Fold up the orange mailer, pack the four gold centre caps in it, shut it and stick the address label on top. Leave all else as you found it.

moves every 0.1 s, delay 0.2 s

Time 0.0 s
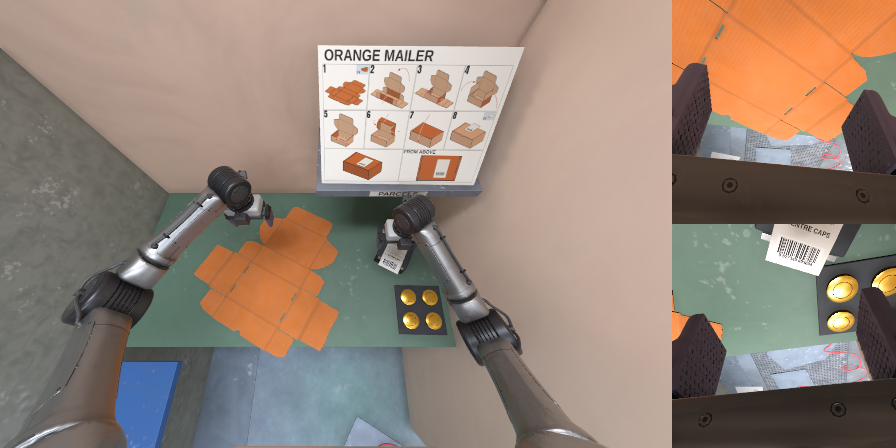C563 R548659312500600500600500500094e589641247 L439652328500600500600500500094e391614262

hold
R500502500 L500503500
R500508500e500508500 L500508500e500508500
R500513500e500514500 L500512500e500513500
R500511499e500513501 L500511499e500513500
L500504500
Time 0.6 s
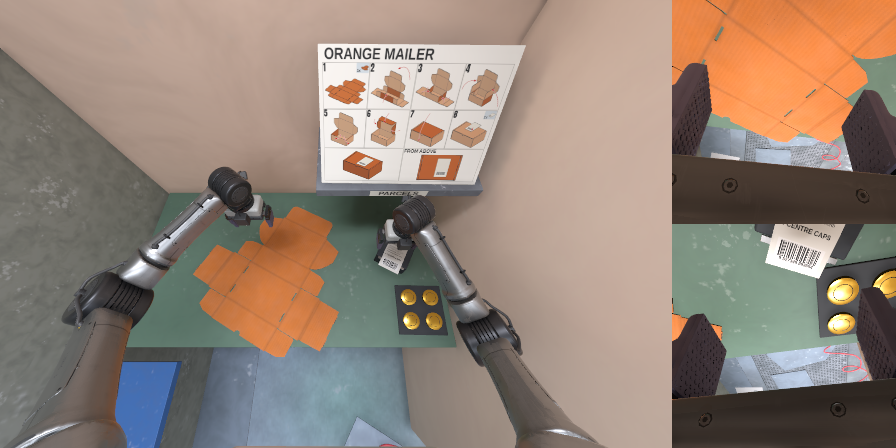C563 R548659312500600500600500500094e589640247 L439653328500600500600500500094e391613262

R500500501
hold
R500501500
hold
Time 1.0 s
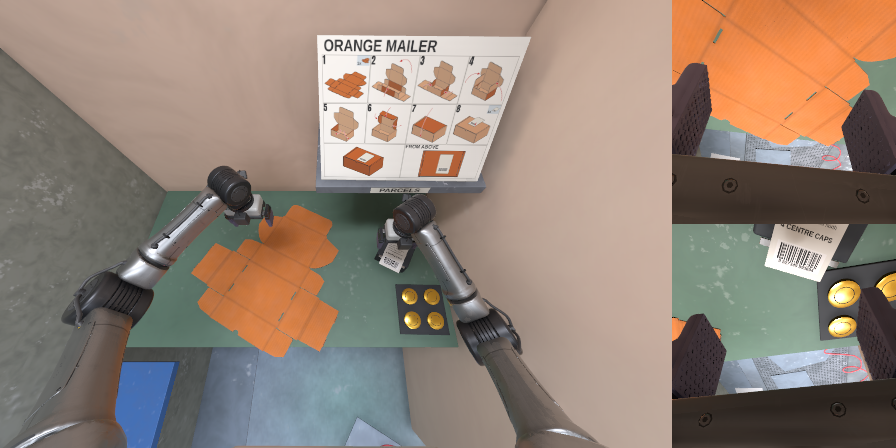C563 R548659312500600500600500500094e589641247 L439652328500600500600500500094e391614262

R498501497500501500460 L501501500500501500460
R494504488500505500460e501504492 L505505499500504500460
R489508475500509500460e502508484 L511509498500508500460
R483514461500515500500e502513475 L517514497500513500500
R478517450500520500460e500516467 L522519497500518500500
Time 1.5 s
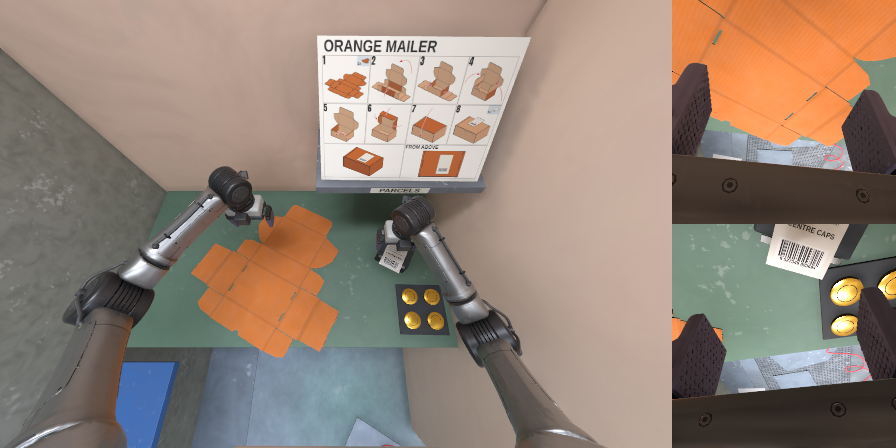C563 R546660309500600500600500495094e589643244 L440653328500600500600500496094e392615262

R475519444500522500460e497518462 L527523497500522500460
R474520441500523500460e493518458 L531525496500524500460
R473520441499523500460e487518454 L532526496500525500460
R472519441499523501460e482517449 L532527496500526500460
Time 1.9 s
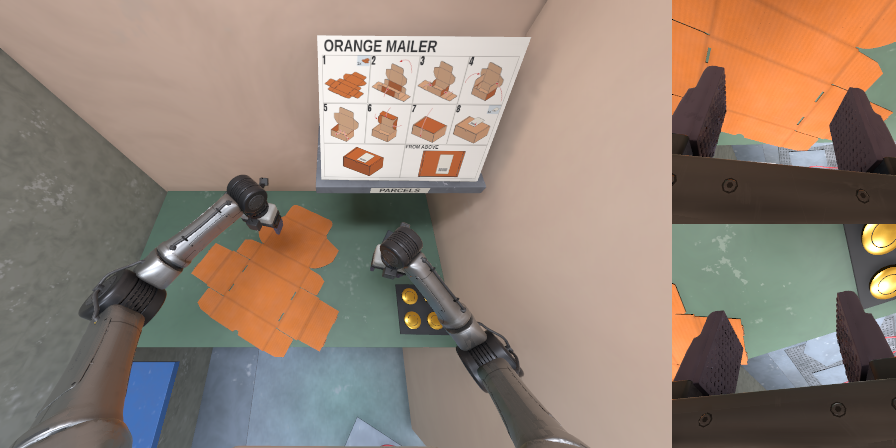C563 R538666291500600501596500471063e589648233 L448660327500600500596500473070e396617264

R472520441500523501460e480515445 L532527496500526500460
R474520441500523500464e480511443 L532527495500526500460
R474520441500524500500e480507442 L532526496500525500466
R473519442500523500500e480502442 L530524496500524500500
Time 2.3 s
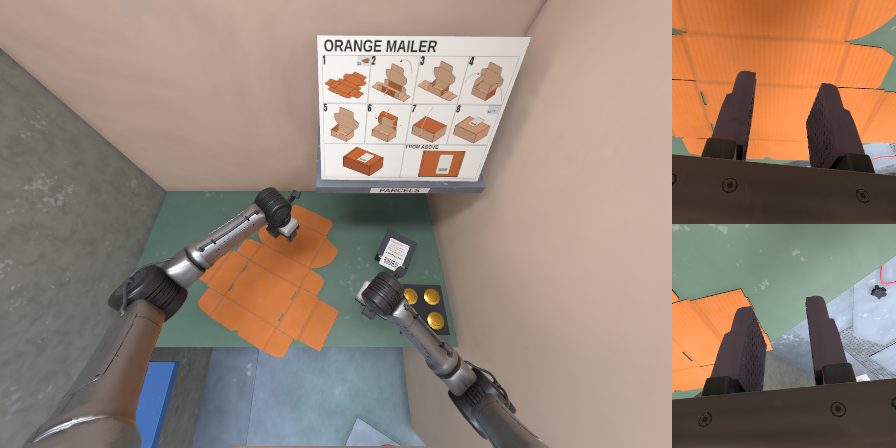C563 R525675263500600500578500437022e580656206 L464673325500600500576500435030e408621268

R475518445500521500500e482498445 L526521497501520499500
R478515452500519500500e485494451 L520517497501516499500
R484512464500514500500e489494464 L514512498500512500500
R490507477500509500500 L509507499500508500500
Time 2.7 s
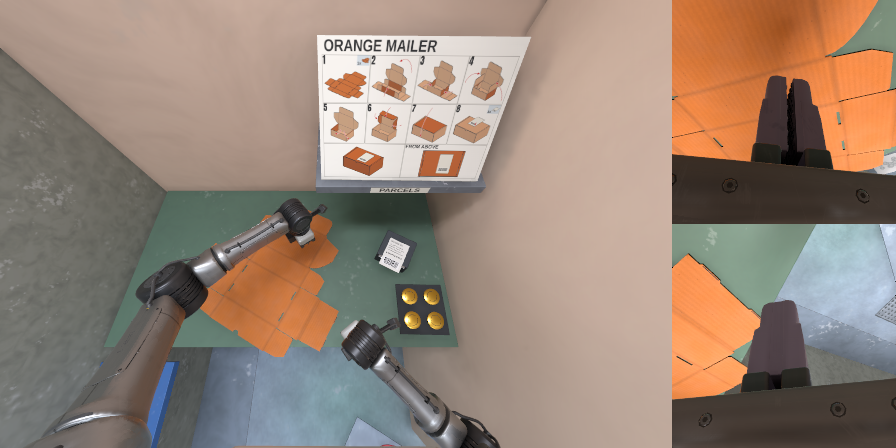C563 R516682241500600500556500417000e574656188 L475682324500600500554500416000e415623270

R496503490 L504503501
R498501498
hold
hold
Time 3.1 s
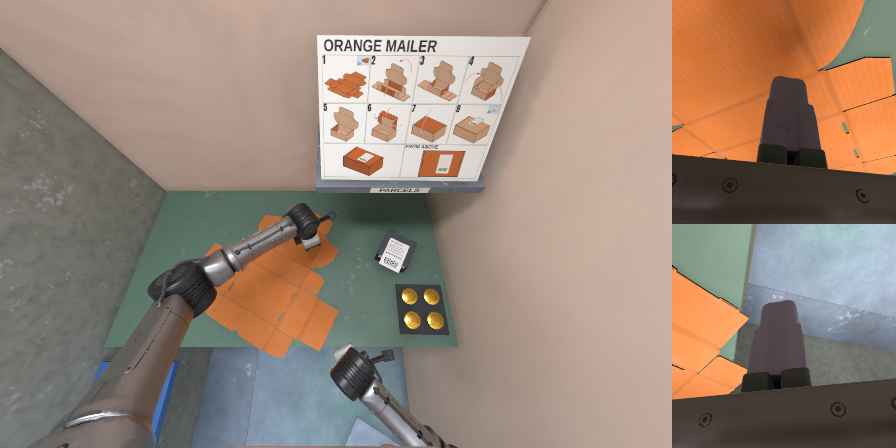C563 R511686230500600501543500410000e570654177 L479686323500600500543500410000e419624270

hold
hold
B502500504
B506500514
B511500528
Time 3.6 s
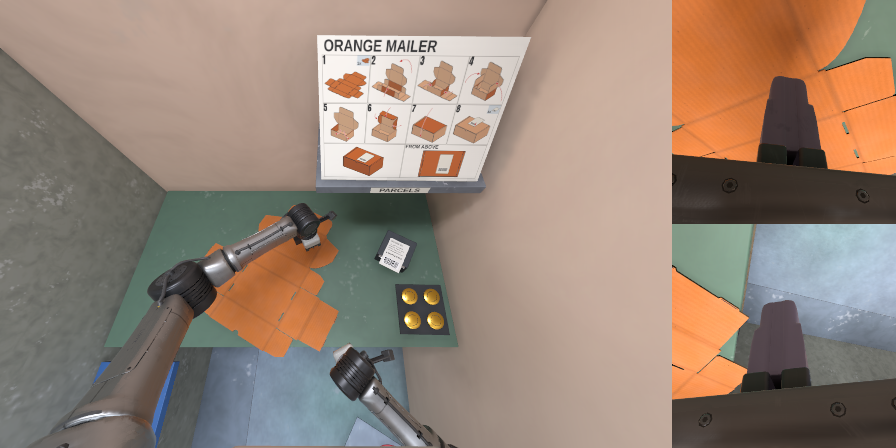C563 R511686231500600500543500410000e570655177 L479686323500600500543500410000e418624270

B516500541
B521499553
B525498562
B528497569
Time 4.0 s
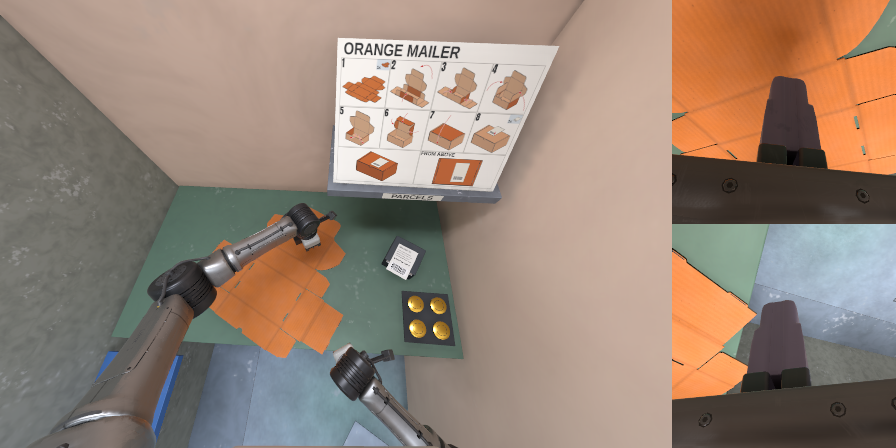C563 R511686230500600500543500410000e570655177 L479686323500600500543500410000e418624270

B530495574
L500500500 B531493578
B530492578
B529491576
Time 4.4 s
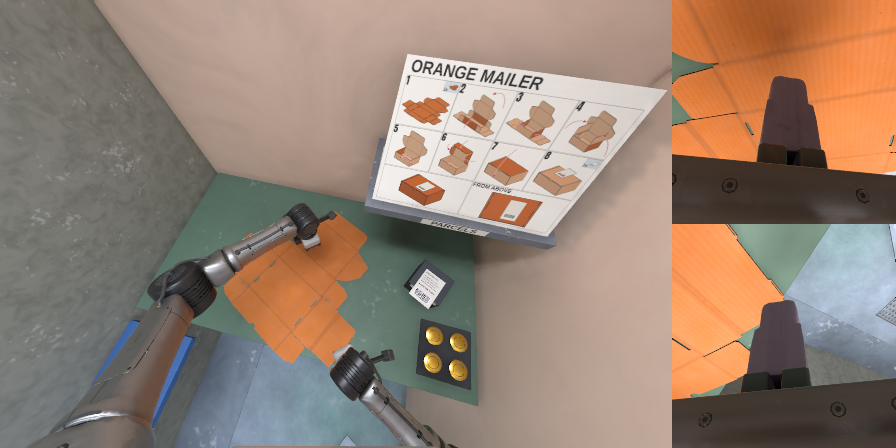C563 R511686231500600500543500410000e570655177 L479686323500600500543500410000e418624270

B526489571
B523489564
B519490555
L499500500 B515491544
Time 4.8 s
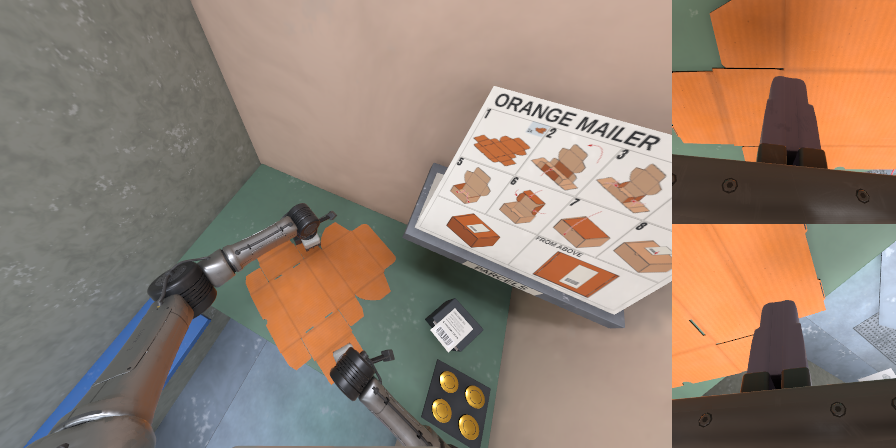C563 R511686231500600501543500410000e571655179 L479686323500600500543500410000e417624269

B510493531
B506496518
hold
hold
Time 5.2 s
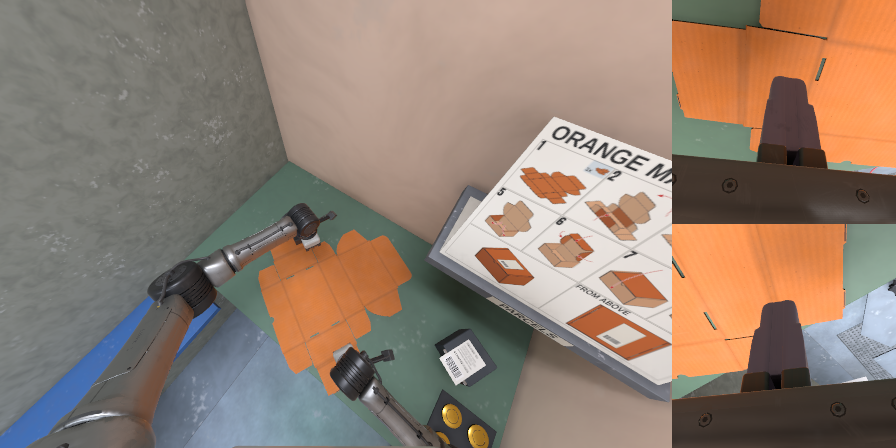C563 R511686231500600500543500410000e570655177 L479686323500600500543500410000e418624270

hold
hold
hold
R508502506 L503502507
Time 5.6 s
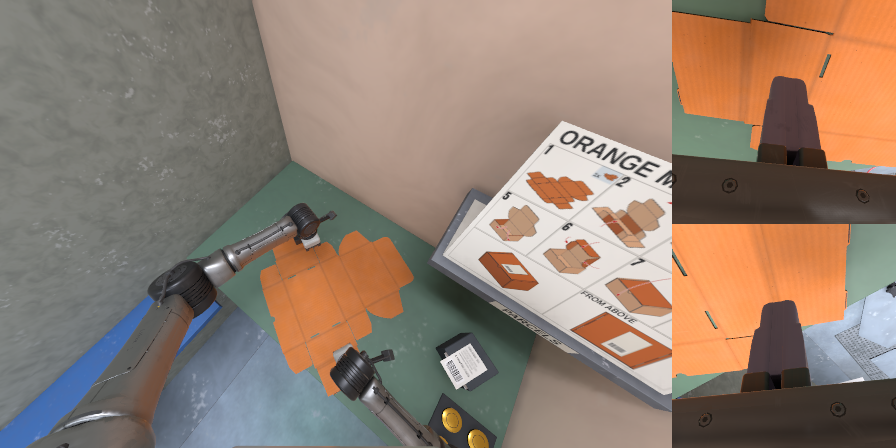C563 R511686231500600500543500410000e570655177 L479686323500600500543500410000e419624270

R517505513 L506507515
R530509522 L511513524
R536515527 L512520528
R534526525 L510528524
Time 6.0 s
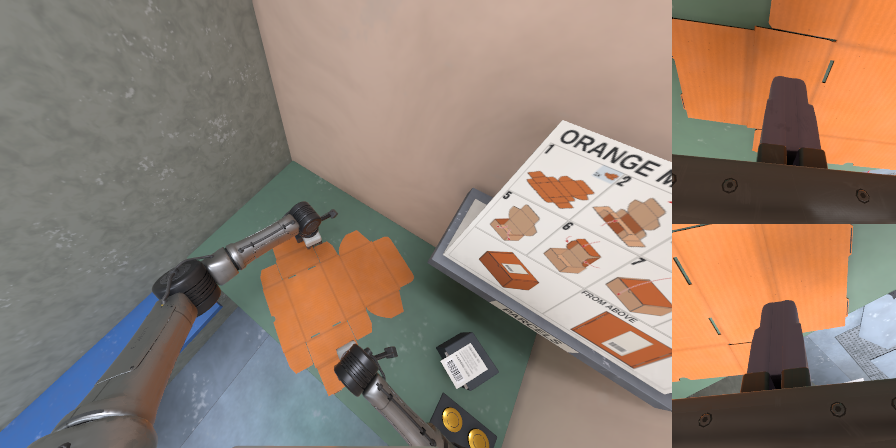C563 R514687233500600500543500410000e573655178 L480687326500600500543500410000e422624271

R525534518e520498509 L507532516
R513532509 L502528507
R505523503 L500519502
R500512500 L499510500
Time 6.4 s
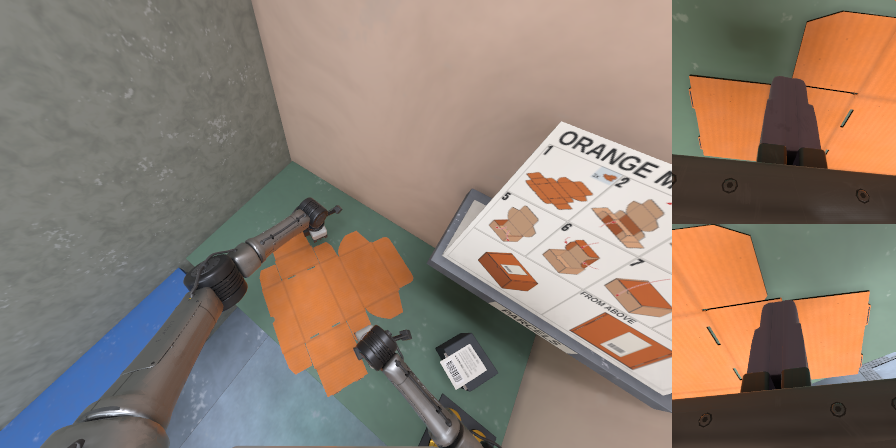C563 R527697243500600500543500410000e582654182 L484698336500600500543499410000e438624274

hold
R500500500
hold
R500501500 L500502500
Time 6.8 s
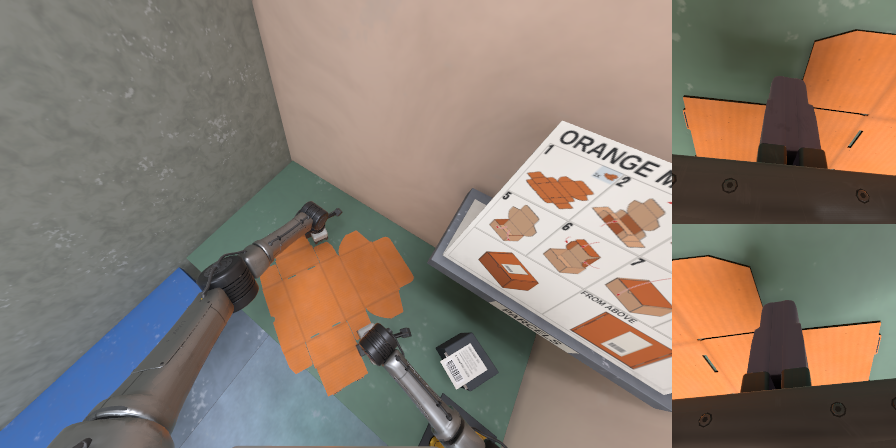C563 R529703244500600500543500410000e583654182 L484703336500600500543500410000e442624274

R499510501 L500511500
R499520502 L501520499
R499522502 L501522498
R499518503 L502518497
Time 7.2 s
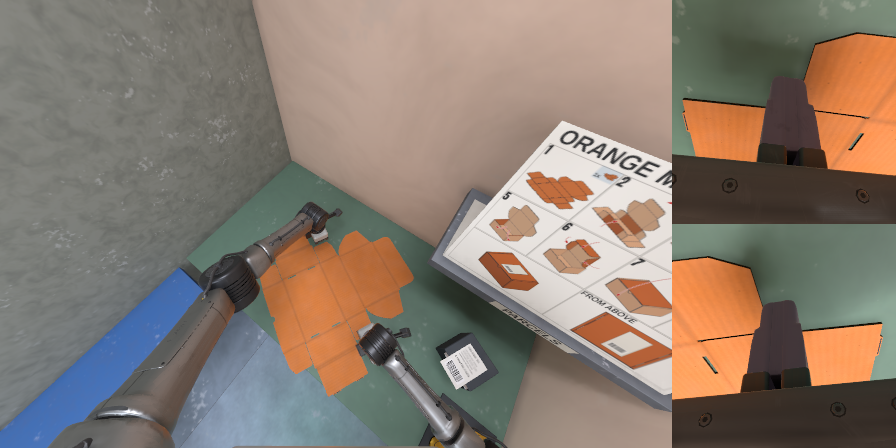C563 R529705244500600500543500410000e582654182 L484705336500600500543500410000e444624274

R497510506500501501500 L502510495
R496502508 L503503494
R496496507500500500500 L503497494
R499492503 L501492495
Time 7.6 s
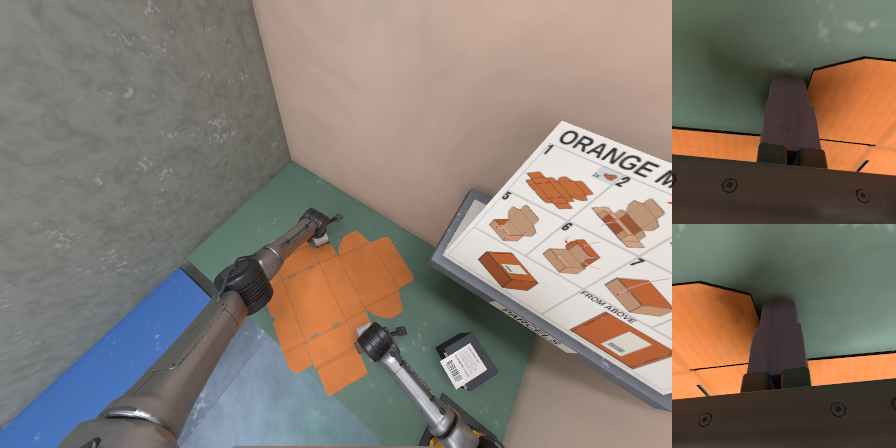C563 R528712245500600500543500410000e581654184 L485712335500600500543500410000e450625273

R502492510501497500500e506500510 L496493497499497500500
R505495518501494500500 L490498500499494500500
R510498526501490501500 L484500503499490500500
R511499532501487501500 L478500503499487499500
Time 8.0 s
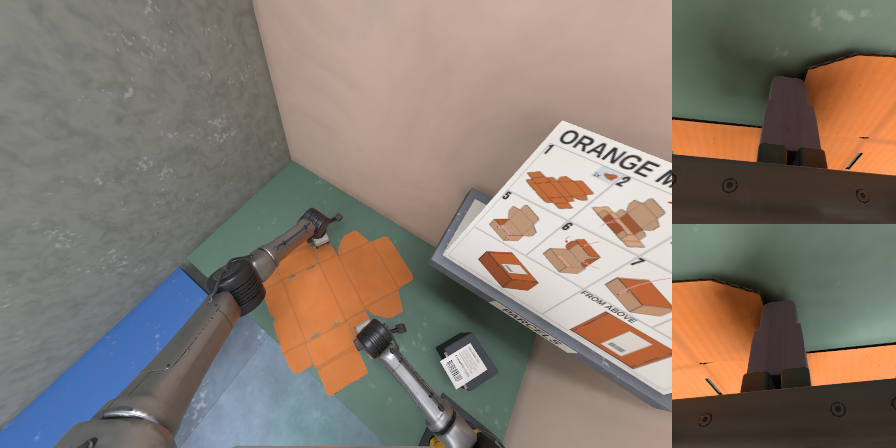C563 R528710247500600499544499410000e581655186 L484709335500600501545501410000e446626273

R512499538501485501500 L473500503499485499500
R511498544501483501500 L469501502499483499500
R510498548502481501500 L468501501499482500500
R508498550502481501500 L467500498499481500500
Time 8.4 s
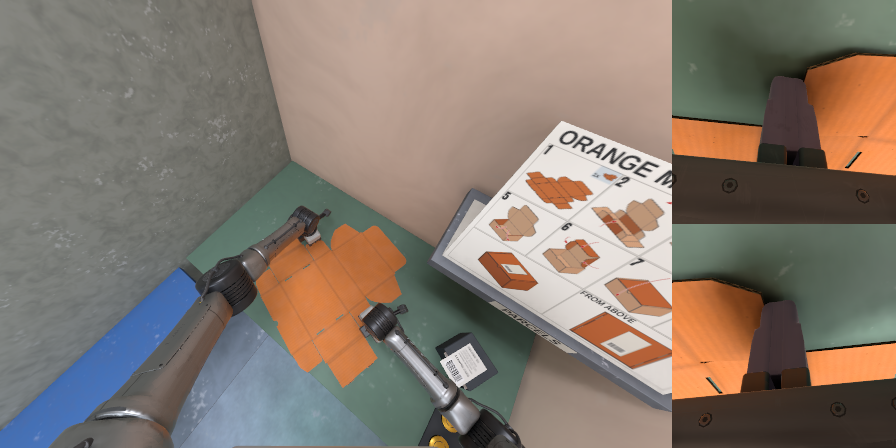C563 R533710260500600499562499421000e586655201 L473709337500600501562501422000e438626272

R505498551501480501500 L467500496499480499500e471501494
R502498552501480501500 L467501493499480499500
R499498550501481501500e497491547 L470500492499481499500
R497498547501482501500 L474500490499482499500
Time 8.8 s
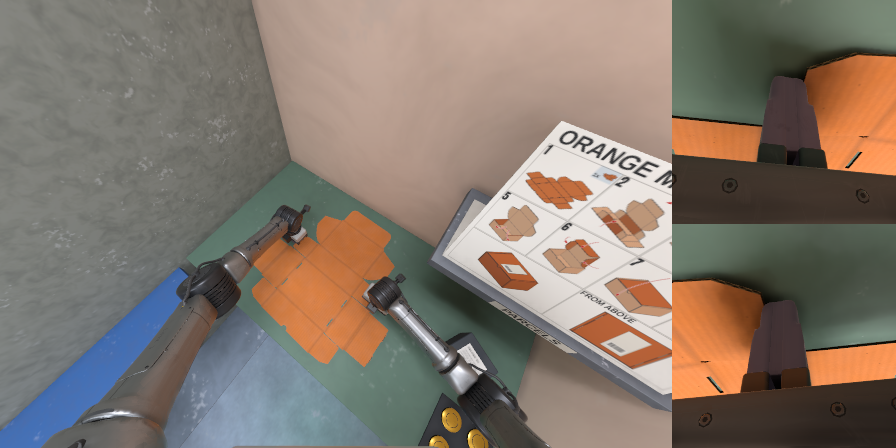C563 R537710278500600499579499439000e587653215 L460709337499600501579501439000e429627270

R496499542501483501500 L478500489499484499500
R493499536501485501500 L481500489499486499500
R493499528501489500500 L487500491500489500500
R493497521501492501500 L492498493500492500500
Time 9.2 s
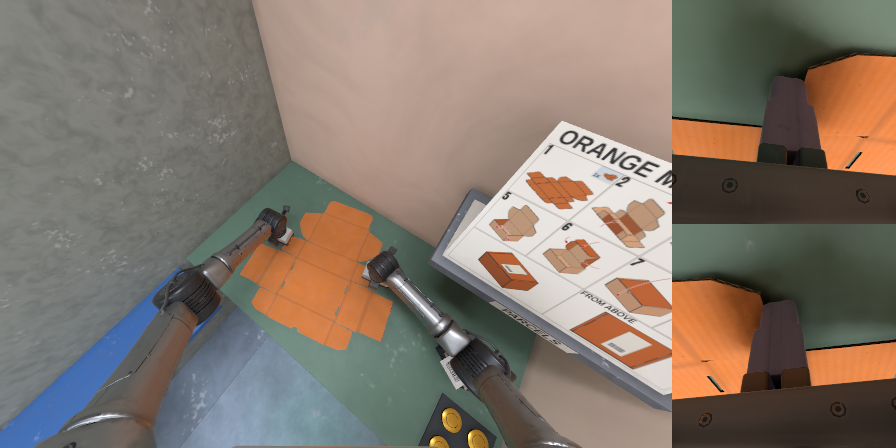C563 R538710297500600499592499461000e585649232 L447709334500600501592501462000e418628266

R494491513501495501500 L499492495499495499500
R493485506 L504485496
R491482502 L509482497
R491484501 L509485498
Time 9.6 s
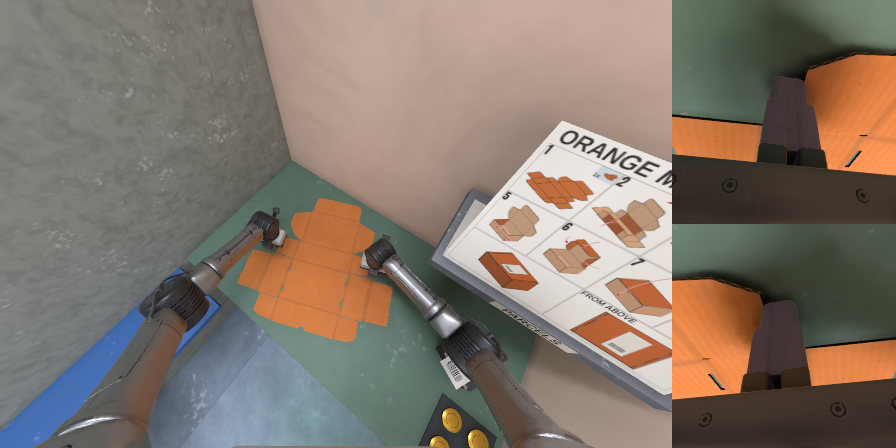C563 R536708306501600500596499473000e582647240 L442708331499600500596501474000e413629263

R500497499 L501497500
R509510496 L491509502
R510511496 L491510502
hold
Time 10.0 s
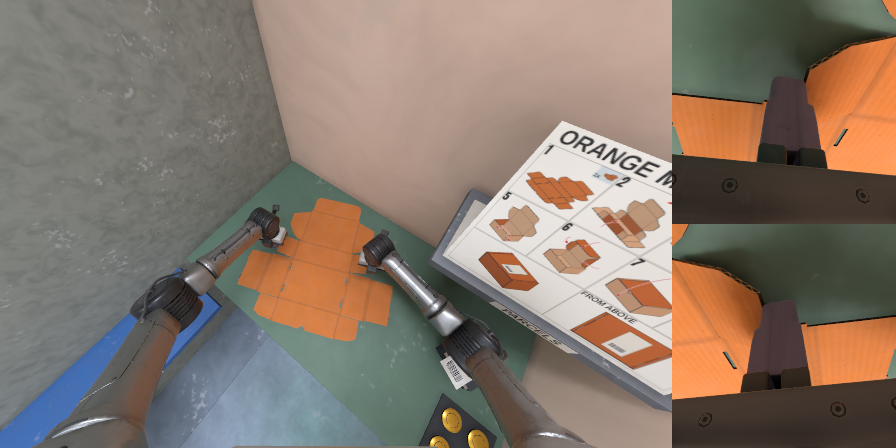C563 R535703306500600500596500473000e583647241 L444703331500600500597500474000e410628262

hold
R500500500
hold
hold
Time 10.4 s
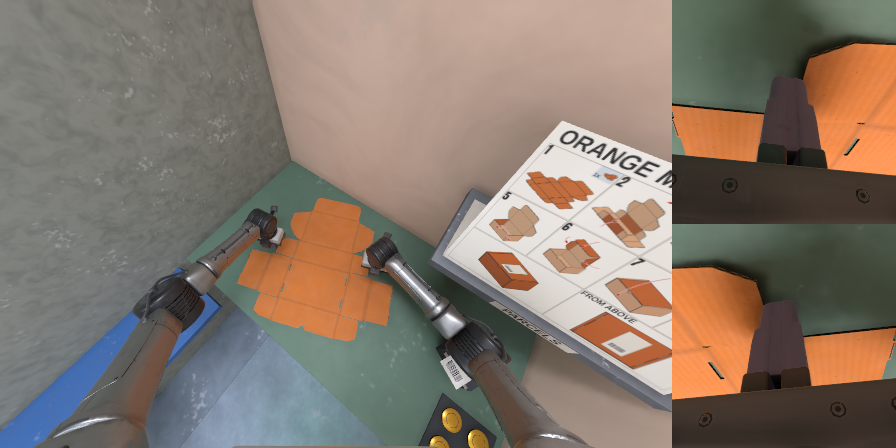C563 R537706306500600500596500473000e584647240 L442706332500600500597500474000e411628263

hold
R500500500
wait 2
R501505499 L499506499
R502511499 L498511499
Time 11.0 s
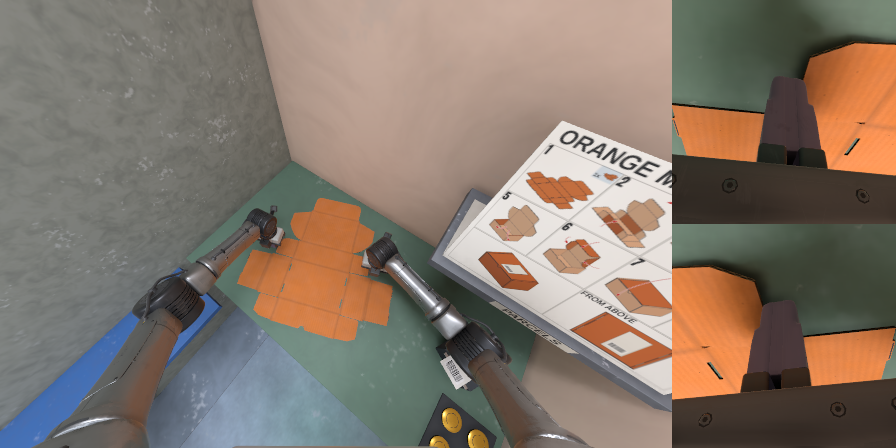C563 R537706305500600500596500473000e584647239 L441706332500600500597500474000e411628263

R501514499500499500500 L499514498
R499512500 L502512499
R496506501 L505507499
R494500502 L507500499
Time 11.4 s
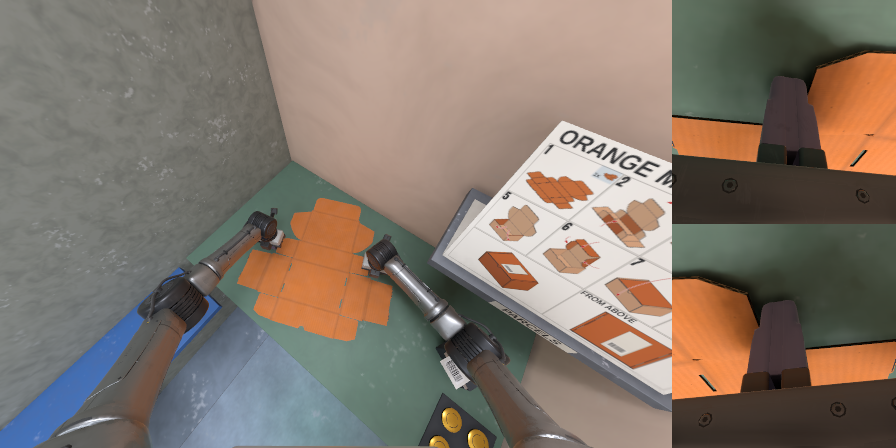C563 R538710305500600500597500474000e583647239 L441710331500600500597500474000e413629263

R492489503 L507489498
R490480503500500500500 L509480498
R487476503 L512477497e488494500
R484478504 L516479496
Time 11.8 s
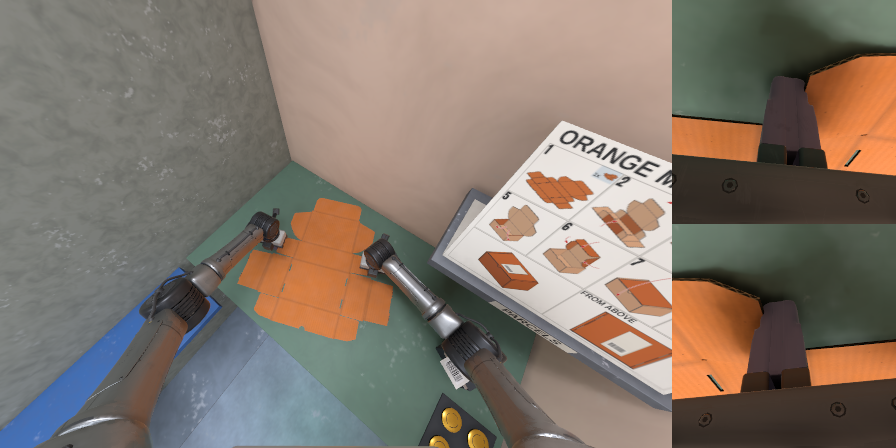C563 R536708306500600500597500474000e582647240 L443708331500600500597500474000e413629262

R480481505 L520482495
R477485506 L524485493
R473491507e482497513 L529490492
R471495507500500501500 L530495492500500499500
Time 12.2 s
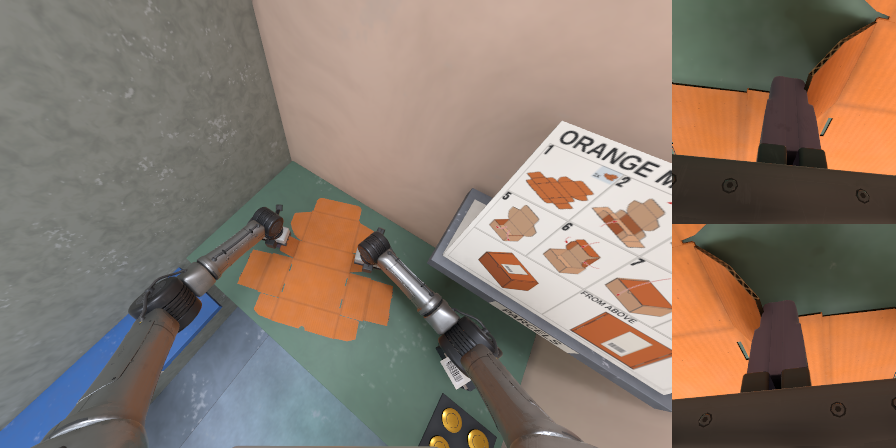C563 R529699308500600500597500474000e580647242 L449699329500600500597500474000e409628262

R471498508501500506500 L530499492499500494500
R471503507503500511500 L528503492497500489500
R473509506504500513500 L526510492496500487500
R477514506504500512500 L524515493497500487500
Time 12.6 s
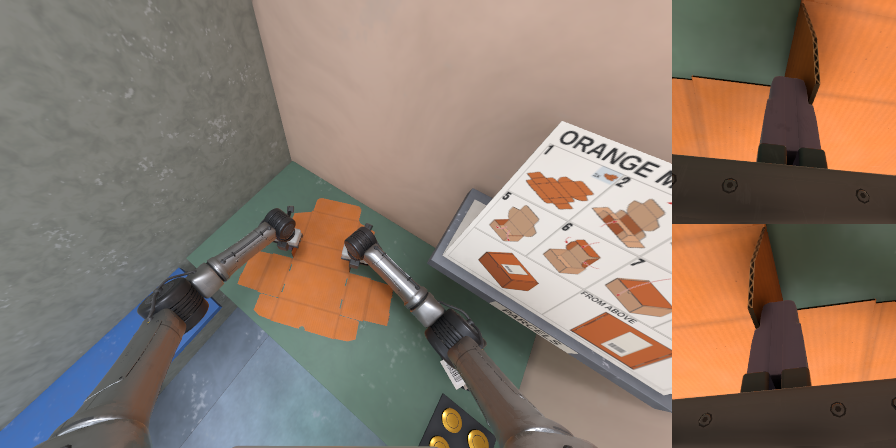C563 R516698311492600502596508474000e571646247 L463698325508600498596492474000e414630262

R480519506503500512500 L521520495497500488500
R484522504503500511500 L516522496497500490500
R489521502502500507500 L511521497498500494500
R494517501 L506517498
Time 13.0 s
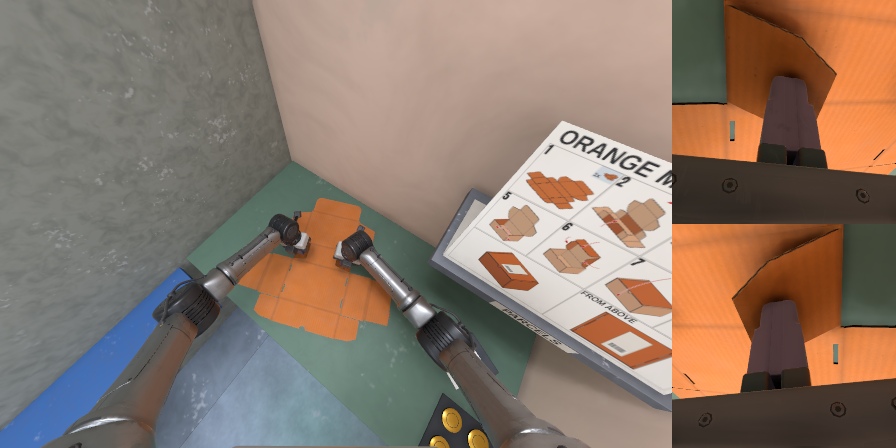C563 R508704313477597506594524475000e567647246 L471705323523597494594476475000e418633261

R497510501 L503509499
hold
R499502500
R500500500 L500501500
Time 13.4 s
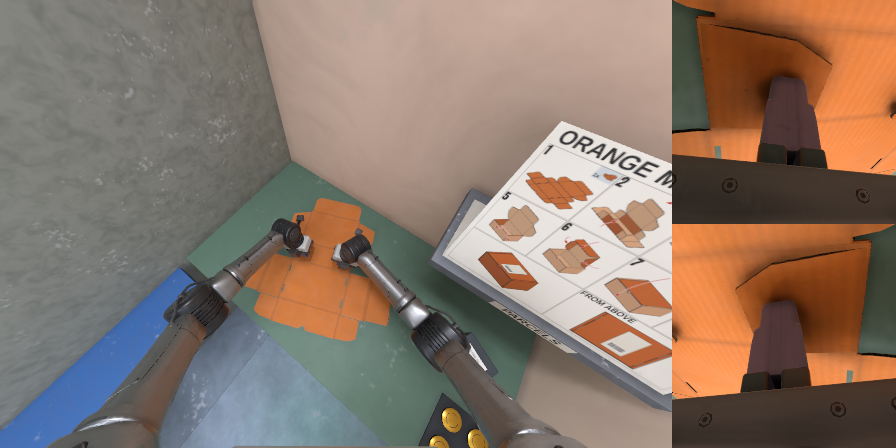C563 R506710314473596507593527475000e564647245 L473709323526596493593473475000e423635260

R502490499500500499500 L498491500501500501500
R505480499499500496500 L495480501501500503500
R511473497498500492500 L488473503502500508500
R516471496497500489500 L483471505503500511500
R521474495497500488500 L479473506503500512500e481486507
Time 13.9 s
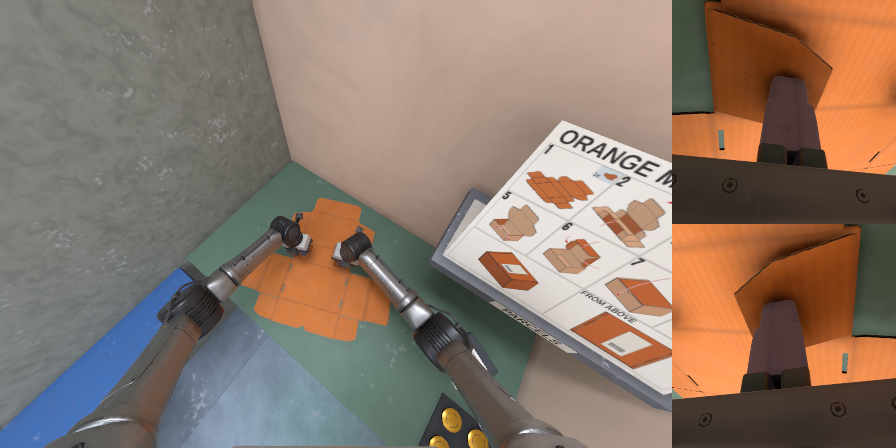C563 R508702313479598506594522475000e566647245 L471702323521598494594478475000e418633261

R523477493497500489500 L477477505503500511500e482486506
R525479484497500490500 L470479499503500510500
R525482473497500491500e525501490 L465483488502500509500
R519494455498500494500e527507476 L461493471
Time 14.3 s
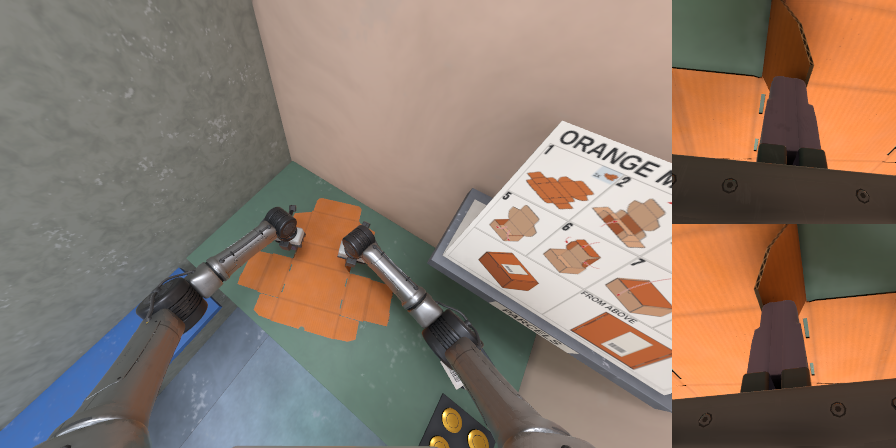C563 R516693310493600502596507474000e570646246 L463693325507600499596493474000e412629262

R512503442 L461503457500500502500
R508509435 L461509448
R508510435 L462510448
R507511438 L464511450
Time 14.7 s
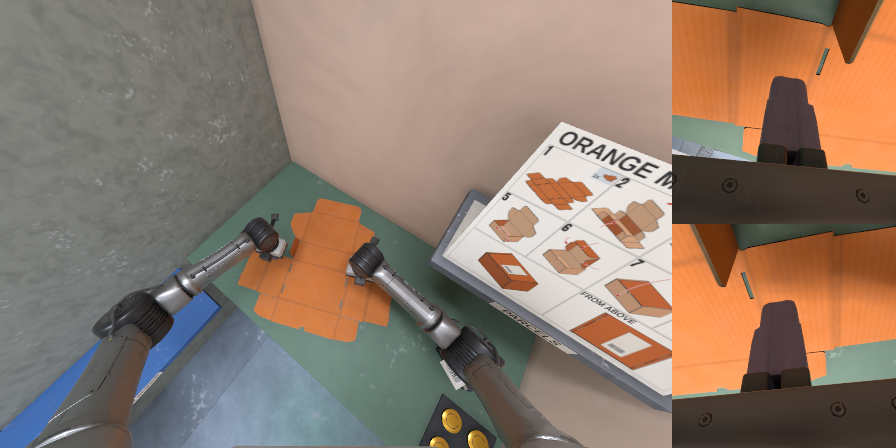C563 R523691287500600500597500474000e583650232 L444692309500600500597500474000e391627249

R505514439 L466513450
R501519443e515503461 L471518451
R499522451e510501467 L477521457
R498519466e505501476 L485519469
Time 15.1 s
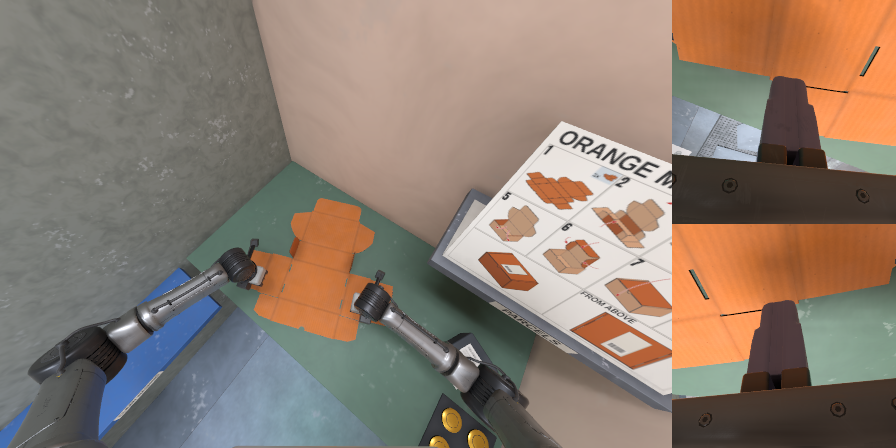C563 R526696265500600500597500474000e590652217 L431696290500600500597500474000e379624236

R498513478 L491514481
R498507490 L496507492
L499502498
R500500501
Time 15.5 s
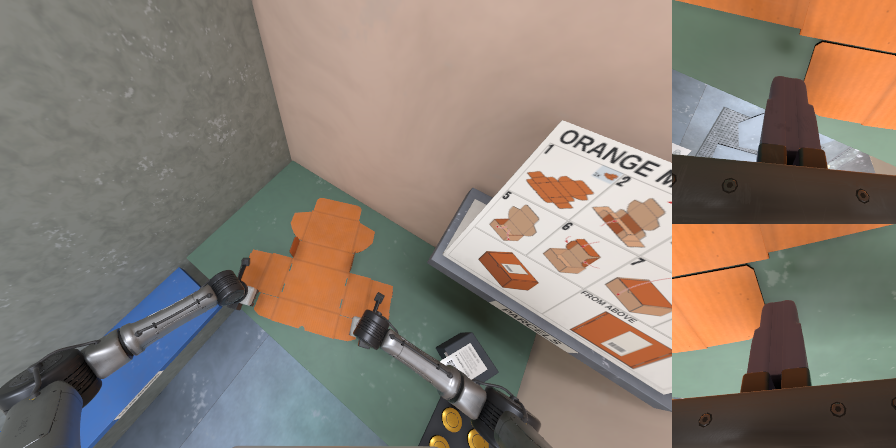C563 R525703251500600500597500474000e592653206 L425703278500600500597500474000e373622226

hold
hold
hold
hold
R500500501
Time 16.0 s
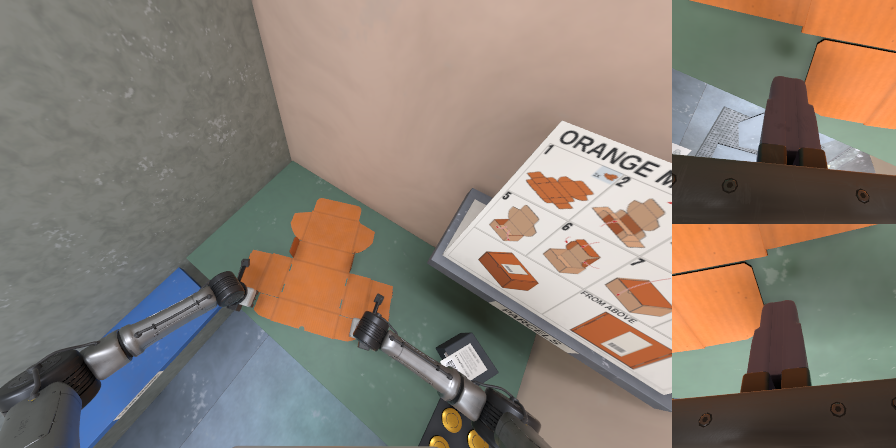C563 R525703251500600500597500474000e592653206 L425703278500600500597500474000e373622226

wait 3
R500511499 L501511499
R500521499 L502521498
R499523498 L504523497
R497518500 L504518498
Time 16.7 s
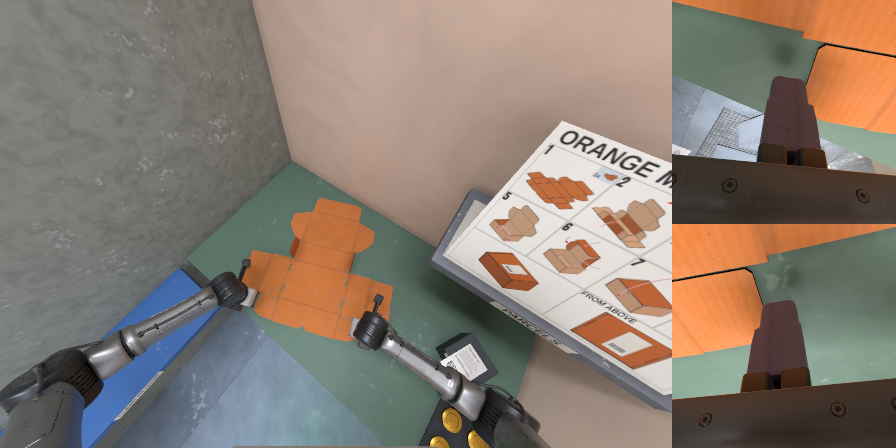C563 R525706251500600500597500474000e592653205 L426706278500600500597500474000e374623226

R493510502 L505511498e505504503
R492502503 L507503498
R493496502 L508497498
R496490501 L507491498
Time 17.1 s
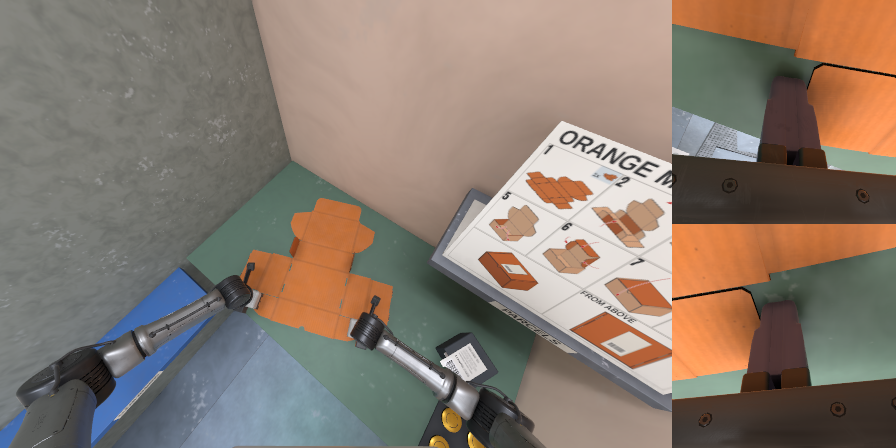C563 R523712251500600500597500474000e590654205 L427712277499600500597501474000e377626226

R495484501 L506485498
R492481502 L507482498
R491481503 L509481498
R491484503 L509484498
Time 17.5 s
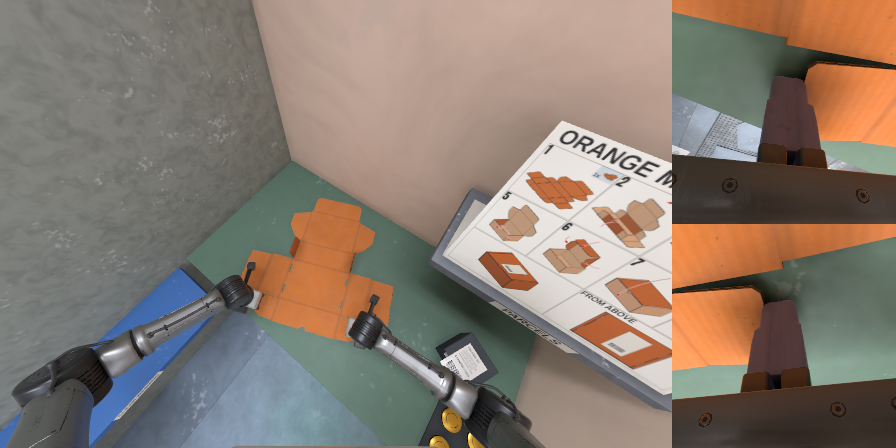C563 R522707252501600500597499474000e589654206 L429707277499600500597501474000e375624227

R499497500 L501497500
R508511498 L492511502
R511521497e509497497 L491521502
R506522498e504498500 L496522501
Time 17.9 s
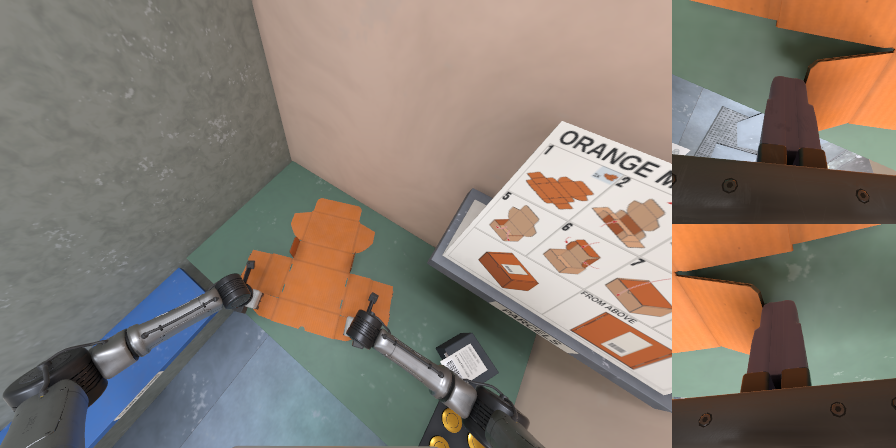C563 R521704252500600500597500474000e588654206 L429704277499600500597501474000e375623227

R499514501 L502514500
R494503502 L506503499
R492489502 L507490498
R490479502 L509480497
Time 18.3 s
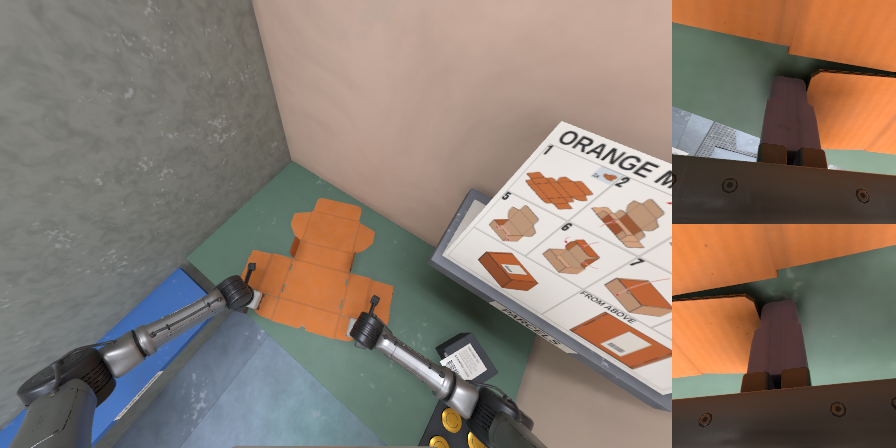C563 R523711252500600500597500474000e589654206 L428711277500600500597500474000e377626227

R487476503 L512476496
R484478504 L515478495
R480481505 L520481494
R476484506 L524485494
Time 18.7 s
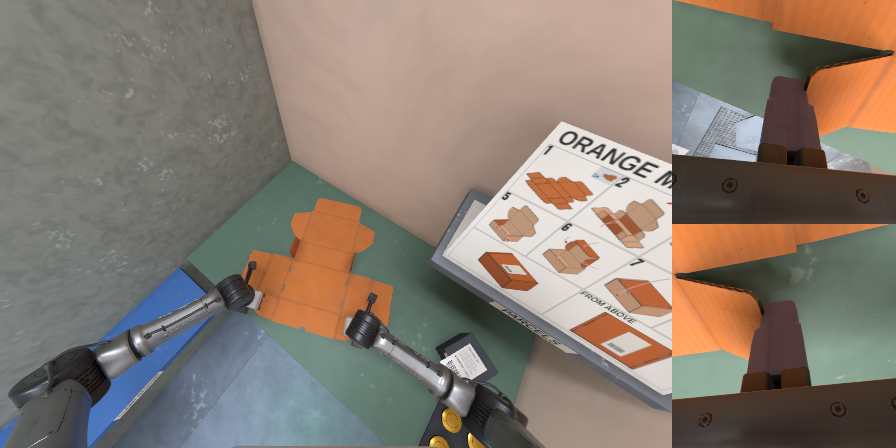C563 R519704252500600500597500474000e588654207 L431704276499600500597501474000e375625226

R472490508 L528491492
R471495508500501501500 L530495492500500498500
R471498508502501506500 L530498492499500494500
R472503507503500511500 L528502493497500490500
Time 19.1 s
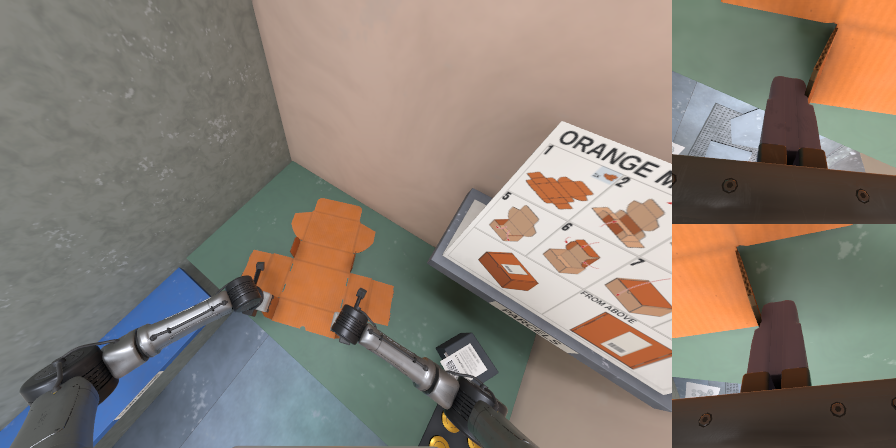C563 R508698256500600500597500474000e577656212 L443698273501600500597499474000e379628228

R474509507503500513500e494501500 L526509493496500487500
R476514506503500512500 L524515493497500487500
R480519505504500512500 L520519494497500488500
R484522504503500511500 L517522495497500489500
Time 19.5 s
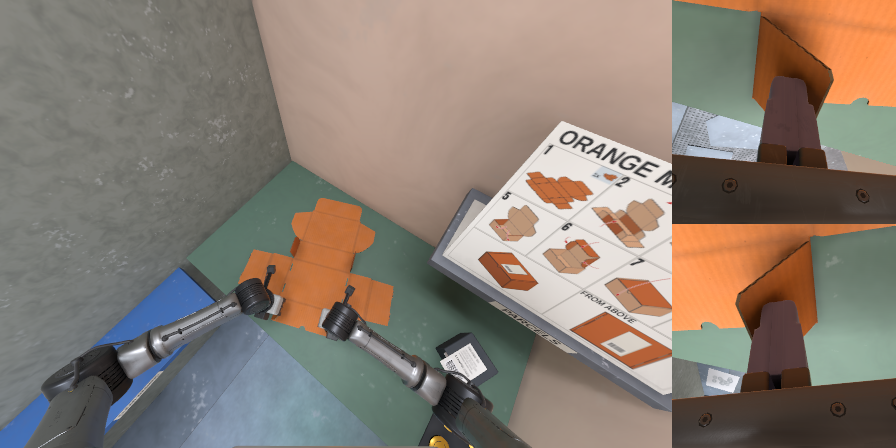C563 R497701259484599504595517474000e572657212 L454701270517598496595483475000e382631227

R490521502502500507500 L511521497
R494517502 L506517498
R497509501 L502510499
hold
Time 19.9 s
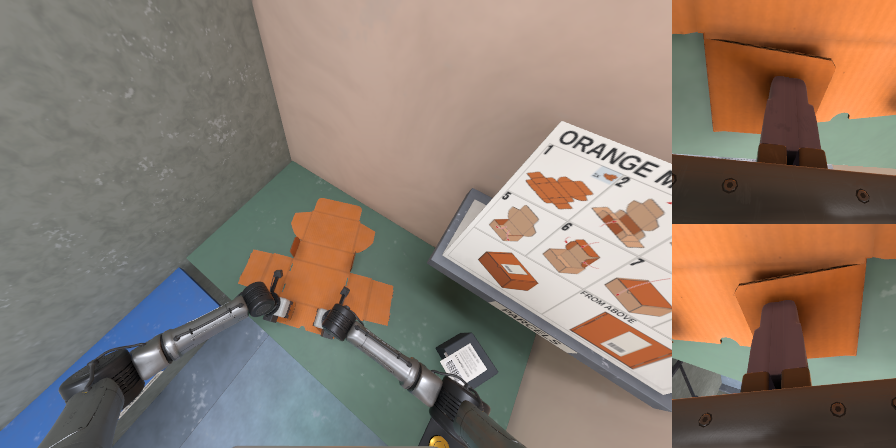C563 R492709260473596507593528475000e571657210 L459709269526596493593473475000e386635226

L501503500
R499500500 L500500500
R502490500500500499500 L498491500500500501500
R505480499499500496500 L495480501501500503500
R511473497498500492500 L488473503502501507500e488487507
R516471496497500489500 L483471505503500511500
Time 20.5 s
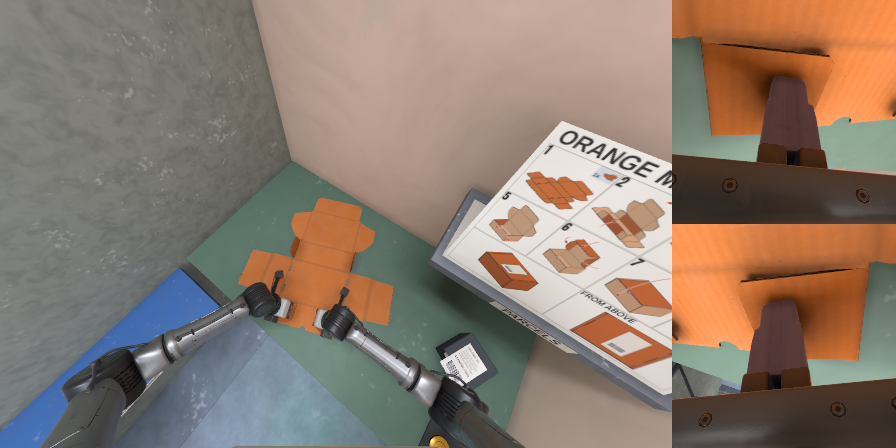C563 R492708260474596507593527475000e571657210 L459708268526596493593473475000e386635226

R520473495497500488500 L480474506503500512500
R522476494497499489540e507498508 L479476507503501511530
R519478492497495490540e507497511 L481477510503506510500
R511478492498490491540 L488478515503512509500
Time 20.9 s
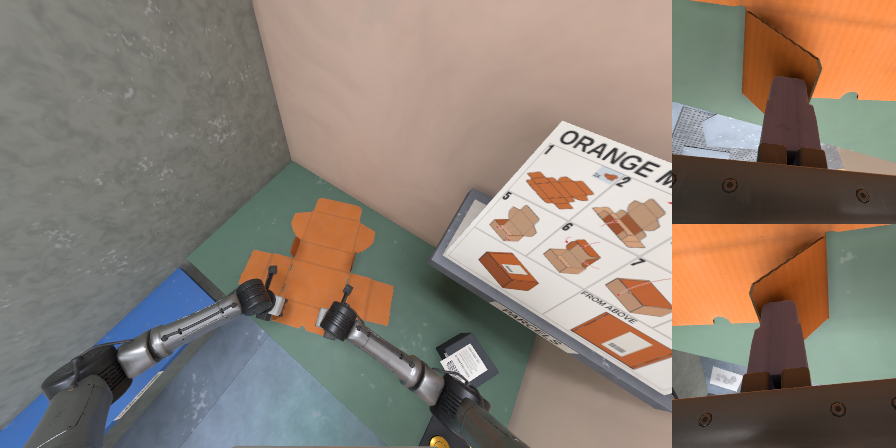C563 R498696258487599504596513474000e572657212 L453697270513599497596487474000e381630228

R494486492499480494540 L503486520502522505500
R478495491499471497540 L517496523501531502500
R470500491500467499533 L524501525500536501500
R469501492500467500500 L525501525500537500500
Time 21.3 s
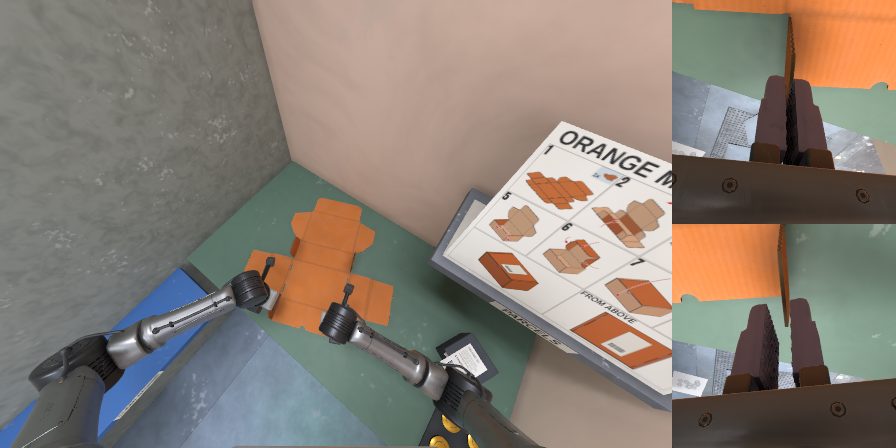C563 R502688255499600500599501489017e573656217 L448688276501600500590500457008e380626234

R469502491500467500500 L525501525500536500500
R469503491500467500500 L525501525500536500500
R468505491499467500500 L525501525500536500500
R467509492499467500500e476492523 L525501525500536500500
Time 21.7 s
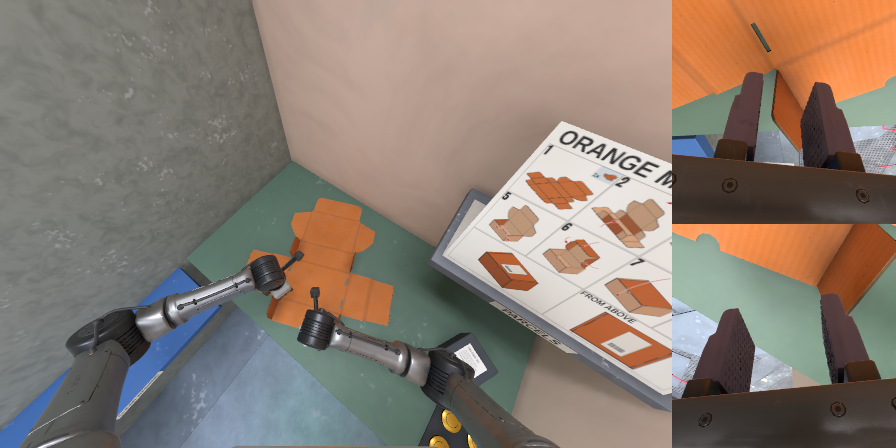C563 R487689251500600501590499543050e564654229 L460689288500600500551500414030e391626250

R465515493500468501500 L524504525500536500500
R464520493500468501500 L524508525500535500500
R465523493500470500500 L520522520500529500500
R468522494500474500500 L515534514500522500500
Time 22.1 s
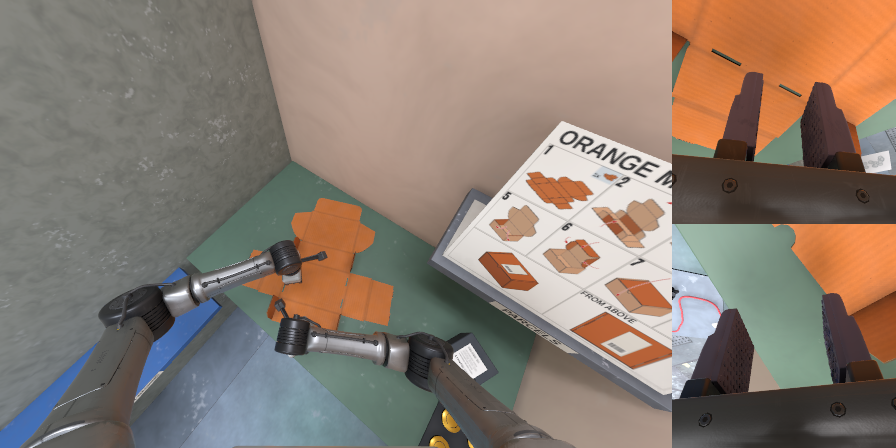C563 R475693248500600500565500576050e555652236 L469690297500600500507500400030e399625259

R477517496500481501500 L508534507500512500500
R485511497499487501500 L503525502
R493506499500493500500 L500513500
R497502500500498500500
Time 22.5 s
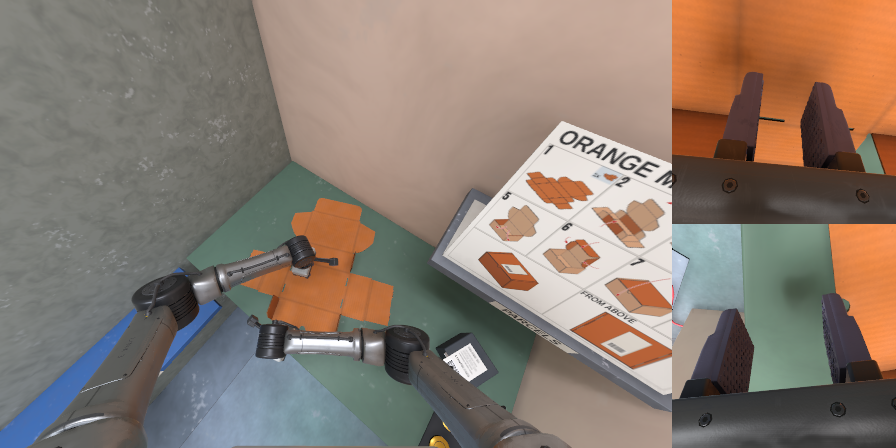C563 R462702245500600500532500595050e543648239 L476701304500600499474499403030e411627264

hold
hold
R502507500 L501509500
R502514499 L502518500
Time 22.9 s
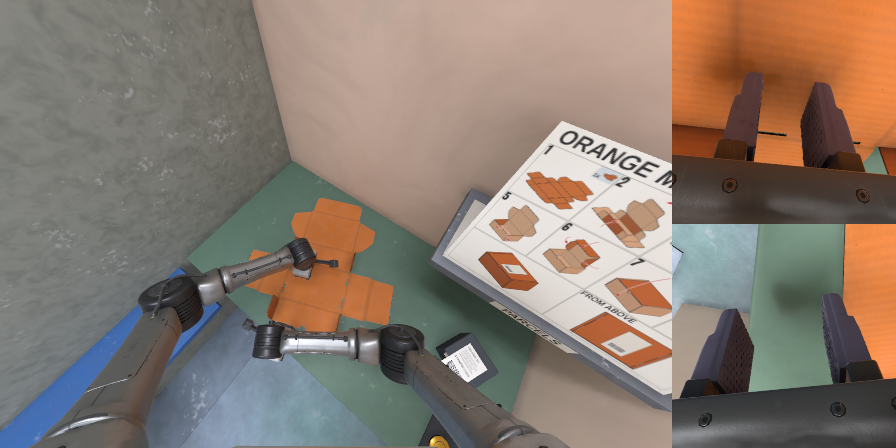C563 R460703245500600500526500597050e541648240 L476704304500600500474500403030e412628263

R503518500 L502519498
R501516502 L501514498
R500513504 L499511499
R501510504 L499509498
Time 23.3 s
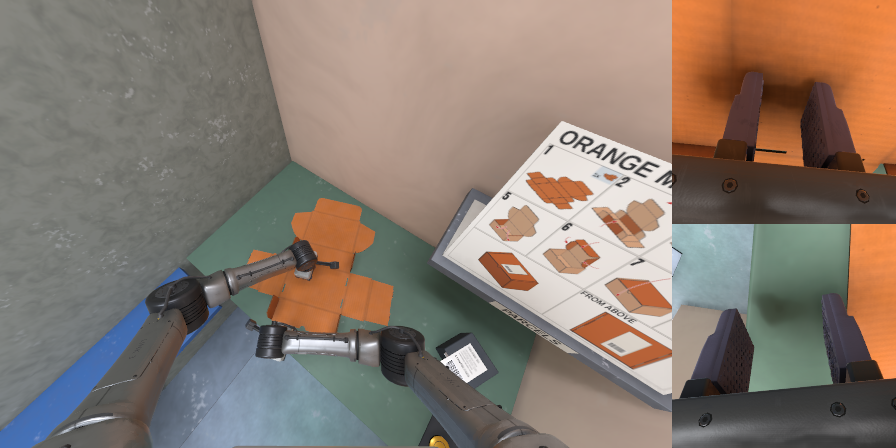C563 R460708245500600500526500597050e541648239 L476710304500600500474500403030e414630262

R503506507 L498511497
R504501510 L498512497500500500500
R504497510
R504491508
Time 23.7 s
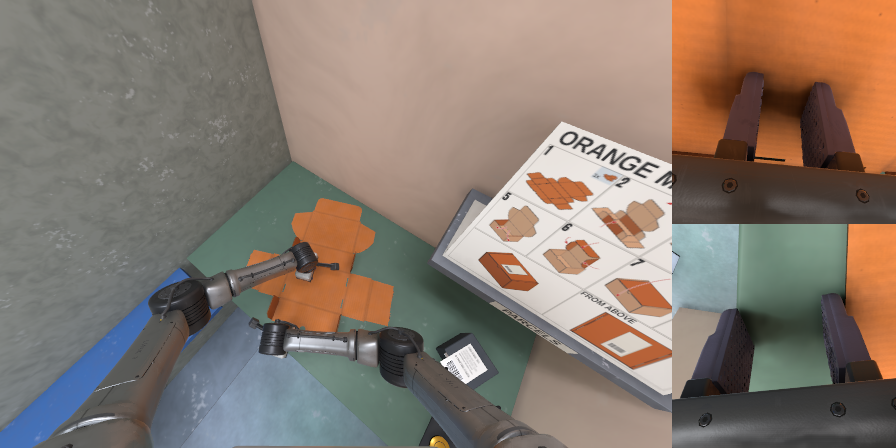C563 R461712247500600500526500597049e540648238 L476711304500600500474500403030e415631262

R504482510
R505476512
R505473515e507494515 L498513496
R506472516
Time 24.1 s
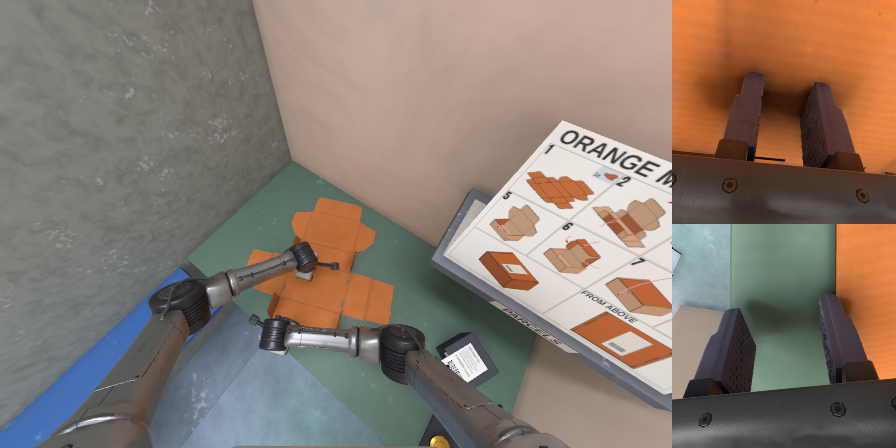C563 R461709248500600498526502597047e541648240 L477711304500600500474500403029e415631262

R505472512
R503476508503500499500
R504498511512500497500
R505522517521500495500
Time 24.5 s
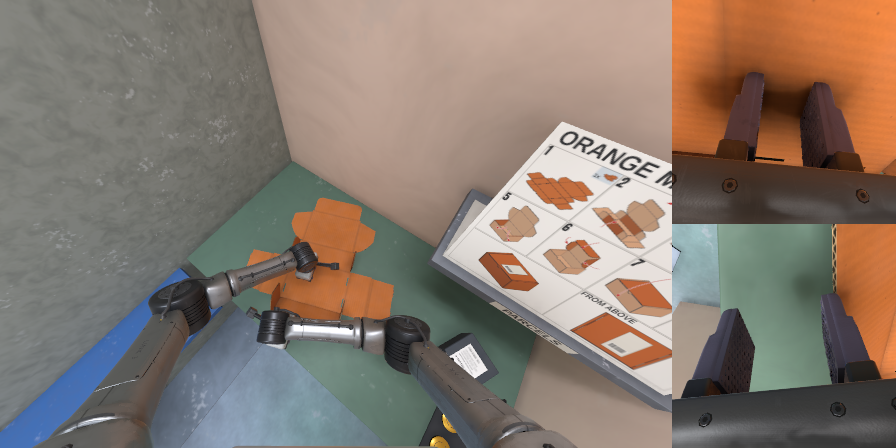C563 R463698253500600499526501597050e544646245 L476711304500600500474500403029e415631262

R506535515519500495500
R503533510513500496500
R504522508506500498500
R504509510
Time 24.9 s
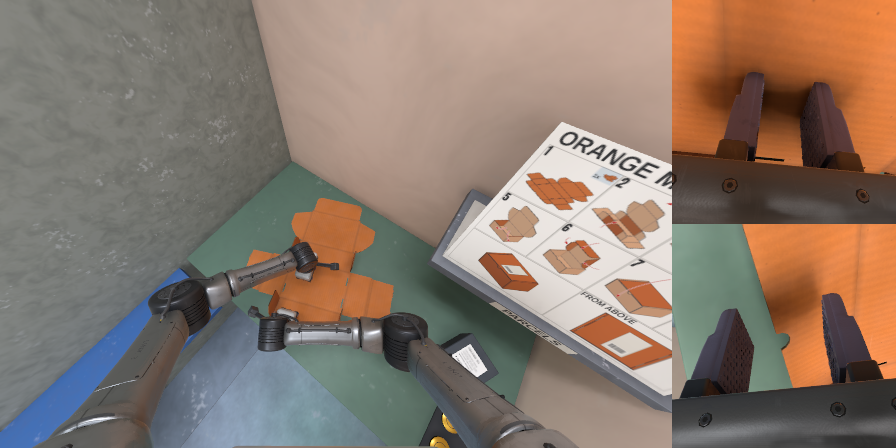C563 R464705260506597523525476594050e541645244 L476711304500600500474500403029e415631262

R504495510
R503486508500500501500
R503480508500500506500
R505478511499500512460e526498513
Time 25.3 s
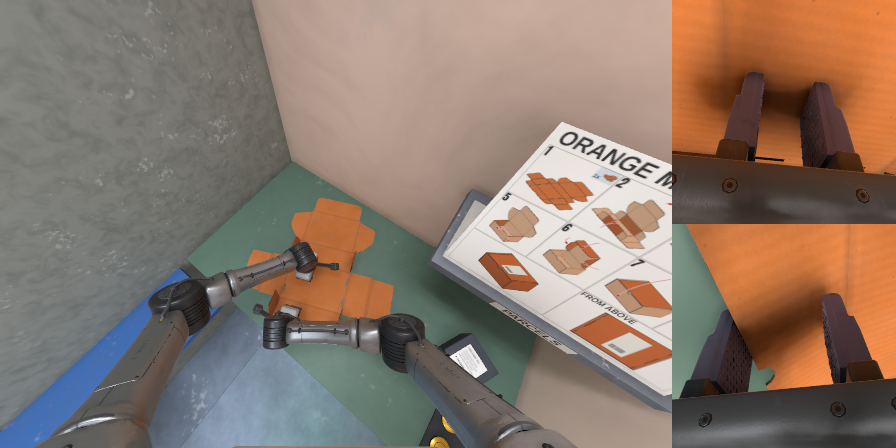C563 R465708264507596526525473593051e542645245 L476711304500600500474500403029e415631262

R506481515497499517460
R506486518494499520460
R506496518492498520500
R506505518491497517460
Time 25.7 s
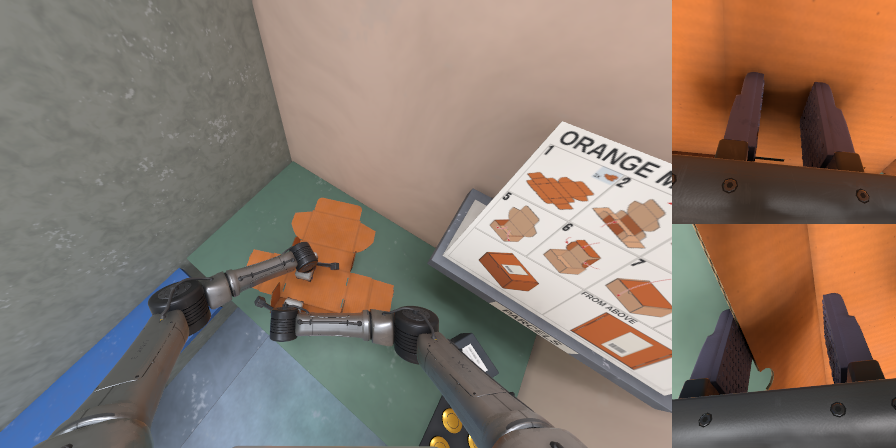C563 R467700268492597524528479594051e551644250 L476711304500600500474500403029e415631262

R505506511494498511466
R503504505
R501503500
R501502500500500500500
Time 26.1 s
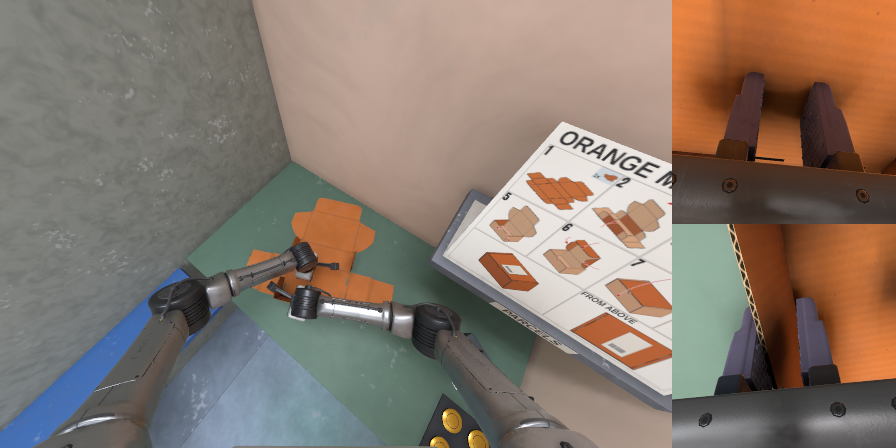C563 R468700275469594513527496596016e562644251 L476711304500600500474500403029e415631262

hold
hold
L499502496500500500540e498498501
L499491498500500500540e493494504
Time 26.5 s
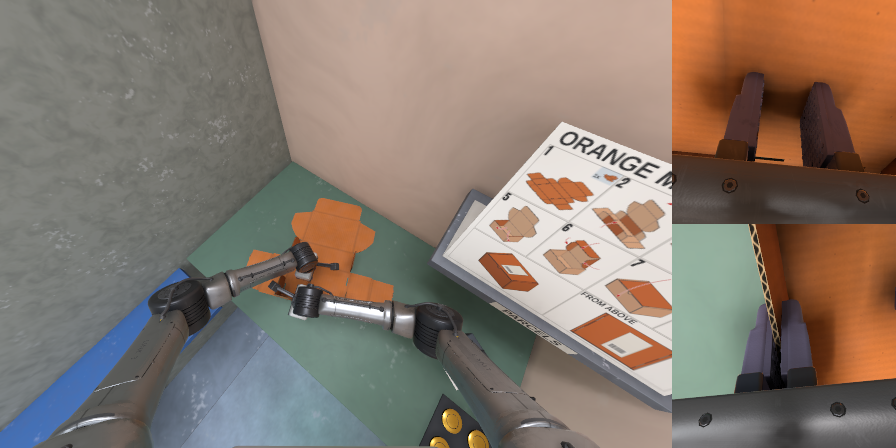C563 R468700275468594513526495596003e562644251 L476711304500600500474500403029e415631262

L498472504500500500540e488487507
L496456514500499500540
L486458528500500500540
L476469539500500500540
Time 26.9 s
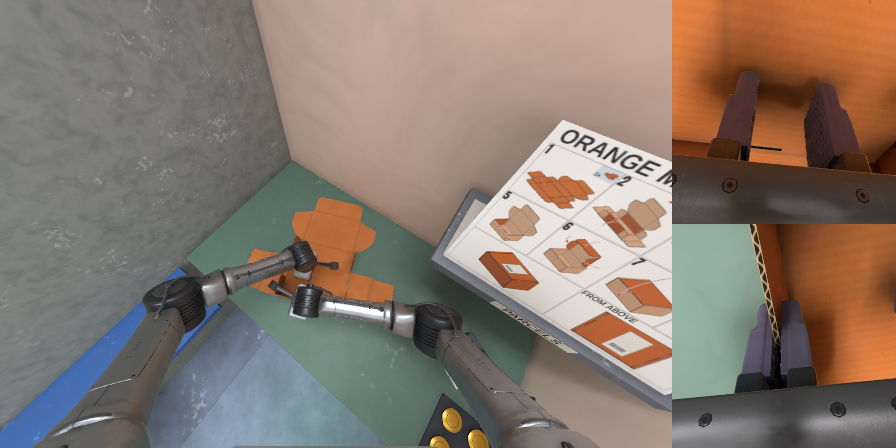C563 R468700275468594514527495596003e562644251 L476706304500600500474500403040e412628264

L472478544500500500536
L475484541
L482495529
L490503516
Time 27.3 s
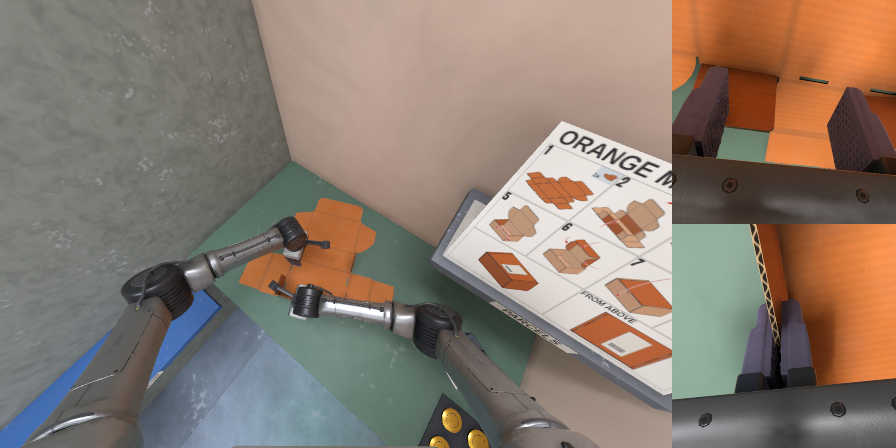C563 R468700275468594514527495596003e562644251 L466691321500600500474500403080e408618270

L496505506
hold
hold
hold
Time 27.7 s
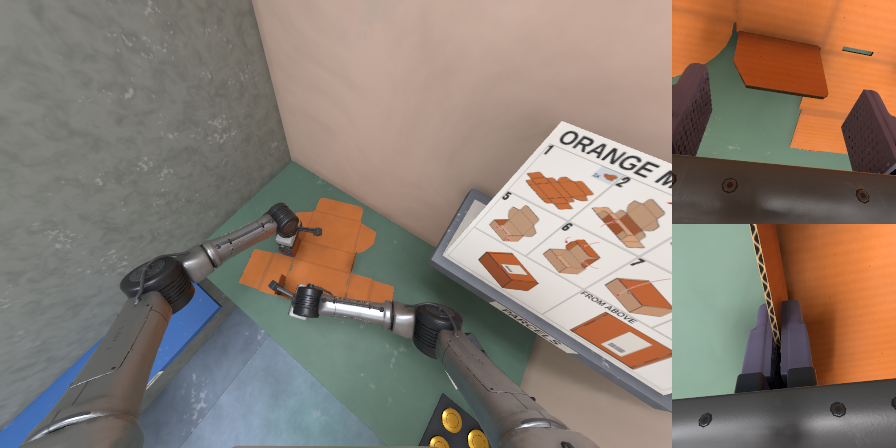C563 R468700275468594514527495596003e562644251 L462691327500600500474500403094e409618271

hold
hold
L500501499
hold
L500501499
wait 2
L501508499
L502517498500501500500
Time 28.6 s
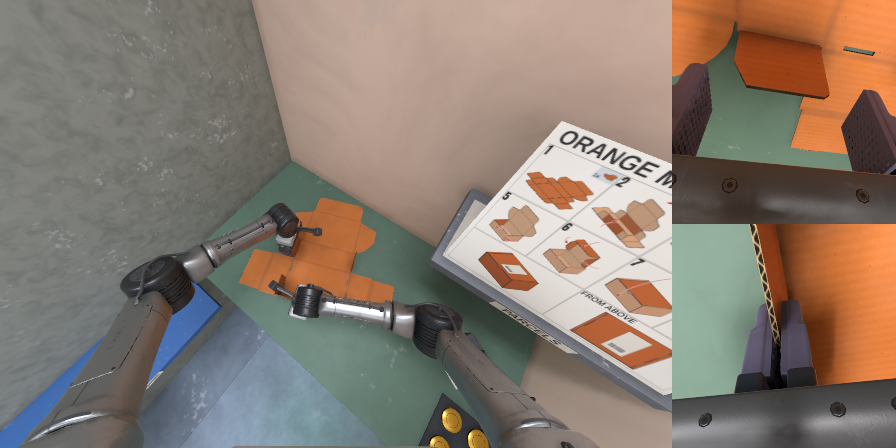C563 R468700275468594514527495596003e562644251 L462691327500600500474500403094e409618271

L502526498
L501530498
L500527499
L500520498
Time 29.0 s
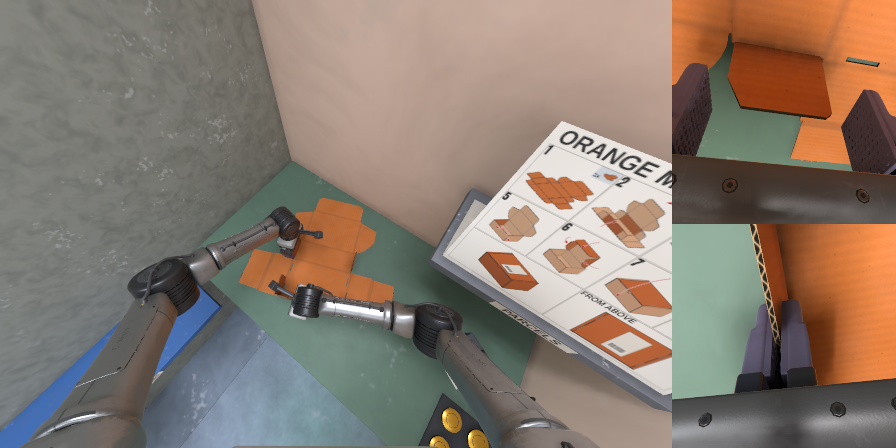C563 R468700275468594514527495596003e562644251 L463699327500600500473500404094e414622270

L499511495
L498503492
L497497491
L498493491
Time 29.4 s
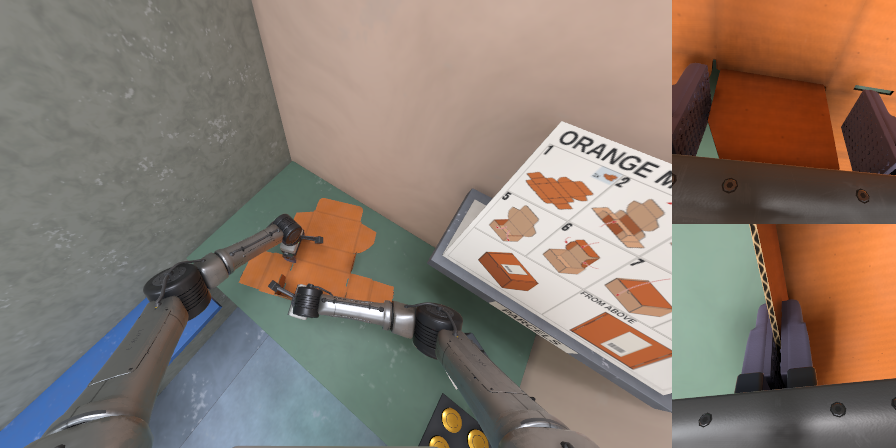C563 R468700275468594514527495596003e562644251 L462706325500600500473500404094e415624268

L497490490
L497488489
L496486487
L497484484498500500472e482492498
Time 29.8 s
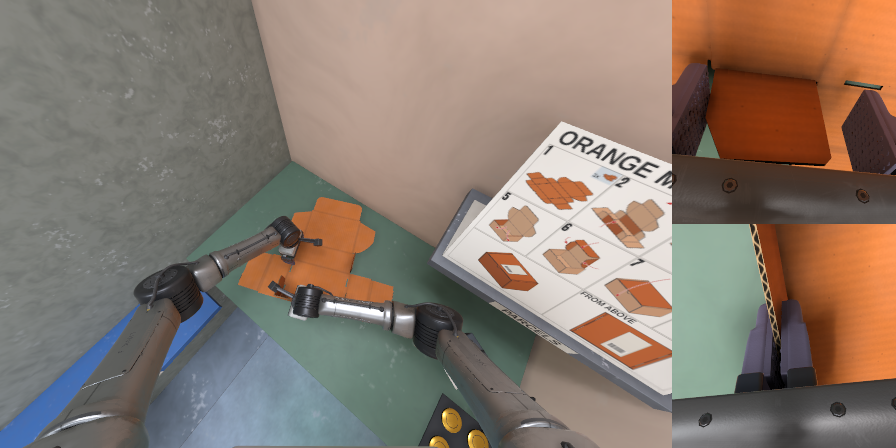C563 R468700274468594512526496597003e562644251 L462703323500600501473501404094e411623268

L495483480
L494485477
L494488475498500501500
L494492475
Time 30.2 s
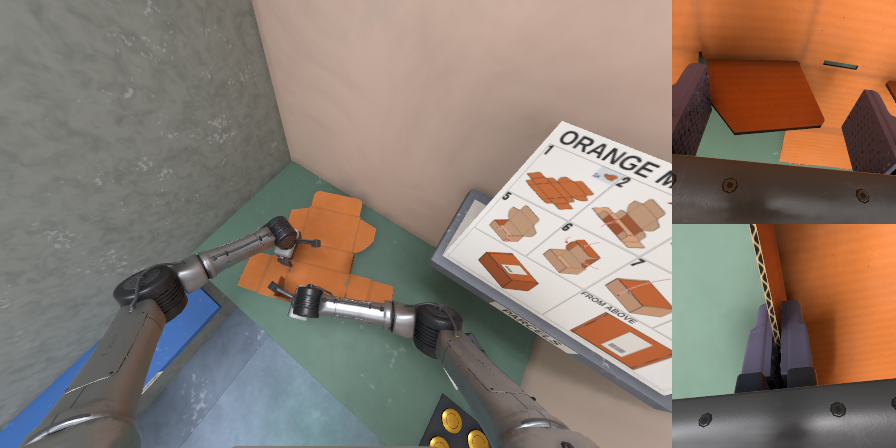C563 R468700274467594512525497597003e562644251 L461695319501600502473502404094e404620266

L493496475
L493500474
L494504475
L495506476
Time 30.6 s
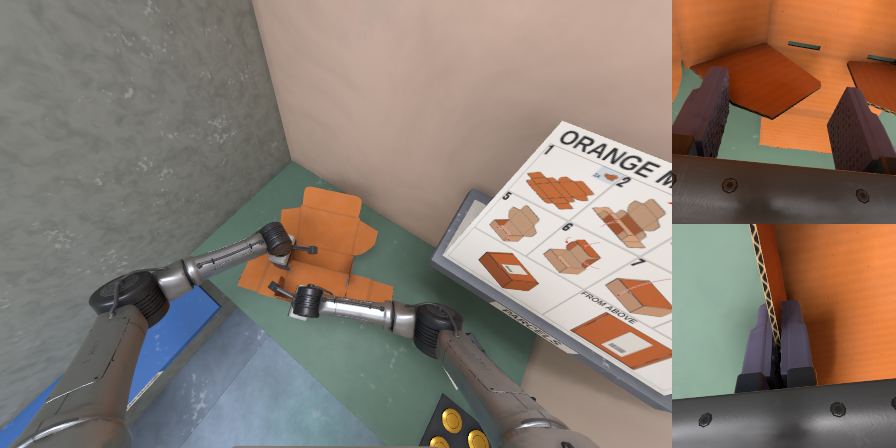C563 R468700274467594512525497597003e562644251 L459690310500600502473502404067e396618263

L495510477
L494512480
R501502502 L496513486
L498512493
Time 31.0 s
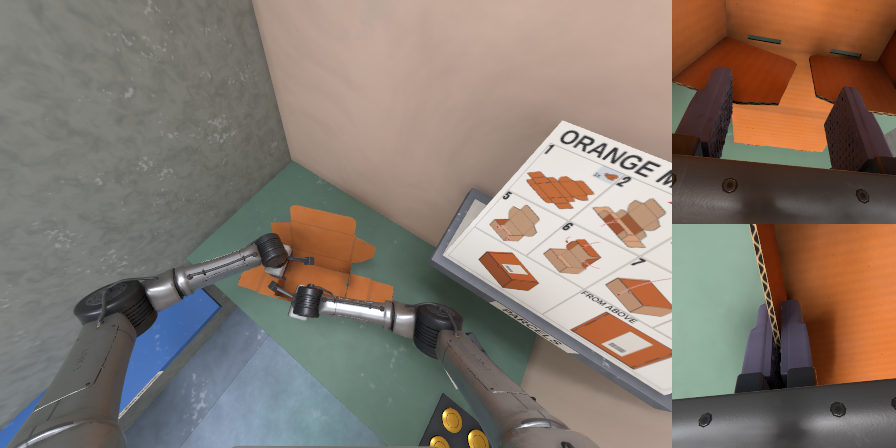C563 R468700274467594512526497597003e562644251 L457691301500600502473502404066e392619258

L499511495
hold
L499511495
hold
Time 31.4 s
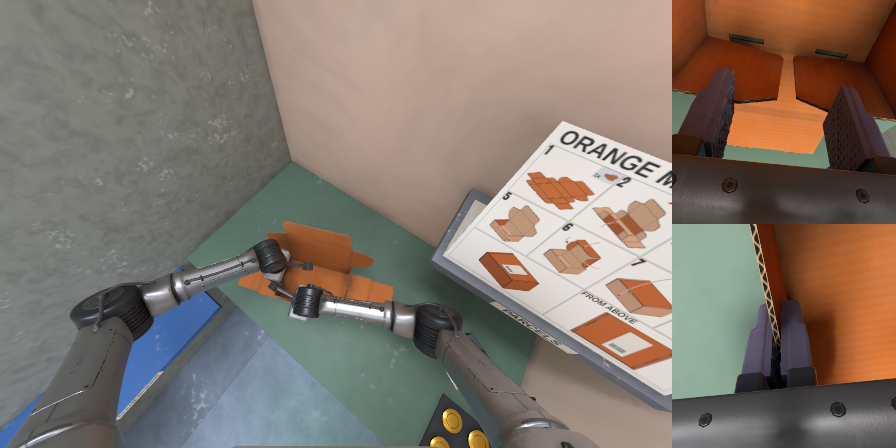C563 R468700274467594512526497596003e562644251 L456692299500600502473502404064e391619257

hold
Re498504492
Re497509484
Re496510482
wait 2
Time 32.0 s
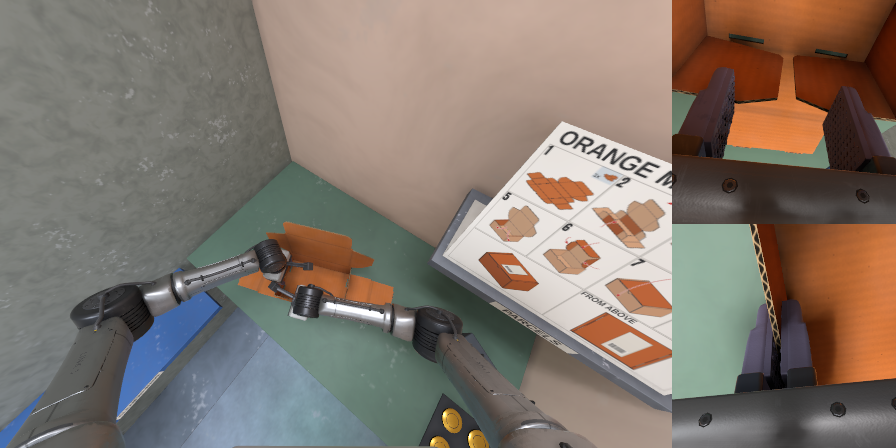C563 R468700274467594512526497597003e562646248 L456692299500600502473502404064e391619257

R501502501500502499525
hold
hold
hold
hold
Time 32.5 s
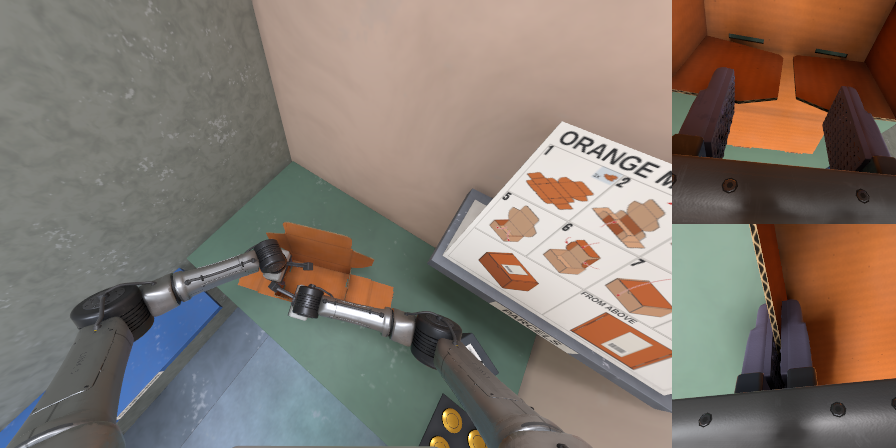C563 R468700274468594512526497596006e561647246 L456692299500600502473502404064e391619257

hold
R501500498500500500500
R501490497
R500477496 L499512495
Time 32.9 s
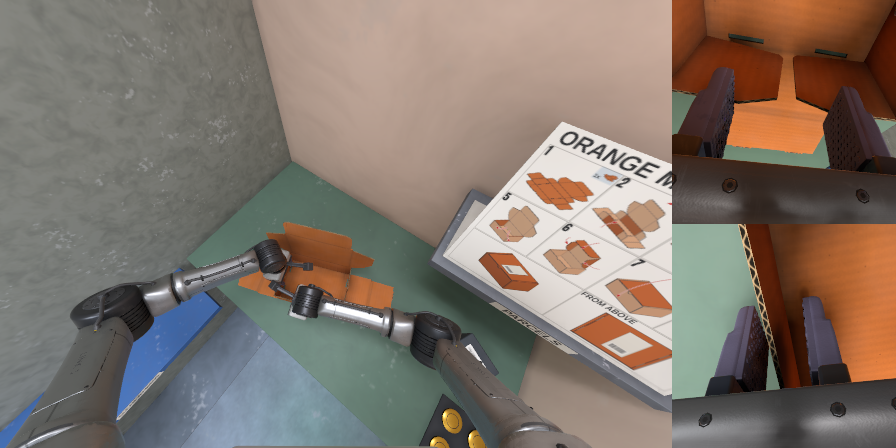C563 R468701275468594513527496596028e561647246 L456692299500600502473502404064e391619257

R508465497499505500500 L499513495
R520461497497511499500
R539472496495520498500
R554488496493529497472
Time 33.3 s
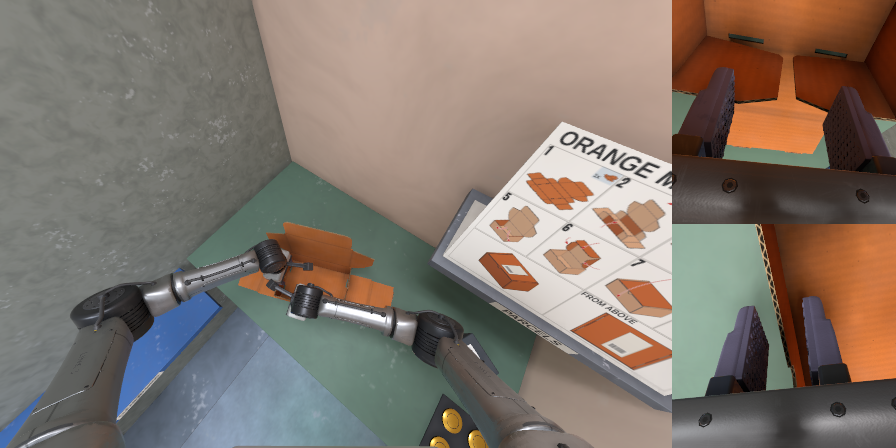C563 R469692274468594513530497595028e563647247 L456692299500600502473502404064e391619257

R564499495492534496500
R568502494492534496500
R568502494492533496500
R568503493492532496500
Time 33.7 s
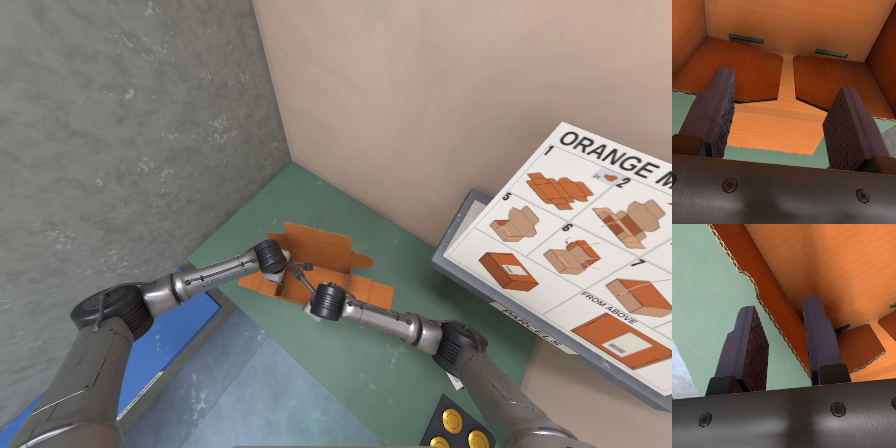C563 R489684273477596515563503578028e577649239 L456692299500600502473502404064e391619257

R567508494492532496500
R566515495493532496500
R563523497493531497500
R560529498493529497500
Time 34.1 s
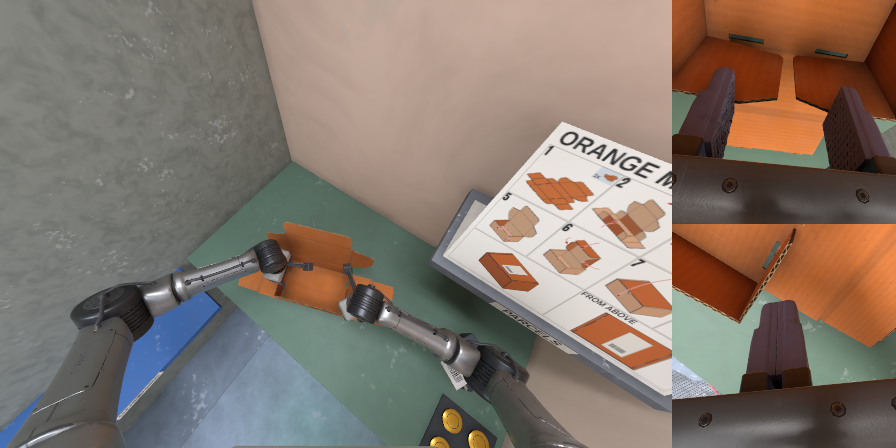C563 R517685271489599512591506540000e594649226 L456692299500600502473502404064e391619257

R557530499493528497500
R552528499494526497500e519493483
R541522499495520497500
R529515499497514498500
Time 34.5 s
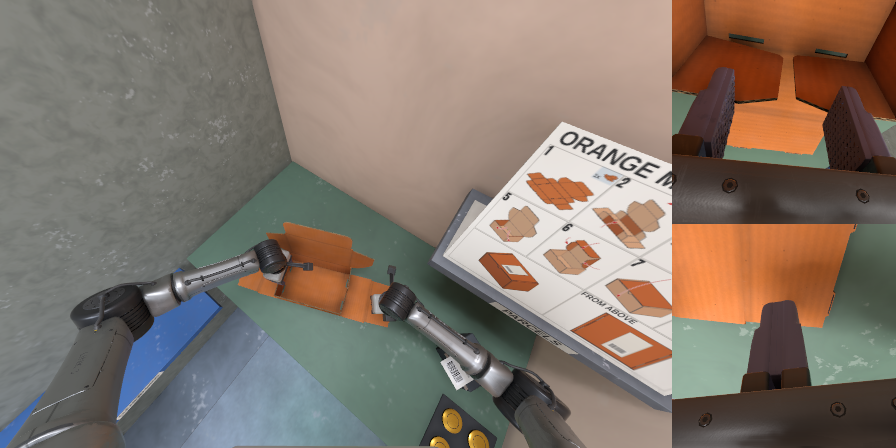C563 R543696271496600505600504497000e605646214 L456692299500600502473502404064e391619257

R515508498498508499500 L499513495
R506504498
hold
hold
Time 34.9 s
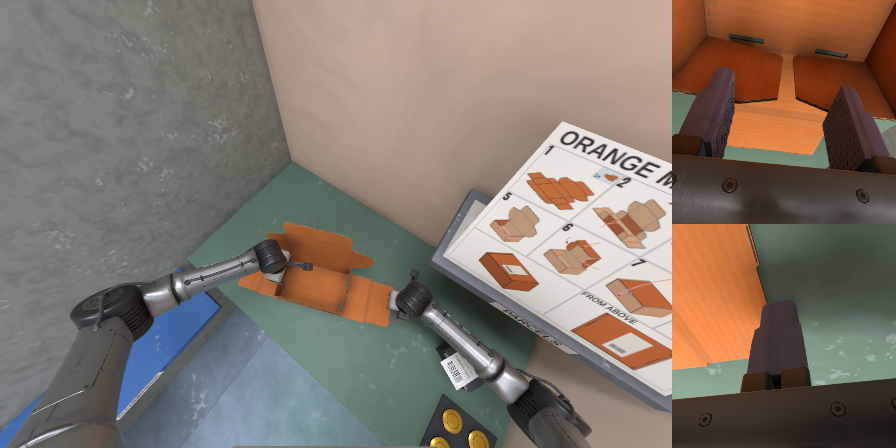C563 R556703271500600500597500474000e609644210 L456692299500600502473502404064e391619257

hold
hold
R501500498
R501500497
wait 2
R502511498
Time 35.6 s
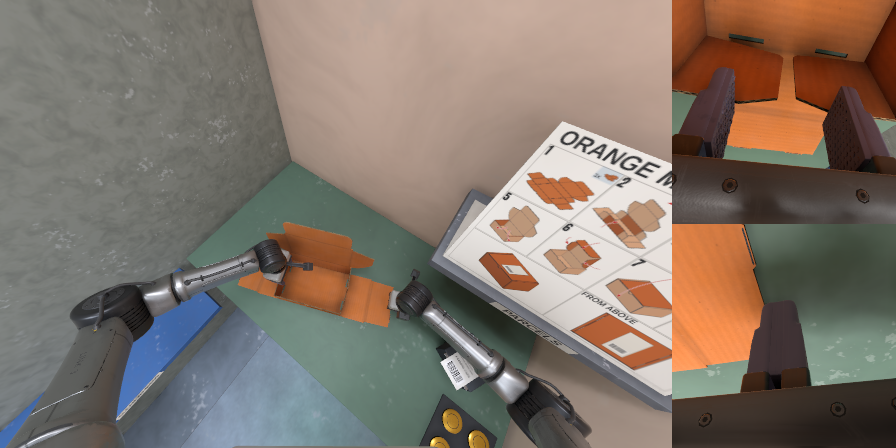C563 R556703271500600500597500474000e610644210 L456692299500600502473502404064e391619257

R502521498
R500523498
R497518499
R494511501
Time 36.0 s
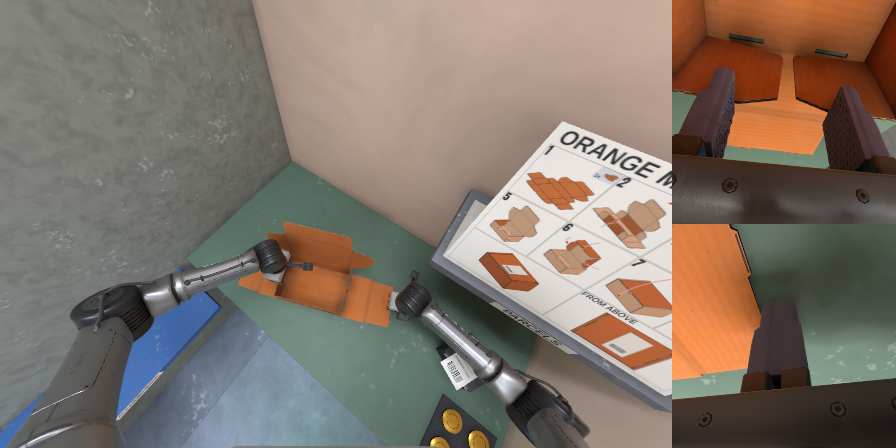C563 R556709270500600499597500474000e608645210 L456692299500600502473502404064e391619257

R492503502
R491499502
R493496501
R496489500
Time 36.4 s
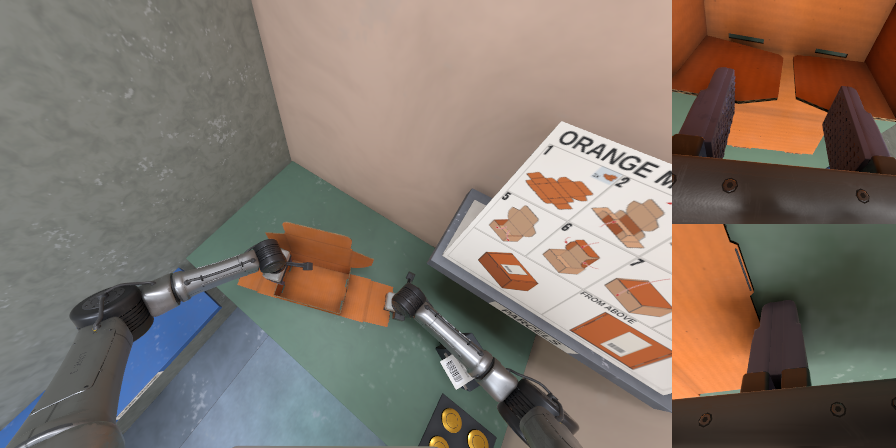C563 R554712271500600500597499474000e605646210 L456692299500600502473502404064e390619257

R494484500
R492481501
R490480501
R488481502
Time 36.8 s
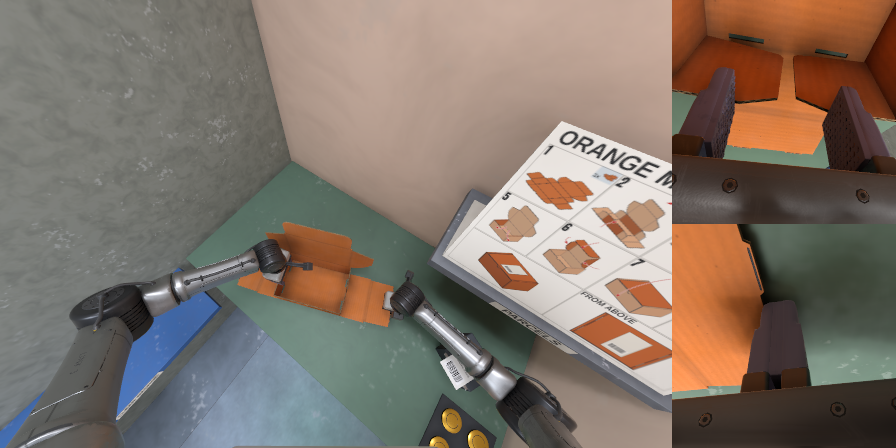C563 R553708271501600499597499474000e605646211 L456692299500600502473502404064e390619257

R485483503
R482486503
R479488504
R475493505
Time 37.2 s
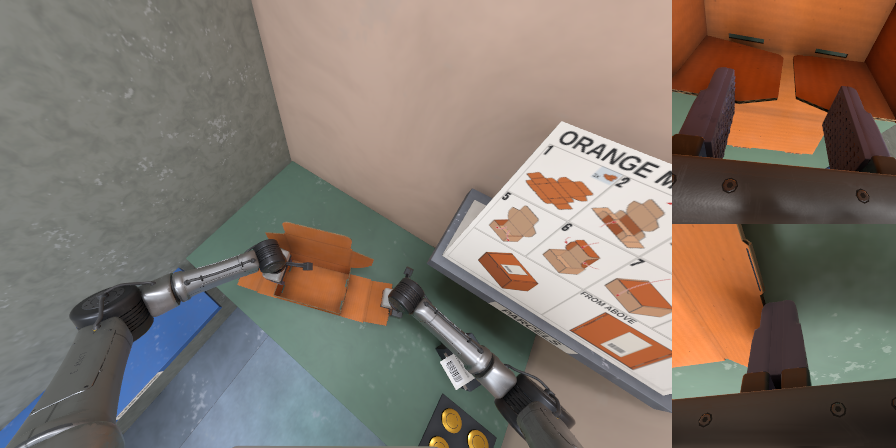C563 R550700272501600499597499474000e604646213 L456692299500600502473502404064e390619257

R472495506501500502514
R475492505
R483484503500500500527
R485480502
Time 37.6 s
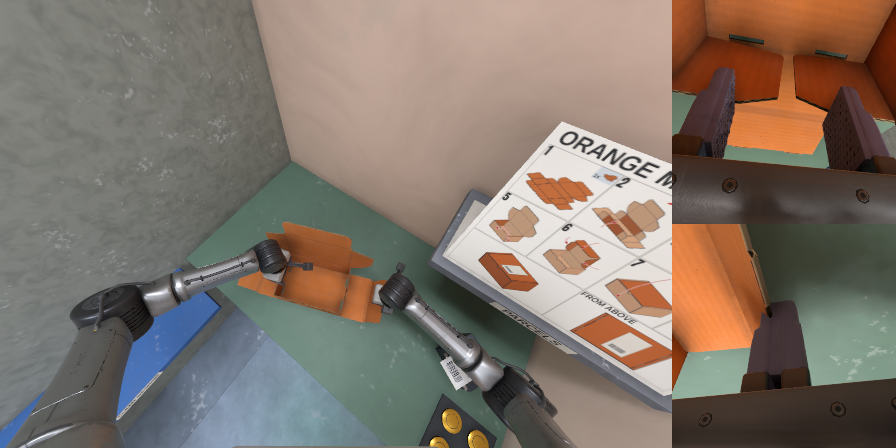C563 R540696275500600500597500474000e597649217 L456692299500600502473502404064e391619257

R484478502500500500535
R482479503
R480482504500500500531
R478486505e483501515
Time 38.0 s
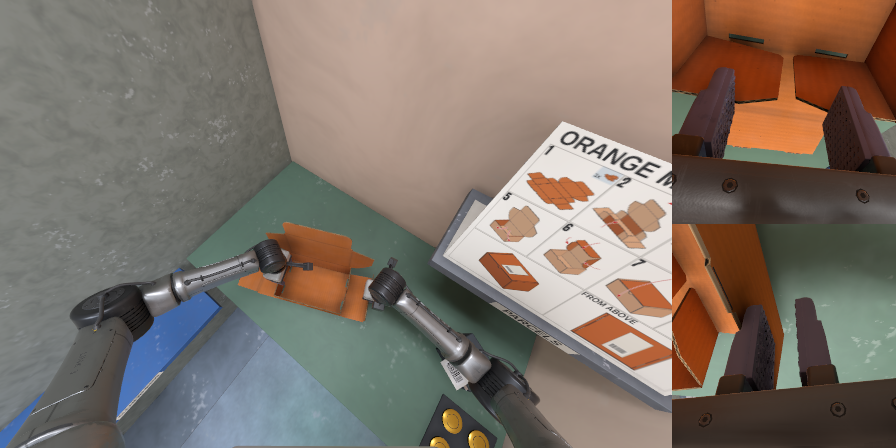C563 R533687277500600500597500474028e592650222 L456692299500600502473502404064e391619257

R477490505500500500526e482501515
R477496505
R477500505500500500521
R478506504
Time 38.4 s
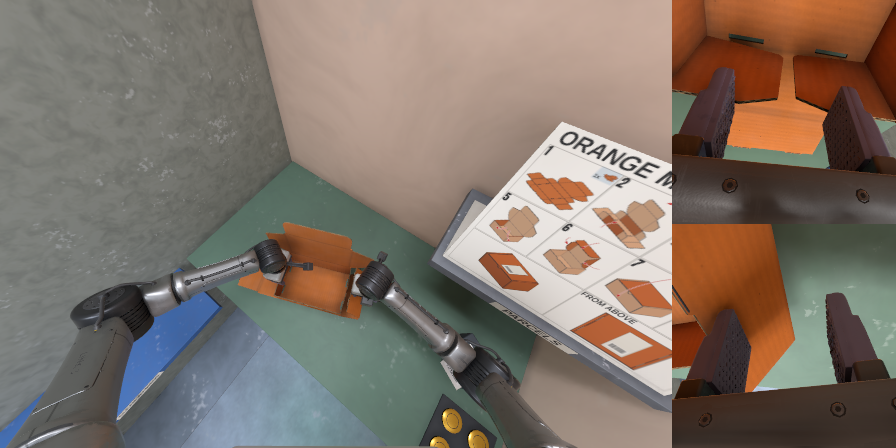C563 R525682279500600500597500474059e586651227 L456692299500600502473502404064e391619257

R479511504
R480516504
R481518503
R489513501
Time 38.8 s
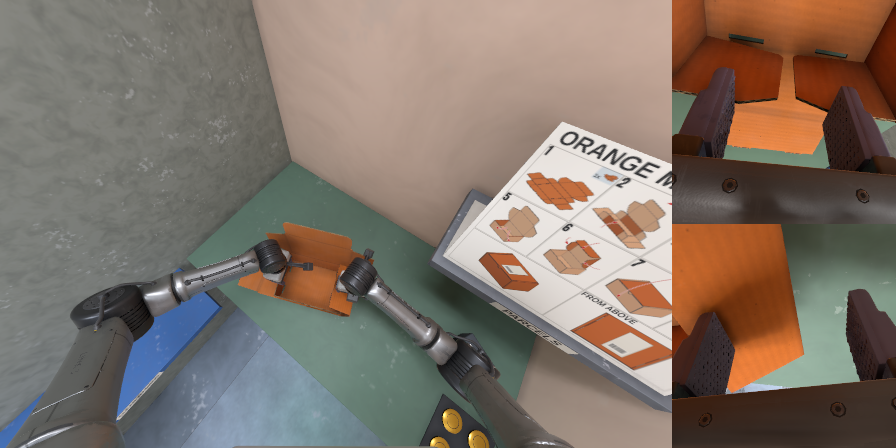C563 R515684282500600500597500474080e577652230 L456692299500600502473502404064e391619257

R497505499
hold
hold
hold
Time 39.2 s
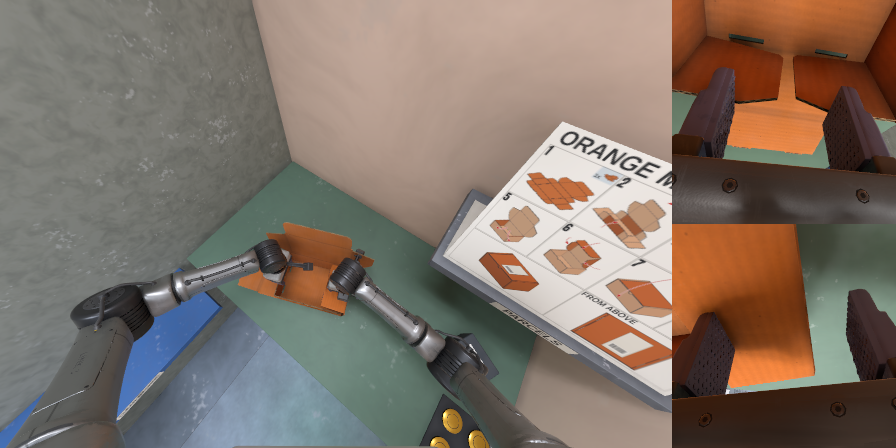C563 R510688283500600500597500474080e573652231 L456692299500600502473502404064e391619257

hold
R501502498
hold
hold
hold
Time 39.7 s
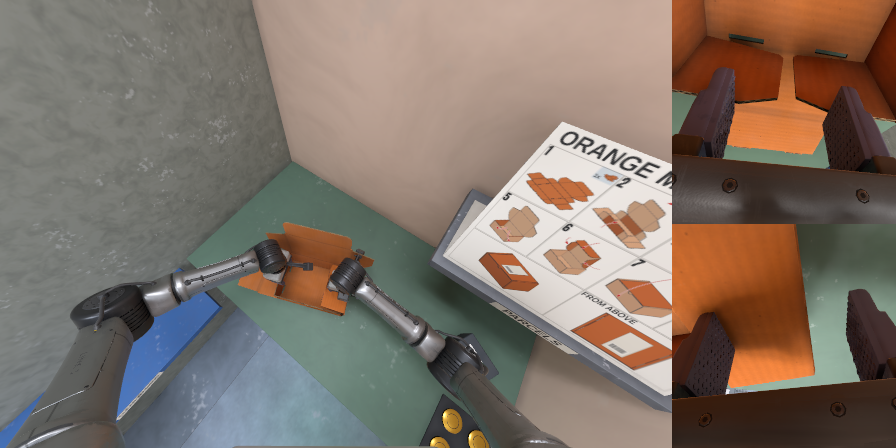C563 R510689283500600500597500474080e573653231 L456692299500600502473502404064e391619257

R499511499
R497520499
R498525499
R502525498500500500460
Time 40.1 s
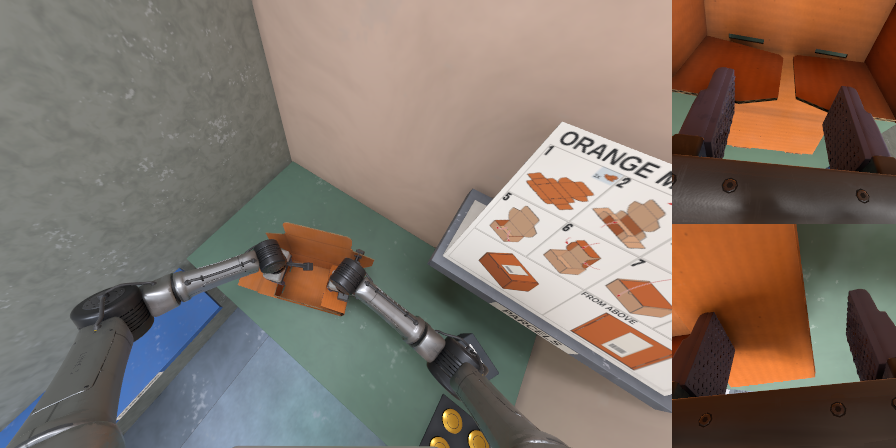C563 R509691283500600500597500474080e572653231 L456692299500600502473502404064e391619257

R505526497500500500460
R507525497500500500460
R505517497500500500460
R503507497500500499460
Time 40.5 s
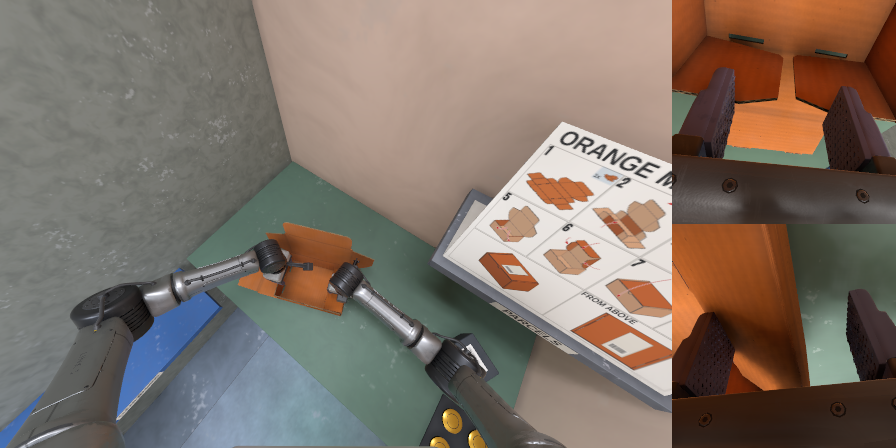C563 R509700283500600500597500474079e572653229 L456692299500600502473502404064e391619257

R501501498500500499460
R503500498499500499460
hold
hold
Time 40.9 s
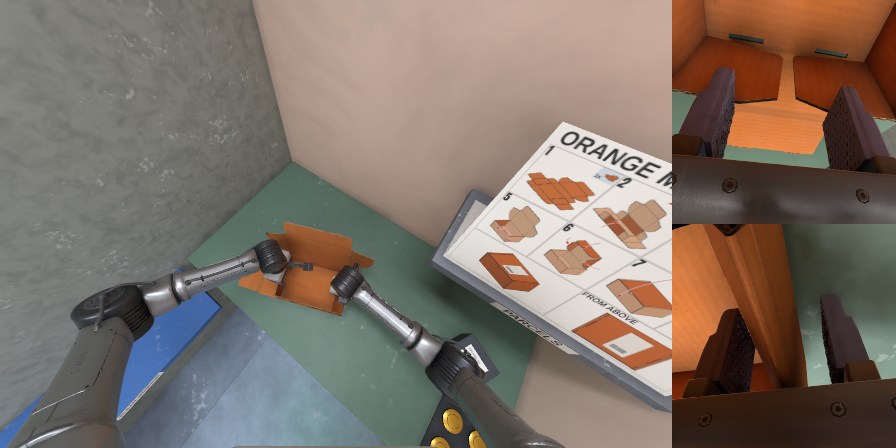C563 R509704283499600501597501474044e572654228 L456692299500600502473502404064e391619257

hold
hold
hold
R506501498
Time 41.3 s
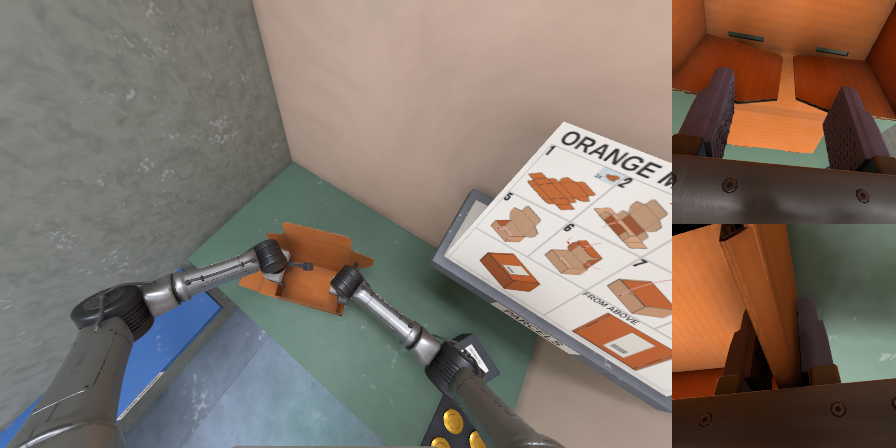C563 R509705283499600500597501474018e572654229 L456692299500600502473502404064e391619257

R506505498500500499494
R507508498500500499490
R506507498
hold
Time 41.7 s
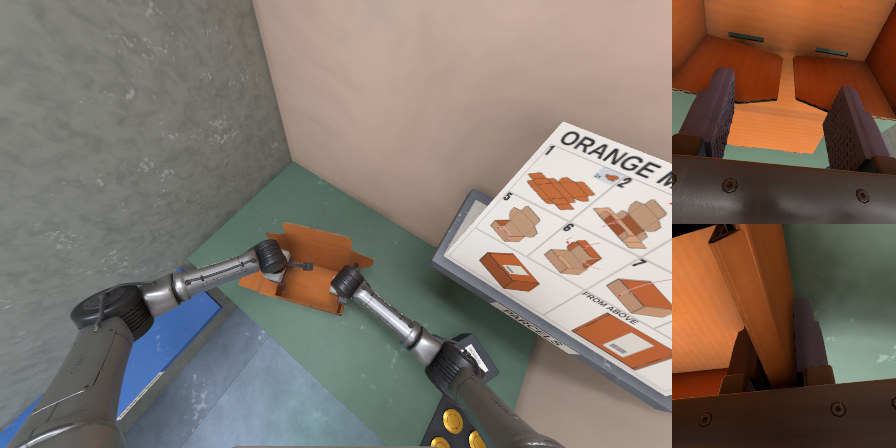C563 R510705283499600500597501474016e572654228 L456692299500600502473502404064e391619257

hold
R504505498
R504507498
R503510498
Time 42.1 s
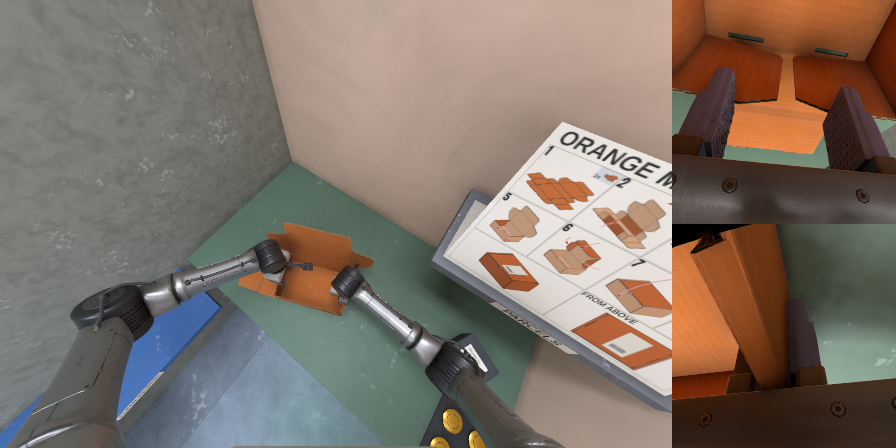C563 R510706283500600500597500474010e572654228 L456692299500600502473502404064e391619257

R503513498
R503515498
R503516498
R503517498
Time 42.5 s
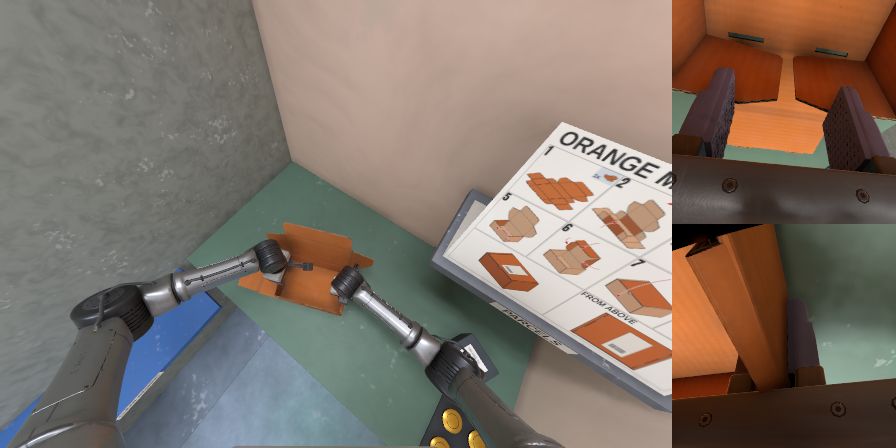C563 R510707283500600500597500474009e571654228 L456692299500600502473502404064e391619257

hold
hold
R503511498 L500503495498499499460
R503507498 L497493495498496499460
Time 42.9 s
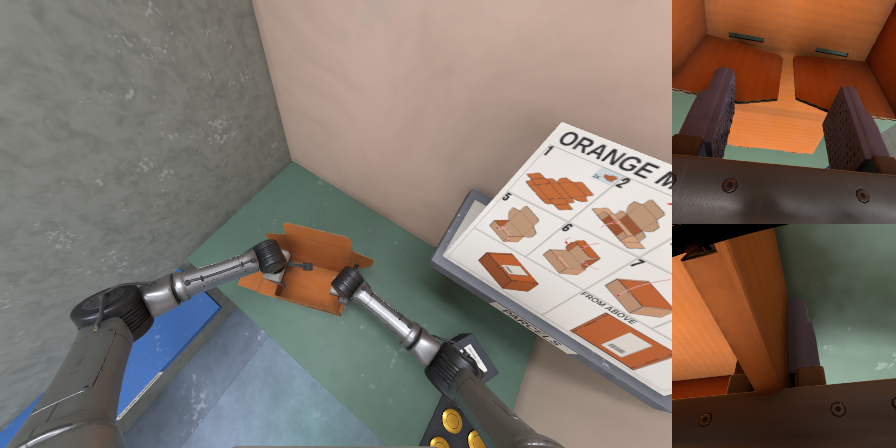C563 R510707283500600500597500474009e571654228 L456692299500600502473502404064e391619257

L487490498499486500460
R503506498 L476490504500475500460
Re503498501 L470496505499468500460
L468501505499466499460
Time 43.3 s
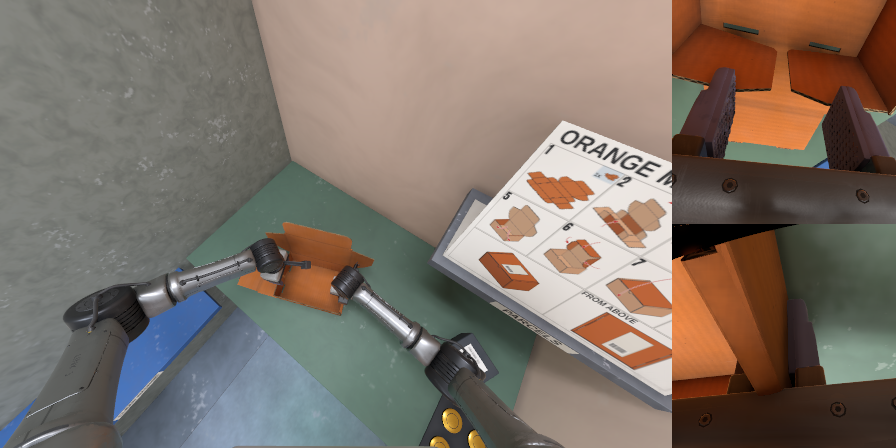C563 R510707283500600500597500474009e571654228 L452689299500600501487501401054e386618254

L468505506500465500460
L466507507500465500500
L466510508500465500500
L464514509500465500500e492499490
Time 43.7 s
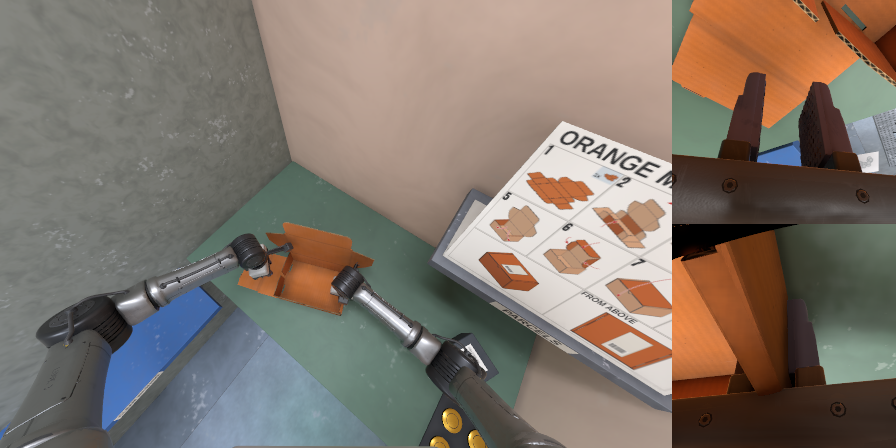C563 R510707283500600500597500474009e572653229 L440689301500600500530500405026e382617249

L464518509500465500500
L464521510500465500500
L466521509500467500500
L470519508500471500500
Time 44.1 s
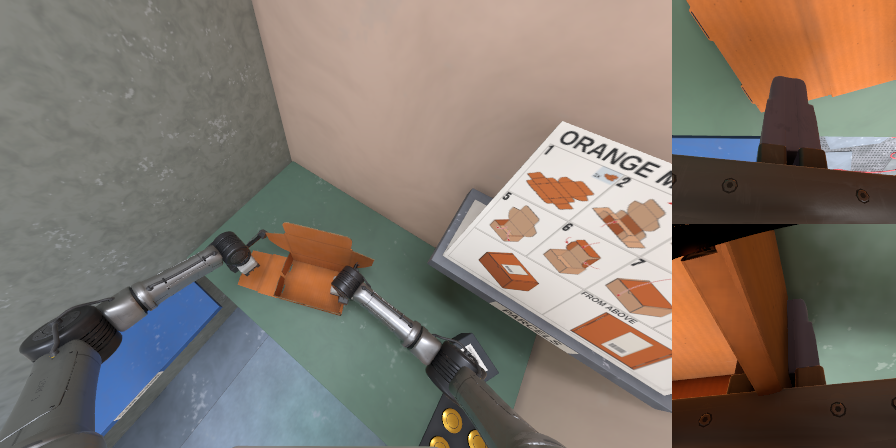C563 R510707283500600500597500474009e572653229 L425695305500600500573500432000e379617245

L477514506500478500500
L485510504500486500500
L494505502501493500500
L499503500
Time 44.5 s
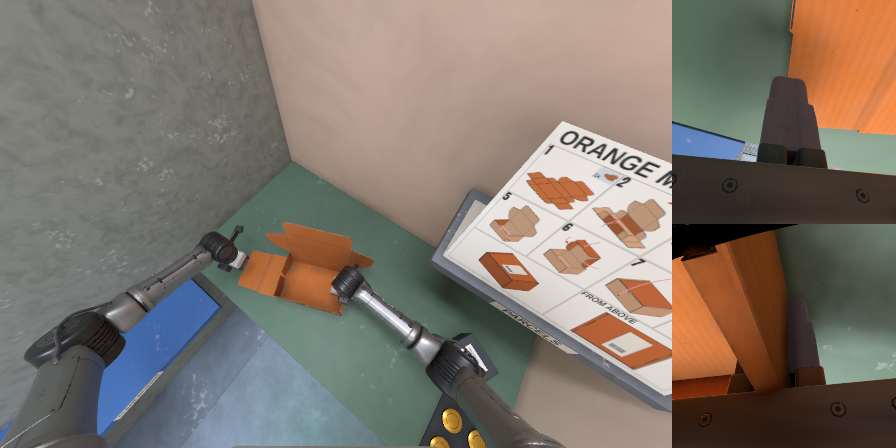C563 R510707283500600500597500474009e572653229 L412702309501600500595499468000e380620243

hold
hold
hold
hold
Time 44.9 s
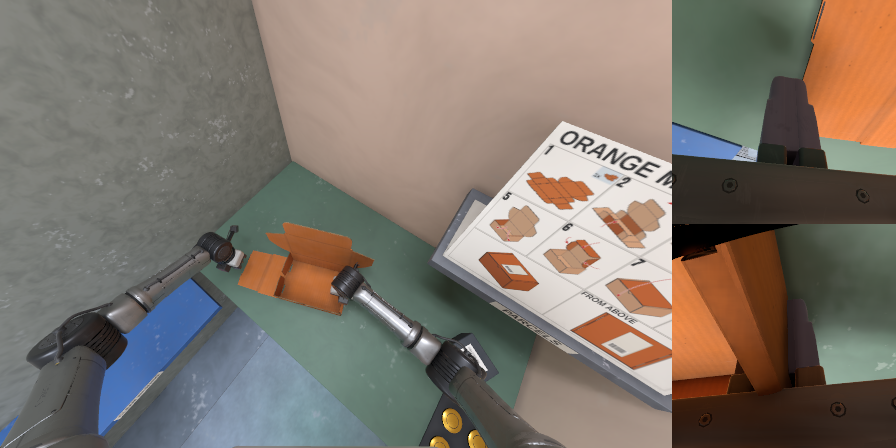C563 R510707283500600500597500474009e572653229 L410703310501600501597500474000e380620243

hold
L502500499
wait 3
L500511500
L499522500499500501500
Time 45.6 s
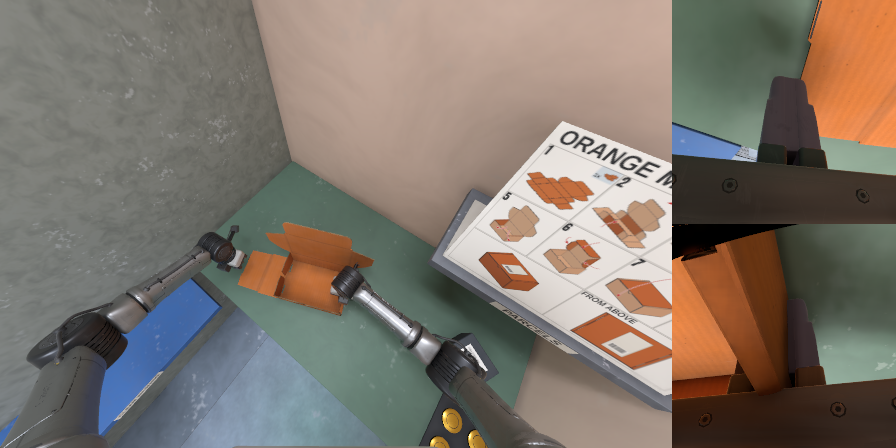C563 R510707283500600500597500474009e572653229 L410703310501600501597500474000e380620243

L501524499
L503519499500500500500
L507511497
L511504496
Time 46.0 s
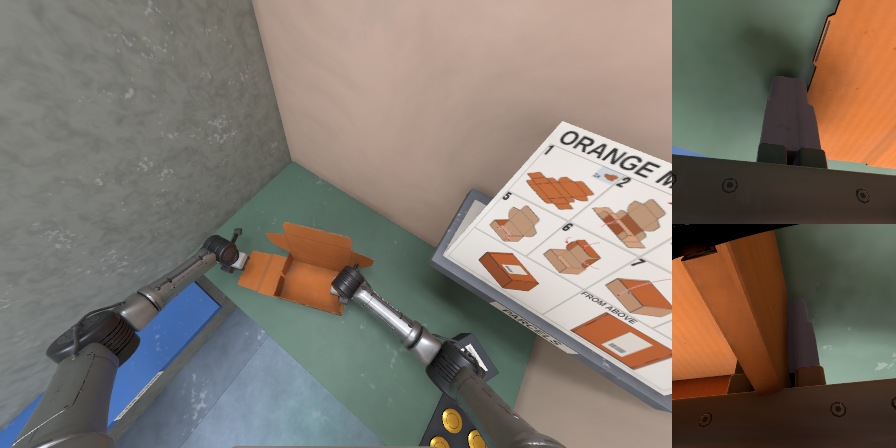C563 R510707283500600500597500474009e572653229 L410711310500600500597500474000e384623244

L511501496
L509497497
L508491498
L508485498
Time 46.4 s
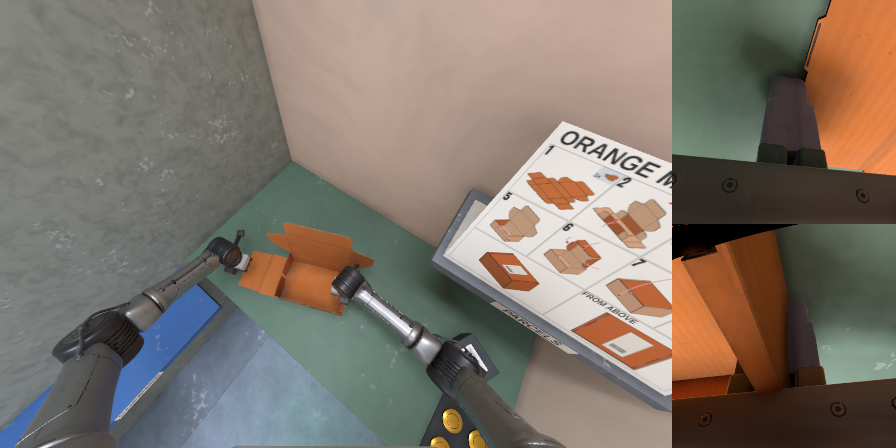C563 R511707283500600500597500474009e572653229 L412712309499600500597501474000e385625244

L510482497
L512481497
L514482496
L516484496e495493502
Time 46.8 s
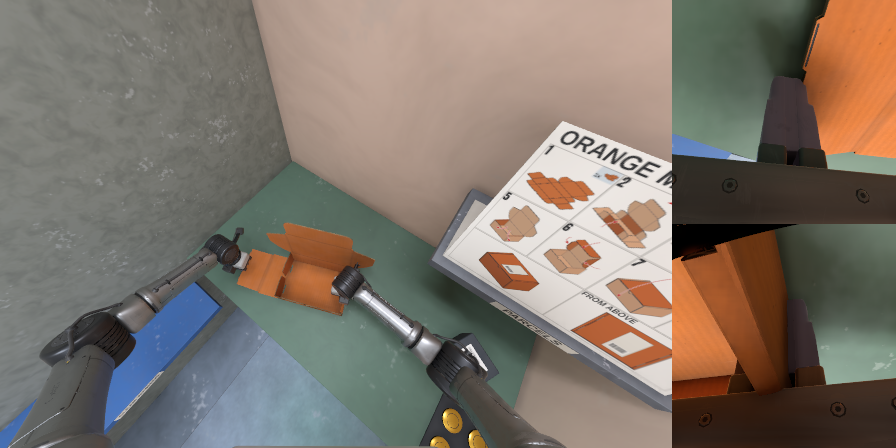C563 R511707283500600500597500474009e572653229 L413705309499600500597501474000e382623243

L519487495
L523489494
L527493493
L530496492500500498514
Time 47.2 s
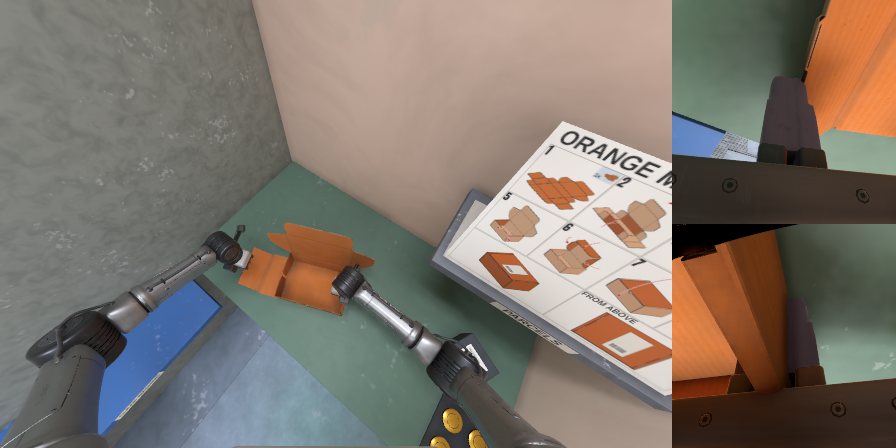C563 R511707283500600500597500474009e572653229 L418698308498600500597502474000e380620243

L528494491
L518484494500500500527
L515479495
L517478495500500500540
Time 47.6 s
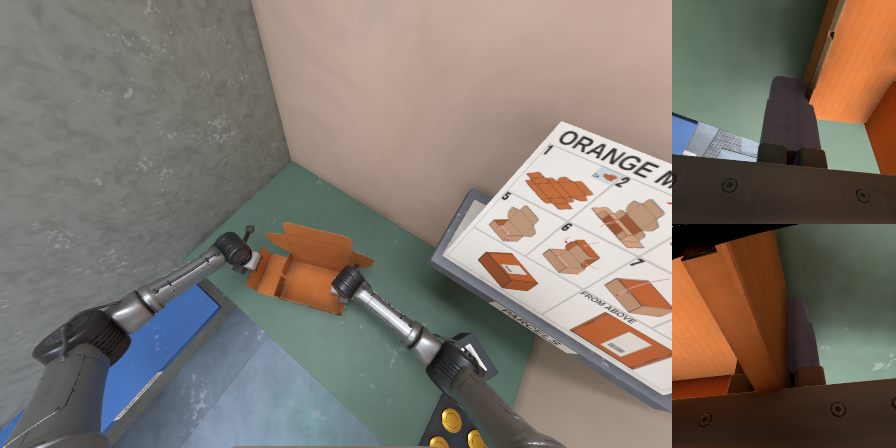C563 R511707283500600500597500474009e572653229 L428694305500600500597500474000e381621244

L518480495
L520482494500500499536
L523486494
L524490493500500500532
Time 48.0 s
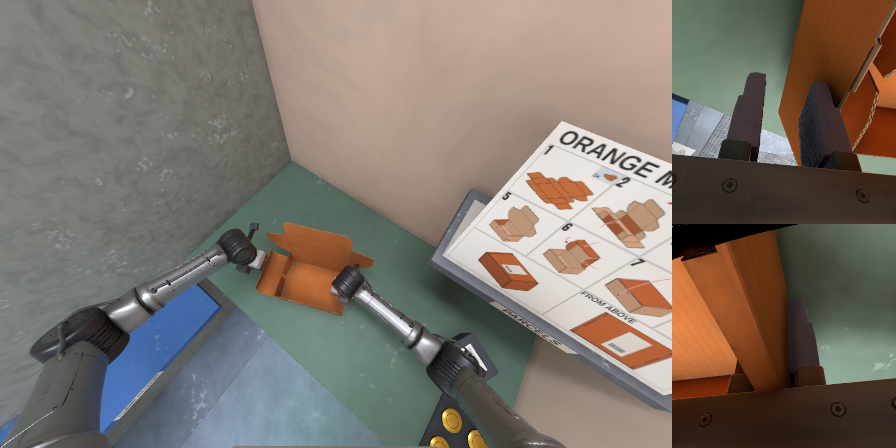C563 R511707283500600500597500474009e572653229 L435685303499600500597501474031e381619245

L525495493
L525500493500500500526
L523506493
L522511494
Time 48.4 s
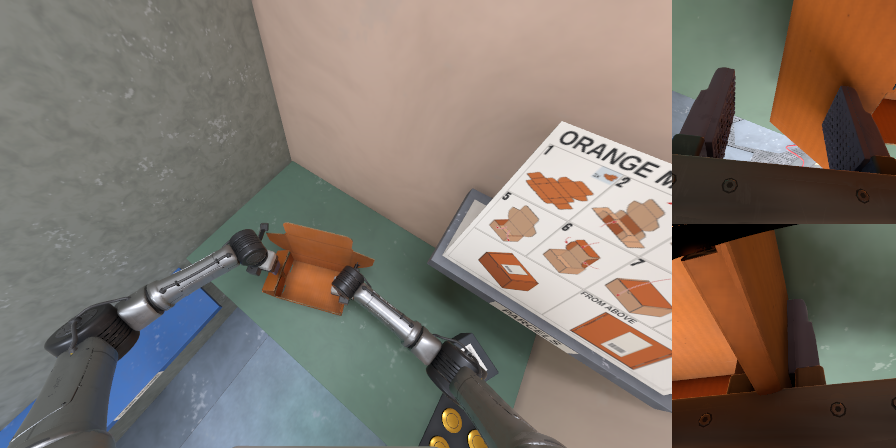C563 R511707283500600500597500474009e572653229 L446682300500600500597500474072e385622248

L521516494
L519520494
L514523495
L508524497
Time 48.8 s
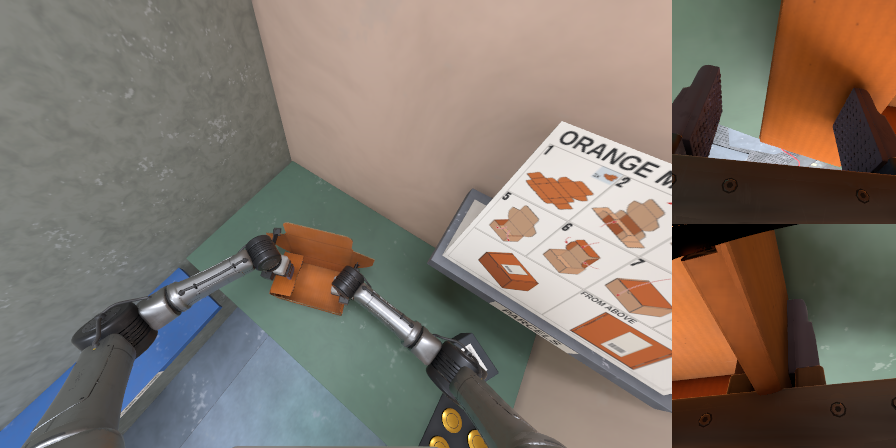C563 R511707283500600500597500474009e572653229 L455688298500600500597500474080e391627248

L502524498e507505500
L498524499500500500460
L495525501500500500460
L495526500500500500460
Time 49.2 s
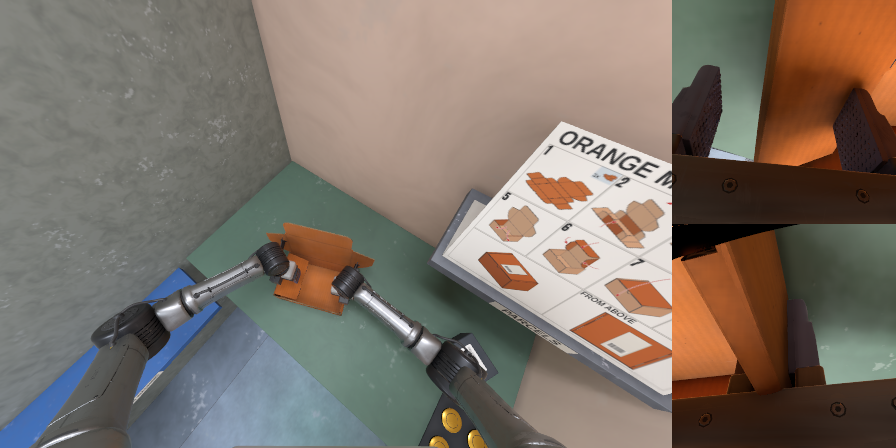C563 R511707283500600500597500474009e572653229 L457696297500600500597500474080e395630248

L496517500500500500460
L498506499500500500460
L499500500500500500460
L498499500500500501462
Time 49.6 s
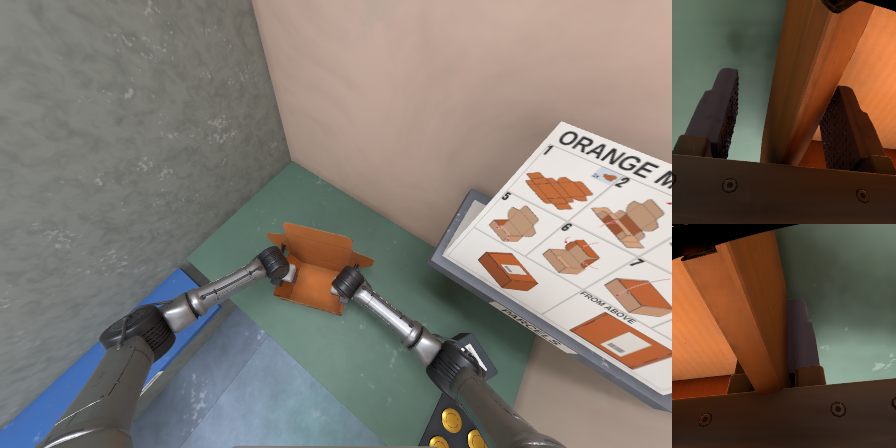C563 R511707283500600500597500474009e572653229 L456705297500600500597500474055e397632247

hold
L495499501
hold
hold
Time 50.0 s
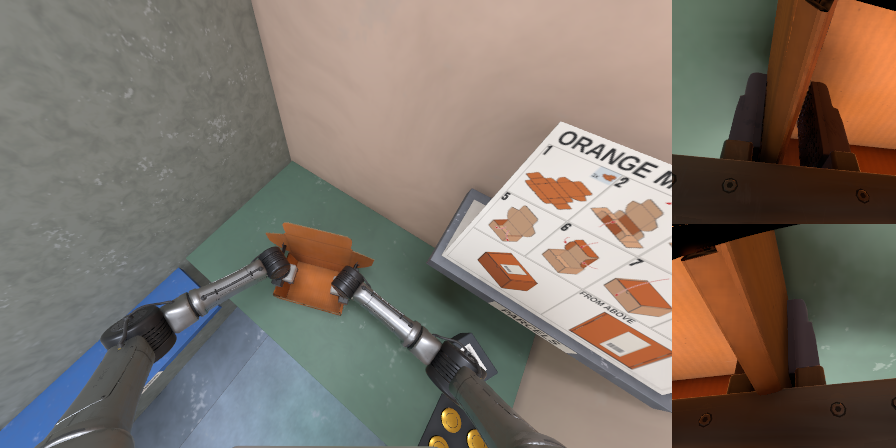C563 R511707283500600500597500474009e572653229 L456705297500600500597500474022e397632247

hold
L499500500
L498504501500500500494
L497507501500500500490
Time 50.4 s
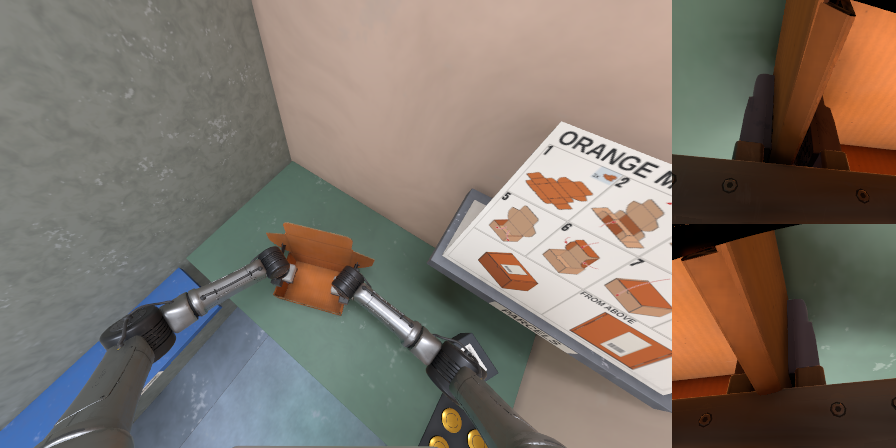C563 R511707283500600500597500474009e572653229 L456705297500600500597500474016e397632247

L498507500
hold
hold
L499505499
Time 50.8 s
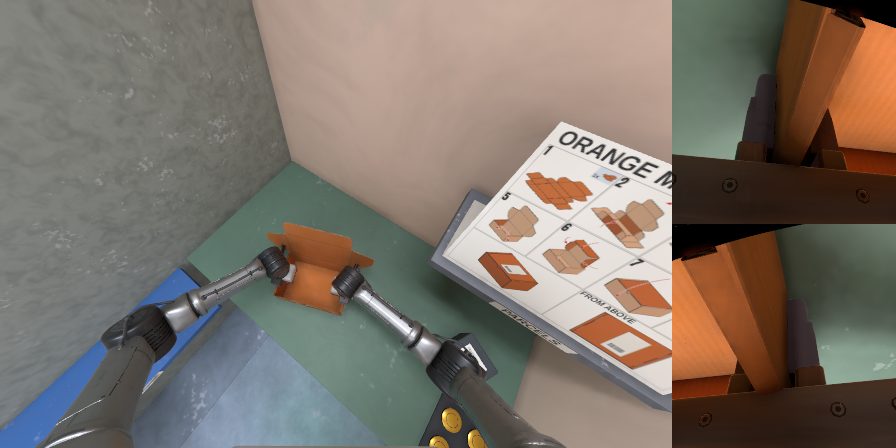C563 R511707283500600500597500474009e572653229 L456706298500600500597500474013e397632247

L500508499
L500511499
L500514499
L501516499
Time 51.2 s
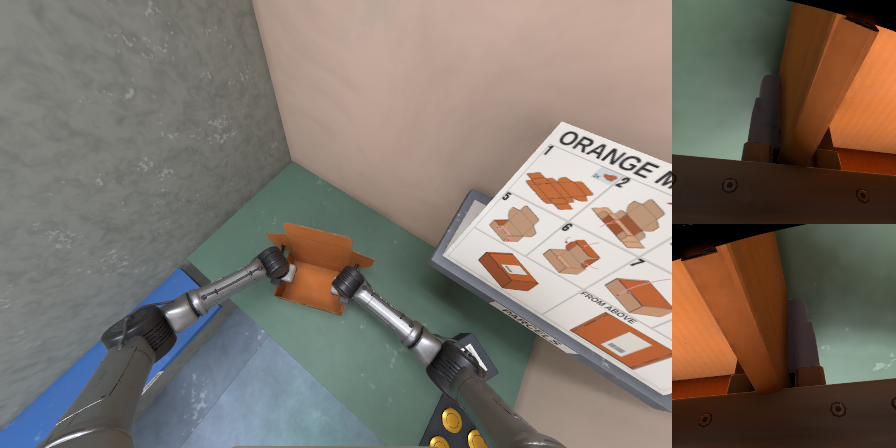C563 R511707283500600500597500474009e572653229 L455706298499600500597501474009e397633247

L501517498
L501517498
hold
hold
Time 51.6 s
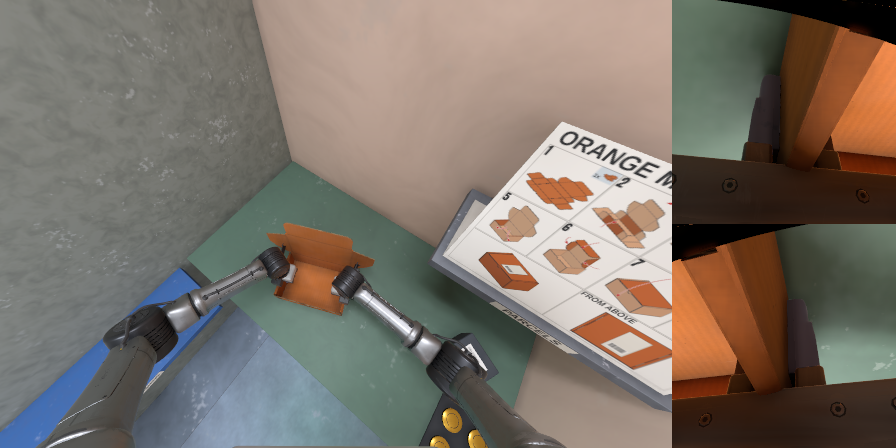C563 R511707283500600500597500474009e572653229 L455707298500600500597500474009e398633247

R502503498500500500540 L502510497
R502500498500500500540 L503505496
R503499498500500500540 L503503496
R502498498500500500540 L503501496
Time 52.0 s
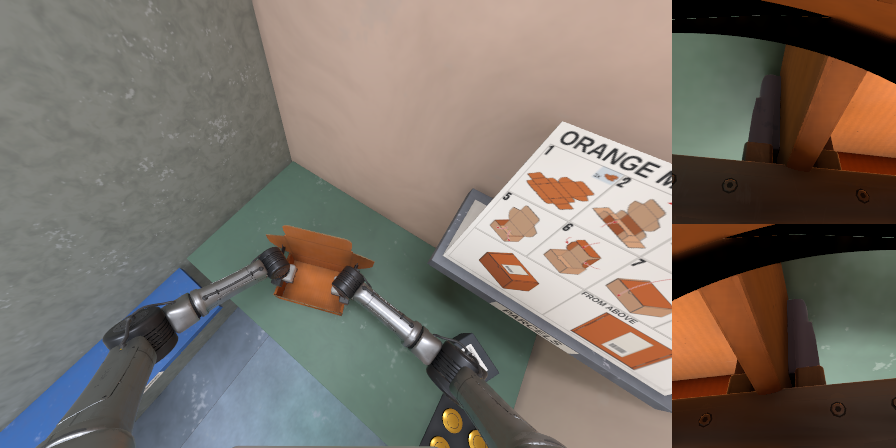C563 R511707283500600500597500474009e572653229 L455707298500600500597500474009e398633247

R502496498500500500540 L503500497
R501492499500500500539 L502498498
R500480500 L501495500
R500467501 L500493501
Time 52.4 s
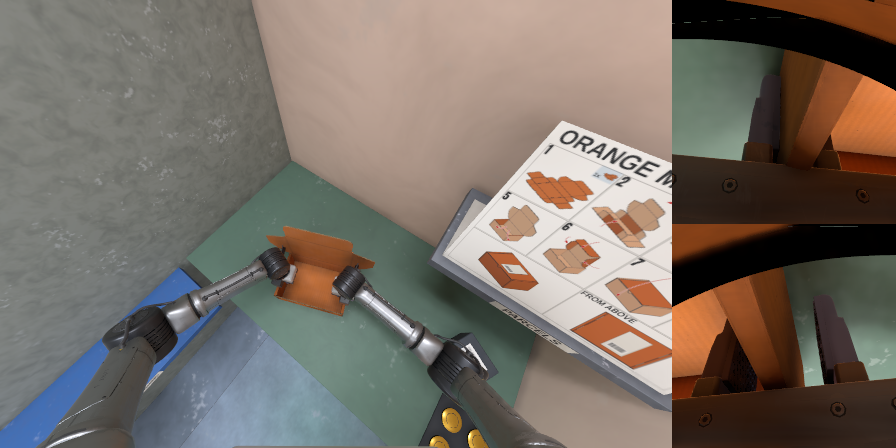C563 R511705282500600500597500474049e573653229 L456706297500600500597500474009e397633247

R502454499 L500492501
R507448496 L500492500
R520458487 L500493500
R532474480e532497487 L500495500
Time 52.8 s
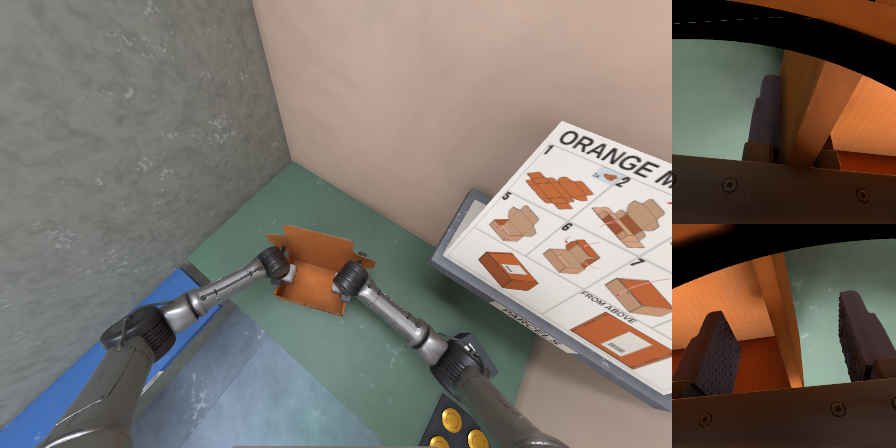C563 R512690282500600500597500474070e574653230 L456704297500600500597500474009e397632247

R532488479e532497485
R522494485
R509498493
hold
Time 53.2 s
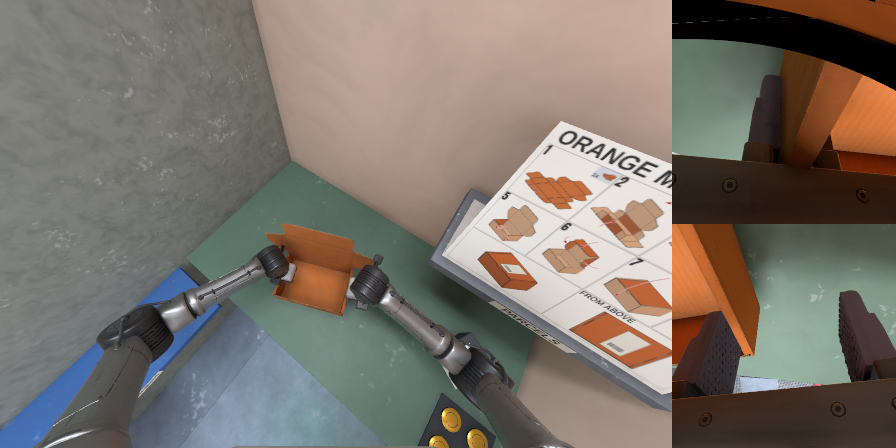C563 R523679275500600500597500474070e585652226 L456702297500600500597500474009e396632247

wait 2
R500500500
hold
R500500502
R499500502 L499500501
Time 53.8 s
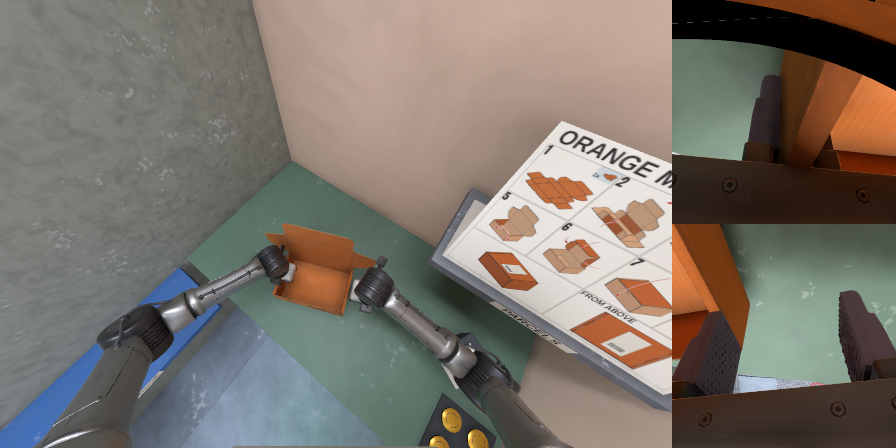C563 R525679274500600500597500474070e587651224 L456702297500600500597500474009e396632247

hold
hold
hold
hold
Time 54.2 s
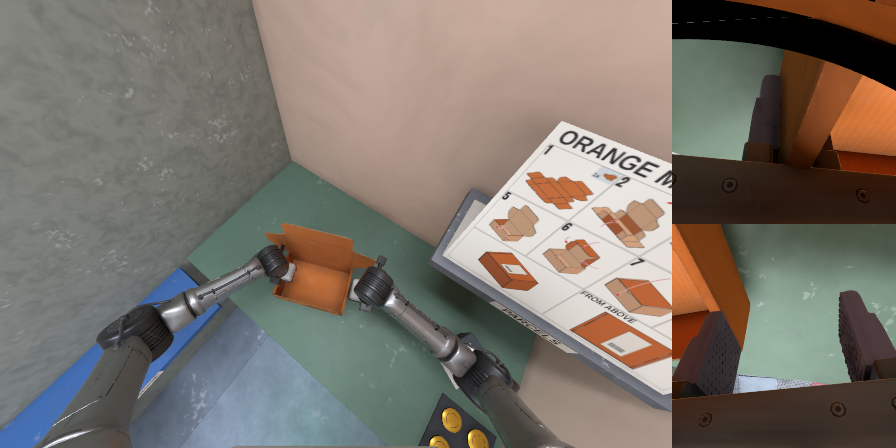C563 R524679274500600500597500474070e587651225 L456702297500600500597500474009e396632247

B496503499
B489508496
L499500498 B481514493
B472521490
B464527487
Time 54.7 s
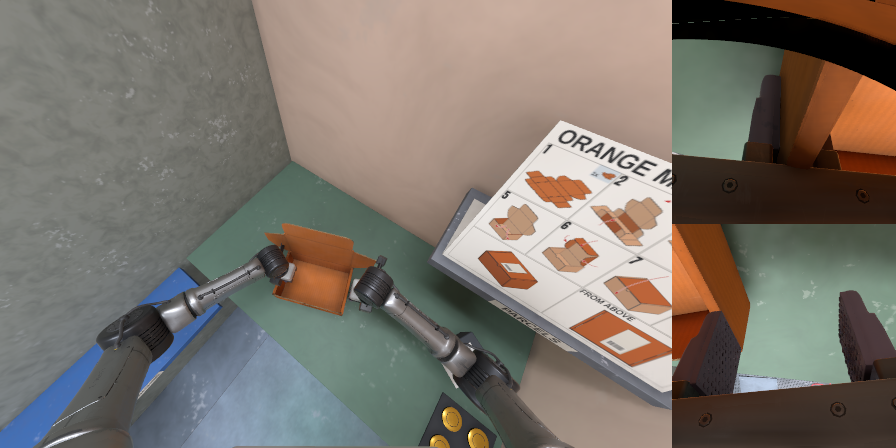C563 R525679274500600500597500474070e587652224 L456702298500600500597500474009e396632247

B457531484
L499500498500500499500 B451534482
B446536481
B443537480
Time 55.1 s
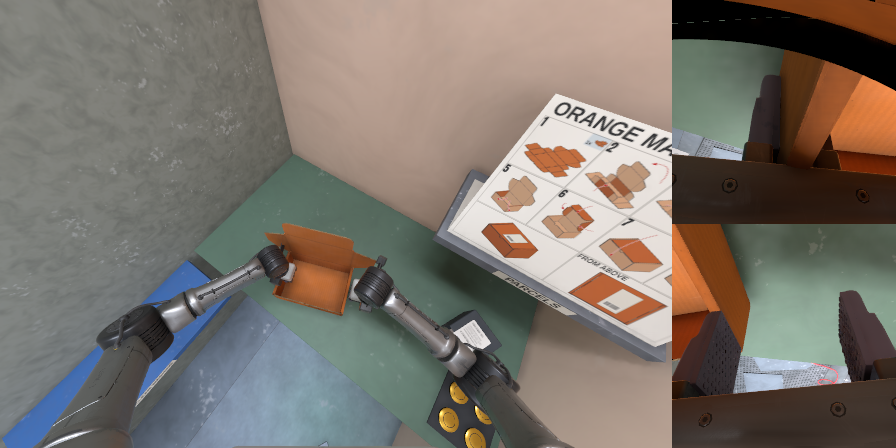C563 R524679274500600500597500474070e587651225 L456702297500600500597500474009e396632247

B443537480
R500500500 B443536480
B444533481
B448530483
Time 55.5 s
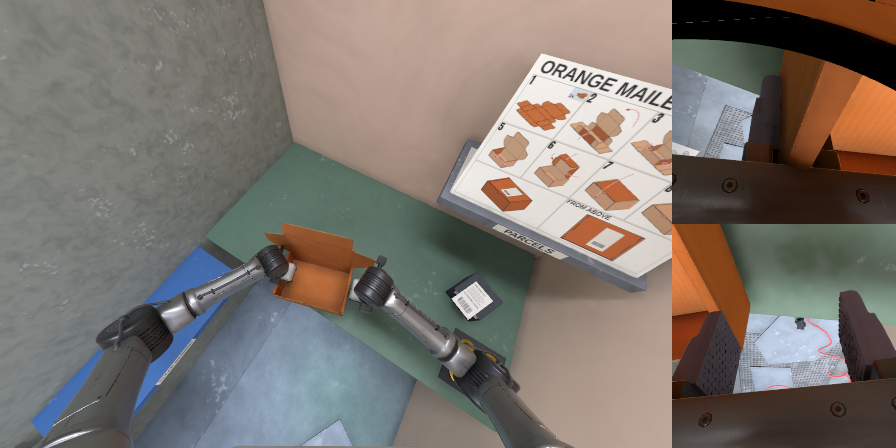C563 R524679274500600500597500474070e587651225 L456702297500600500597500474009e396631247

B453527484
B460522486
B467517489
B476512492
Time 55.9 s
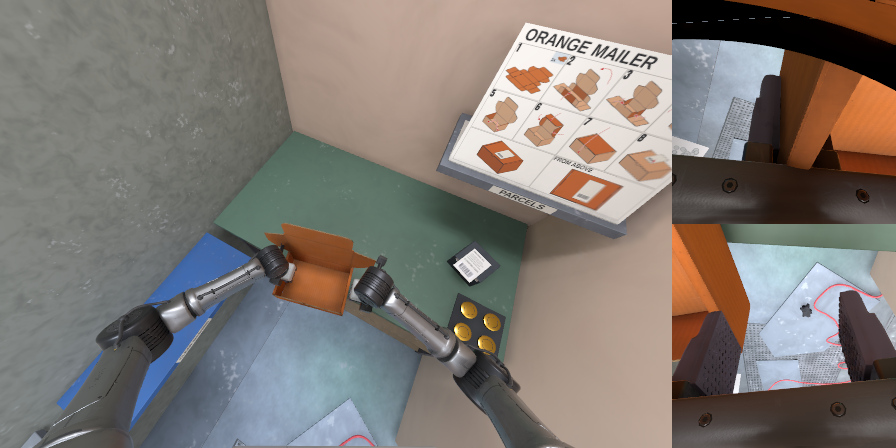C563 R524679274500600500597500474070e587651225 L456702297500600500597500474009e396631247

B486508495
hold
hold
hold
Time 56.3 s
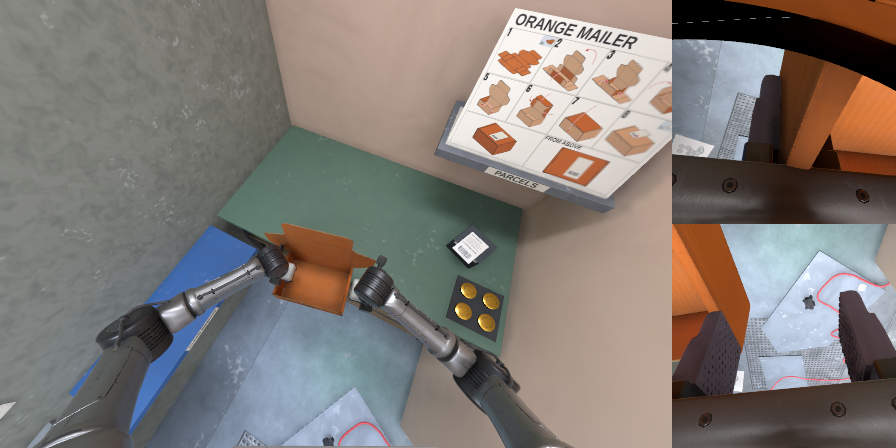C563 R524679274500600500597500474070e587651225 L456702297500600500597500474009e396631247

hold
hold
hold
hold
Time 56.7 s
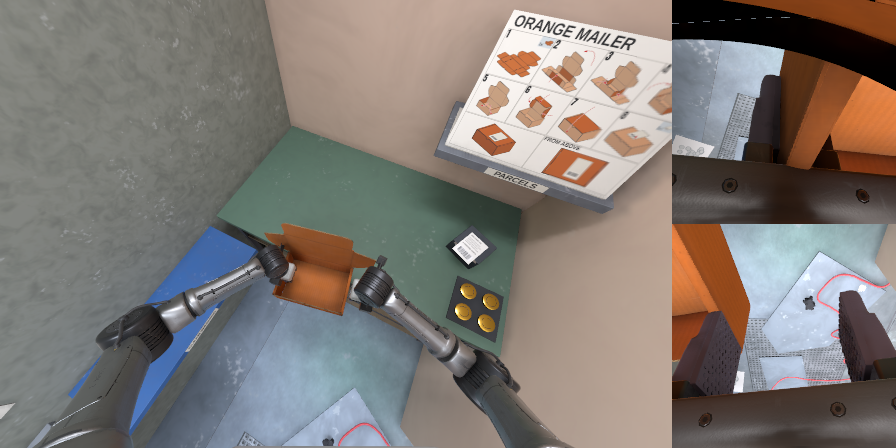C563 R525679274500600500597500474070e587651225 L456702297500600500597500474009e396632247

hold
hold
hold
R500499501500500501500
R500498503501501502500e495503493
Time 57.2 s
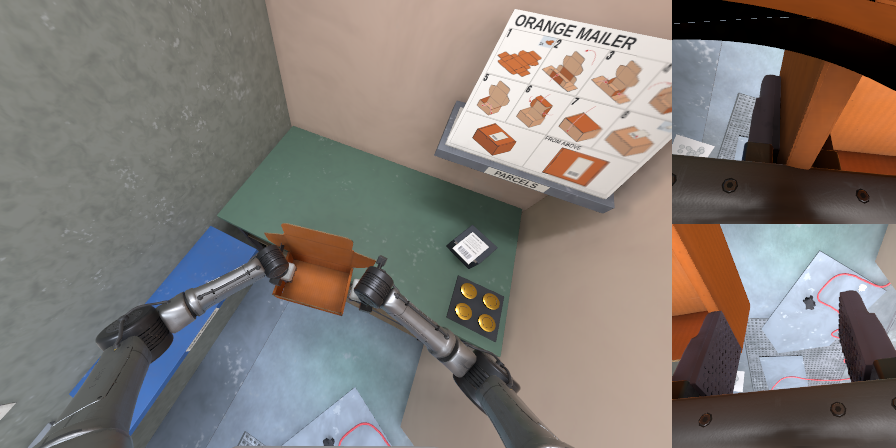C563 R524679274500600500597500474070e587651225 L456702297500600500597500474009e396632247

R500498506502503504500e489506486
R501498507503504505500e485509481
R505498509503505505500e482510476
R512500508503507505500e478510470
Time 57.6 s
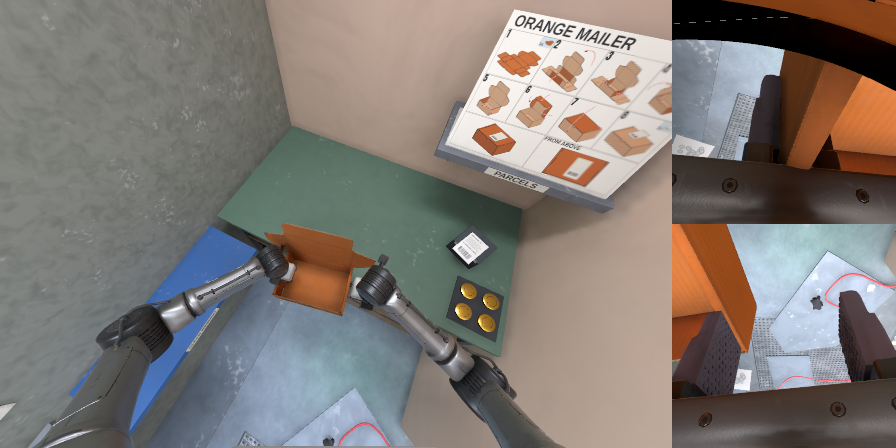C563 R524678276496600502596505472070e585653222 L456702297500600500597500474009e396632247

R519503506503509504500e476509465
R527507502503510503500e475507462
R534511496501511501500e473505459
R541516488500512498500e473503459
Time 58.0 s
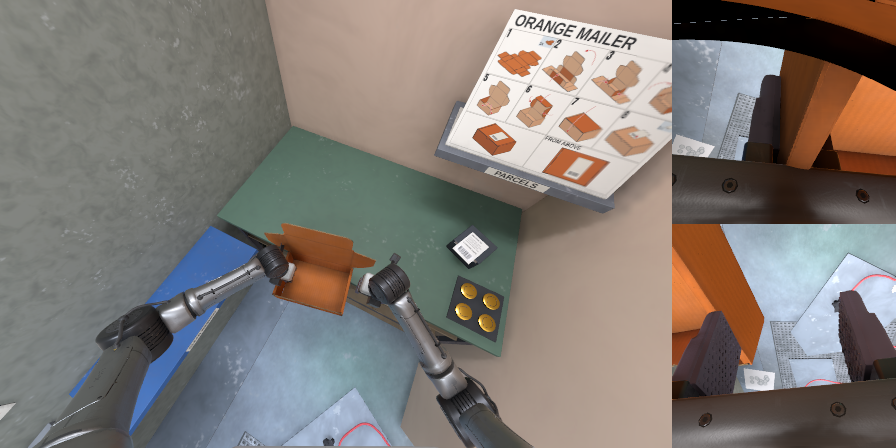C563 R530678279489599507592512462070e576657210 L456702297500600500597500474009e396631247

R544519481498512496500e475500459
R545520475497511495500e477498463
R542518472496509495500e479496467
R536516471495508495500e482495472
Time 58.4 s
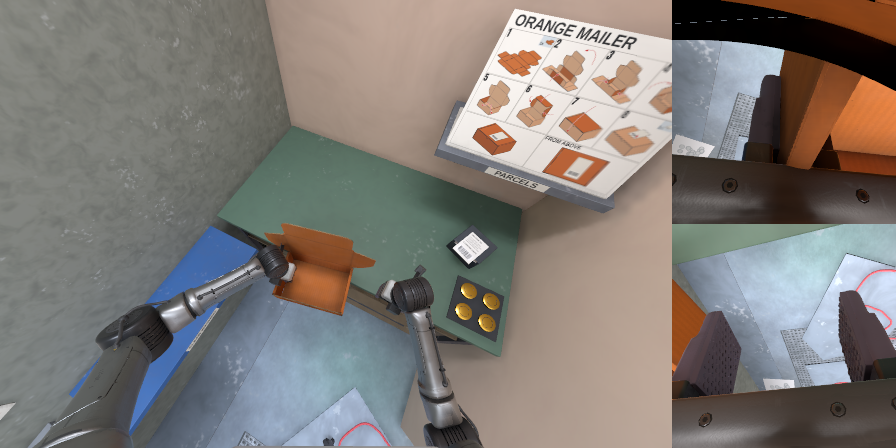C563 R550686272493600506583509445070e563658189 L456702297500600500597500474009e396631247

R529512474495506496500e486495479
R519508482497504497500e491497486
R509504491499502498500e495499493
R503501497
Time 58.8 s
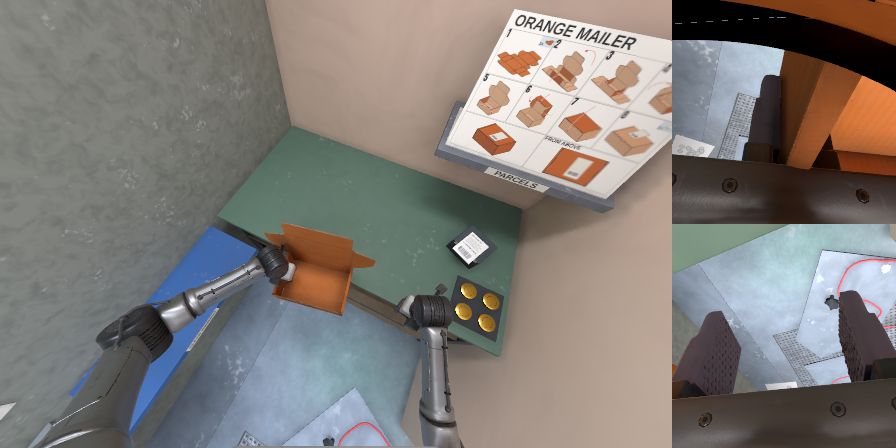C563 R562691262499600501579502438070e557656181 L456702297500600500597500474009e396631247

hold
hold
hold
hold
hold
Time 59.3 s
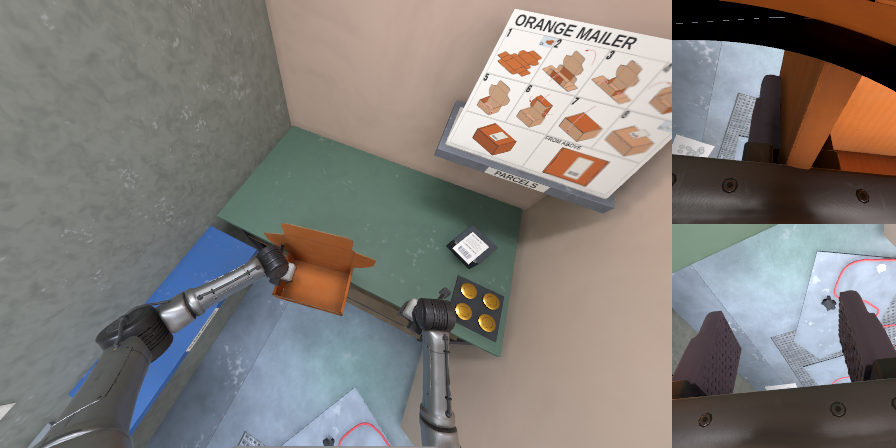C563 R563692260500600500578500437070e556656179 L456702297500600500597500474009e396631247

R500500501
hold
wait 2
R509500501500503500500 L509500504
R521501503500506500500 L520499510
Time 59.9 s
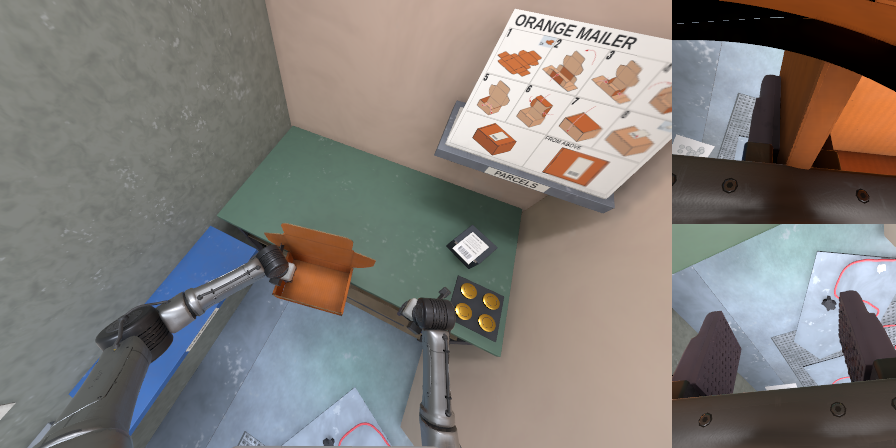C563 R563692260500600500578500437070e556656179 L456702297500600500597500474009e396631247

R537501505500510500500 L533499516
R548500507500513500500 L540499519500501500500
R555501507500515500500 L543500520
R558501508500516500500 L543499521500501499500
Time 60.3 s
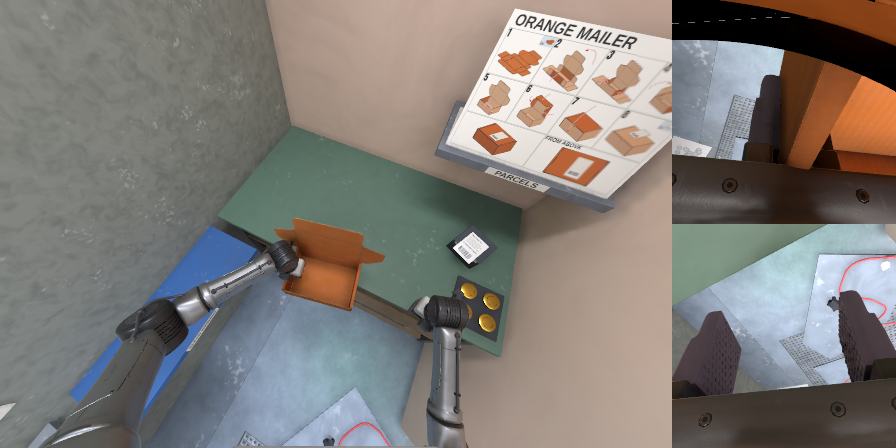C563 R577692262500600500569500428070e560656183 L467702303500600500597500474009e406634253

R560501508500517500500 L544499522500501499500
R559502508500516499500 L544499522
R553507507500514499500 L544499521501501500500
R543513505500512500500 L543499520
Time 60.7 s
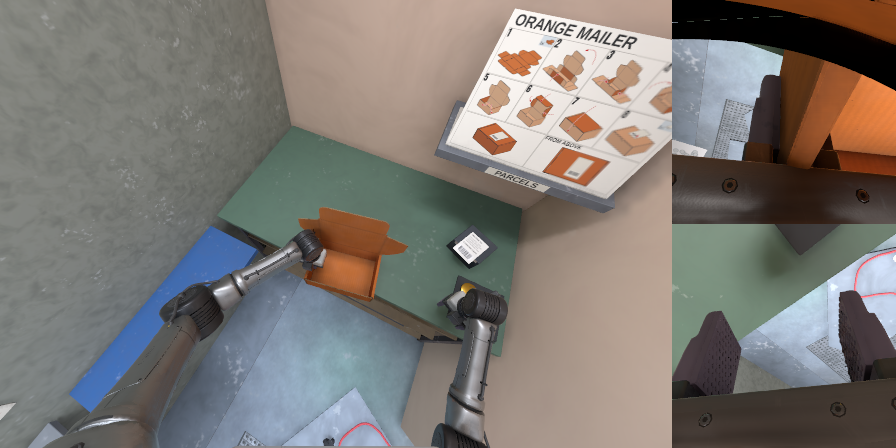C563 R598693265499600500552500415070e567657189 L483702311500600499596500473009e420635259

R525518503500507500500 L542499520500501499500
R509518501500503500500 L540500520500501499500e550486515
R500511500 L532503516e544486511
R499504500 L522508511500501500531e536490506
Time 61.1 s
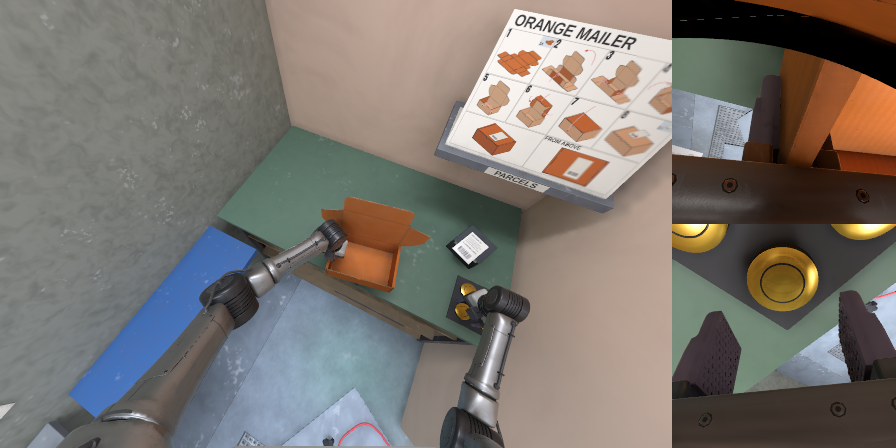C563 R614699267500600500539500408070e574657196 L502702319500600500596500472009e441633266

L511512505
L504511502
L500506500
hold
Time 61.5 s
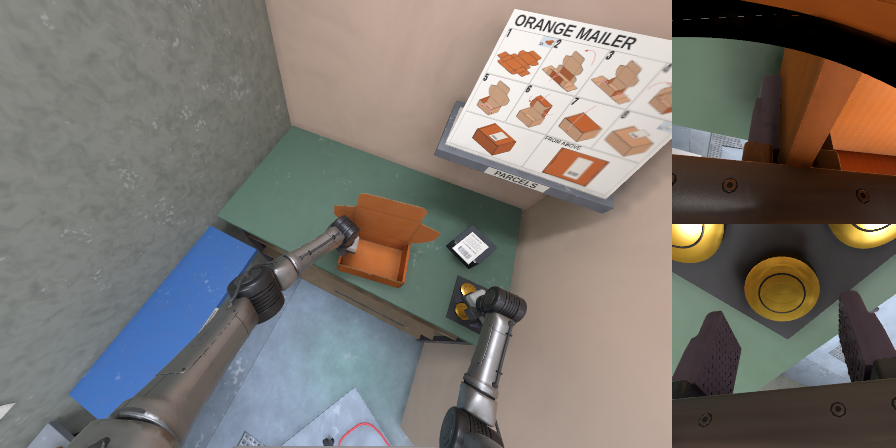C563 R614700267500600500539500408070e574657196 L510705324500600499596500471009e457628269

L499502500499500500494
hold
hold
hold
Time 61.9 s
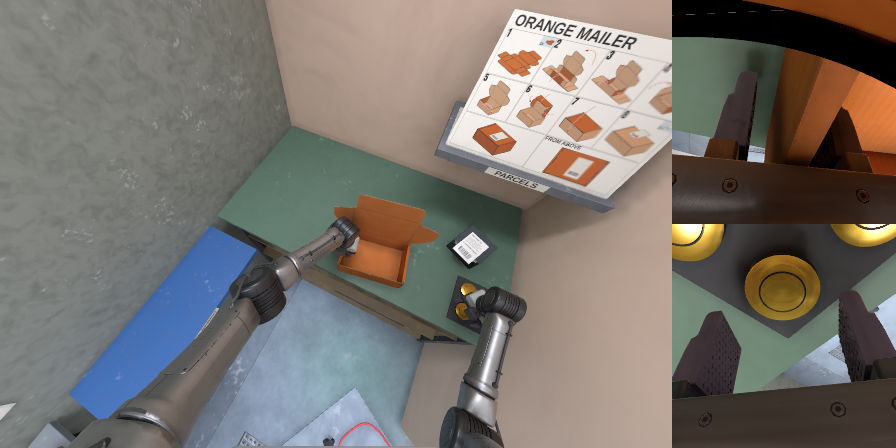C563 R614701267500600500539500408070e574657196 L510706324500600499596500471040e458628269

R500500500 L500500500
hold
hold
R499509500 L500488500
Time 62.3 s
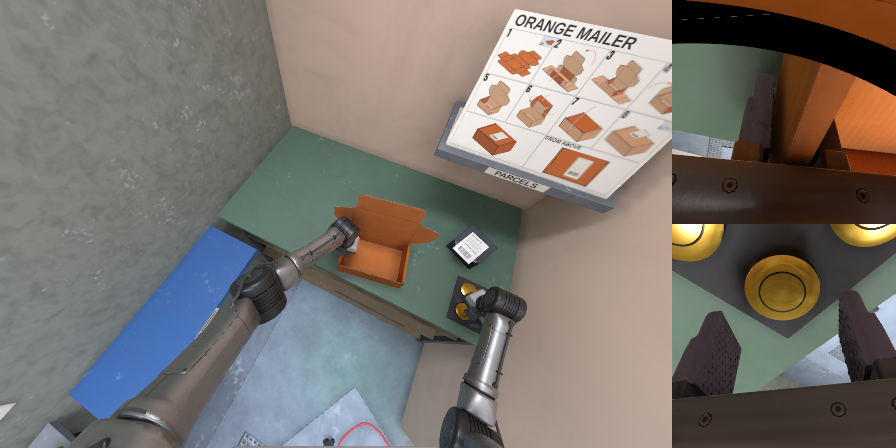C563 R614701267500600500539500408070e574657196 L510706324500600499596500471013e458628269

R499518499 L500475500
R498523499 L499459501
R498521499500500499480 L499449500500502500515
R499513500 L494446502501512499500
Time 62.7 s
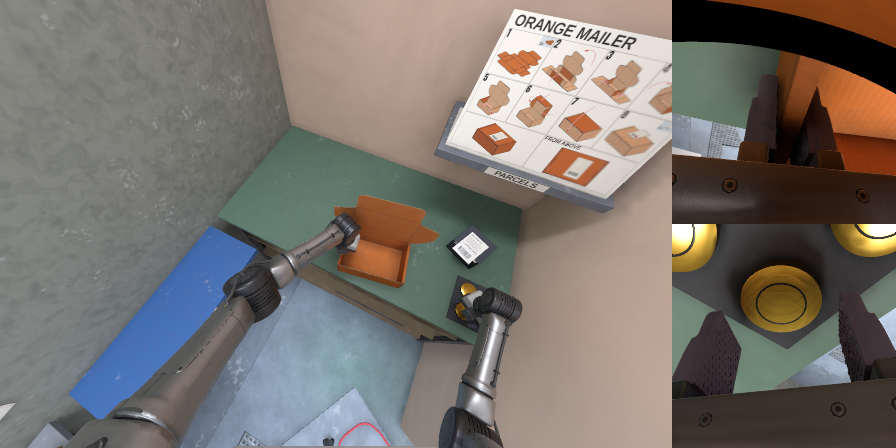C563 R613705267500600500539500408070e573657196 L510699324500600499596500471013e455628270

R499502500500500500500 L487450503501523497500
R500486500 L482459504501531496500e464484512
R499471501500499500500 L481468505502535495500e466483511
R492456507500496500500 L483473507502536495500
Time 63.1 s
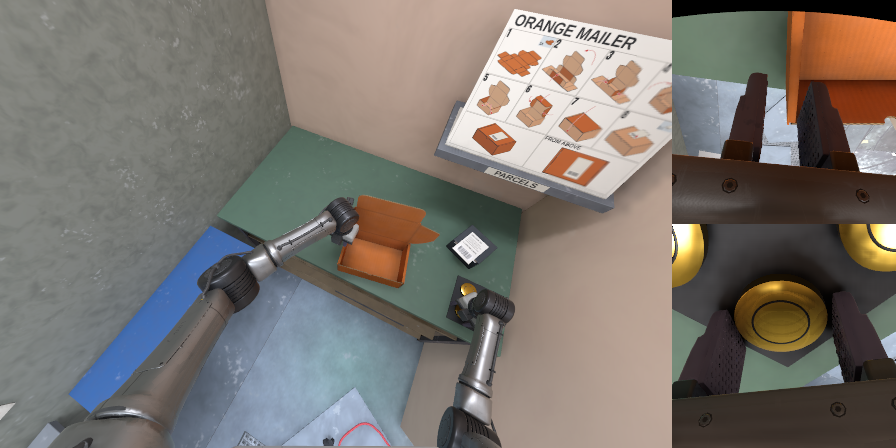C563 R613709267500600500539500408058e572657196 L507677324503600501587498450028e443625274

R480449514500491500500 L485474509502536495500
R464459526500484500494 L489475515502535495500
R451475535500478500500 L493478520501535495500
R444487540500475500500 L499480526501536495500
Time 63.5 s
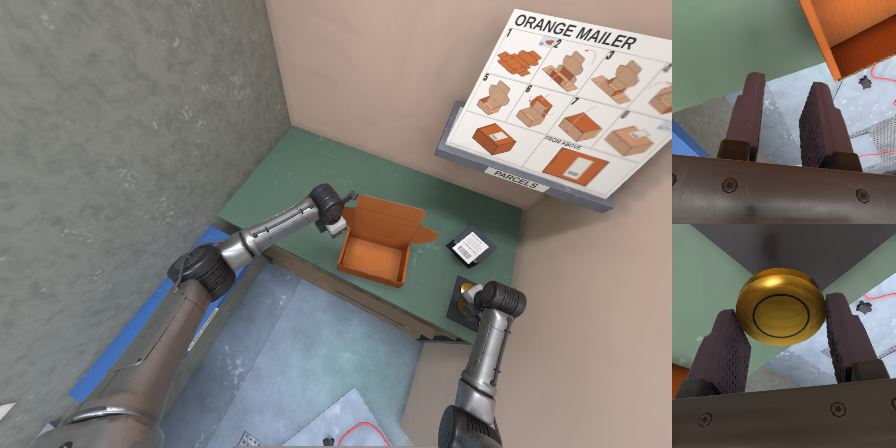C563 R607691271500600501548500412055e573657197 L500666328510599500550495413028e430618278

R443492541500474500500 L504482530502536495500
R443494541500474501500 L507484531502533495500
R442494541500475501500 L507487530502530496500
R442496540500479501500 L505493523502522497500
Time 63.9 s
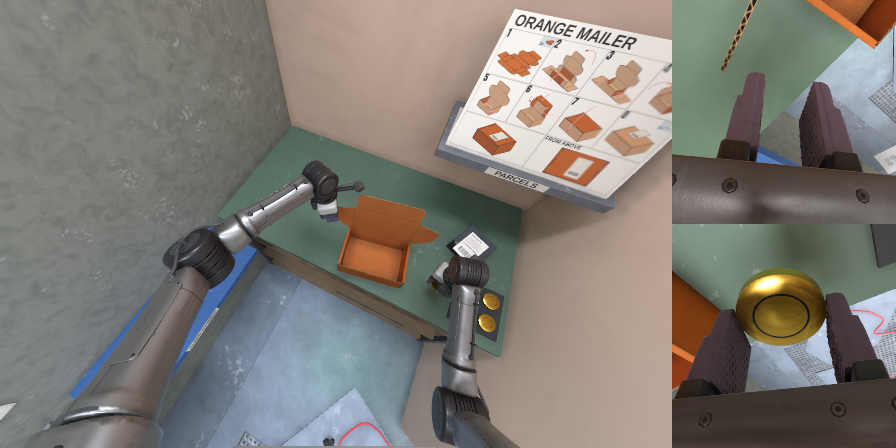C563 R581685289500600500579500438055e570657210 L500657340517598494494495400028e435607285

R443499541500482500500 L504499515501515498500
R443503540500487500500
R444505540500491500500 L501500502
R445506539500494501500
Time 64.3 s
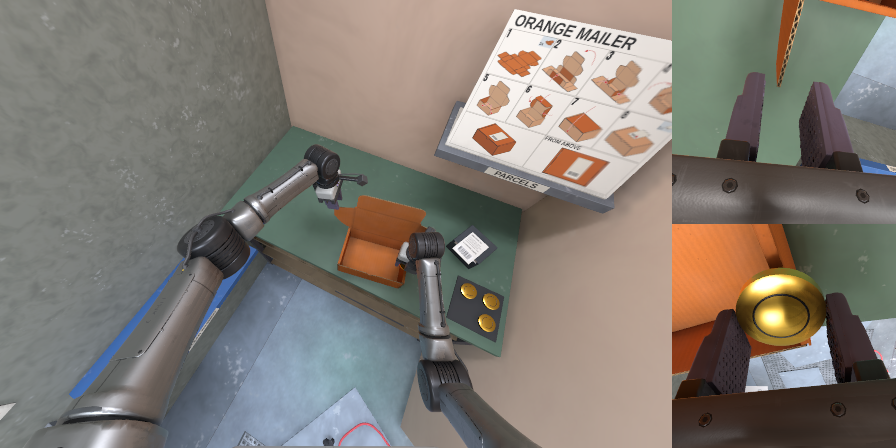C563 R560684304500600500592499460055e565656223 L502655347519598491471497404028e442603287

R450506536501494501500
R462505527501496500500
R476503518501498500500
R489502508
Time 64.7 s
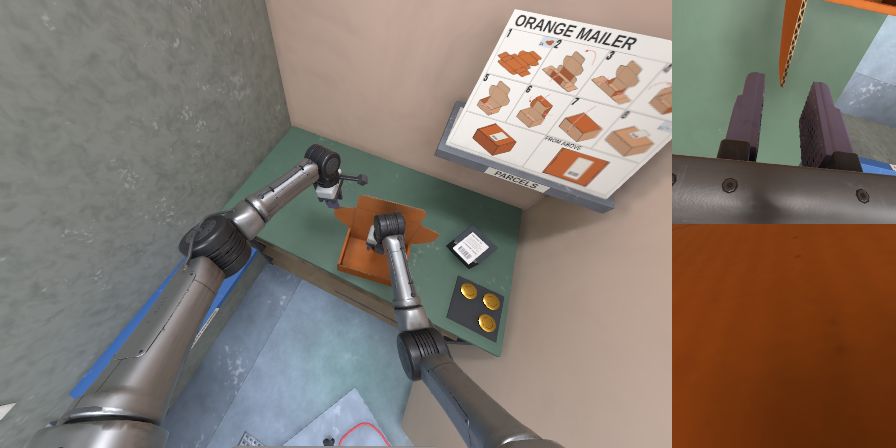C563 R538687320500600500595500469055e553650239 L502655348519598492471497404028e443602288

R497501502500499501500
hold
R500500500
R500501500
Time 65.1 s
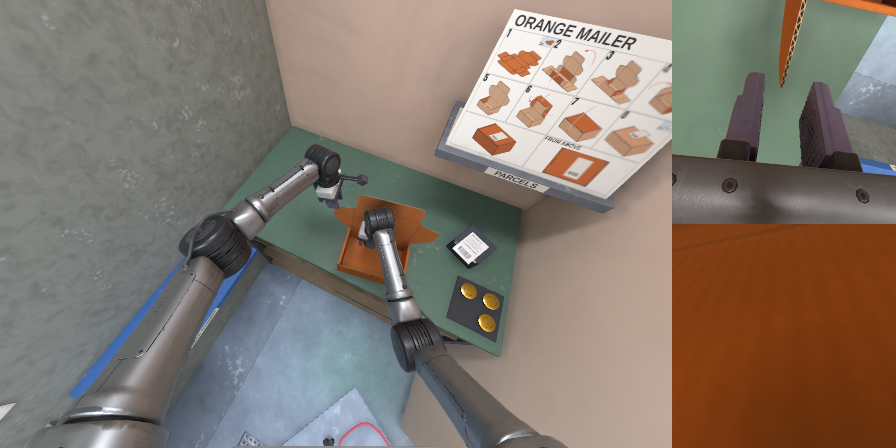C563 R533688323500600500596500471055e550648243 L502655347519598492471497404028e443602288

R500510500
R501521500
R501532500 L500500500500501500500
R500539500 L500500500
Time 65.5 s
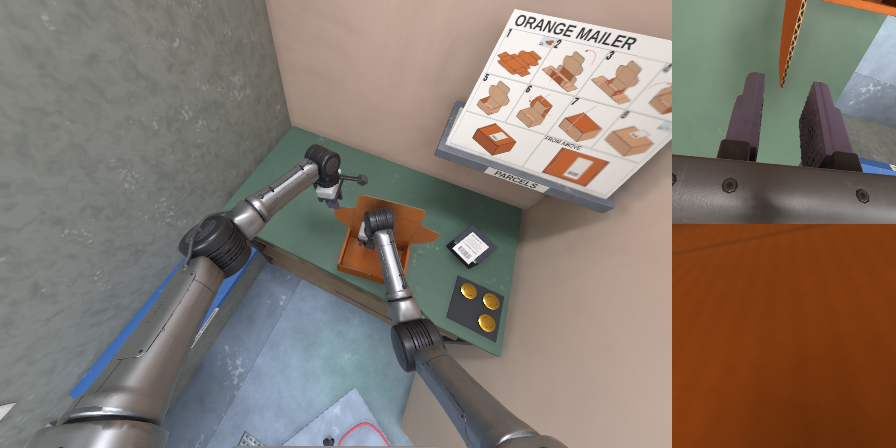C563 R533690323500600500596500471055e550648243 L502655347519598492471497404028e443602288

R500538500
R500532500
R500522500
R500513500500500500510
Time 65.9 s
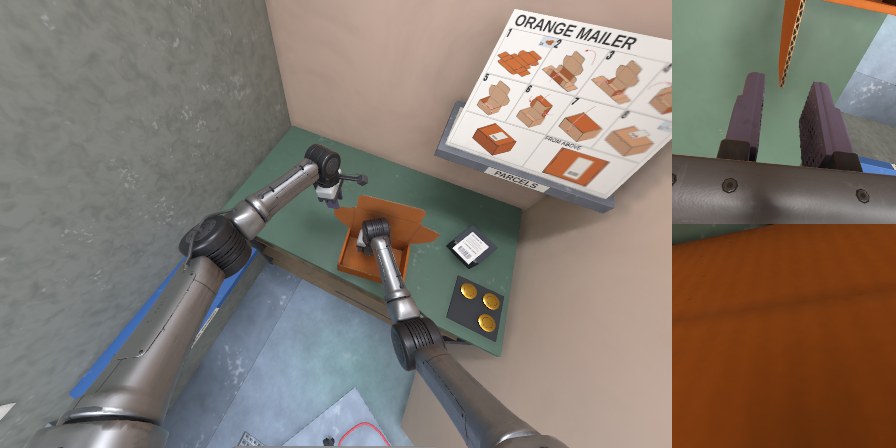C563 R534706323500600500596500471055e550647244 L502655347519598491470497405028e443602288

R500506500
hold
hold
hold
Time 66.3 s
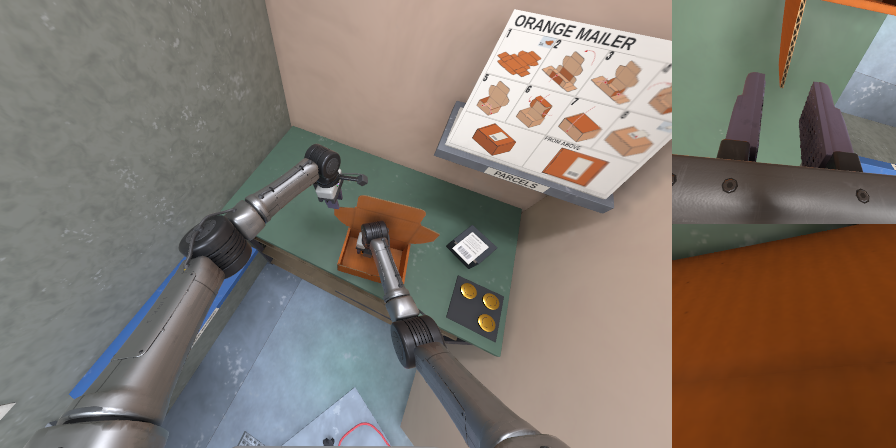C563 R534710324500600500596500471056e550647245 L502655347519598491470497405028e443602288

hold
hold
hold
hold
hold
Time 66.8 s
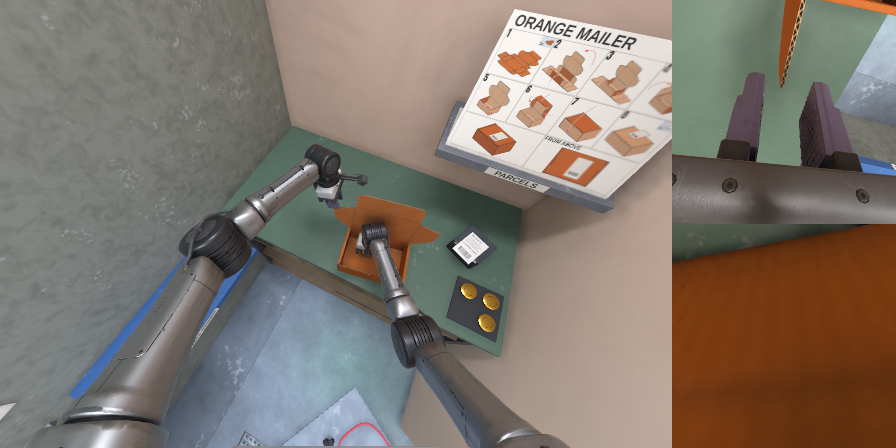C563 R534711323500600500596500471065e550647245 L502655347519598491470497405028e443602288

R500488500
R500473500
R500456500
R502448499500501500505
R514451490500502500500
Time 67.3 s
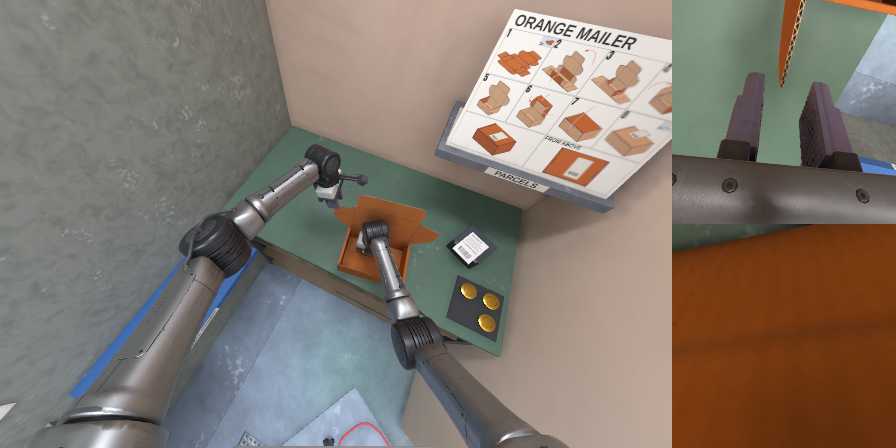C563 R534706323500600500596500471065e550647244 L502655347519598491470497405028e443602288

R529462479500503500500
R543479469500505500500
R550492464499506500500
R553499463499507500500
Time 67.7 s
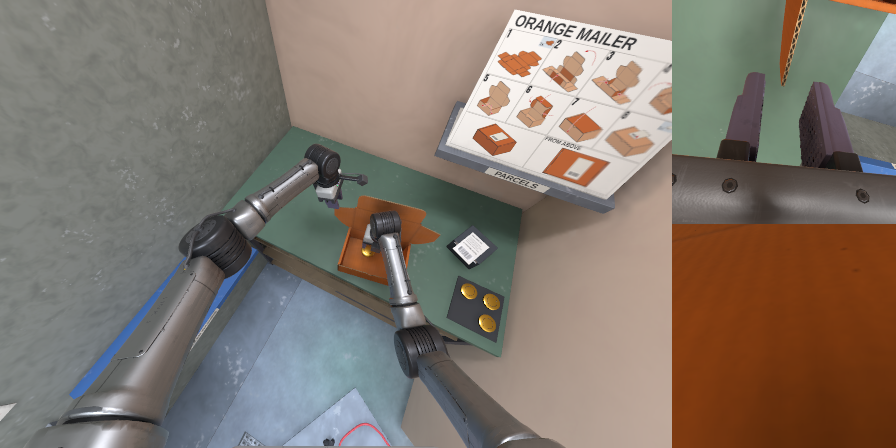C563 R539686319500600501595501469065e553650239 L502655348519598491470497405028e443602288

R555500464499508499500
R558501468500512499500
R560502473500516500500
R561504478500519500500
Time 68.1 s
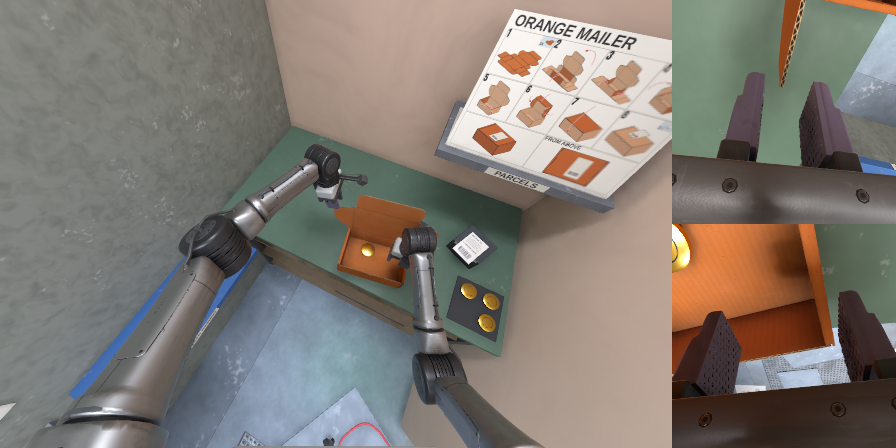C563 R561684304500600500591500459070e563655224 L502655347519598491470497405028e443602288

R562505482499522500500
R562505484499523500500
R562505484500523499500
R563506483500523499500
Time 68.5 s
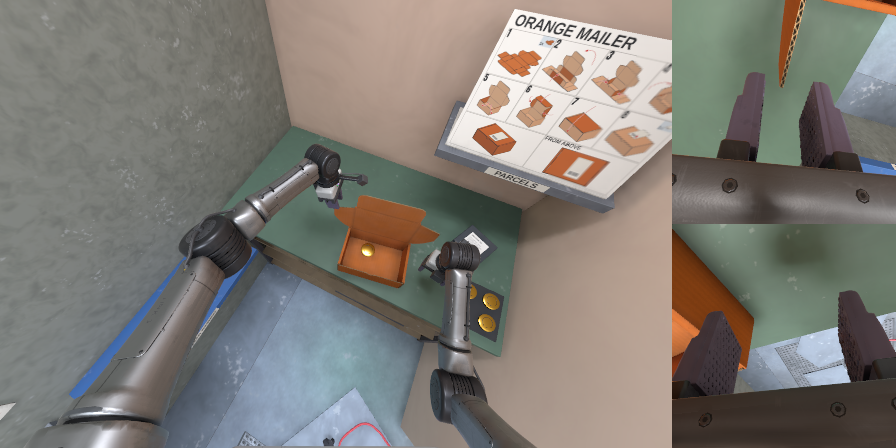C563 R590685293499600500574500433070e574656215 L502655347519598491470497405028e443602288

R560509483500523500500
R550520487500519500500
R537530490500514499500
R520531494500507499500
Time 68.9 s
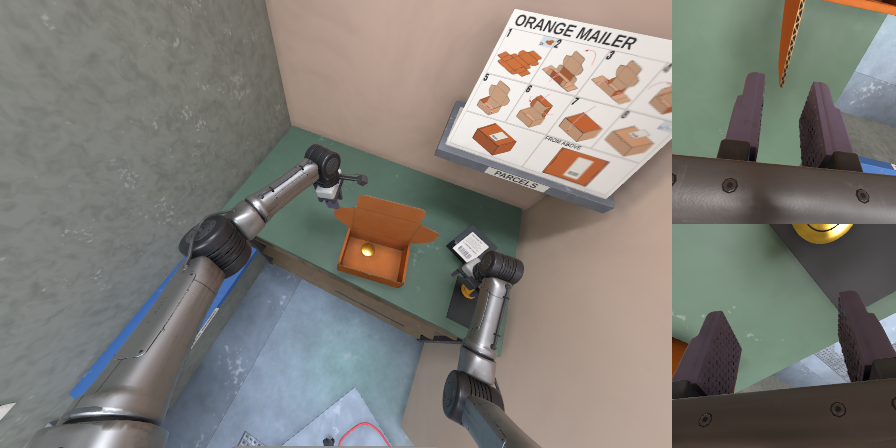C563 R613688287499600500551500414070e579656214 L502655347519598491470497405028e443602288

R506525498
R500514500500500500500
hold
hold
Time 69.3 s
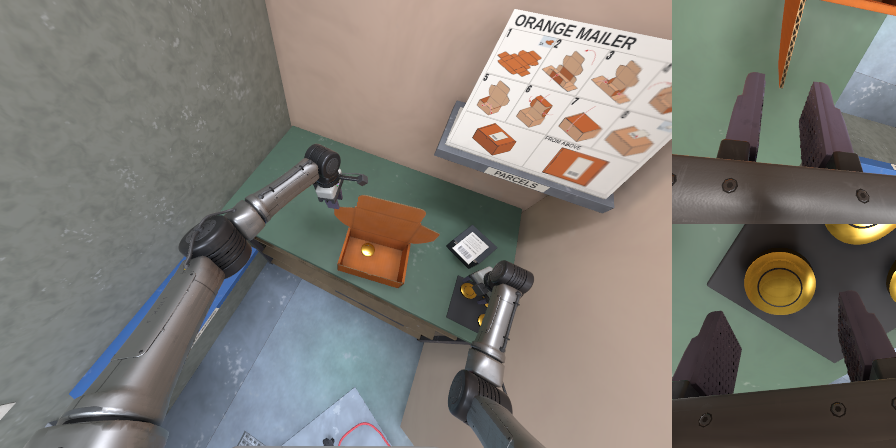C563 R623700284500600500539500408070e582655214 L502655347519598491470497405028e443602288

hold
R498509501
R497519500
R497523500
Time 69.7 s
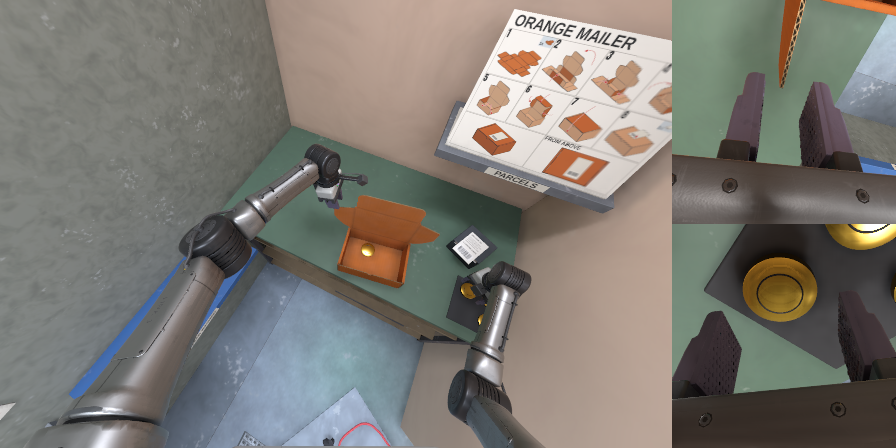C563 R623700284500600500539500408070e582655214 L502655347519598491470497405028e443602288

R498521500500500500481
R499513500
hold
hold
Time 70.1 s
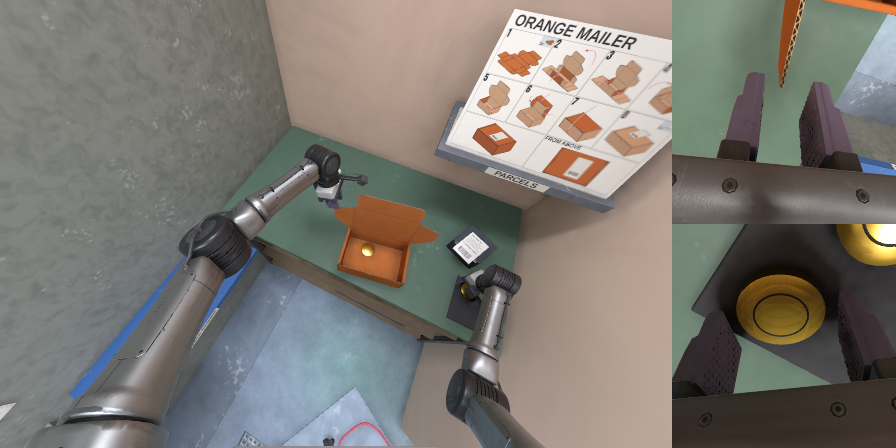C563 R622709284500600500539500408070e581655215 L502655347519598491470497405028e443602288

hold
hold
hold
hold
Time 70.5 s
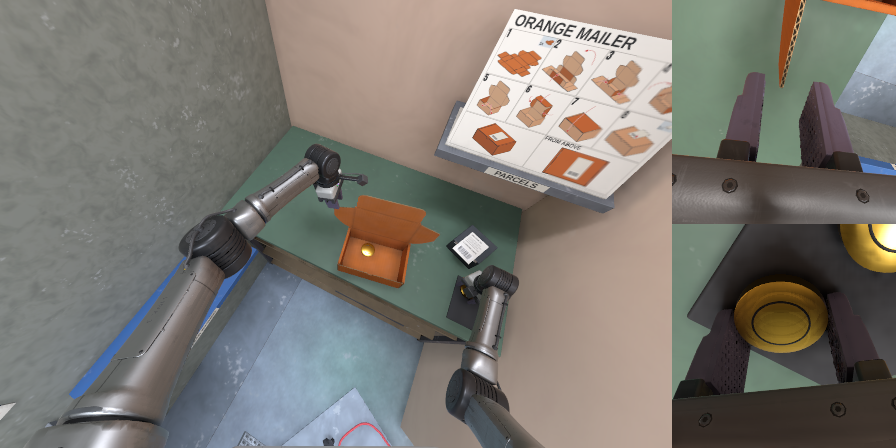C563 R622710284500600500539500408055e581655214 L502655347519598491470497405028e443602288

R500497500500500500494
R500486500
R499472501
R491457503500496500500e502500496
R478450507500492500500e500501498
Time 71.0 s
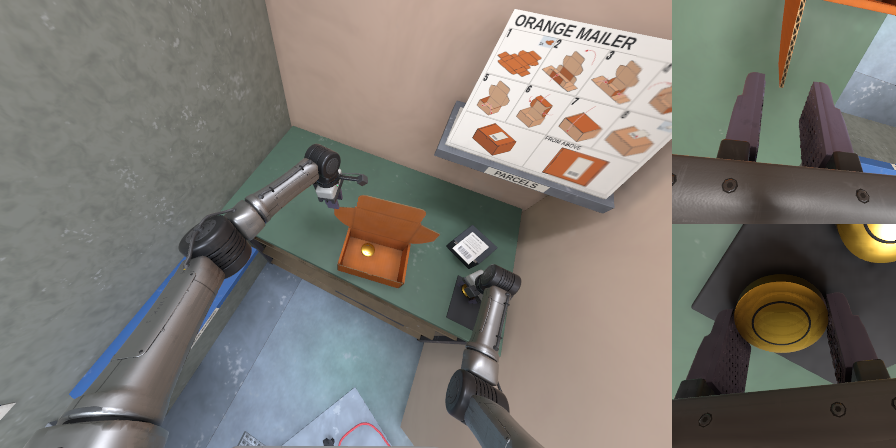C563 R622706284500600500539500408055e581655214 L502655347519598491470497405028e443602288

R459460511499485500500
R443475516499479500500
R434487518500476500500
R433492519500475501500
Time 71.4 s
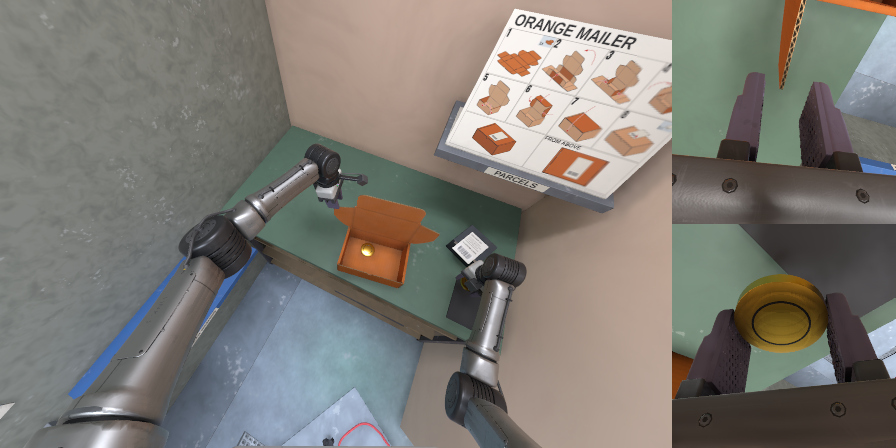C563 R607687289501600500557499418055e578656214 L502655347519598491470497405028e443602288

R433494519500475501500
R434494520500475500500
R436497525500477500500
R440500532500480501500
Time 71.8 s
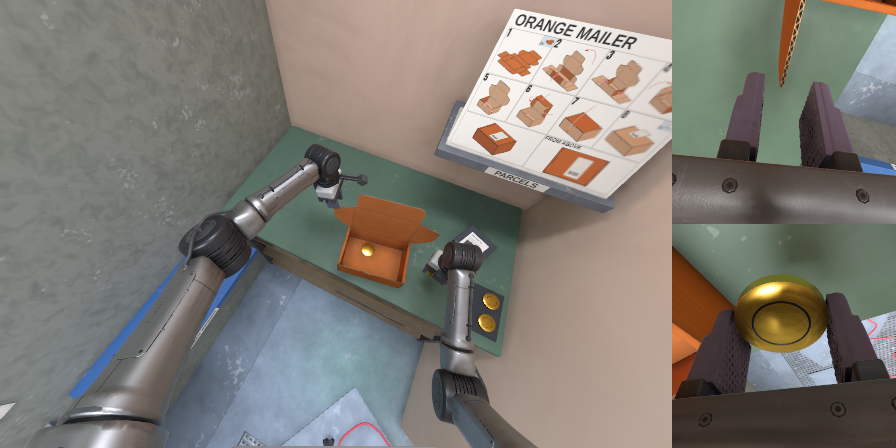C563 R578684297501600500583499444055e570656217 L502655347519598491470497405028e443602288

R448505539500484501500
R458507542500488500500
R471507534500492500500
R481505523501495501500
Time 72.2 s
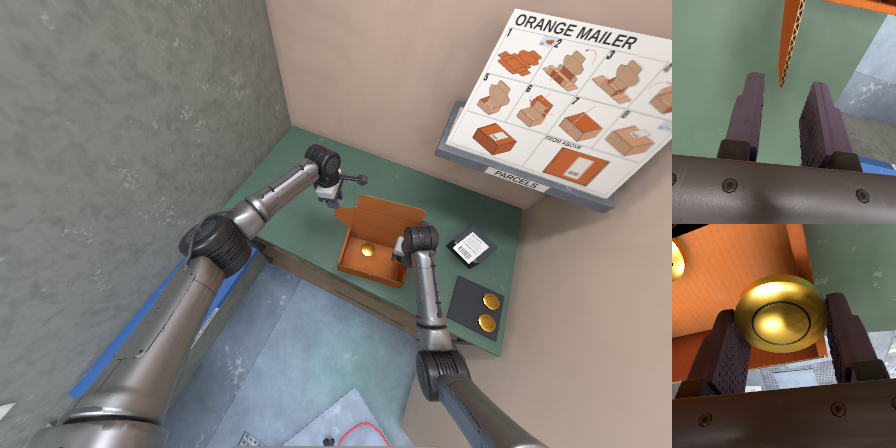C563 R558686310500600499593499464055e564654228 L502655347519598492470497405028e443602288

R491503511
R498501503
R501500500500500500500
hold
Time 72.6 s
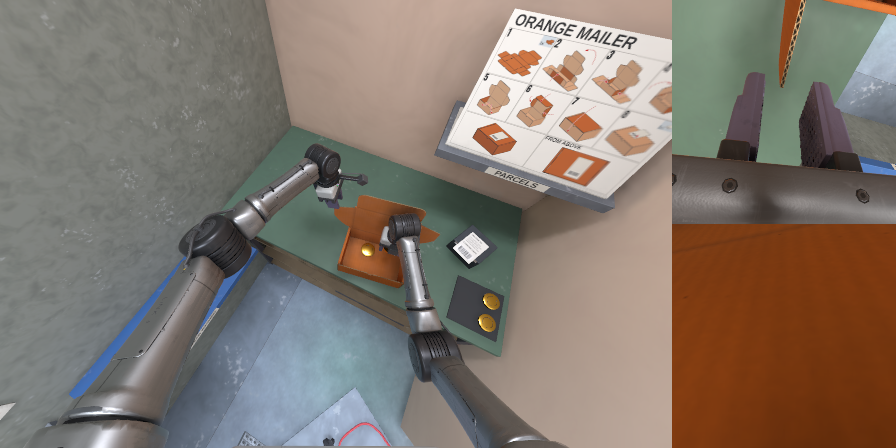C563 R551687318500600500596500470055e560651238 L502655347519598491470497405028e443602288

hold
hold
hold
R501500499
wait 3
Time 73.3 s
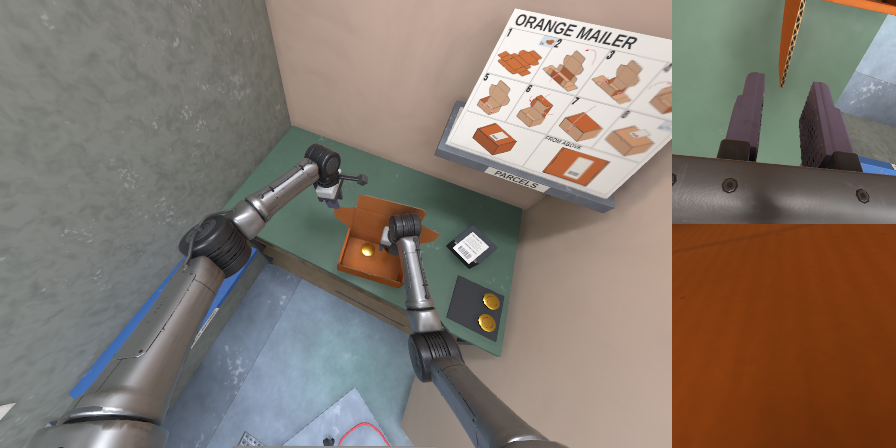C563 R551687318500600500596500470055e560651237 L502655347519598491470497405028e443602288

R500510500
R500521500
R499533499
R499539500
R500539500
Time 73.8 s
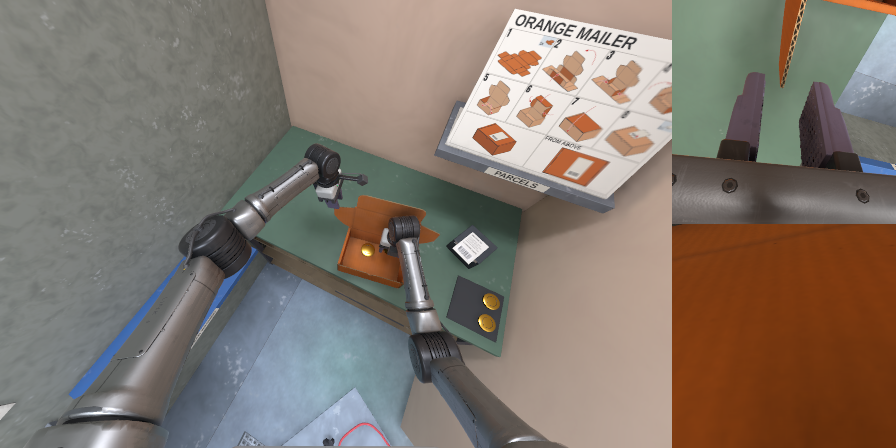C563 R551693318500600500596500470055e560651237 L502655347519598491470497405028e443602288

R500532500
R500522500 L500500500
R500513500500500500510
R500506500
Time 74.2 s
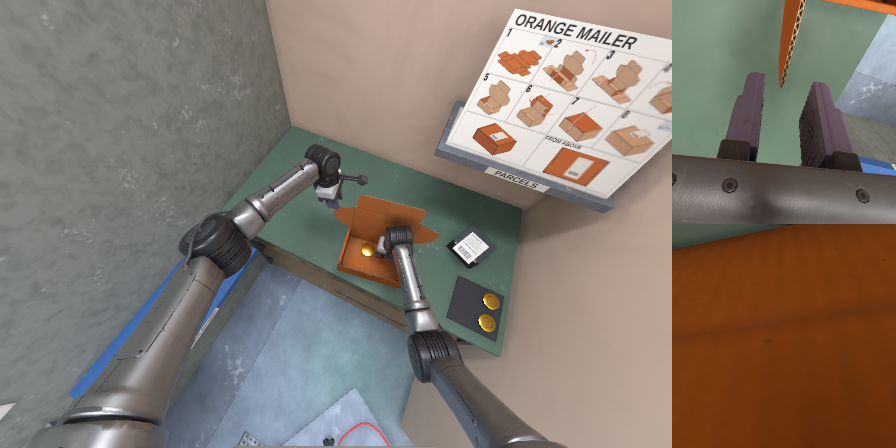C563 R551707318500600500596500470055e560651237 L502655347519598491470497405028e443602288

hold
hold
hold
hold
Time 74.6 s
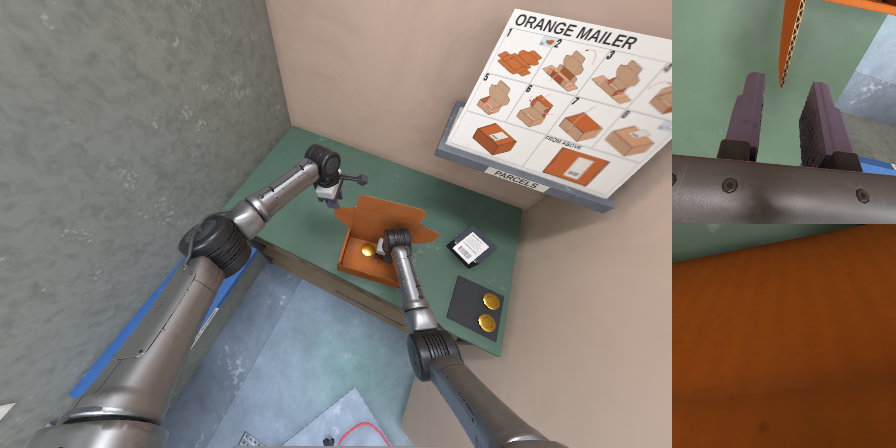C563 R551711318500600500596500470065e560651238 L502655347519598491470497405028e443602288

R500487500
R500473500
R500457501
R502448498500501500505
R511450487500504500500
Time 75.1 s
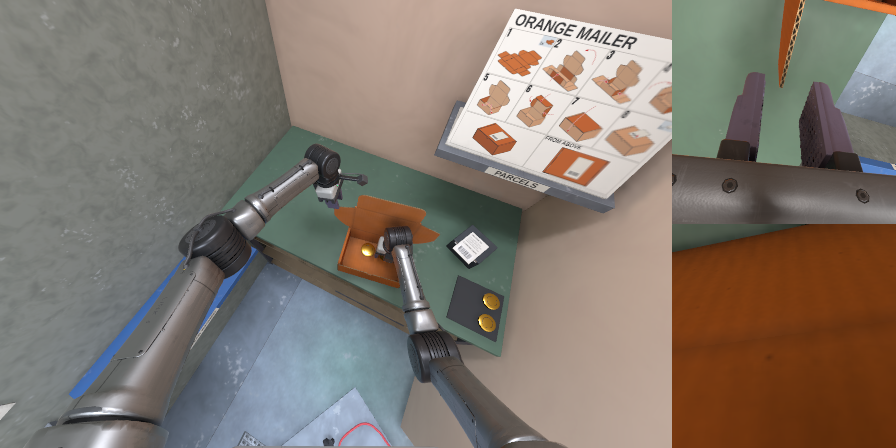C563 R551705318500600500596500470065e560651237 L502655347519598491470497405028e443602288

R523462473500508500500
R535479460499512500500
R542492455499516500500
R548499455500519500500
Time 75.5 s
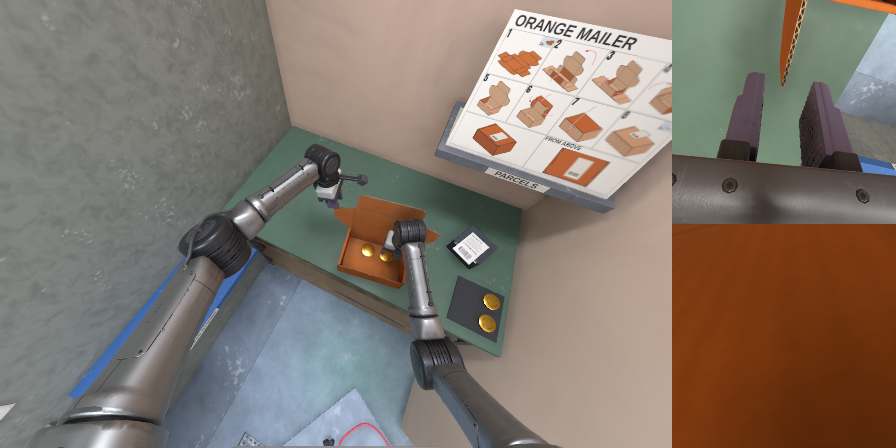C563 R556686313500600501594500465070e562653232 L502655348519598492470497405028e443602288

R552502459500522499500
R554504462499524499500
R554504464499525500500
R555504465500526500500
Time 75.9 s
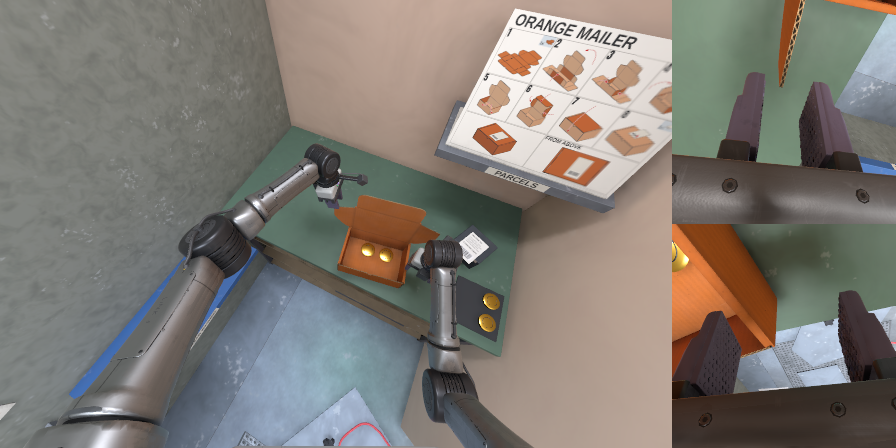C563 R575684294500600501581500442070e567657215 L502655347519598491470497405028e443602288

R555505465500526499500
R555505465500525499500
R554504465500525500500
R555504465499525500500
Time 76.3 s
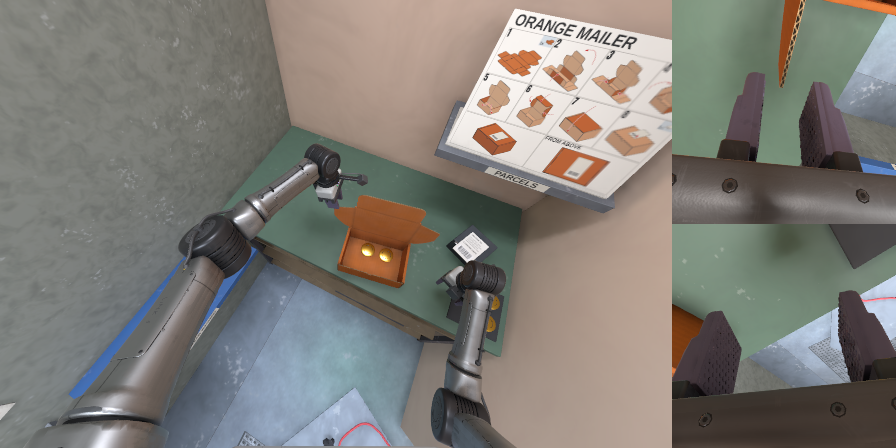C563 R601686277500600500550500413070e572658202 L502655347519598491470497405028e443602288

R553508466499525500500
R544519472500521499500
R532530479500515499500
R517531488500508500500
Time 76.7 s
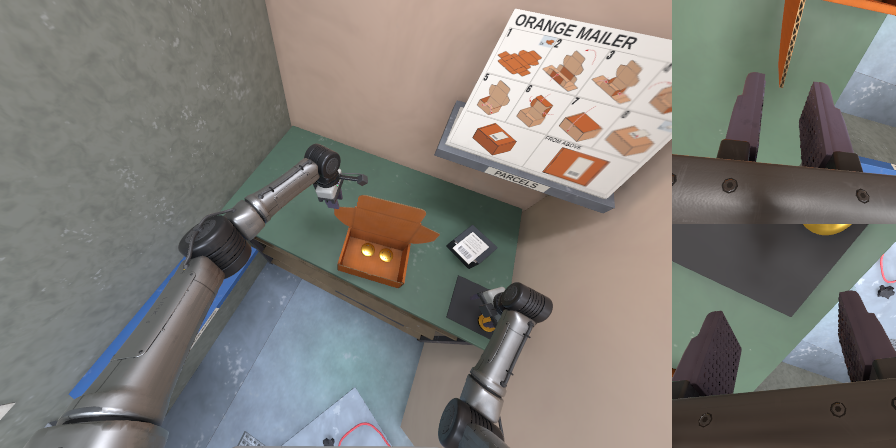C563 R621688264499600500520500402070e575657199 L502655347519598491470497405028e443602288

R506524496
R501513500
R499505501
hold
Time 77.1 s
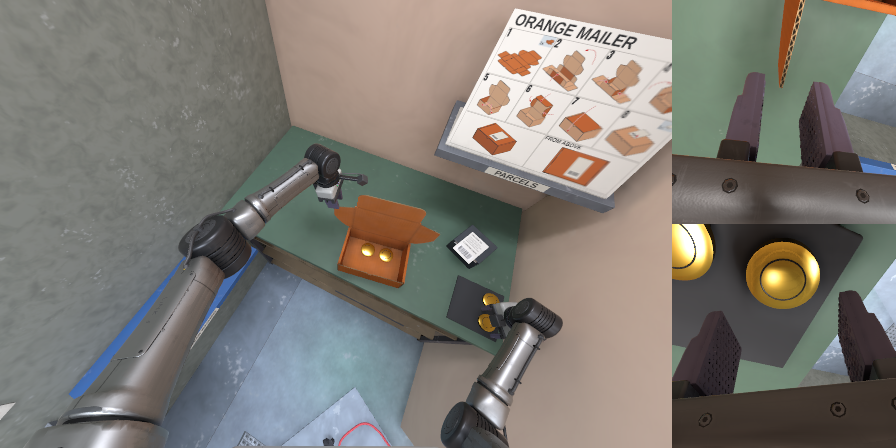C563 R630699258499600500505500400070e576657198 L502655347519598491470497405028e443602288

hold
hold
hold
R501509500
R502518499
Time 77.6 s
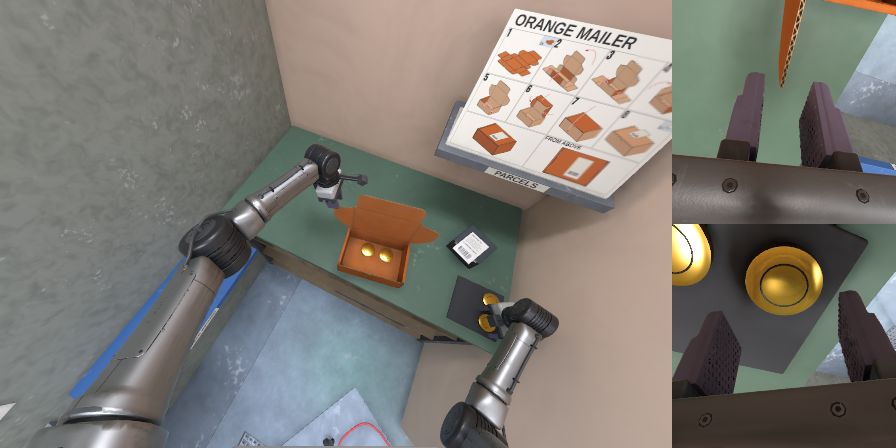C563 R630700258500600500506500400070e575657198 L502655347519598491470497405028e443602288

R502523498
R501521498500500500481
R501513499
hold
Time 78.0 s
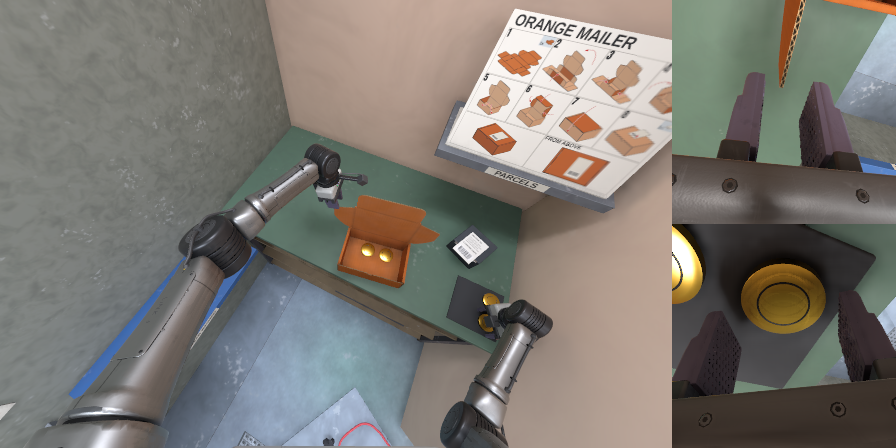C563 R631708258500600500506500400070e575657198 L502655347519598491470497405028e443602288

hold
hold
hold
R500498500500500500494
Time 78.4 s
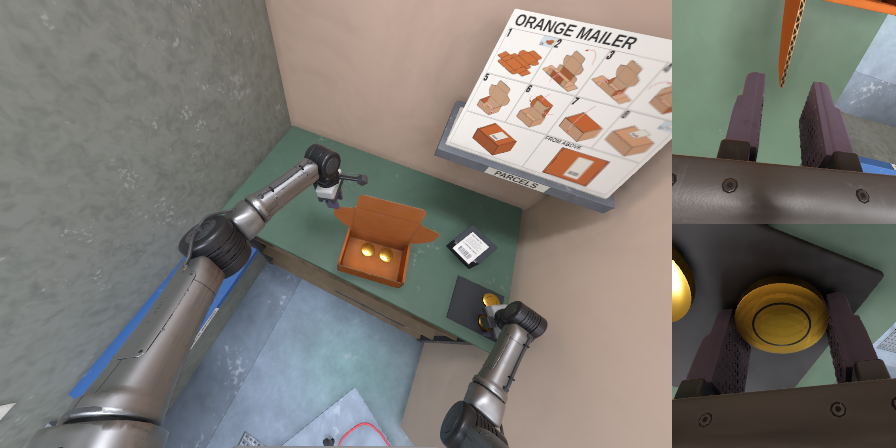C563 R631710258500600500506500400055e575657198 L502655347519598491470497405028e443602288

R500487500
R499473501
R492458505500497500500
R483451511500492500500
R467460522499485500500
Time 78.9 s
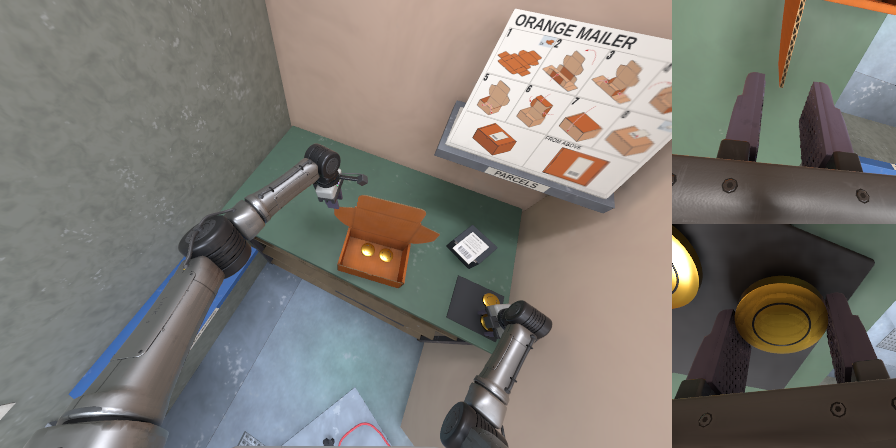C563 R631704258500600500506500400055e575657198 L502655347519598491470497405028e443602288

R454475531499479500500e496500507
R445488536500475500500
R443494536500474501500
R443496536500474501500
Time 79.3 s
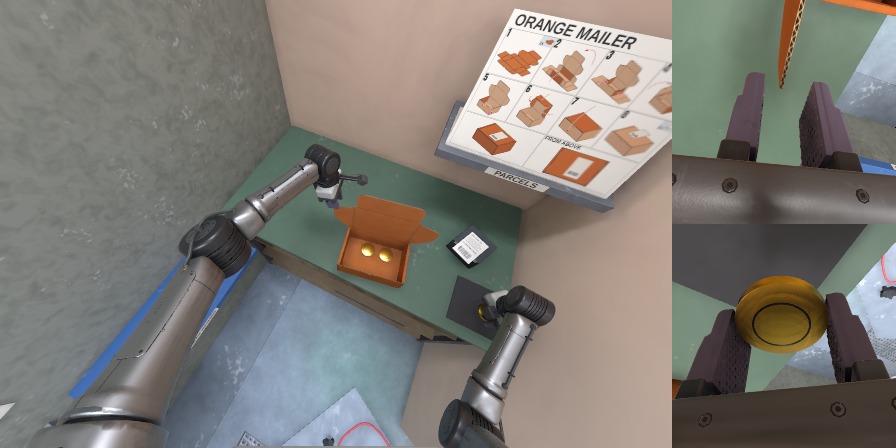C563 R618688266501600500525499403055e574657199 L502655347519598491470497405028e443602288

R444495537500474501500
R443495537500474500500
R443495537501474500500
R443496536501475501500
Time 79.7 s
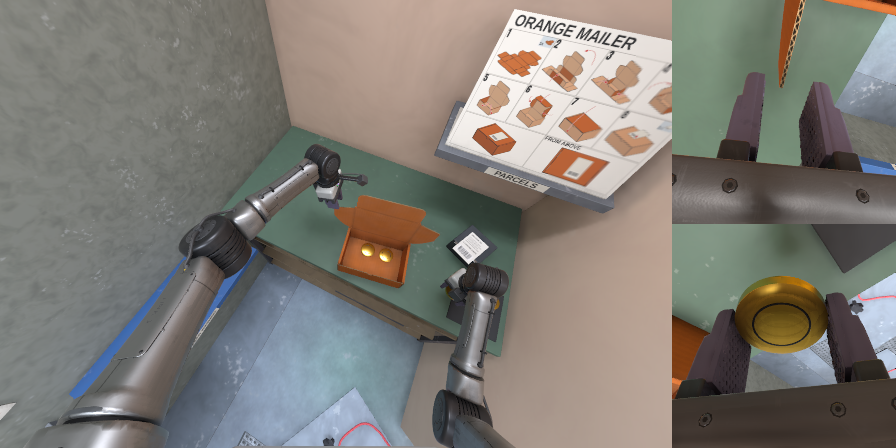C563 R594686281500600499559499420055e571658206 L502655347519598491470497405028e443602288

R443497534500477501500
R441499530500481500500
R438502525500485500500
R436505520500488501500
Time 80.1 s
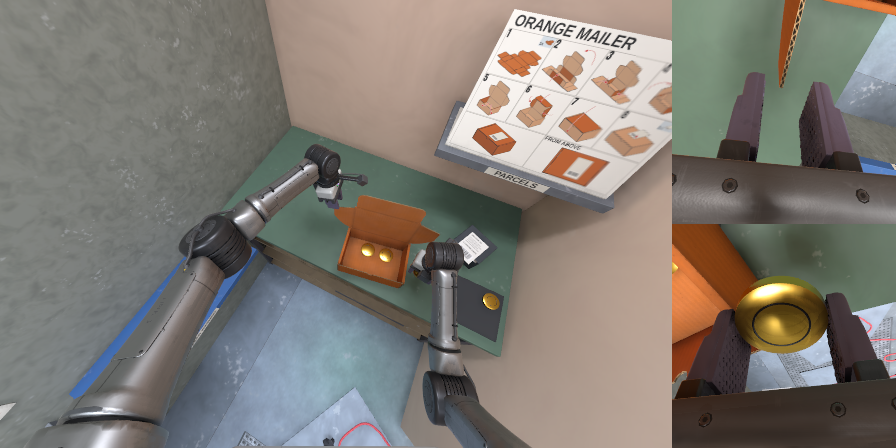C563 R570684297500600500584500446055e566657217 L502655347519598491470497405028e443602288

R437506518500491501500
R440506517500493501500
R446505515501493500500
R459504511501495500500
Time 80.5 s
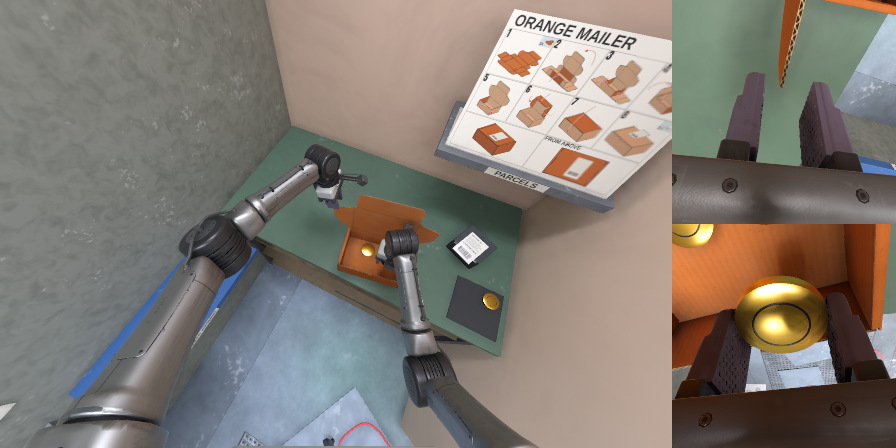C563 R544686306500600499593500463055e555655227 L502655347519598491470497405028e443602288

R473503507500497500500
R487501504
R496500501500499500500
R501500500
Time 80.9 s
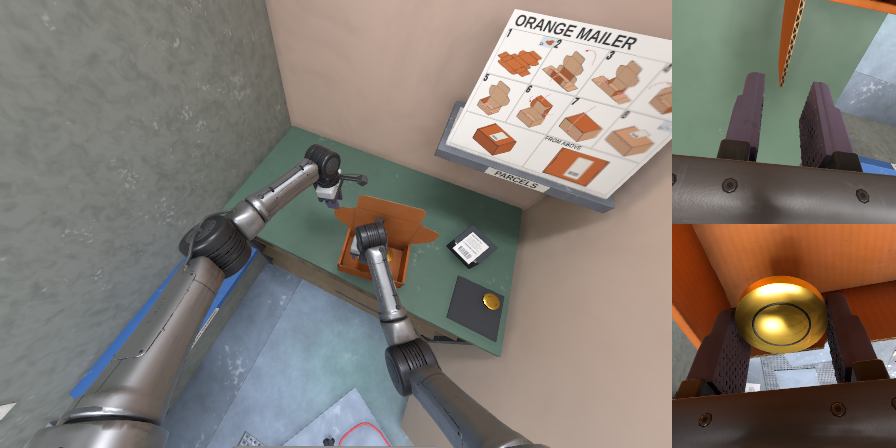C563 R525688311501600500595499470055e545651233 L502655347519598491470497405028e443602288

hold
hold
hold
R500509500
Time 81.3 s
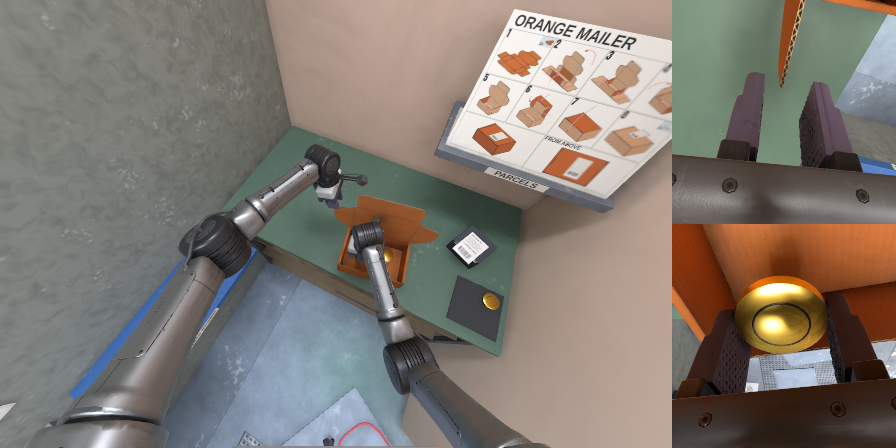C563 R525688311500600500596499471055e545651233 L502655347519598491470497405028e443602288

R500521500
R500533499
R500540499
R500539499
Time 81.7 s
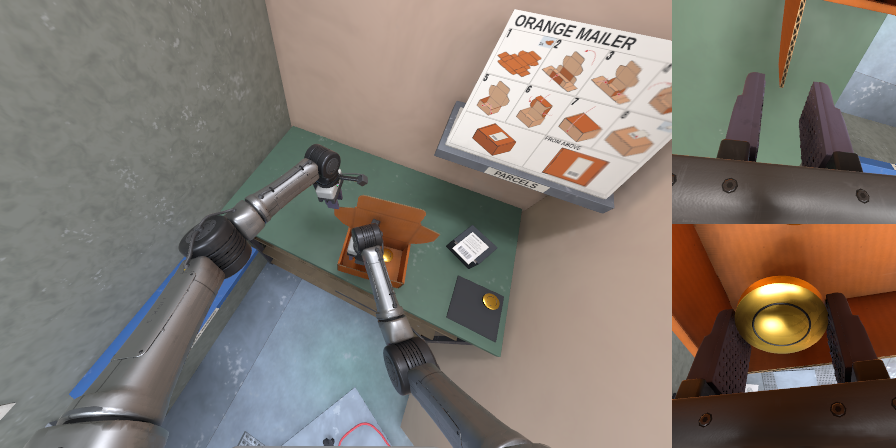C563 R524696311501600499596499471055e545652233 L502655347519598491470497405028e443602288

R500532500
R500521500
R500513500501500501510
R500506500
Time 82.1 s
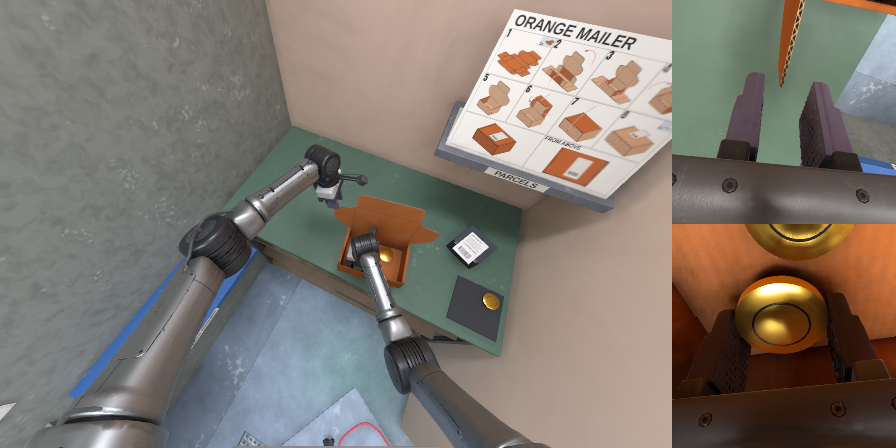C563 R525709311501600499596499471055e546651233 L502655347519598491470497405028e443602288

R500502500500500500500
hold
hold
hold
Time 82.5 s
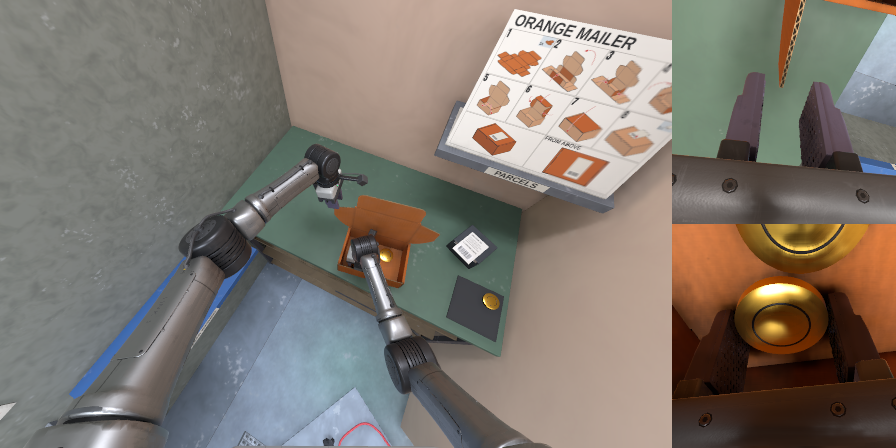C563 R525711311500600500596500471061e546651233 L502655347519598491470497405028e443602288

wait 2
R500487500
R500471500
R500454500
R503446499500500500505
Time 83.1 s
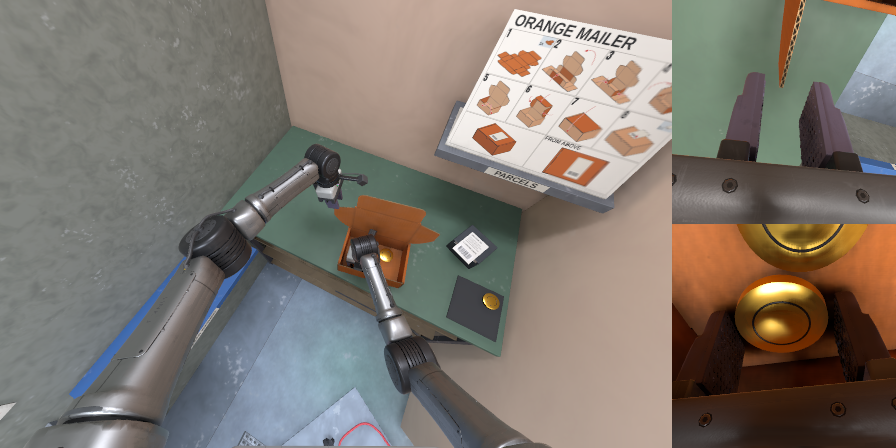C563 R524709311500600500596500471065e546651233 L502655347519598491470497405028e443602288

R520452495500503500500
R541466489499506500500
R557482484499508500500
R564493482499509500500
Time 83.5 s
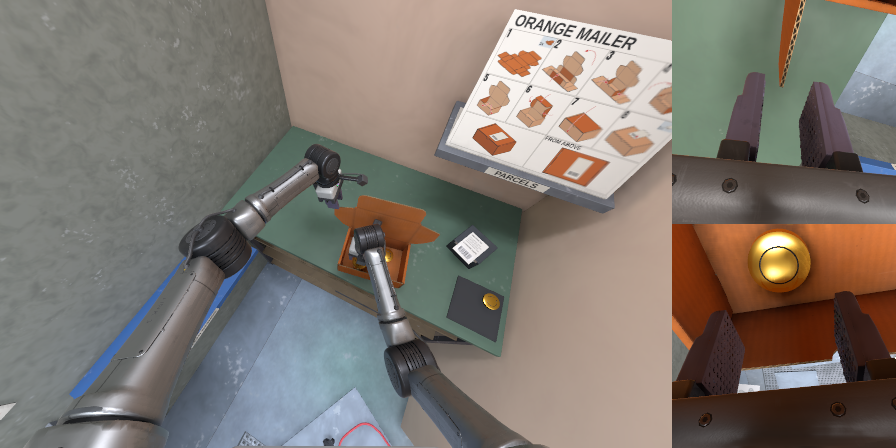C563 R530687310500600501595500468069e549653230 L502655348519598492470497405028e443603287

R566498481499511499500e534507481
R566499481500512499500
R566500482500516500500
R565502481500521500500
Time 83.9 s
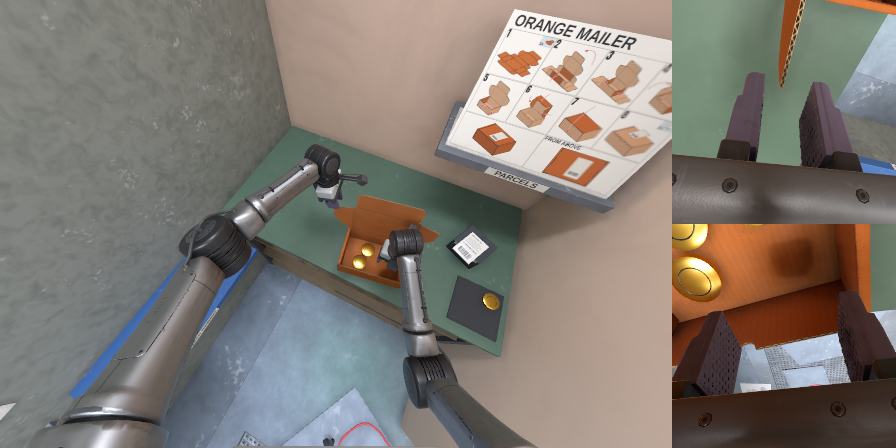C563 R553684303500600500590500457070e559655224 L502655347519598491470497405028e443602288

R565503481500526500500
R565504480500528499500
R565504480500530499500
R565504480500530500500
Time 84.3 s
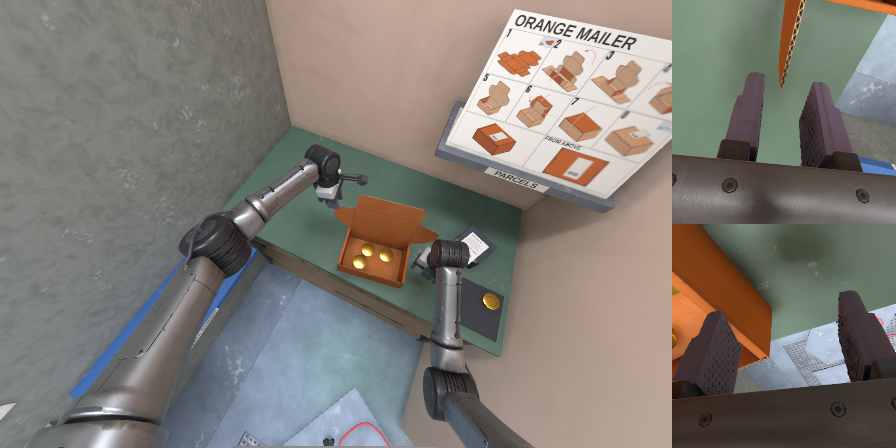C563 R580684295500600500574500433070e568657217 L502655347519598491470497405028e443602288

R564504481500530500500
R564505481499530499500
R565505480499530499500
R563507481500529500500
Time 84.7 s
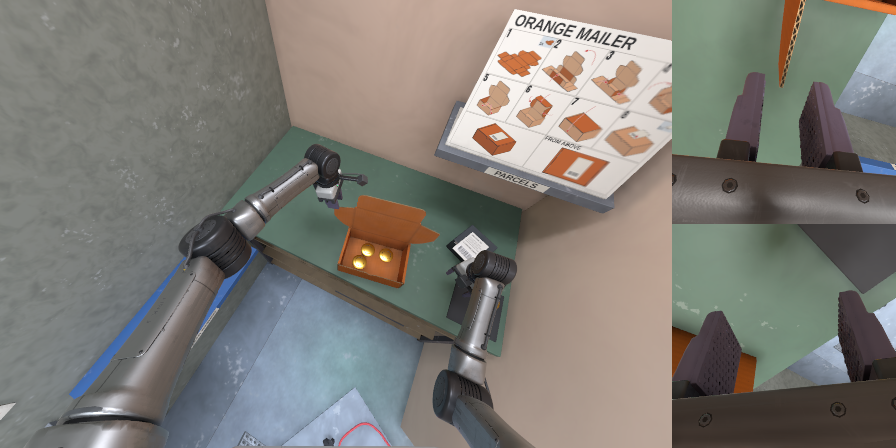C563 R608686287499600500538501408070e574656214 L502655347519598491470497405028e443602288

R554518484500525500500
R541529488500519499500
R522531493500511499500
R508525498
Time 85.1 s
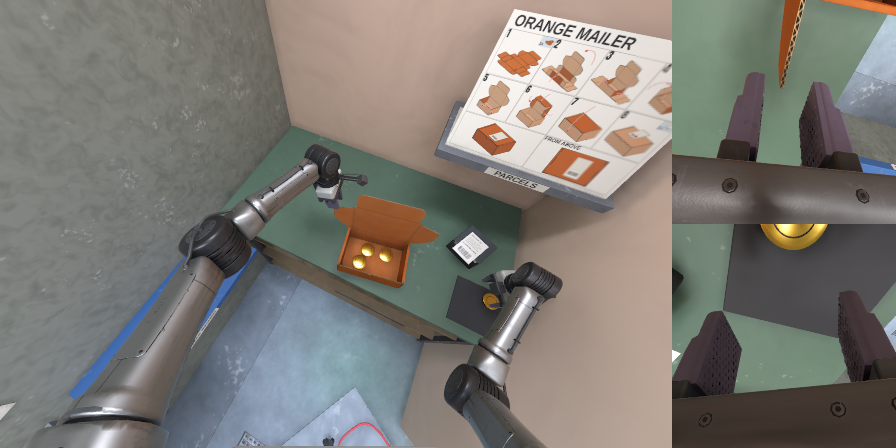C563 R636692278499600500494500400070e583654217 L502655347519598492470497405028e442602288

R500515500
hold
hold
R500500501
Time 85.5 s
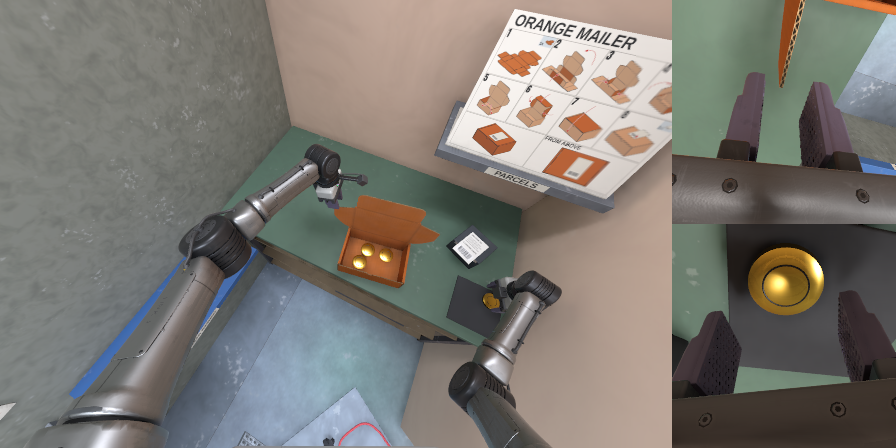C563 R640700277500600500488500401070e583654218 L502655347519598491470497405028e443602288

R500502500
R501509499
R501517497
R501522497
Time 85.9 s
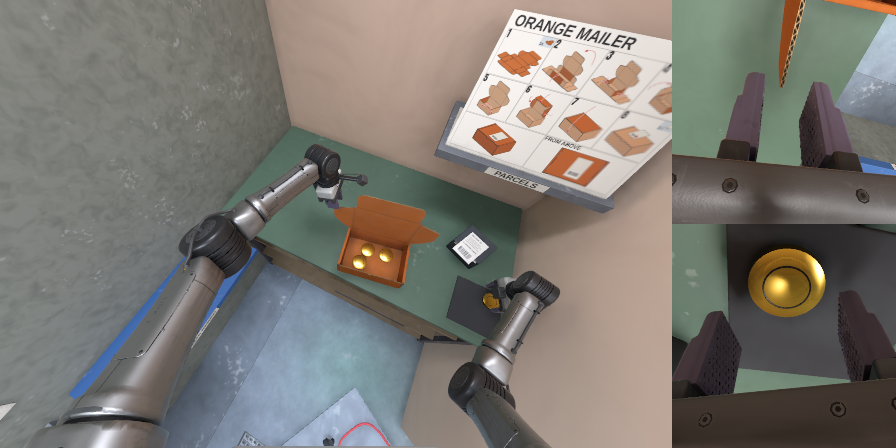C563 R640701277500600500488500401070e583654218 L502655347519598491470497405028e443602288

R500521498500500500481
R500513500
hold
hold
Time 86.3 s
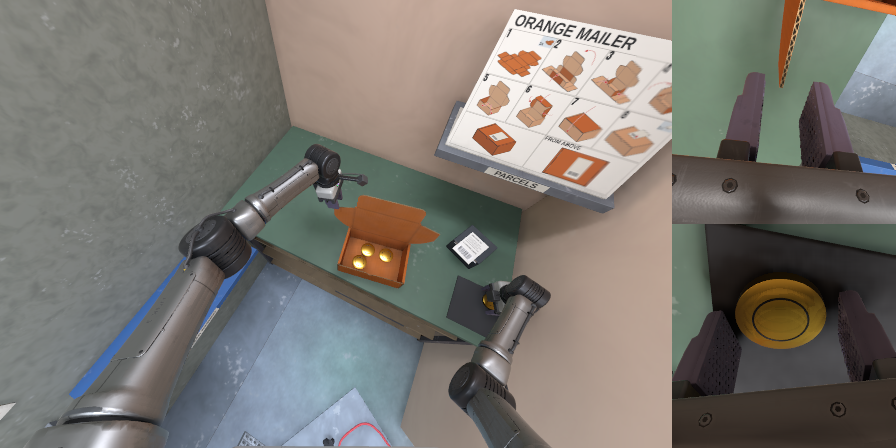C563 R640710276500600500488500401070e584654218 L502655347519598491470497405028e443602288

hold
hold
hold
hold
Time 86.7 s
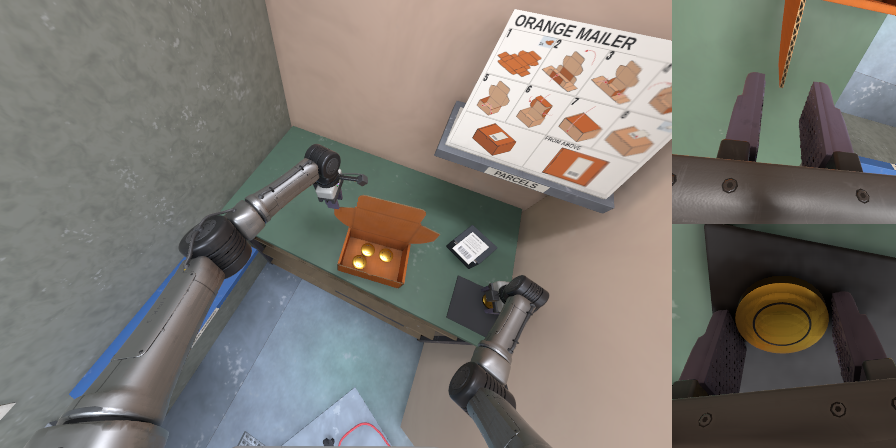C563 R640710276500600500488500401055e584654218 L502655347519598491470497405028e443602288

R500498500
R500488500500500500494
R499474500
R492460503500497500500
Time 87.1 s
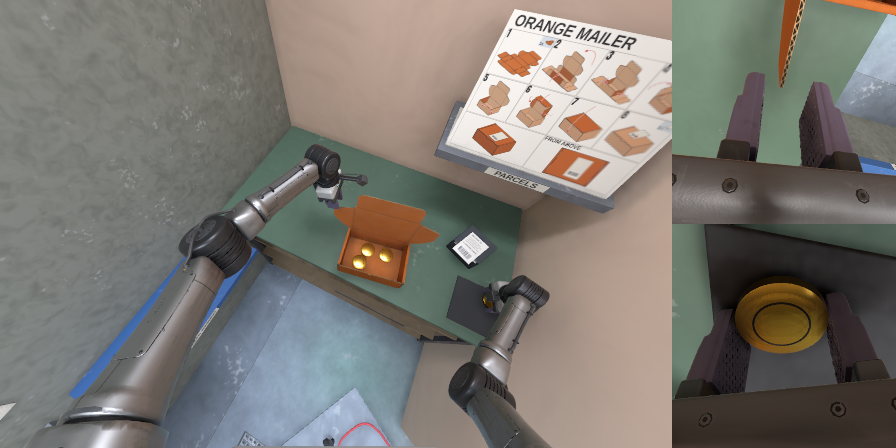C563 R640709276500600500488500401055e584654218 L502655347519598491470497405028e443602288

R482452506500492500500
R465460511499484500500e492503494
R450474516499477501500
R440487519499473501500
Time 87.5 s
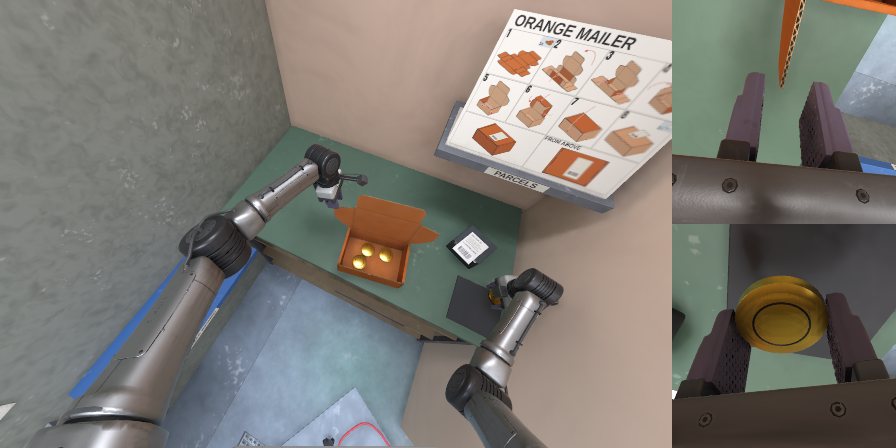C563 R632690279501600500500500400055e581655216 L502655347519598491470497405028e443602288

R437493520500471501500
R437496520500471500500
R437496520500471500500
R437496520500471501500
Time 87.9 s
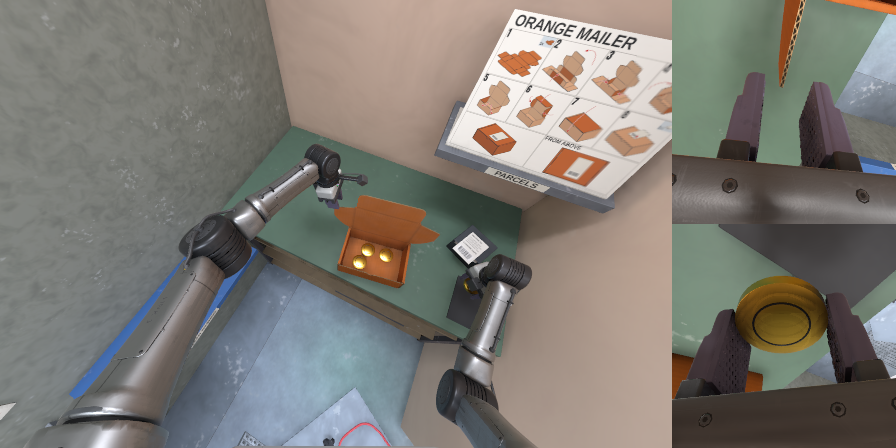C563 R607686287501600500540500408055e574657214 L502655347519598491470497405028e443602288

R437496520500471501500
R438496520500471501500
R438497520500472500500
R438500520500475500500
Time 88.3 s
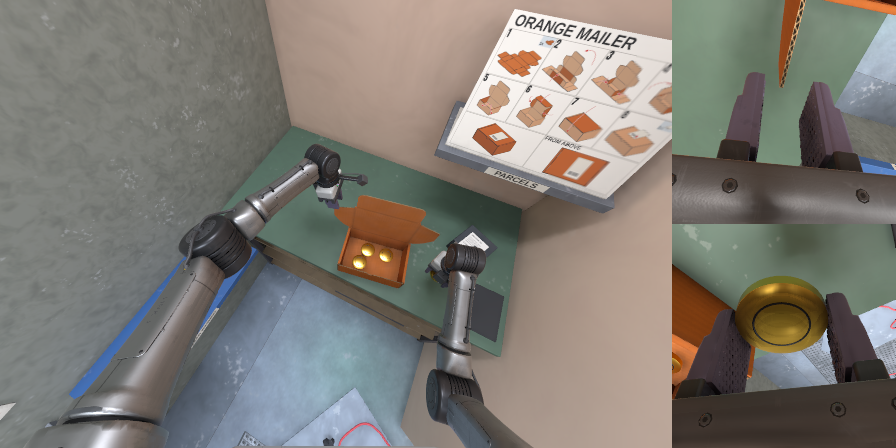C563 R584685294500600500570500429055e569657215 L502655347519598491470497405028e443602288

R438503518500478501500
R442506516500482501500
R448508513500486500500
R461507510500490500500
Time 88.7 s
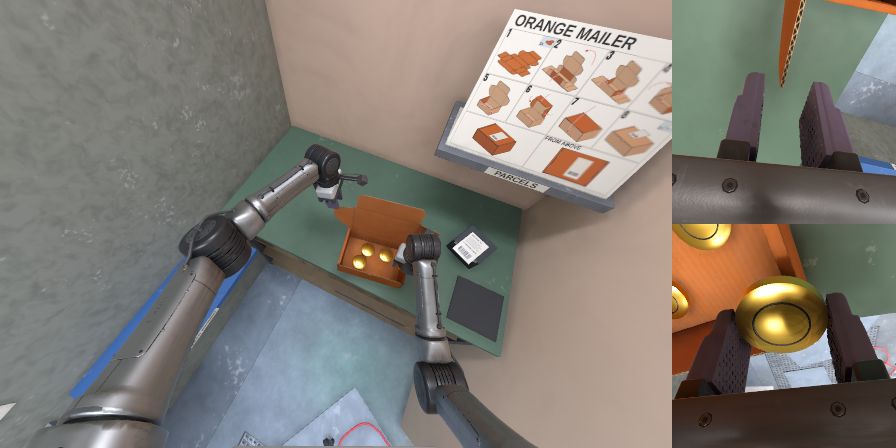C563 R558685302500600500591500458055e562656222 L502655347519598491470497405028e443602288

R473504507500493501500
R488502503
R496501501
hold
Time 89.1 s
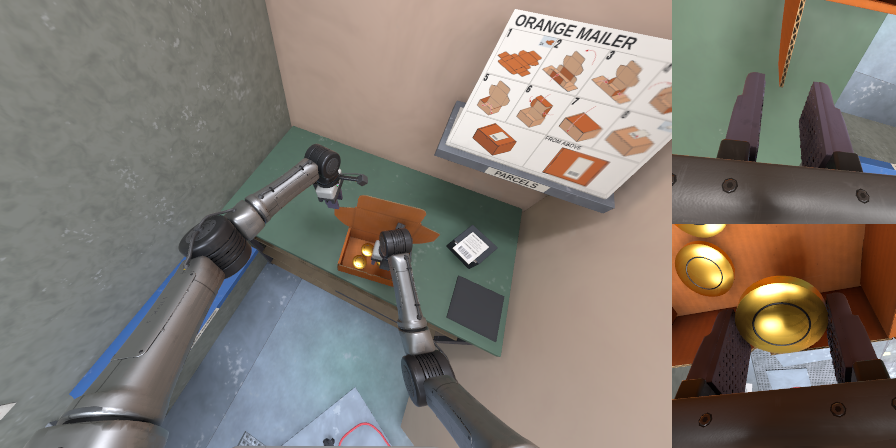C563 R543688306500600499596500471055e556655226 L502655347519598491470497405028e443602288

hold
R501509500
R501521500
R501533499
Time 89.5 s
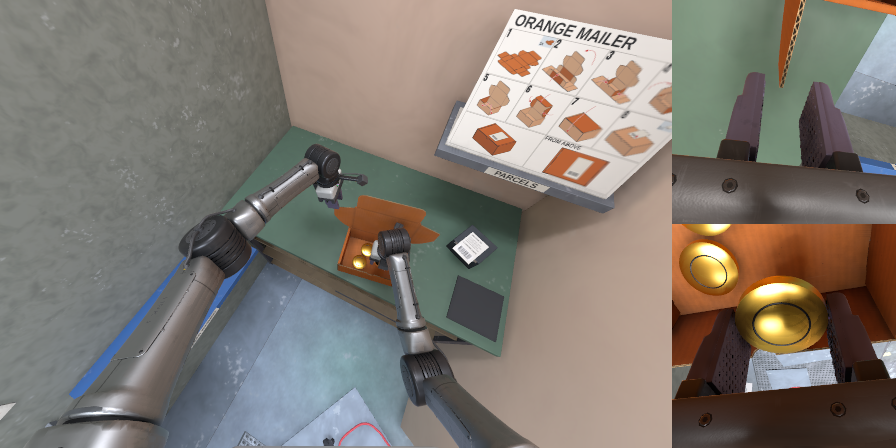C563 R542688306500600500596500470055e555655227 L502655347519598491470497405028e443602288

R500539499
R500538500
R500532500
R500522501
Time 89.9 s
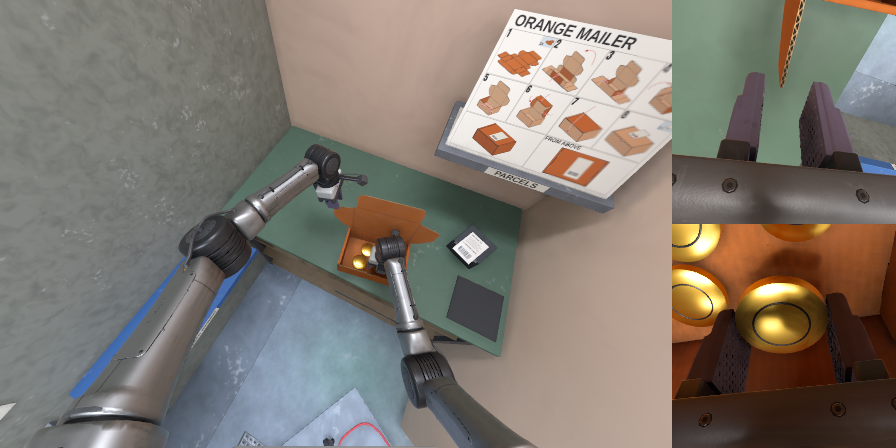C563 R542704306500600499596500470055e555655226 L502655347519598491470497405028e443602288

R500514500501500500510
R500506500
hold
hold
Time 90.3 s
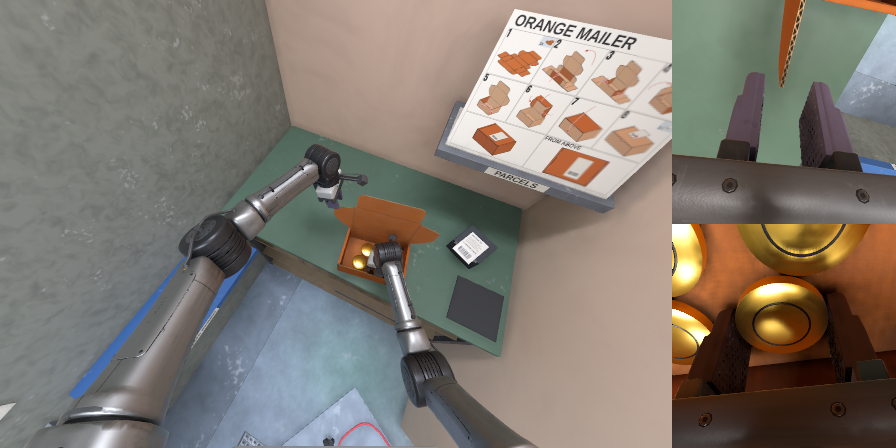C563 R542711306500600500595500470055e555655226 L502655347519598491470497405028e443602288

hold
hold
R500487500
R500472500
R500456501
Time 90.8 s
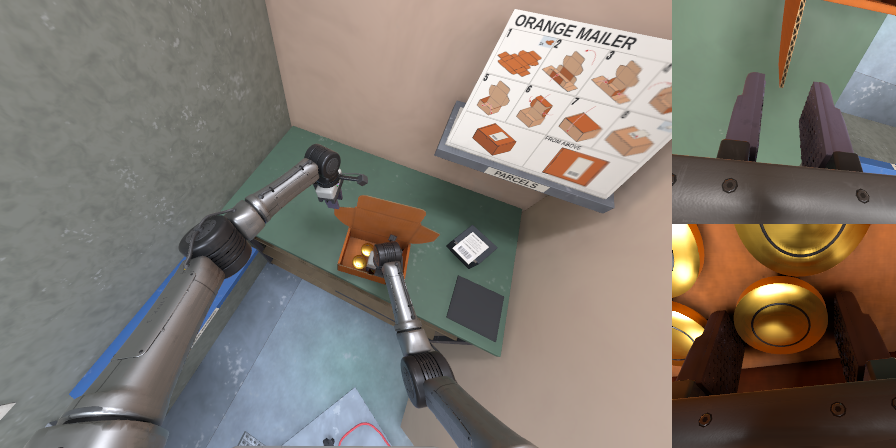C563 R542711306500600500595500470065e555655226 L502655347519598491470497405028e443602288

R502445500500498500463
R513443499501489501500
R527448497502480501500
R539456495503471502500e547498502
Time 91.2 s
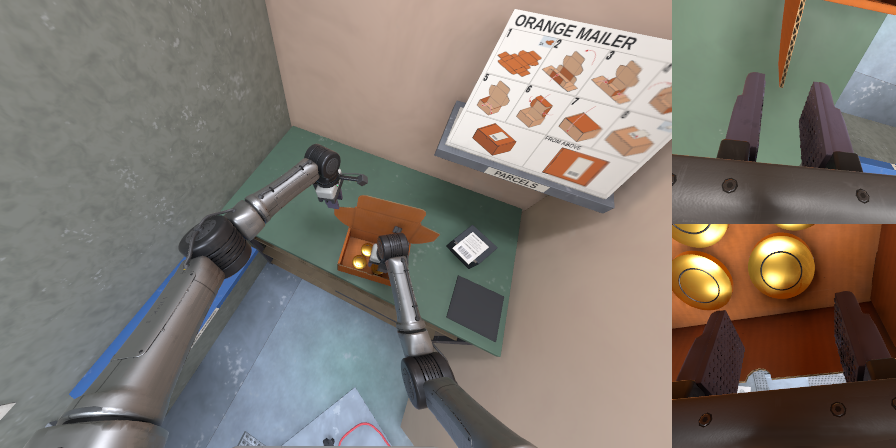C563 R543691306500600501596501473065e556655225 L502655347519598491470497405028e443602288

R545464493504466503500
R548468493504463503500
R547470495504463503500e563486499
R543471502504463503500e572475506
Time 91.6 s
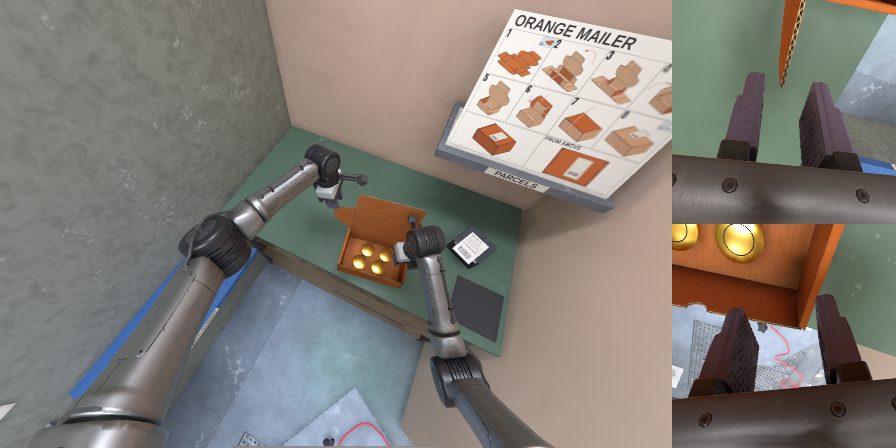C563 R562672303494600505597504523034e579653225 L502655347519598491470497405028e443602288

R539474509504464503500e576464512 L500500501
R532477520504464503500e569457520
R526481528504464503500e550458527
R520484534504467503500e527467530 L499500500
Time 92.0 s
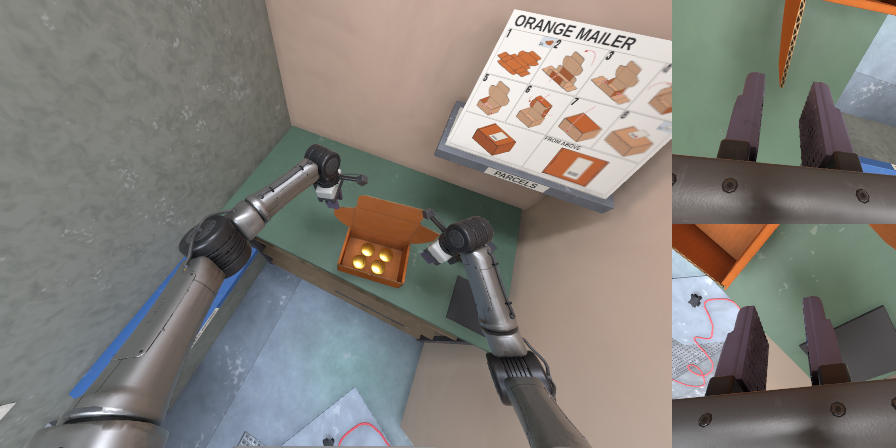C563 R577662305488599507576505565028e602645227 L502655348519598492470497405028e443602288

R516487534503470503500e511476529
R511493527503477503500
R507499517502485502500
R503502507501493501500
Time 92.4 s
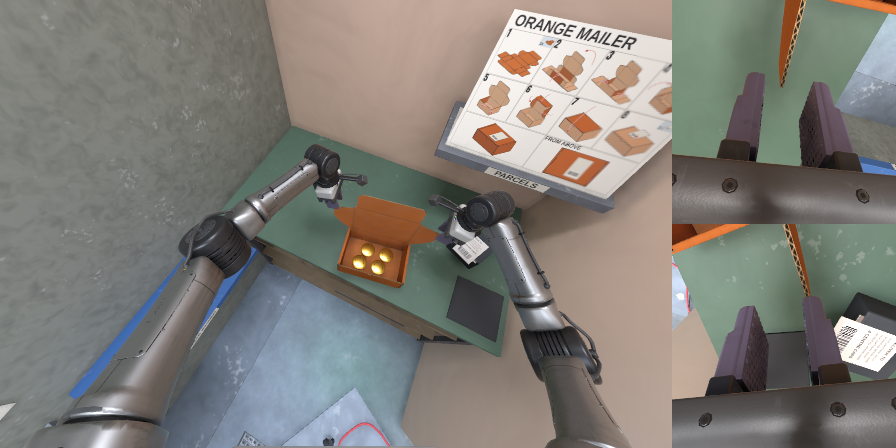C563 R585655319481598504538504592028e616630239 L502655348519598492470497404028e443603288

hold
hold
hold
R499500501 L499500501500499500500
R497500502500499500500 L497500501 B500500498
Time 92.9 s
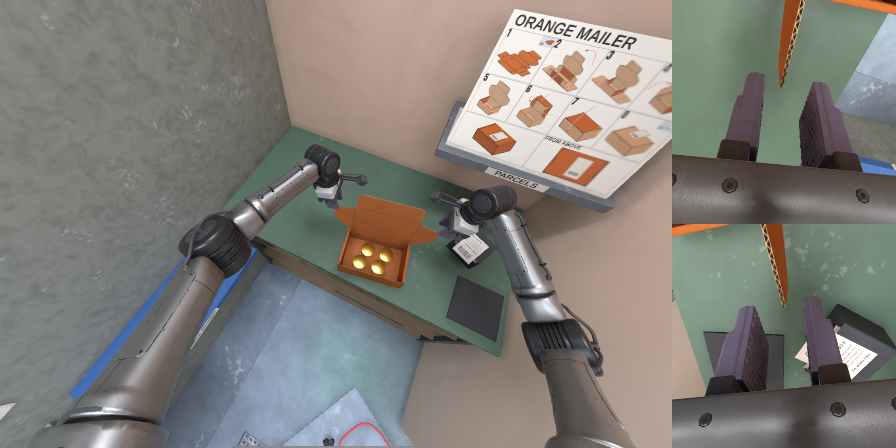C563 R586655322479598504529503596028e616628243 L502655347519598491470497405028e443602288

R495500504 L494500501 B499500496
R494500505500499499500 L493500500500499500500 B499500493
R493500506500498499500 L491500500500498500500 B499500491
R490500507500498500500 L488500501500497500500 B499501489
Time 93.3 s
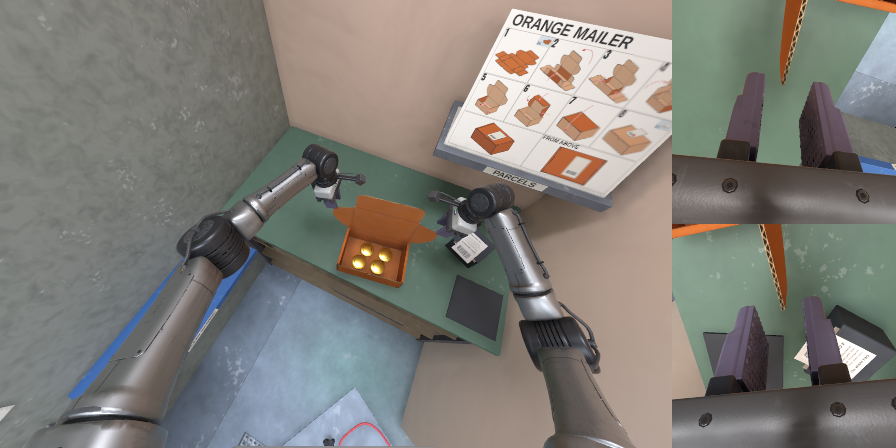C563 R585655323479598503528503596028e615628245 L500655348519598492472497404028e441603287

R488500509500498500500 L486500501500497500500 B499501487
R485500510500497500500 L483500500500497500500 B498500485
R486500510500496500500 L483500500500497500500 B498500483
R485500511500496500500 L482501500500497500500 B498501481
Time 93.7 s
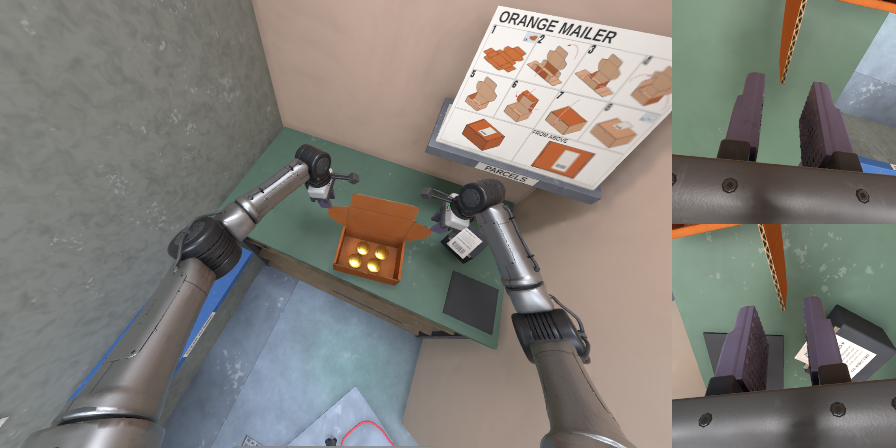C563 R579656327480598502525503597028e611627249 L494655348519598493476498403028e436604287

R480500513500496500500 L478500501500496500500 B498501480
R479500514500496500500 L477500500500495500500 B498501479
R480500513500496500500 L477500500500495500500e478499496 B498501478
R479500513500495500500 L476500500500496500500 B498501477
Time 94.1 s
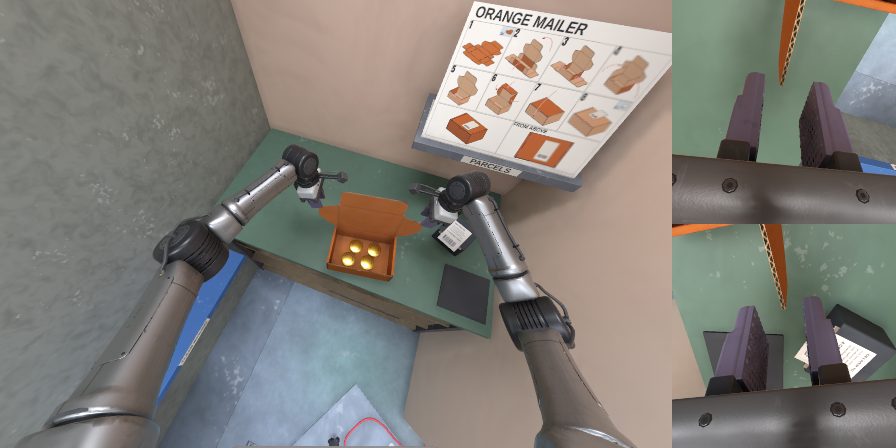C563 R572656332479598501519503598028e605627255 L485655348520598494482498402028e428605285

R477500513501495500500 L475499499500496500500 B497501476
R475500513501495500500 L474500498500495500500 B497501476
R476500512500495500500 L474501497500495500500 B497501476
R475500513500495500500 L474500498500495500500 B498501476
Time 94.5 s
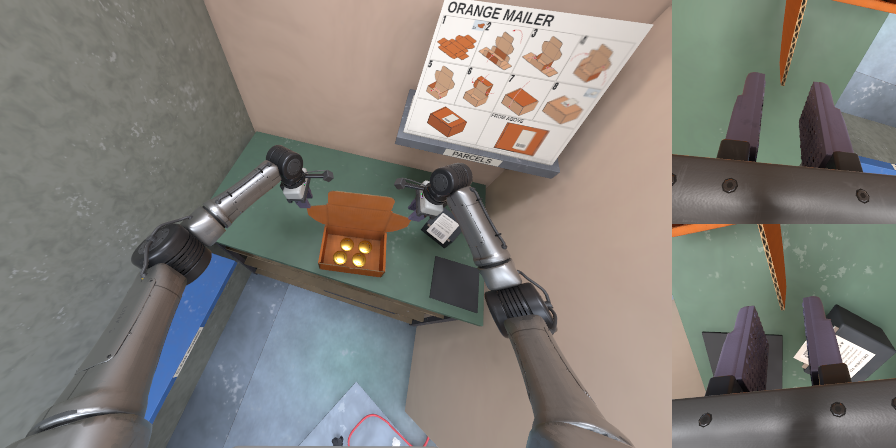C563 R564655337479598500513502599028e600626261 L476655348520598495487498401028e420604283

R476499513500496500500 L474499498500495500500 B498501476
R476500511500496500500 L475500497500495500500 B497500476
R476500510500495500500 L476500496500496500500 B497500477
R478500509500495500500 L478501495500496500500 B498501478
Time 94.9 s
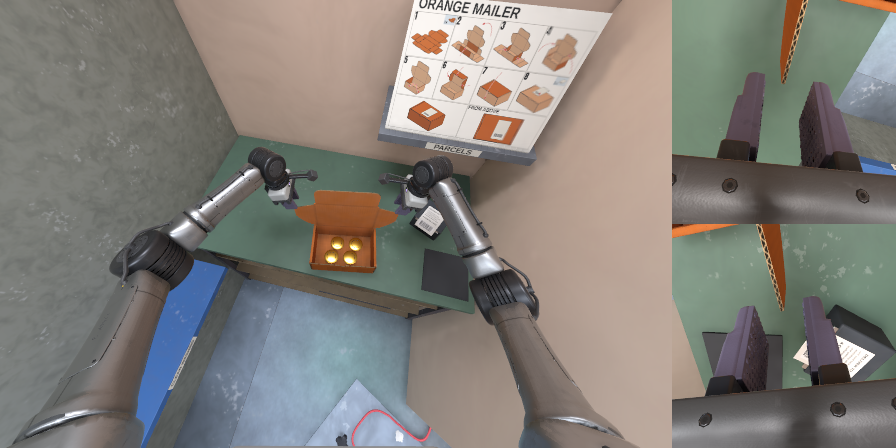C563 R553655342479598499506503600028e592624267 L465655347520598497495498400028e411605280

R477499510500496500500 L477500496500496500500 B498501479
R479499509500497500500 L478500496500496500500 B498500480
R482500506500496500500 L482500496500496499500 B498500481
R483501505500496500500 L483500496500496500500 B498501483
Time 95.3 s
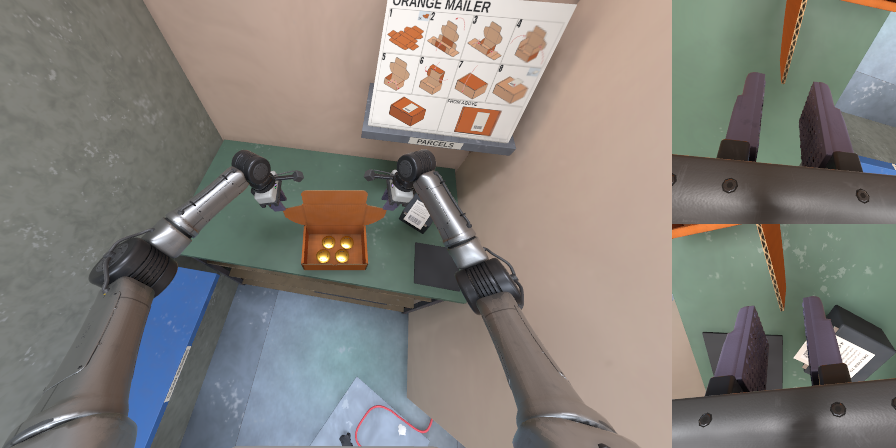C563 R544655346479598497499503600028e584621273 L455655345520598498501498400028e404605276

R483500506 L484499497500497500500 B498501485
R485500505500498500500 L485500497500498500500 B498500487
R489500504500498500500 L490501497500498500500 B499500489
R492500503500498500500 L492501497500498500500 B499500491
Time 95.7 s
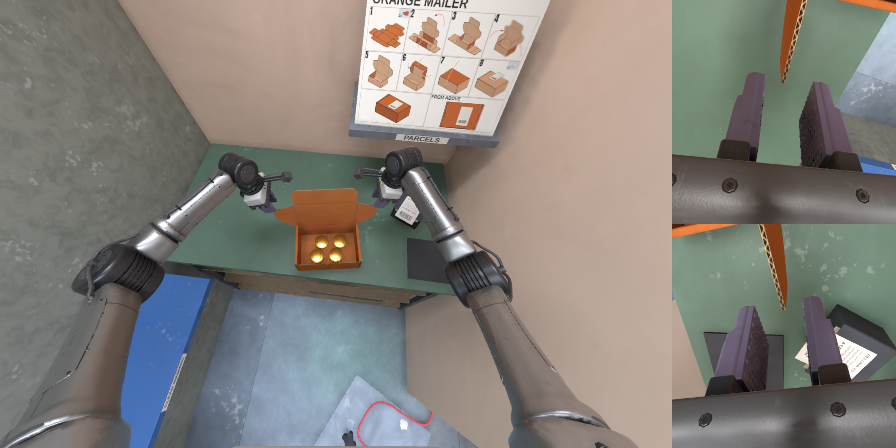C563 R536655349480598496495503600028e578619276 L448655344521598499506498400028e398605273

R492500502 L493499499 B499500494
R496500501500499500500 L496500499 B500500496
R498500500 L498500499
hold
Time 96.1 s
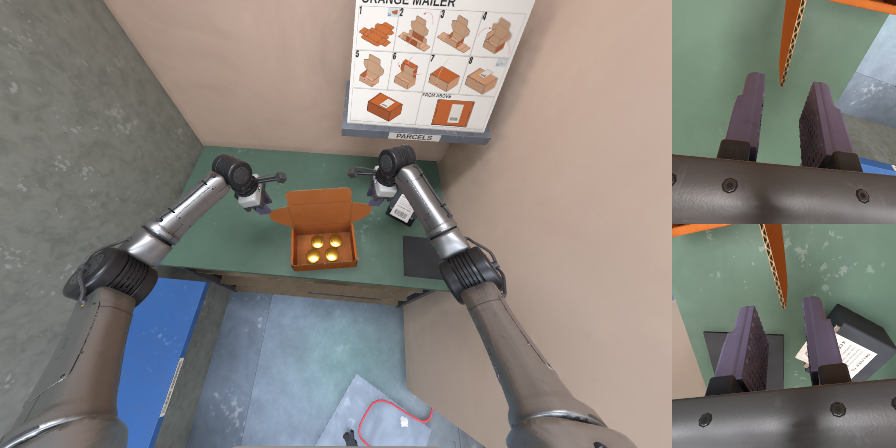C563 R533655350480598496492503600028e575618277 L445655343521598499508498400028e396605272

hold
hold
hold
hold
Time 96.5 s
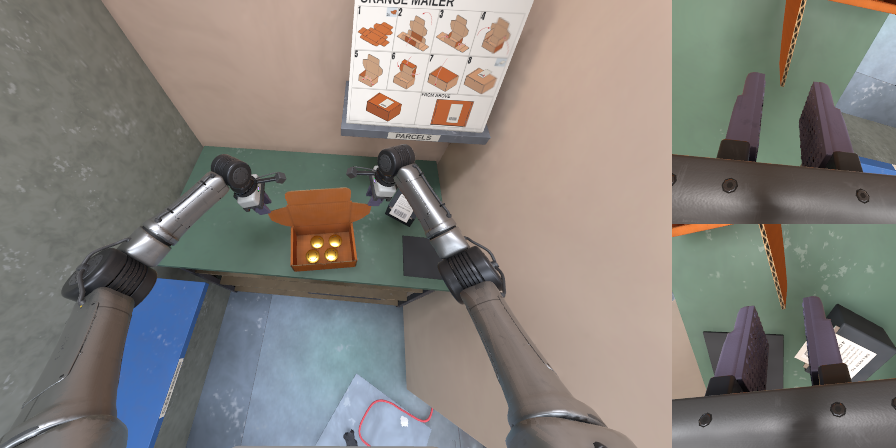C563 R532655350480598496492503600028e574618277 L445655342521598499508498400028e395605271

hold
Le505511497
Le510520494
L501501499e512522494
Le513520494
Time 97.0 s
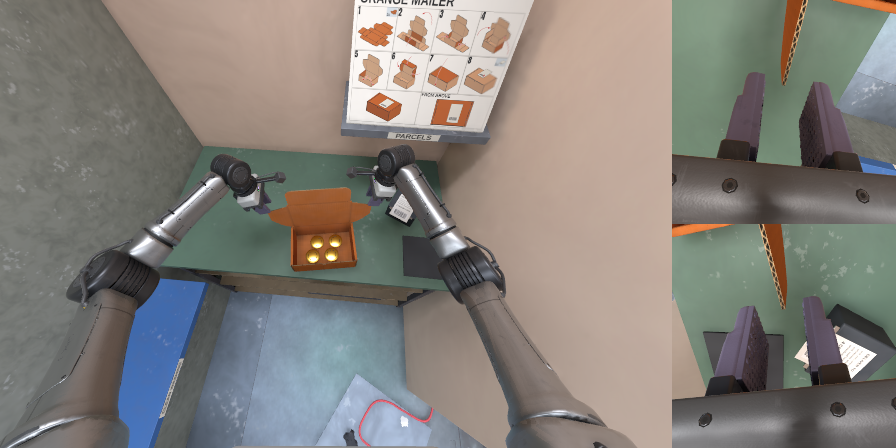C563 R533655350480598496492503600028e574618277 L444655343521598499508498400028e397609270

Le514520494
Le515519495
Le514516496
hold
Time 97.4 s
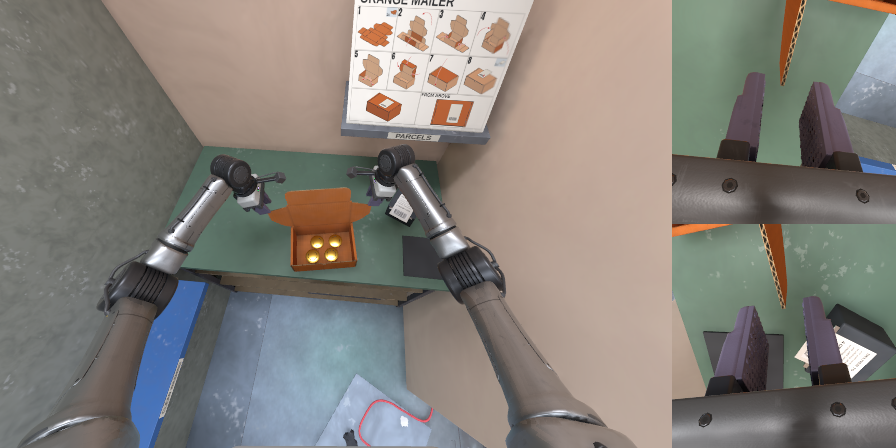C563 R533655350480598496492503600028e574618277 L445655343521598499508498400028e401616268

hold
hold
hold
Re494504498
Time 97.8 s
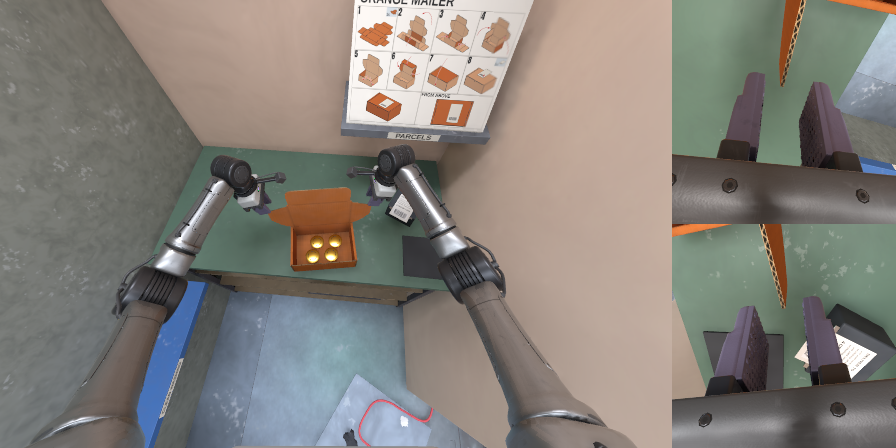C563 R533655350480598496492503600028e574618277 L445655342521598499508498400028e405620267

Re489507496
hold
Re494504498
hold
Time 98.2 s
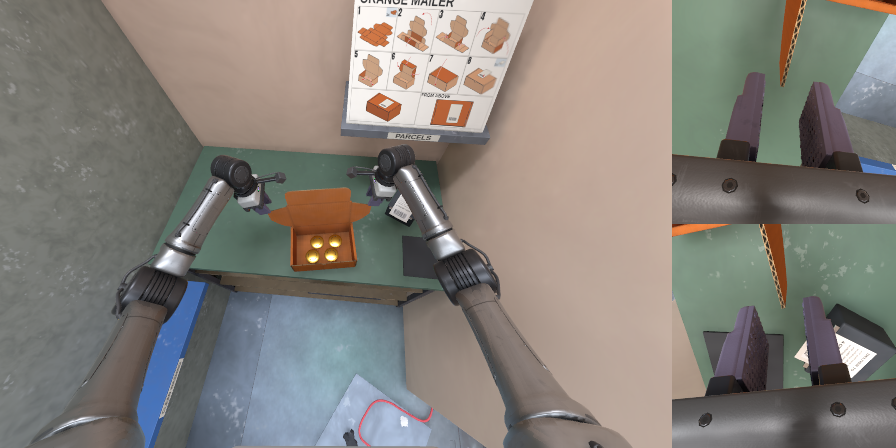C563 R532655350479598496492503600028e572619276 L445655343521598500508498400028e405620267

hold
hold
hold
R499507499 L501508500
R497516499 L503516500
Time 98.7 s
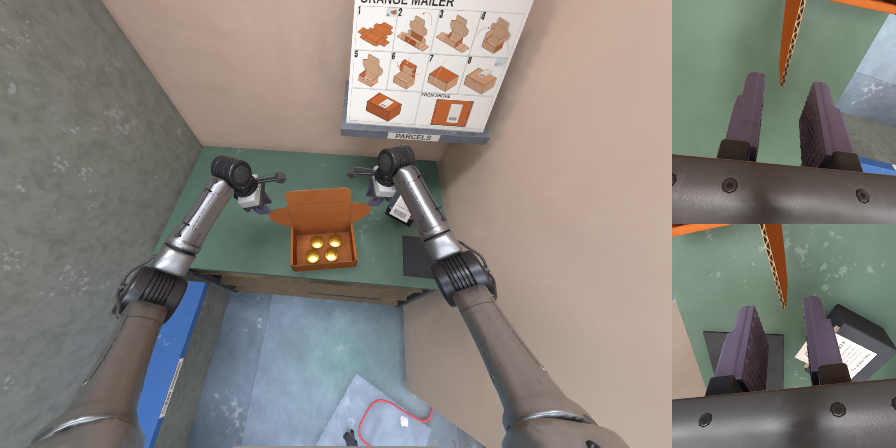C563 R533655350480598496492503600028e571620276 L445655342521598499508498400028e405620267

R495526498 L506526499
R494530498500501500472 L507531499500500500472
R494528498 L506529499
R495522498501501500500 L505522499500499500500
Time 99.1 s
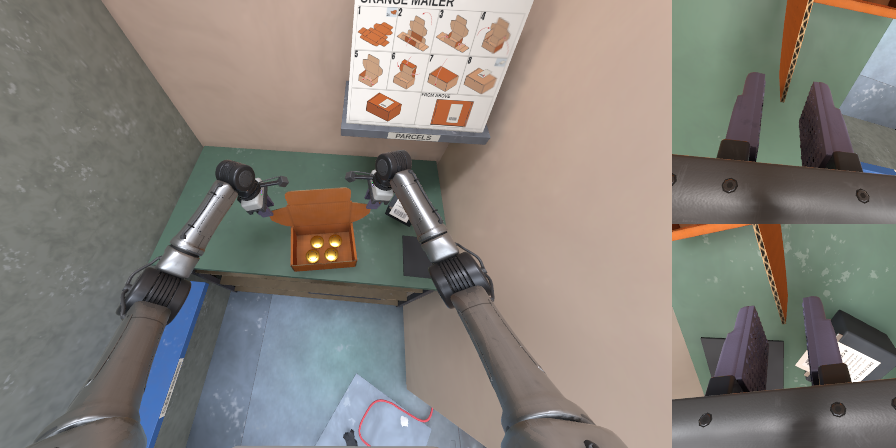C563 R531661349480598496492503600028e569622275 L446661343521598499508498400028e407621267

R497513497501505500500 L503513498500494500500
R499506494500513500500 L502506494500487500500
R499502488500526499500 L503501488500474501500
R497501482500536499500 L506500483500463501500
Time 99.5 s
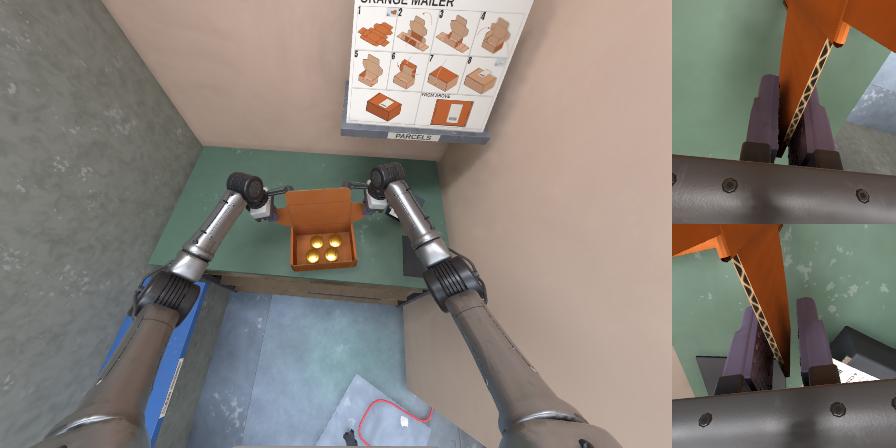C563 R529671348480598497496502600016e567624273 L448671342521598500511497401007e410625265

R494500479500542499500 L510500481500458501500
R491500481500543499500 L512500482500457501500e509522479
R488500484500543499500 L515500486499457501500
R485501485500543499500 L517500488499457501500
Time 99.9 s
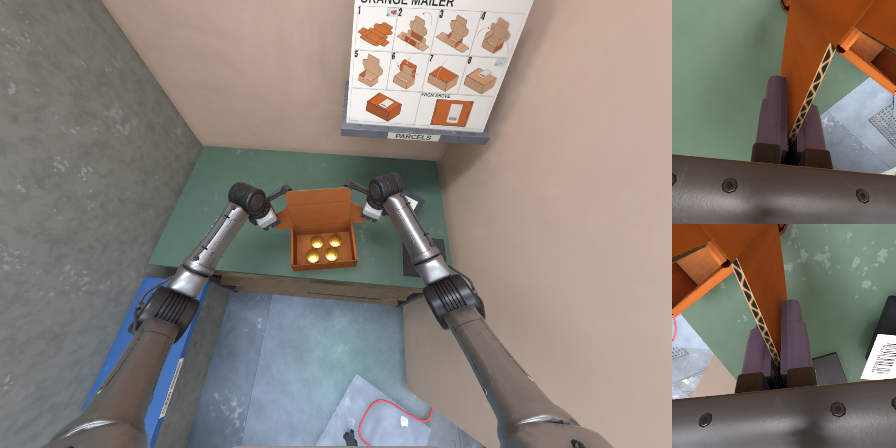C563 R528671342481598506541502591003e568634264 L450671336517598510555498417003e408631257

R483501488500543499500 L519500491499458501500
R481501490500543499500 L520500493499458501500
R480501494500543499500 L521500497499458501500
R481501497500540499500 L520500500499460501500
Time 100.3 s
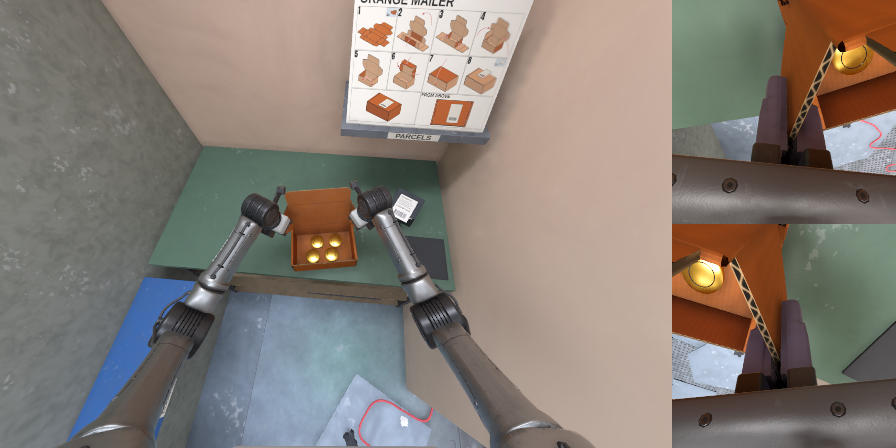C563 R522671336490598516587501549003e560641255 L457671330507598518594499465003e416640251

R486501499500529499500 L515500501499470501500
R493501500500516499521 L509500501499484500521
R501501500500499500500 L500500500499502500500
R509501500499483500500 L492500499499518500500
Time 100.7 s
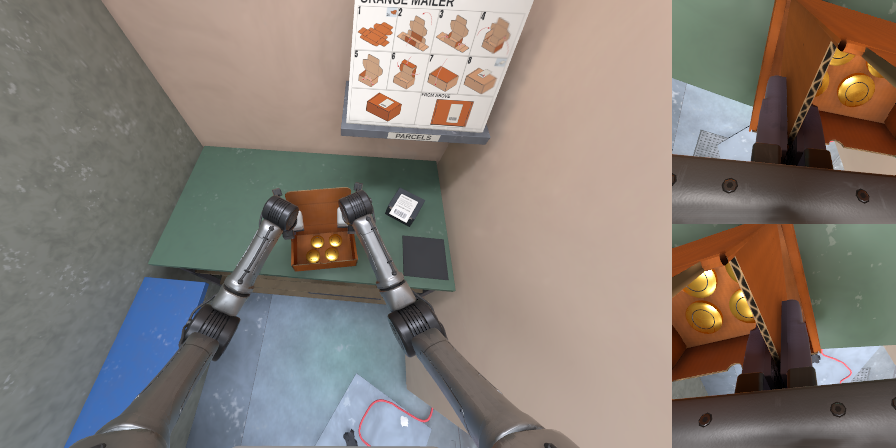C563 R515671334501598519600500496003e547642252 L465671330496598519598500520003e430644250

R516501502500468501500 L485500499500532499500
R519499504500459501500 L481499501500540499500
R519493506500457501500 L479494503500542499500
R519485508500460501540 L480486504500540499540
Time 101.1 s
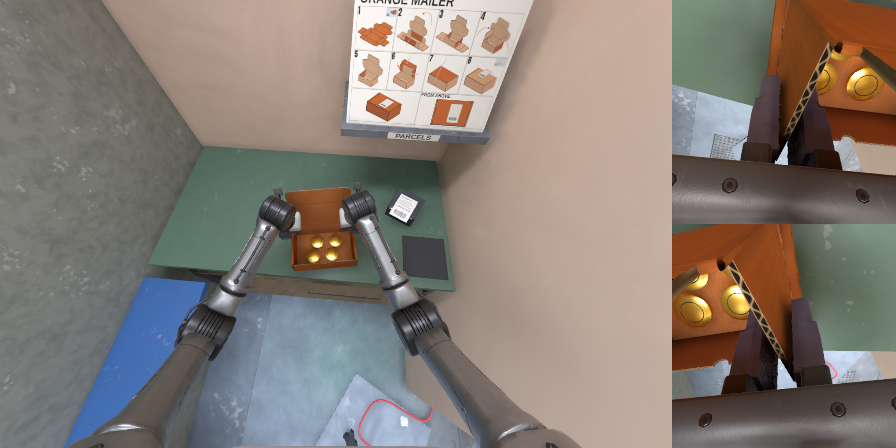C563 R518671334497598518599500516018e552642253 L462671330500598519600500500015e424643250

R518474508500465501540 L481474504500535499540
R517467508500470501540 L482467505500531499540
R516475513500469503539 L482475511501531497539
R517488519501465506500 L480488517502534495500
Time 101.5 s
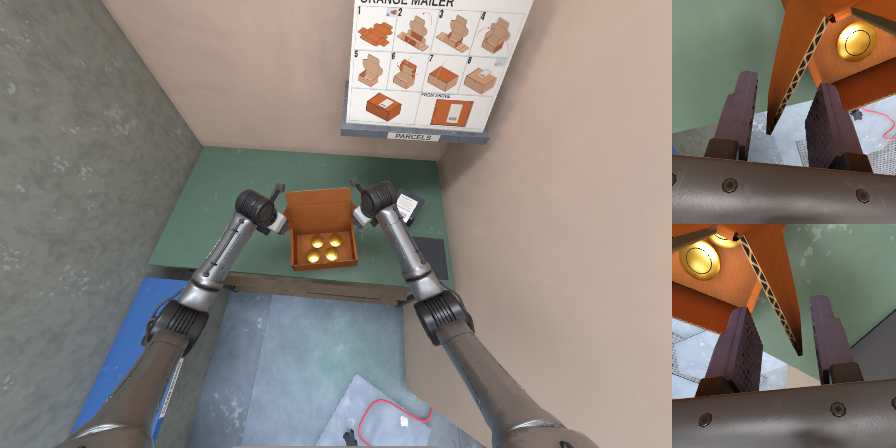C563 R526665337486598513574501568041e565639259 L454665331512598516584499445041e411636253

R518495523502462507500 L478495520503538493500
R518497524502461508500 L478497520503539493500
R513507521502465507500 L484507518503535494500
R506518516502473505500 L492518515503528495500
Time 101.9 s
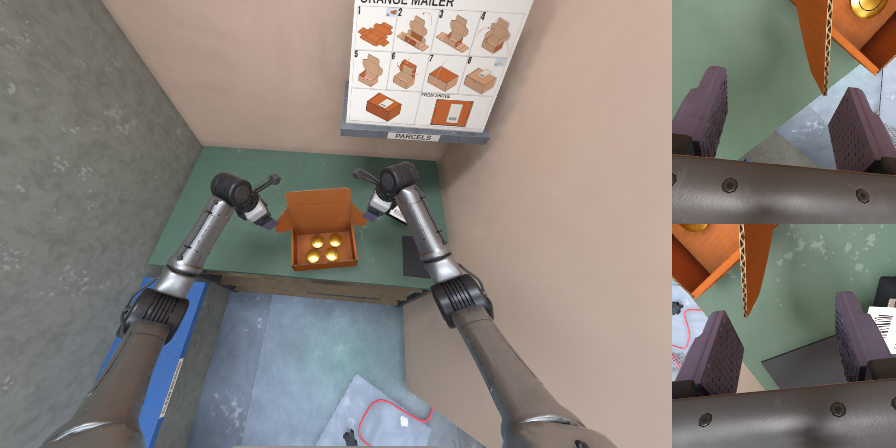C563 R533658344475597505532503595070e573630267 L445658337524597509547496412077e403627258

R499523507501484503500 L500524507501516497500
R495520502 L504521502500506499500
R496512500 L504512500
hold
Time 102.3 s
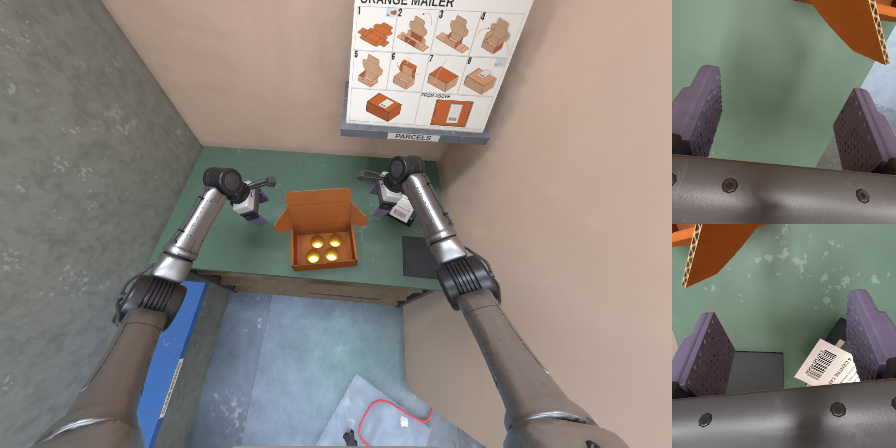C563 R536664351467594495493503600080e573622274 L441664343534594500509497400080e404623264

hold
hold
hold
R492500500501499500500 L508500499501499501500
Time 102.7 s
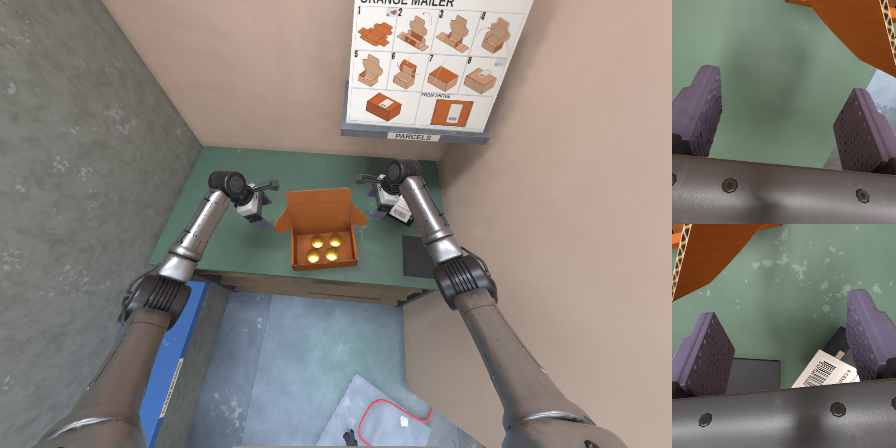C563 R535667351467594495492502600080e572622274 L442667343534594500508497400080e406624264

R484500500501498502500 L515500499502498501500
R482501495501498506500 L518501495502498496500
R486502491500500509500 L516501492501499491500
R488503488499500510500 L516502491501499489500
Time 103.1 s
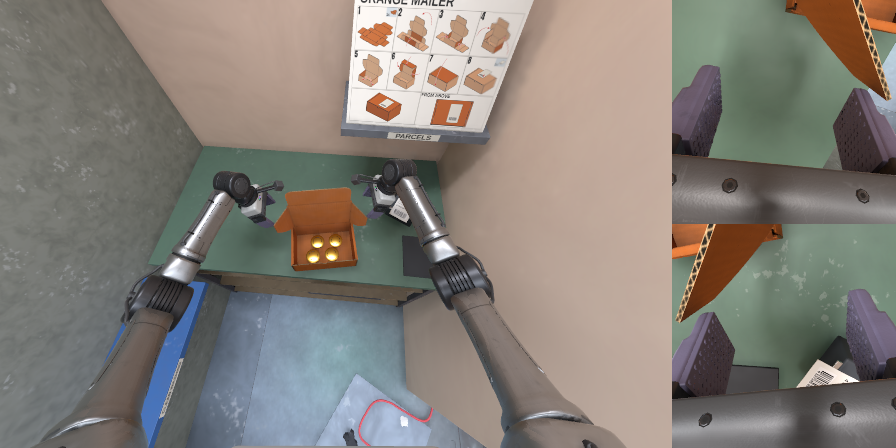C563 R530667350463593496490501599080e570623274 L447667342535594503510499400080e407626263

R488502490498500511500 L515502492501500488500
R487501492499500512500 L515501494502500488500
R486501492499500512500 L516501494502500488500
R485502493499500511500 L518502495501500488500
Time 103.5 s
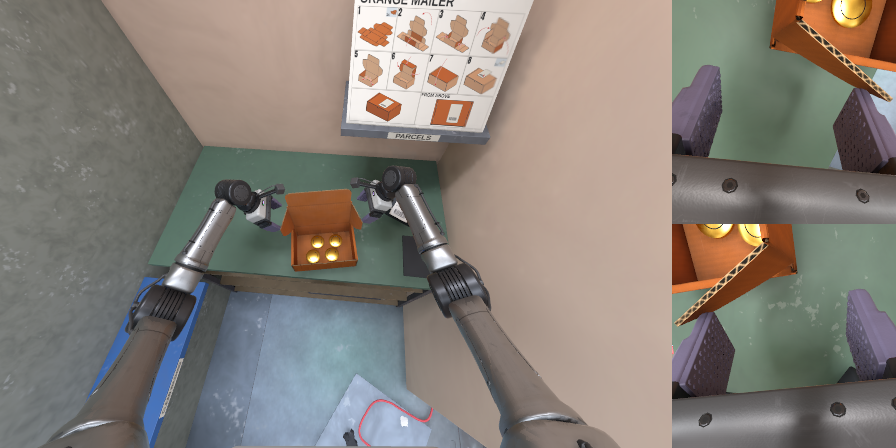C563 R526668347451587494490501599080e570627271 L452668339548588504510499401080e407629260

R485501495499500510500 L517502497501500488500
R490501497499500507500 L510501500
L504500500500500497500
hold
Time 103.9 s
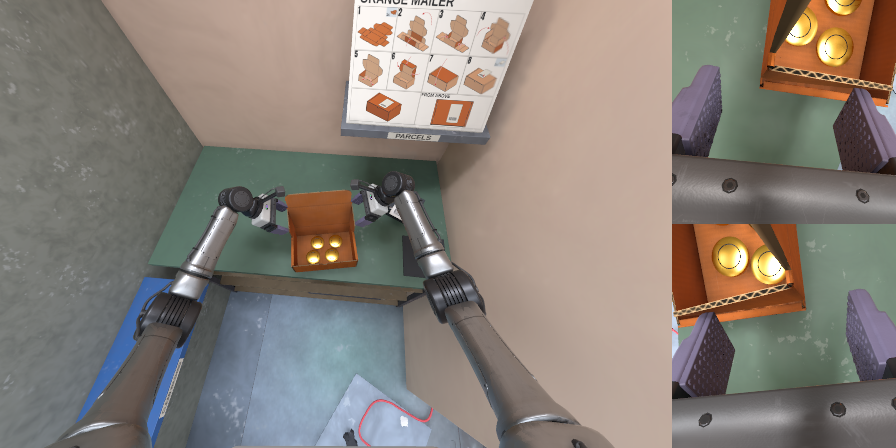C563 R519668344438578493489501599080e567630268 L459668338562578506510499400080e410633256

R500499501
hold
hold
R497501496501501503460 L503501498501500498460
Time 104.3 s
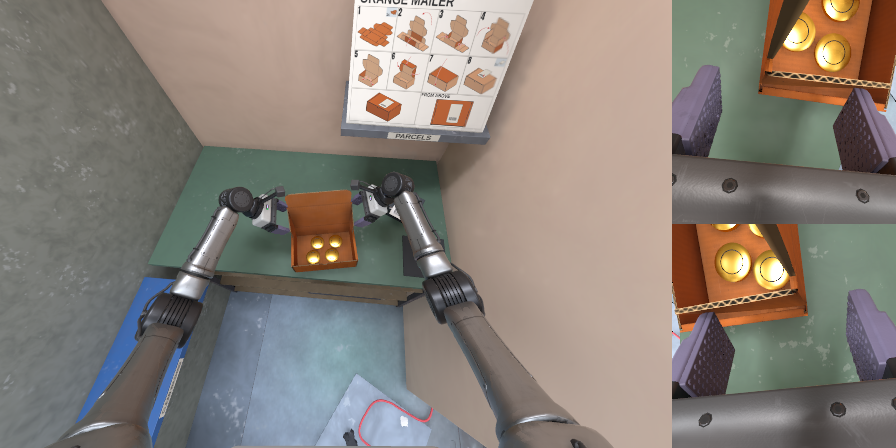C563 R519668344437578493489501599080e567630268 L460668338563578505510499400080e410633256

R494501494501501505460 L506501496502500495460
R494502495500500506460 L508502497502499493460
R493501500500500507500 L507502501501499493500
R493500504500500506460 L506500506501500495460
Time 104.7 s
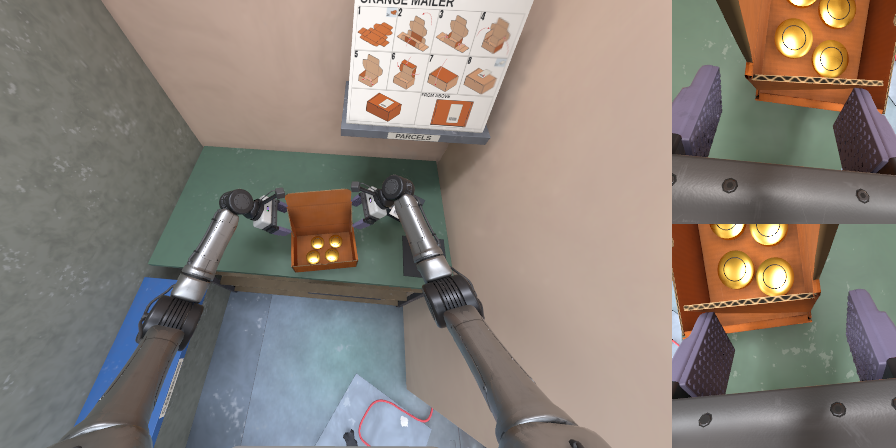C563 R518669342433574493490500599073e567632266 L462669337567574507510501400073e410635254

R493500505500500504460 L505500507500500496460
R493500506500500502460 L505500507500500498460
R493500506499501500460 L506500507500500499460
R493500507 L506500507500500500463
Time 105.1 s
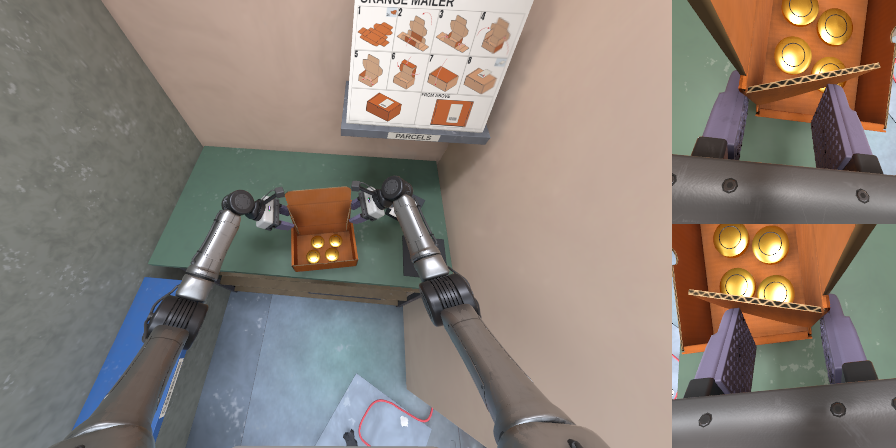C563 R515669344428569493490499599039e565631267 L464669339572569507510500400037e413635256

R494500507501500500500 L505500507
R496500502503500501500 L504500503503500501500
R499501496507500501500 L503501497507500501500
R500502489513500501500 L502503489513500501500
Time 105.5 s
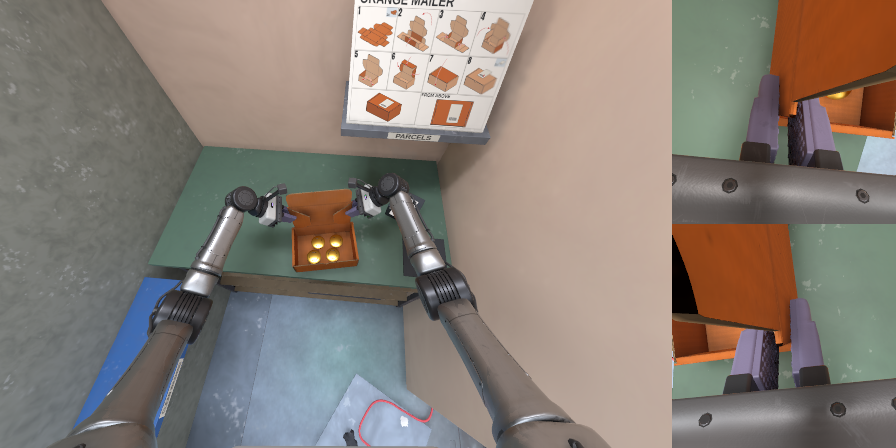C563 R513669346428569494490498599006e563629269 L465668342571569508510502400006e415634258

R500504484520500502497 L502503484520499502500
R501506480526500503500 L503506480526499503500
R501509477530501503500e511536447 L503509477530499503500
R501512476532501503500e507533444 L503512477532500503500
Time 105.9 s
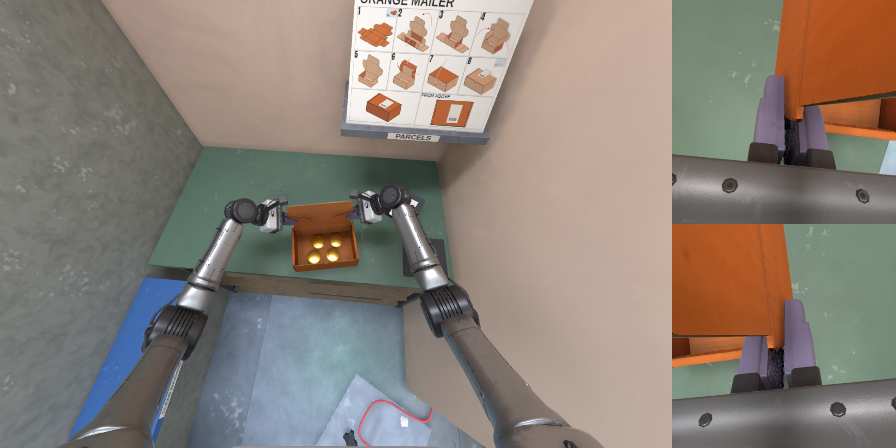C563 R513669342427568509490477597006e566637261 L466669337570568523509523403005e412638250

R501514477532501504506e505527446 L503514478532500502500
R501515482529501504500e503520454 L503515481529500502500
R501513486524500503500e500514465 L503514485524499502500
R500508492515501502500 L502509492514499501500
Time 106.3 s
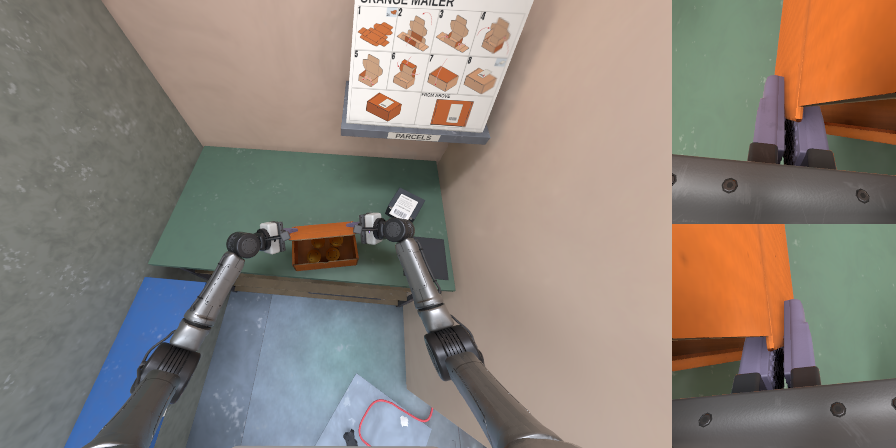C563 R514674333424554537492436577005e571650239 L467674328567554551507564424005e408647230

hold
L501501501501500499500
R499500501
hold
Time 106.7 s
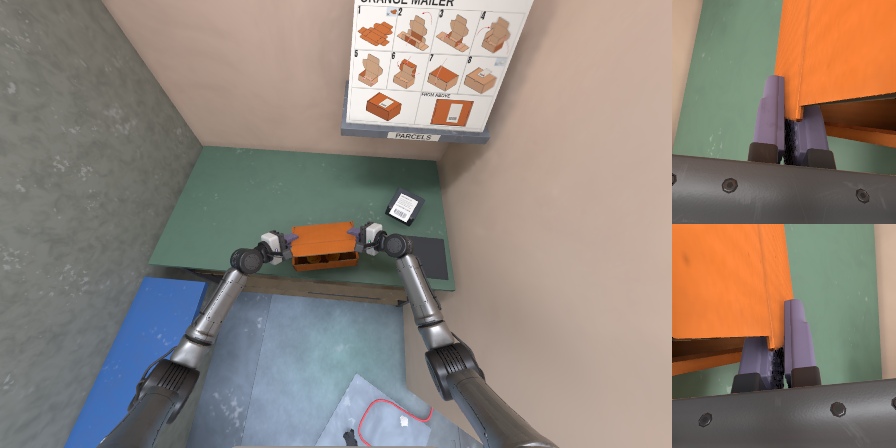C563 R515677330424545546493424564006e571653230 L467677325566545560506576436005e408649221

hold
R499501499500500500536
R499502498
R500504495
R502506492
R507506490
R512505489
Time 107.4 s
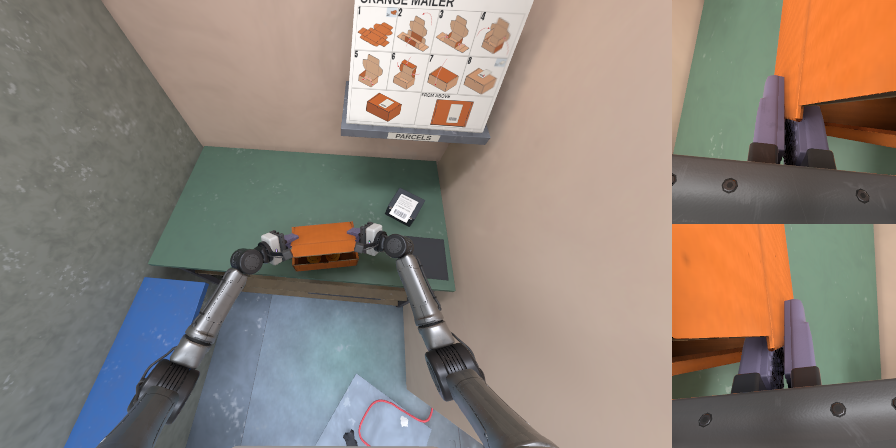C563 R515677330424545546493423564006e571653229 L467677325566545560505577436005e408649221

R518501489
R521494489
R520490489 L499500500
R517486490499500499533
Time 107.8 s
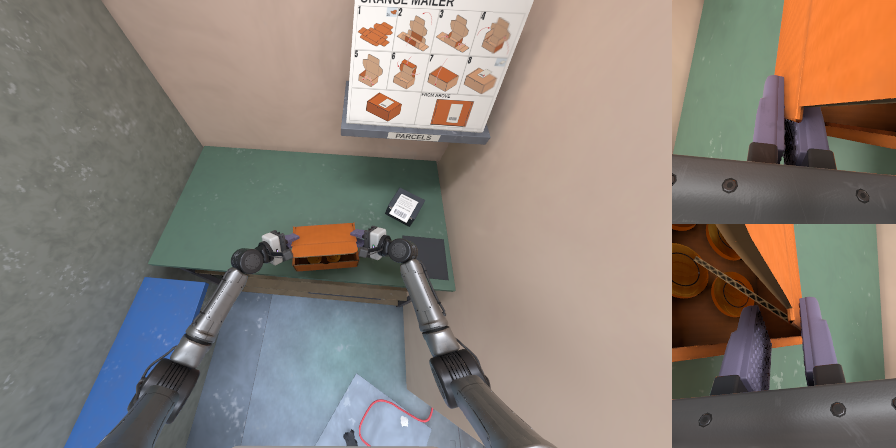C563 R519678326424545546494423564028e574654226 L467677325567545559505577436005e408649222

R511472501495505492500e508498503
R505457512490510484500e499494522
R497447519487513479500e490490539
R490448517485515477500e481486550
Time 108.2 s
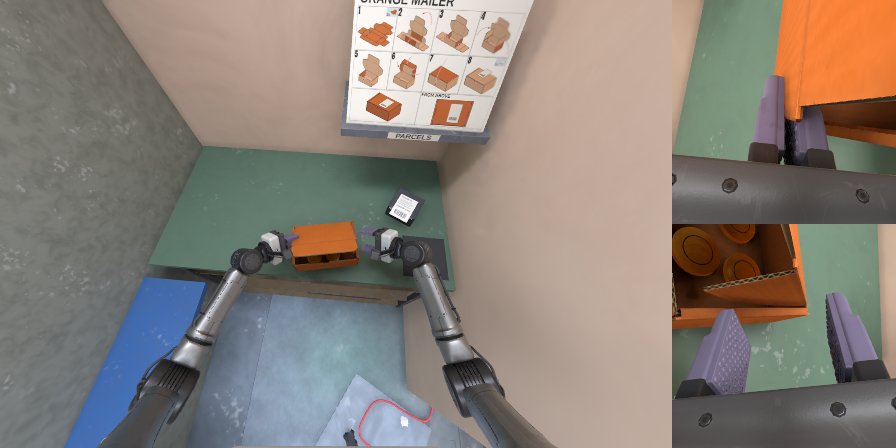C563 R526671323427550546491426567059e580654223 L467677325566545560506577436005e408649221

R472462506485515477500e467487546
R453478495487514478500e453488538
R441491487488512480500e445488530
R439495485488511482500
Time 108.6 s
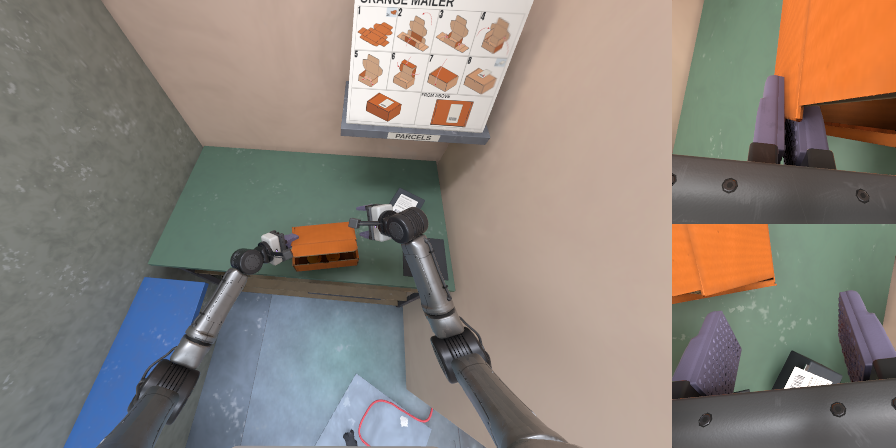C563 R521651329457578545486445582070e572649240 L467677325566545560506577436005e408649221

R443497486489510484500
R450499487491508486500
R464506488495505491500
R479511491498502496500
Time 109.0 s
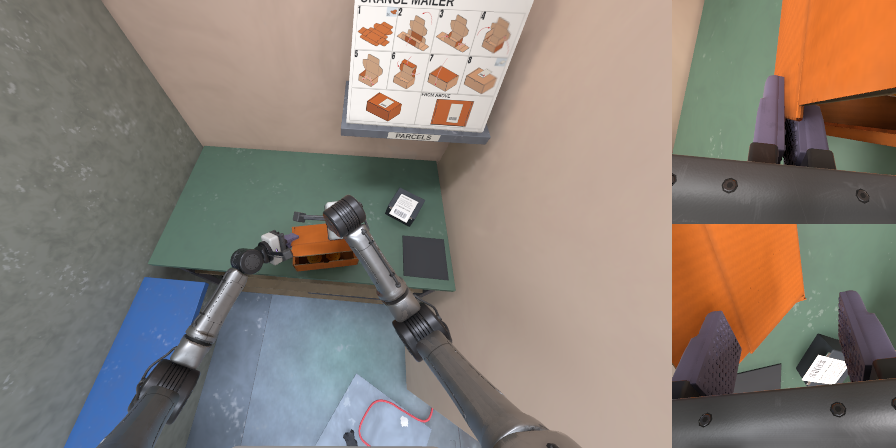C563 R494648323490594534489465593070e544641253 L467677325566545560506577436005e408649221

R492510495499501499500
hold
hold
hold
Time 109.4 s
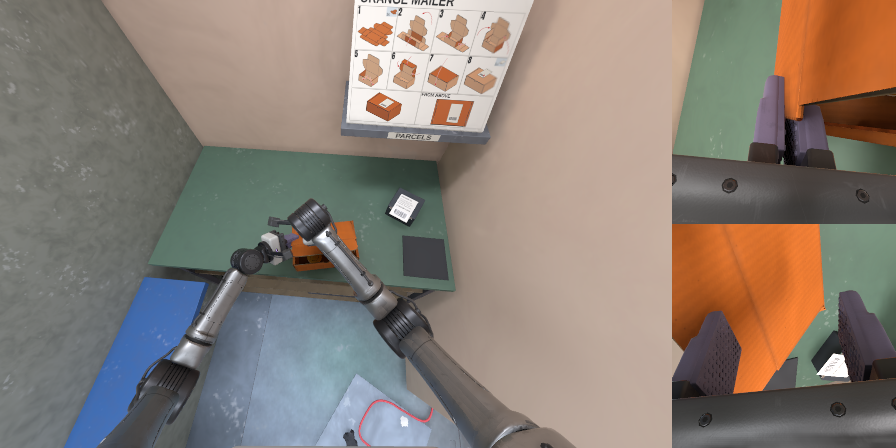C563 R486651320497595531490469595070e540640253 L467677325566545560506577436005e408649221

R502507493500499500500
R503515487
R503517487
R502515490
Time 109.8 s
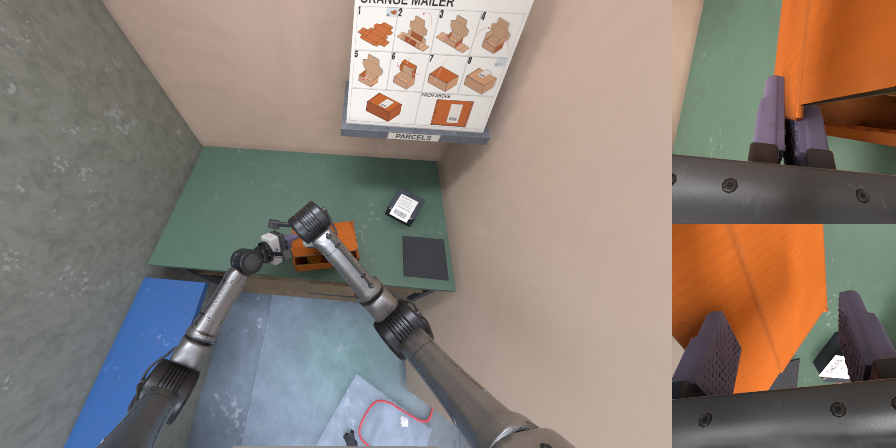C563 R486654317497595531490469594070e541642250 L467677325566545560506577436005e408649221

R501516492501499500500
R501520493
R501523497502500500500
R501524500503501500500
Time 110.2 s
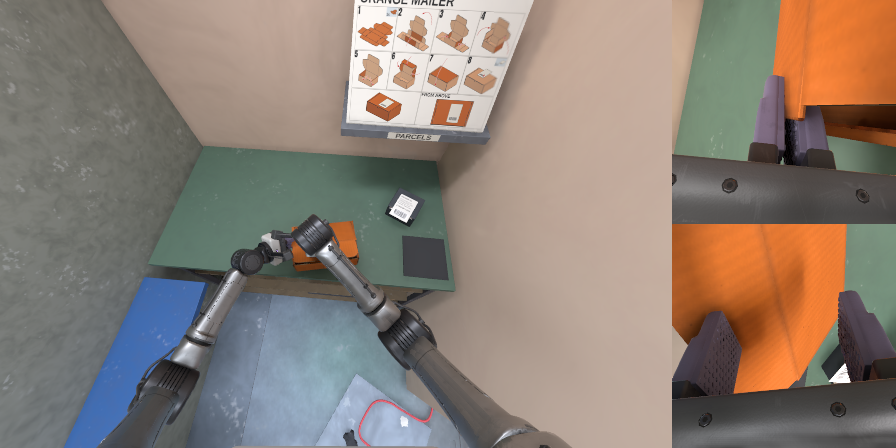C563 R487659314497595532489468594070e543645247 L467677325566545560505577436005e408649221

R500522504504500501500
R499520507505500501500
R499519510505500500500
R499517512506500500500
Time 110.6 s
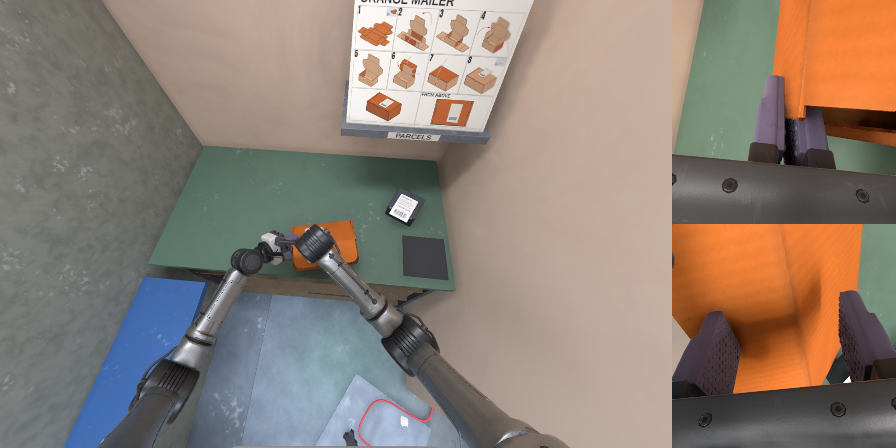C563 R487669315496593536489464593070e545647243 L467677326566545560506577436005e408649221

R499514515506500501500
R499512515506500501500 L501499499500500499500
R500510510506501501500 L501501498503500499500
R500509502508501500500 L501503496506500500500
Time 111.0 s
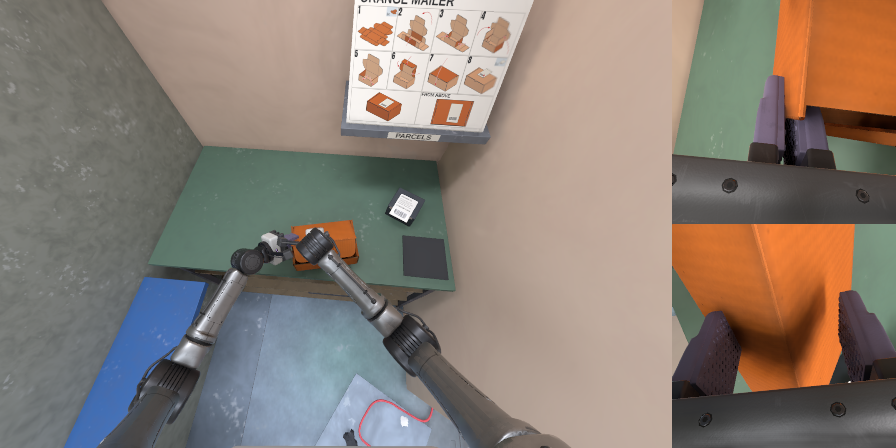C563 R486674319495591542489458590070e546647243 L467677326566545560506577436005e408649221

R501511496512500501500e507509483 L501508493510501500500e502503489
R501514494515500502500 L502510491514501501500
R501515494516500502500 L502512491515501502500
R501514495512500501500 L501511493514500502500
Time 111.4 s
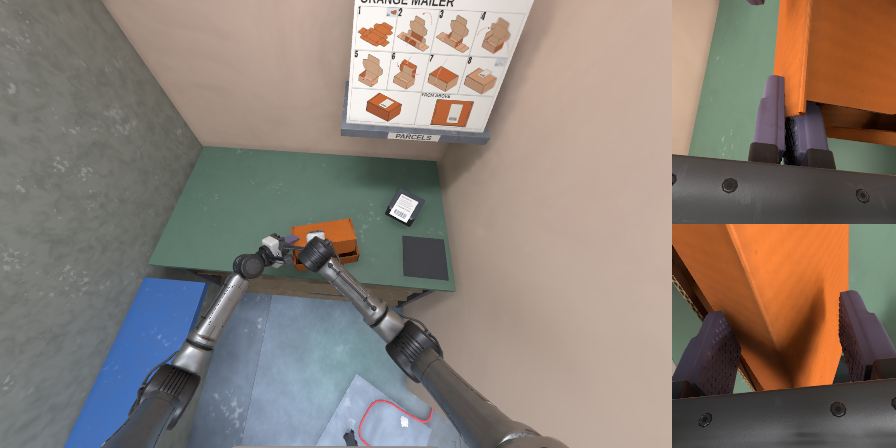C563 R487679319494583556491444582070e549650238 L467679324566536566505585448005e409651217

R501509494496500499500 L500508496509500501500
R501505492478500497500
R500498491470500497500
R500495489470500497500 L498501500500501501517
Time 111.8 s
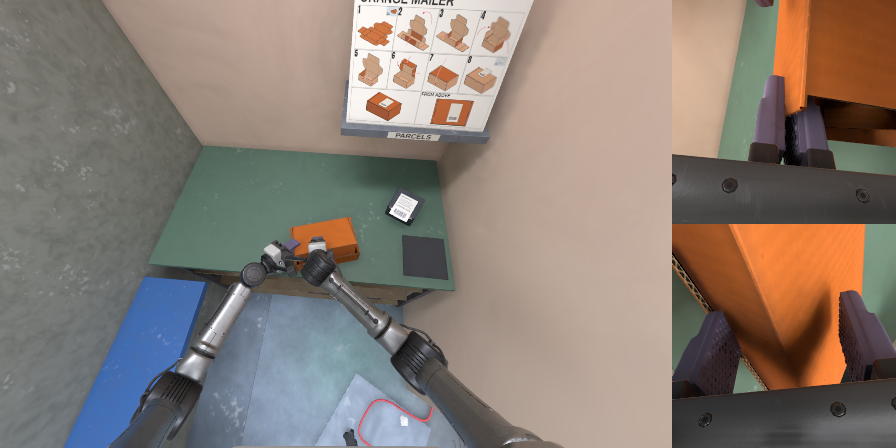C563 R487683316494582556490443582070e551652235 L468682322565528571504591459005e410651215

R500495491478500498500
R500497496487500499500
R500499498 L499502498
L497502496
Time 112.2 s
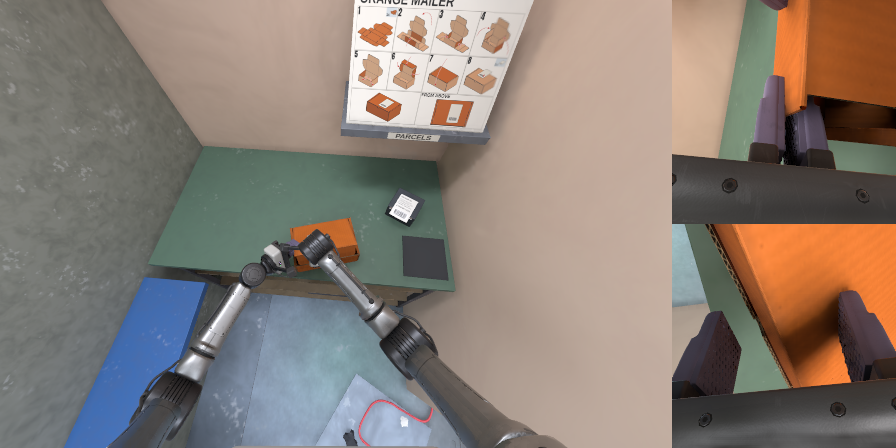C563 R487682313497597522489478597070e543647243 L468682322566529570503591459005e410651214

R500502498 L495500493
R500503499 L493498491
R500505498 L489496488
R500507497 L486495484
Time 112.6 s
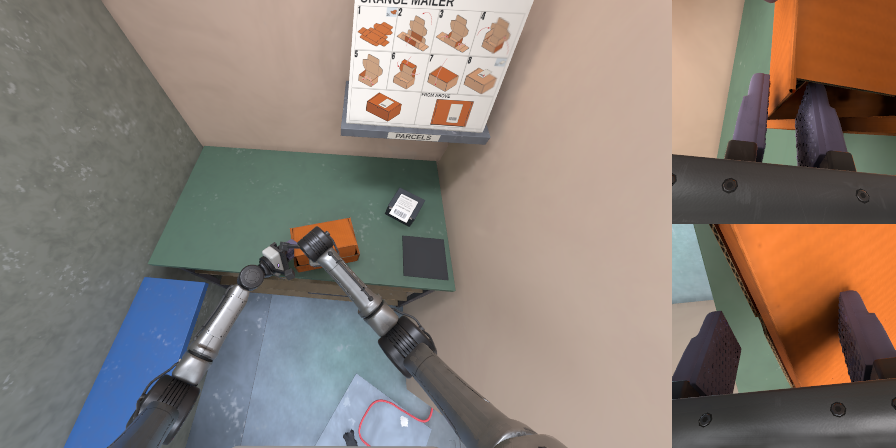C563 R487682312497598521489478597070e543647243 L466682320565529570503591459022e408651212

R501512496 L485493483
R501516495 L486493484499499500478
R501516496 L489493493495498502500e487494493
R500512497 L493493501490496505500e494497501
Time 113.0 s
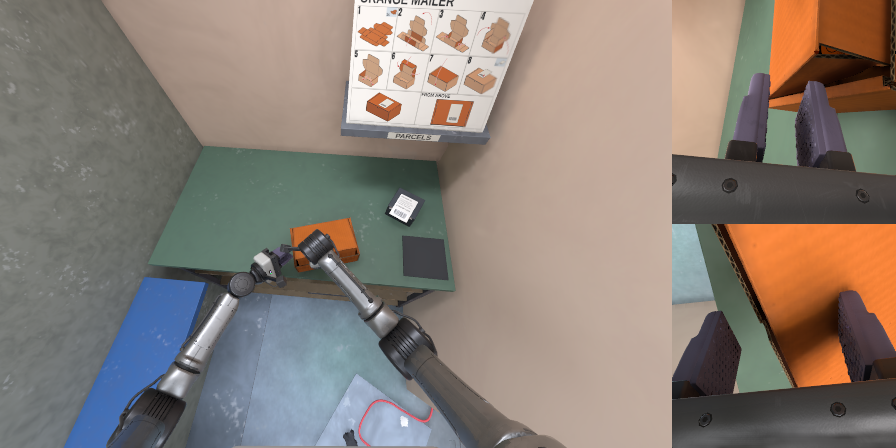C563 R487685311497598521489479597070e543647242 L460680314565529570503591459022e404650207

R500510499 L495493507488495506500e504502504
R500509499 L496493508487494506500
R500510499 L494491510482493509500
R500511499 L491488513475490513500
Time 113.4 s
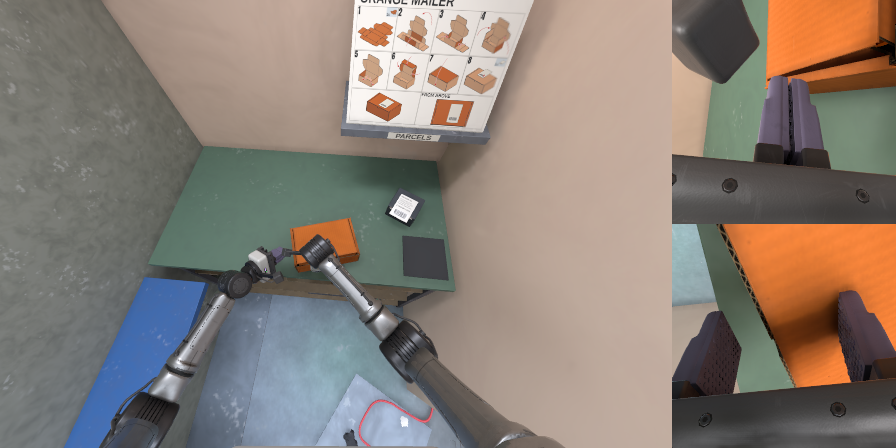C563 R487690310498598521489479597070e544648240 L457677314559543569500585447000e401648206

R500509500 L489487517470487516500
L491489519468486516500e520498554
L495492521468487516500e522492562
L498495522469487516500
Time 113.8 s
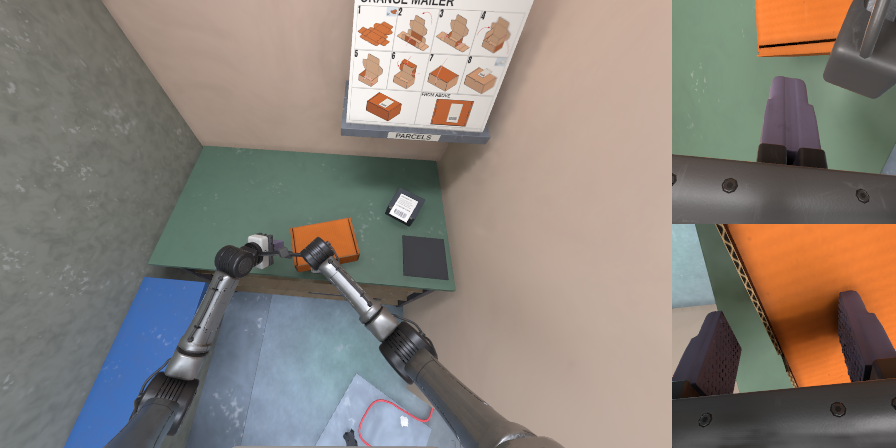C563 R487694310497598521489479597070e544648240 L454672320538575554496560420000e409651216

L500497523470488516500
L501498521472489514500
L502498517477491511500
L501498511484494508500
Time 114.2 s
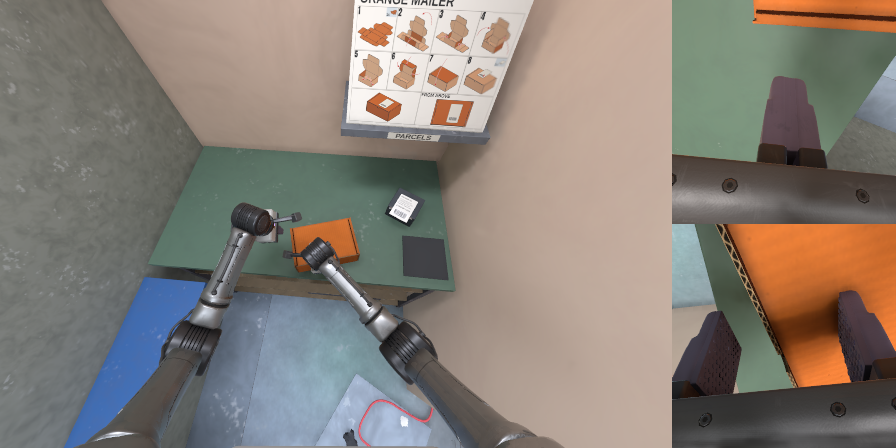C563 R487694310497598521489478597070e544648240 L453671329511597520504519402000e419646242

L500499505492497505500
L500500501497499502500
hold
hold
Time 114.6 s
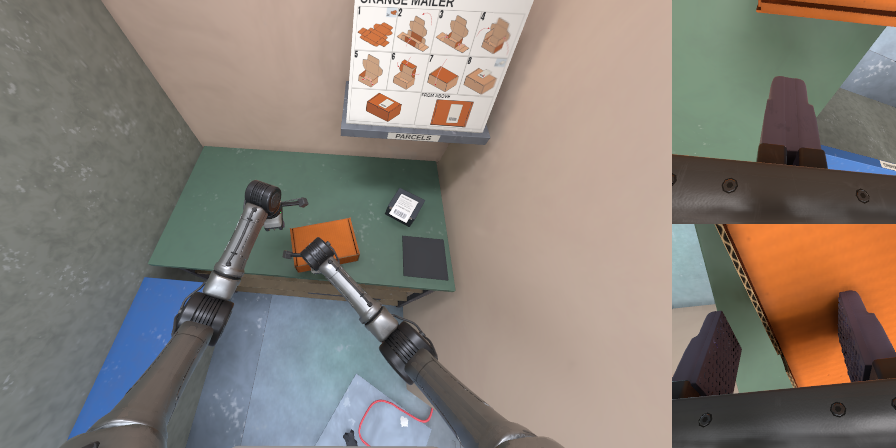C563 R487694310497598521489478597070e544648240 L453670333500600500511500401000e426638257

R500490500 L500500500
R503478501500501499466
R516469510506504498500
R532469519513509497500
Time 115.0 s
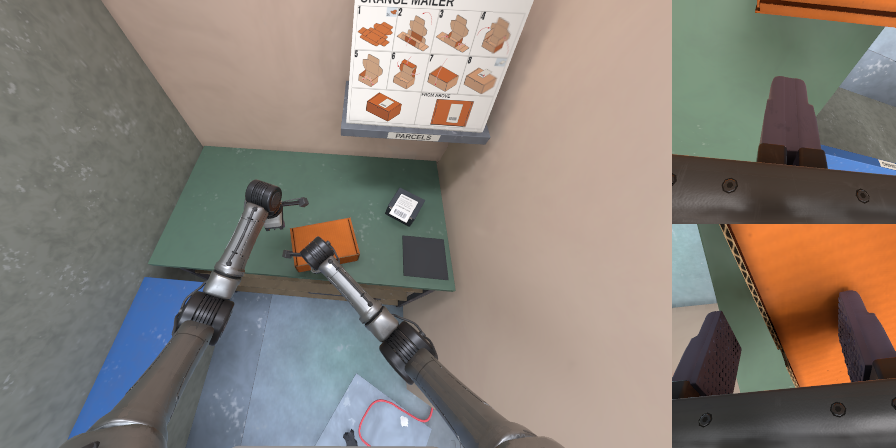C563 R488689310498598521489479597070e544648240 L453670333500600500511500401000e426638258

R548481527520513495500
R557495532524515494500
R562502535526516493500
R563502535526516494500
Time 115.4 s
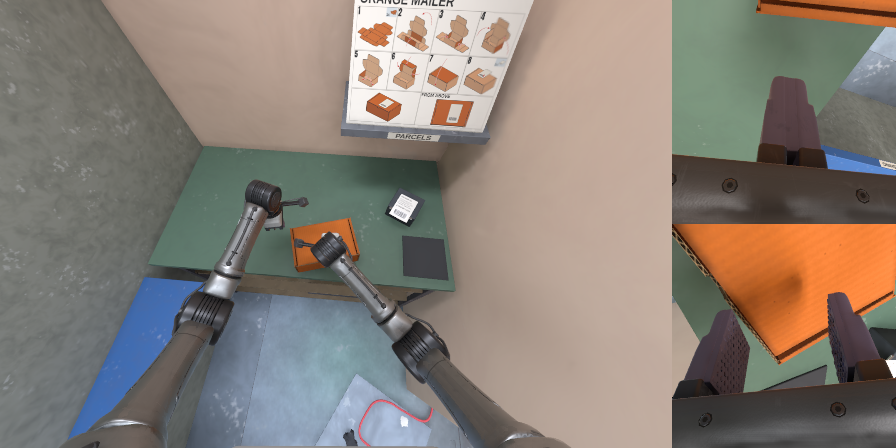C563 R502681319507591541501459591052e552649240 L453670334500600500511500401000e426638257

R562502534526516494500
R562503533526516494500
R562502533527517493500
R561502532526516493500
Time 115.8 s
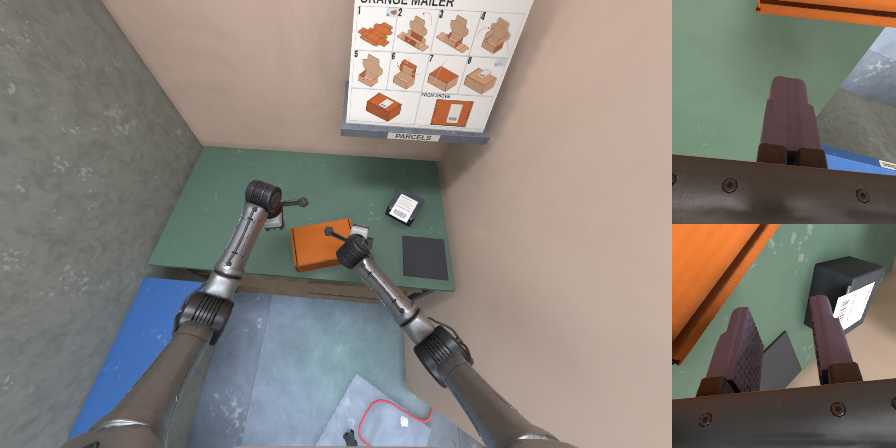C563 R529682333527569567515428568036e565651238 L453670334500600500511500401000e426638257

R554509529523514495500
R544517526518511496500
R527522518510506497500
R512520510504502499500
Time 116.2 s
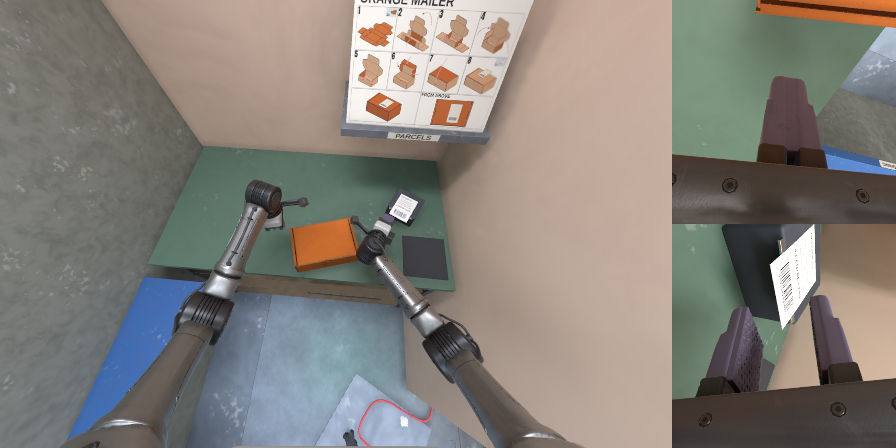C563 R555686347550537578519407532036e570649242 L453670333500600500511500401000e426638257

R503513504
hold
R500501500
hold
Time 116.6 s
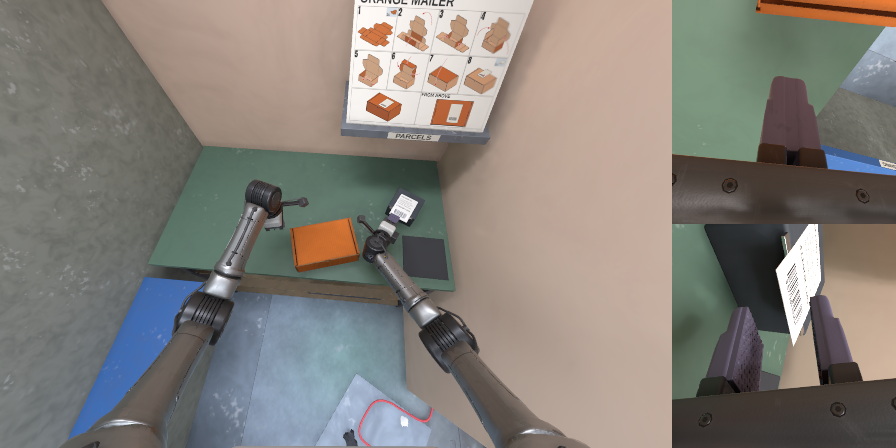C563 R558691350551534579519406528036e568647245 L453670333500600500511500401000e426638257

R501501501
R504502506
R507503512
R509501516
R510500516500500500476
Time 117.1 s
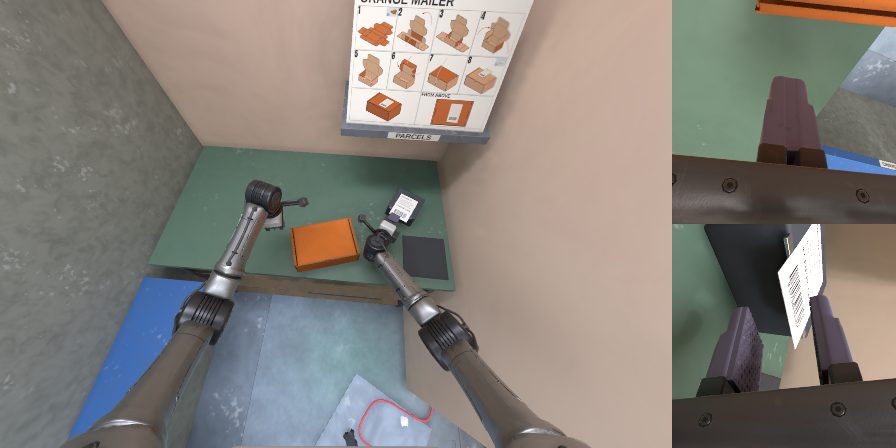C563 R559692352551534579519406528036e568647246 L453670333500600500511500401000e426638258

R509500513
R507500510
R503499506
R501498502500500500478
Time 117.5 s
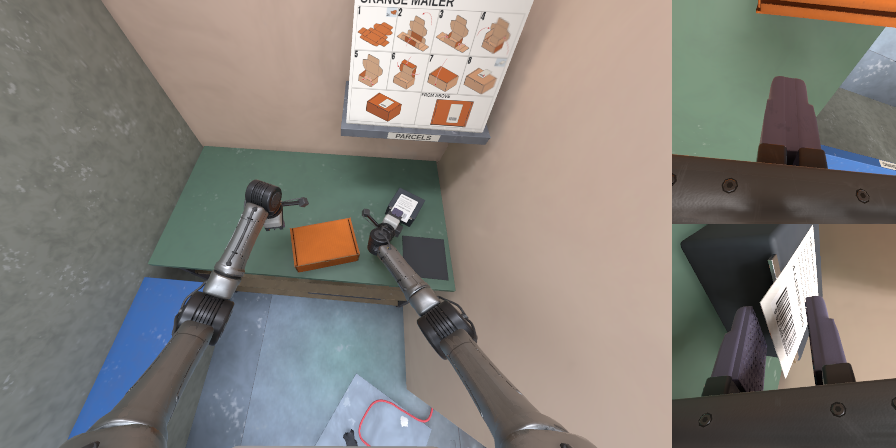C563 R563692358552534579518406528026e567643251 L453670334500600500511500401000e426638257

hold
hold
hold
R500499499
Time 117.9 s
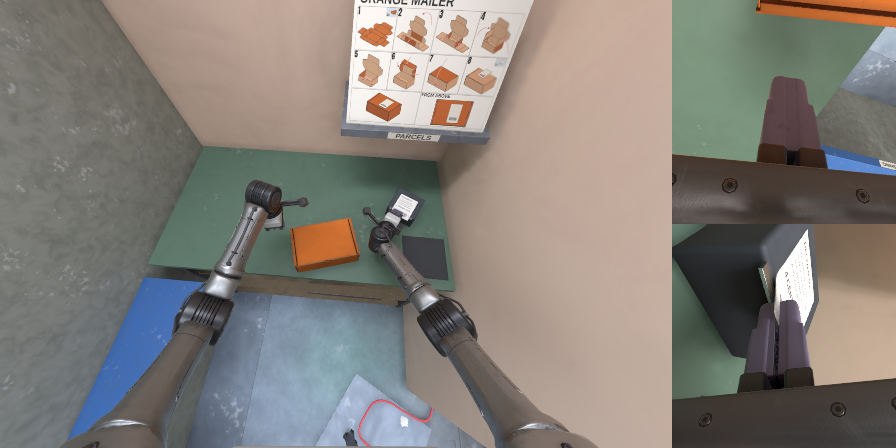C563 R564691359551534579518406528000e567643253 L453670334500600500511500401000e426638257

R499489498
R496476495499500500500
R488464489498498500500
R480457485498495501500
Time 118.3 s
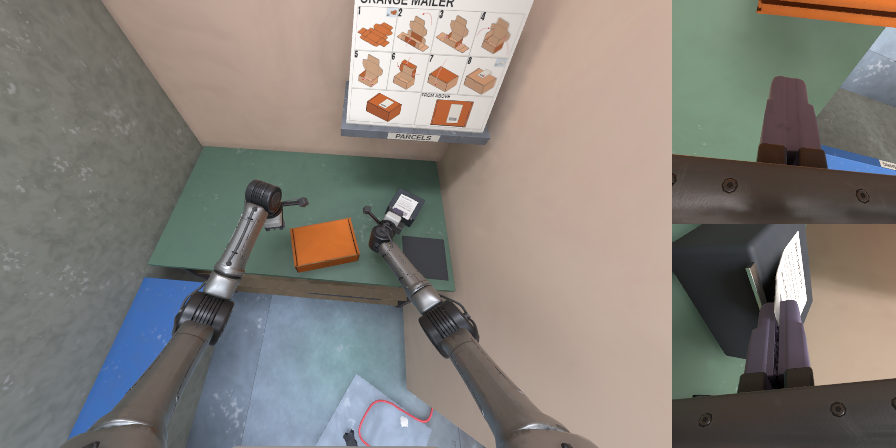C563 R563687358551534579518406529000e569644250 L453670334500600500511500401000e426638257

R466463482497490501500 L504500501
R453475479496486501500e506507484 L508500501500499500500
R445488476495483501500 L511501501500498500500
R443495476495481501500 L514501501500498500500
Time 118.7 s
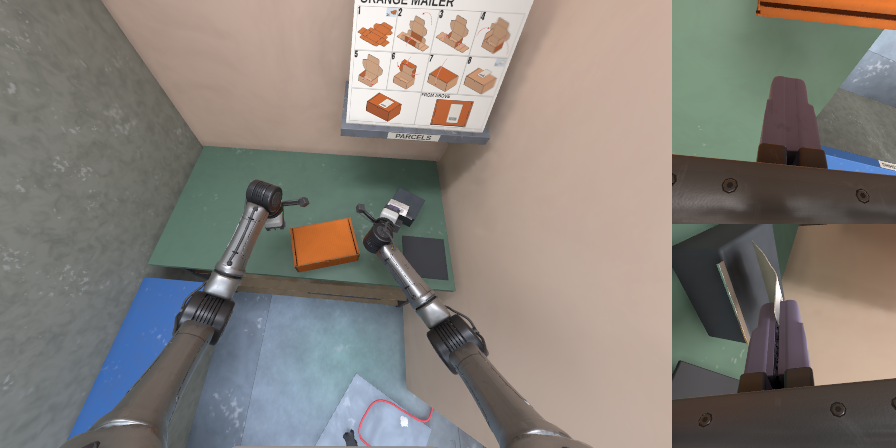C563 R553673352542538582516407534000e573647244 L454670334500600500511500401000e426638258

R442498475494481501500 L518501502500498500500
R442498475494481501500 L521500503500497500500
R442498475494481501500 L522500503500497500500
R442499475494481501500 L522500502500497500500
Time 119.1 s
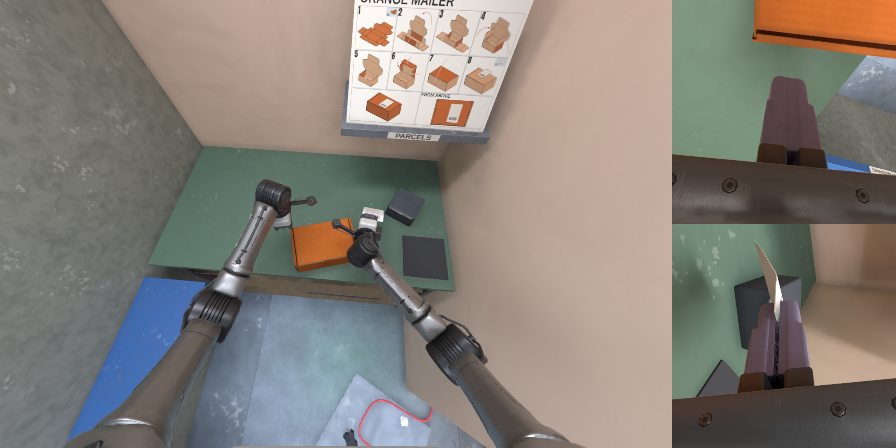C563 R528670341519545587507411545000e572650239 L461671334500600500515500401000e431638259

R444498475494481501500 L517501502
R447498477494482502500e493499505 L513500502500498500500
R458498482496486501500 L510500501
R472499487497490501500 L509500501500499500500
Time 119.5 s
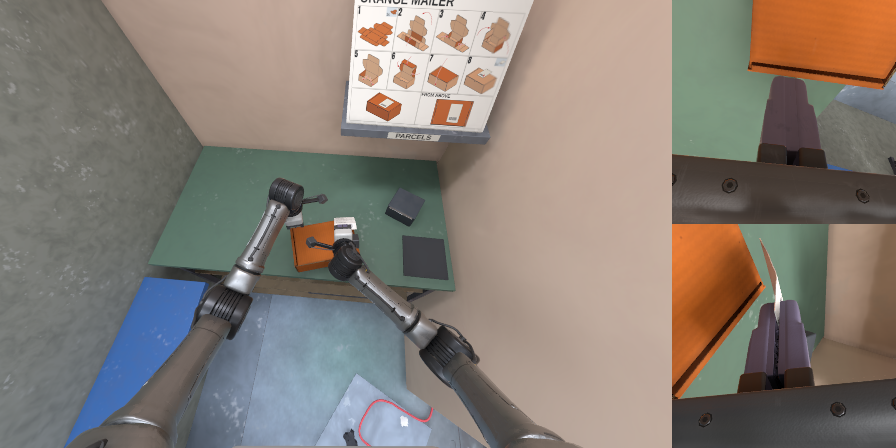C563 R502669329492554584493416553000e568650238 L469671335500600500519500402000e438637261

R486500493 L505500500
hold
hold
hold
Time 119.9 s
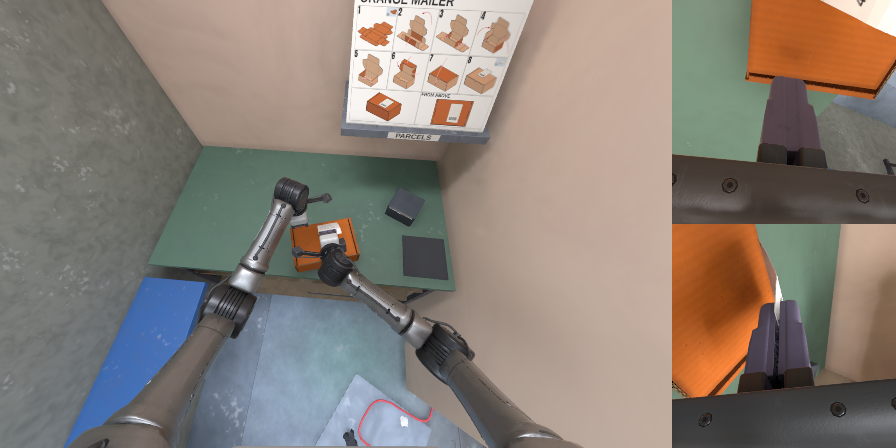C563 R494669326484556581489417555000e566650239 L472670335500600500520500402000e439637262

R500505500 L506503501
R500510500 L513506502
R500514500 L521508504
R500515499 L527510506
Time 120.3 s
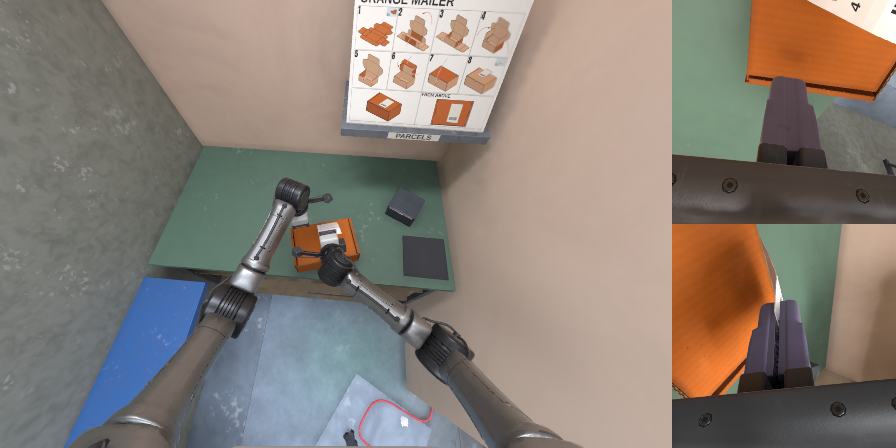C563 R494670326484556581489417555000e566650239 L473671336500600500520500402000e440637262

R501515496 L534514507
R502515493 L537518507
R503516491 L532522505
R502515492 L523525503
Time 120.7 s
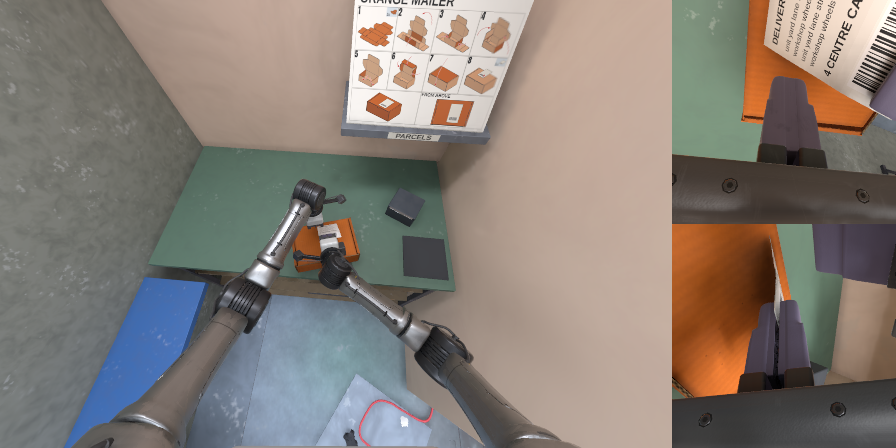C563 R494677324484556581489417555000e566651236 L488678339500600500520500402000e451633265

R500513493 L512523501
R500510494 L505520500
L501517500
R500502499500500500514 L500514500
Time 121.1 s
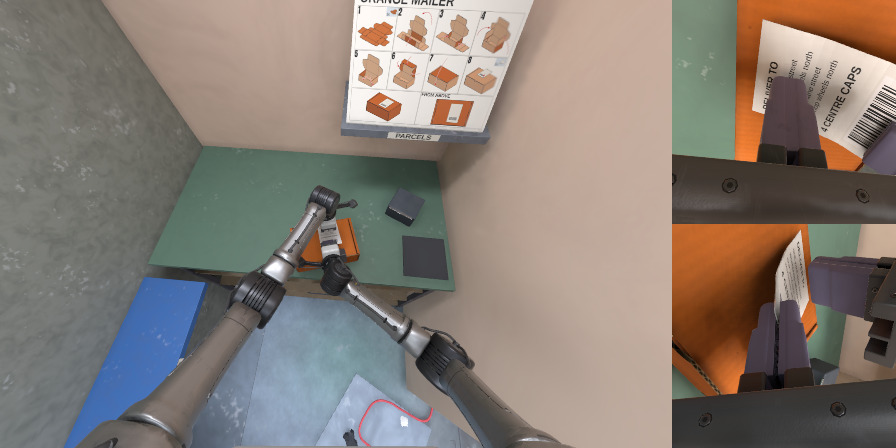C563 R495682322484556581489417555000e566652234 L494686339500600500520500402000e457631267

L500509500
L500505500
R500499499
R501499498
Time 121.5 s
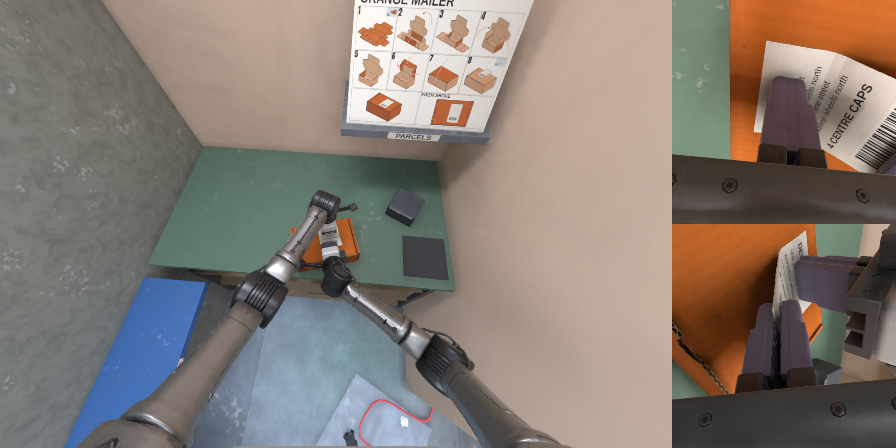C563 R495684321484556581489417555007e566653233 L494691339500600500520500402000e459630267

R502498497
R502497495
R502493489
R503489483500500499540
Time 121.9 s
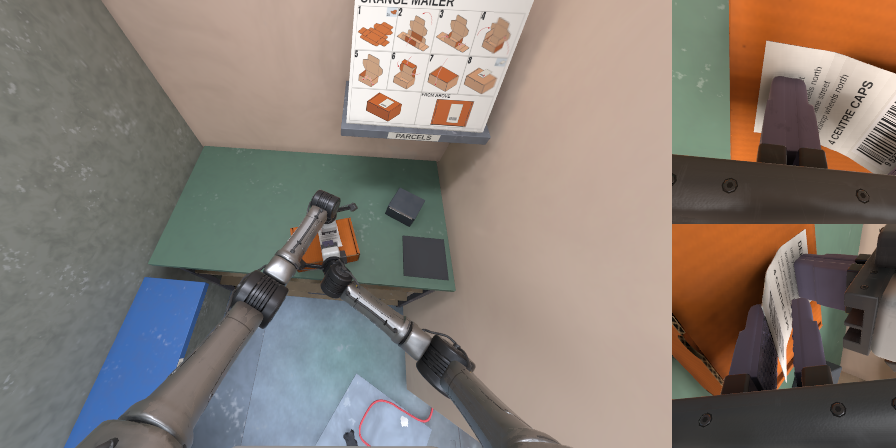C563 R495683321484556581490417555014e566653232 L494691340500600500520500402000e459630267

R505485476500500499540
R507483470500500500540
R508485463500500500540
R509488461500500500540 L500504499
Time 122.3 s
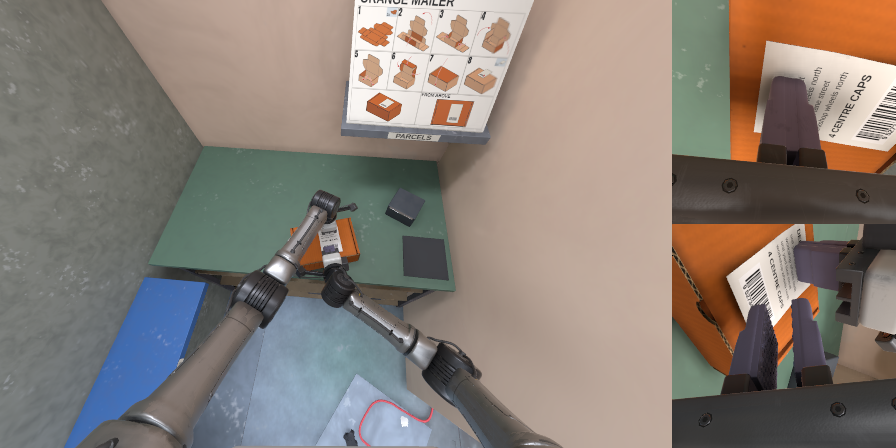C563 R496678312484556581489417555014e569654228 L494691339500600500520500402000e459630267

R507492468500500500540 L500499498
R505495479 L501494495
R501497490 L502487488
L503485481
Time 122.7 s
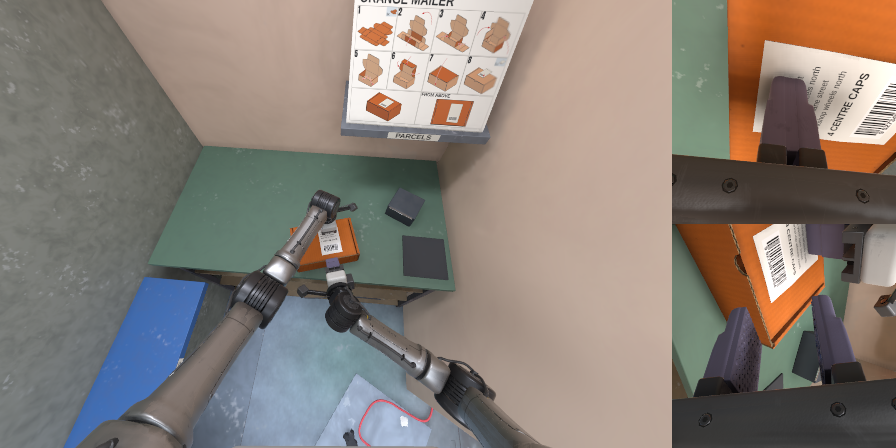C563 R500673298484556581489417555043e575656218 L494690339500600500520500402000e459630267

R500500500 L504496478
L504508480
L503514487
L501514494
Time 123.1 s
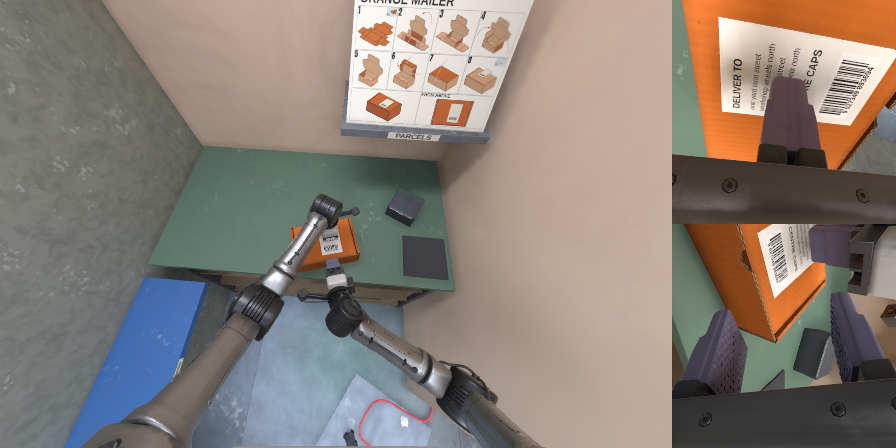C563 R500672296484556581489417555060e576656216 L496687331500600500520500402000e456636261

L500510499
hold
L501499498
L501494495
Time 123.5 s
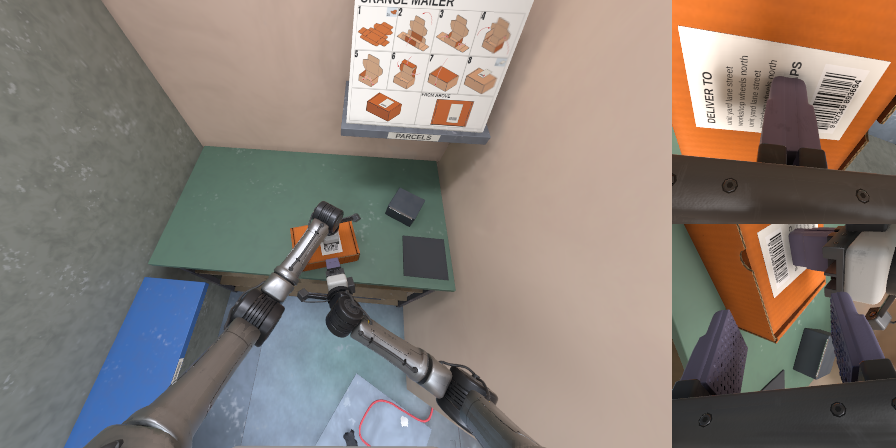C563 R500673296484556581489417555060e576656216 L496691329500600500520500402000e456638258

L502488488
L503487483
L504496480
L504506482
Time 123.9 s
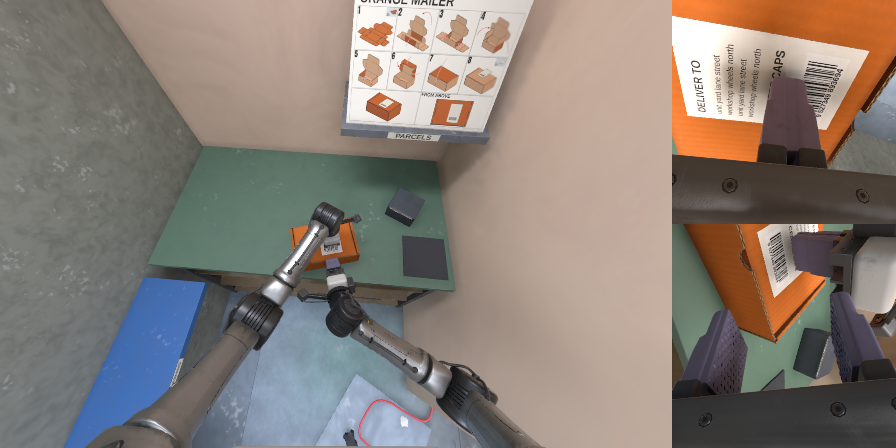C563 R500673296484556581489417555060e576656216 L497688326500600500520500402000e455640256

L502513488
L501514494
L501510499
L501506500
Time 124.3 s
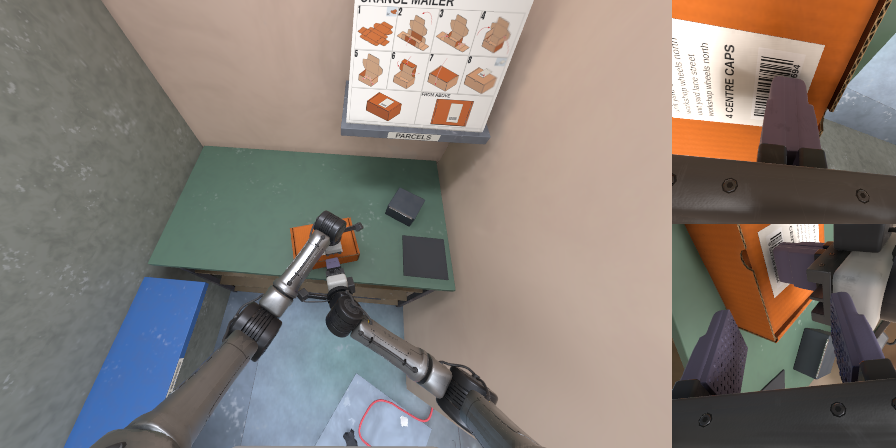C563 R500673296484556581489417555060e576656216 L498690319500600500520500402000e454644251

hold
hold
L499493499500500500540
L494480500500500500540e497501498
L476471502500500500540
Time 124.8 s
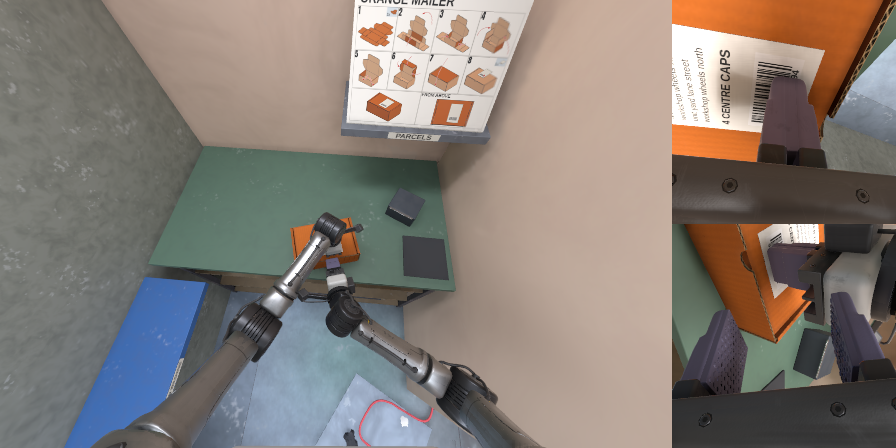C563 R500673296484556581489417555060e576656216 L498690319500600500520500402000e453644250

L455471503500500500540
L441479503500500500540
L440488502500500500540
L453494502499500500536
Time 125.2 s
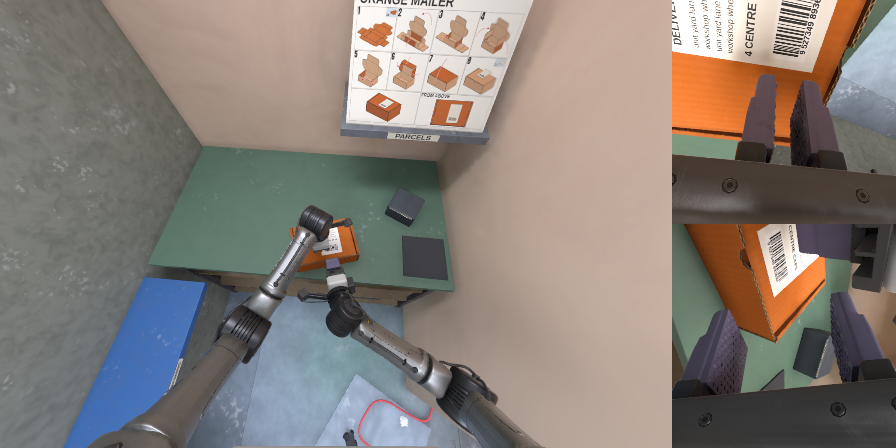C563 R500673296484556581489417555060e576656216 L485680320500600500520500402019e447645250

L468497501
L484498501
hold
hold
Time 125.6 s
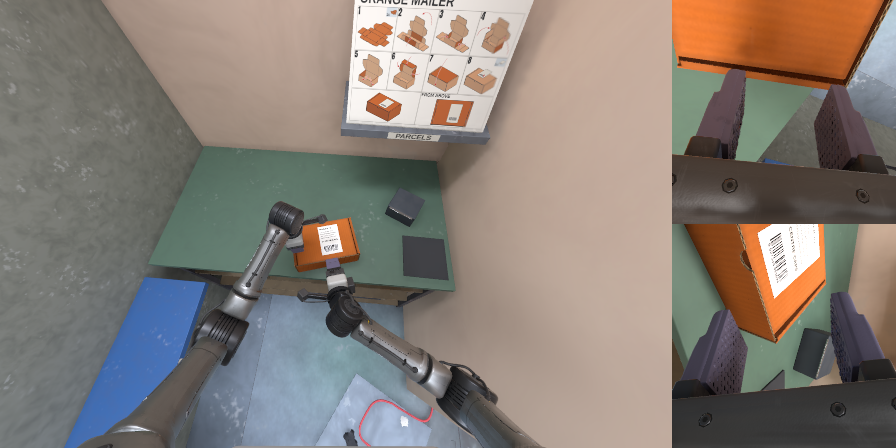C563 R500673296484556581489417555060e576656216 L468678321500600500520500402055e434646248

hold
hold
hold
hold
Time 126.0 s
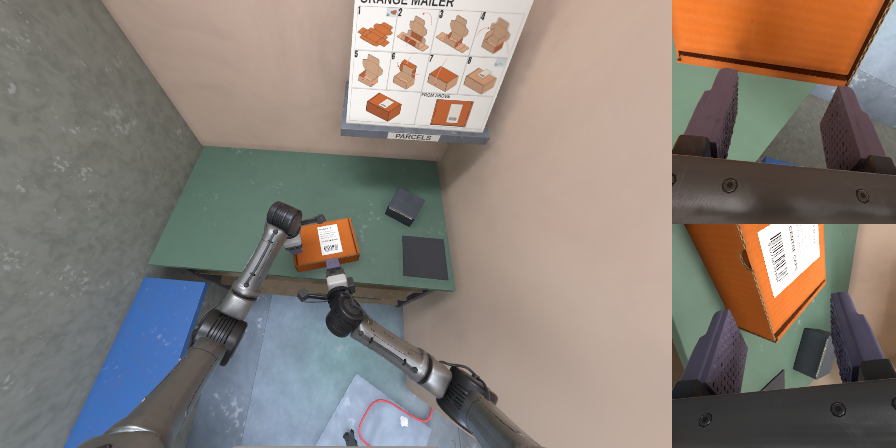C563 R500673296484556581489417555060e576656216 L467678321500600500520500402060e433646248

hold
hold
hold
hold
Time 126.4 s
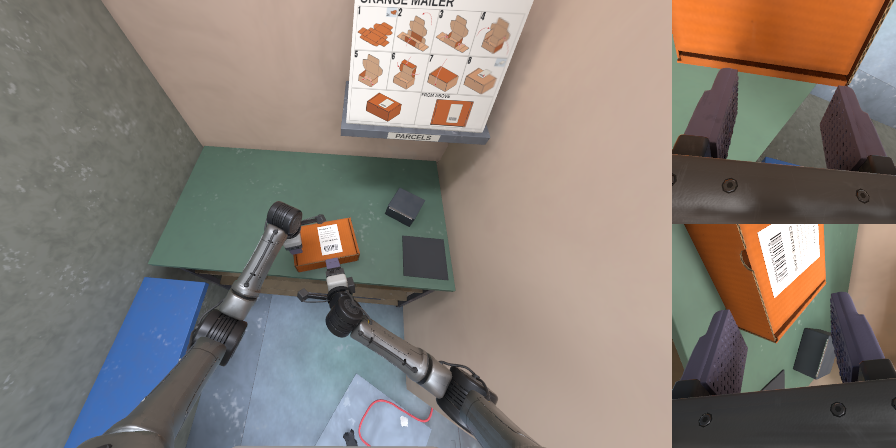C563 R500673296484556581489417555060e576656216 L467678321500600500520500402060e433646248

hold
hold
hold
hold
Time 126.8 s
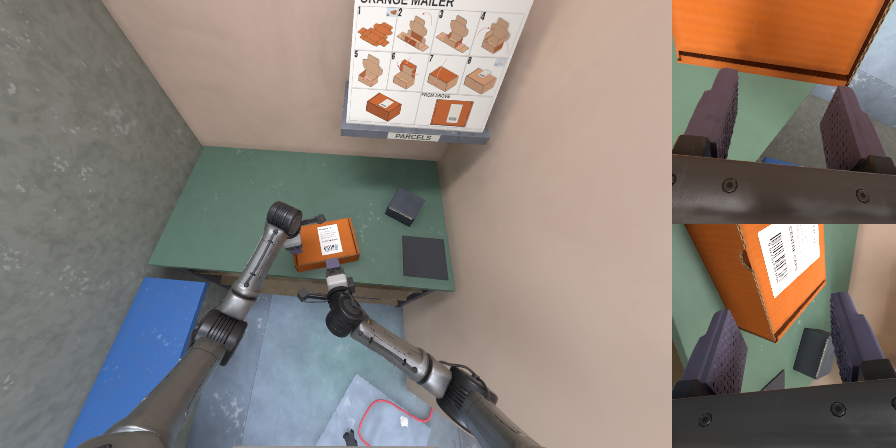C563 R500673296484556581489417555060e576656216 L467678321500600500520500402060e433646248

done
